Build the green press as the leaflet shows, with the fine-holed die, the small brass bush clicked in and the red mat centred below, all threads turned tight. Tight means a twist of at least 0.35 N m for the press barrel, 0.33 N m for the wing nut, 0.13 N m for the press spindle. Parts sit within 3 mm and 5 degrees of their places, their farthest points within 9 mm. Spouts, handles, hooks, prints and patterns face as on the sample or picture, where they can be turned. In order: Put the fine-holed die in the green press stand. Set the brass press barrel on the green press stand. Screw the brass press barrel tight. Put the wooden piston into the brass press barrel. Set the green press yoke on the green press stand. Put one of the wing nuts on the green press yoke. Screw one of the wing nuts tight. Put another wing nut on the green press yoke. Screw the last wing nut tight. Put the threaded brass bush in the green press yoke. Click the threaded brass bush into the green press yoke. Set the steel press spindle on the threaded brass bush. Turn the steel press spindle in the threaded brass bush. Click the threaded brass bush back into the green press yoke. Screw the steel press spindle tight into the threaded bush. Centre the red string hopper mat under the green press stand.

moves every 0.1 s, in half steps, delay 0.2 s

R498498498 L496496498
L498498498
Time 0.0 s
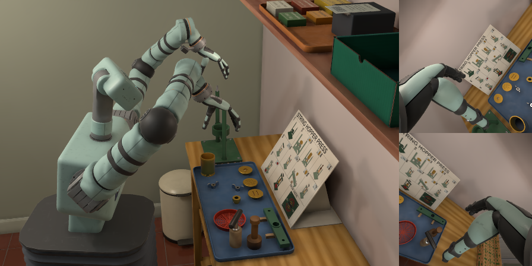C527 R512673589500600500600500492081t513490603i518589604m503590605e470635518 L509667683500600500400500508081t513510603i518411604m503410605e439671718

R498500498e504496500 Le496494502
Re504488500 L498498496e490486505
Re504482500 Le487482507
R496498496e504482500 Le487482507
Re504482500 L496498498e489482507
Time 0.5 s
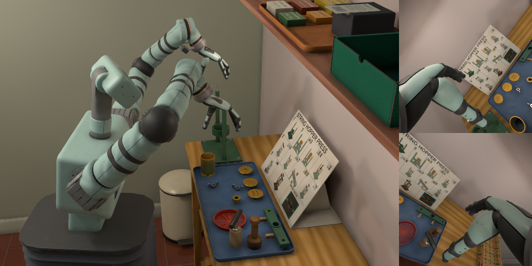C527 R512673589500600500600500492081t513490603i518589604m503590605e471632518 L509667683500600500400500508081t513510603i518411604m503410605e437668719

R498498498e504486500 L498498498e490486505
Re502492502 L498496498e494490502
hold
hold
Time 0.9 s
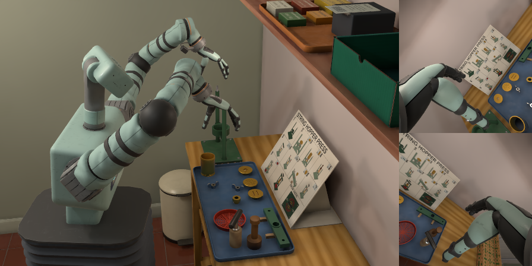C527 R512673589500600500600500492081t513490603i518589604m503590605e471629517 L509667683500600500400500508081t513510603i518411604m503410605e435665720

hold
hold
hold
hold
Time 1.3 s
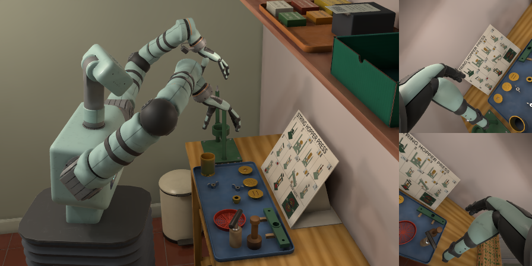C527 R512673589500600500600500492081t513490603i518589604m503590605e471629517 L509668683500600500400500508081t513510603i518411604m503410605e435665720

Le508508501
Le516516503
Le520520502
Le524526502
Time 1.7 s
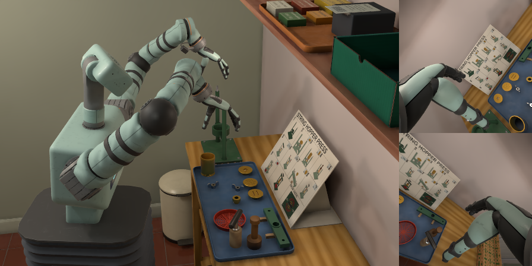C527 R512673589500600500600500492081t513490603i518589604m503590605e471629517 L509667683500600500400500508081t513510603i518411604m503410605e437667720

Le530528500
Le534528497
hold
hold
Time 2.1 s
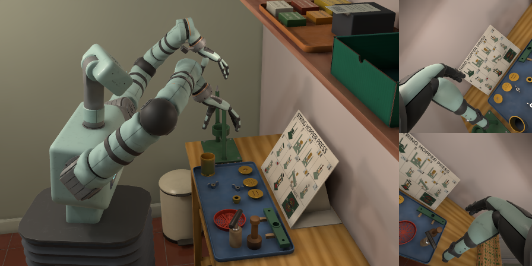C527 R512673589500600500600500492081t513490603i518589604m503590605e471629517 L509667683500600500400500508081t513510603i518411604m503410605e443673720

hold
hold
R495498482 L502508496500502500500t500495501i500505501m500505500e512516499
R491498465 L509524493500504500500
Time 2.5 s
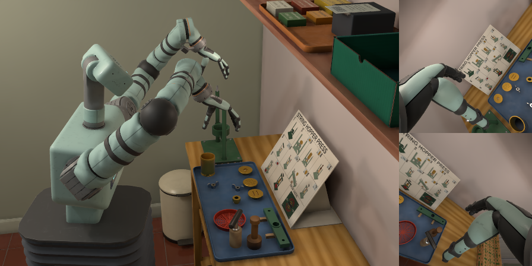C527 R512673589500600500600500492081t513490603i518589604m503590605e471629517 L509667683500600500400500508081t513510603i518411604m503410605e444673720

R487498441 L519544486500508500500i500505501m500505500
R484498421 L527564482502512500500t500494501i500503501m500501500
R480500407 L532578479502514498500t500485502i500509502m500504501e537588489
R478498403 L534586479500516498500t500496501i500502500m500502500e539600481
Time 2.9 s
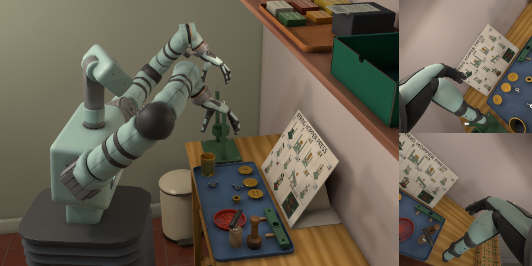C527 R510673577500600500600500492081t513490603i518589604m503590605e467630505 L513678681500600500401500514076t513505604i518417606m504416605e449683720

R478498405 L534588479500518500500t500491501i500506500m500504500e536600473
R480500405 L535588481500516500500t500507499i500495499m500500499e533598465
R480500403 L537588481500516500500m500499500e527596458
R478500401 L535588481502516500500i500495499e522592452
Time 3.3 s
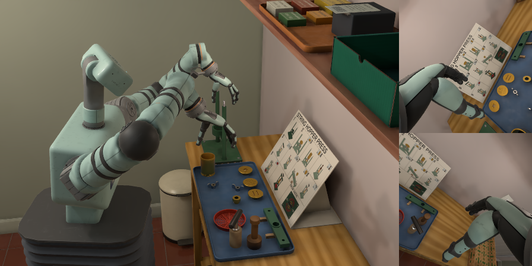C527 R506673559500600500600500493081t513490603i518589604m503590605e457634487 L521696678500600500403500525063t513496606i518423606m504419605e456705714

R478498403 L532588479502516500500t500504499e518590446
R478498403 L532590479500516500500e513586441
R480498403 L535588481500516498500e509578437
R480500405 L533590483502516498500e505570435
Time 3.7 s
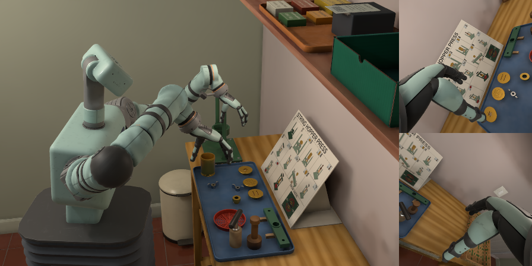C527 R502674537500600500600500493081t513490603i518589604m503590605e442641471 L529716674500600500407500537074t513503605i518417605m504417605e460725702

R480500405 L533590483502516500500e503562438
R478500405 L531590483500514500500e501552440
R479500409 L529592486500514498500e498544446
R481498417 L527590488502516498500e496534452
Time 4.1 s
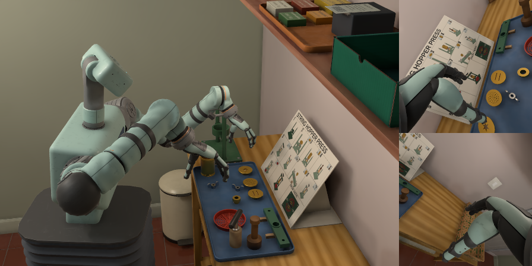C527 R498674516500600500600500493081t513490603i518589604m503590605e425651462 L537737670499600500412500548075t513504605i518417605m504417605e461739689

R487498439 L523586490502514498500e497526460
R491498463 L517576493500512498500e498518470
R495498482 L512556497500508500500e498512480
L506536500
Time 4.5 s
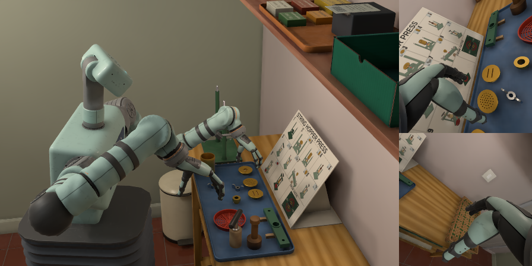C527 R495675499500600500600500493081t513490603i518589604m503590605e415656459 L543758667500600500419500558075t513504605i518417605m504417605e460745680

R498496502 L502522502
L498512502500500498500
hold
hold
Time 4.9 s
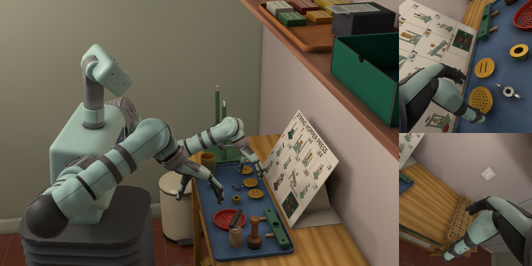C527 R495675498499600500600501492081t513490603i518589604m503590605e415657459 L544766666500600500420500560075t513504605i518417605m504417605e459747678

hold
hold
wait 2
R496494502 L498494502
hold
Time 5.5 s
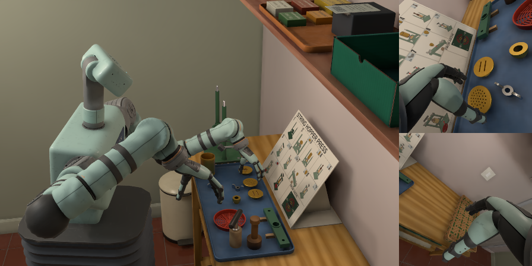C527 R495675498499600500600501492081t513490603i518589604m503590605e415657459 L544766666500600500420500560075t513504605i518417605m504417605e459747678

L498496500
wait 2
L498506502
L498516504
L498524502
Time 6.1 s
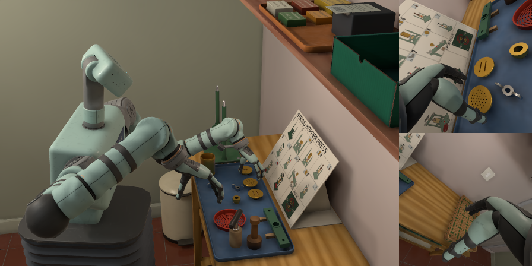C527 R495674498500600500600500492081t513490603i518589604m503590605e415657459 L544767667500600500420500560075t513504605i518417605m504417605e459747678

L498530500
L498526502
L498516502
L498506500
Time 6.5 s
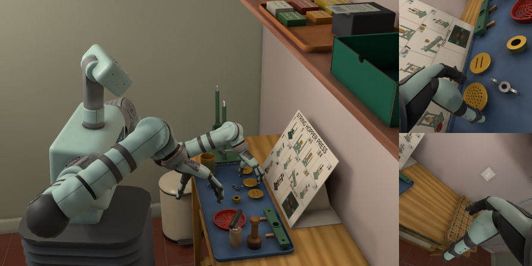C527 R495674498500600500600500492081t513490603i518589604m503590605e415657459 L544773667500600500420500560075t513504605i518417605m504417605e457748677

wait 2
Lt500497500i500503500m500502500
Lt500492500i500508500m500508500
Lt500488500i500512500m500512500
Lt500489500i500511500m500512500
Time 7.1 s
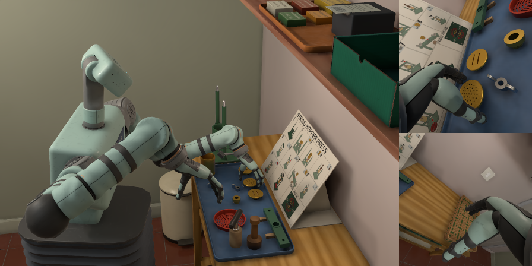C527 R495674498500600500600500492081t513490603i518589604m503590605e415657459 L544774667500600500420500560068t513501605i518421605m504420605e457748677

Lt500497500i500502500m500501500
Lt500494500i500502500m500499499
L498498500t500490500i500504500m500500499
hold
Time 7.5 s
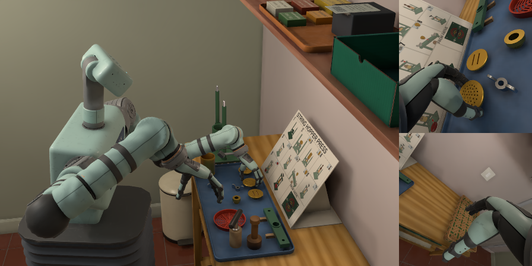C527 R495674498499600500600500492081t513490603i518589604m503590605e415657459 L544774667500600500420500560056t513495605i518427605m504426605e457748677

Lt501489500i500508500m500505500
hold
hold
L496484500
L492468501
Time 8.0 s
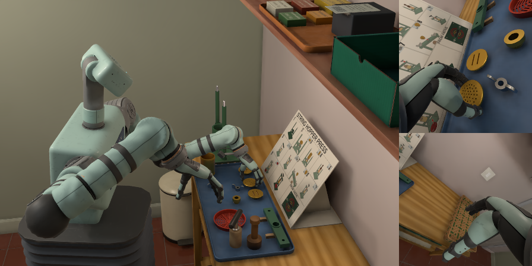C527 R495675498499600500600501492081t513490603i518589604m503590605e415657459 L544774667500600500420500560054t513494605i518428606m503427605e457748677

L476450498e493500509
L455434494e481502516
L437426493e472500528
L425426492e465496537
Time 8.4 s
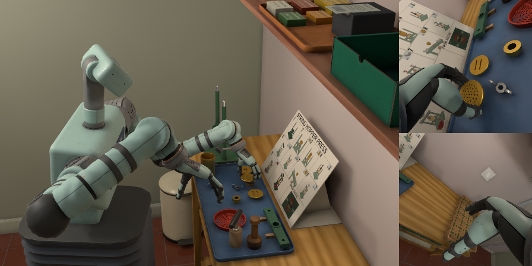C527 R495675498499600500600501492081t513490603i518589604m503590605e415657459 L539765666501600500420501560054t513494605i518428606m503427605e455748679

L421432490e463494541
L423440490e463490541
L435456491
L449472494500502502500
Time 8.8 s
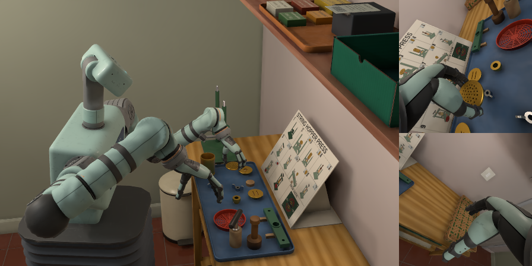C527 R495674498499600500600501492081t513490603i518589604m503590605e415657459 L523750664501600500420501560054t513494605i518428606m503427605e446747688

L466486497
L480496498
L490500499
hold
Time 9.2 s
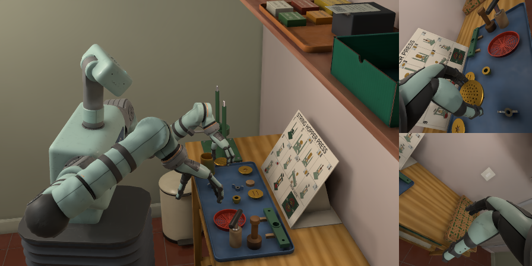C527 R495674498499600500600501492081t513490603i518589604m503590605e415656459 L515747663501600501420500560054t513494605i518428606m503427605e441746692

hold
hold
B500501504
B502504514
B503509529
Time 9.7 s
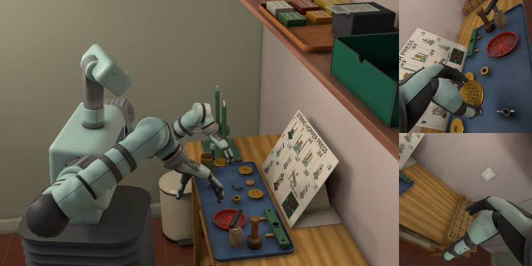C527 R495674498499600500600501493081t513490603i518589604m503590605e416656459 L515747663500600500420500560054t513494605i518428606m503427605e440746692

R500496506 B504513543
B505517554
B506520563
B507521568
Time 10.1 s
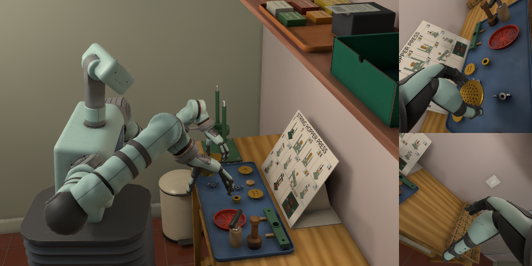C527 R506675512499600500600501503081t513490603i518589604m503590605e434656467 L508747678500600501414500552054t513494605i518428606m503427605e429746701

B507521569
B506521568
B506519562
B505516553
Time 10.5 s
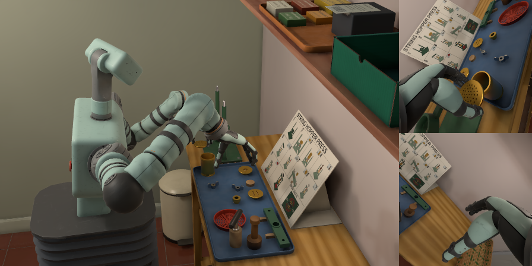C527 R524675549499600500596501526081t513490603i518589604m503590605e462657485 L488747711500600500405500530054t513494605i518428606m503427605e408746713

B504512542
B503508528
B501504512
hold
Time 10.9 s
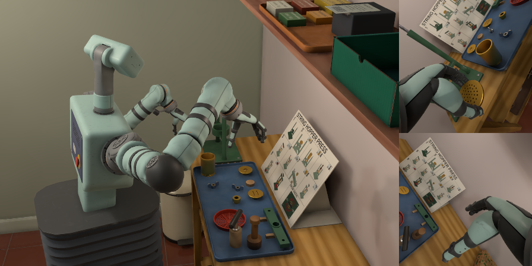C527 R530674571500600499592501538081t513490603i518589604m503590605e478657500 L474748726500600500402500518054t513494605i518428606m503427605e394746718

hold
hold
hold
hold
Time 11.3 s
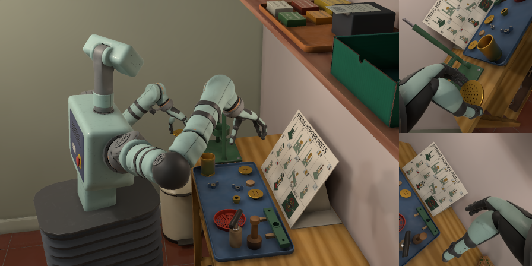C527 R531674571500600500592500539081t513490603i518589604m503590605e478656500 L473747727500600501401500517054t513494605i518428606m503427605e393746719

hold
hold
hold
L502486500
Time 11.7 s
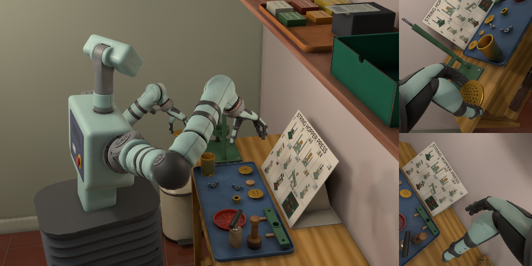C527 R531674572500600500592501539081t513490603i518589604m503590605e478656500 L473747727500600500401500517054t513494605i518428606m503427605e394746719

L512476503
L535470509500496500500
L557470515500492500500e562480521
L576474520500486500500e579484510
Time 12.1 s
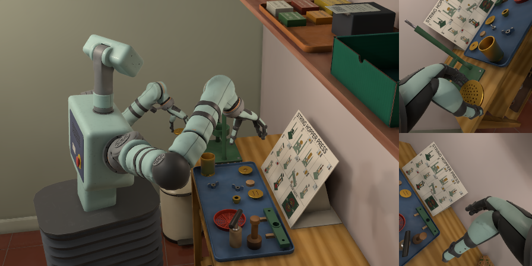C527 R531674572500600500592500539081t513490603i518589604m503590605e478656500 L475744727500600500401500517054t513494605i518428606m503427605e398743722

L588478521500480498500e587484503
L592484521502476498500e586484495
L592490523502476498500e583482489
L586494521502478498500e577482484
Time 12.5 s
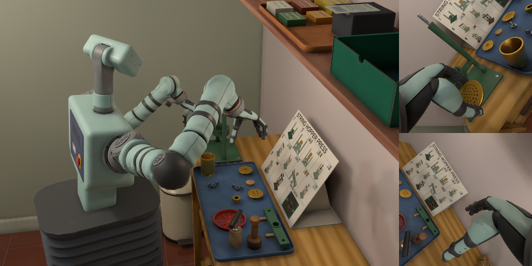C527 R531675572500600500592501539081t513490603i518589604m503590605e478657500 L493740732499600500400499504054t513494605i518428606m503427605e416739724

L578500520502480498500
L559504515502484498500
L541506509
L525506506500496498500
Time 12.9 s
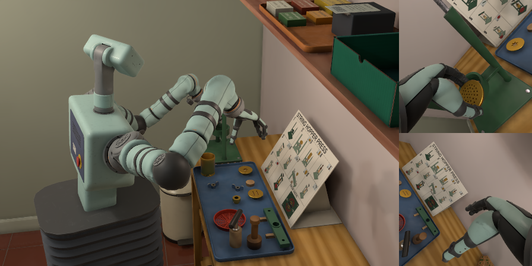C527 R531674572500600500592500539081t513490603i518589604m503590605e478657500 L512740737499600500401499488054t513494605i518428606m503427605e430735721

L512506503500498498500
L504502502
hold
hold
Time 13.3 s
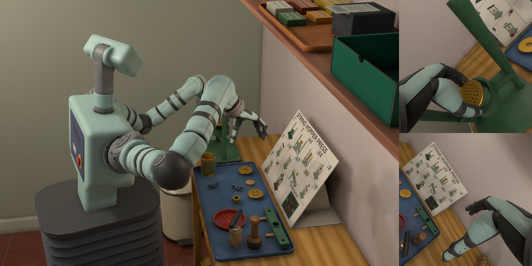C527 R531674572500600500592500539081t513490603i518589604m503590605e478657500 L517742739500600500401500486054t513494605i518428606m503427605e433734720

L502504496
L506508496
L504510498
L500510500t500489499i498508500m501504500
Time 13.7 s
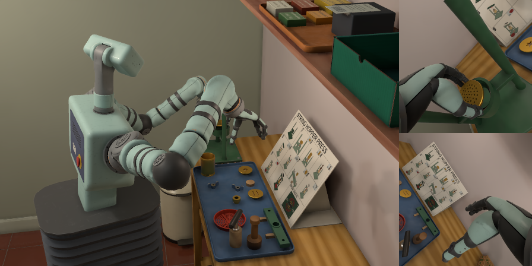C527 R531674572500600500592500539081t513490603i518589604m503590605e478657500 L518743738500600500401500486054t513494605i518428606m503427605e433734720

L496506500
hold
hold
hold
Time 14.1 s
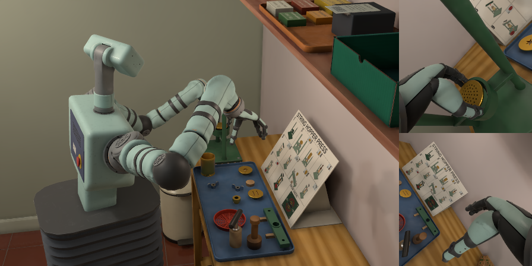C527 R531674572500600500592501539081t513490603i518589604m503590605e478657500 L518746738500600500401500486054t513494605i517428606m504427606e432735719

Lt500494500i500504500m500502500
Lt500499500i501500500m500499500
Lt500501500i500499500
Lt500502500i500498500m500498500
Lt500502500i499498500m500498500
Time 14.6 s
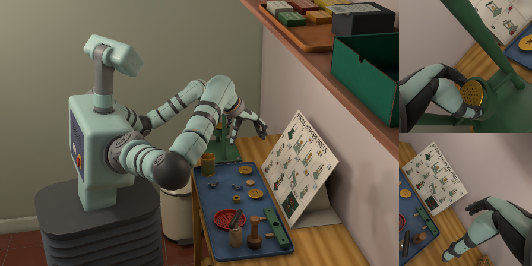C527 R531674572500600500592501539081t513490603i518589604m503590605e478657500 L518746738500600500401500486056t513495605i517427606m504426606e432735719

Lt500503500i500498500m500497500
Li500498500
hold
Li501499500
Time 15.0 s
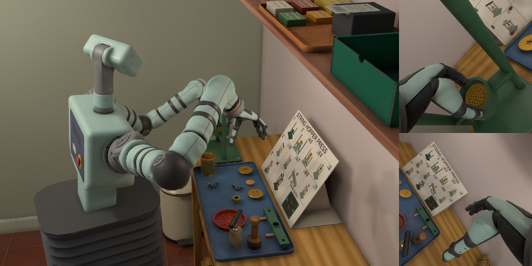C527 R531674572500600500592500539081t513490603i518589604m503590605e478657500 L518746738500600500401500486062t513498605i517424606m504423606e432735719

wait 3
L496484498t500506500i500493500m500494500
L490470497
L463462491500496500500
L434462479500490500500
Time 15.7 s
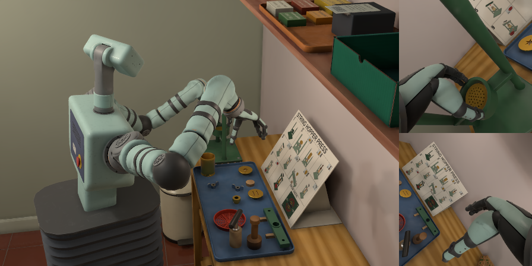C527 R531674572500600500592501539081t513490603i518589604m503590605e478657500 L518744738500600500401500486069t513501605i518420606m504420606e432734720

L418476458500482500500e455530496
L421492438498474500500e456538481
L439508419498470502500e469538470
L462520407500468502500e489538459
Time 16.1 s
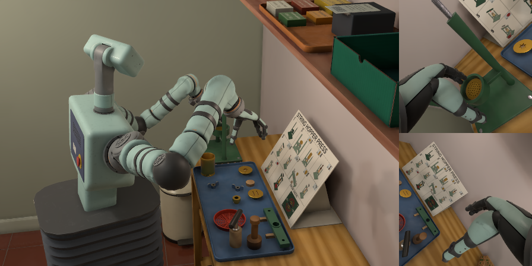C527 R531674572500600500592500539081t513490603i518589604m503590605e478657500 L502738729501600501404501472075t513504605i518417606m504417606e423741719

L486528401500468502500e508538445
L502534400498470500500e521534432
L514536407498472500500
L520534420498474500500
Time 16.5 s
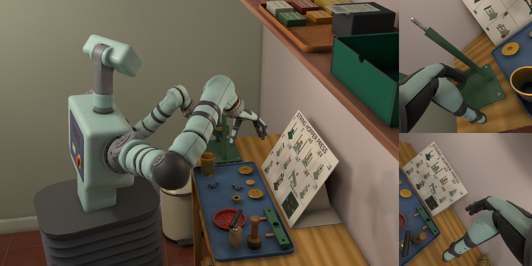C527 R531674571499600500592501539081t513490603i518589604m503590605e478656500 L498743710500600501412501453075t513504605i518417606m504417606e423749707

L517528440500482500500
L513522461500492500500
L506516479
L501510492
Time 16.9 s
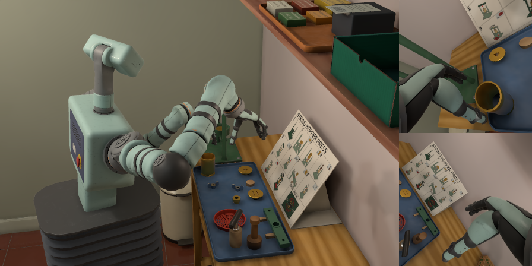C527 R531675571500600500592501539081t513490603i518589604m503590605e478656500 L502750694500600501421501439075t513504605i518417606m504417606e427752696

L500504498
L498500500
hold
L498498500500498500500
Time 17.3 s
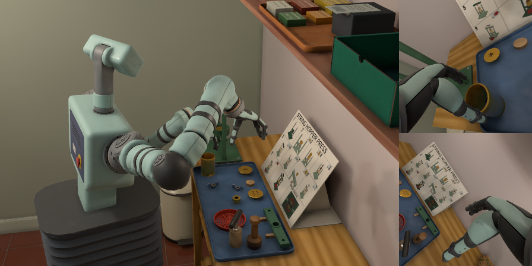C527 R531674571500600500592500539081t513490603i518589604m503590605e478656500 L503753692500600501421501438075t513504605i518417606m504417606e427752696

hold
hold
L496508502
L496520502e486498523
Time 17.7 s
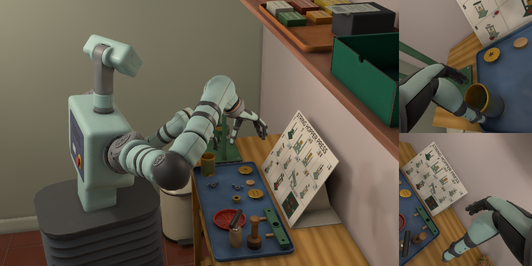C527 R531674571500600500592500539081t513490603i518589604m503590605e478657500 L503753692500600501422500438075t513504605i518417606m504417606e427752696

L496524502
L496522502
L498512502
L498502500
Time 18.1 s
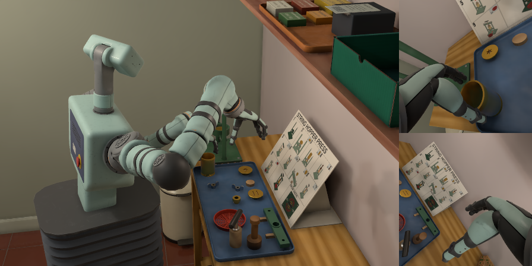C527 R531674571500600500592500539081t513490603i518589604m503590605e478657500 L503758693500600501422501438075t513504605i518417606m504417606e424752700

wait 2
Lt500497500i500502500m500502500
Lt500492500i500507500m500508500
Lt500488500i500511500m500511500
Lt500489500i500510500m500511500
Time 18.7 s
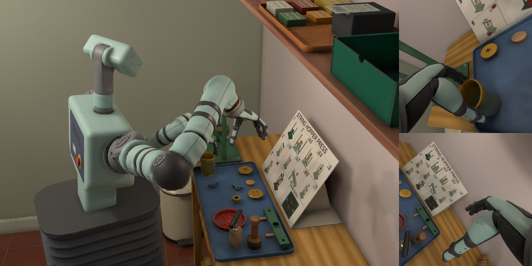C527 R531674571500600500592500539081t513490603i518589604m503590605e478657500 L503759692500600501422500438065t513499605i518422606m504422606e424752700

Lt500496500i500503500m500505500
Li500499500m500501500
Lt500489500i500505500m500503499
Lt501481499i499510500m500506499
Lt501478498i499512500m500507499
Lt501478497i499512499m500508499
hold
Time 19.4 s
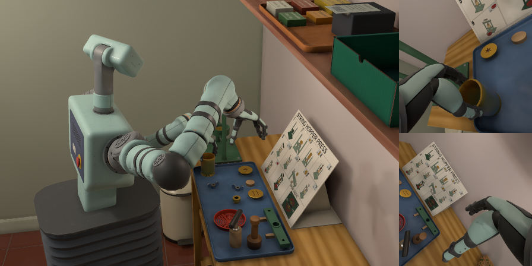C527 R531674571500600500592500539081t513490603i518589604m503590605e478657500 L503759692500600501422500438055t513494605i518427606m504427605e424752700

Li500512499
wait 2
Le503480540
Le508458576
Le513444583
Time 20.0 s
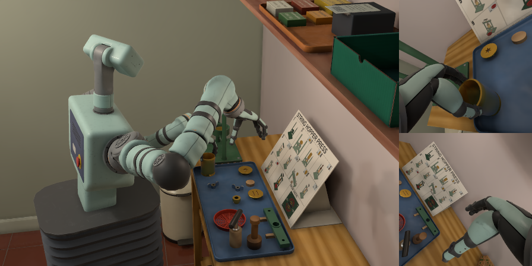C527 R531674571500600500592500539081t513490603i518589604m503590605e478657500 L503759692500600501422500438054t513493605i518427606m503427605e424751703

Le517434581
L498496500e520426577
Le519430563
hold
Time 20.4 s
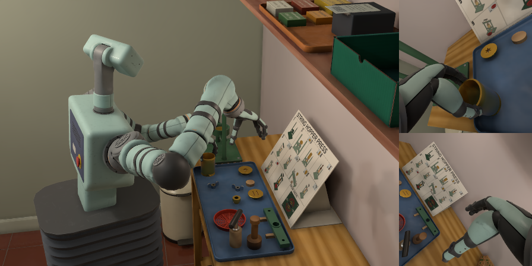C527 R531674571500600500592500539081t513490603i518589604m503590605e478656500 L503759692500600501422501438054t513493604i518427606m503427605e427737721

hold
Lt500480498m500509499
hold
hold
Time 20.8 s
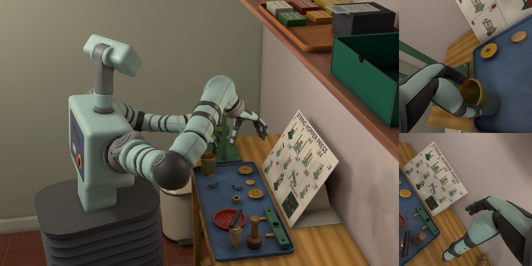C527 R531674571500600500592500539081t513490603i518589604m503590605e478656500 L503759692500600501422501438054t513493605i518427606m503427605e428732725

L498482502e507490507
L496466504
L491440515500498500500
L484416529500492500500
L478410548500484500500
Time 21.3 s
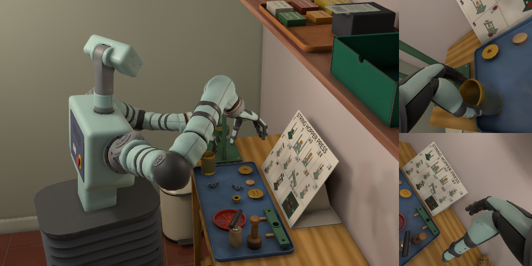C527 R531675572499600500592501539081t513490603i518589604m503590605e478657500 L503755693500600500422500438054t513493605i518427606m503427606e429729727

L475416566500478500500e493436543
L480424578500474500500e484414555
L487430585502474500500e480414550
L497436591502474500500
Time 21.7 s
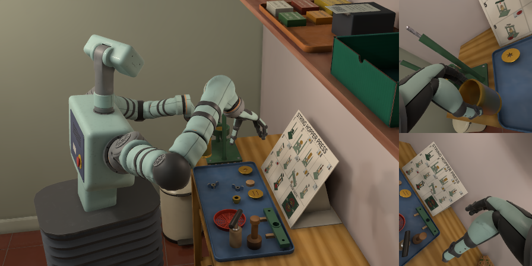C527 R531674571500600500592500539081t513490603i518589604m503590605e478657500 L498737705500600500431500428054t513493605i518427606m503427606e428716736

L510444594500474500500
L531456588500474500500
L552466578502474500500e539490487
L565480559502476500500
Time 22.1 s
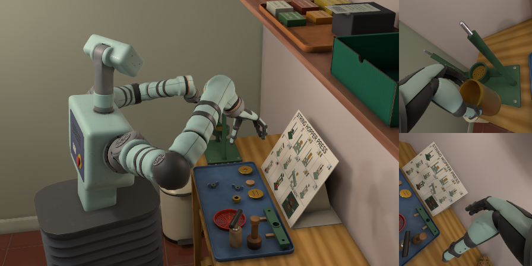C527 R531674572500600500592500539081t513490603i518589604m503590605e478657500 L499725725500600500447500415054t512493605i518427606m503427606e426704741

L567494537502480500500
L554502520502488498500
L537504507502494498500
L520502500
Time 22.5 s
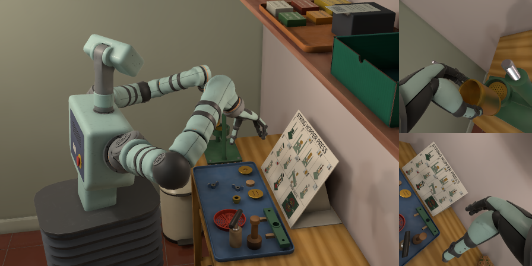C527 R531675572499600500592501539081t513490603i518589604m503590605e478656500 L514723737499600499462499408054t512493605i518427606m503427606e437704735

L508500499
L502498498
L500496498
hold
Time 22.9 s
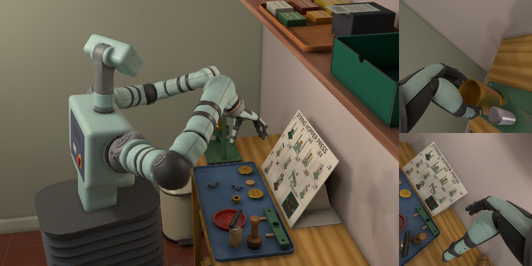C527 R531674572500600500592500539081t513490603i518589604m503590605e478656500 L518725738500600500463500407054t512493605i518427606m503427606e440705733

hold
hold
hold
L496492498
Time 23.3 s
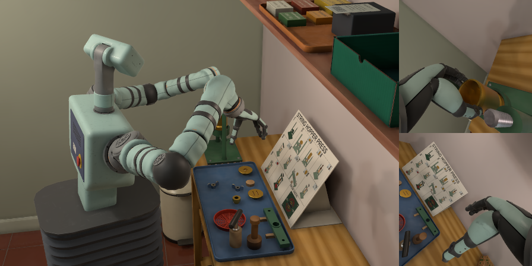C527 R531674572500600500592501539081t513490603i518589604m503590605e478656500 L518725738500600500463500407054t512493605i518427606m503427606e440705733

hold
L496492498
hold
hold
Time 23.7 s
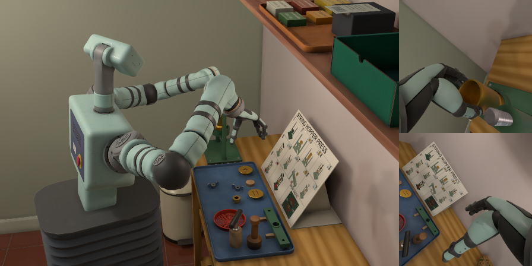C527 R531674572500600500592501539081t513490603i518589604m503590605e478656500 L518725738500600500463500407054t512493605i518427606m503427606e440705733

L500504500502500502500
L502514500502500504500
L500516498
L498514498502504502500
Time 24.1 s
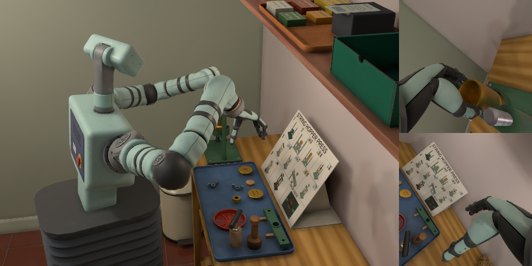C527 R531674572500600500592501539081t513490603i518589604m503590605e478656500 L519727738498600501463500407054t512493605i518427606m503427606e441706733

L496504498502528500500
L496498498500554500500
L496498498498576500500
L494496498498590500500
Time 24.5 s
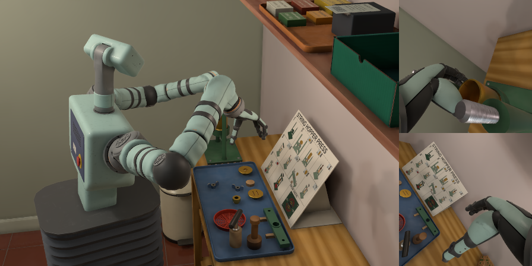C527 R531674571500600500592501539081t513490603i518589604m503590605e478656500 L519729738498600502450501414054t513493605i518427606m503427606e436707735

L496496498500584500500
L496496498500566498500
L496496498500538498500
hold
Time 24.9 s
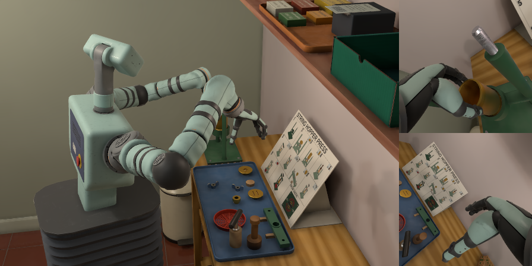C527 R531674572500600500592500539081t513490603i518589604m503590605e478656500 L518729738499600503409500458054t513493605i518427606m503427606e427709739

L498496500500502500500
hold
hold
L498500500t500484499i499509500m501506499
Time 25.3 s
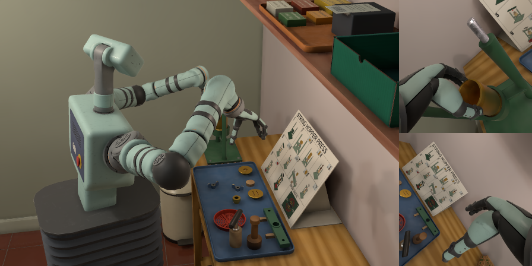C527 R531674572500600500592500539081t513490603i518589604m503590605e478656500 L518730738500600503405501469054t513493605i518427606m503427606e426709739

Lt500495500i500503500m500502500
Lt500501500i500499500m500499500
Lt500501500i500499500m500499500
Lt500502500i500498500m500498500
Lt500502500i500498500m500498500
Lt500506500i500494500m500495500
Li500496500
hold
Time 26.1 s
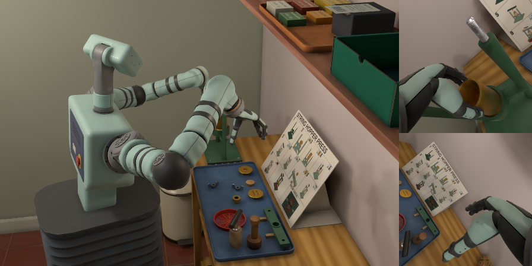C527 R531674572500600500592501539081t513490603i518589604m503590605e478656500 L518730738500600503405501469060t513497605i518424606m503424606e426709739

Lt500501500
L498492498
L498478498
L498466500
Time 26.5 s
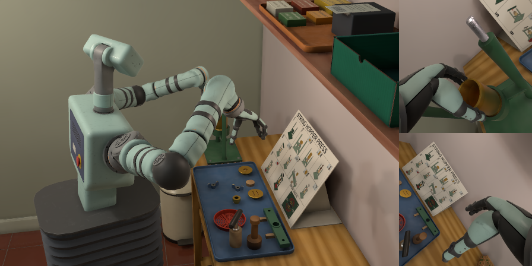C527 R531674572500600500592500539081t513490603i518589604m503590605e478656500 L518730738500600503405501469069t513502605i518421606m503420606e426709739

L506472504498500500500
L517486507
L531496512
L541498515498500498500
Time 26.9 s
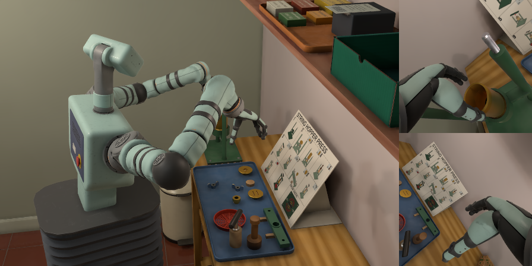C527 R531674572500600500592500539081t513490603i518589604m503590605e478656500 L520725739499600502405500469069t513501605i518421606m503420606e429706739

L533502511
L517508507498500498500
L504516504
L498520500
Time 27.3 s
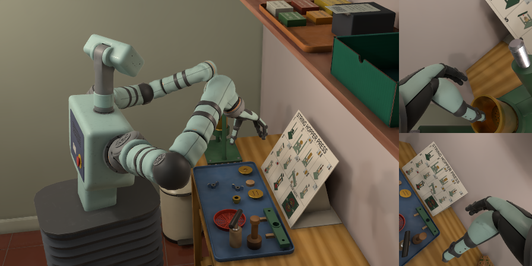C527 R531675572499600500592501539081t513490603i518589604m503590605e478656500 L528726741500600500405500469069t513501605i518421606m503420606e435706736

L496512500
hold
hold
L498498498
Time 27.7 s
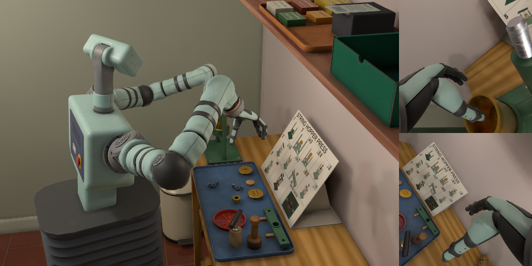C527 R531674572500600500592500539081t513490603i518589604m503590605e478656500 L528729742500600500405500469069t513501605i518421606m503420606e435707736

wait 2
L515496515
L532496523
L534498503500498500500
L528498474502496500500
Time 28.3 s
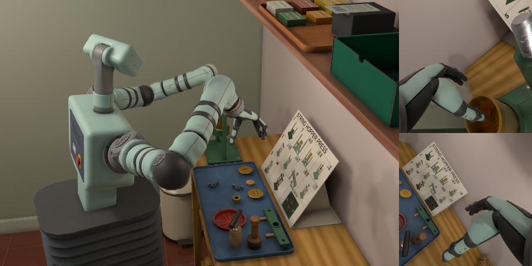C527 R531674572500600500592500539081t513490603i518589604m503590605e478656500 L530729744500600500405500469069t513501605i518421606m503420606e438706734

L502496452
L472496446500496498500t503495501
L447496466t505494501
L433498491500496500500t507496501
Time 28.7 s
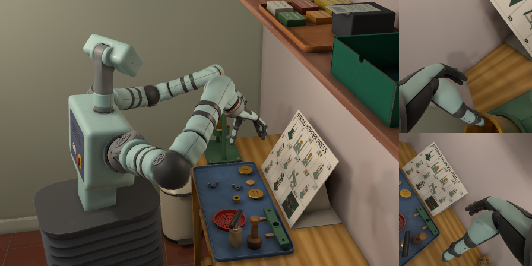C527 R531674572500600500592501539081t513490603i518589604m503590605e478656500 L533730738500600501406500467071t508504604i518421606m503420606e439708733

L440498523500494502500t508499501
L458500550t508505500
L489500563498496500500t506509499
L519496563t502510499
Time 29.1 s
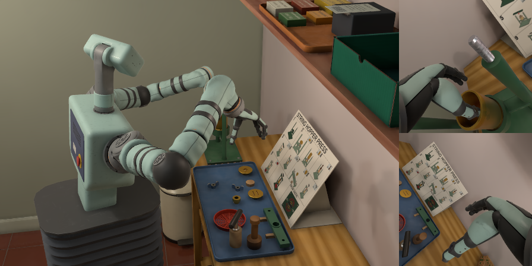C527 R531674572499600500592501539081t513490603i518589604m503590605e478656500 L522730739500600501407500464060t514493605i518421606m503420606e429708738

L545496540500496500500t498509499
L561498511502494500500t495507499
L556498475t494503499
L538498451502496500500t494499500
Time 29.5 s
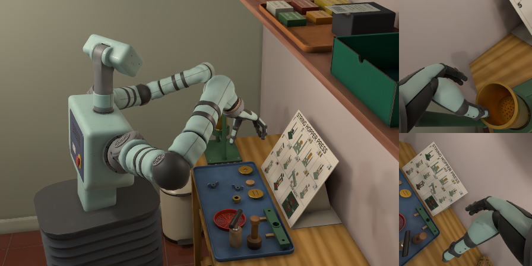C527 R531674572500600500592500539081t513490603i518589604m503590605e478656500 L528730749500600500408500461071t519504604i518421606m503420606e438706735

L505498439t496496500
L475496438500496498500t500494501
L448498458t502494501
L433498485500496500500t506496501e448520524
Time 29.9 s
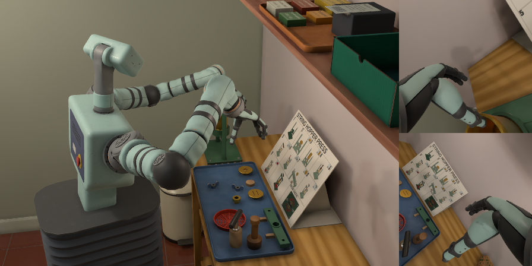C527 R531674572500600500592501539081t513490603i518589604m503590605e478656500 L533730739500600501409500459072t508505603i518421606m503420606e440707733

L435498519500496500500t507499501
L452498546498496500500t508504501
L481498562498494500500t506508500
L513498563t502510499
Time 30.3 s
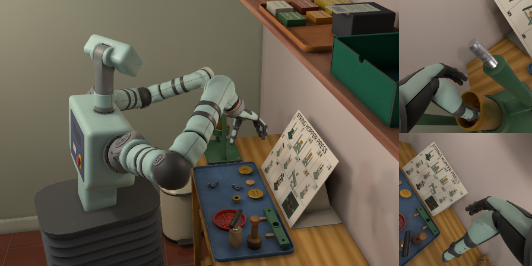C527 R531674572499600500592501539081t513490603i518589604m503590605e478657500 L522730739500600501410501457060t512493605i518421606m503420606e429710738

L540498547500496500500t498508499
L558498519502496500500t495506499
L557498483502496500500t494503499
L544498454t494498500
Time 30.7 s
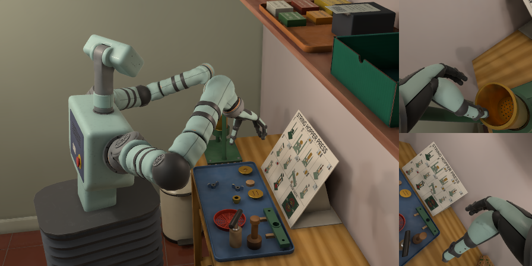C527 R531674571500600500592500539081t513490603i518589604m503590605e478657500 L527730750500600500412500453071t518504604i518421606m503420606e437707735

L513496441502496498500t496496501
L481496437t501494501
L452498454500496500500t503494501
L434498479498496500500t506495501
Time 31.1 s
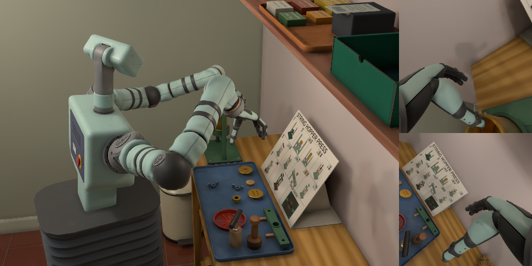C527 R531674572500600500592501539081t513490603i518589604m503590605e478657500 L533730741500600501413501451073t508506603i518421606m503420606e441708732

L435498513498496500500t508498501
L445500541498496500500t509504500
L473498558500496500500t506508500
L505498566500496502500t502510499
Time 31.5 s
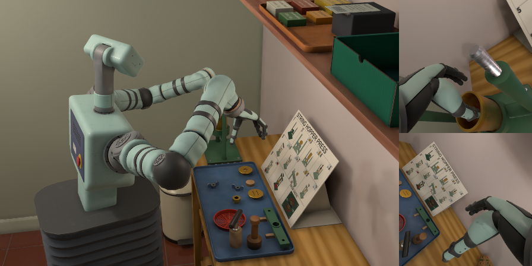C527 R531674572499600500592501539081t513490603i518589604m503590605e478657500 L522730740501600501414501449061t512493605i518421606m503420606e430710737

L536498551500496502500t498509499
L556498526500496500500t495506499
L557498491502496498500t495503499
L547498460502496498500t495499500
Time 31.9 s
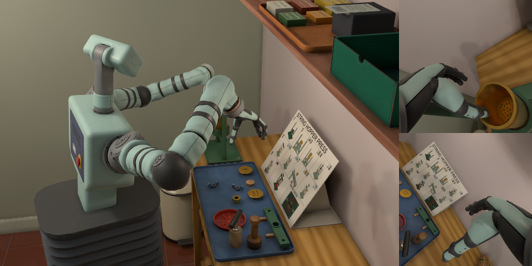C527 R531674572500600500592500539081t513490603i518589604m503590605e478657500 L528731751500600500416499446073t517506604i518421606m503420606e437707735

L519496442t497496501
L489496437500496500500t499494501
L460498453500494500500t503494501
L446498474t506496501
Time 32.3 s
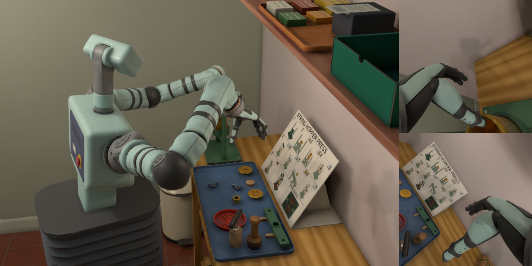C527 R531674572500600500592501539081t513490603i518589604m503590605e478657500 L533731742500600500417500444073t508506603i518421606m503420606e442708731

L456496504500496500500t507499501
L474490522t507504500
L488478519t505504500
L495470506498496500500t500502500
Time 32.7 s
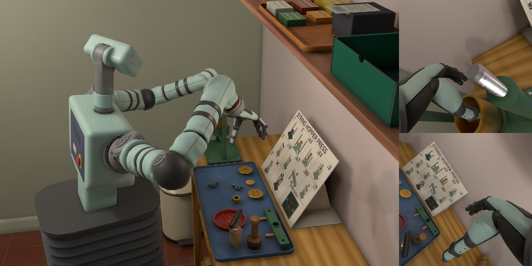C527 R531674572500600500592501539081t513490603i518589604m503590605e478657500 L525730739500600501419501442065t512498605i518421606m503420606e435710735

L492476499500488500500
L485488493500478500500
L475496490500470500500
L471498486500466500500
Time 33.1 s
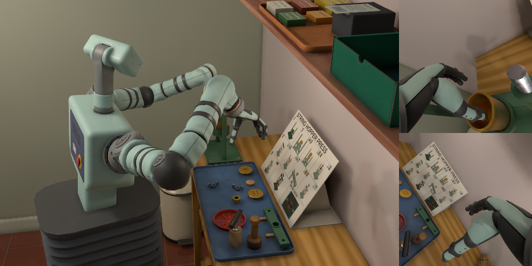C527 R531674572500600500592501539081t513490603i518589604m503590605e478657500 L523726741500600501423500436068t513501605i518421606m503420606e436708735

L477502490500464500500
L486508495500466500500
L494520496500478500500
L498528498
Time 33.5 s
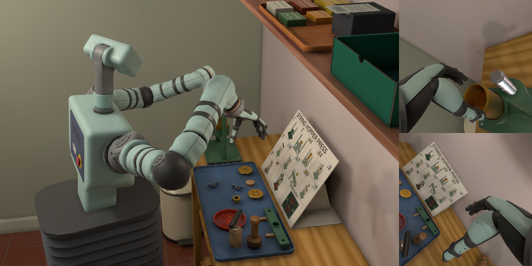C527 R531674571500600500592500539081t513490603i518589604m503590605e478657500 L519727738500600501442501418068t513501605i518421606m503420606e436709734

L498516500
hold
L496498500
hold
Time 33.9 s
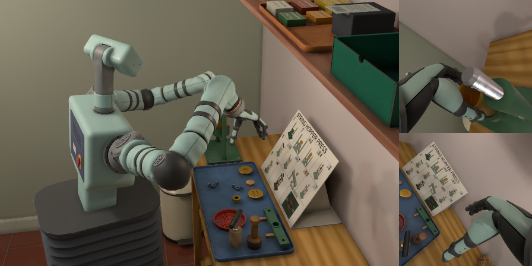C527 R531674572500600500592501539081t513490603i518589604m503590605e478657500 L519731738500600501448501415068t513501605i518421606m503420606e436711734

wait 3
L498498500
hold
L498496500
hold
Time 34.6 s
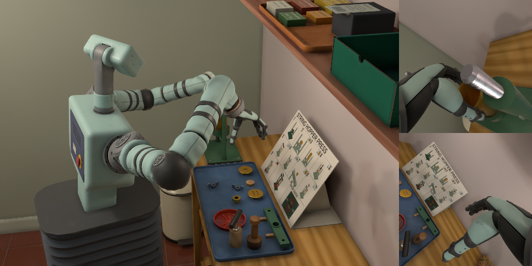C527 R531674572500600500592500539081t513490603i518589604m503590605e478657500 L519731738500600500448501415068t513501605i518421606m503420606e436711734

hold
Lt500496500i500505500m500505500
Lt500490500i500510500m500510500
Lt500497500i500502500m500501500
Lt500488500i500507500m500503500
Lt501479498i499513499m500506499
Lt501473497i499517499m500509499
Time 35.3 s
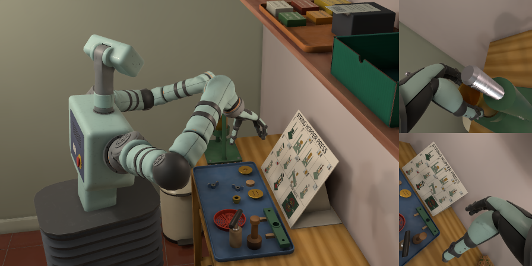C527 R531674572500600500592500539081t513490603i518589604m503590605e478657500 L519731738500600500448501415056t513495605i518427606m503426606e436711734

hold
Lt501472495i499519498m501510498
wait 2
L496496502500512500500
L496496500500536500500
L498496500500558500500
L498496500500578500500
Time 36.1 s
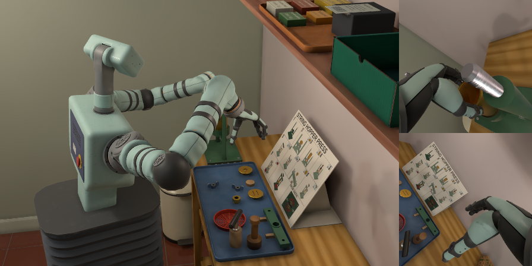C527 R531674571500600500592501539081t513490603i518589604m503590605e478657500 L518731738500600500441500419053t516493605i517428606m503428605e434711735

L498496498500590500500t492472495m501507499
L498496496500594500500t486473495i503519498m502507499
L500496494500596500500t480473495i504520498e492506501
L499496492500598500500t475476495i505518498m504505499
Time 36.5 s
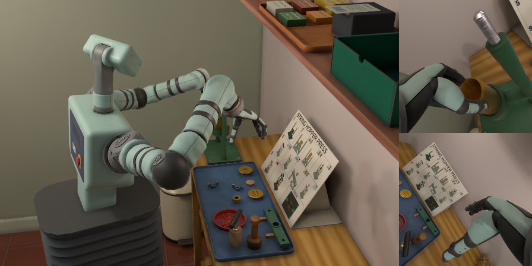C527 R531674572500600500592500539081t513490603i518589604m503590605e478657500 L518731739499600501407500464050t529491604i513427605m501430605e426711739

L498496496500588500500t476479496i504517498
L494496504500574500500t477485498i503511500m503505500
L495496512500552500500t486492500i500504500m500502500
Lt486498500i499500500m499500500
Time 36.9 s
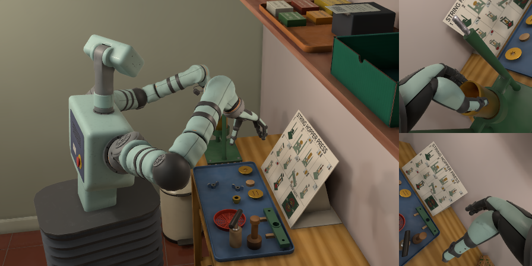C527 R531675570500600500592500539081t513490603i518589604m503590605e478657500 L519731736500600500404500528043t528487604i518434605m504430605e429711737

Lt484502501i499498500m500499500
Lt482505501i500498500
L497496514502504502500t482507501i500498500m500499500
Li500498500
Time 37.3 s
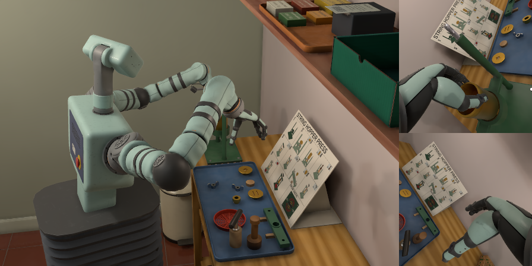C527 R531674571500600500592500539081t513490603i518589604m503590605e478656500 L518731736501600500410501543042t532484604i518432605m503429605e430711737

Lt482506501i500498500m500499500
L497498512500510502500t482506501i500498500
L497498512500526502500
L499500508500538502500t491496500i500502500m500501500
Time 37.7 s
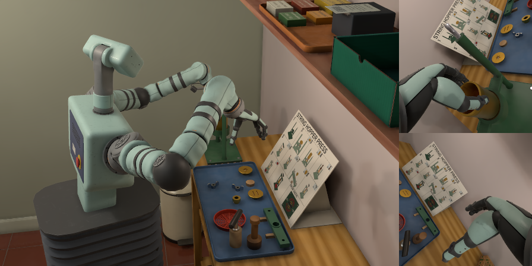C527 R531674571500600500592500539081t513490603i518589604m503590605e478656500 L518731737501600501410500544049t528490604i518429605m503427605e431710737

L498500502502540502500t500484499i499509500m500504500
L496498500502530500500t503474496i499516499m500507499
L496498498500516500500t501471495i499519498m500508499
L498498498500506502500t499472495i500521498m500509499
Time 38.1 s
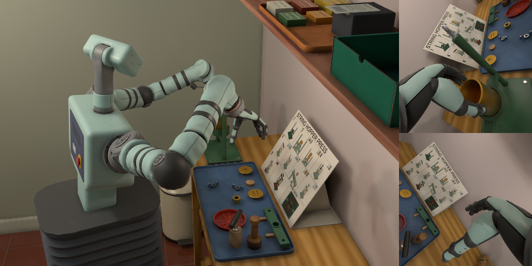C527 R531674572500600500592501539081t513490603i518589604m503590605e478657500 L518731739501600500424500565054t522493605i517426605m503427605e436708735

hold
hold
L496498498500526500500
L496498498500552500500
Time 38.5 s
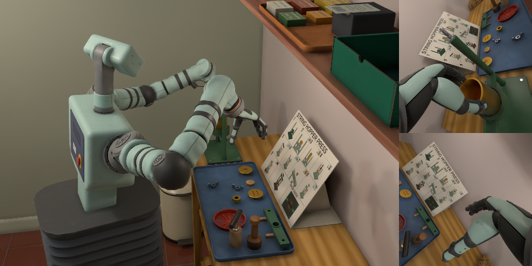C527 R531674572500600500592500539081t513490603i518589604m503590605e478657500 L518731739500600500427500568052t525492604i516427605m502429605e437707735

L496498498502560502500
L496496498502556500500t491478497i502517498m502506499
L494496498500536500500t487485499i503513499m502504500
Lt483491501i504510500m502502500
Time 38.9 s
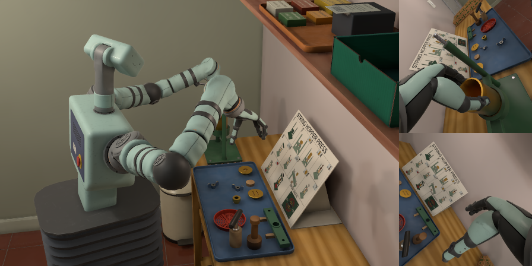C527 R531675572499600500592501539081t513490603i518589604m503590605e478657500 L519731739501600500458500591046t535488603i514428605m501430605e447700730

L492496499t480495501i504507500m502500500
Lt479498501i504506500m502500500
Lt489499501i502504500
Lt499499500i499501500m500502500
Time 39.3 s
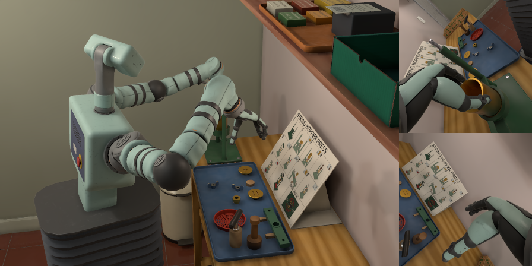C527 R531674571500600500592500539081t513490603i518589604m503590605e478657500 L518731738500600500462500593048t533489603i515428605m501429605e448699729

Lt506499499i498499500m499502500
Lt505500500i499499500m499500500
L498496502502502500500t503501500i498498500m499499500
L496496500t501502500i499498500m499498500
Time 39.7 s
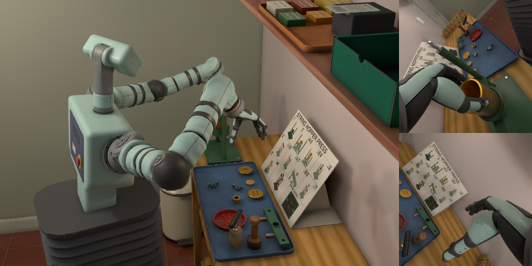C527 R531674571499600500592501539081t513490603i518589604m503590605e478657500 L518731738500600500464500593051t533490603i515426605m501428605e449699729

Lt497507500i499494500m500495500
Lt490510501i501492500m501493500
Lt487509501i502494500m502495500
Lt489506501i503499500m502497500
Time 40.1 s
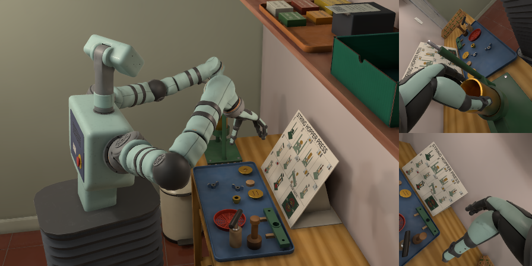C527 R531674572500600500592500539081t513490603i518589604m503590605e478657500 L518731739500600501465499594059t533494603i514422605m501424605e449699729

Lt488502500i502502500
Lt491500500
hold
Lt497500500
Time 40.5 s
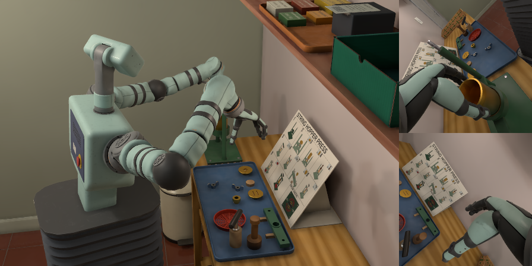C527 R531674572500600500592500539081t513490603i518589604m503590605e478657500 L518731739500600501465499594069t518501605i517419605m503420605e449699729

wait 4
L496496498
hold
hold
L496486498
L494470498
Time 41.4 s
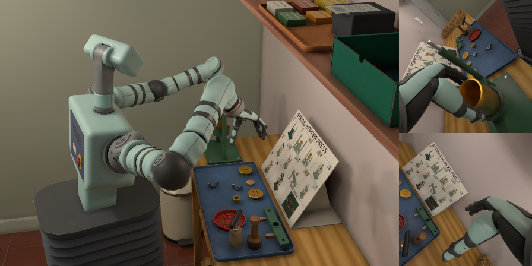C527 R531674572500600500592500539081t513490603i518589604m503590605e478657500 L518731738500600501465499594069t513501605i517420605m503420605e449699729

L482450497
L469434494
L455426494
L447426492
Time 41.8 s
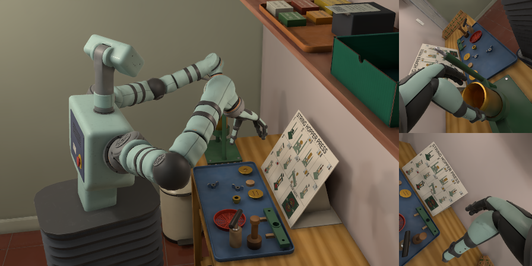C527 R531674572499600500592501539081t513490603i518589604m503590605e478657500 L516723738500600501465499593069t513501605i517420605m503420605e445696732

L451442492
L461464495
L474484496
L484496497
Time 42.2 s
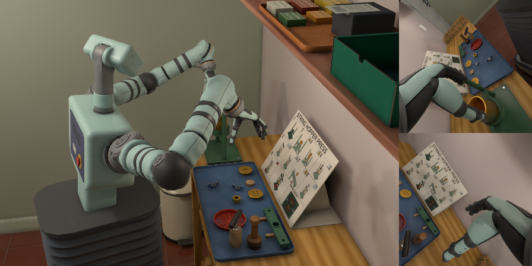C527 R531674572500600500592500539081t513490603i518589604m503590605e478657500 L506710736501600501464499593069t513501605i517420605m503420605e436693739

L490500499
hold
hold
hold
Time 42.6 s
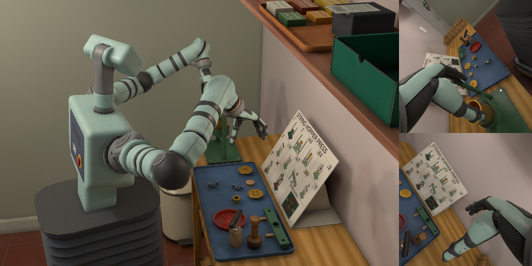C527 R531674572500600500592501539081t513490603i518589604m503590605e478657500 L503709736500600501465499593069t513501605i517420605m503420605e434693740

B498497496
B493487484
B486473469
B479462456
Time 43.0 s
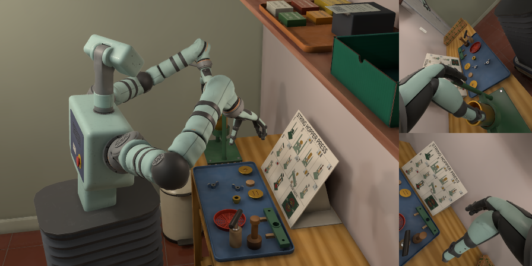C527 R530674569500600499593501537081t513490603i518589604m503590605e475657496 L505710733500600500467500594069t513501605i517420605m503420605e436693736

B474456448
B473454445
B475456448
B479463457
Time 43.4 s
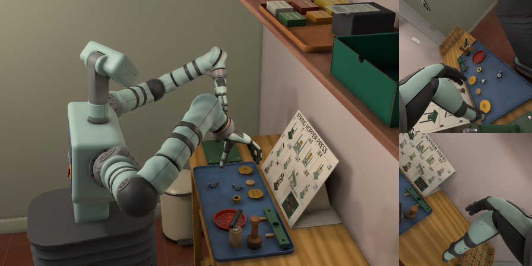C527 R518675526500600500597500523081t513490603i518589604m503590605e453657466 L519708693500600501481499598069t513501605i517420605m503420605e451693710

B485475470
B493489486
hold
hold
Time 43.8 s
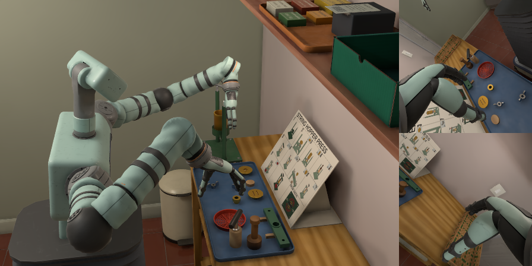C527 R507675502500600501599500513081t513490603i518589604m503590605e439656449 L524708668500600501491499600069t513501605i517420605m503420605e459693692

hold
hold
hold
hold
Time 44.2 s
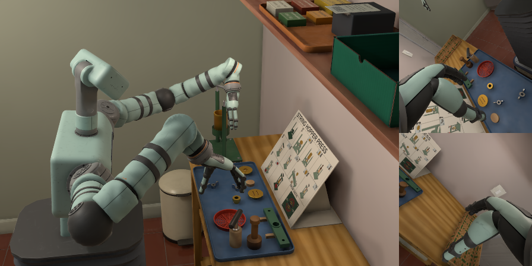C527 R509674505499600500599501513081t513490603i518589604m503590605e438657449 L525709671500600500491500600069t513501605i517420605m503420605e459693692

hold
hold
hold
L499500488500494500500t499498500i501501500m501501500
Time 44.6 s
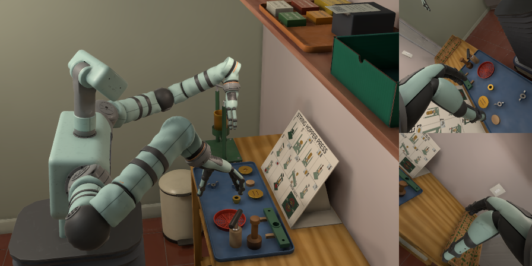C527 R508674504500600500599500513081t513490603i518589604m503590605e438657449 L525709670500600501491499600069t513501605i517420605m503420605e459693692

L500502470500486500500t499493500i501507500m501507500
L504506448500476500500t500492500i500507500m500508500
L508512427500468500500t500489501i500507501m500504500
L511516413500460498500t500499500i500501500m500501500
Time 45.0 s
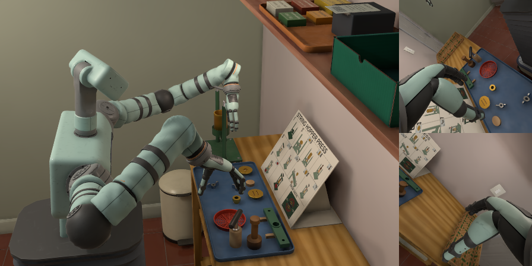C527 R508674504500600500599500513081t513490603i518589604m503590605e438657449 L526710664500600501480499598058t513496605i518425605m504425605e459697692

L512518407500456498500t500497500i500504500m500504500
L512518405498454498500i500502500m500505500e512536477
L512520403498454498500i500503500e518532470
L512522403498454500500t501485498i500510499m500505499e521524468
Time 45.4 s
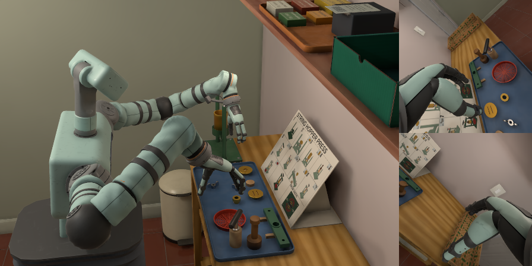C527 R508674504499600500599501513081t513490603i518589604m503590605e438657449 L529715644500600501449499586050t513492605i518429606m504429605e460704689

L512522403498454500500t500499500i500501500m500501500e527518462
L512522403500454498500i500499500m500499500e532514455
L512524403500454498500e536510449
L510526403498454498500m500499500e537510441
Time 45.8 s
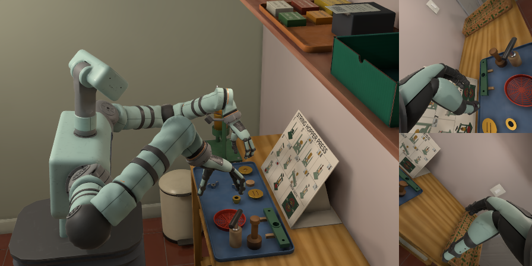C527 R508674504499600500599501513081t513490603i518589604m503590605e438657449 L533721619500600501420499560044t513488605i518432606m504432605e466707680

L510526405500454498500e539508431
L512530407500454498500
L512534407500454498500
L511538409500454500500
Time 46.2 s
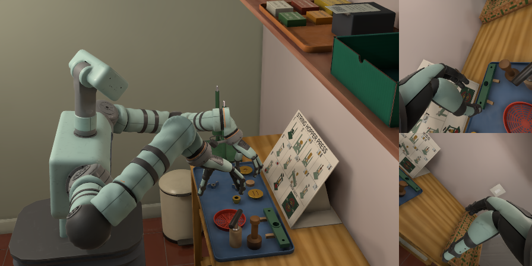C527 R508674504500600500599501513081t513490603i518589604m503590605e438657449 L536727601500600501405500533046t513490605i518431606m504431605e474709666

L511542413500454498500
L510544425500458498500
L507546439500464498500
L503542460500476498500
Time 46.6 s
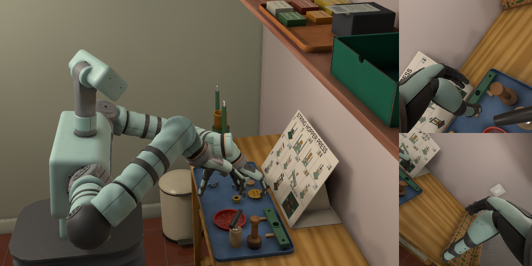C527 R508675504499600500599501513081t513490603i518589604m503590605e438657449 L539736581500600501400500499046t513490605i518431606m504431605e480710645

L500534480500486498500
L499522492
L498512500
L496504502
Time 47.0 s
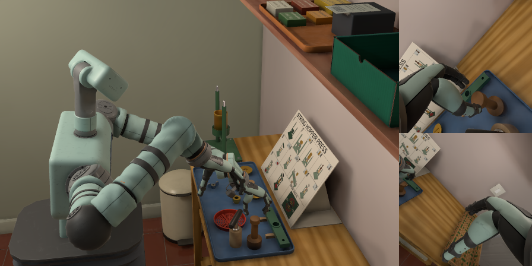C527 R508674504500600500599500513081t513490603i518589604m503590605e438656449 L540745575501600500401501487046t513490605i518431606m504431605e480713636

hold
hold
L496508504
L495520508
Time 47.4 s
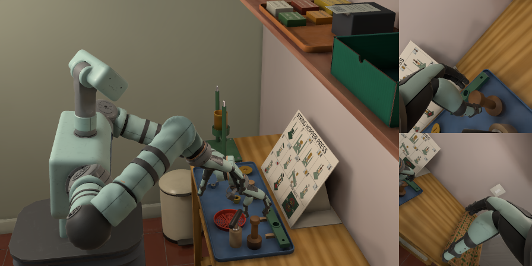C527 R508674504500600500599500513081t513490603i518589604m503590605e438656449 L540746575501600501401501487046t513490605i518431606m504431605e479713637

L497522508
L498520504
L496512502
hold
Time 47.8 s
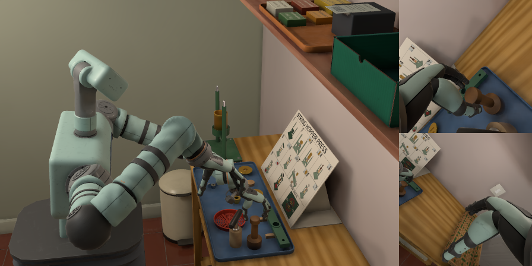C527 R508674504499600500599501513081t513490603i518589604m503590605e438656449 L540751576501600500401501487046t513490605i518431606m504431605e478716637

hold
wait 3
L500496502
hold
hold
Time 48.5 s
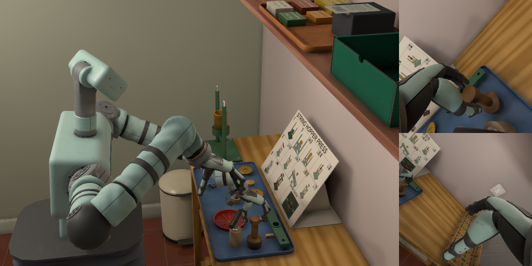C527 R508674504500600500599500513081t513490603i518589604m503590605e438656449 L539751576501600501401501487046t513490605i518431606m504431605e478716638

hold
Lt500494500i500505500m500506500
Lt500489500i500511500m500511500
Lt500488500i500512500m500512500
Lt500496499i500503499m500501499
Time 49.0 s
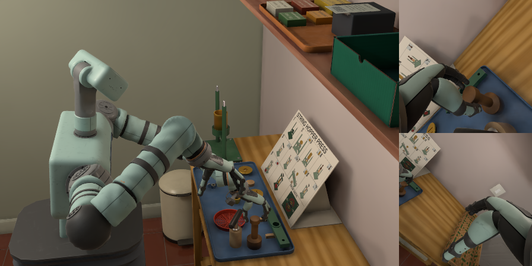C527 R508674504500600500599500513081t513490603i518589604m503590605e438656449 L540751576501600501401501487037t513485605i518436606m504436605e478716638

Lt501490497i500506498m500502499
Lt501482495i499510497m500504498
Lt502480495i499513497m500507499
Lm500507498
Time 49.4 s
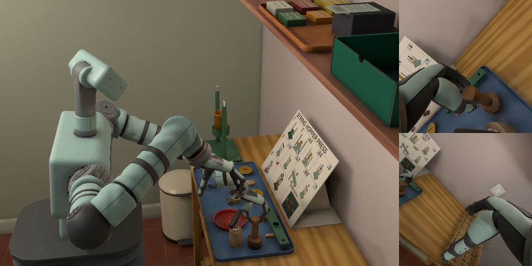C527 R508674504499600500599501513081t513490603i518589604m503590605e438656449 L540751576501600501401501487027t513480604i518440605m503440605e478716638

Li500514497
hold
Lt501481494
hold
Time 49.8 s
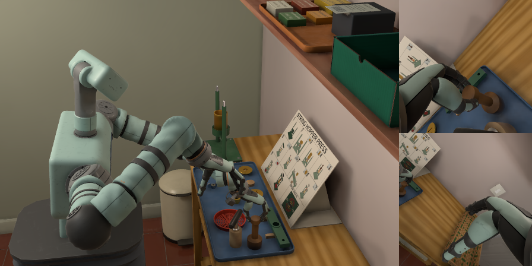C527 R508674504500600500599500513081t513490603i518589604m503590605e438656449 L540751576501600501401501487026t513480604i518441605m503441605e478716638

hold
L496484504
L495468510
L485460537
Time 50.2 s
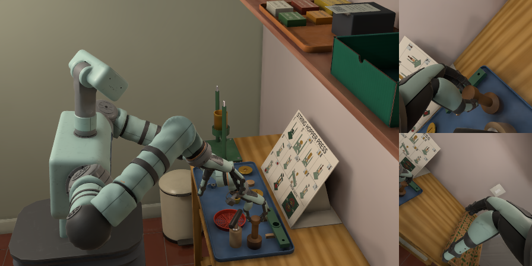C527 R508674504499600500599501513081t513490603i518589604m503590605e438656449 L539749576501600500401501487026t512479604i518441605m503441605e478716638

L475456566
L469454585e490496577
L468456595
L468460599
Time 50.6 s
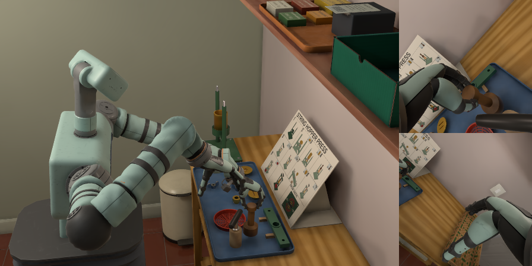C527 R508674504499600500599500513081t513490603i518589604m503590605e438656449 L535741588501600500401501487026t512479604i518441605m503441605e477715650

L468462599
L468462597
L468462599t503481495i499513496
L468464601
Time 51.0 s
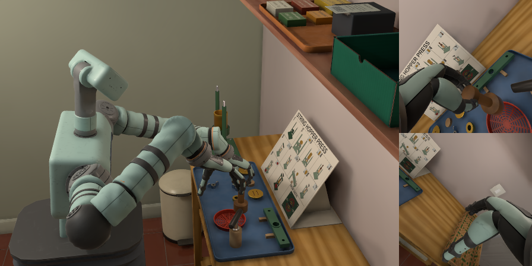C527 R508674504499600500599500513081t513490603i518589604m503590605e438657449 L528733610502600500401501487026t512479604i518441605m503441605e471714669

L470464601
L470464601
L470464601
L472464601e439480561
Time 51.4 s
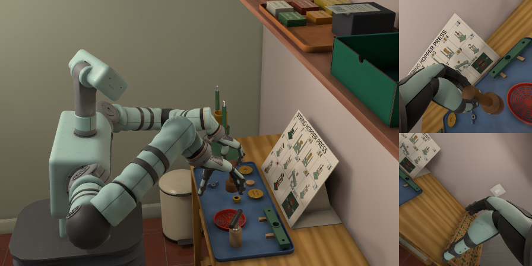C527 R508674504499600500599500513081t513490603i518589604m503590605e438657449 L522726632501600500401501487026t513480604i518441605m503441605e459709687

L474466600e436482553
L474466600e434480550
L474466600e433478544
L476468600e437482535
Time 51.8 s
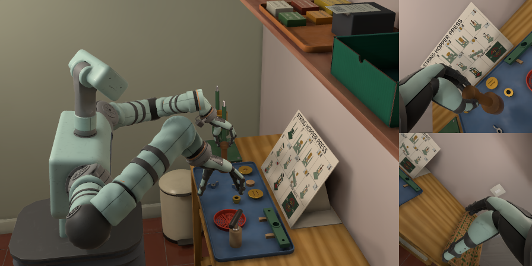C527 R508674504500600500599500513081t513490603i518589604m503590605e438657449 L516718654501600500401501487026t513480604i518441605m503441605e444704700

L478466600
L480466600
L480466600e451484518
L482468600e459488513
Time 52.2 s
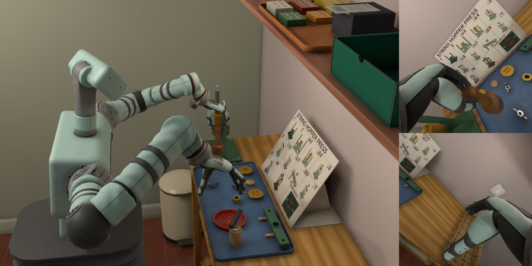C527 R508674504500600500599500513081t513490603i518589604m503590605e438657449 L511712677501600500401501487026t513480604i518441605m503441605e430700707

L484468600e471492508
L486468601e480492506
L490470601e492492503
L494470601e504494500
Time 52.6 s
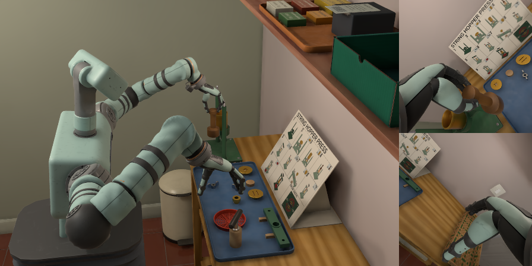C527 R508674504500600500599500513081t513490603i518589604m503590605e438657449 L508705699501600500401501487026t513480604i518441605m503441605e422698709

L500470600
L508472602
L518476599
L531482584
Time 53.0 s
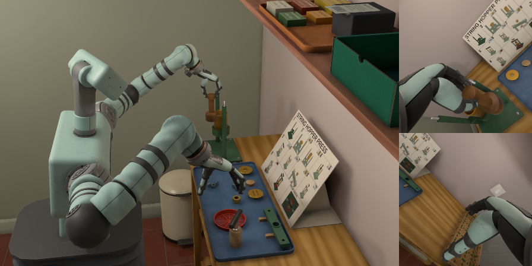C527 R508674504500600500599500513081t513490603i518589604m503590605e438656449 L508699722501600499401501487026t513480604i518441605m503441605e425695709

L539490565
L539498537
L531504514
L520504502
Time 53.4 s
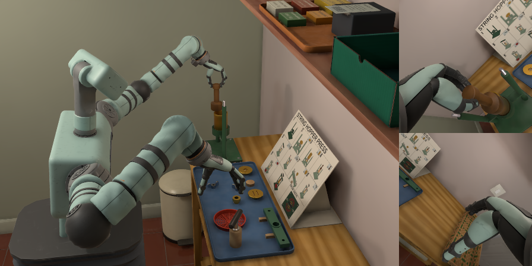C527 R508674505500600500599501513081t513490603i518589604m503590605e438656449 L516697738501600499401500487026t513480604i518441605m503441605e437690706

L512500499
L506498498
L500496498502500500500
L498496498
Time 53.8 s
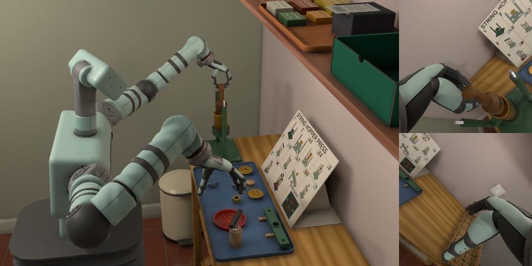C527 R508674504500600500599500513081t513490603i518589604m503590605e438656449 L519699739501600500401501487026t513480604i518441605m503441605e441689704

hold
hold
hold
L498496496
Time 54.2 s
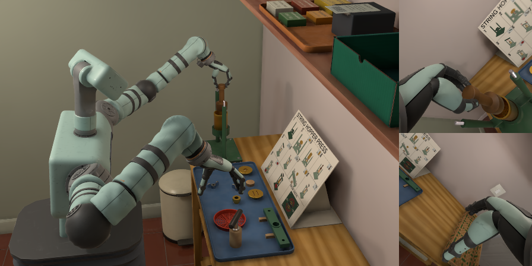C527 R508674504500600500599501513081t513490603i518589604m503590605e438656449 L519699739501600501401501487026t513480604i518441605m503441605e441689704

L498496494
hold
hold
hold
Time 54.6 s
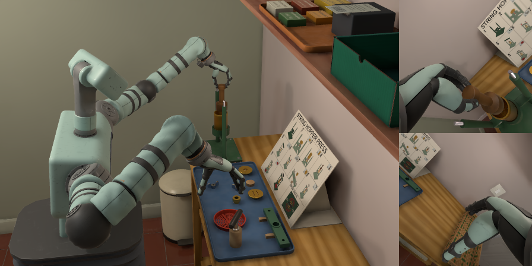C527 R508674504500600500599501513081t513490603i518589604m503590605e438656449 L519699738500600501401501487026t513480604i518441605m503441605e441689704

L492504499
L488516497
L492532499
L496544500
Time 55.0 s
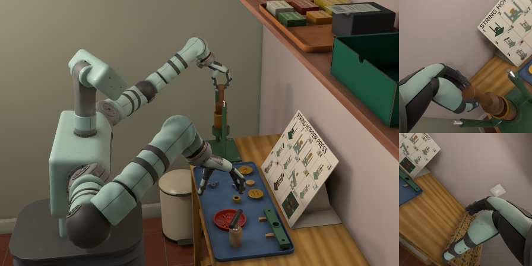C527 R508674504499600500599501513081t513490603i518589604m503590605e438656449 L518701738501600501401501487026t513480604i518441605m503441605e439691705

L498552498
L498552498
L498550498
L498544498
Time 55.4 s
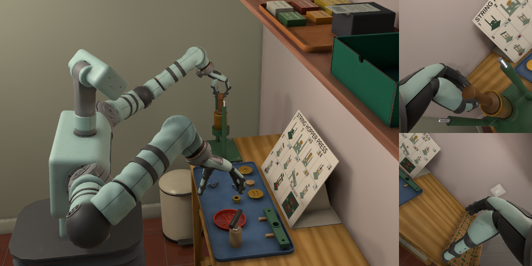C527 R508674505500600500599501513081t513490603i518589604m503590605e438656449 L518712738501600501401501487026t513480604i518441605m503441605e436698705

L498534498
L498526498e500522494
L498516498
L498508498
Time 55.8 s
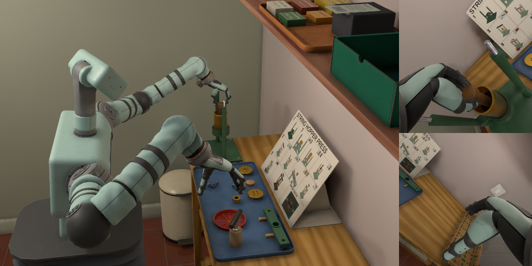C527 R508674504500600500599501513081t513490603i518589604m503590605e438656449 L518721738501600501401501487026t513480604i518441605m503441605e434703705

hold
Lm501507498
L498496498
hold
Lt501485496i499510497m500505498
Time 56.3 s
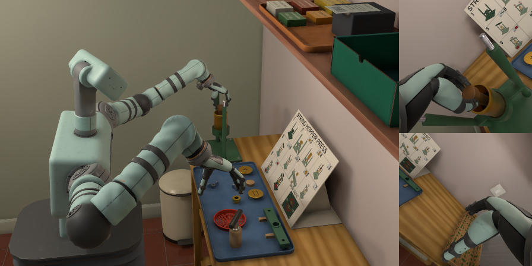C527 R508674504500600500599500513081t513490603i518589604m503590605e438657449 L518723738501600501401501487026t513480604i518441605m504441605e434704705

Lt500495499i500503499m500502499
Lt500501500i500499500m500499500
Lt500501500i500499500m500499500
Lt500501500i500498500m500498500
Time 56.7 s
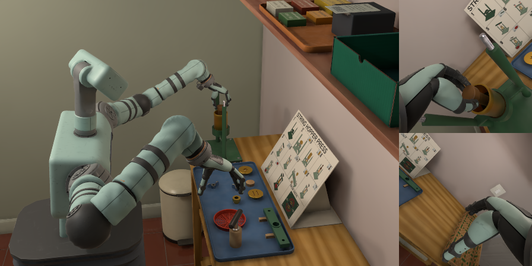C527 R508674504500600500599501513081t513490603i518589604m503590605e438657449 L518723738501600501401501487029t513481605i518440605m504441605e434704704

Lt500502500i500498500m500497500
Lt500506500i500494500m500494500
Lt500507500i500494500m500494500
Lt500505500
hold
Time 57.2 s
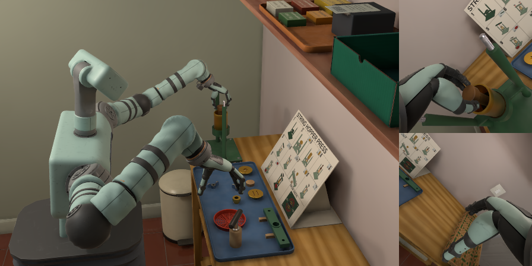C527 R508674504500600500599500513081t513490603i518589604m503590605e438657449 L518723738501600501401501487037t513485605i518436605m504436605e434704704

hold
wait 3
L498482498t500496499i499501500
L498464496t500491499i499505500m500502500
L499438488t500497500i500502500m500501500
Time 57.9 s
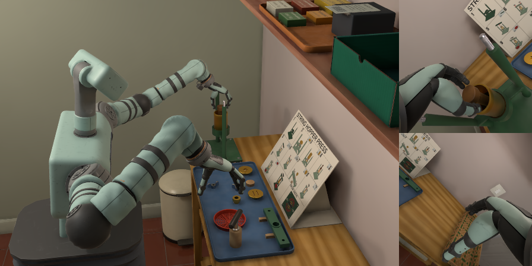C527 R508674504500600500599501513081t513490603i518589604m503590605e438657449 L518723738500600501401501487044t513489605i518433605m504433605e435703705

L504418476t500502500
L512418449
L518428426t500503500i500499500
L523450410
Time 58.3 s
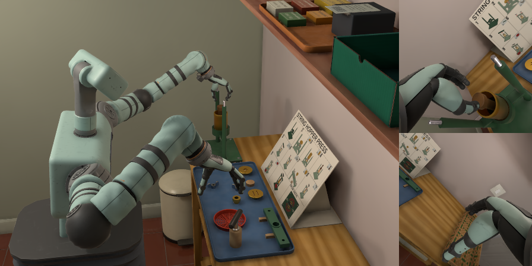C527 R508674505500600500599500513081t513490603i518589604m503590605e438657449 L519709734501600501401501487038t513485604i518435605m504434605e437697705

L526472400
L526488396
L528500395e529512484
L528508395498498500500e534518479
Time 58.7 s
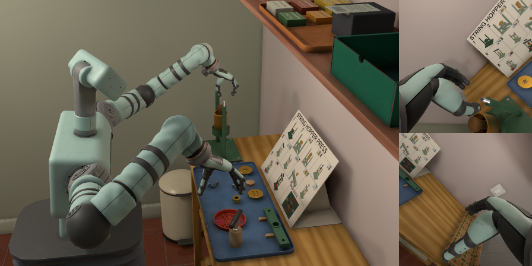C527 R508674504499600500599501513081t513490603i518589604m503590605e438657449 L525700714500600502401501487041t513487604i518434605m504434605e441695704

L528514395
L526522398
L526524398
L526526400
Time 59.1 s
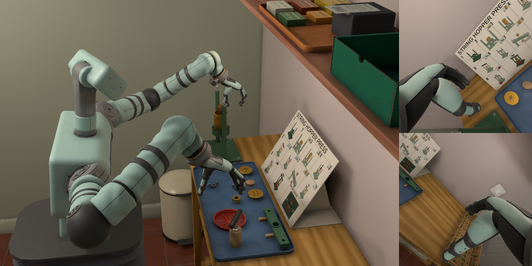C527 R508674504499600500599501513081t513490603i518589604m503590605e438657449 L533704688500600501401500485041t513487604i518434605m504434605e448698699

L526530402
L526534402e545528456
L524536404e544530452
L524540406
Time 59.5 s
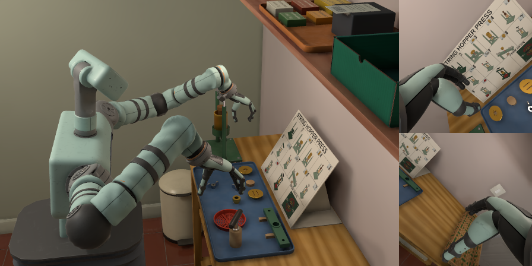C527 R508674504500600500599500513081t513490603i518589604m503590605e438657449 L538710668500600501401500485041t513487604i518434605m504434605e458702691

L524542406
L524542406
L525544408
L523548410498498498500
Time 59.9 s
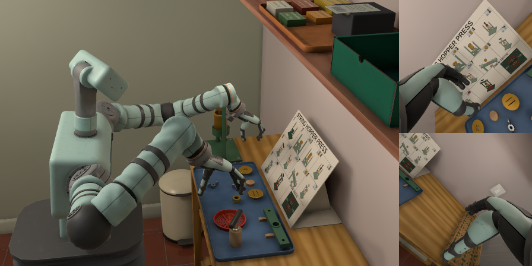C527 R508674504500600500599500513081t513490603i518589604m503590605e438657449 L545721644500600501401500486041t513487604i518434605m504434605e467707680

L523550410
L523552412
L521554414
L521558418
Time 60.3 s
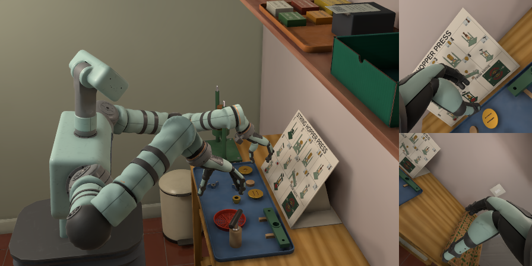C527 R508674504500600500599500513081t513490603i518589604m503590605e438657449 L551731626500600500401500485041t513487604i518434605m504434605e473712665

L522562420
L520566422
L518568428
L515566443
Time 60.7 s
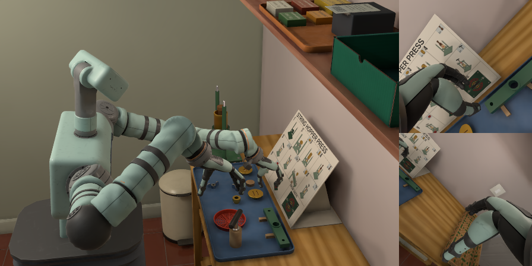C527 R508674504500600500599500513081t513490603i518589604m503590605e438657449 L557748605500600500401500485041t513487604i518434605m504434605e477715649

L511560459
L506548475
L503534488
L500520496
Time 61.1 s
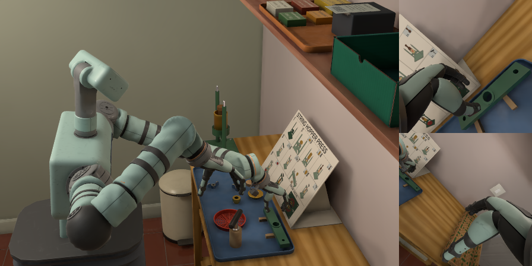C527 R508675504500600500599500513081t513490603i518589604m503590605e438657449 L560760595500600500401500485041t513487604i518434605m504434605e478717638

L498510502
L498506502
L498504500
hold
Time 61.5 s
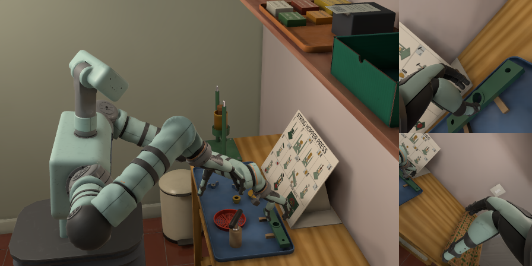C527 R508674504500600500599500513081t513490603i518589604m503590605e438657449 L561765594501600500401501485041t513487604i518434605m504434605e477718636

L496498502
hold
L496496502500498500500
hold
hold
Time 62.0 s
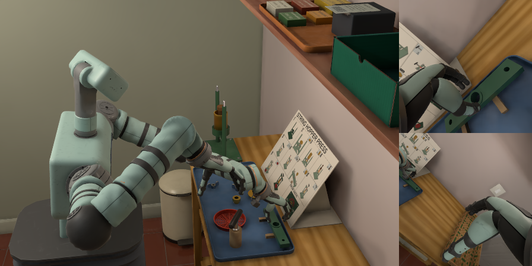C527 R508674504500600500599500513081t513490603i518589604m503590605e438657449 L560766593501600500401501484041t513487604i518434605m504434605e477718636

hold
hold
L498496504
hold
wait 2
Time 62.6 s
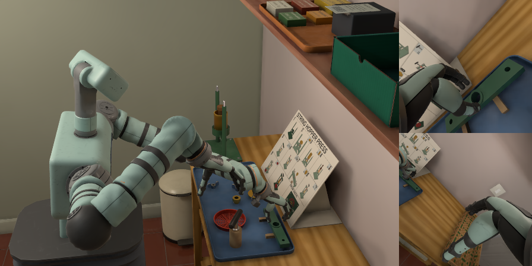C527 R508674504500600500599500513081t513490603i518589604m503590605e438657449 L561766594500600500401501484041t513487604i518434605m504434605e477718636

L496504502
L494512504
L494520502
L496526502
L496522502
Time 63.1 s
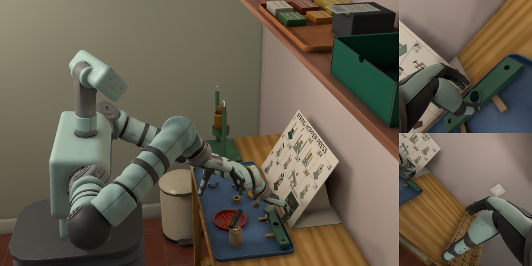C527 R508674504500600500599500513081t513490603i518589604m503590605e438657449 L560768594500600500401500484041t513487604i518434605m504434605e477719635

L498514502
L498504502
hold
hold
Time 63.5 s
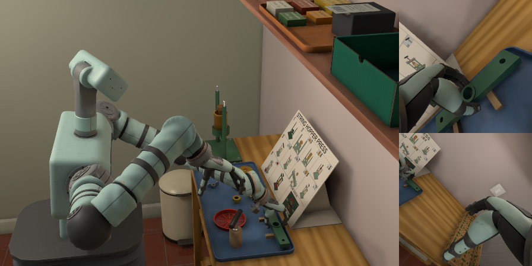C527 R508674504500600500599500513081t513490603i518589604m503590605e438657449 L560773594500600500401500484041t513487604i518434605m504434605e476720634

Lt500494500i500505500m500505500
Lt500490500i500510500m500511500
Lt500496500i500502500m500501500
Lt501489498i500506499m500501500
Lt502479494i499512497m500504498
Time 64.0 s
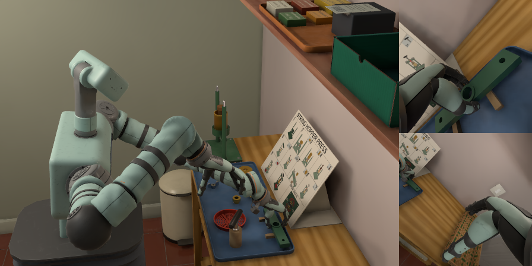C527 R508674504500600500599500513081t513490603i518589604m503590605e438657449 L560773594500600500401501484031t513482604i518440605m504439605e476720634

Lt503474492i499516496m500507498
Lt502476492
Lt502474492i500518495m500509498
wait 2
Lt503474491
L496490502
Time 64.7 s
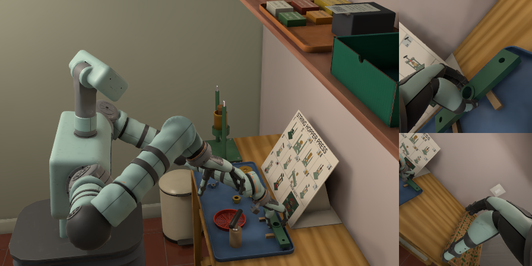C527 R508674504500600500599500513081t513490603i518589604m503590605e439657449 L560773594501600500401501484028t512480604i518440605m503440605e476720634

L496476502
L493456517
L485436541e501492556
L477422562e496492575
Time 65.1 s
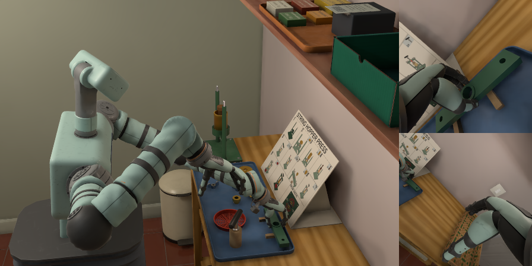C527 R508675504499600500599501513081t513490603i518589604m503590605e438657449 L560771595500600500401500484028t513480604i519440605m503439605e476720637

L474418574500502500500e490492577
L474422580e488490575
L477424582e486486571
L475426582e484482570
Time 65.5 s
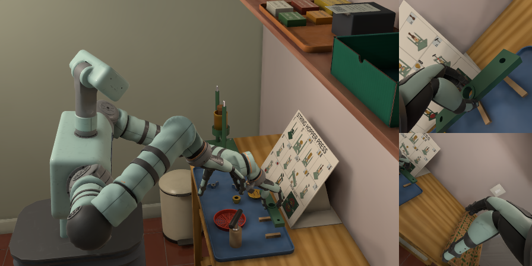C527 R508674504500600500599500513081t513490603i518589604m503590605e438657449 L555754611501600500401501485028t513480604i519440605m503439605e474719655

L475426582e481478568
L473430584e479476564
L473430586e477474562
L475430586e475470560
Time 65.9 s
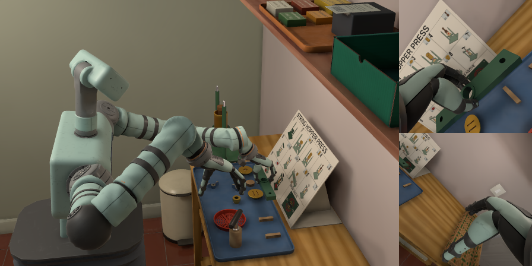C527 R508675504499600500599501513081t513490603i518589604m503590605e438657449 L550740629501600500401501485028t513480604i519440605m503440605e469715670

L473432586
L473432586
L473432588
L473434588
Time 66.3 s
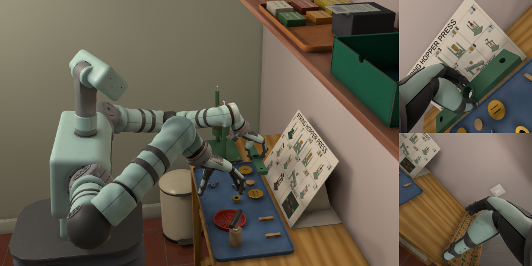C527 R508674504499600500599501513081t513490603i518589604m503590605e438657449 L545728646501600500401501485028t513480604i519440605m503440605e463709683

L473434588
L471436589500502500500
L471438589
L473440588
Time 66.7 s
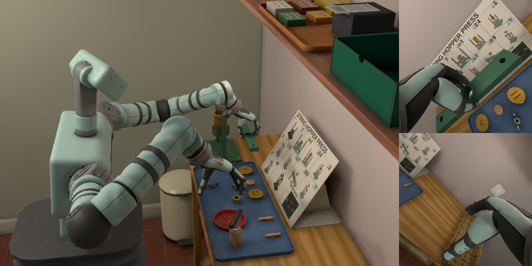C527 R508674504499600500599501513081t513490603i518589604m503590605e438657449 L539715665501600500401501485028t513480604i519440605m503440605e454701694

L473442588
L471444589
L471444591e477478516
L471446591e483480511
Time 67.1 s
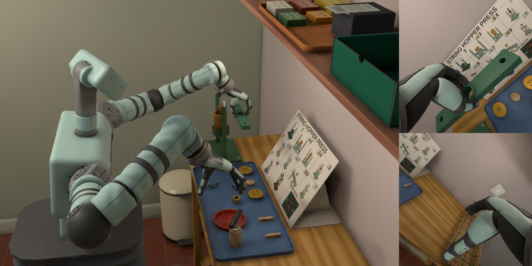C527 R508674504499600500599501513081t513490603i518589604m503590605e438657449 L533703685501600500401500486028t513480604i519440605m503440605e447694701

L469452593e481476512
L469456593
L470458595
L470468597
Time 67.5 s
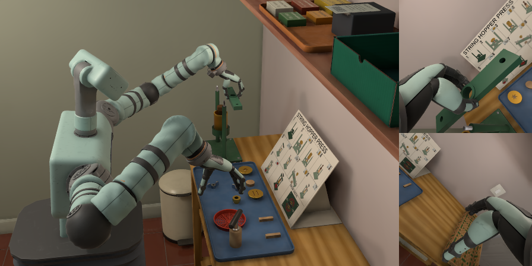C527 R508674505500600500599501513081t513490603i518589604m503590605e438657449 L527694707501600500401501486028t513480604i519440605m503440605e442689704

L468480597
L471500589502500500500
L476524574
L482536552
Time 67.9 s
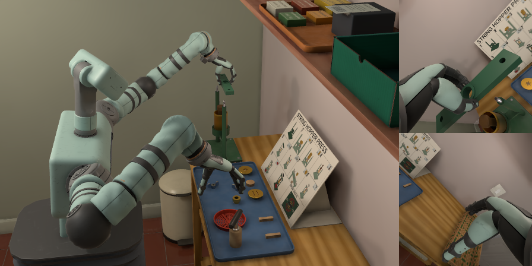C527 R508674505500600500599501513081t513490603i518589604m503590605e438657449 L521689729501600499401501486028t513480604i519440605m503440605e440685705

L490534525
L495524506
L496510498
L498502496
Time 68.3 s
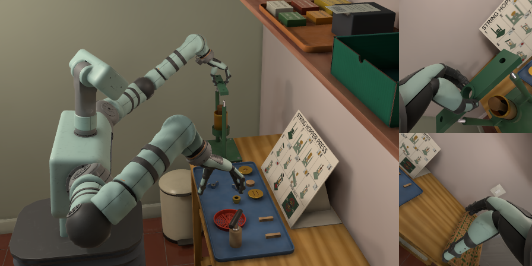C527 R508674505499600500599501513081t513490603i518589604m503590605e438657449 L518698739501600500401500486028t513480604i519440605m503439605e438688705

L498500494
L496500496
L496500498
L498498496
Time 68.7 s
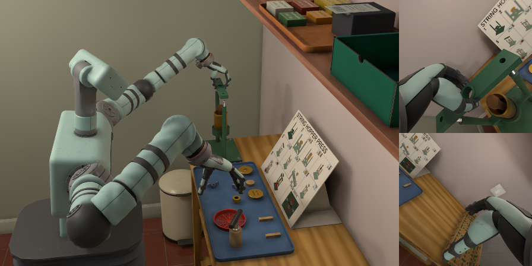C527 R508674505499600500599501513081t513490603i518589604m503590605e438657449 L518701739501600500401501486028t513480604i519440605m503440605e437689706

hold
hold
hold
L496490496
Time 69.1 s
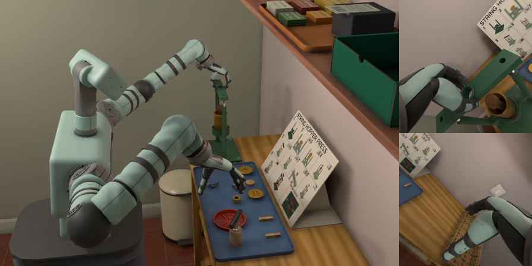C527 R508674505499600500599501513081t513490603i518589604m503590605e438657449 L518702739500600500401500486028t513480604i519440605m503440605e437690706

hold
L495490492
hold
L496488494
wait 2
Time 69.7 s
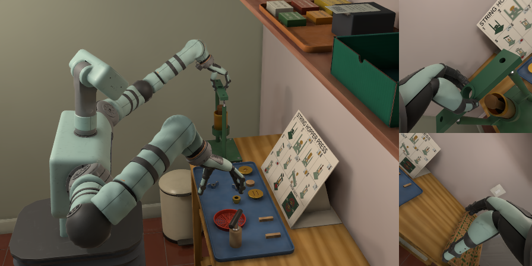C527 R508674505499600500599501513081t513490603i518589604m503590605e438657449 L518702739500600500401500486028t513480604i519440605m503440605e437690706

L498492496
L500498494
L502502494502498500500
L500498494
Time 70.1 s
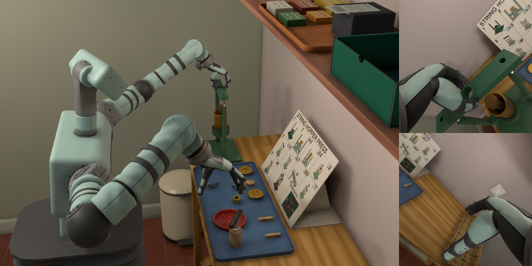C527 R508674505499600500599501513081t513490603i518589604m503590605e438657449 L518703739500600500401500486028t513480604i519440605m503440605e437690706

hold
hold
L496490496502498500500
L496492496
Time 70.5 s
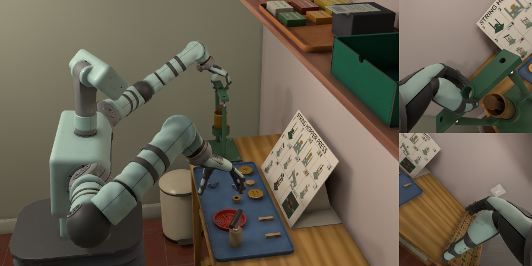C527 R508674505499600500599501513081t513490603i518589604m503590605e438657449 L518703738500600501401500485028t513480604i519440605m503440605e437691706

L496496496
L496498496
L496498496
L498496496
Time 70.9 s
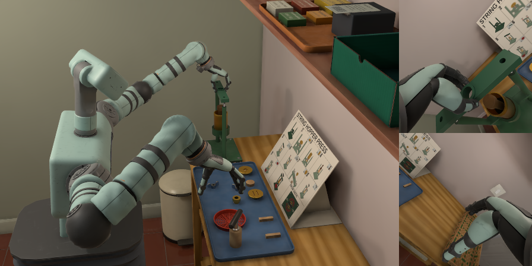C527 R508674505499600500599501513081t513490603i518589604m503590605e438657449 L518704738500600502401500484028t513480604i519440605m503440605e436692706

L498494496
hold
hold
L496502496
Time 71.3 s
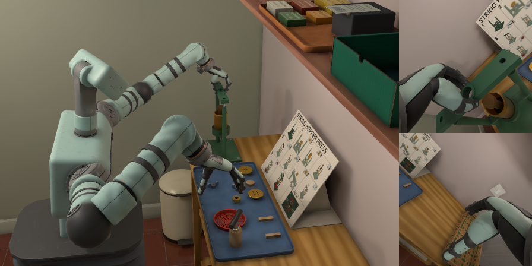C527 R508674505499600500599501513081t513490603i518589604m503590605e438657449 L518705738500600502401500484028t513480604i519440605m503440605e436692706

L496514496
L498516496
L498512496
L498502496
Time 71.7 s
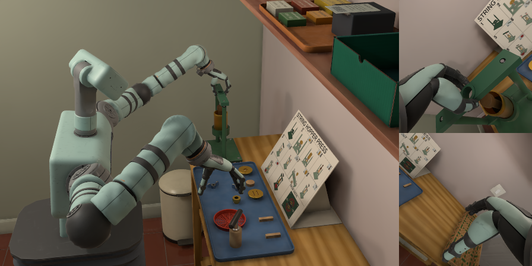C527 R508674505499600500599501513081t513490603i518589604m503590605e438657449 L518709738500600502401500484028t513480604i519440605m503440605e435694706

L496494496
hold
hold
L498494496t503480494i498514496m501507497
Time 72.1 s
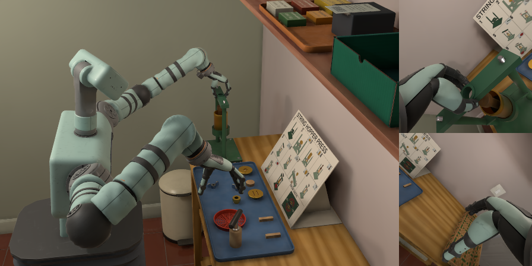C527 R508674505499600500599501513081t513490603i518589604m503590605e438657449 L518710738500600502401501484028t513480604i519440605m503440605e434695706

Lt501493499i499505499m500502499
Lt500501500i500499500m500499500
Lt500501500i501499500m500499500
Lt500501500i501498500m500498500
Lt500502500i501498500m500498500
Lt500507500i500495500m500495500
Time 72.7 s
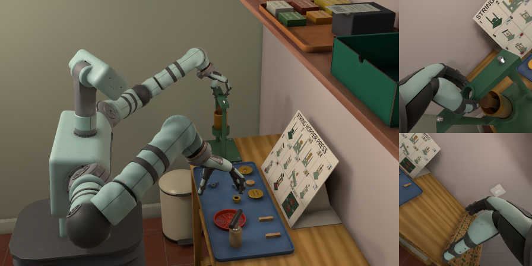C527 R508674505500600500599501513081t513490603i518589604m503590605e438657449 L518710738500600502401501484032t512483605i518438606m504438605e434695706

Li499494500m500495500
Li499497500m500497500
Lt500502500
hold
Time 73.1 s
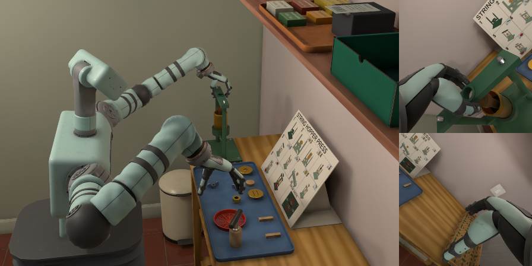C527 R508674504499600500599501513081t513490603i518589604m503590605e438656449 L518710738500600502401501484044t512489605i518433606m504433605e435695706

hold
Lt500499500
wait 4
L498498500
hold
hold
hold
L498486498
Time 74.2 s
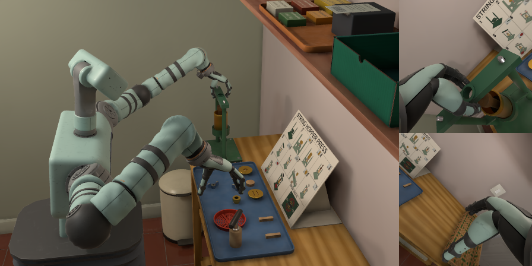C527 R508674504500600500599500513081t513490603i518589604m503590605e438656449 L518710738500600502401501484043t512488605i518433606m504433605e435695706

L498474498
L498456498
L498444498
L498452498
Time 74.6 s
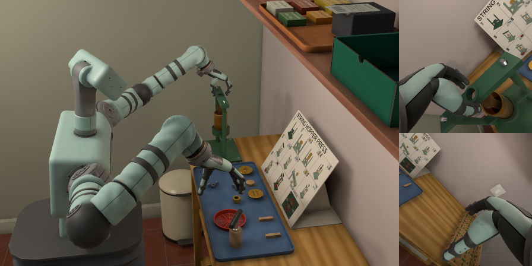C527 R508674505500600500599500513081t513490603i518589604m503590605e438657449 L518705738500600502401501484043t512488605i518433606m504433605e436692706

L498466498
L498482498
hold
hold
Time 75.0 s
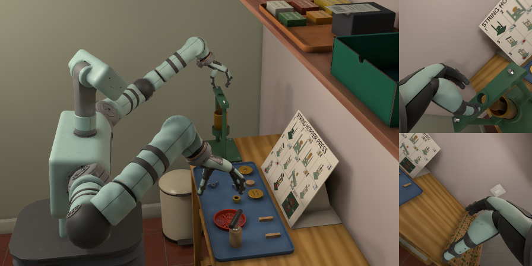C527 R508674504500600500599500513081t513490603i518589604m503590605e438656449 L518698738500600502401500484043t512488605i518433606m504433605e438688705

B500504500
L496496498 B500515500
B500531500
B499544501
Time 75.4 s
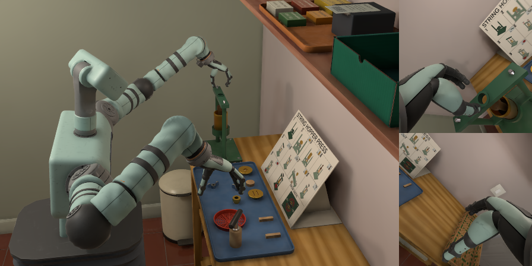C527 R508675505499600501599501513081t513490603i518589604m503590605e438657452 L518697739500600502401501484043t512488605i518433606m504433605e438688708

B499551501
B500552501
B500547501
B500536501
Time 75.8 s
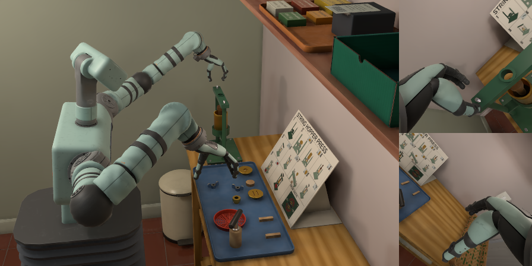C527 R504674530500600499599500514081t513490603i518589604m503590605e436656473 L514699764500600501401501484043t512488605i518433606m504433605e434688729

B500520500
hold
hold
hold
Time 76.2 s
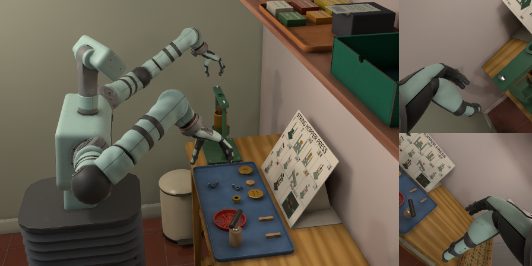C527 R503674540500600499599500514081t513490603i518589604m503590605e433657483 L513699774500600501401501484043t512488605i518433606m504433605e432688740

hold
hold
hold
hold
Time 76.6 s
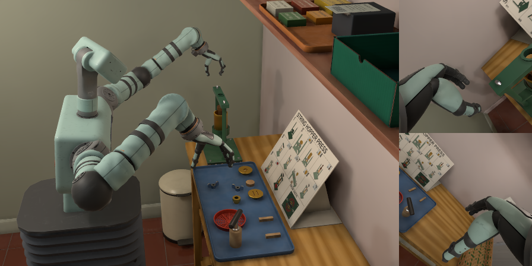C527 R503674538499600500599501514081t513490603i518589604m503590605e434656483 L513698772500600502401501484043t512488605i518433606m504433605e433688739

hold
hold
L497482492t500495500i500505500m500505500
L499468488
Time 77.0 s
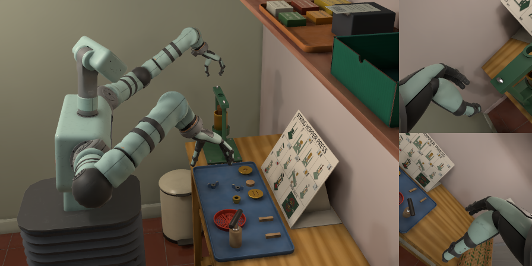C527 R503674539500600500599500514081t513490603i518589604m503590605e434656483 L513698772500600502401501484043t512488605i518433606m504433605e433688740

L503460462500496500500t500495500i500505500m500505500
L508460431500494500500t500496499m500501499
L512470407500490500500t501483496i499511497m500506498
L513484393498486500500t500496499i500504499m500502499
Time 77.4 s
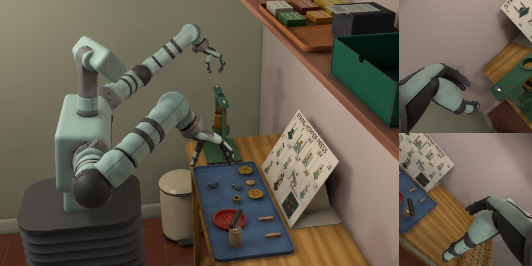C527 R503674539500600500599501514081t513490603i518589604m503590605e434656483 L514691764500600502402501481033t513483605i518438606m504438605e433686739

L515498390498486500500t501486496i500511497m500506499
L515506392498486500500t500507501i500495501m500499501
L515512392498486498500t500507502
L515518392498486498500i500493502e531510485
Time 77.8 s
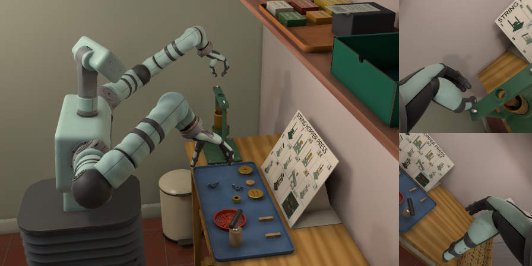C527 R503674538500600500599501514081t513490603i518589604m503590605e434656483 L518690741500600502404500471015t513472602i518447603m504442604e433685739

L515524394498486500500
L515528394498486500500
L514534397498486500500
L514538401498486498500
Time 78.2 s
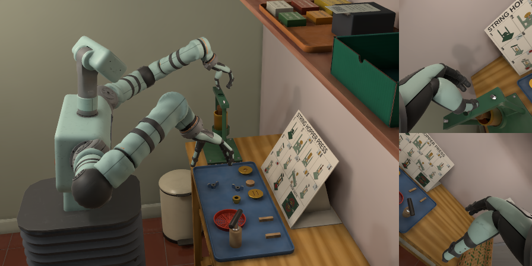C527 R503674538499600500599501514081t513490603i518589604m503590605e434656483 L522697714500600502409501459029t513481605i518440605m504440605e441687736

L514544405498486498500
L512550407498486500500e553520460
L513554409498486500500e554524453
L513558413498486500500e550526452
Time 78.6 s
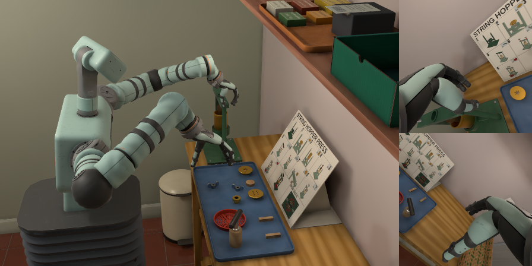C527 R503674538500600500599501514081t513490603i518589604m503590605e434656483 L526707695500600501413501450029t513481605i518440605m504440605e451689728

L511564417498486500500
L510570423500484498500
L510576429500484498500
L509582435498486500500
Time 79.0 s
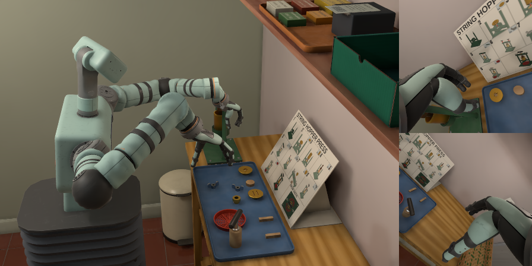C527 R503674538500600500599500514081t513490603i518589604m503590605e434656483 L529724674500600501421501439029t513481605i518440605m504440605e462695717

L507588443498486500500
L506592451498486498500
L503594464500486498500
L502592474500488498500
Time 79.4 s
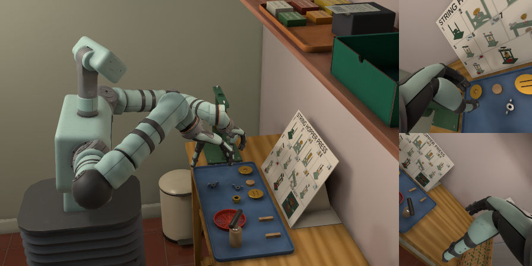C527 R503674538500600500599500514081t513490603i518589604m503590605e434656483 L532742663500600500427500431029t513481605i518440605m504440605e468705706

L501576482498490498500
L499556490498492498500
L498538498500494500500
L498522500
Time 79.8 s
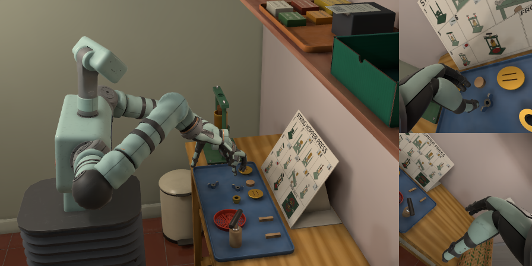C527 R503674538500600500599500514081t513490603i518589604m503590605e434657483 L532761658501600500434501425029t513481605i518440605m504440605e468714698

L498514500
L498508502
L498504502
L496506500
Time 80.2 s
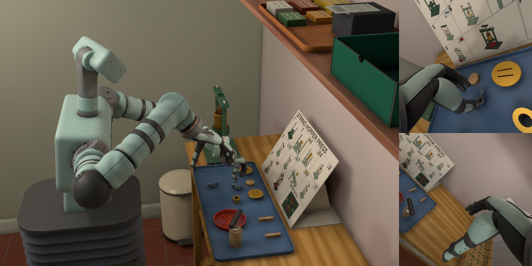C527 R503674538500600500599500514081t513490603i518589604m503590605e434656483 L533764658500600500434501425029t513481605i518440605m504440605e467716697

L496506500
L498504502500498498500
L498504502
L498506500
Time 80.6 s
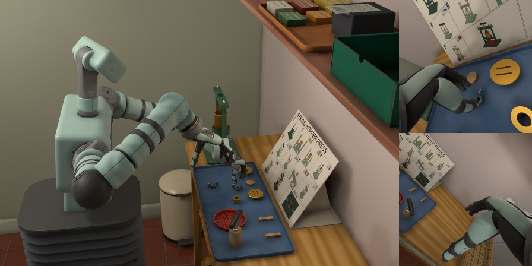C527 R503674538500600500599500514081t513490603i518589604m503590605e434656483 L532766658501600500434501424029t513481605i518440605m504440605e467717697

hold
hold
hold
hold
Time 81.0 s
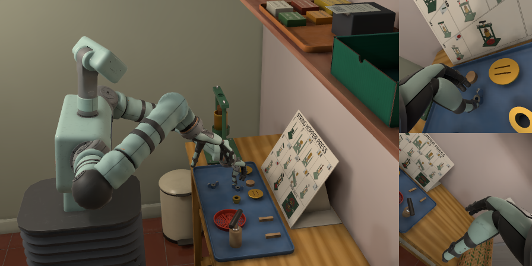C527 R503674538500600500599500514081t513490603i518589604m503590605e434656483 L533767658501600500435501424029t513481605i518440605m504440605e467717696

hold
L498498506
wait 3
L492506505
L491516507
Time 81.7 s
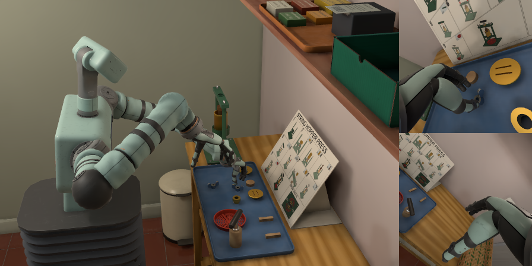C527 R503674538500600500599500514081t513490603i518589604m503590605e434656483 L533767658501600500435501424029t513481605i518440605m504440605e467717697

L493526507
L496532504
L498526502500502500500
L498518500
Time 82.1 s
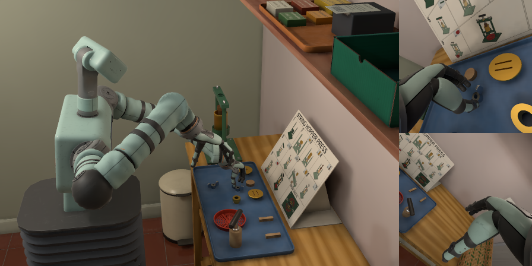C527 R503674538500600500599500514081t513490603i518589604m503590605e434656483 L532772659501600500435501424029t513481605i518440605m504440605e465720697

L498508500
hold
hold
Lt500496500i500503500m500502500
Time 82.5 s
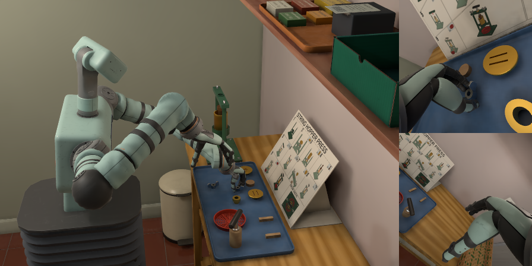C527 R503674538500600500599500514081t513490603i518589604m503590605e434656483 L532776659501600500434501425029t513481605i518440605m504440605e465721696

Lt500494500i500506500m500504500
Lt500494500m500504500
Lt500495500i500506500m500504500
Lt500496500i500506500m500504500
Lt500496500i500506500m500504500
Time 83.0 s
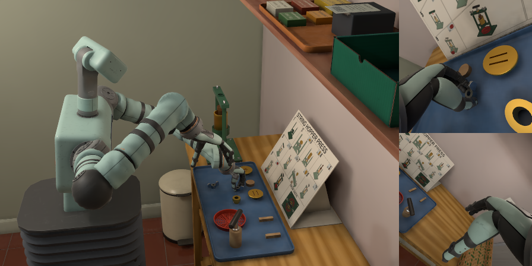C527 R503674538499600500599500514081t513490603i518589604m503590605e434656483 L532776659501600500434501425018t513475605i518446606m504444605e465721696

Lt500501500i500501500m500504501
Lm500504500
Lt500500499i500500499m500505500
Lt500493498i500506498m500500499
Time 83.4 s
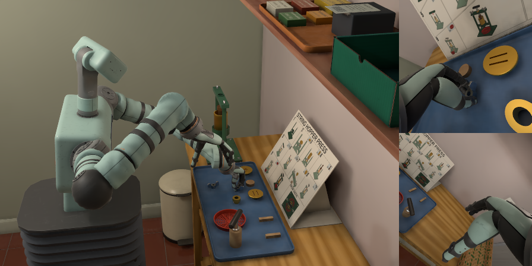C527 R503674538500600500599500514081t513490603i518589604m503590605e434656483 L532776659501600500434501425015t513476605i518448606m504449605e465721696

Lt501488497i500509498m500501499
Lt501485496i499510497m500502498
Lt501489498i499508498
hold
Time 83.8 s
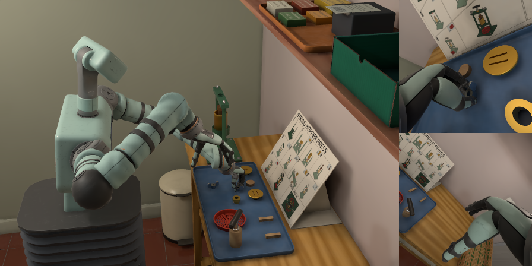C527 R503674538500600500599500514081t513490603i518589604m503590605e434656483 L532776659501600500434501425011t513473604i518450606m504449605e465721696

Lt501490497
Lm500502499
hold
L498496502
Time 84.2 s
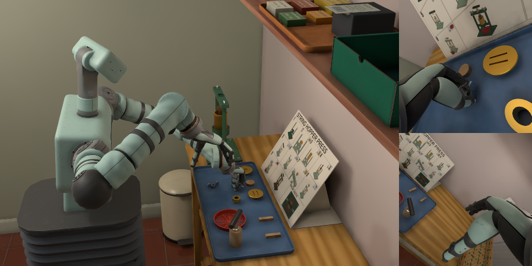C527 R503674538500600500599500514081t513490603i518589604m503590605e434656483 L532776659501600500434501425011t513473605i518449606m503449605e465721696

L498484502
L496468502
L496444502
L496422506
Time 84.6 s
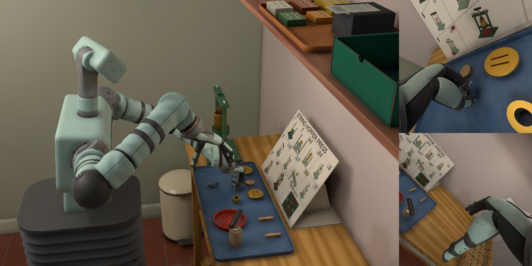C527 R504674538499600500599501514081t513490603i518589604m503590605e434656483 L532773659501600500434501425011t513473604i518449606m503449605e465720697

L495408512500498500500i500509497
L495400518t501488496i499510496m500503499e510454523
L494398525t502487496i499511496e510446527
L493398533500498502500
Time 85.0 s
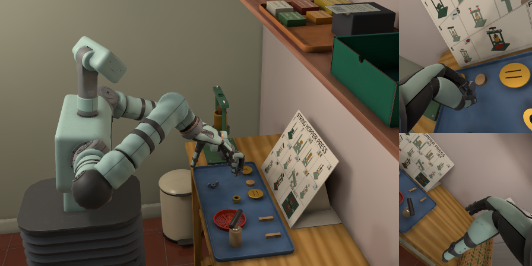C527 R503674538499600500599500514081t513490603i518589604m503590605e434656483 L531754662501600500435501424011t512473604i518450606m503449605e467712702

L491402541t502486496
L490406549500498500500m501503499
L489412557
L487414563500498500500
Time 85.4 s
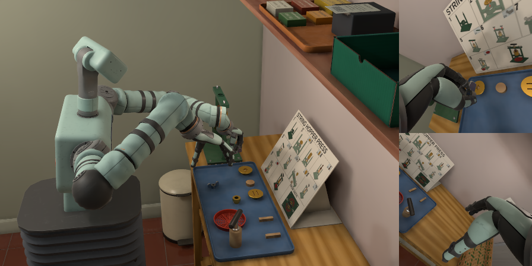C527 R504674538499600500599501514081t513490603i518589604m503590605e434657483 L530733670501600500435501424011t512473604i518450606m503449605e467700710

L486420569e474436546
L486428573500498502500
L486434577
L485438584500498500500
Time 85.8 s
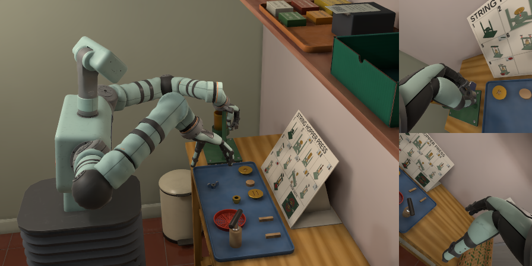C527 R503674538500600500599500514081t513490603i518589604m503590605e434657483 L527716685501600500436501423011t512473605i518450606m504449605e460687720

L483444588
L483452592500498500500e461492533
L484458594e462498529
L484464596e462498527
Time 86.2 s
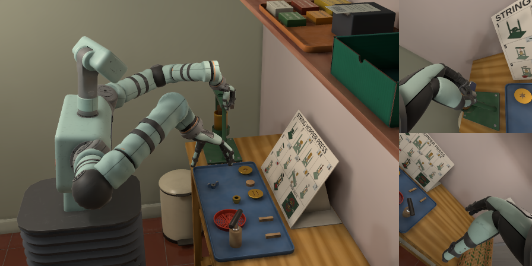C527 R503674538500600500599500514081t513490603i518589604m503590605e434657483 L524703705501600500437500422011t512473605i518450606m504449605e451682729

L484470596502498500500e462498525
L482474598e462500523
L482480600500498500500e462502521
L482486600e467512517
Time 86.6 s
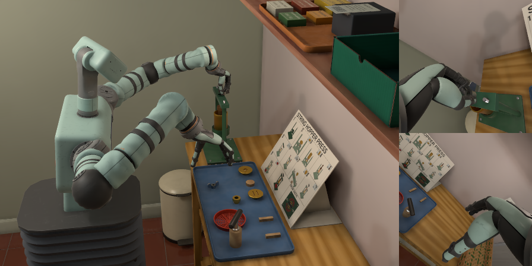C527 R503674538500600500599500514081t513490603i518589604m503590605e434657483 L520697726501600500438500422011t512473605i518450606m504449605e441681735

L482494600502498500500e477518512
L484504598502498500500e473512512
L485514582e479510510
L487518563502498500500
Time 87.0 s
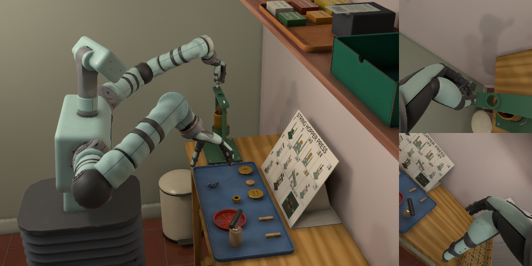C527 R503674538500600500599500514081t513490603i518589604m503590605e434657483 L517696749501600499439500421011t512473605i518450606m504449605e434683739

L491518541
L496518520t502489496m500503499
L497514508t502491497i499509497m500502499
L498508502
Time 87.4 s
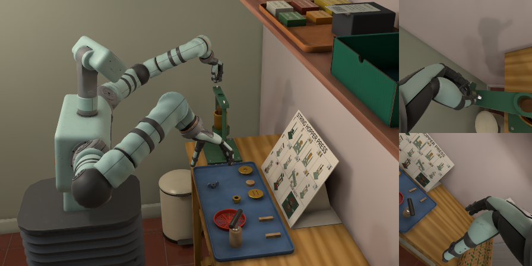C527 R503674539500600500599500514081t513490603i518589604m503590605e434656483 L515701759501600500439500421011t513473605i518450606m504449605e431685740

hold
L498498498
hold
hold
hold
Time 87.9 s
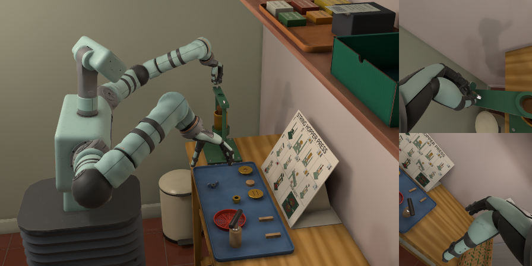C527 R503674539500600500599500514081t513490603i518589604m503590605e434656483 L515702759501600500439501420011t513473604i517450606m503450605e431686740

hold
L498496496
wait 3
L500502498498500494500
L500508498497500492500
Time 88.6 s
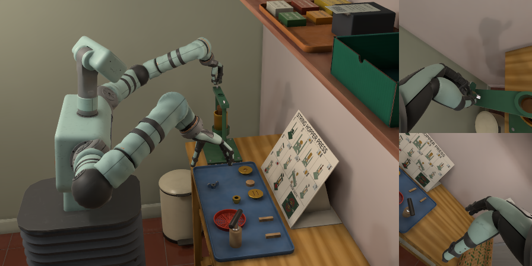C527 R503674538500600500599500514081t513490603i518589604m503590605e434656483 L515702759501600500439501420011t513473604i517450606m503450605e431686740

L500508498498500494500
L498506500
L498506500
L498504498
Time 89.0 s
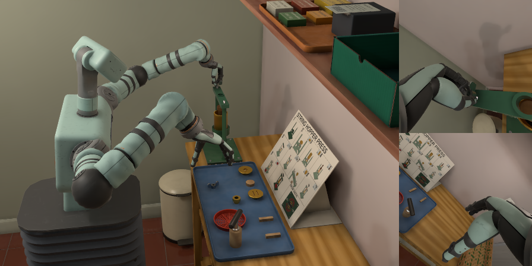C527 R503674539500600500599500514081t513490603i518589604m503590605e434656483 L516704759505600498439502420011t513473604i517450606m503450605e429687741

hold
hold
L498496500t500492498i500507498m500501500
L500494500t500497499i500503499
Lt500501500i500499500m500499500
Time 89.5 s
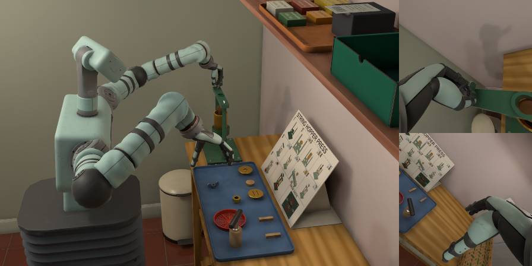C527 R503674539500600500599500514081t513490603i518589604m503590605e434656483 L516706759505600498439502420011t513474604i517450606m503450605e429688741

L498492500i500498500m500498500
L498490498t500501500i500498500m500497500
L498490498502500502500t500502500i500497500m500497500
L500494500t500505500i500493500m500494500
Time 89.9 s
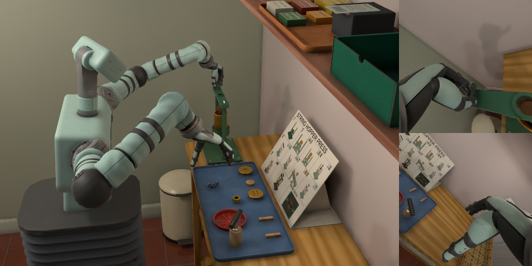C527 R503674539500600500599501514081t513490603i518589604m503590605e434656483 L516705759505600498439501420016t513476605i518448606m503448605e429687741

L502496504t500510499i500488499m500489500
L502496504t500514500i500485500m500485501
L500498504500500502500t500517500i500483500m500482500
L500498504t500516500i500485500m500484500
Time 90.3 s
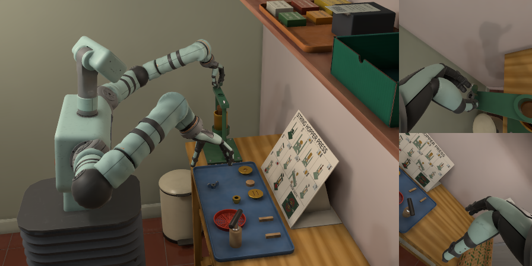C527 R503674538500600500599500514081t513490603i518589604m503590605e434656483 L517704760504600499439502420035t513485604i518437605m503437605e431687740

L502496504t500510500
L502496504
L500496504502500502500
L500498504
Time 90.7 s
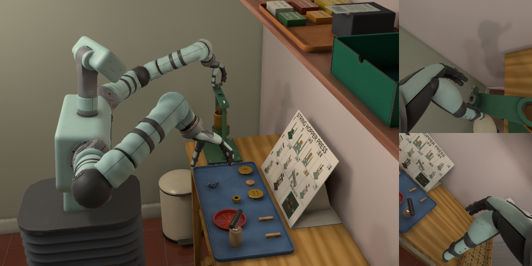C527 R503674538500600500599500514081t513490603i518589604m503590605e434656483 L517704761502600499439501421066t512500605i518422605m503421605e432687740

L502498504
L504496504500500502500
L502496504
L500496502
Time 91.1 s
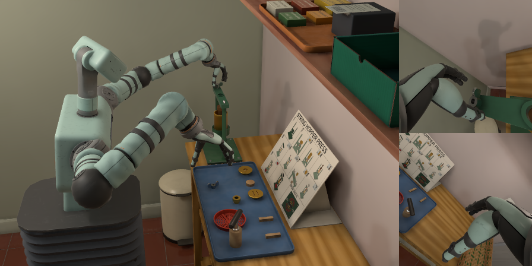C527 R503674539500600500599500514081t513490603i518589604m503590605e434656483 L518704762501600500439500420066t512500605i518422605m503421605e434687739

hold
hold
L486498505
L477498512500498500500
L480498530
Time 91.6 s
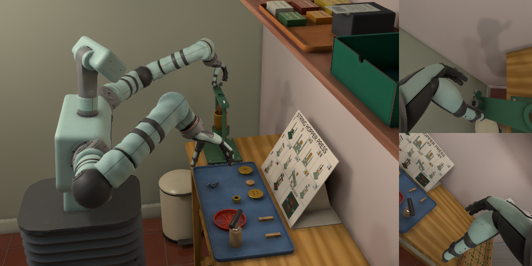C527 R503674538500600500599500514081t513490603i518589604m503590605e434656483 L518704763501600500439500421066t512500605i518422605m503421605e433687739

L494496547500498500500
L518498545
L539498531502498500500
L549498506t498497500
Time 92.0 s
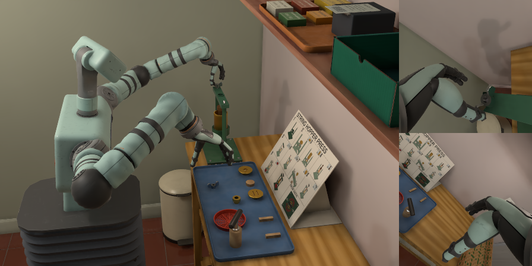C527 R503674538500600500599500514081t513490603i518589604m503590605e434656483 L516704770501600499441500420068t514502604i518422605m503421605e435687739

L547496480502498500500t499495500
L529496458
L508496445500498498500t503496501
L480498449t504498501
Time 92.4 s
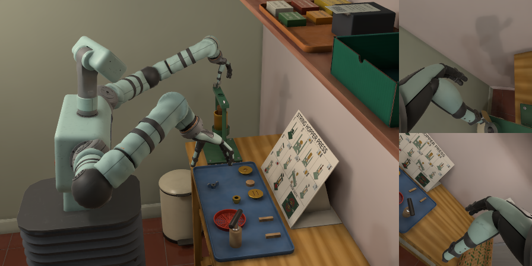C527 R503674539500600500599501514081t513490603i518589604m503590605e434656483 L526704770500600500442500419067t509501604i518422605m503421605e444687734

L455496464500498500500t504501501
L443496491500496500500t503503500
L445498517t501505499
L463498539
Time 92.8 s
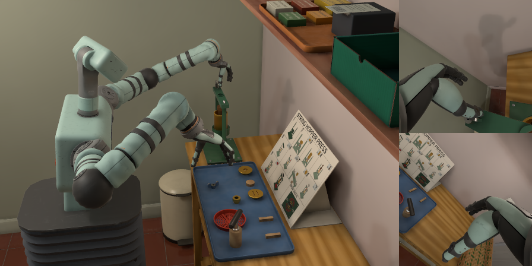C527 R504674538499600500599501514081t513490603i518589604m503590605e434656483 L521705761501600500443501418061t514495605i518422605m503421605e436688738

L486496553500498500500t497505499
L512498551t495504499
L535498537t494501500
L549498512500498500500t494498500
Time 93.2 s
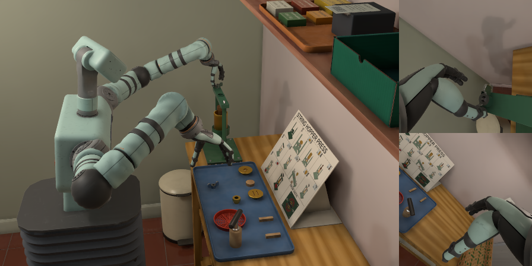C527 R503674538500600500599500514081t513490603i518589604m503590605e434656483 L516705770501600500444501417068t517502604i518422605m503421605e434688739

L549498486
L533496461502498500500t500496501
L514496447t503496501
L486498447t506498501
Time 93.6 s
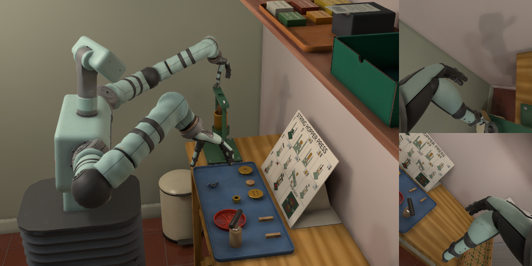C527 R504674539500600500599501514081t513490603i518589604m503590605e434656483 L526705769500600500445500416067t507501604i518422605m503421605e445687733

L458498457500498500500t506500500
L445496484500496500500t504502500
L443494513t502504500
L459498535498498500500
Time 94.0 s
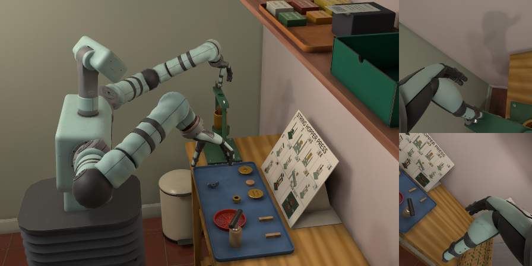C527 R504674538499600500599501514081t513490603i518589604m503590605e434656483 L521705761501600501446501416062t514496605i518422605m503421605e437689737

L480498552t498504499
L508498552t496503499
L533498541500498500500t494501499
L547496516t495498500
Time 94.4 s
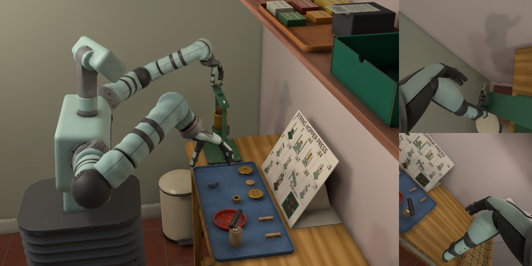C527 R503674538500600500599500514081t513490603i518589604m503590605e434656483 L515705769501600500448500415068t517502604i518422605m503421605e434688739

L549498490502498500500t496497500
L537498467t499496501
L518496448t502496501
L489498445500498500500t505498501
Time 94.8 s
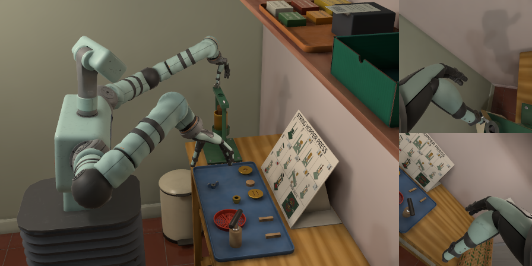C527 R503674539500600500599500514081t513490603i518589604m503590605e434656483 L524705771500600500449500414068t508502604i518422605m503421605e445687733

L464498455500496500500t506501500
L448496480t505503500
L442496505t502504500
L454496530498498500500t500505500
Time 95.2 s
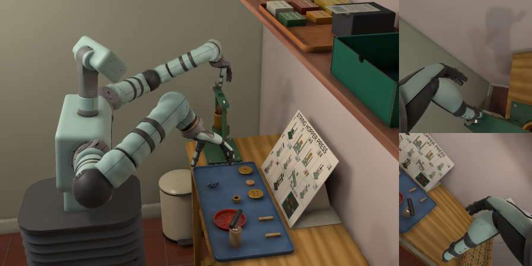C527 R504674539499600500599501514081t513490603i518589604m503590605e434656483 L522705762501600501450501413062t513496605i518422605m503421605e438690737

L474498548t498505499
L504498552500498500500t496504499
L530498546t495501499
L546498522500498500500t495498500
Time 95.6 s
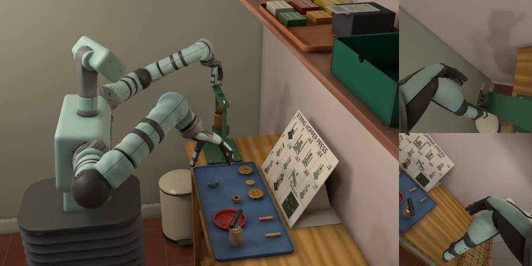C527 R503674538500600500599500514081t513490603i518589604m503590605e434656483 L514705769501600500451500413069t517502604i518422605m503421605e435689738

L550496496t496496500
L540498469t499495501
L522498452502498498500
L496498448t505497501
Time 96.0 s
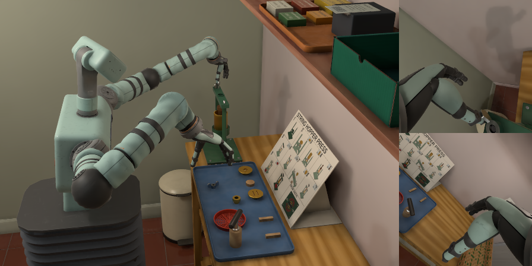C527 R503674539500600500599500514081t513490603i518589604m503590605e434656483 L525705771500600499452500412068t507502604i518422605m503421605e445688733

L476498454500498500500t508501501
L469500470t510510500
L473502484502498500500t509517499
L481502488502498500500t506525499
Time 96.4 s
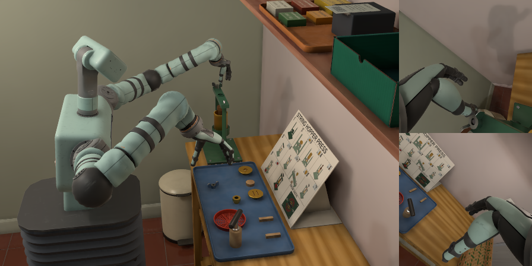C527 R504674539499600500599501514081t513490603i518589604m503590605e434656483 L522705764501600500453500412047t511481605i518422605m503421605e442690735

Lt503530498
Lt501535497
Lt499538495
Lt497540493
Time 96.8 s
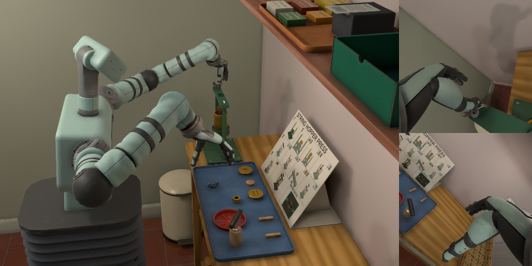C527 R504674539499600500599501514081t513490603i518589604m503590605e434657483 L520705765501600500455500411047t518481605i518422605m503421605e440690736

Lt496542491
Lt495543489
L495504482t496542489
L510504495t495541489
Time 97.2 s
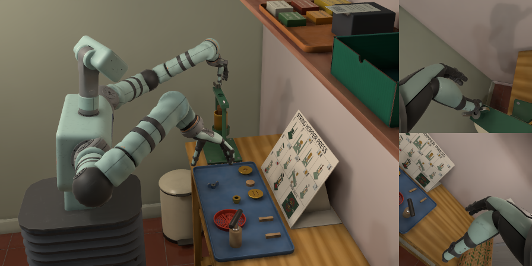C527 R504674539499600500599501514081t513490603i518589604m503590605e433657483 L521705765501600499455500411051t518485606i518422605m503421605e441690736

L526500502502504500500t496538490
L522480496502512500500t498531490
L509460489502522498500t502522492
L493462491502528498500t500515493
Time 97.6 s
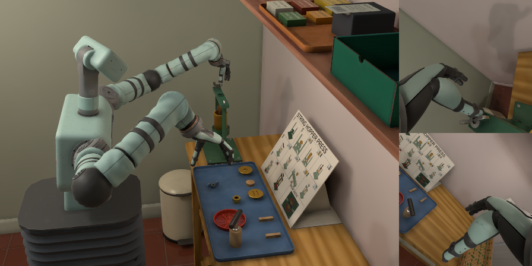C527 R503674539500600500599500514081t513490603i518589604m503590605e433657483 L525705767500600499453500412068t513502606i518422605m503421605e445689733

L478474496500528500500t501511495
L464490505500528500500t500492502
L461504511500528500500t500485505
L471514510500526500500t499486504
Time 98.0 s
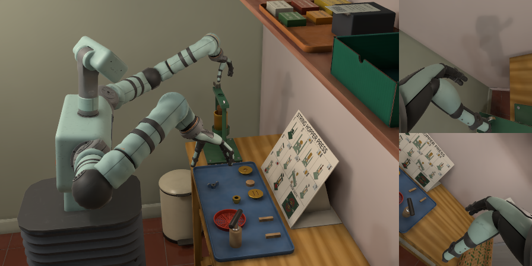C527 R503674538500600500599500514081t513490603i518589604m503590605e434656483 L523699766501600500436501423081t515516600i518422605m503421605e440688736

L486518501498526500500
L496522494498526500500t499496500
L502520494500524500500t498499500
L506510504500516500500
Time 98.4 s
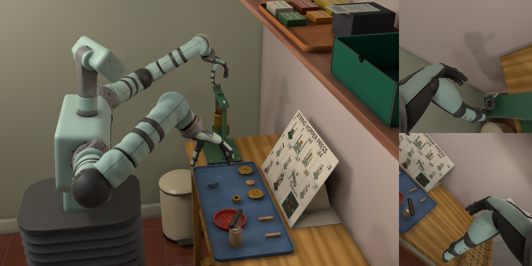C527 R503674539499600500599501514081t513490603i518589604m503590605e434656483 L518703767501600500421501438067t514501605i518422605m503421605e433691739

L511502515t499500500
L517498517
L521498514t498495501
L527498510t497490501
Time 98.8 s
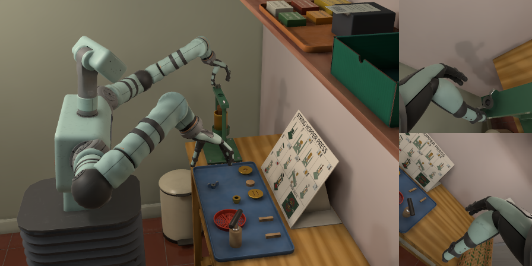C527 R503674538500600500599500514081t513490603i518589604m503590605e434656483 L520705768501600500416500446072t515506604i518422605m503421605e436691738

L535500507t496486502
L529500508t498481502
Lt500477503
Lt501474503
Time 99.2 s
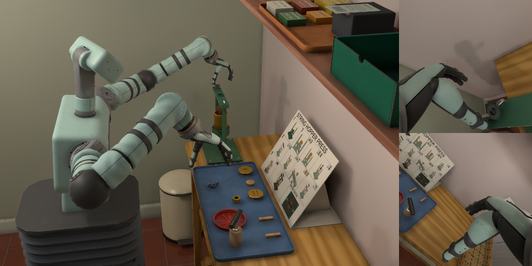C527 R502674538500600500599500514081t513490603i518589604m503590605e434656483 L523705769501600500416501446081t511514601i518422605m503421605e441691735

Lt502471502
Lt503469502
Lt504468501
Lt504468500
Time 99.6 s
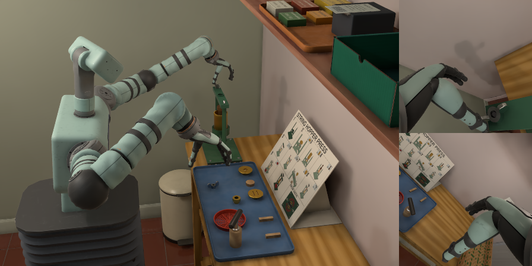C527 R502674538500600500599500514081t513490603i518589604m503590605e434656483 L523705769501600501416501446078t510512602i518422605m503421605e441691735

Lt504468499
Lt504468499
hold
Lt504477501i500501500m500501500
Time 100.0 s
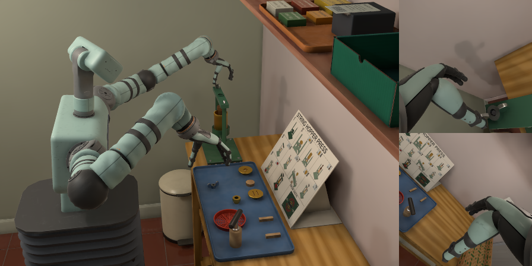C527 R502674538500600500599500514081t513490603i518589604m503590605e434656483 L523705769501600501415501447074t510508603i518422605m503421605e441691735

L514502505t503491502i500506500m500507500
L500502500t503495502i500512500m500512500
L488504497t503496501i500512500m500512500
L477500494i500511500m500512500
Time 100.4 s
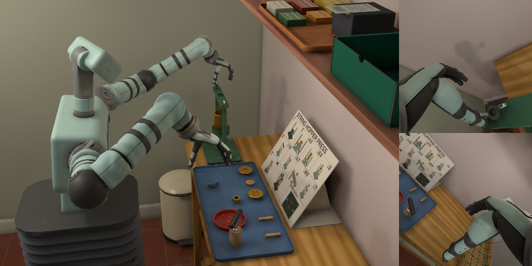C527 R502674538500600500599500514081t513490603i518589604m503590605e434656483 L523705769502600501415502447071t510509603i518425605m503425605e439691736

L477488492t502489503i500501500m500500499
L483470493t502476503i500507499m500501499
L488454477500502500500t502459495i499520494m500509497
L490446455500506500500t503455489i499526491m500514496
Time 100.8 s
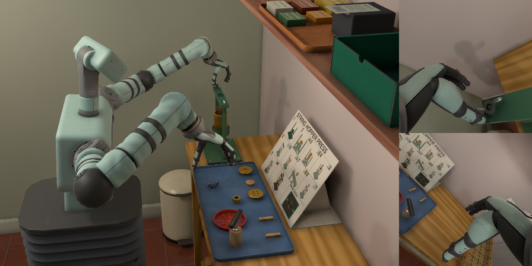C527 R504674539499600500599501514081t513490603i518589604m503590605e434656483 L520704768501600500416501446054t512502605i518436605m503435605e435690738

L490454431500518500500i500519493m500512497
L489470409500530500500t499512502i501487505m500497503
L486486397500538500500i501484506
L483496395500540500500
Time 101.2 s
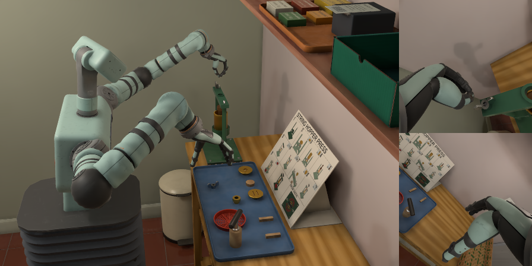C527 R503674538499600500599501514081t513490603i518589604m503590605e434656483 L518695756501600500411501455000t514463600i517456600m503447601e432688739

L481504395498540500500
L483512395498540502500
L486520399498540502500
L488528399498540500500
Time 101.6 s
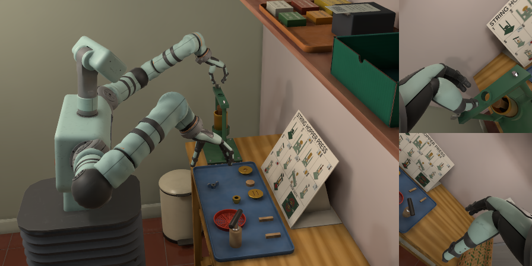C527 R503674538500600500599500514081t513490603i518589604m503590605e434656483 L515695733501600501401502483028t513481605i518440605m503440606e430690740

L486534399498540500500
L486538401498540500500
L486544405498540500500e521544484
L487548409498540502500e522552480
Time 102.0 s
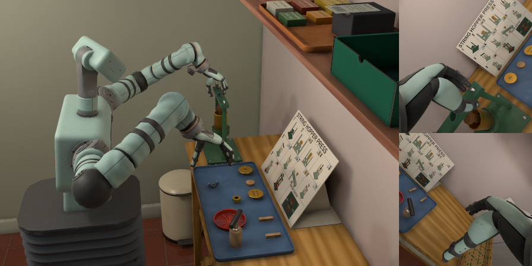C527 R503674538499600500599501514081t513490603i518589604m503590605e434656483 L513702711501600501401501513029t513481605i518440605m503440606e431696739

L487554413498540502500e522554476
L487560417500538500500e520556474
L488566421500538500500e518562470
L490572429498540500500
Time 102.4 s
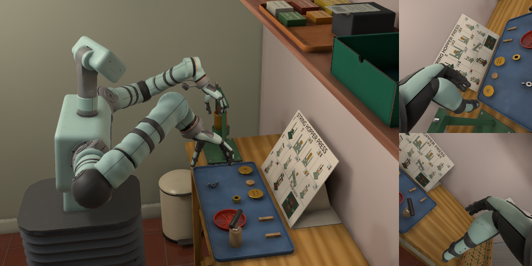C527 R503674538500600500599500514081t513490603i518589604m503590605e434656483 L510714691501600501409500542029t513481605i518440605m503440606e436707734

L491578435498540500500
L491582443500538500500
L492586450500538500500
L493592458500538500500e496566456
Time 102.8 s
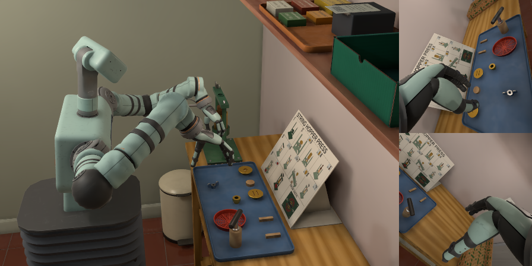C527 R503674538500600500599500514081t513490603i518589604m503590605e434656483 L508731675501600500426500567029t513481605i518440605m503440606e438721727

L493592468500536500500e492562454
L496588476500534500500
L497570484500528498500
L497550492500522498500
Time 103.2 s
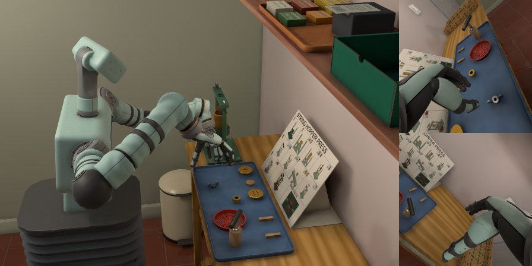C527 R503674538500600500599500514081t513490603i518589604m503590605e434656483 L508752667500600500448500586029t513481605i518440605m503440606e436734718

L498534498500514500500
L498520500500506500500
L498512500
L498508500
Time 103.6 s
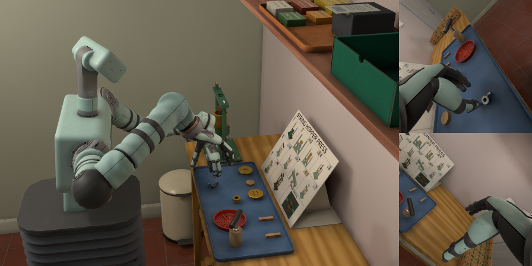C527 R503674538500600500599500514081t513490603i518589604m503590605e434656483 L507763665501600500462500592029t513481605i518440605m503440606e436737715

L498504500500502500500
L498504500
L498506500
L498506500
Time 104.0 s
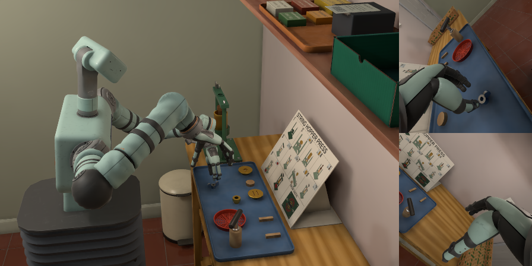C527 R503674538500600500599500514081t513490603i518589604m503590605e434656483 L507766665501600500463500593029t513481605i518440605m503440606e435738714

L498504502
L498504502
L498504500
hold
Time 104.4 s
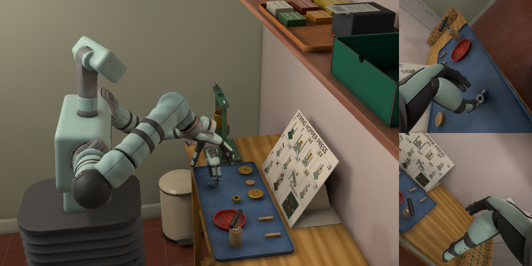C527 R503674538500600500599500514081t513490603i518589604m503590605e434656483 L507767665501600500463500593029t513481605i518440605m503440606e435739713

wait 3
L498496502
hold
L498498502
hold
hold
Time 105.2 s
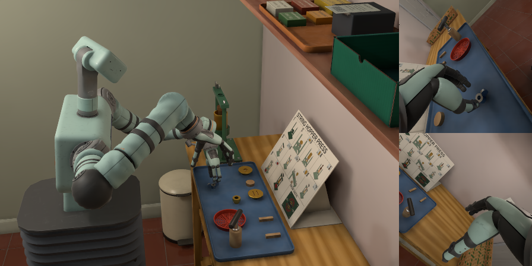C527 R503674538500600500599500514081t513490603i518589604m503590605e434656483 L507768665501600500463500593029t513481605i518440605m503440606e435739713

L498506500
L498516500
L496524500
L498528502e493516485
L498524502
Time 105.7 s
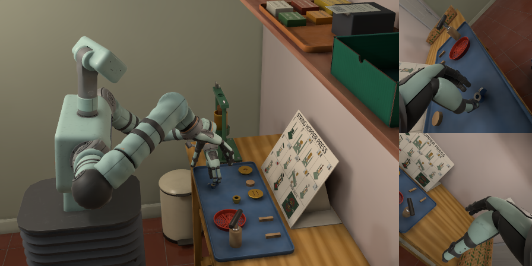C527 R503674538500600500599500514081t513490603i518589604m503590605e434656483 L507771665501600500463500593029t513481605i518440605m503440606e434740712

L498516500
L498508500
hold
hold
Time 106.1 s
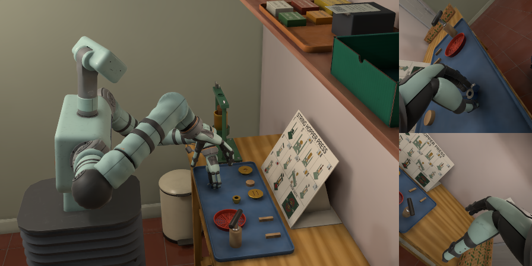C527 R503674538500600500599500514081t513490603i518589604m503590605e434656483 L507776665501600500463500593029t513481605i518440605m503440606e433743710

hold
Lt500494500i500506500m500506500
hold
Lt500494500i500506500m500506500
Lt500495500i500506500m500506500
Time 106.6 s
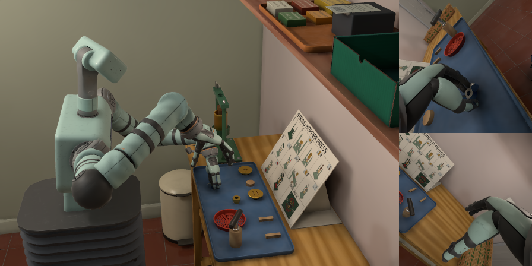C527 R503674538500600500599500514081t513490603i518589604m503590605e434656483 L507776665501600500463500593021t513478605i518444606m503444606e433743710

Lt500495500i500506500m500506500
Lt500499500m500506500
Lt500496499i500504499m500501499
L498498500t501490496i499505497m500501498
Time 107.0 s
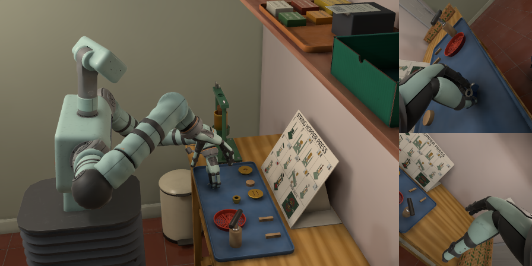C527 R503674538500600500599500514081t513490603i518589604m503590605e434656483 L507776665501600500463500593013t513475605i518449606m503450606e433743710

Lt501486495i499507497m500501498
hold
Li500509497m501504498
Lt501489497m501505498
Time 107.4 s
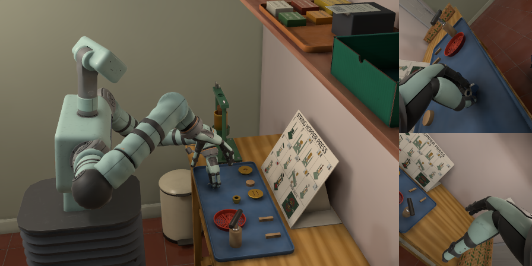C527 R503674538499600500599501514081t513490603i518589604m503590605e434656483 L507776665501600500463500593012t513472604i518448605m503449605e433743710

hold
hold
L498482502
L498466504t502487496
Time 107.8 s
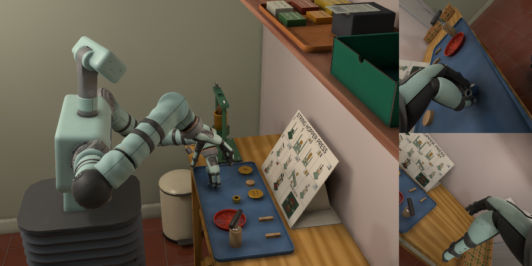C527 R503674538500600500599500514081t513490603i518589604m503590605e434656483 L507776665501600500463500593011t512473604i518449605m504449605e433743710

L501444516500498500500i499509497
L506422530500492500500
L509408539500484500500e513460535
L510404545500476500500
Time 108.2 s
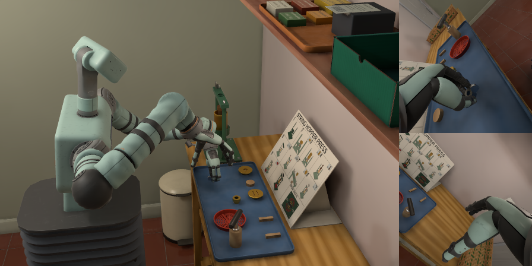C527 R503674538500600500599501514081t513490603i518589604m503590605e434656483 L508765669501600500460500592011t512473604i518450605m504449605e435737716

L510404549500474500500
L510404551500474500500
L510406551498472500500
L513408555498472500500e508446529
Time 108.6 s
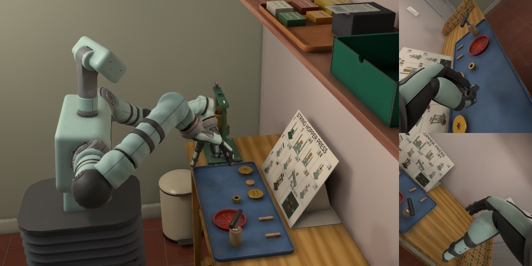C527 R503674538500600500599500514081t513490603i518589604m503590605e434656483 L511744679501600500443500582011t512473604i518450605m504449605e436726725

L513408555500474500500e508446525
L513408555500472500500e508440525
L513410557500472500500t503487496
L513412559500474500500
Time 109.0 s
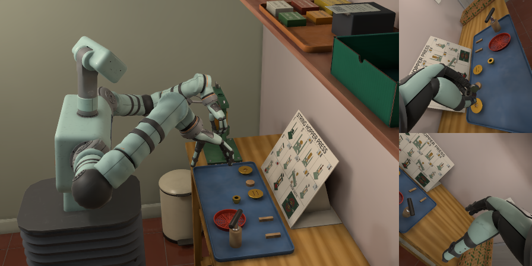C527 R503674538499600500599501514081t513490603i518589604m503590605e434656483 L514723692501600500427501568011t512473604i518450605m504449605e437713732

L513412561500474500500
L515416565500472500500
L518426569502472500500
L516440569502476498500e510464501
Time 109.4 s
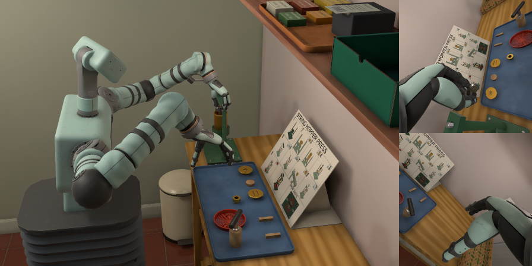C527 R503674538500600500599500514081t513490603i518589604m503590605e434657483 L518702708500600500413500549011t513473604i518449605m504449605e438698736

L510476551500482498500
L507512532500488500500
L503520516
L500514504
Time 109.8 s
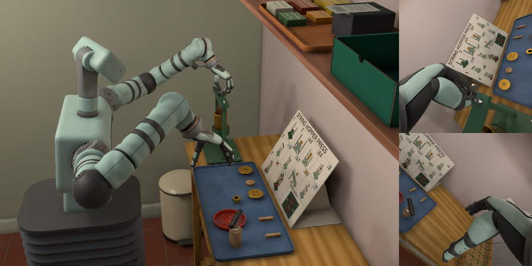C527 R503674538500600500599500514081t513490603i518589604m503590605e434657483 L520699717500600499408501538011t513473604i518449605m504449605e438694736

L498510500
L498506498
L498502498
hold
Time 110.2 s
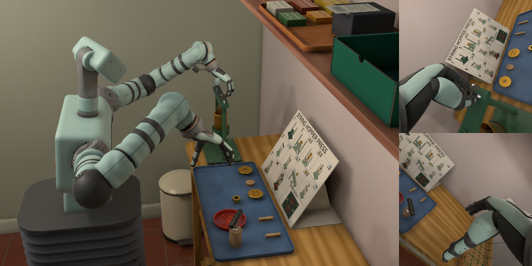C527 R503674538500600500599500514081t513490603i518589604m503590605e434657483 L521702718501600500407501538011t513473604i518449605m504449605e438696736

hold
L498504500500500498500
L498510498498500496500
L496510498
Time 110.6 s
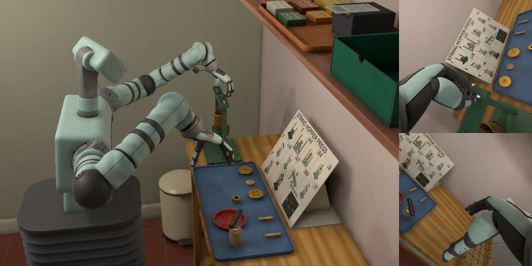C527 R503674538500600500599500514081t513490603i518589604m503590605e434657483 L521704718501600499407502538011t513473604i518449605m504449605e438697736

L498506500
L498506500
L498504498
hold
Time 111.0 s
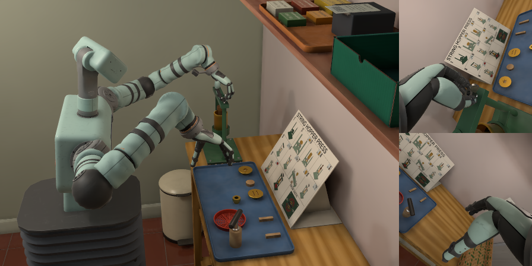C527 R503674538500600500599500514081t513490603i518589604m503590605e434657483 L521705718502600499407502538011t513473604i518449605m504449605e437699736

L498498500
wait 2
L498496498t501493498i499505498m500502499
L500494498t500499500i500500501m500501500
L500492496t500501500i500499500m500499500
L500492496t500501500i500498500m500498500
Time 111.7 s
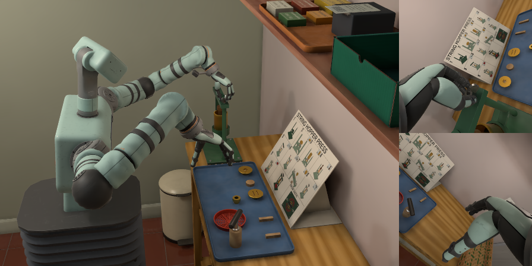C527 R503674539500600500599501514081t513490603i518589604m503590605e434657483 L521706718502600499407502538013t513474604i518449605m504449605e437699736

L500492496t500501500i500497500m500497500
L498492496t501501500i500497500m500497500
L500492496t500507499i500491500m500491500
L502494496t500515499i500487500m500486500
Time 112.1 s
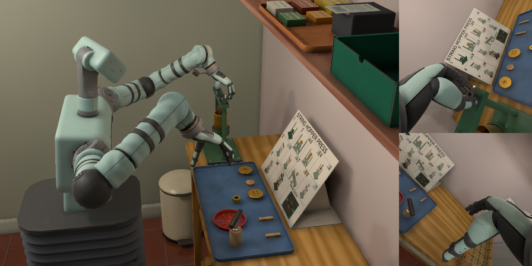C527 R503674538500600500599500514081t513490603i518589604m503590605e434657483 L521705717502600499407502538018t513477605i518446606m504446605e437698736

L504498498502500502500t500518500i500483500m500483500
L504498498t500518500i500482500m500482500
L504496498
L504496498t500506500i499493499
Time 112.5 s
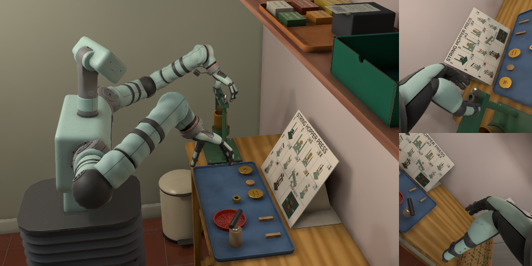C527 R503674538500600500599500514081t513490603i518589604m503590605e434657483 L522704717501600500407501538053t513494605i518428606m504429605e439697736

L504498498
L504498496
L506496496
L508496495
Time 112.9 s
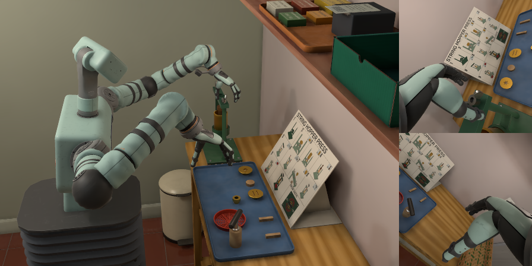C527 R503674538500600500599500514081t513490603i518589604m503590605e434657483 L524705716501600500407501538066t513500605i518422605m504422605e440697735

hold
L500498498
hold
L498496500
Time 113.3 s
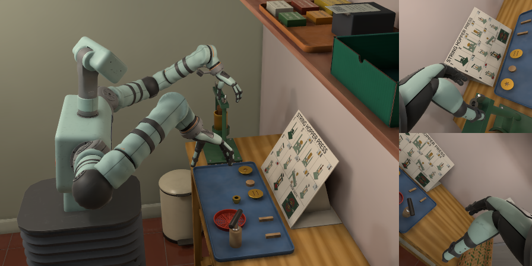C527 R503674538500600500599501514081t513490603i518589604m503590605e434657483 L525705715501600500407501538066t513500605i517421605m504422605e442697734

L498496502
L499498512500496500500
L504498524500492500500
L522496526500492500500
L542496521500492500500
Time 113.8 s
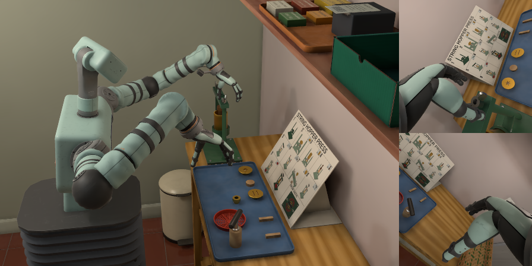C527 R503674538500600500599500514081t513490603i518589604m503590605e434657483 L526705718501600500406501535066t513500605i517421605m504422605e441697734

L548498498502490500500
L542498471502490500500
L520496454500490498500
L496496448500490498500t500497500
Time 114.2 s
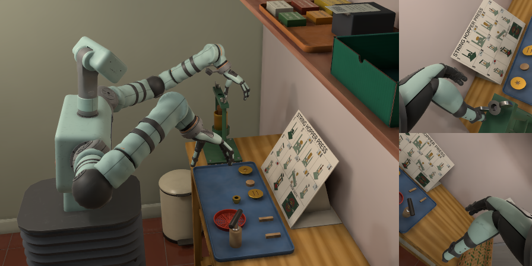C527 R503674539500600500599501514081t513490603i518589604m503590605e434657483 L536705718500600500404500529069t513503604i517421605m504422605e450695729

L471496458500492500500t501496500e487512507
L452498476500492500500
L446498504500490500500t503499500
L450496530500490500500
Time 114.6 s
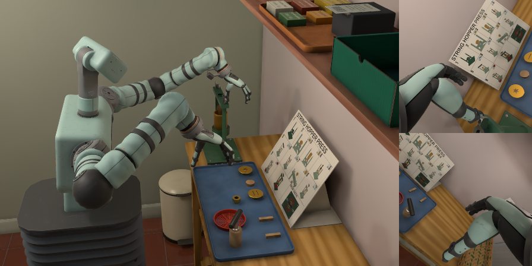C527 R504674538499600500599501514081t513490603i518589604m503590605e434657483 L531705710501600500402501522064t511498604i517421605m504422605e446697731

L472498548500492500500t502502500
L497498556498492500500t500503500
L524498550498492500500t499503500
L543498535500492500500t497504500
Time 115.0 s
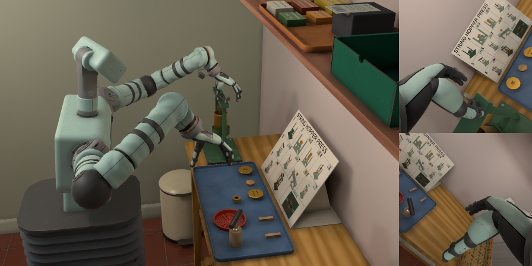C527 R503674538500600500599500514081t513490603i518589604m503590605e434657483 L525705719501600500401501515063t516497604i517421605m504422605e439696736

L551498506502490500500t496502500
L547498480502490500500t495500500
L527498460500492500500
L504496450500492498500t498496501
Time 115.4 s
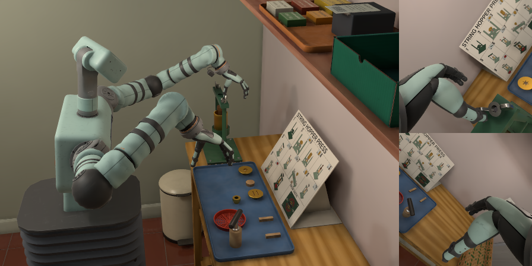C527 R503674539500600500599501514081t513490603i518589604m503590605e434657483 L535705721500600500400500508070t513504604i517421605m504422605e448695730

L478496454502490498500t500495501
L457498467500490500500t503495501
L445498494498492500500t504498500e464506523
L445496520500492500500t504501500e458504525
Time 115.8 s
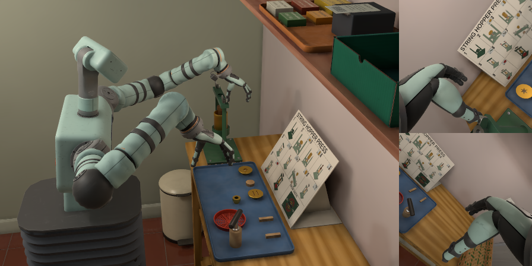C527 R504674538499600500599501514081t513490603i518589604m503590605e434657483 L531705712501600500400501500063t510497605i517421605m504422605e446695732

L463498543500490500500t503503500
L487498557498490500500t501504500
L515498555500492502500t500504499
L535498541500492502500t498504499
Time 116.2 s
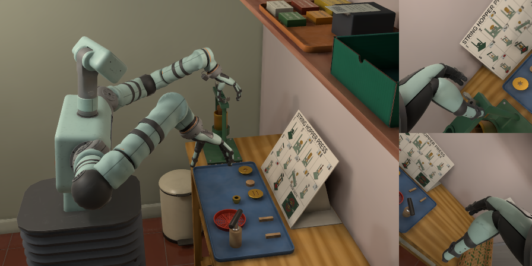C527 R503674538500600500599500514081t513490603i518589604m503590605e434657483 L525705720501600500400501494063t516497605i517421605m504422605e438695736

L547498514500490500500t496503499
L549498488502492498500t495500500
L533498465502492498500
L512496451500490500500t498497500
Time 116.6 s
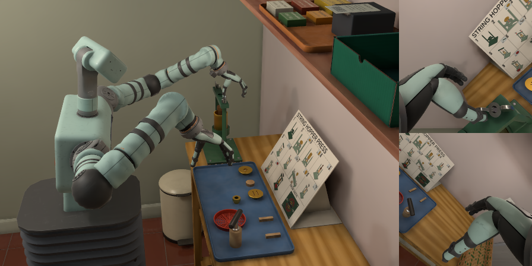C527 R503674539500600500599500514081t513490603i518589604m503590605e434657483 L535705724501600500401500487070t513504604i517421605m504422605e446694732

L486496453500490500500t501495501
L463498461500492498500t503496501
L447498484500492498500t504498501
L443496511500490500500t504501500
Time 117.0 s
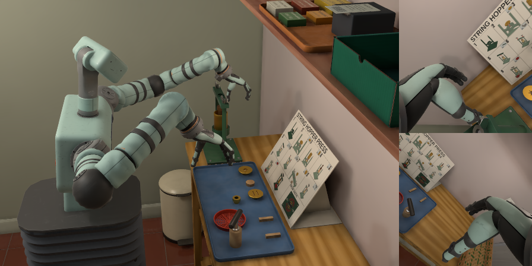C527 R504675538499600500599501514081t513490603i518589604m503590605e434657483 L532705714501600500402501480063t510498605i517421605m504422605e446694732

L457496538500490502500t503502500e464498521
L478498554500492502500t501503499e477504512
L506500554498492500500t499504499
L528498546500490500500t497504499
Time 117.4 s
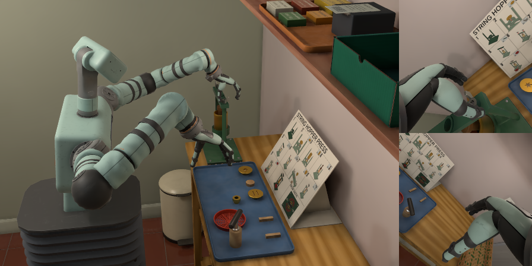C527 R503674538500600500599500514081t513490603i518589604m503590605e434657483 L525705721501600500404501473063t516497605i517421605m504422605e438694736

L544496525500490500500
L550498498500492500500t495500500
L538498473502492500500t496498500
L520498454502492498500
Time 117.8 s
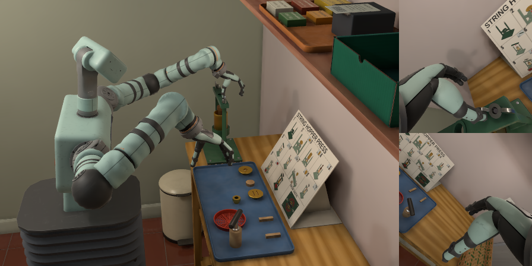C527 R503674538500600500599500514081t513490603i518589604m503590605e434657483 L533705726500600499406500467069t513503604i517421605m504422605e446694732

L494498450500492498500t500497501
L470496456500490500500t503498501
L454496478500490500500
L448496500500492500500t504501500
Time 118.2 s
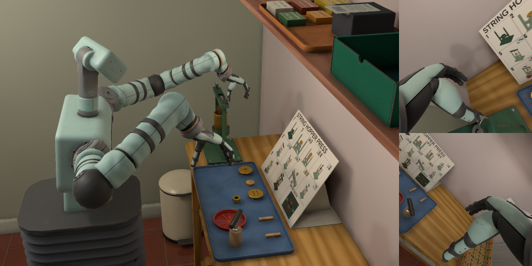C527 R504674539499600500599501514081t513490603i518589604m503590605e434657483 L533706717501600500408501460064t509498605i517421605m504422605e448693731

L461498515500492500500t503503500
L478498522500492500500
L489498517500494500500t497506499
Lt494507499
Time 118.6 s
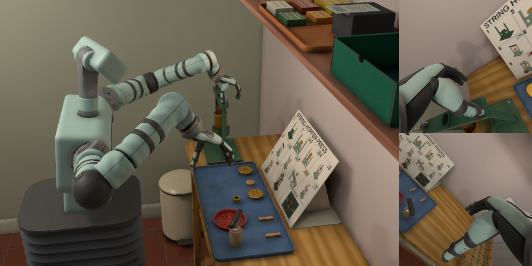C527 R503674538500600500599500514081t513490603i518589604m503590605e434657483 L526705718501600500411501454062t519496605i517421605m504422605e442692735

Lt492507498
Lt490507498
L493498507t489507498
L491498513t488508498
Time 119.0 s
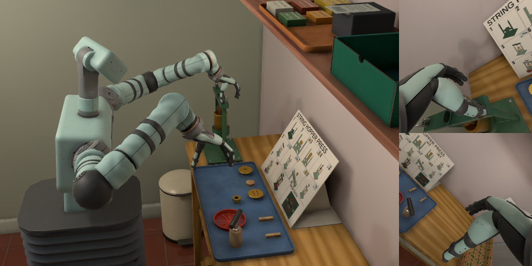C527 R504675538499600500599501514081t513490603i518589604m503590605e434657483 L526706719501600500412501453063t519497605i517421605m504422605e441692735

L489498519t488508498
L490498523500502500500t486508498
L492498527t485507498
L494496531t482506498
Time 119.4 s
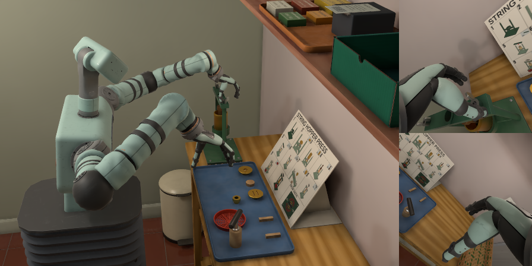C527 R504675538499600500599501514081t513490603i518589604m503590605e434657483 L526706721501600500412501452066t520500604i517421605m504422605e440692736

L497496532
L496498528t479501498
Lt475497498
Lt472493498
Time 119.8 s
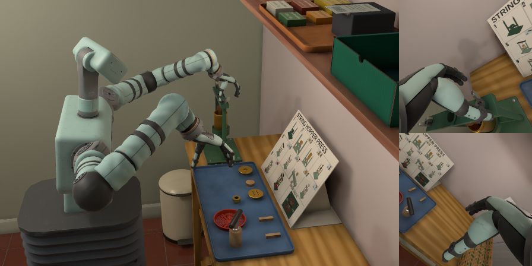C527 R504675537499600500599501514081t513490603i518589604m503590605e434657483 L526706723501600501413501452075t525509603i517421605m504422605e440692736

Lt471492499
Lt470490498
Lt470489498
Lt471488498
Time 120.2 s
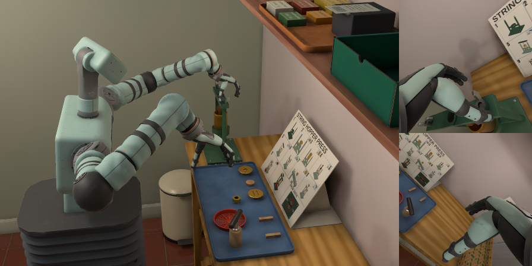C527 R504675537499600500599501514081t513490603i518589604m503590605e434656483 L526706723501600501413501451074t523508603i517421605m504422605e440692736

L494496523t471487498
L494496527t471487498
L492498529t471486497
L490498531
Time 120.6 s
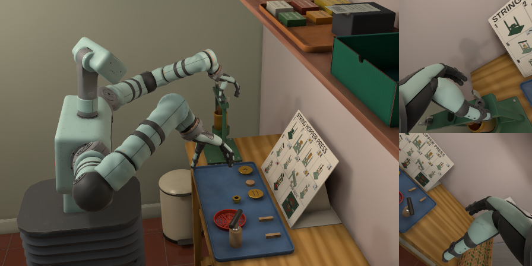C527 R504675537499600500599500514081t513490603i518589604m503590605e434656483 L526706723501600501413501451072t523506603i517421605m504422605e440692736

Lt470485497
Lt470485497
L494498531
Lt469485497
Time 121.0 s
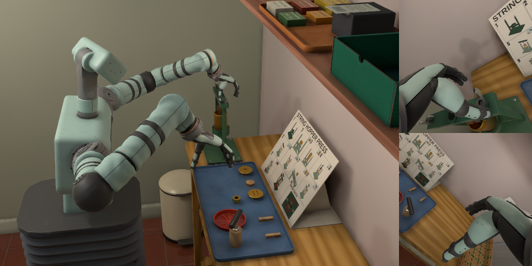C527 R504675537499600500599500514081t513490603i518589604m503590605e434656483 L526706723501600501413502451069t524503604i517421605m504422605e439692736

Lt468484497
hold
L496498524t477487499i500504500m500503500
L497498510t485486501i500506500m500508500
L498498494t488485501i500506500m500511500
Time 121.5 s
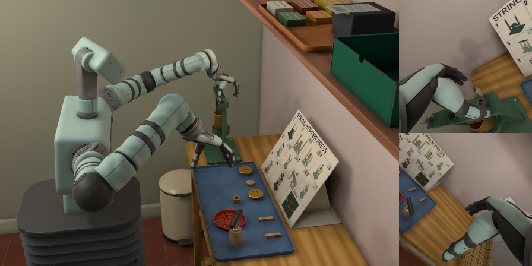C527 R504675537499600500599500514081t513490603i518589604m503590605e435656483 L525706723501600501413502451067t524503604i517424605m504423605e439692736

L499498484i500506500m500505500
L500494478t491493500i500506500m500504500e515506491
L501484482t493494500
L501476486t496495500
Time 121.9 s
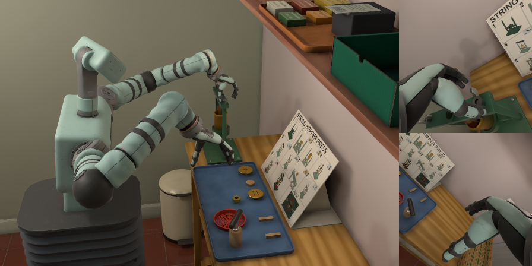C527 R503674539500600500599500514081t513490603i518589604m503590605e434657483 L525705720501600501412501452051t515494604i517431605m504431605e441692735

L499492466t499498500
L499516438500504500500t500489500i500507500m500504500
L500536422500508500500t501478497i500514498m500508498
L501552416498510500500t500497500i500501500m500501500
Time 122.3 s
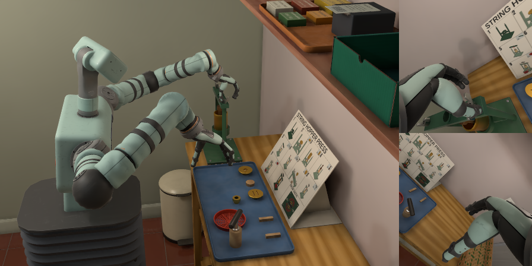C527 R503674538499600500599501514081t513490603i518589604m503590605e434657483 L526705712501600501411501454044t513490604i517434605m504433605e444692733

L501558418498510500500t499506500i500494500m500497500
L501560418500512500500t499511501i500491501m500495501
L501560420500512500500e525548466
L501560420498512500500
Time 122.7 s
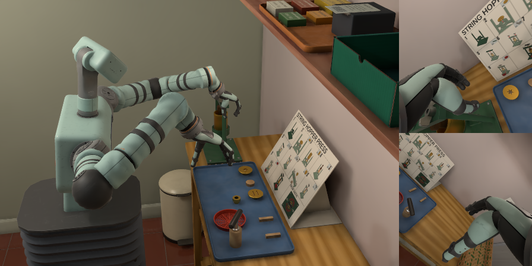C527 R504674538499600500599501514081t513490603i518589604m503590605e434657483 L527720691501600501407501462041t512487604i517433605m504433605e449699728

L499562420498510500500
L500562422500510500500
L500562424500512498500
L502564424500512498500
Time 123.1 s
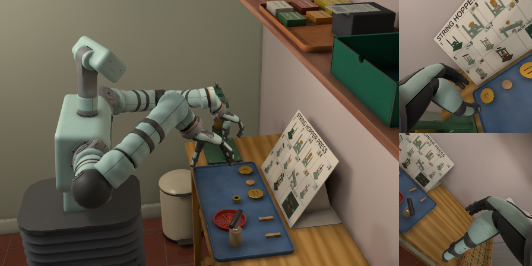C527 R503674538500600500599500514081t513490603i518589604m503590605e434656483 L527733675500600500405500469043t512488604i517433605m504433605e455709720

L502564424500512500500
L500564424498510500500
L500564424498510500500
L500564428500512498500
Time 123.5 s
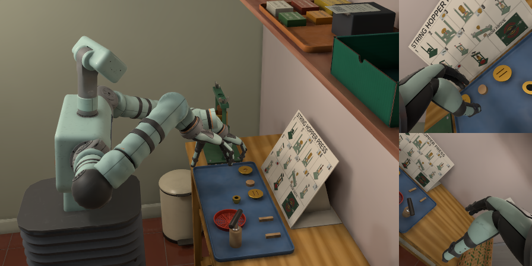C527 R503674538500600500599501514081t513490603i518589604m503590605e434656483 L528750656500600500402500478043t512489604i517433605m504433605e459718710

L501560436500510498500
L499552444500508500500
L499540460498506500500
L498528474498504498500
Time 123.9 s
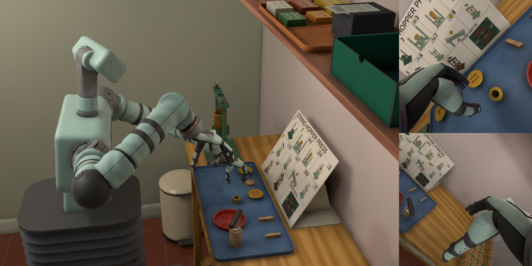C527 R503674538500600500599500514081t513490603i518589604m503590605e434656483 L529762643500600501401500485043t512489604i517433605m504433605e461725699

L499518486
L497512492
hold
L498500500
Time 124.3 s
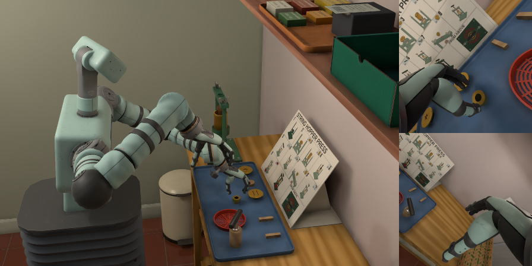C527 R503674538500600500599500514081t513490603i518589604m503590605e434656483 L529767638501600500401501487043t512489604i517433605m504433605e461728695

hold
hold
L496508504
L494520504
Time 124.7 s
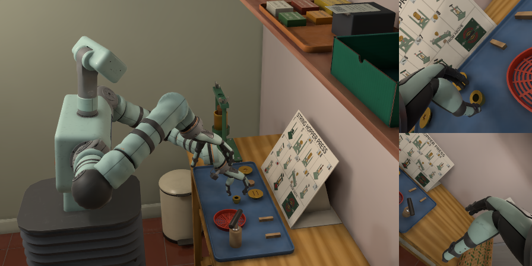C527 R503674538500600500599500514081t513490603i518589604m503590605e434656483 L529768638501600500401501487043t512489604i517433605m504433605e461728695

L496522502
L498520502
L498510502
hold
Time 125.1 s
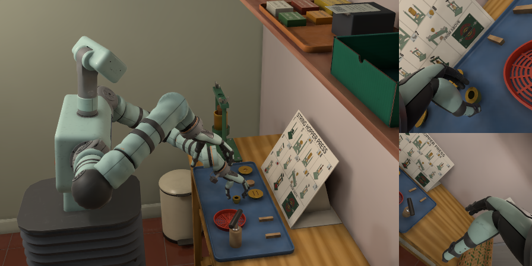C527 R503674538500600500599500514081t513490603i518589604m503590605e434656483 L529773638501600500401501487043t512489604i517433605m504433605e459730695

hold
Lt500496500i500503500m500503500
Lt500490500i500508500m500508500
Lt500488500i500512500m500512500
Lt500498500i500501500m500501500
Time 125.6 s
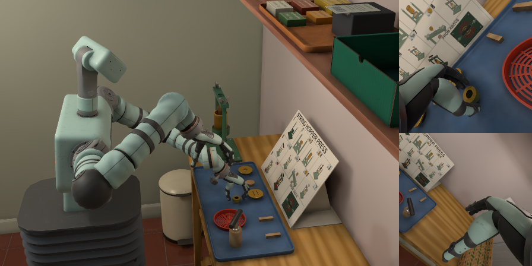C527 R503674538500600500599500514081t513490603i518589604m503590605e434656483 L529773638501600500401501487037t512485604i517436605m504436605e459730695

Lt501493498i500504499m500501499
Lt502485496i500508498m500503498
Lt502479494i500513497m500507498
Lt501482495m500507498
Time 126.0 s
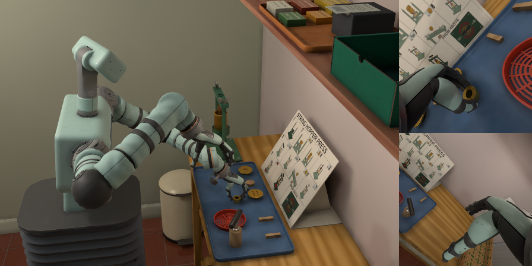C527 R503674538500600500599500514081t513490603i518589604m503590605e434656483 L529773638501600500401501487026t513478604i518440605m504440605e459730695

Li499513497m500507498
hold
hold
L498484502t502482494
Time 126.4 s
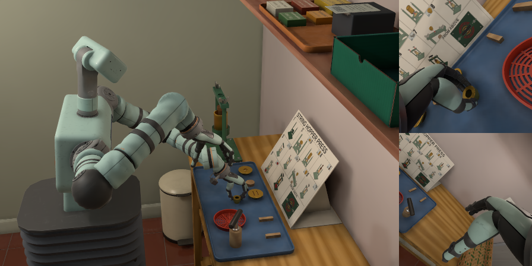C527 R503674538500600500599500514081t513490603i518589604m503590605e434656483 L529773638501600500401501487024t512478604i517442605m503441605e459730695

L496468504
L493444511e511480515
L488424521500498500500e510472523
L481414536500494500500e503472532
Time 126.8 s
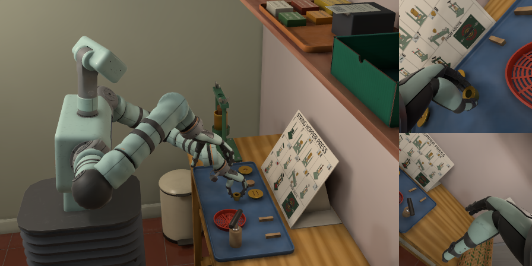C527 R503675538499600500599501514081t513490603i518589604m503590605e434656483 L528767639501600500401501487024t513478604i517441605m503441605e460728697

L476412548500492500500
L473416558500494500500
L471420565500494502500
L470424571500492502500
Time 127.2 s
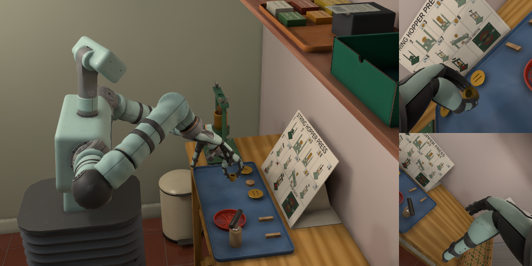C527 R503674538499600500599500514081t513490603i518589604m503590605e434656483 L524749649502600500402502482024t513478604i517441605m503441605e459722706

L468426573500490500500
L468428575500492500500
L470430579502492502500
L470434581502492502500
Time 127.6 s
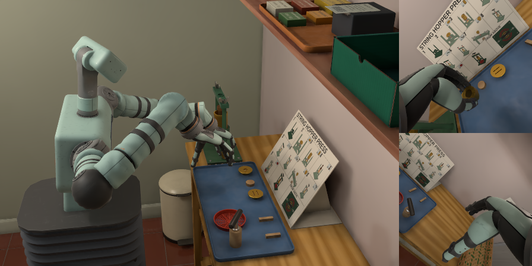C527 R503674538499600500599501514081t513490603i518589604m503590605e434656483 L517733665502600499403501476024t513478604i517441605m503441605e454713719

L470436581500492500500
L471438583500492500500
L473438584500492502500
L475440584500492502500e449458540
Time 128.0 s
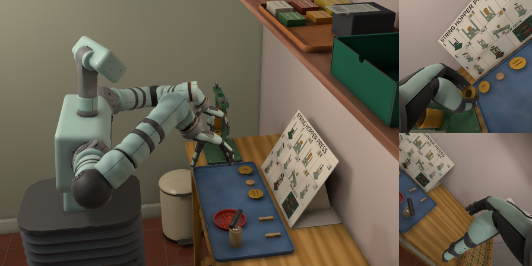C527 R503674538499600500599501514081t513490603i518589604m503590605e434656483 L511719683502600500404501470024t513478604i517441605m503441605e444702731

L477442586500492500500e447466534
L481444588500492500500e446466530
L483446588502492500500t501483495i500513496e454468522
L487448589502492500500e459474517
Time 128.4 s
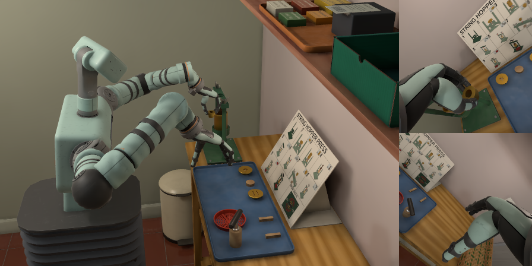C527 R503674538500600500599500514081t513490603i518589604m503590605e434657483 L506707702501600499406501465024t513478604i517441605m503441605e432693739

L491450591500490500500e467478513
L501456592500490500500e479486508
L513462591502492500500e498494500
L533482584502492500500e523510492
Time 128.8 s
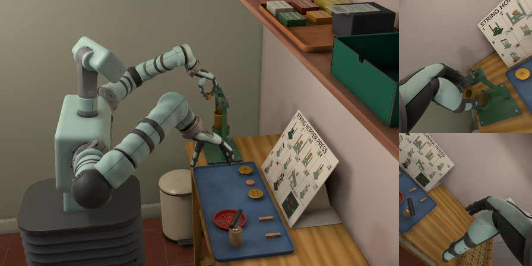C527 R503674538500600500599500514081t513490603i518589604m503590605e434657483 L505697722501600499409501459024t512478604i518442605m503441605e424688742

L548502570502492500500
L548518544
L538524519502496500500
L522522504
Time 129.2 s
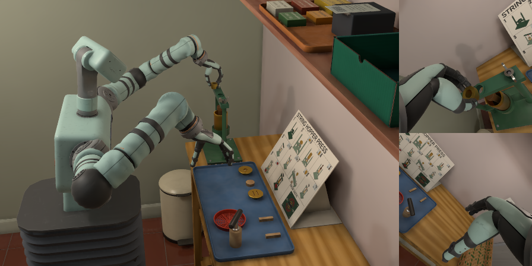C527 R504674539500600500599501514081t513490603i518589604m503590605e434656483 L514696738501600499411500454024t512478604i518442605m503441605e430691740

L510514499
L504508498
L504504498
hold
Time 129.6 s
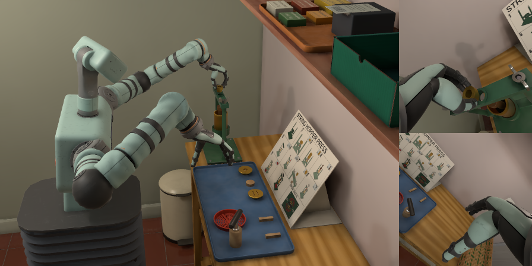C527 R503674538500600500599500514081t513490603i518589604m503590605e434656483 L517700739501600500412500453024t512478604i518442605m503441605e433693739

hold
hold
hold
hold
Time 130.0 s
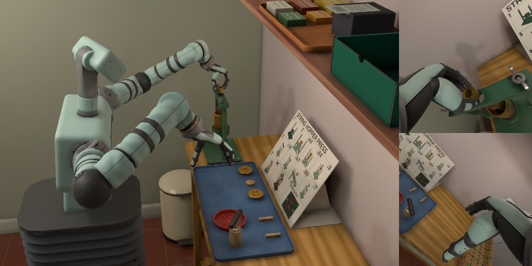C527 R503674538500600500599500514081t513490603i518589604m503590605e434656483 L518701739501600500412501453024t512478604i518442605m503441605e433694739

hold
hold
L496496498
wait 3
L500504496502500498500
L501508492
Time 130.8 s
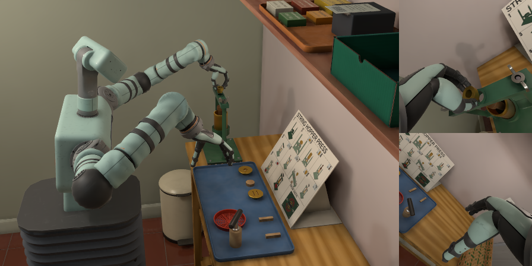C527 R503674538500600500599500514081t513490603i518589604m503590605e434656483 L518701739501600500412501453024t512478604i518442605m503441605e433694739

L500504494
hold
hold
hold
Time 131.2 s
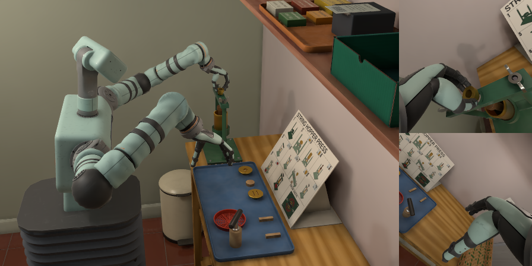C527 R503674538500600500599501514081t513490603i518589604m503590605e434656483 L518703738502600501412502453024t512478604i518442605m503441605e433695739

L496498500
L498500502498500498500
L498502500
L498504500500500500500t503482495
L498506500
L498506498
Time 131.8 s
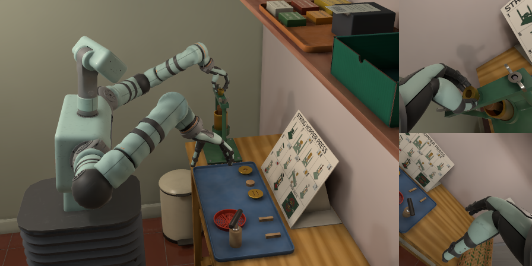C527 R503674539500600500599500514081t513490603i518589604m503590605e434656483 L518704738502600500412502453024t512478604i518442605m503441605e432696739

L498502498
hold
hold
Lt501484495i499510497m501505499
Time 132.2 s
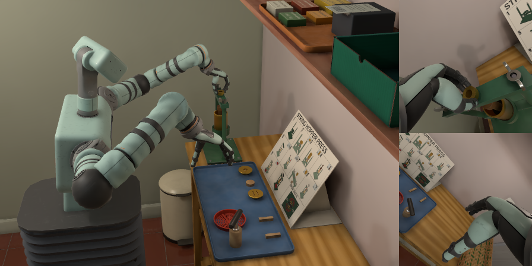C527 R503674538500600500599500514081t513490603i518589604m503590605e434656483 L518705738502600500412502453024t513478604i518442605m503441605e432696739

Lt500493499i500504499m500502500
Lt500501500i500499500m500499500
Lt500501500
Lt500501500i500498500m500498500
Lt500502500i500498500m500498500
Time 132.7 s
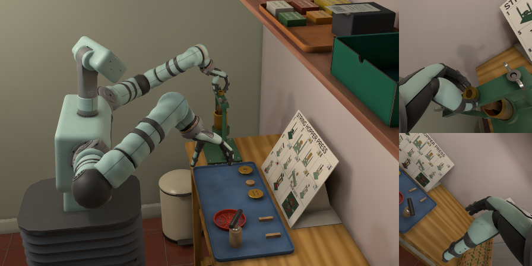C527 R503674538500600500599500514081t513490603i518589604m503590605e434656483 L518705738502600500412502453028t512480604i518440605m503440605e432696739

Lt500504500i500496500m500496500
Li500498500m500497500
L496498500t500504500i500498500
hold
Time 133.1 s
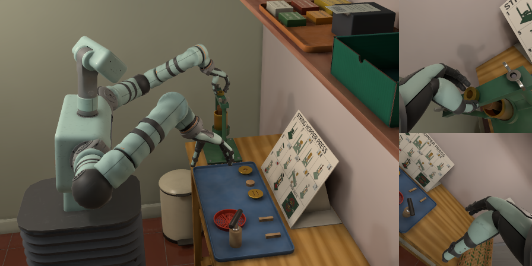C527 R503674538500600500599500514081t513490603i518589604m503590605e434656483 L518705738502600500412502453034t512483604i518437605m503437605e432696739

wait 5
L498496498
L498494498
L498488500
L496482500500500502500
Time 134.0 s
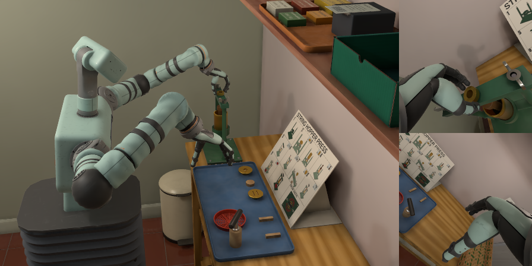C527 R503674538500600500599500514081t513490603i518589604m503590605e434656483 L518705738502600500412502453037t512486604i518437605m503436605e432696739

L485484493
L471488484
L471494484e481500508
L481500491e492506503
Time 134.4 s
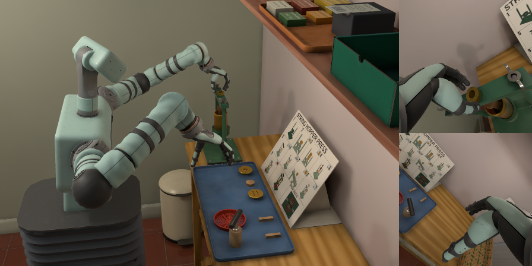C527 R504674538499600500599501514081t513490603i518589604m503590605e434656483 L515702736501600500412501453037t512486604i518437605m503436605e430694740

L492502497
hold
hold
L498496498
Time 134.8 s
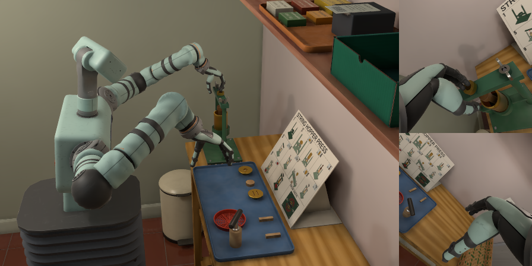C527 R503674538500600500599500514081t513490603i518589604m503590605e434657483 L513703735501600500412501453037t512486604i518437605m503436605e428695741

hold
L498500500
L500506500
L502510500
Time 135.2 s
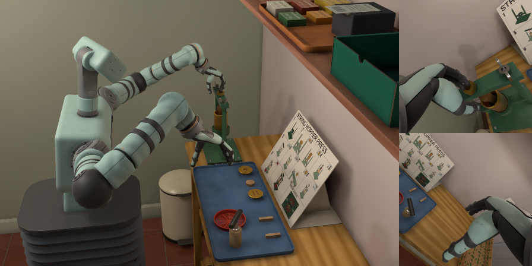C527 R503674538500600500599500514081t513490603i518589604m503590605e434657483 L513703735501600500412501453037t512486604i518437605m503436605e428695741

L502514502i500499500
L502518502
L504522502i500498501m500498501
L504522504
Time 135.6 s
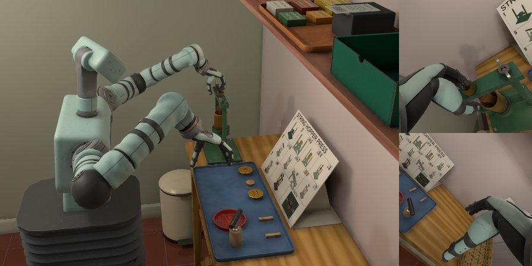C527 R503674538500600500599500514081t513490603i518589604m503590605e434657483 L513704735502600501412502453036t512486604i518437605m503437604e428696740

L502522504i500496502m501497502
hold
Li501495501m501496502
Li501494501
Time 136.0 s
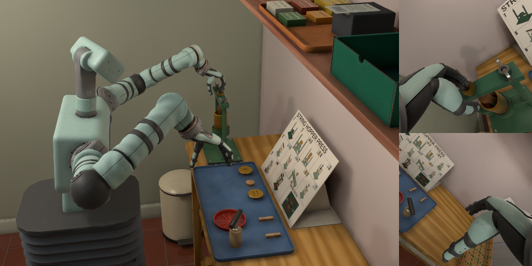C527 R503674538500600500599500514081t513490603i518589604m503590605e434656483 L513704735504600501412504453035t512486604i517439605m504438605e428697740

L500516502m500496502
L498506500i501493501m500495502
L498498500
L498488500
L506488505
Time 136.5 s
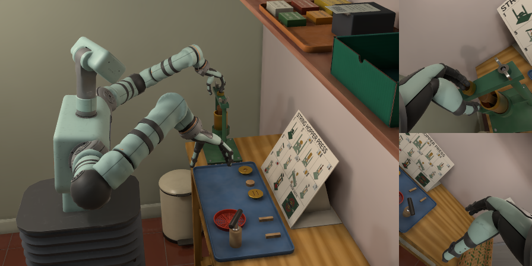C527 R503674538500600500599500514081t513490603i518589604m503590605e434657483 L513704735502600501412502453037t512486604i518436605m504436605e428695740

L519492512i500502500m500500499
L521502512i499504500m500502499
L515512509m500503499
L506512505
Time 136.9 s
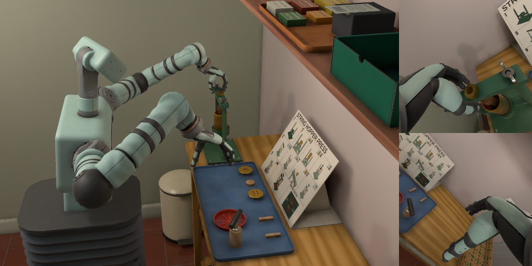C527 R503674538500600500599500514081t513490603i518589604m503590605e434657483 L517703737501600500412501453040t512486604i518433606m504434606e432695739

L500510502
hold
hold
hold
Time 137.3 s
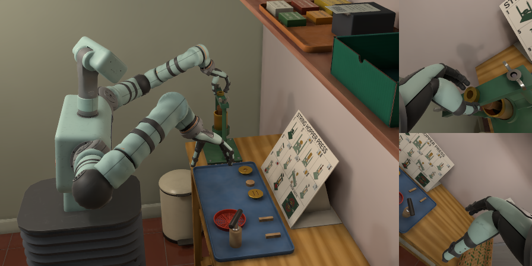C527 R503674538500600500599500514081t513490603i518589604m503590605e434657483 L518706738501600500412501453038t512486604i517436606m504436605e432697739

Lt500496500i500506500m500505500
Lt500490500i500507500m500510500
Lt500489500i500507500m500505500
Lt500496500i500507500m500506500
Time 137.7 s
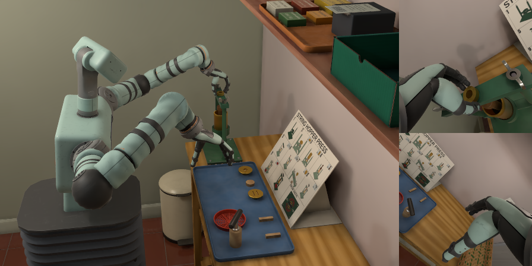C527 R503674538500600500599500514081t513490603i518589604m503590605e434657483 L518706738501600500412501453030t512483605i517440606m504440605e432697739

Li500504499m500502499
hold
Lt501497499
hold
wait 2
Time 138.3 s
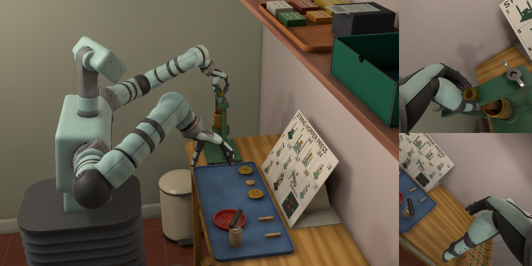C527 R503674538500600500599500514081t513490603i518589604m503590605e434657483 L518706738501600500412501453027t513481605i518442606m504442605e432697739

L498494498
L498492498
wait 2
Lt500498500i500502500
Lt500499500i500501500m500501500
Lt500501500i500499500m500499500
Lt500501500i500499500m500498500
Lt500502500i500498500m500498500
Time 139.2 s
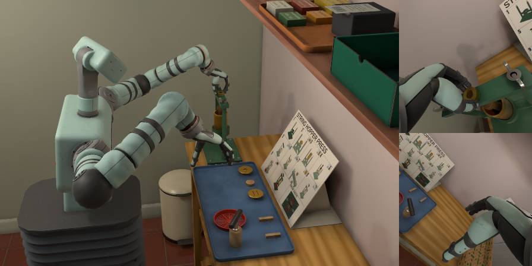C527 R503674539500600500599500514081t513490603i518589604m503590605e434657483 L518706738501600500412501453028t513482605i518441606m504441606e432696739

Lt500503500i500497500m500497500
hold
Lt500501500i500497500m500498500
hold
hold
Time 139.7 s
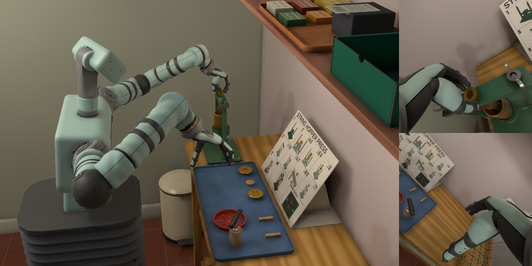C527 R503674538500600500599500514081t513490603i518589604m503590605e434657483 L518705738501600500412501453034t512485605i518438606m504438606e432696739

hold
Li500501500
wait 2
L498484500
L498468496
L496450478500502500500e518478495
L496440456500504500500e527474490
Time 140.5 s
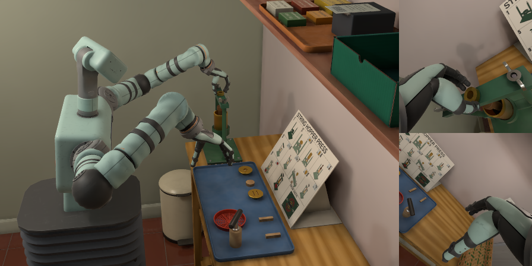C527 R503674539500600500599501514081t513490603i518589604m503590605e434657483 L518703738501600500412501453034t512484605i518438606m504437606e433695739

L500452428500510500500
L500474406500514500500
L500492398500516500500
L502502396500518500500
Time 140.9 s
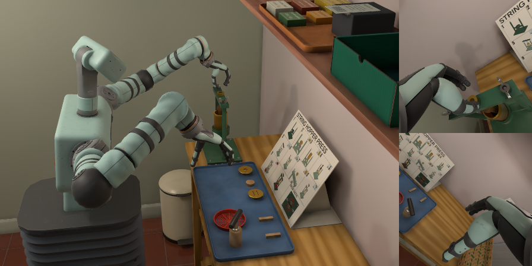C527 R503674538500600500599500514081t513490603i518589604m503590605e434656483 L518694726501600500409501458034t512484605i518438606m504437606e438689737

L502510396498518500500e538510477
L500516396498516500500e540514475
L500520398500516500500e540514473
L500522400500518500500e542514469
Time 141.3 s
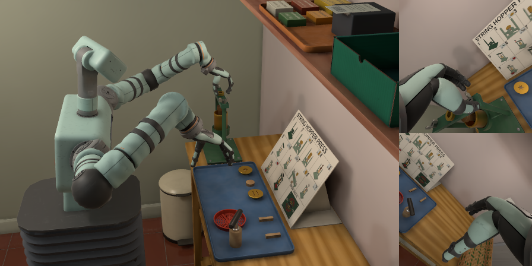C527 R503674538499600500599501514081t513490603i518589604m503590605e434657483 L519696700501600501404501471034t512484605i518438606m504437606e446690732

L500524400498518500500e541516465
L500526400498516500500e543518460
L500526402498516500500e544520454
L500528402498516500500e542524450
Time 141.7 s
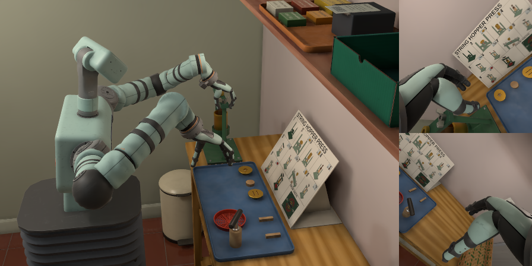C527 R503674538500600500599500514081t513490603i518589604m503590605e434657483 L520701680501600501402501483034t512484605i518438606m504437606e455693725

L500530404500516500500e540526447
L500532404500518500500
L500532404498518498500
L500532404498516498500
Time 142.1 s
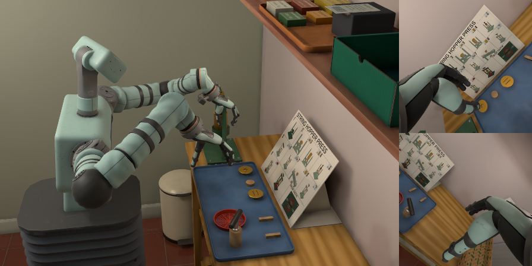C527 R503674538499600500599501514081t513490603i518589604m503590605e434656483 L521708658500600501400500495034t512484605i518438606m504437606e465698713

L500534404498516500500e531532433
L500534406498516500500e526534430
L500534406500516498500e520530430
L498534406500518498500e516526430
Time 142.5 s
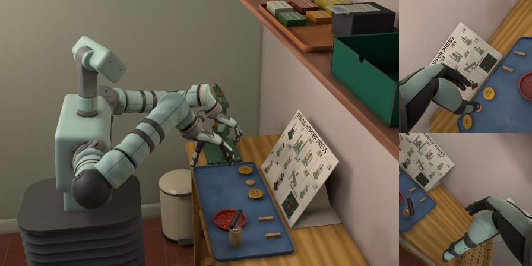C527 R503675538499600500599501514081t513490603i518589604m503590605e434657483 L522717636500600500400500508034t512484605i518438606m504437606e472704698

L499536408498518500500e510526431
L499538408498516500500
L501540408500516498500
L501540410500516498500
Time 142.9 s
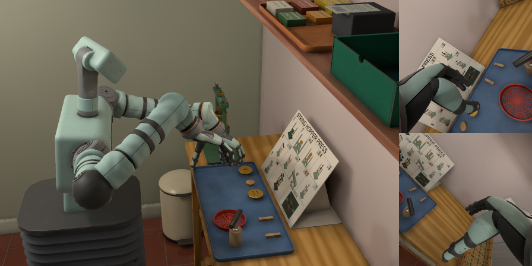C527 R503674538500600500599500514081t513490603i518589604m503590605e434656483 L522725614500600500402500521034t512484605i518438606m504437606e475709682

L501540410498516500500
L501540412498516498500
L500538424498516498500
L499532438498512498500
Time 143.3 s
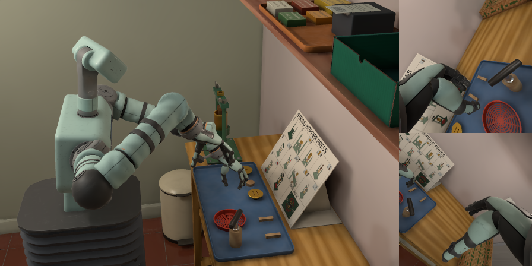C527 R504674538499600500599501514081t513490603i518589604m503590605e434656483 L523735593500600501406500533034t512484605i518438606m504437606e475711666

L500524456498508498500
L500516470
L501512482
L499508492
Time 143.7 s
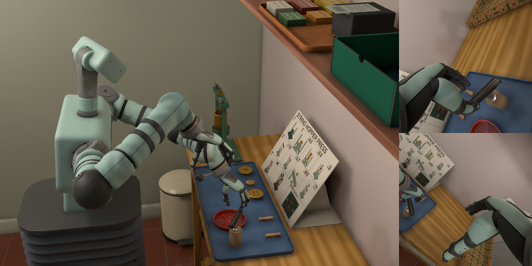C527 R503674538500600500599500514081t513490603i518589604m503590605e434656483 L523742580501600500409501540034t512484605i518438606m504437606e474712657

L498502498500500500500
hold
hold
hold
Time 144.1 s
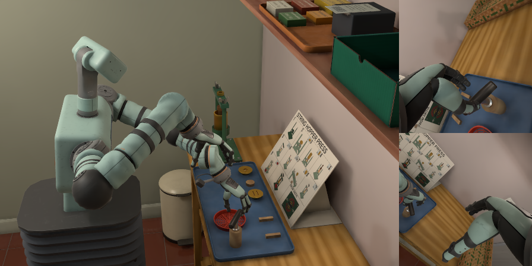C527 R503674538500600500599500514081t513490603i518589604m503590605e434656483 L524744577501600500409501540034t512484605i518438606m504437606e473712655

hold
L498496504
hold
hold
L498498502
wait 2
L496504502
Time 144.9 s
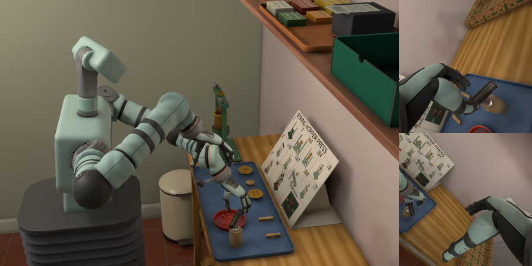C527 R503674538500600500599500514081t513490603i518589604m503590605e434656483 L524744578501600500409501540034t512484605i518438606m504437606e473712656

L496512502
L496518502
L496524502
L498522502
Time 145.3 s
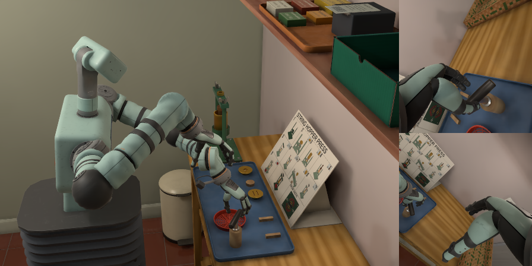C527 R503674538500600500599500514081t513490603i518589604m503590605e434656483 L523747578501600500409501540034t512484605i518438606m504437606e473713656

L498514502
hold
hold
hold
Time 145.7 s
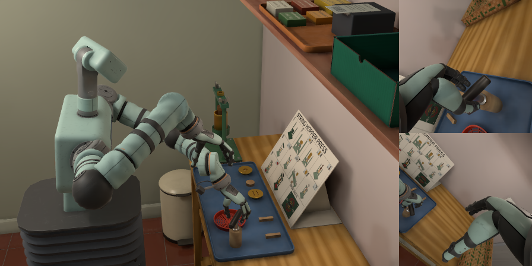C527 R503674538500600500599500514081t513490603i518589604m503590605e434656483 L524751578501600500409501540034t512484605i518438606m504437606e472715656

Lt500494500i500508500m500507500
Lt500488500i500514500m500512500
Lt500487500i500511500m500513500
Lt500492500i500508499m500507499
Lt500498499m500501499
Lt501493497i499508497m500502498
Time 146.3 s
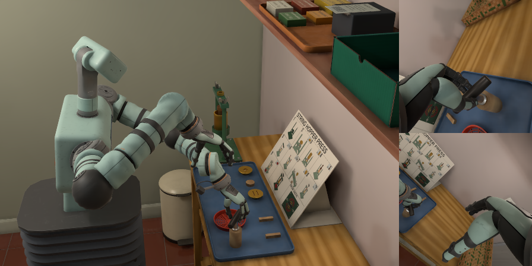C527 R503674538500600500599500514081t513490603i518589604m503590605e434656483 L524751578501600500409501540017t512476605i518447607m503447607e472715656

Lt501488496i499510497m500503498
Lt501486496m500504498
Lm500503499
hold
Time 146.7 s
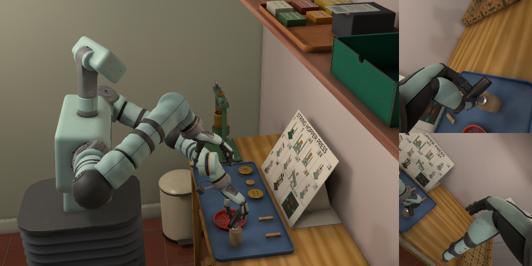C527 R503674538499600500599501514081t513490603i518589604m503590605e434656483 L524751578501600500409501540016t512477605i518449606m503448605e472715656

Lt502488497
hold
hold
L496484502
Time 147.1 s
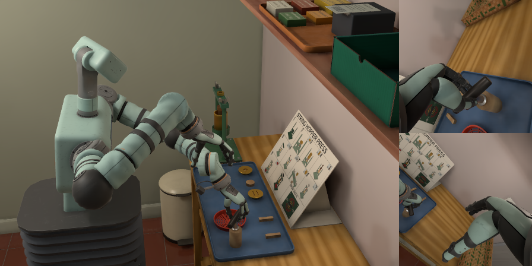C527 R503674538500600500599500514081t513490603i518589604m503590605e434656483 L524751578501600500409501540016t512477605i518449606m503448605e472715656

L496466502
L498438502
L496416504
L496410522
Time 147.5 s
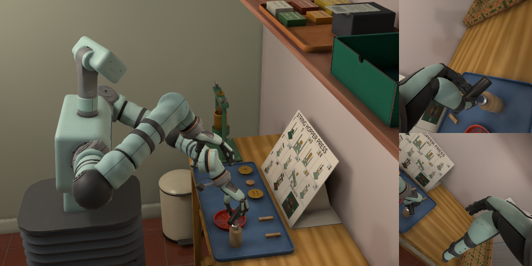C527 R504674538499600500599501514081t513490603i518589604m503590605e434656483 L523742578501600500409501540016t512477605i518449606m503448605e473712656

L496412545500498500500e519464533
L496422569500490500500e520458555
L497436587500482500500e520454571
L496442593500478500500
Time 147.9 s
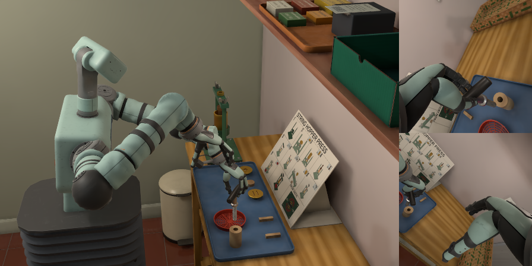C527 R503675538500600500599500514081t513490603i518589604m503590605e434656483 L523726587501600500407501537016t512477605i518449606m503448605e477704663

L494444595500476502500
L496446597500476502500
L496448597502476500500
L496450597502476500500
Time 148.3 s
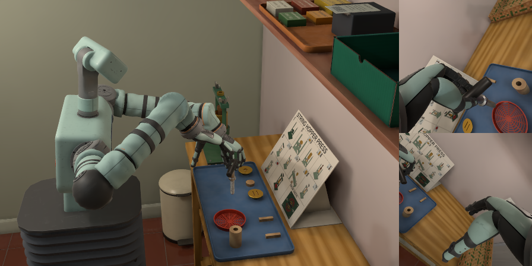C527 R504674538500600500599500514081t513490603i518589604m503590605e434657483 L522714607501600499402501521016t512477605i518449606m503448605e479697680

L496450599500476502500
L494450599500476502500
L494452599500476502500e479462564
L496452601500476502500e473466564
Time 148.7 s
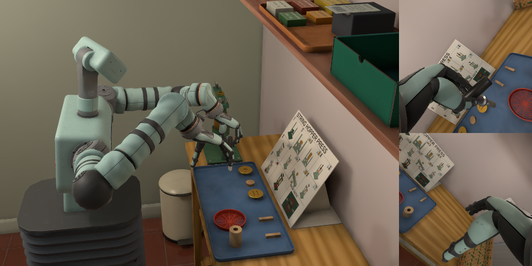C527 R503674538499600500599500514081t513490603i518589604m503590605e434657483 L521703628501600500400501503016t512477605i518449606m503448605e476688695

L496454601502476500500e469462563
L494454601502476500500e467462559
L494456601500476502500e463466557
L496456601500476502500e460470553
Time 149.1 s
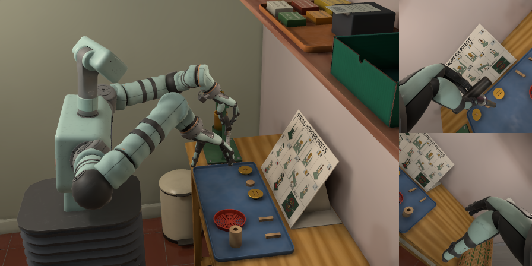C527 R503675538499600500599501514081t513490603i518589604m503590605e434657483 L521694650501600500401501485016t512477605i518449606m503448605e469680710

L496456601500478500500e460472547
L496458599500478500500e459476543
L494458599502476500500e461478537
L494460601502476500500
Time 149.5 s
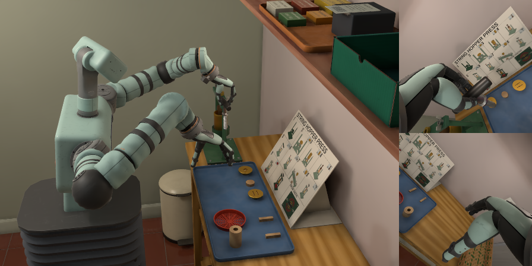C527 R503674538500600500599500514081t513490603i518589604m503590605e434657483 L520683675501600499406501466016t512477605i518449606m503448605e459674721

L494462601500478500500
L496462601500478500500
L496464601502476500500e472492520
L494468601502476500500
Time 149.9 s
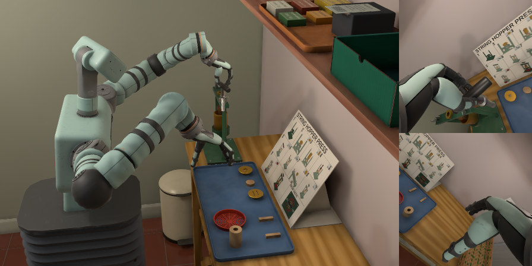C527 R503674538500600500599500514081t513490603i518589604m503590605e434656483 L519676695501600499412500452016t512477605i518449606m503448605e450669728

L494472603500478500500
L494476603500478500500
L494482603502476500500
L496494597502478500500e491510509
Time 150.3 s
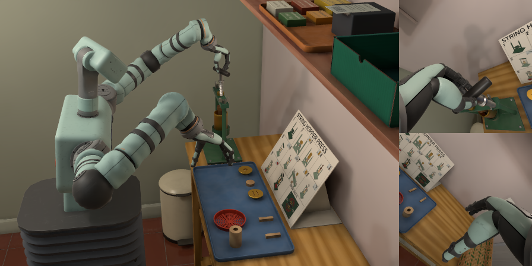C527 R503674538500600500599500514081t513490603i518589604m503590605e434657483 L518671718500600499422500438016t512477605i518449606m503448605e444667732

Re502498502 L497506585502480500500e495518508
L499518558502486500500
L499520532502492498500
L497520514
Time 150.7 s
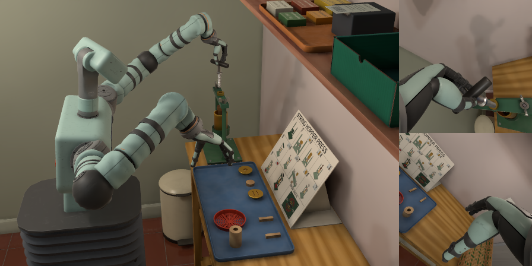C527 R504674539499600500599501514081t513490603i518589604m503590605e434657483 L518672736500600499432500427016t512477605i518449606m503448605e441670734

L496510504
L498508500
L498504500
L498502500
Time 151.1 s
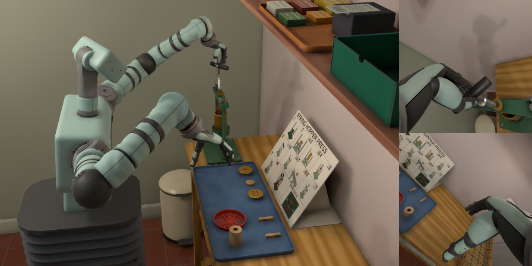C527 R503674538500600500599500514081t513490603i518589604m503590605e434657483 L518676739501600500433501426016t512477605i518449606m503448605e440672735

hold
hold
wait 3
L496496496
hold
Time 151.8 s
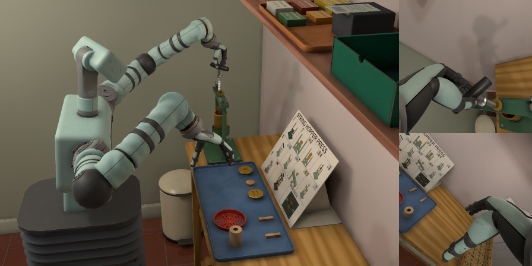C527 R503674538500600500599500514081t513490603i518589604m503590605e434657483 L518677739501600500433501426016t512477605i518449606m503448605e440672735

L498496498
L498496498
hold
hold
L500502502498500500500
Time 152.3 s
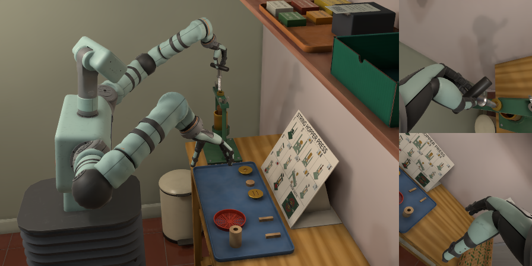C527 R503674538500600500599501514081t513490603i518589604m503590605e434657483 L518677738501600500433501426016t512477605i518449606m503448605e440672735

L504506502494500500500
hold
L500498500
hold
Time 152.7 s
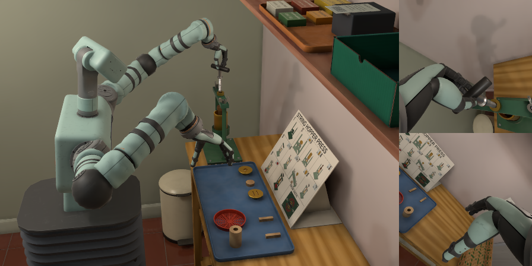C527 R503674538500600500599501514081t513490603i518589604m503590605e434657483 L519678738501600497433499426016t512477605i518449606m503448605e440673735

hold
hold
L496498500502500498500
L496502500
L496502500
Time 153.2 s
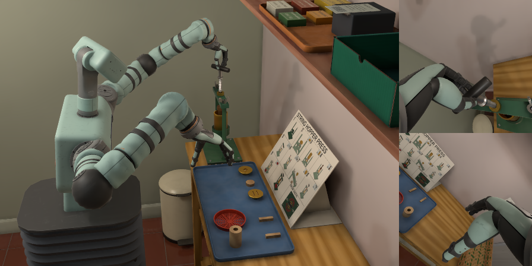C527 R503674538500600500599500514081t513490603i518589604m503590605e434657483 L519678738501600498433499426016t512477605i518449606m503448605e440673735

L498502498
L498502498
hold
Li500510497m500502500
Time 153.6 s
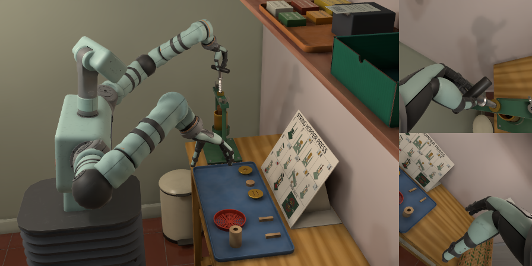C527 R503674538500600500599500514081t513490603i518589604m503590605e434657483 L519679739502600498433500426016t512477605i518449606m503448605e439674736

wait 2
L498502500
L498506500
L498506500
hold
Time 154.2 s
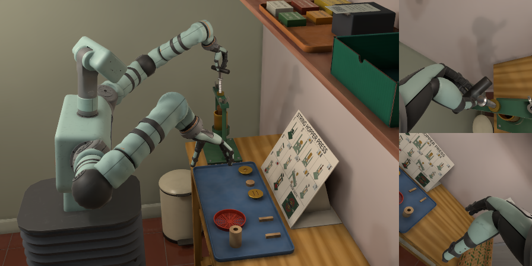C527 R503674538500600500599500514081t513490603i518589604m503590605e434657483 L519680739502600498433500426016t512477605i518449606m503448606e439674736

hold
Lt500494498i499505498m500501499
Lt500499500i500500501m500501500
Lt500501500i500499500m500499500
L498504500t500502500i500498500m500498500
Lt500502500i500498499m500497500
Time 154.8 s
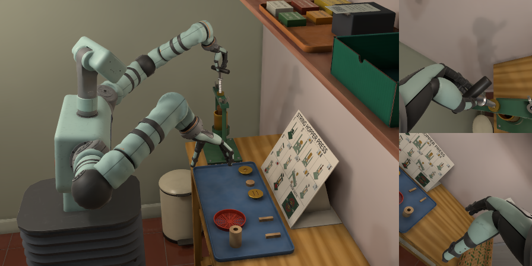C527 R503674538500600500599500514081t513490603i518589604m503590605e434657483 L519680738502600498433500426017t512478605i518448607m503447606e439674736

Lt500502500i500497500m500496500
Lt501507500i500489499m500492500
Lt501512500i500486499m500488500
Lt500516500i500483499m500485500
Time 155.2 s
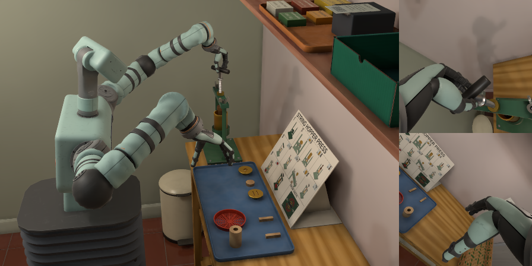C527 R504674539499600500599501514081t513490603i518589604m503590605e434657483 L519681739502600498433500426023t512480605i518445606m503444606e439674736

Lt500517500i500483500m500483500
Lt500518499i499483499m500482499
Lt500516498i499484499m500482499
Li500489498
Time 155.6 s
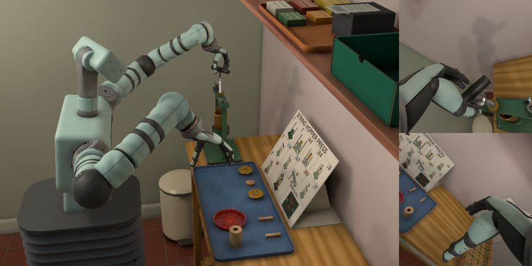C527 R503674538500600500599500514081t513490603i518589604m503590605e434657483 L519681739502600498433500426060t512498605i518425606m503426606e439674736

Lt500505499
hold
hold
hold
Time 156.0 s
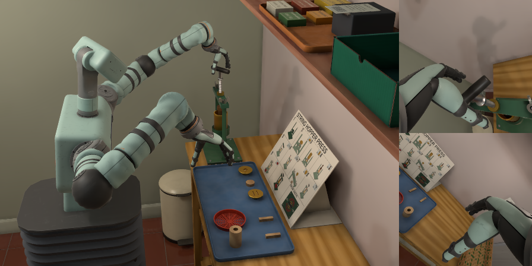C527 R503674538500600500599500514081t513490603i518589604m503590605e434657483 L519681739502600498433500426081t512511603i518414605m503411605e439674736

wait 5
L493492515502500500500
L486488531504502502500
L484492545
L487498557500502500500
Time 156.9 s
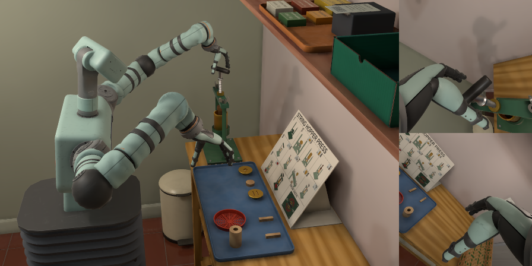C527 R503674538499600500599501514081t513490603i518589604m503590605e434657483 L518680741501600499433500426081t513511603i518415605m503411605e438674736

L503502560500502500500
L527500556
L547500540502502500500
L560500521
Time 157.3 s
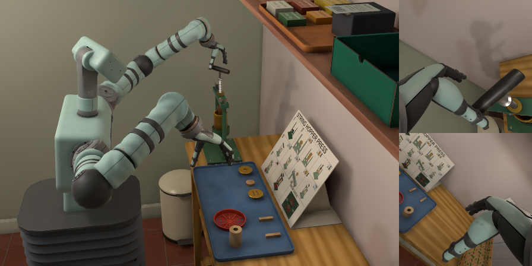C527 R503674539500600500599500514081t513490603i518589604m503590605e434657483 L518680753500600499431500427081t513512603i518415605m503411605e439675736

L564500499502502498500
L560500477502502498500t500498501
L549498456502502498500
L533498443502502498500
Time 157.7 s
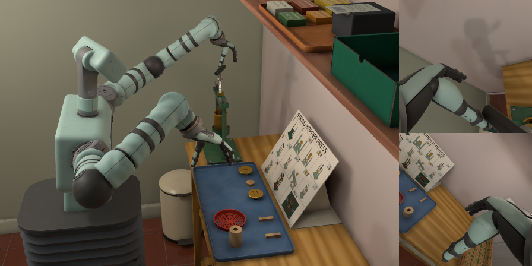C527 R504674539499600500599501514081t513490603i518589604m503590605e434657483 L533681756500600499430500429081t512512603i518415605m503411605e452673727

L511500435502502500500
L490500433502502500500t502500500
L467500442500502500500
L448500456498502500500
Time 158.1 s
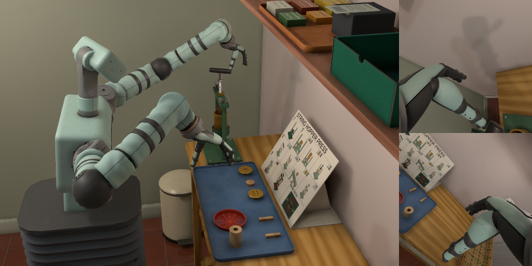C527 R504674538499600500599501514081t513490603i518589604m503590605e434657483 L537681744501600501429501430081t512509604i518415605m503411605e455675725

L436500477498502500500
L432500498498502500500t500502499
L436500521t499503499
L445500541498502502500t500503499
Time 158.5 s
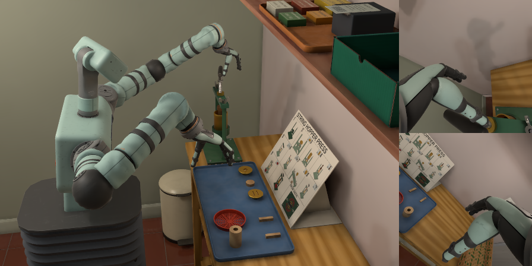C527 R503674538499600500599501514081t513490603i518589604m503590605e434657483 L526682736501600501428502431081t514509604i518415605m503411605e444678733

L464500555498504502500t498502499
L485500563i500496499
L509500561500502500500t498500500
L528500554i500497499
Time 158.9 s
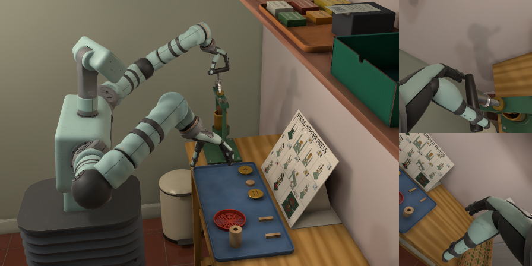C527 R503674538500600500599500514081t513490603i518589604m503590605e434657483 L517683748501600500426500432081t513511603i518414605m503411605e436678738

L547500538502502500500
L560500521502502500500t500499500
L562500499502502500500
L560498477
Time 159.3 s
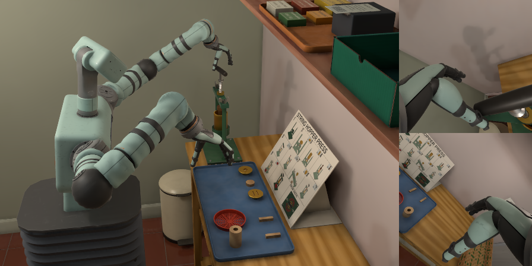C527 R503674539500600500599501514081t513490603i518589604m503590605e434657483 L527684757500600499425500434081t512511603i518411604m503411605e446678732

L549498456502502498500
L533498441
L511498435502502498500
L489498435
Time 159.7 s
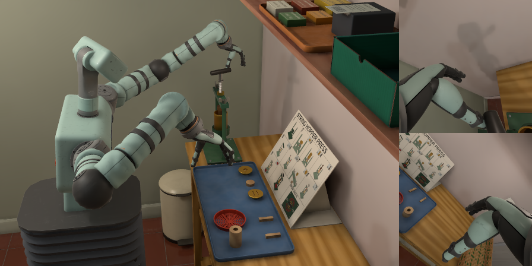C527 R504674538499600500599501514081t513490603i518589604m503590605e434657483 L538684749501600500424500435081t512510603i518411604m503411605e455676725

L465500443500502500500
L448502456
L438502477498504500500
L432500498
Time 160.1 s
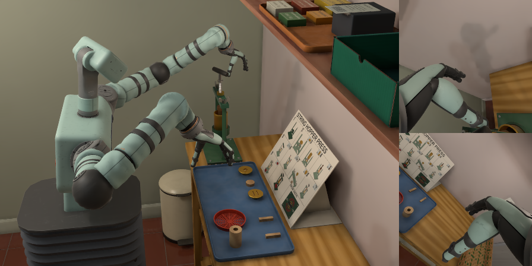C527 R503674538499600500599501514081t513490603i518589604m503590605e434657483 L534685737501600501423502436081t512510603i518411604m503411605e450680729

L438500521498502502500
L447500540498502502500
L468500551
L488500553500502500500
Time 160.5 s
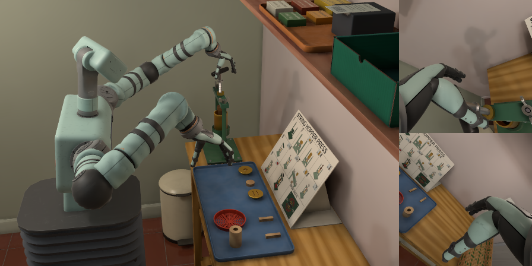C527 R503674538500600500599500514081t513490603i518589604m503590605e434657483 L520686739501600501422501437081t513510603i518411604m503411605e438681737

L504500544
L512498527500502500500
L509498511
hold
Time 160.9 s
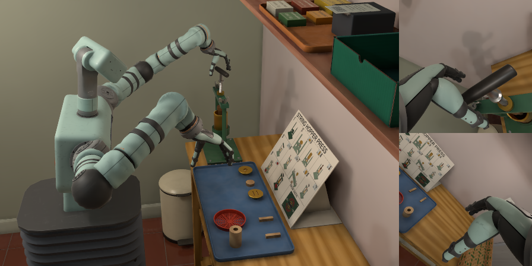C527 R503674539500600500599500514081t513490603i518589604m503590605e434657483 L519686749501600500421501438081t513511603i518411604m503411605e437682737

hold
hold
hold
hold
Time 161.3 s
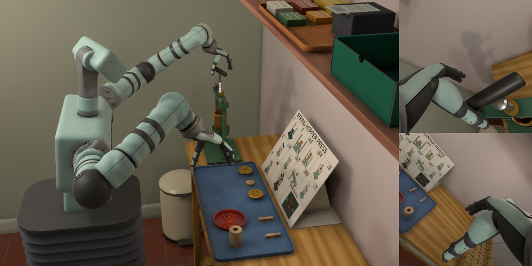C527 R503674538500600500599500514081t513490603i518589604m503590605e434657483 L520686750501600500421501439081t513511603i518411604m503411605e438682737

hold
hold
hold
hold
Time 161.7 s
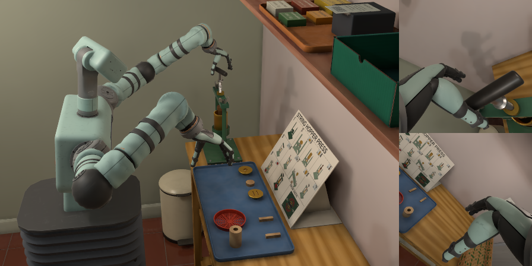C527 R503674538499600500599501514081t513490603i518589604m503590605e434657483 L520686750501600500421501439081t513511603i518411604m503411605e438682737

hold
hold
hold
hold
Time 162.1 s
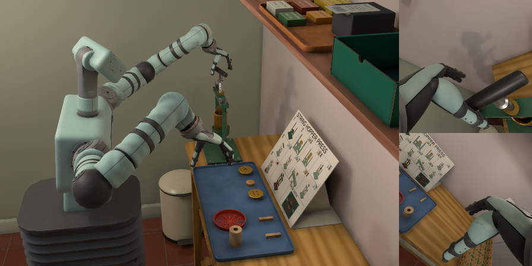C527 R503674538500600500599500514081t513490603i518589604m503590605e434657483 L520686750501600500421501439081t513511603i518411604m503411605e438682737

hold
hold
hold
hold
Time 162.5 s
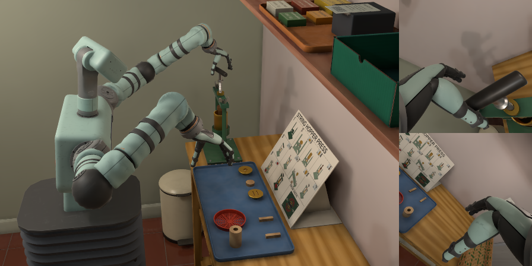C527 R503674538500600500599501514081t513490603i518589604m503590605e434657483 L520686750501600500421501439081t513511603i518411604m503411605e438682737

hold
hold
hold
hold
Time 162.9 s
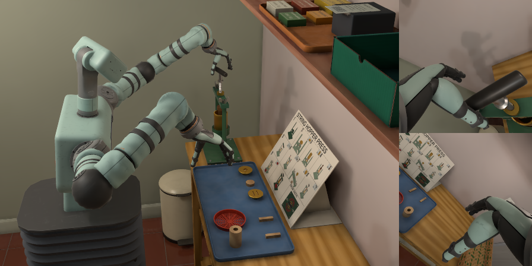C527 R503674538500600500599500514081t513490603i518589604m503590605e434657483 L520686750501600500421501439081t513511603i518411604m503411605e438682737

hold
hold
hold
hold
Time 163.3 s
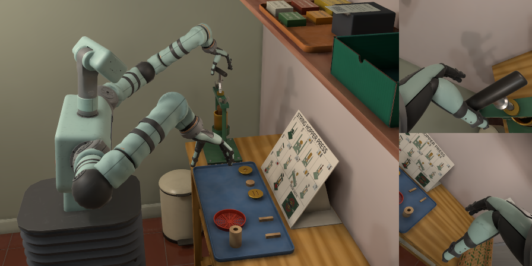C527 R503674538500600500599500514081t513490603i518589604m503590605e434657483 L520686750501600500421501439081t513511603i518411604m503411605e438682737

hold
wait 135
L496494498t500498501i500501500m500501500
L492484497t500488502i500506501m500507500
L488468495t500482501i500511501m500512500
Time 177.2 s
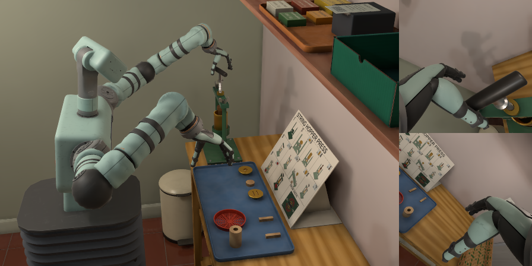C527 R503674538500600500599501514081t513490603i518589604m503590605e434657483 L520686750501600500421501439081t513511603i518411604m503411605e438682737

L487446489502502502500t500485501i500514501m500512500
L490430481504502504500t500489500i500512500m500512500
L499430464515506507500t500489500i500512500m500512500
L506442447525510512500t500487500i500511500m500512500
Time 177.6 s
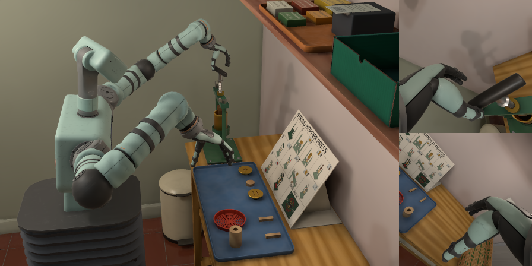C527 R503674539500600500599500514081t513490603i518589604m503590605e434657483 L518676748500600502421501439056t513493605i518426606m503424605e440676736

L511464433531510514500t500489500i500512500m500512500
L514486423531512512500t500500499i500502500m500503500
L511506419531512512500t501490498i499507499m500504500e536502475
L508518421531512512500t500499500i500503500e530498477
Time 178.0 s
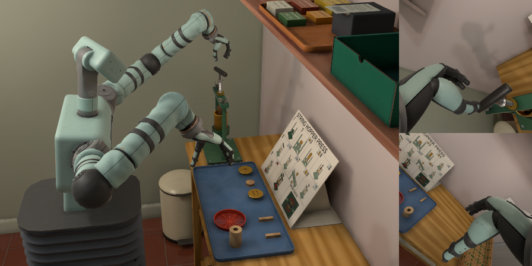C527 R504674538499600500599501514081t513490603i518589604m503590605e434657483 L520668734492597524416506447032t513482605i518438606m503438605e447670730

L506532427531512512500t500498500i500505500m500505500e521490482
L504544431529512510500t500493499i500506499m500504499e515494487
L501556444529512510500t502476492i499517495m500509497e511502491
L499564460531512510500t500497500i500503500m500502500
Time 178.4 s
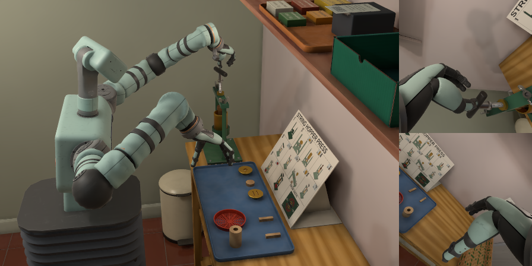C527 R503674538500600500599501514081t513490603i518589604m503590605e434656483 L522673720487588545411510455026t513479604i518442605m503441605e452669727

L495570484531510508500t499508502i500495501m500499501
L491572507531510508500t499514504
L486566531531512508500
L486554545529512506500
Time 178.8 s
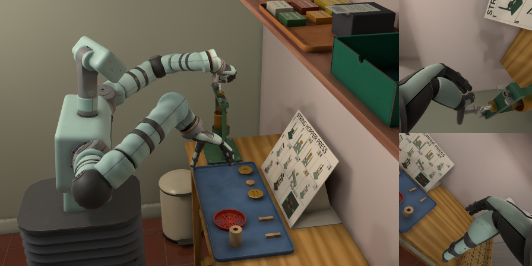C527 R504675538499600500599501514081t513490603i518589604m503590605e434656483 L522688714486574566407513466017t513474604i517446605m503443605e453675727

L487538543522508502500
L493522535514504501500
L496512522
L497504514
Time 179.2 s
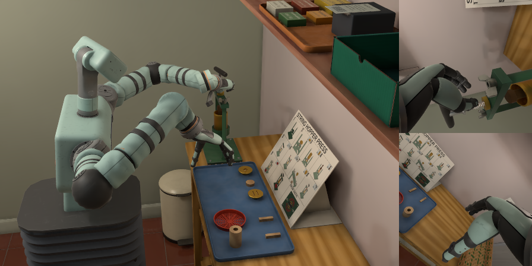C527 R503674539500600500599500514081t513490603i518589604m503590605e434656483 L520699724490558581404516476024t513479605i517443605m503443605e447681732

L497502510
L495502508500500500500
hold
hold
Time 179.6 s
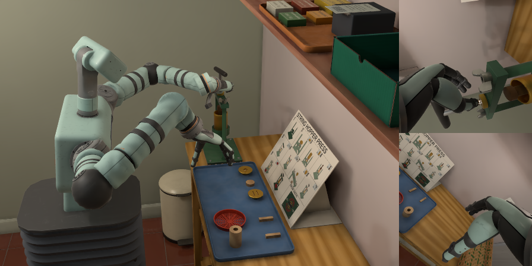C527 R504674538499600500599501514081t513490603i518589604m503590605e434656483 L520701726489557581404516477024t513479605i517443605m503443605e445682733

L498496500
hold
L498498502
L497498508
L497500516
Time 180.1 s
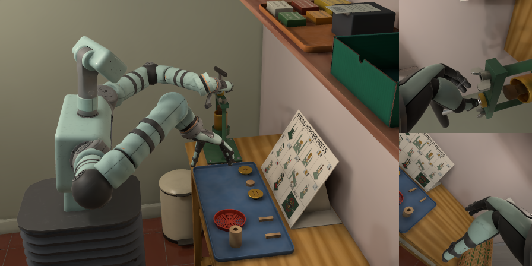C527 R503674538500600500599501514081t513490603i518589604m503590605e434656483 L520701727489557581404516476024t513479605i517443605m503443605e445681733

L496502524
L494502529
L492502529
L494504529
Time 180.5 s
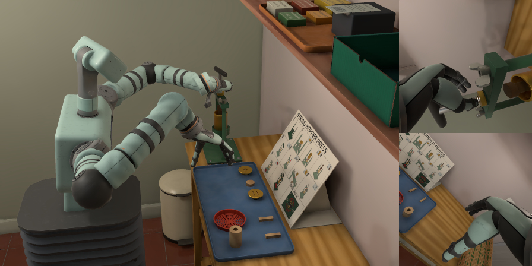C527 R503674538500600500599500514081t513490603i518589604m503590605e434656483 L519702732489557581404516476024t513479605i517443605m503443605e442681735

L494502525
L495500518
L497498510
hold
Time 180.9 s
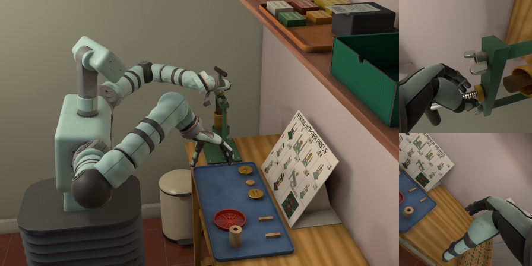C527 R503674538500600500599500514081t513490603i518589604m503590605e434656483 L519703737490557581404516477024t513479605i517443605m503443605e438681737

hold
Lt500496500i500501500m500502500
Li500504500m500504500
hold
Lt500495499i500501500m500501500
Lt501484495i500508497m500504498
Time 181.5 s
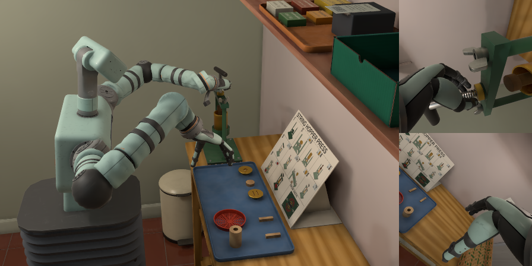C527 R503674538500600500599501514081t513490603i518589604m503590605e434656483 L518703738489557581404516476018t513476605i517445605m503445605e438681737

Lt500497499i500501500m500501500
Lt501490497i500506499m500504499
Lt502487495i500508498m500504499
Lt502488496i500507498
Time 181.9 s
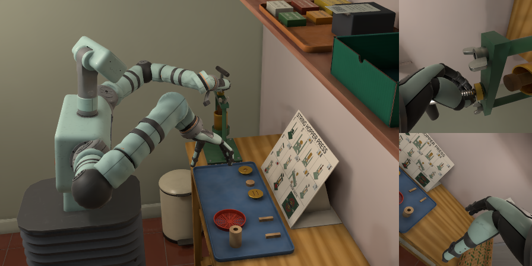C527 R503674538500600500599500514081t513490603i518589604m503590605e434656483 L518703738489557581404516476011t512471604i517448604m503447605e438681737

Lt501492498i500504499
L498500500t501495499i500502500m501501500
L498504500t501497500i500501500
L498508500t501498500i499500500m500500501
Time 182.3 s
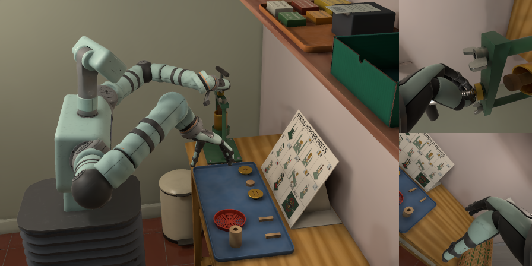C527 R503674538500600500599500514081t513490603i518589604m503590605e434656483 L518703738489557581404516476010t512471604i518449605m503448604e438681737

L500510500t502499500i500499500
L500512500
L498514502t503500500m500500499
L500518502t503501500i501499500
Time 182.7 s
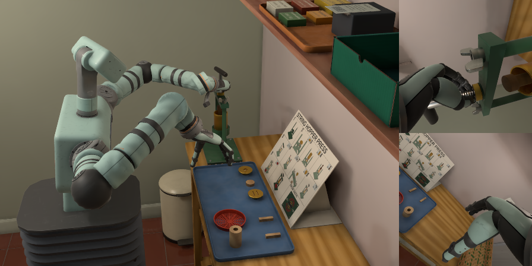C527 R503674538500600500599500514081t513490603i518589604m503590605e434656483 L518704737490557581404516476011t511472604i517449605m503448606e438681737

L500520502
Lt503502501
Lt502500500
Lt503499500i501501501
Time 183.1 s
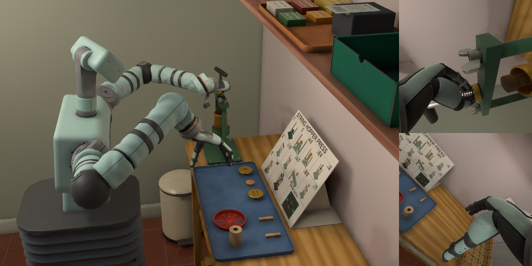C527 R503674538500600500599500514081t513490603i518589604m503590605e434656483 L518705737490557582404517476012t510472604i516448604m503447605e438682737

Li501500501
hold
L500520504t503500500m500501500
L500524506i502499500
Lt503501500
L502524506m500501500
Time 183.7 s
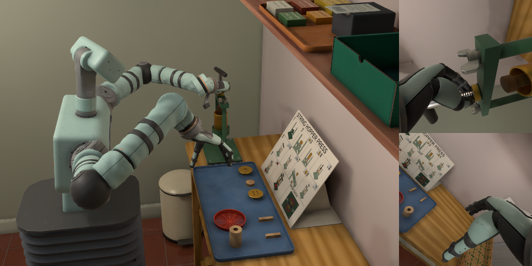C527 R503674538500600500599500514081t513490603i518589604m503590605e434656483 L518705737490556582404518477012t509471603i515448604m503446605e438682737

L502524506t504500501
Lt504496500i502503500m500503499
Lt504492498i502506499m500504498
L502522506t504494499i502505500
L502520506t504497499i502504500m501503499
L502516506t504499500i503502500
L502510506t504500500m500502500
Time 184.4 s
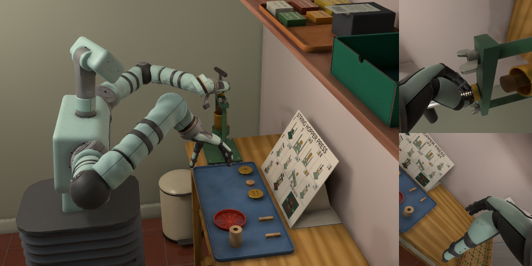C527 R503674538500600500599500514081t513490603i518589604m503590605e434656483 L518705737490556582404518477010t509470604i515448605m503447605e438682737

L500504506t503500500i502500500m500501500
L500500504t503500500
L500494504t502500500
L498490502i501498501
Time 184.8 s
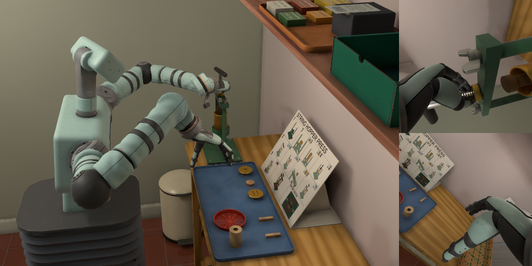C527 R503674538500600500599500514081t513490603i518589604m503590605e434656483 L518704737490557581404516477011t511472604i516449604m503448605e438682737

L496488502t501500500
L496490502t500501500m500499500
L498492500
hold
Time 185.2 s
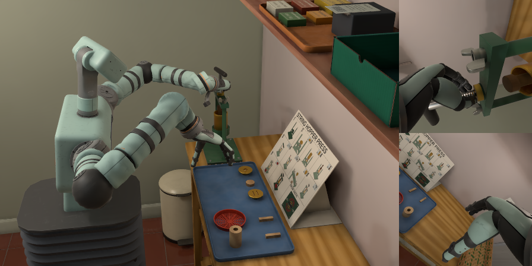C527 R504674538499600500599501514081t513490603i518589604m503590605e434656483 L518703738490557581404516476014t513474604i517447605m504448605e438681737

hold
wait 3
L496500500
hold
L498498500
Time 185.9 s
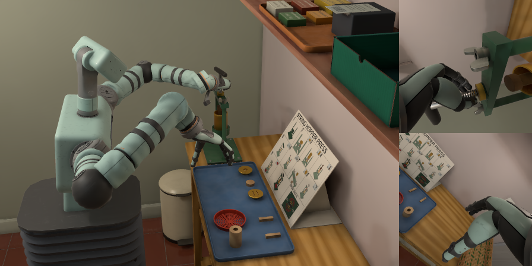C527 R503674538500600500599500514081t513490603i518589604m503590605e434656483 L518703738490557581404516476016t513475604i517447605m503447605e438681737

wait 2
Lt500504500i500495500m500495500
Lt500505500i500494500
hold
Lm500498500
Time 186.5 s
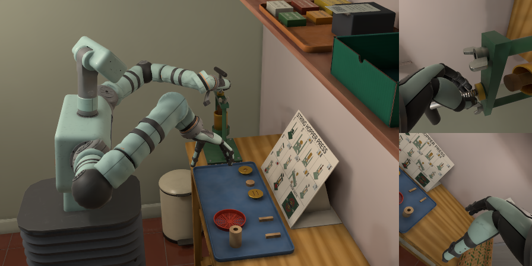C527 R503674538500600500599500514081t513490603i518589604m503590605e434656483 L518703738489557581404516476020t513477604i517445605m503444605e438681737

hold
hold
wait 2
L499496490t500504500i500496500m500496500
L500492478t500510500i500490500m500490500
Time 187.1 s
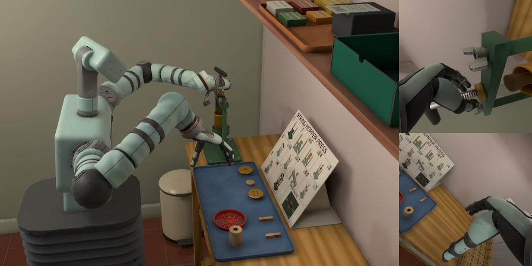C527 R503674538500600500599500514081t513490603i518589604m503590605e434656483 L518703738489557581404516476026t512480604i517441605m503441605e438681737

L503488464t500515500i500486500m500485500
L504484450t500518500i500483500m500483500
L505478437494498498500t500519500i500482500m500482500e542498475
L507468433486496497500t500517499i500484499m500483500e548490468
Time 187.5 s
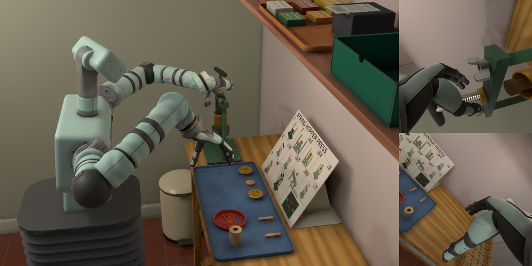C527 R503674538500600500599500514081t513490603i518589604m503590605e434656483 L519701730490557581404516476054t512494605i517427606m503427606e443682734

L507456439478492498500e544484468
L506444449472490496500e538470469
L503432468467488493500
L501424490465488493500
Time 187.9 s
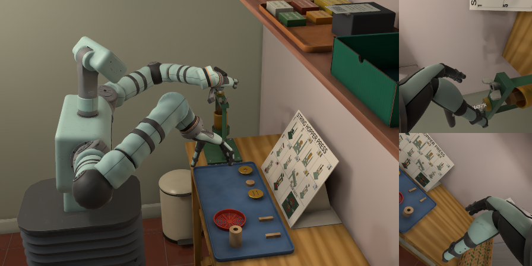C527 R504674538499600500599501514081t513490603i518589604m503590605e434657483 L522691715486572568406513467081t512510603i517413605m503410606e452677728

L497426514467488493500
L495430535467488491500
L492438551469488488500
L491448561469490488500
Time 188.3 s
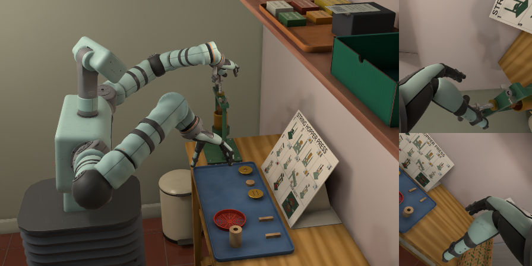C527 R503674538500600500599500514081t513490603i518589604m503590605e434657483 L522676719486588545411509456081t512510603i517413605m503410606e451668727

L490458571469490488500
L490468575469488488500
L488480577471488488500
L486494577471488486500
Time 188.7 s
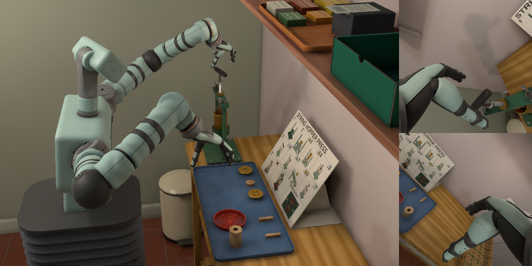C527 R503674538500600500599500514081t513490603i518589604m503590605e434657483 L520668732491597524415505447081t512510603i517413605m503410606e446666731

L488512573471488486500e474522522
Re504502502 L489528565475490486500e474528520
L493542541485494491500e475530518
L495546516
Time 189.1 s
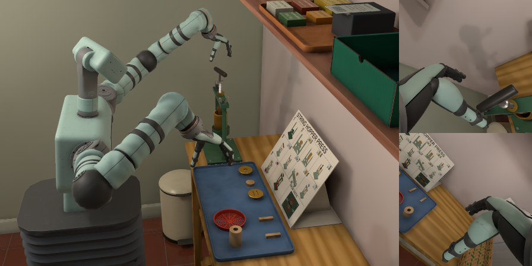C527 R503674538500600500599500514081t513490603i518589604m503590605e434657483 L518671747500600502420501440081t512510603i517413605m503410606e439670735

L496540504
L498530498
L498518496
L498510498
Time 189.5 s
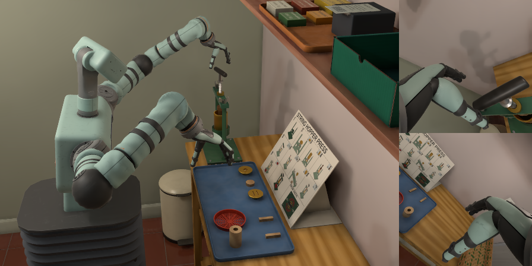C527 R503674538500600500599500514081t513490603i518589604m503590605e434657483 L518681749501600500421501439081t512510603i517413605m503410606e435675738

L498504500
hold
hold
hold
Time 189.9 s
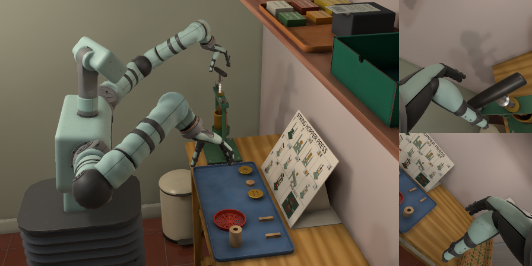C527 R503674538500600500599501514081t513490603i518589604m503590605e434657483 L518682749501600500421501439081t512510603i517413605m503410606e435675738

hold
hold
L498496498
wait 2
Li501492497m500490498
Li502488495m500484496
Li502488495m500485496
Li501489494m500490497
Lm500496498
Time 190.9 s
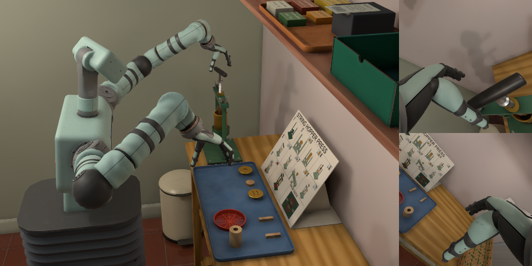C527 R503674538500600500599500514081t513490603i518589604m503590605e434657483 L518682749501600500421501439081t512510603i519404601m503398603e435675738

hold
hold
hold
hold
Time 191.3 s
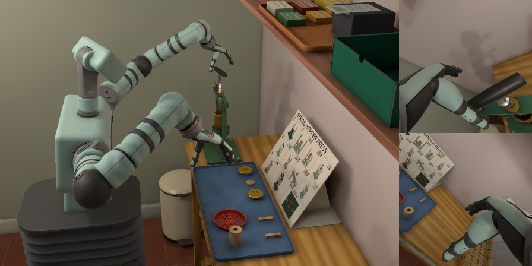C527 R503674538500600500599500514081t513490603i518589604m503590605e434657483 L518682749501600500421501439081t512510603i519396596m503392601e435675738

L498496506
L503496516
L512498525
L522498528
L530498524
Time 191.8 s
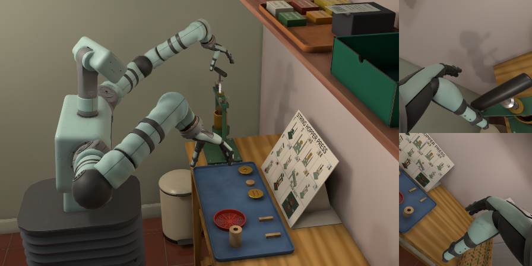C527 R503674538500600500599500514081t513490603i518589604m503590605e434657483 L520682753501600500421500439081t512510603i519396596m503392601e437676737

L535498515
L539498507
L540498497
L539498487
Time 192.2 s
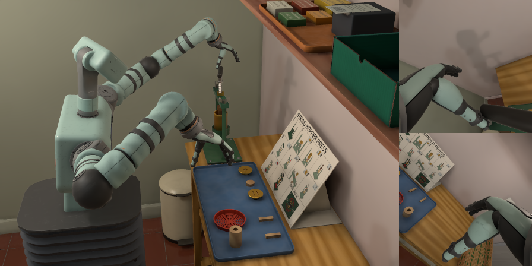C527 R503674538500600500599500514081t513490603i518589604m503590605e434657483 L529683757500600499421500439081t512511603i519396596m503392601e445675732

L536498479
L530498471
L523498466
L515500461
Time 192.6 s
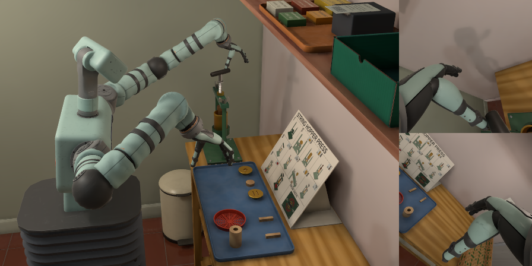C527 R503674538500600500599500514081t513490603i518589604m503590605e434657483 L536683753500600500421500439081t512511603i519396596m503392601e453674726

L505500457
L496500456
L486498457
L479498460
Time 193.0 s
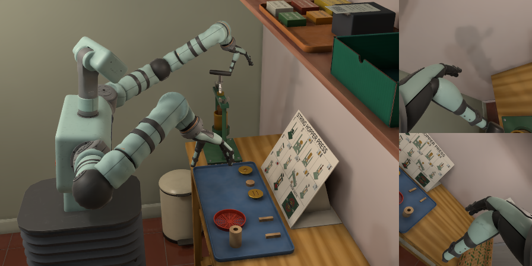C527 R503674538499600500599501514081t513490603i518589604m503590605e434657483 L539684744501600500421501439081t511510603i519396596m503392601e454675726

L471500466
L464498473t501501500
L458498481
L455500490
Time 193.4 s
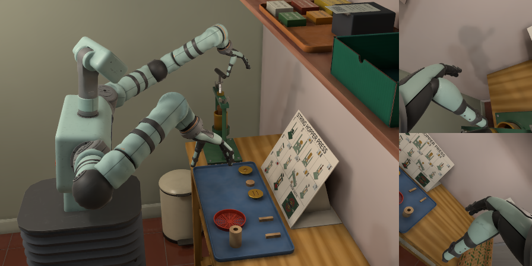C527 R503674538499600500599501514081t513490603i518589604m503590605e434657483 L533684736501600501421501439081t512509604i519396596m503392601e450677730

L456500498
L456498508
L459498517
L464498525
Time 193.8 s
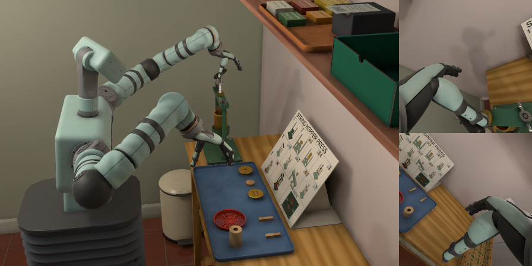C527 R503674538499600500599501514081t513490603i518589604m503590605e434657483 L524685735501600500421501439081t513510604i519396596m503392601e441677735

L468500531
L477500538
L485498541
L493498543
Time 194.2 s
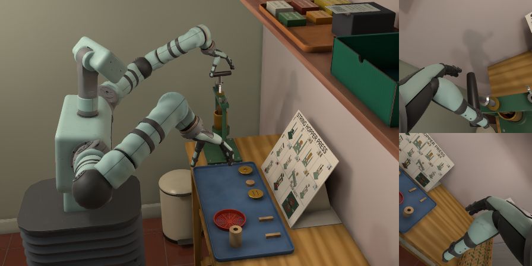C527 R503674538500600500599500514081t513490603i518589604m503590605e434657483 L518685742501600500421501439081t514510603i519396596m503392601e434677739

L503500542
L513500539
L521500534
L528498524
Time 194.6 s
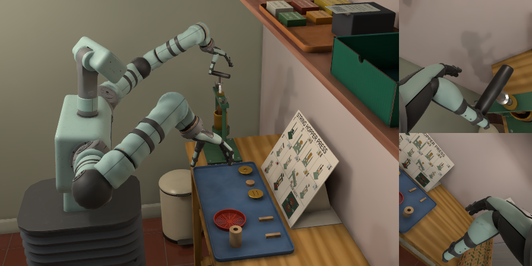C527 R503674538500600500599500514081t513490603i518589604m503590605e434657483 L518685752501600500421500439081t514511603i519396596m503392601e435678738

L529498516
L525498508
L518498503
hold
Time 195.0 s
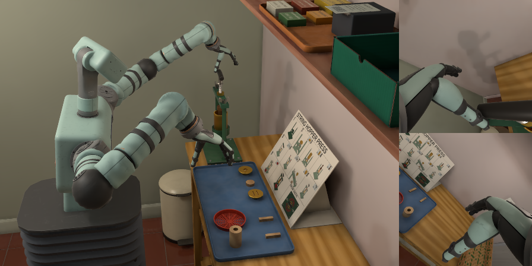C527 R504674539500600500599501514081t513490603i518589604m503590605e434657483 L525686756500600500421500439081t513512603i519396596m503392601e442678735

L500496498
hold
hold
L506496504
L516498505
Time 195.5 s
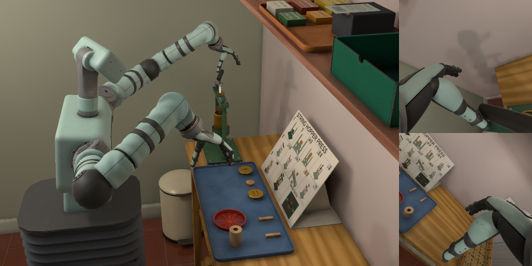C527 R503674538500600500599500514081t513490603i518589604m503590605e434657483 L526686756501600500421500439081t512511603i519396596m503392601e443678734

L528498498
L537498491
L539498481
L532498471
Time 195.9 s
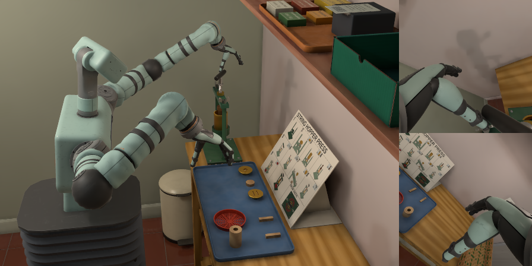C527 R503674539500600500599500514081t513490603i518589604m503590605e434657483 L531686756500600500421500439081t512512603i519396596m503392601e449677730

L523498462
L515498457
L504500455
L494500452
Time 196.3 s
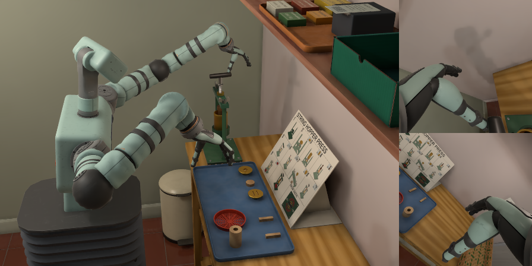C527 R504674538499600500599501514081t513490603i518589604m503590605e434657483 L538686749501600500421500439081t512511603i519396596m503392601e454676726

L482500455
L473500460
L465498467
L460498475
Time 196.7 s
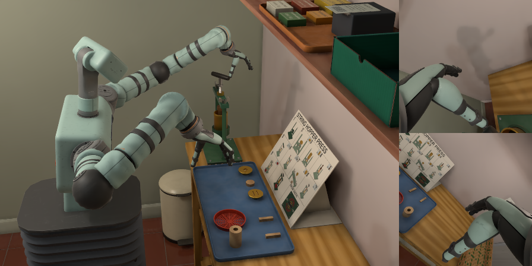C527 R504674538499600500599501514081t513490603i518589604m503590605e434657483 L537687739501600500421501439081t512510603i519396596m503392601e452679728

L455498486
L451500494
L452500506
L455498518
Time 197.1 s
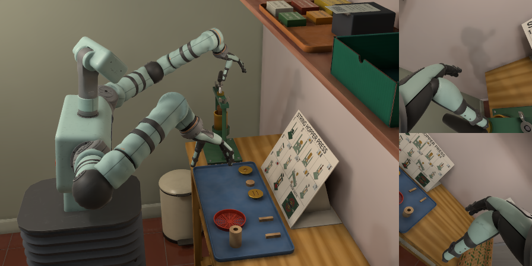C527 R503674538499600500599501514081t513490603i518589604m503590605e434657483 L528687735501600501421501439081t513510603i519396596m503392601e444680734

L460498527
L467498533
L475500538
L483500543
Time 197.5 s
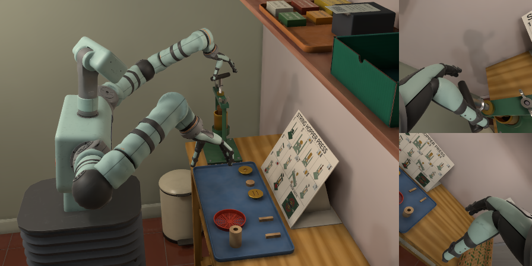C527 R503674538499600500599501514081t513490603i518589604m503590605e434657483 L519688739501600500421501439081t514510603i519396596m503392601e435679738

L496500546
L506500546
L515500541
L525498536
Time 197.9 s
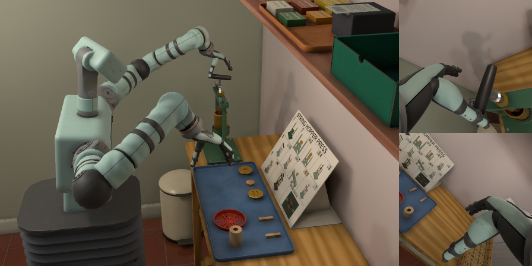C527 R503674538500600500599500514081t513490603i518589604m503590605e434657483 L517688749501600500421500439081t514511603i519396596m503392601e433680739

L534498529
L540498519
L541498507
L542498499
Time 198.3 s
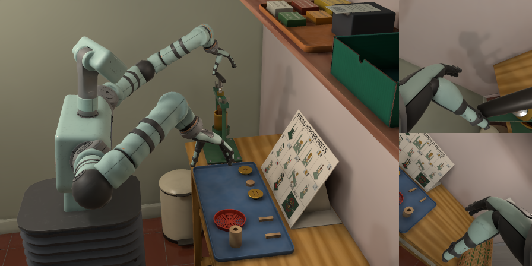C527 R503674539500600500599500514081t513490603i518589604m503590605e434657483 L524689756500600499421500439081t513512603i519396596m503392601e442680735

L541498489
L538498479
L532498469
L525498462
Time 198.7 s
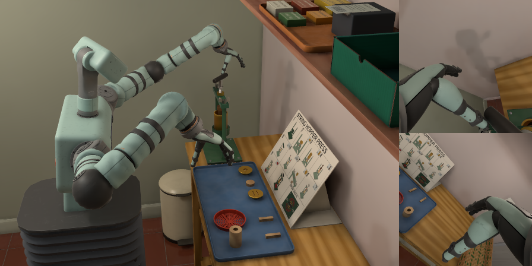C527 R503674539500600500599500514081t513490603i518589604m503590605e434657483 L534689755500600500421500439081t512512603i519396596m503392601e451679729

L515500457
L506498453
L494498454
L482500455
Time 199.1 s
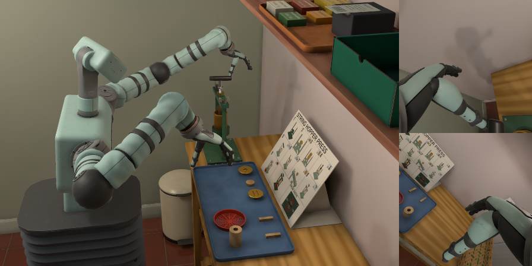C527 R503674538499600500599501514081t513490603i518589604m503590605e434657483 L539690746501600500421501439081t512510603i519396596m503392601e454679726

L473500460
L467500467
L460498475
L455498484
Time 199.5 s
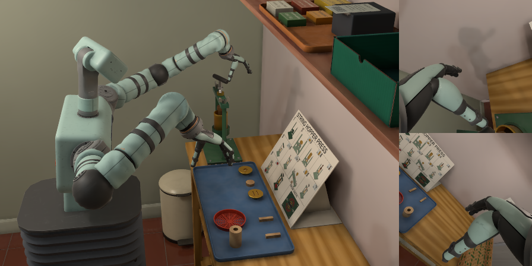C527 R503674538499600500599501514081t513490603i518589604m503590605e434657483 L535690738501600500421501439081t512510603i519396596m503392601e450682730

L451500494
L452500504
L455498516
L460498525
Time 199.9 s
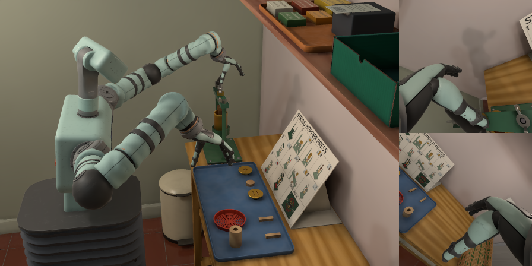C527 R503674538499600500599501514081t513490603i518589604m503590605e434657483 L526691735501600500421501439081t513510603i519396596m503392601e441682736

L467498535
L475500540
L485500543
L494500545
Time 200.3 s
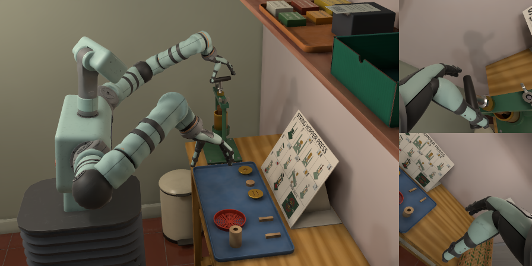C527 R503674538500600500599500514081t513490603i518589604m503590605e434657483 L518691741501600500421501439081t514510603i519396596m503392601e433682739

L505500542
L515498535
L518498523
L515498513
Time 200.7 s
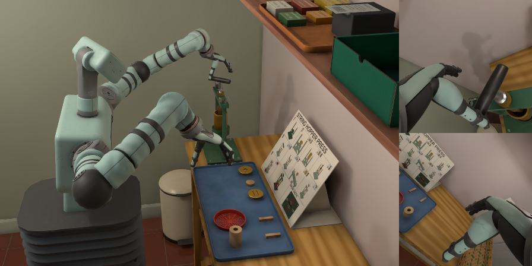C527 R503674538500600500599500514081t513490603i518589604m503590605e434657483 L518692750501600500421500439081t514511603i519396596m503392601e434682739

L506496505
L500498502
hold
hold
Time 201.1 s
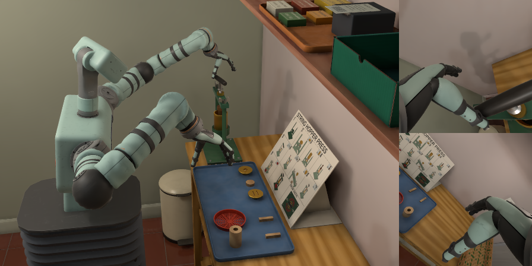C527 R503674538499600500599501514081t513490603i518589604m503590605e434657483 L521692753500600500421500439081t513511603i519396596m503392601e436682738

L504498502500498500500i499512506m500518504
L512498505500496500500i498515508m500518505
L523498510500496500500
L529500514500496500500t501498501
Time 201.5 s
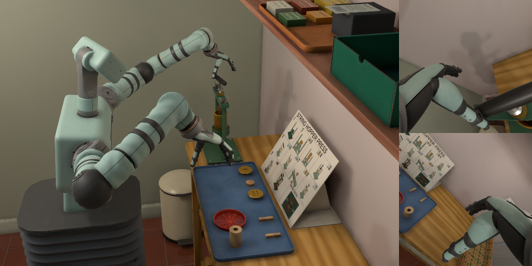C527 R503674538500600500599500514081t513490603i518589604m503590605e434657483 L522692754500600500422500438081t512512603i518405601m503406604e438682737

L533500507502494498500
L534498497502494498500
L533498489500496500500
L531498481500496500500
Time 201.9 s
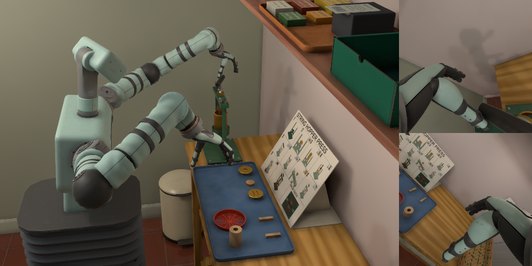C527 R503674538500600500599501514081t513490603i518589604m503590605e434657483 L529692756501600500424500435081t512511603i517411604m503410605e446682733

L524498474502494498500
L518498468
L511498465500496500500
L503498464500494500500
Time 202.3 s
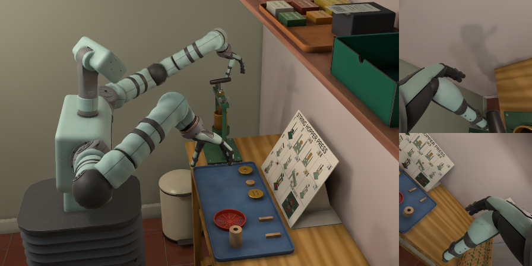C527 R503674538500600500599501514081t513490603i518589604m503590605e434657483 L536693751501600500426501433081t512510603i517411604m503410606e452681728

L493498462t502500500
L485500463500496500500
L477500468500494500500
L470500472t501502499
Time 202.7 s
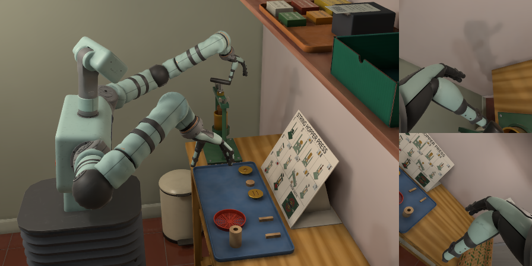C527 R504674538499600500599501514081t513490603i518589604m503590605e434657483 L536693744501600501428501430081t513508604i517411604m503410606e452683728

L464498479498496500500t501503499
L461498485498494500500
L459498493t499503499
L458498503500496502500
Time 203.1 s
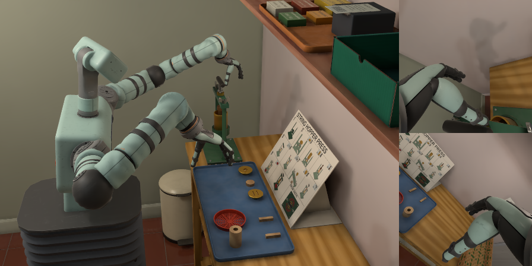C527 R503674538499600500599501514081t513490603i518589604m503590605e434657483 L530694738501600500431501428081t514509604i517411604m503410606e446684732

L461500511498494502500
L467498517498496500500t498501499
L477498518500496500500
L485498515500496500500t498500500e494506502
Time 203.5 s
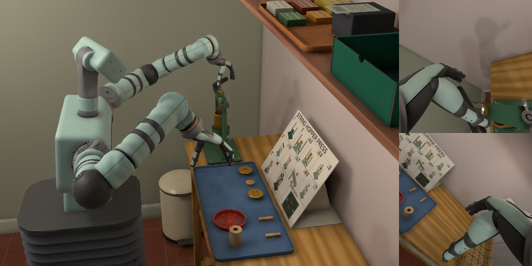C527 R503674538499600500599501514081t513490603i518589604m503590605e434657483 L522694739501600500434501425081t514510603i517411604m503410606e439683737

L491498509t498499500
Lt498498501
Lt498497501
Lt499496501
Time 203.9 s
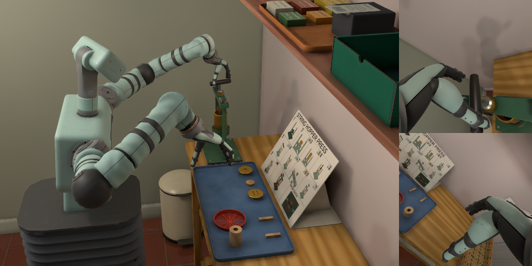C527 R503674538500600500599500514081t513490603i518589604m503590605e434656483 L519694742501600500435501424081t513511603i517411604m503410606e438684737

hold
Lt499496501
hold
hold
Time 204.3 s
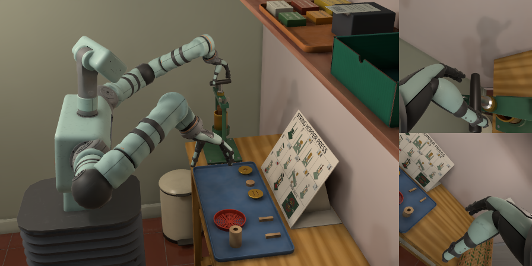C527 R503674538500600500599500514081t513490603i518589604m503590605e434656483 L519694742501600500435501424081t513509603i517411604m503410606e438684737

Lt500497500
hold
Lt500497500
Lt500497500
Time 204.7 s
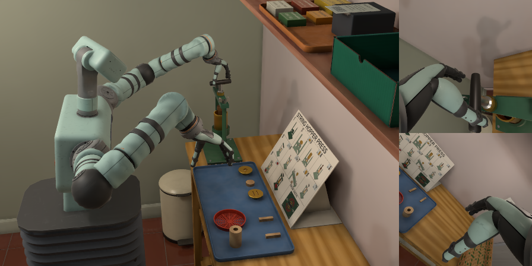C527 R503674538500600500599500514081t513490603i518589604m503590605e434656483 L519694742501600500435501424081t513507603i517411604m503410606e438684737

hold
Lt500499500
Lt499498500
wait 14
L498488502t499494503i500505501m500503500
L498478500500498500500t499494502i500511501m500508500
L496468494500488500500t499496501m500512500
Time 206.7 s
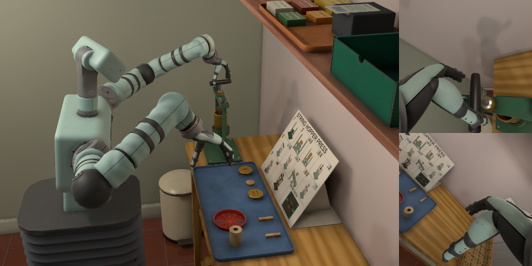C527 R503674538500600500599500514081t513490603i518589604m503590605e434656483 L519694742501600500435501424081t513507603i517411604m503410606e438683737

L491466489500478500500t500501500m500511500
L489478485500474500500i500504500m500504500
L489492483500476500500t500499500i500501500m500499500
Lt500487501i500508501m500502500
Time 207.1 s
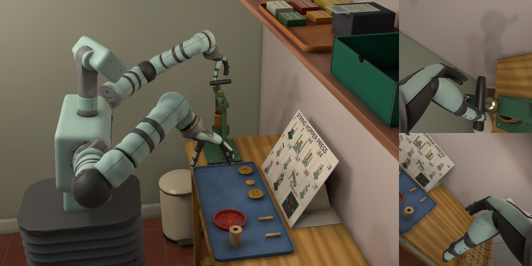C527 R503674539500600500599501514081t513490603i518589604m503590605e434656483 L518688740501600500445501417069t513503605i517422605m503422605e440679736

L496498496500496500500t500499500i500501500m500502500
Lt500498499
Lt500500499m500501500
hold
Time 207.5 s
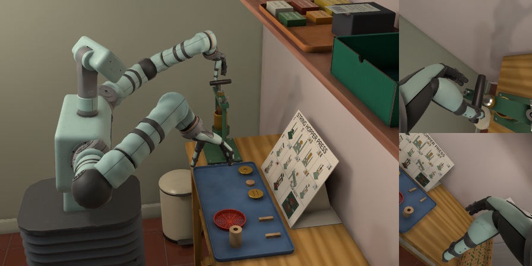C527 R503674538500600500599501514081t513490603i518589604m503590605e434656483 L517688738501600500452501412061t513498605i517426606m503423606e441677735

L498506500t500491500i500507500m500504499
L498516500t500499500i501500500m500501500
L498520500t500501500i500499500
L498520500500502500500m500498500
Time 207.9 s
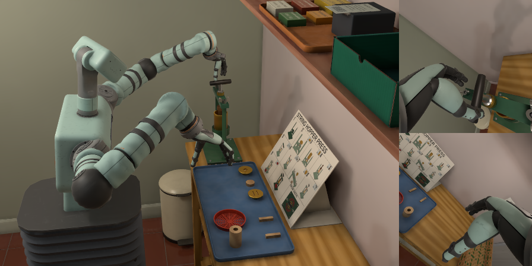C527 R503674538500600500599500514081t513490603i518589604m503590605e434656483 L518690739501600500452501412055t513494605i517428605m503426605e440678736

L498512500500514500500
L498502500500528500500
L496498500500536500500
L496496500500540500500
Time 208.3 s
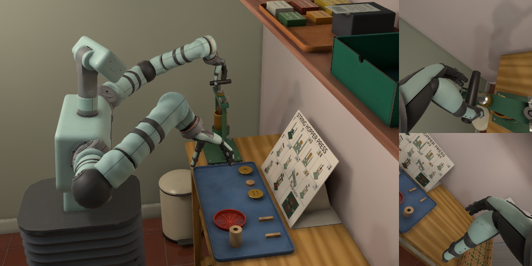C527 R504674538499600500599501514081t513490603i518589604m503590605e434656483 L518694739501600500446501416060t513497605i517425605m503424605e438681737

L498496500500542500500e490526505
L500498500500542500500
L500500500500542500500
L498498500500542500500
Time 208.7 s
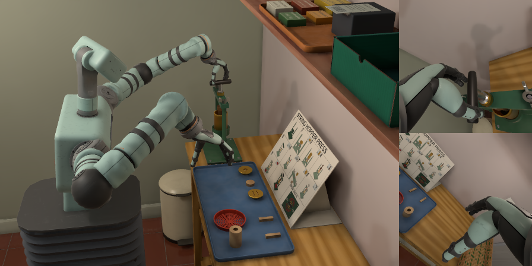C527 R503674538500600500599500514081t513490603i518589604m503590605e434656483 L518694739501600500422501437060t513497605i517425605m503424605e435686739

L498498500500542500500
L498498500500542500500i501499500
L498498500500542498500t499500500
L500498500500542500500
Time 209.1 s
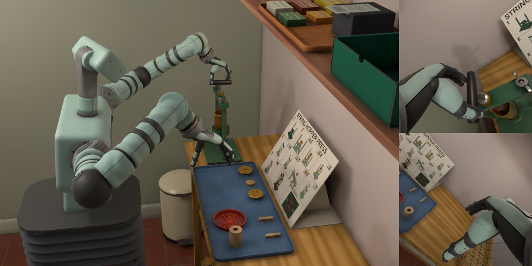C527 R503674538500600500599500514081t513490603i518589604m503590605e434656483 L518694739501600500406500465060t514497605i517425605m503424605e433689739

L500498498502540500500
L498498498502536500500t497499499
L498498498500524500500
Lt495499499i502501500
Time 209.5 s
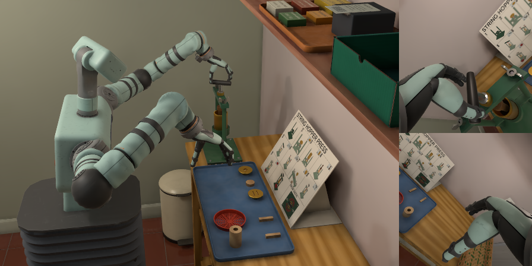C527 R503674539500600500599500514081t513490603i518589604m503590605e434656483 L518694739501600500400501495061t515498605i517424605m503424605e434691739

Lt495499500
L498496498500502500500
Lt495498500
Lt494498500
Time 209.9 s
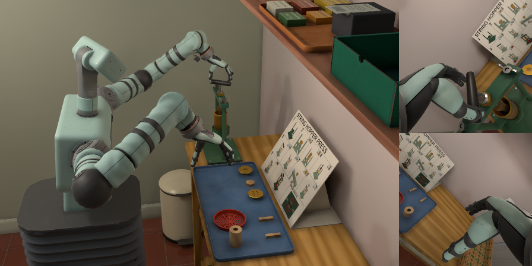C527 R503674539500600500599501514081t513490603i518589604m503590605e434656483 L518694739501600500400501502061t514498604i517424605m503424605e434691739

L498496498500510500500
L498496500500522500500
L498496500500520500500i502501500
Lt494498500i503501501
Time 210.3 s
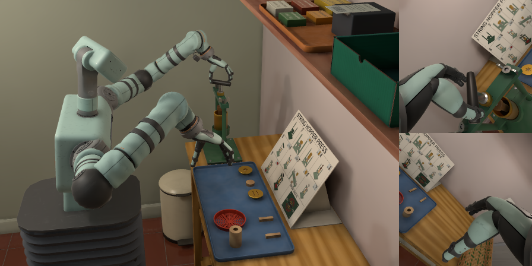C527 R503674538500600500599500514081t513490603i518589604m503590605e434656483 L518694739501600500400501507061t513497604i517424605m503424605e435691738

L498498498t492498500
Lt491497500
Lt491500500i504499500m500498500
L498498498500492500500t490501499i504498500m500497500
L498498498500478500500t490502499i504498500
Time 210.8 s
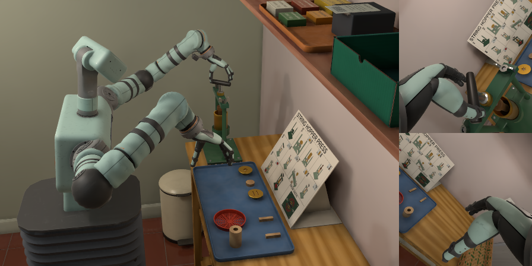C527 R503674539500600500599500514081t513490603i518589604m503590605e434656483 L518694739501600500401501512061t515498605i517423606m503424605e435691738

L498498498500472500500t490502499i503497500
L498496500500472500500i502497500
L496488500500482500500t496502499i500498499
L496478500t499502500i498500500e508492497
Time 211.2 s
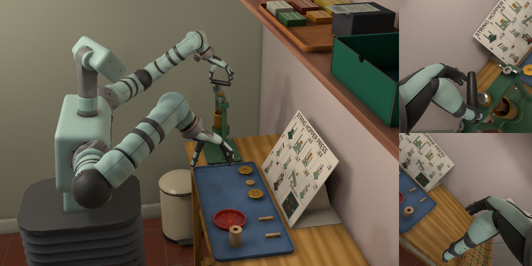C527 R503674538499600500599501514081t513490603i518589604m503590605e434656483 L518694739501600500400501492066t507499604i521421606m503421605e433690739

L496474500t503501500i497500500e512494495
L496476500t506500500
L498480498t506499500
hold
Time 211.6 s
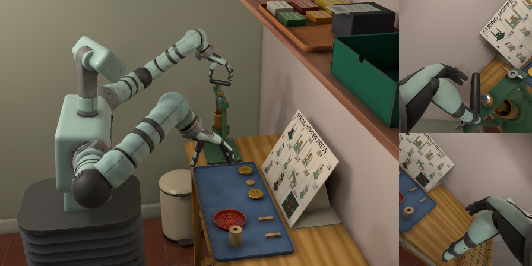C527 R503674539500600500599500514081t513490603i518589604m503590605e434656483 L518689739501600500401501489068t508501604i518420606m503421605e435688739

hold
hold
L498484500t501494500i500504500m500505500
L497472492t501488500i500509500m500510500
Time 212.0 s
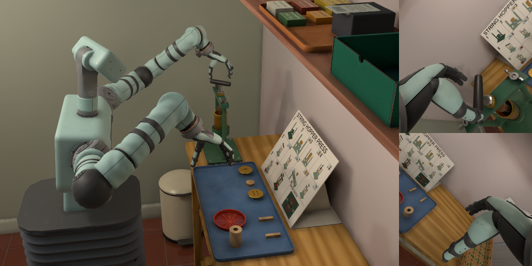C527 R503674538500600500599500514081t513490603i518589604m503590605e434656483 L518689739501600500401501489067t512500604i518420606m503421605e435687738

L493476462t501486500i500511500m500512500
L490488431502500498500t500487500i500511500m500512500
L489512413500504496500t500489500i500511500m500512500
L488534405500506494500t500490500i500512500m500512500e492528503
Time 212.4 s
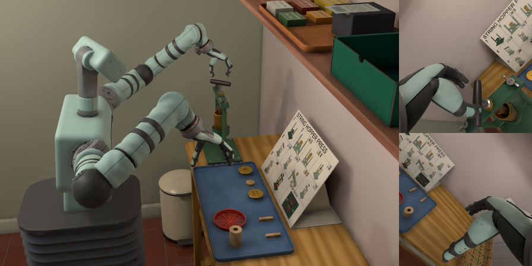C527 R503674539499600500599501514081t513490603i518589604m503590605e434656483 L517685731501600501401501489042t513487604i518431606m503433605e435685738

L488546405500504494500t500491500i500513500m500510500e496536500
L488552407500504494500t500496500i500506500m500505500e500538498
L488554407498506494500t500498500i500505500m500503500e507538493
L489554409498506494500t500501500m500501500e513540489
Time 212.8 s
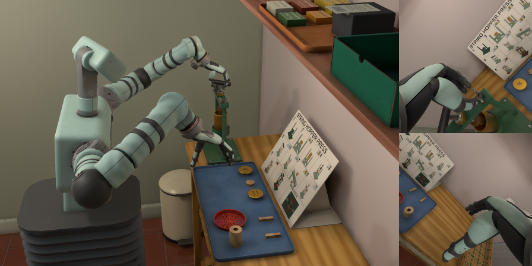C527 R503674538499600500599501514081t513490603i518589604m503590605e434656483 L515695710506600501400506493019t513477604i518445606m503446605e434691739

L489556409500506494500t501491498i500509498m500504499e519540484
L489556411500506494500t500499500i500501499m500501500e522542480
L489558411500506494500t500494498i500504498m500502499e526546476
L489558411500506494500t499502501i500496501m500499501e528548472
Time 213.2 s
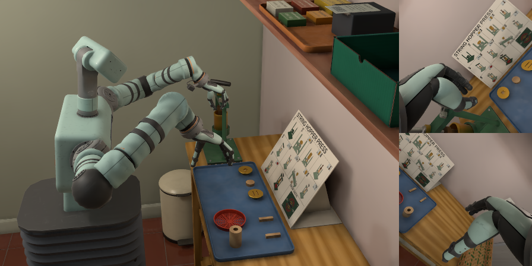C527 R503674538500600500599501514081t513490603i518589604m503590605e434656483 L514708690511599501401511497010t514472604i518451605m503448605e438700736

L489558413500506494500i500497501m500499500e529552466
L489558415498506494500
L487560415498504494500
L487560415500504494500
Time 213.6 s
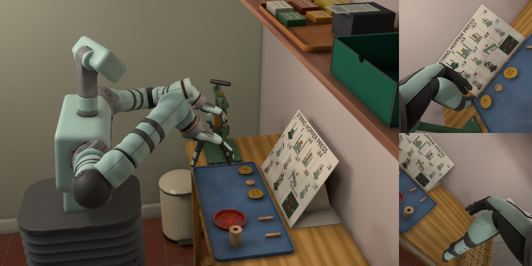C527 R503674538499600500599501514081t513490603i518589604m503590605e434656483 L512721670516599500401516501014t513474604i518448605m503448605e444711728

L489560415500506494500
L489562415500506494500
L489562417499506492500
L489560417499506492500
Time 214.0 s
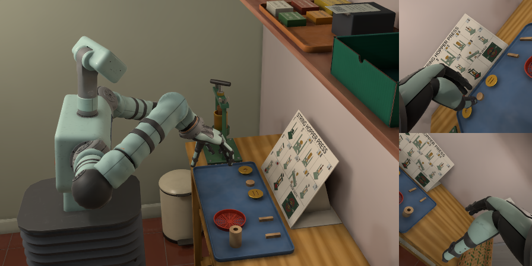C527 R503674538500600500599501514081t513490603i518589604m503590605e434656483 L510738648521598500402521505015t513474605i518447605m503447605e450723716

L487562417498506494500
L489564419498504494500
L490564421500504494500
L490564421500506494500e506526447
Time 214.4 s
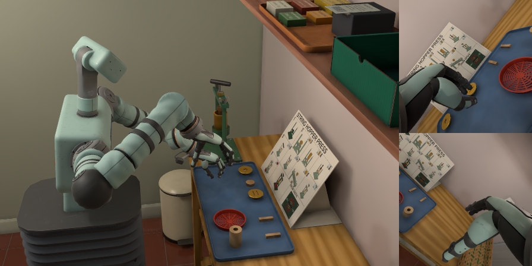C527 R503674538500600500599500514081t513490603i518589604m503590605e434656483 L509750632525597498404525508015t513474605i518447605m503447605e451735702

L490558429498506494500e506518455
L491550443498504494500e503516460
L493538458
L496526472500502498500
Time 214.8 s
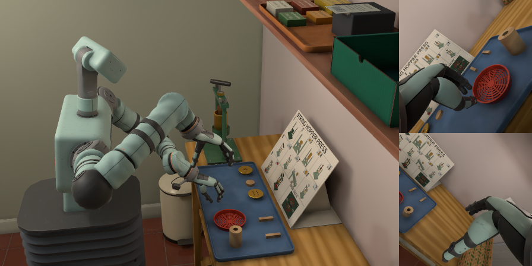C527 R503675538499600500599501514081t513490603i518589604m503590605e434656483 L507764615529596497405529511015t513474605i518447605m503447605e452740691

L497518484
L497510492
L498504498
hold
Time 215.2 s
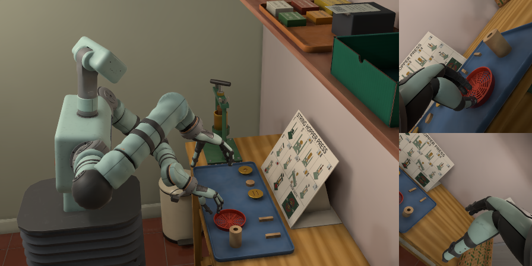C527 R503674538500600500599500514081t513490603i518589604m503590605e434656483 L507769611530595497405530512015t513474605i518447605m503447605e451742687

hold
hold
hold
L500496504
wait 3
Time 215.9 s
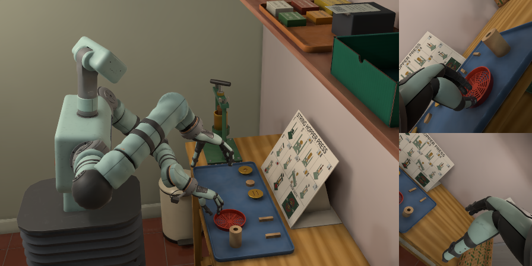C527 R503674538500600500599500514081t513490603i518589604m503590605e434656483 L507769611530595497405530512015t513474605i518447605m503447605e451741687

L494510502
L492522503
L496524502
L498522502
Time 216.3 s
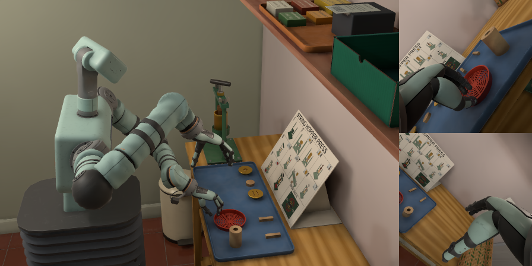C527 R503674538499600500599501514081t513490603i518589604m503590605e434656483 L506772611530595497405530512015t513474605i518447605m503447605e450742687

hold
hold
L498498502
hold
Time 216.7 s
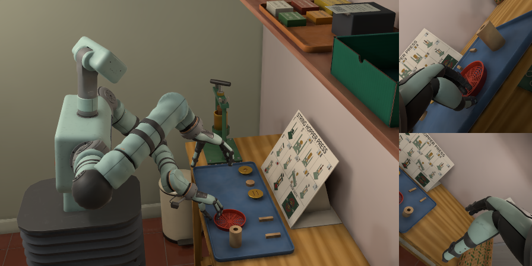C527 R503674538500600500599500514081t513490603i518589604m503590605e434656483 L506775611530595497405530512015t513474605i518447605m503447605e450743687

Lt500497500i500503500m500502500
Lt500494500i500505500m500504500
Li500505500m500504500
Lt500495500i500506500m500504500
Lt500495500i500506500m500504500
Lt500495500i500506500m500505500
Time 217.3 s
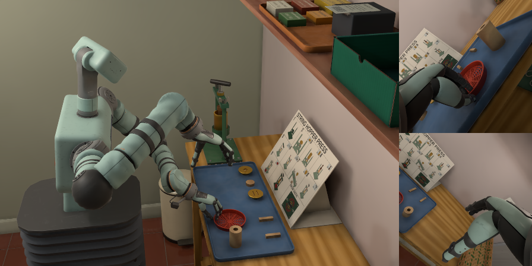C527 R503674538499600500599501514081t513490603i518589604m503590605e434656483 L506775611530595497405530512004t513469605i518453606m503451605e450743688

Lt500500499i500503500m500503500
L498498500t500495498i500504498m500500499
Lt501491496i499506497m500501498
Lt501490497m500501499
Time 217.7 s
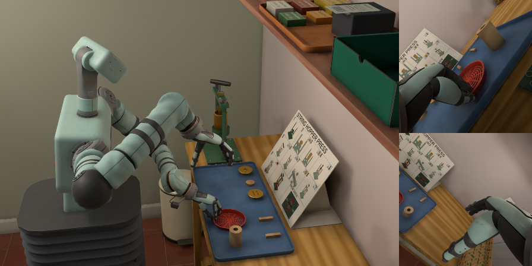C527 R503674538500600500599500514081t513490603i518589604m503590605e434656483 L506775611530595497405530512001t513468605i518456606m503454605e450743687

hold
L498494502
L498486502e506494504
L498476502e508492501
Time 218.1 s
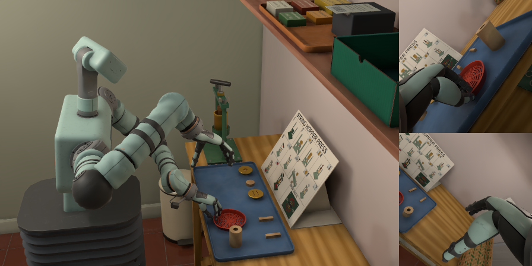C527 R503674538499600500599501514081t513490603i518589604m503590605e434656483 L506775611530595497405530512000t512467604i517456605m503453605e450743687

L498456500e508492499
L498438500e510492497
L496426500e511492493
L496420500e513492489
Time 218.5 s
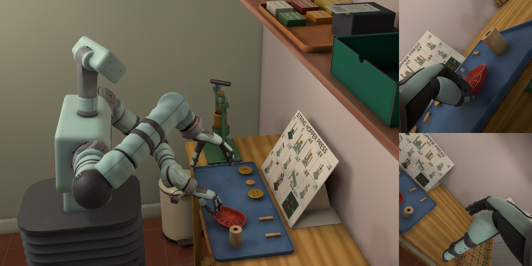C527 R503674538500600500599500514081t513490603i518589604m503590605e434656483 L506766611530595497405530512000t512466604i517456605m503453605e452741687

L498424502e513494485
L498432502e513494485
L498450500
L498468500
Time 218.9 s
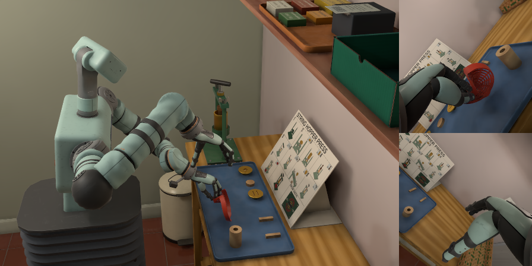C527 R503675538499600500599501514081t513490603i518589604m503590605e434657483 L506750611530595497405530512000t512466604i517456605m503453605e454740685

L496484500
hold
L498498502
hold
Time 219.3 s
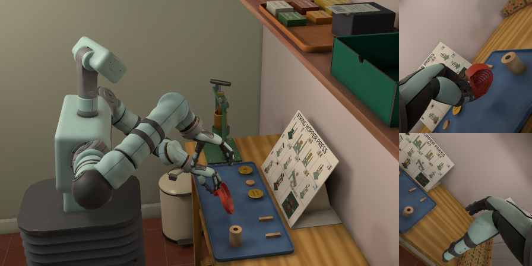C527 R503674538499600500599500514081t513490603i518589604m503590605e434656483 L506746611530595497405530512000t512466604i517456605m503453605e455739683

B500501501
B498509509
B495522523
B492536537
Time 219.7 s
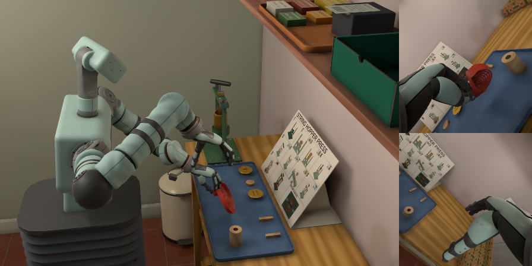C527 R504675539499600501599501515081t513490603i518589604m503590605e435656485 L506747612530595498405530511000t512466604i517456605m503453605e454739685

B489547547
B487552553
B488551553
Lm500503499 B489546547
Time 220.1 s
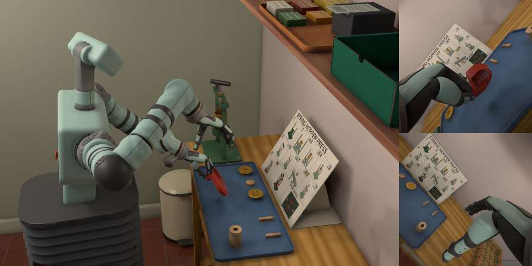C527 R504674581500600499595501530081t513490603i518589604m503590605e444656510 L494747653530595501405530496000t512466604i517456605m503453605e434740711

B492535536
B495521522
hold
hold
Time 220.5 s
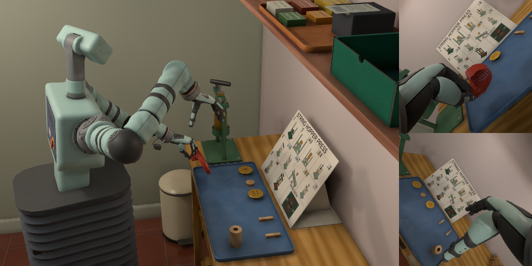C527 R500674604500600499592500539081t513490603i518589604m503590605e448657531 L484746674530595504406530487000t512467604i517456605m503454605e417739729

hold
hold
hold
hold
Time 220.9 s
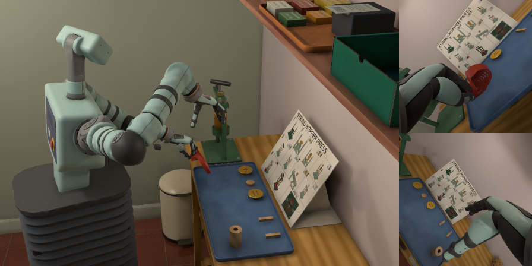C527 R502675601499600500592501539081t513490603i518589604m503590605e449656531 L486747672529595505405530487000t512467604i517456605m503454605e417739729

hold
hold
hold
hold
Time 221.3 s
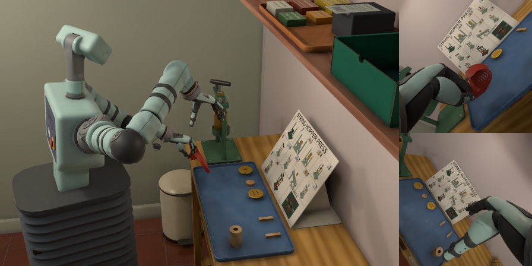C527 R501674602500600500592500539081t513490603i518589604m503590605e448656531 L485747673530595505405530487000t512467604i517456605m503454605e417739729

L497486508
L494474521
L488476547
L484484576500500498500e469488565
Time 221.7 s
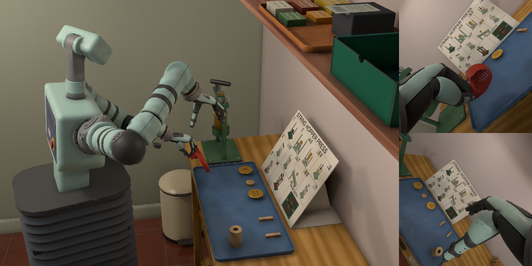C527 R501674602500600500592501539081t513490603i518589604m503590605e449656531 L485744675530595505405530487000t512467604i517456605m503454605e417739730

L482496596e453480586
L480506604500500498500e439476591
L481512606502498496500e429472588
L480514604502498496500e424466580
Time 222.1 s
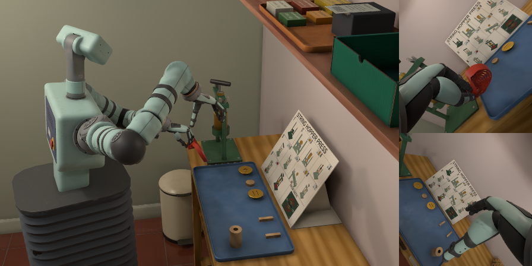C527 R501674602500600500592501539081t513490603i518589604m503590605e449656531 L481744697531595504406532487000t512467604i517456605m503454605e406735748

L480514604e420460575
L482514602500500498500e421458563
L485512589500500496500e432460548
L488510575e445464535
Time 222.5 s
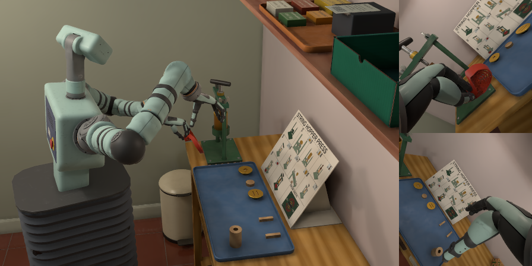C527 R501674602500600500592500539081t513490603i518589604m503590605e448657531 L477747717533594505407533487000t512467604i517456605m503454605e388727764

L490506555502498498500e462474521
L493502535e477484512
L496500520
L499500512
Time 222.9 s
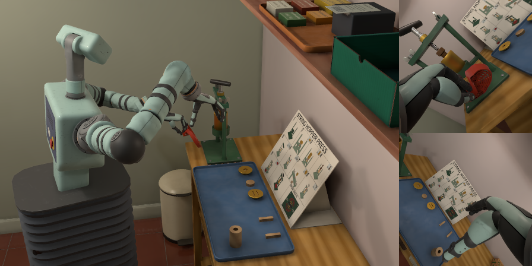C527 R501674602500600500592500539081t513490603i518589604m503590605e448656531 L475749730535594506407535487000t512467604i517456605m503454605e379721770

L499500508
L496498506
hold
hold
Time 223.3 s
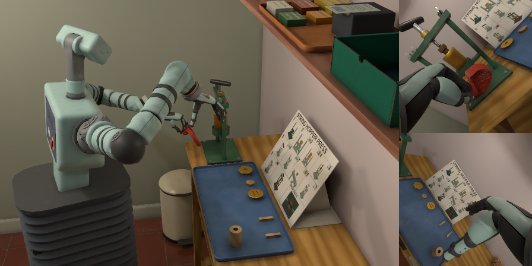C527 R501674602500600500592501539081t513490603i518589604m503590605e448656531 L475750733535594506407535487000t512467604i517456605m503454605e377720770

hold
L498498500
L500498500
L508502495
L517510493
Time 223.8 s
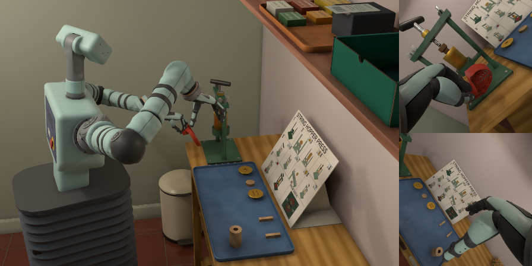C527 R501674602500600500592500539081t513490603i518589604m503590605e448656531 L475750733535594506407535487000t512467604i517456605m503454605e377720770

L532522493500502498500
L542532497500500496500
L546538500500500496500t501493497m501503498
L546542504
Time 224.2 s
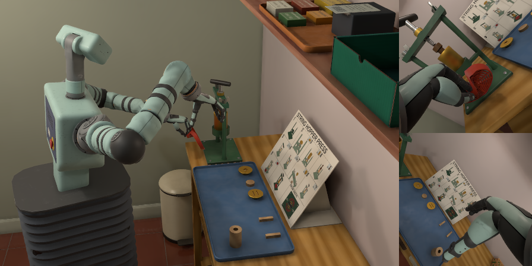C527 R501674602500600500592500539081t513490603i518589604m503590605e448656531 L482755732536593506408536487000t512467604i517456605m503454605e382724767

L546542504502500496500
L545540504
L541538507500500496500
L537534505
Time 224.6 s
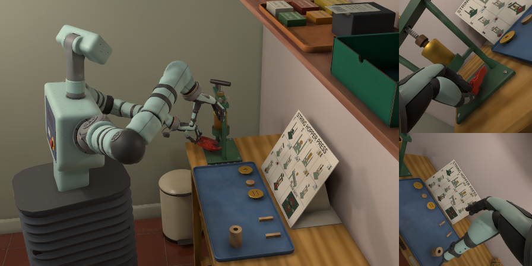C527 R501674602500600500592500539081t513490603i518589604m503590605e448656531 L493765733537593506408538488000t512467604i517456605m504454604e389730762

L530524504
L522516504500500498500
L514510503
L508506501502500498500
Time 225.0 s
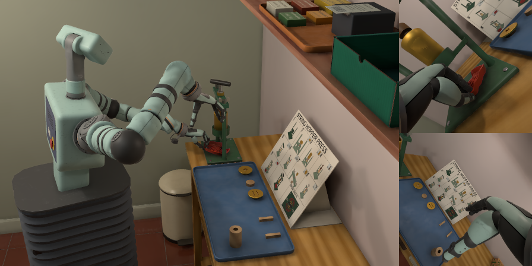C527 R501674602500600500592500539081t513490603i518589604m503590605e448656531 L501772734539592506409539487000t512467604i517456605m504455604e394732758

hold
hold
hold
Lt500496499i500502499m500501500
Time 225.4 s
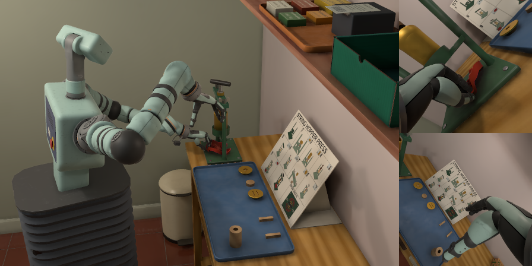C527 R501674602500600500592500539081t513490603i518589604m503590605e448656531 L502773734539592506409540488000t512467604i517456605m504455604e395733757

Lt499500500i500501500m500501500
Lt500501500i500499500m500499500
Lt500501500i500498500m500498500
Lt500502500i500497500m500497500
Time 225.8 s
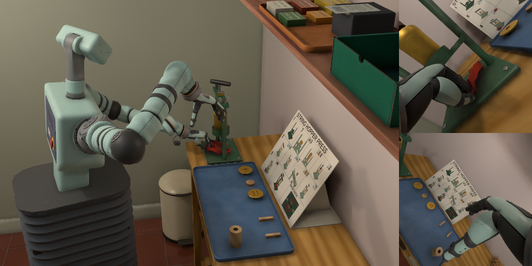C527 R501674602500600500592501539081t513490603i518589604m503590605e448656531 L502773734539592506409540488002t512469605i517455606m504455604e395733757

Lt500502500i500497500m500496500
Lt500505500i500492500m500494501
hold
Lt501504500m500496501
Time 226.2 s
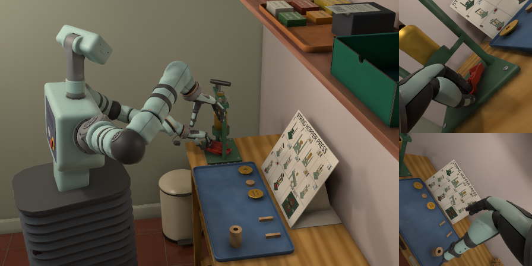C527 R501674602500600500592500539081t513490603i518589604m503590605e448656531 L502773734539592506409540488011t512472604i517450605m504449604e395733757

hold
hold
hold
hold
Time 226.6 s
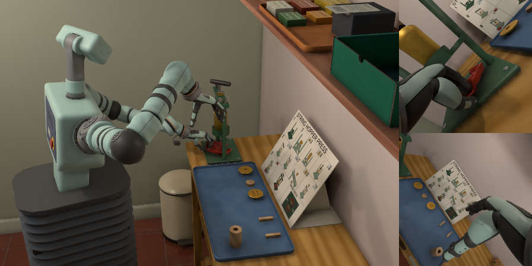C527 R501674602500600500592500539081t513490603i518589604m503590605e448656531 L502773734539592506409540488016t513475604i517446605m504446605e395733757

L498494500
L498492500499500492500e496502500
L496492500502500480500
L494494500502500478500
hold
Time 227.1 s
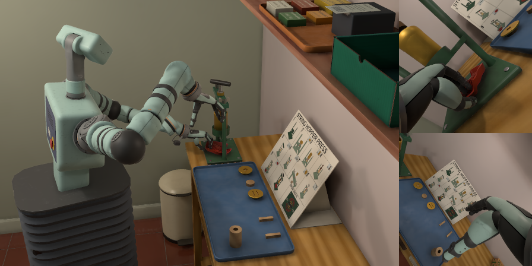C527 R501674602500600500592501539081t513490603i518589604m503590605e448656531 L502772734543590507411544488017t513475604i517446605m504446605e393735756

hold
hold
hold
hold
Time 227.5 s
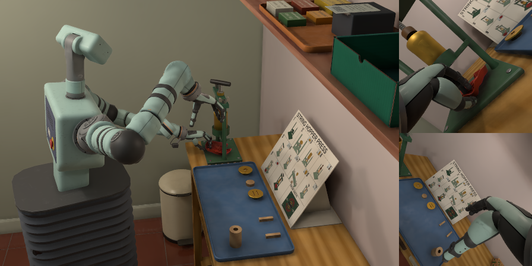C527 R501674602500600500592500539081t513490603i518589604m503590605e448656531 L502772734550586507415551488017t513475604i517446605m504446605e391737755

L498498500t500495500i500505500m500505500
L498500500
Lt500495500i500505500m500505500
Lt500495500i500506500m500505500
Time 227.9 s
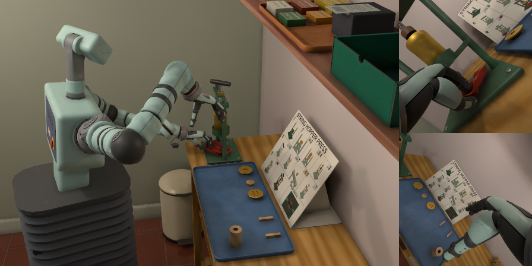C527 R501674602500600500592500539081t513490603i518589604m503590605e448656531 L502772734550586507414550488010t513472605i517449605m504450605e391737755

Lt500495500i500505500m500505500
Lt500495500i500506500m500505500
L496496500t500499500m500501500
L490490499t500495498i500504498m500501499
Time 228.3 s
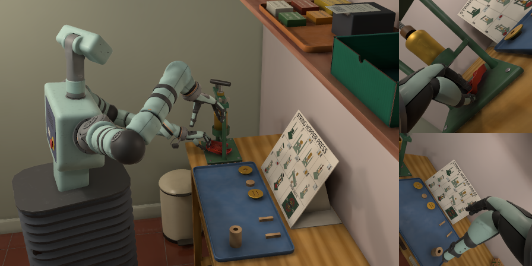C527 R501674602500600500592500539081t513490603i518589604m503590605e448656531 L502772734550586507414550488002t513468605i517454606m504454606e391737755

L486486497500500502500t501491496i500505497m500502498
L482486499500500504500
L478484500500500504500t501491497i500505498m500504499
L476486498500500504500i499506498
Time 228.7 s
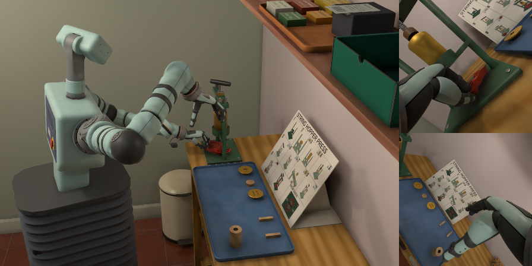C527 R501674602500600500592501539081t513490603i518589604m503590605e448656531 L499770734549587507414549488000t513467604i518456605m504455605e390736756

L474488498500500504500
L474490498498500504500
L474490500498500504500
L474490500500500504500
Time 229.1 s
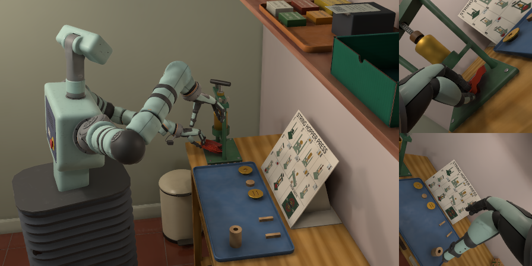C527 R501674602500600500592501539081t513490603i518589604m503590605e448656531 L495768733546588507412547488000t513467604i517456605m504455606e386735759

L476492498500500504500
L478494500
L480494500498500502500
L488494499e497490508
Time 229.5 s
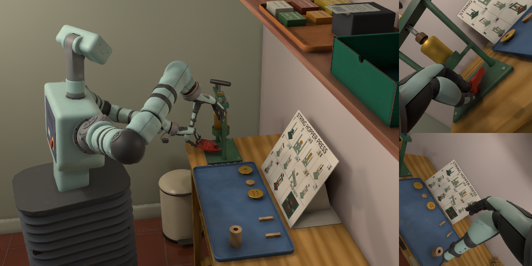C527 R501674602500600500592501539081t513490603i518589604m503590605e448656531 L489767733543590507411544488000t513467604i517456605m504456606e382734761

Le502492506
hold
L498498500
L498496500
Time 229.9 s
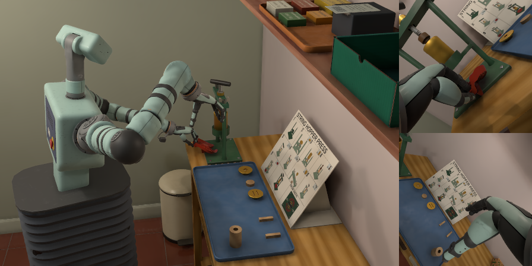C527 R501674602500600500592500539081t513490603i518589604m503590605e448656531 L487766733543590506411543487000t513467604i517456605m504456606e382732762

L498486500
L498476500
L498466500
L500458500
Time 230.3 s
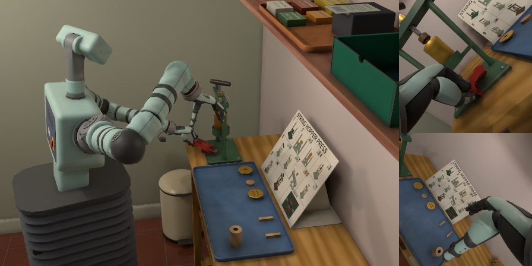C527 R501674602500600500592501539081t513490603i518589604m503590605e448656531 L488765733543590506411543488000t513467604i517456605m504456606e382731762

L500454500
L500456500
L500456500
L500456500
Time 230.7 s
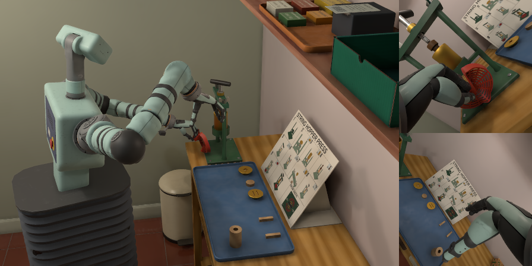C527 R501674602500600500592501539081t513490603i518589604m503590605e448656531 L488756733543590506411543488000t513467604i517456605m504456606e384728765

L500462500
L500472500
L498484500
L498492500
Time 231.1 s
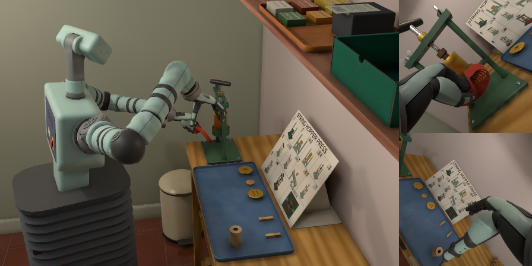C527 R501674602500600500592500539081t513490603i518589604m503590605e448656531 L488748733543590506411543488000t513467604i517456605m504456606e385724766

L498496500
hold
hold
hold
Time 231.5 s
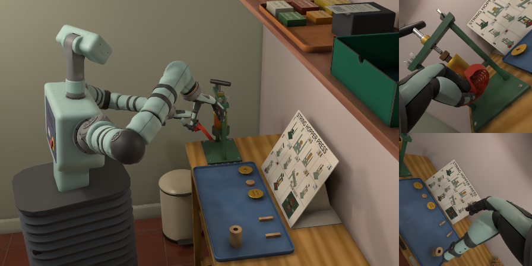C527 R501674602500600500592501539081t513490603i518589604m503590605e448656531 L488747733543590506411543488000t513467604i517456605m504456606e385724767

L498504500505500492500
L498512500511502481500e483524489
L498518502512502475500e475532486
L498520502514502473500t500492498m500503498
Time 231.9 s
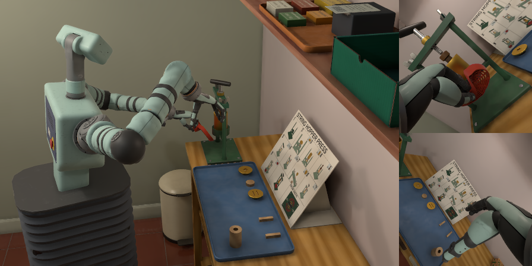C527 R501674602500600500592501539081t513490603i518589604m503590605e448656531 L488748733547588509413547489000t513467604i517456605m504456606e383727765

L498520500514504471500
L500520500514504471500
L500520502514502471500
L498520502514502471500
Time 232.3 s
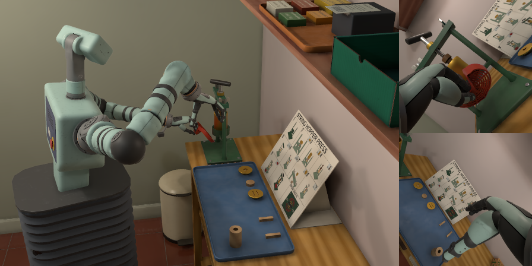C527 R501674602500600500592500539081t513490603i518589604m503590605e448657531 L489753734566573516426567498000t513467605i517456605m503456605e377736759

L498518502512502473500
L498516502510502477500
L498510500507500487500
hold
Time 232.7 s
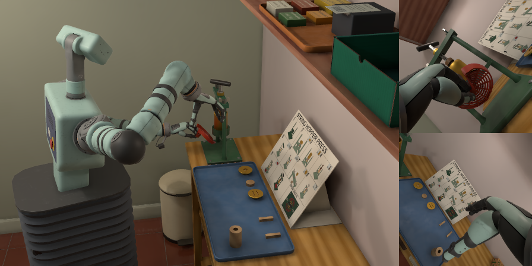C527 R501674602500600500592500539081t513490603i518589604m503590605e449657531 L490757734578559520439579505000t513467605i517456605m503456605e370748748

hold
L498496502
L498498502
L500508502e504502498
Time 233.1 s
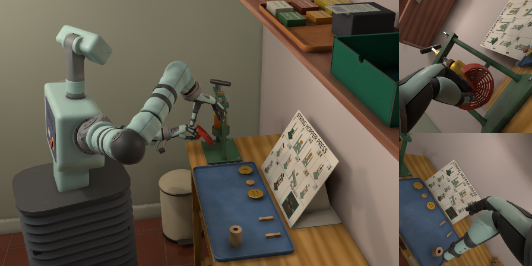C527 R501674602500600500592501539081t513490603i518589604m503590605e449657531 L490758734580556522442581506000t513467605i517456605m503456605e370749746

L506518500e507506489
L516524501
L526524504
L537514505
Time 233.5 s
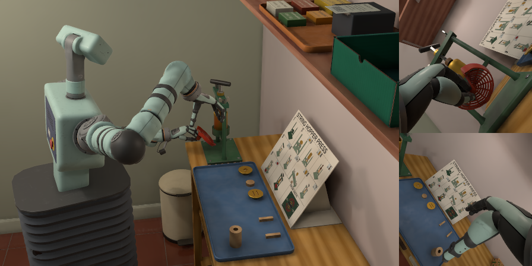C527 R501674602500600500592500539081t513490603i518589604m503590605e448656531 L491761734580556522442581506000t513467605i517456605m503456605e372750744

L541504507
L537500507
L533498505
L526496502
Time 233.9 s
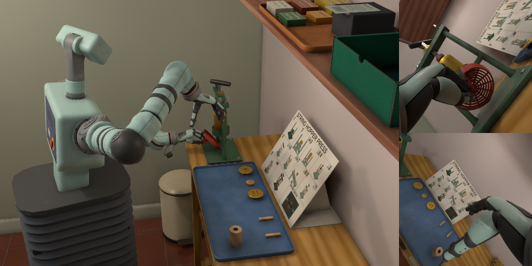C527 R501674602500600500592501539081t513490603i518589604m503590605e448656531 L500765736580556522442581506000t513467605i517456605m503456605e380751741

L518496503
L510496503
L506498502
L500502500
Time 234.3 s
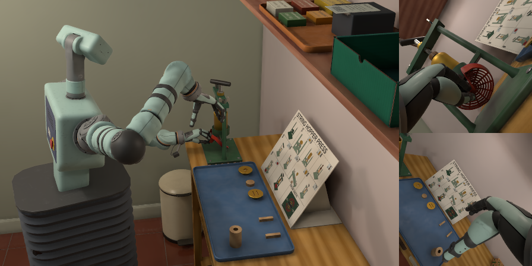C527 R501674602500600500592500539081t513490603i518589604m503590605e448656531 L506765736580556522442581506000t513467605i517456605m503456605e385751739

L494508500
L490508501497500508500e497492514
L488504501491498517500
L488504499490498521500t499491497
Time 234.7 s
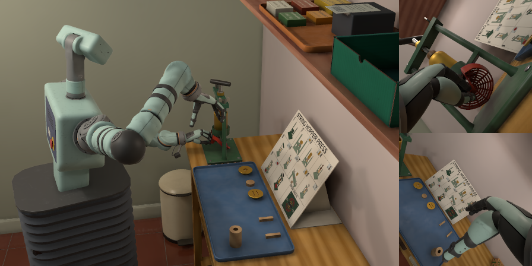C527 R501674602500600500592501539081t513490603i518589604m503590605e448656531 L506767736579557522441580506000t513467605i517456605m503456605e385751740

L488506499490498523500
L488504499490498525500
L486504499490498525500
L486504499488498523500
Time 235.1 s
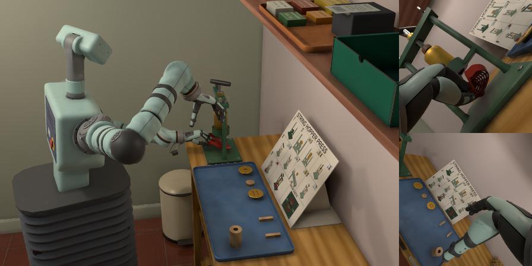C527 R501674602500600500592500539081t513490603i518589604m503590605e448656531 L503768736569570518429570499000t512467605i517456605m503455605e386744750

L488504499488498523500
L488504499488498523500
L488504499488498523500
L490504501490498521500
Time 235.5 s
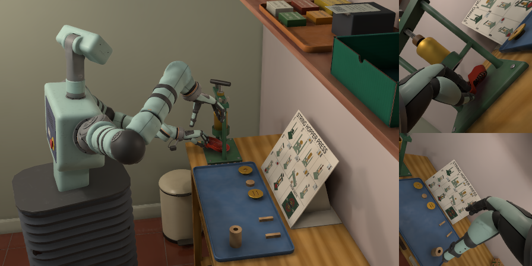C527 R501674602500600500592500539081t513490603i518589604m503590605e448656531 L500771736555583513417556492000t512467605i517456605m503455605e388737756

L494504500491500519500
L496502500493500513500
hold
hold
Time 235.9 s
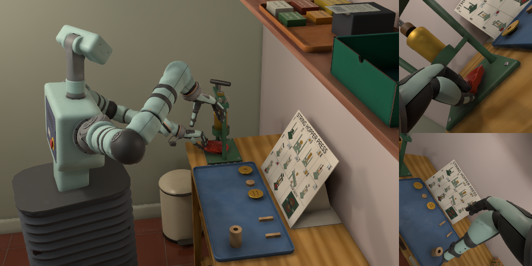C527 R501674602500600500592501539081t513490603i518589604m503590605e448656531 L498773736541591506410541488000t512467605i517456605m503455605e391732759

hold
L504496500
L508498501
L510498501500500502500
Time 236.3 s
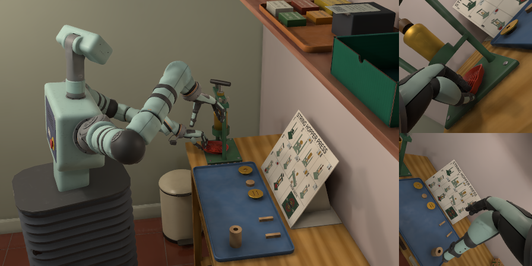C527 R501674602500600500592500539081t513490603i518589604m503590605e448656531 L498773736541591506410541488000t512467605i517456605m503455605e392732759

L510498501e518490501
L510498501
L510496501t501491497i500505498
hold
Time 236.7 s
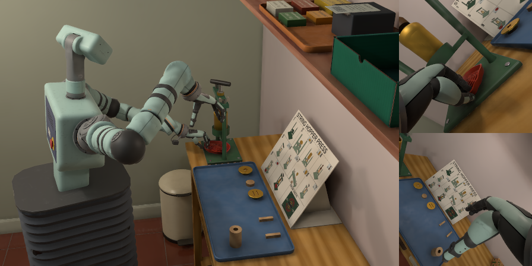C527 R501674602500600500592501539081t513490603i518589604m503590605e448656531 L501773736540592506409540488000t512467605i517456605m503455605e395730759

hold
hold
Lt500496498i500503499m500502499
Lt499500500i499500500m500501500
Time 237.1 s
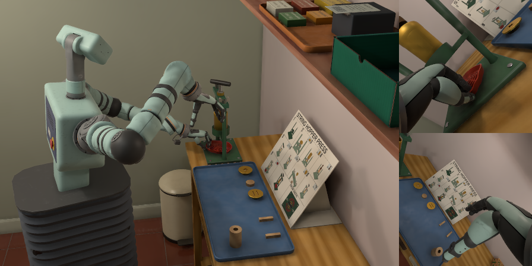C527 R501674602500600500592500539081t513490603i518589604m503590605e448656531 L502773736540592506409540488000t513467605i518455605m503455605e396730759

Lt500501500i500499500m500499500
Lt500501500i500498500m500498500
Lt500502500i500498500m500497500
Lt500503500i500497500m500497500
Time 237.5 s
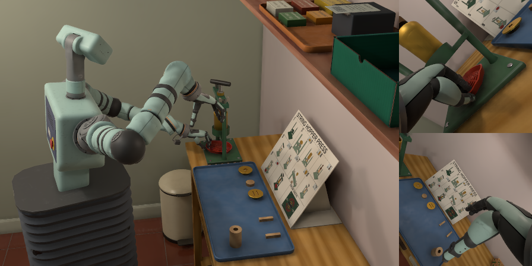C527 R501674602500600500592500539081t513490603i518589604m503590605e448656531 L502773736540592506409540488002t513469605i517454606m503455605e396730759

Lt500508500i500493500m500493500
Lt500506500
Lm500495500
Lt500501500
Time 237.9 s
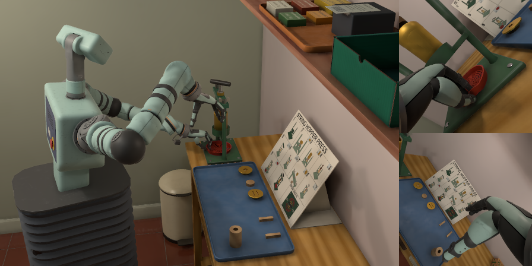C527 R501674602500600500592500539081t513490603i518589604m503590605e448656531 L502773736540592506409540488012t513473605i517449605m503449605e396730759

hold
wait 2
L498494500
L498494500500500494500
L496492500502500480500
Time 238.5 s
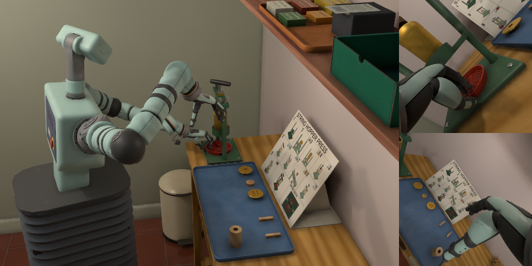C527 R501674602500600500592500539081t513490603i518589604m503590605e448656531 L502773736540592506409540488017t513476605i517446606m503446605e396730759

L494494500504500478500
hold
hold
hold
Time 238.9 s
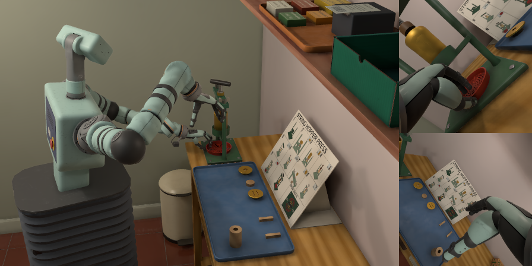C527 R501674602500600500592500539081t513490603i518589604m503590605e448656531 L502772736550586508414550488017t513476605i517446606m503446605e391735757

hold
hold
L498496498
hold
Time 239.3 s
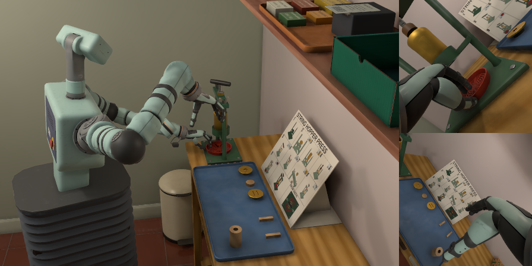C527 R501674602500600500592501539081t513490603i518589604m503590605e448656531 L502772736550586508414550488017t513476605i517446606m503446605e391735756

hold
hold
L495498508
L491498519
L492498527
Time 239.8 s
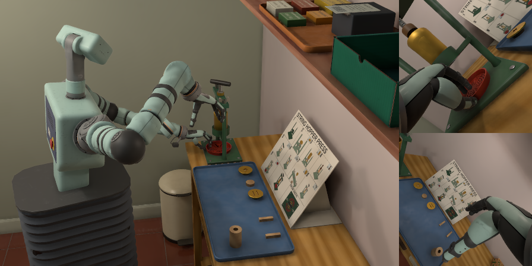C527 R501674602500600500592500539081t513490603i518589604m503590605e448656531 L502772736550586508414551488017t513476605i517446606m503446605e391735757

L495498533
L500498524
L503498514
L504496506
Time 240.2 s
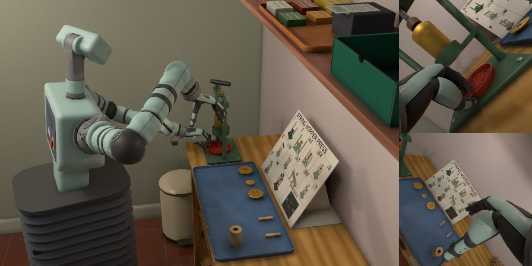C527 R501674602500600500592500539081t513490603i518589604m503590605e448656531 L501772742550586508414550488017t513476605i517446606m503446605e390733759

L504496500
L506496498
L506498498
L506498498
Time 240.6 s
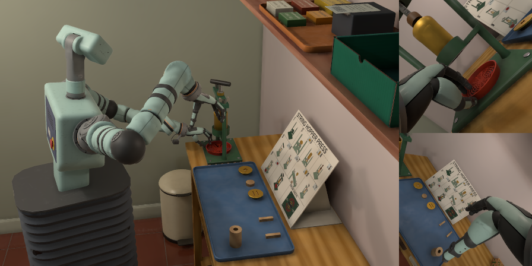C527 R501674602500600500592501539081t513490603i518589604m503590605e448656531 L502772743550586508414550488017t513476605i517446606m503446605e391733759

L506496498
L506496498
L506498498
hold
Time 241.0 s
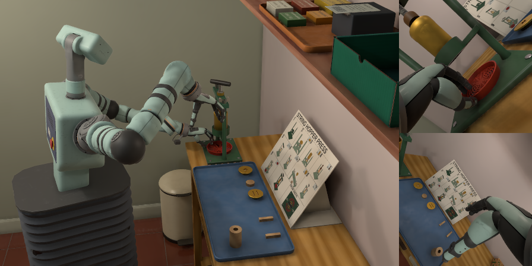C527 R501674602500600500592500539081t513490603i518589604m503590605e448656531 L504772742550586508414550488017t512476605i517446606m503446605e393733758

hold
L498496500
hold
L496496500t500501500i500498500m500498500
L492490501t500507500i500492500m500493500
L486484499t500513500i500487500m500488500
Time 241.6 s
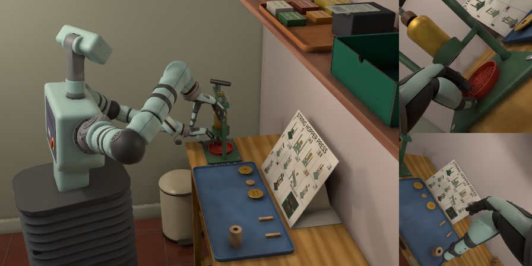C527 R501674602500600500592500539081t513490603i518589604m503590605e448656531 L505772742550586508414550488018t513476605i517446606m503445605e393733758

L476478498t500517500i500483500m500484500e485490515
L465472495t500516500i500485500m500485500e476488520
L453468494e464488521
L441464493e454486524
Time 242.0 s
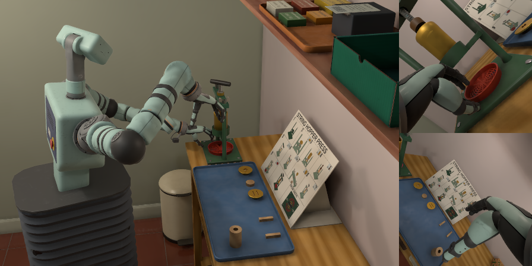C527 R501674602499600500592501539081t513490603i518589604m503590605e448657531 L500768742550586508415551488050t512492605i518429606m503429606e389731761

L433458491e448480526
L427452490
L427448490
L427448490
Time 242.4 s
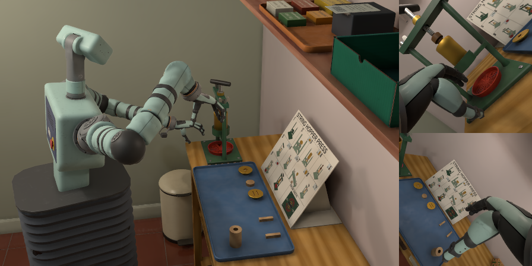C527 R501674602500600500592500539081t513490603i518589604m503590605e448657531 L486759740550586508415551488060t512497605i518425606m503425605e377727766

L433446491
L441450493
L455462496
L472474496e483474511
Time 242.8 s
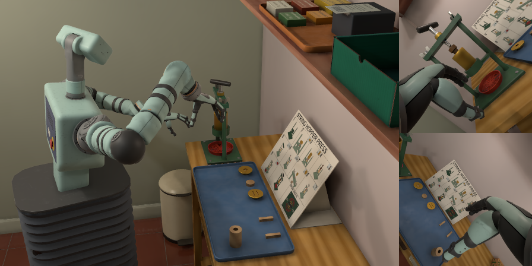C527 R501674602500600500592501539081t513490603i518589604m503590605e448656531 L471748737550586508415551488060t512497605i518425606m503425605e366720771

L488486497
hold
L498498500
hold
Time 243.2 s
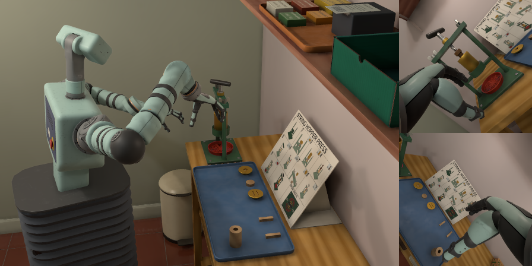C527 R501674602500600500592501539081t513490603i518589604m503590605e449656531 L468745737550586508415551488060t512497605i518425606m503425605e364717772

hold
hold
hold
hold
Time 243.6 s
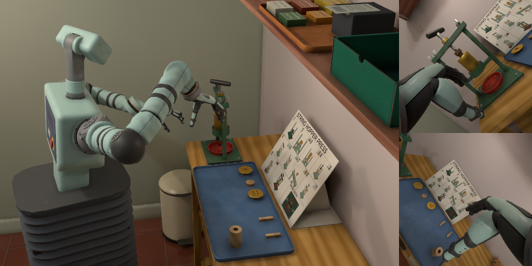C527 R501674602500600500592500539081t513490603i518589604m503590605e449656531 L468745737550586508414551488060t512497605i518425606m503425605e363717772

hold
hold
hold
hold
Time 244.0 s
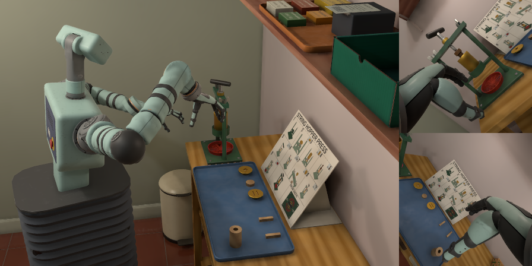C527 R501674602500600500592500539081t513490603i518589604m503590605e449656531 L468745737550586508414551488060t512497605i518425606m503425605e363717772

done
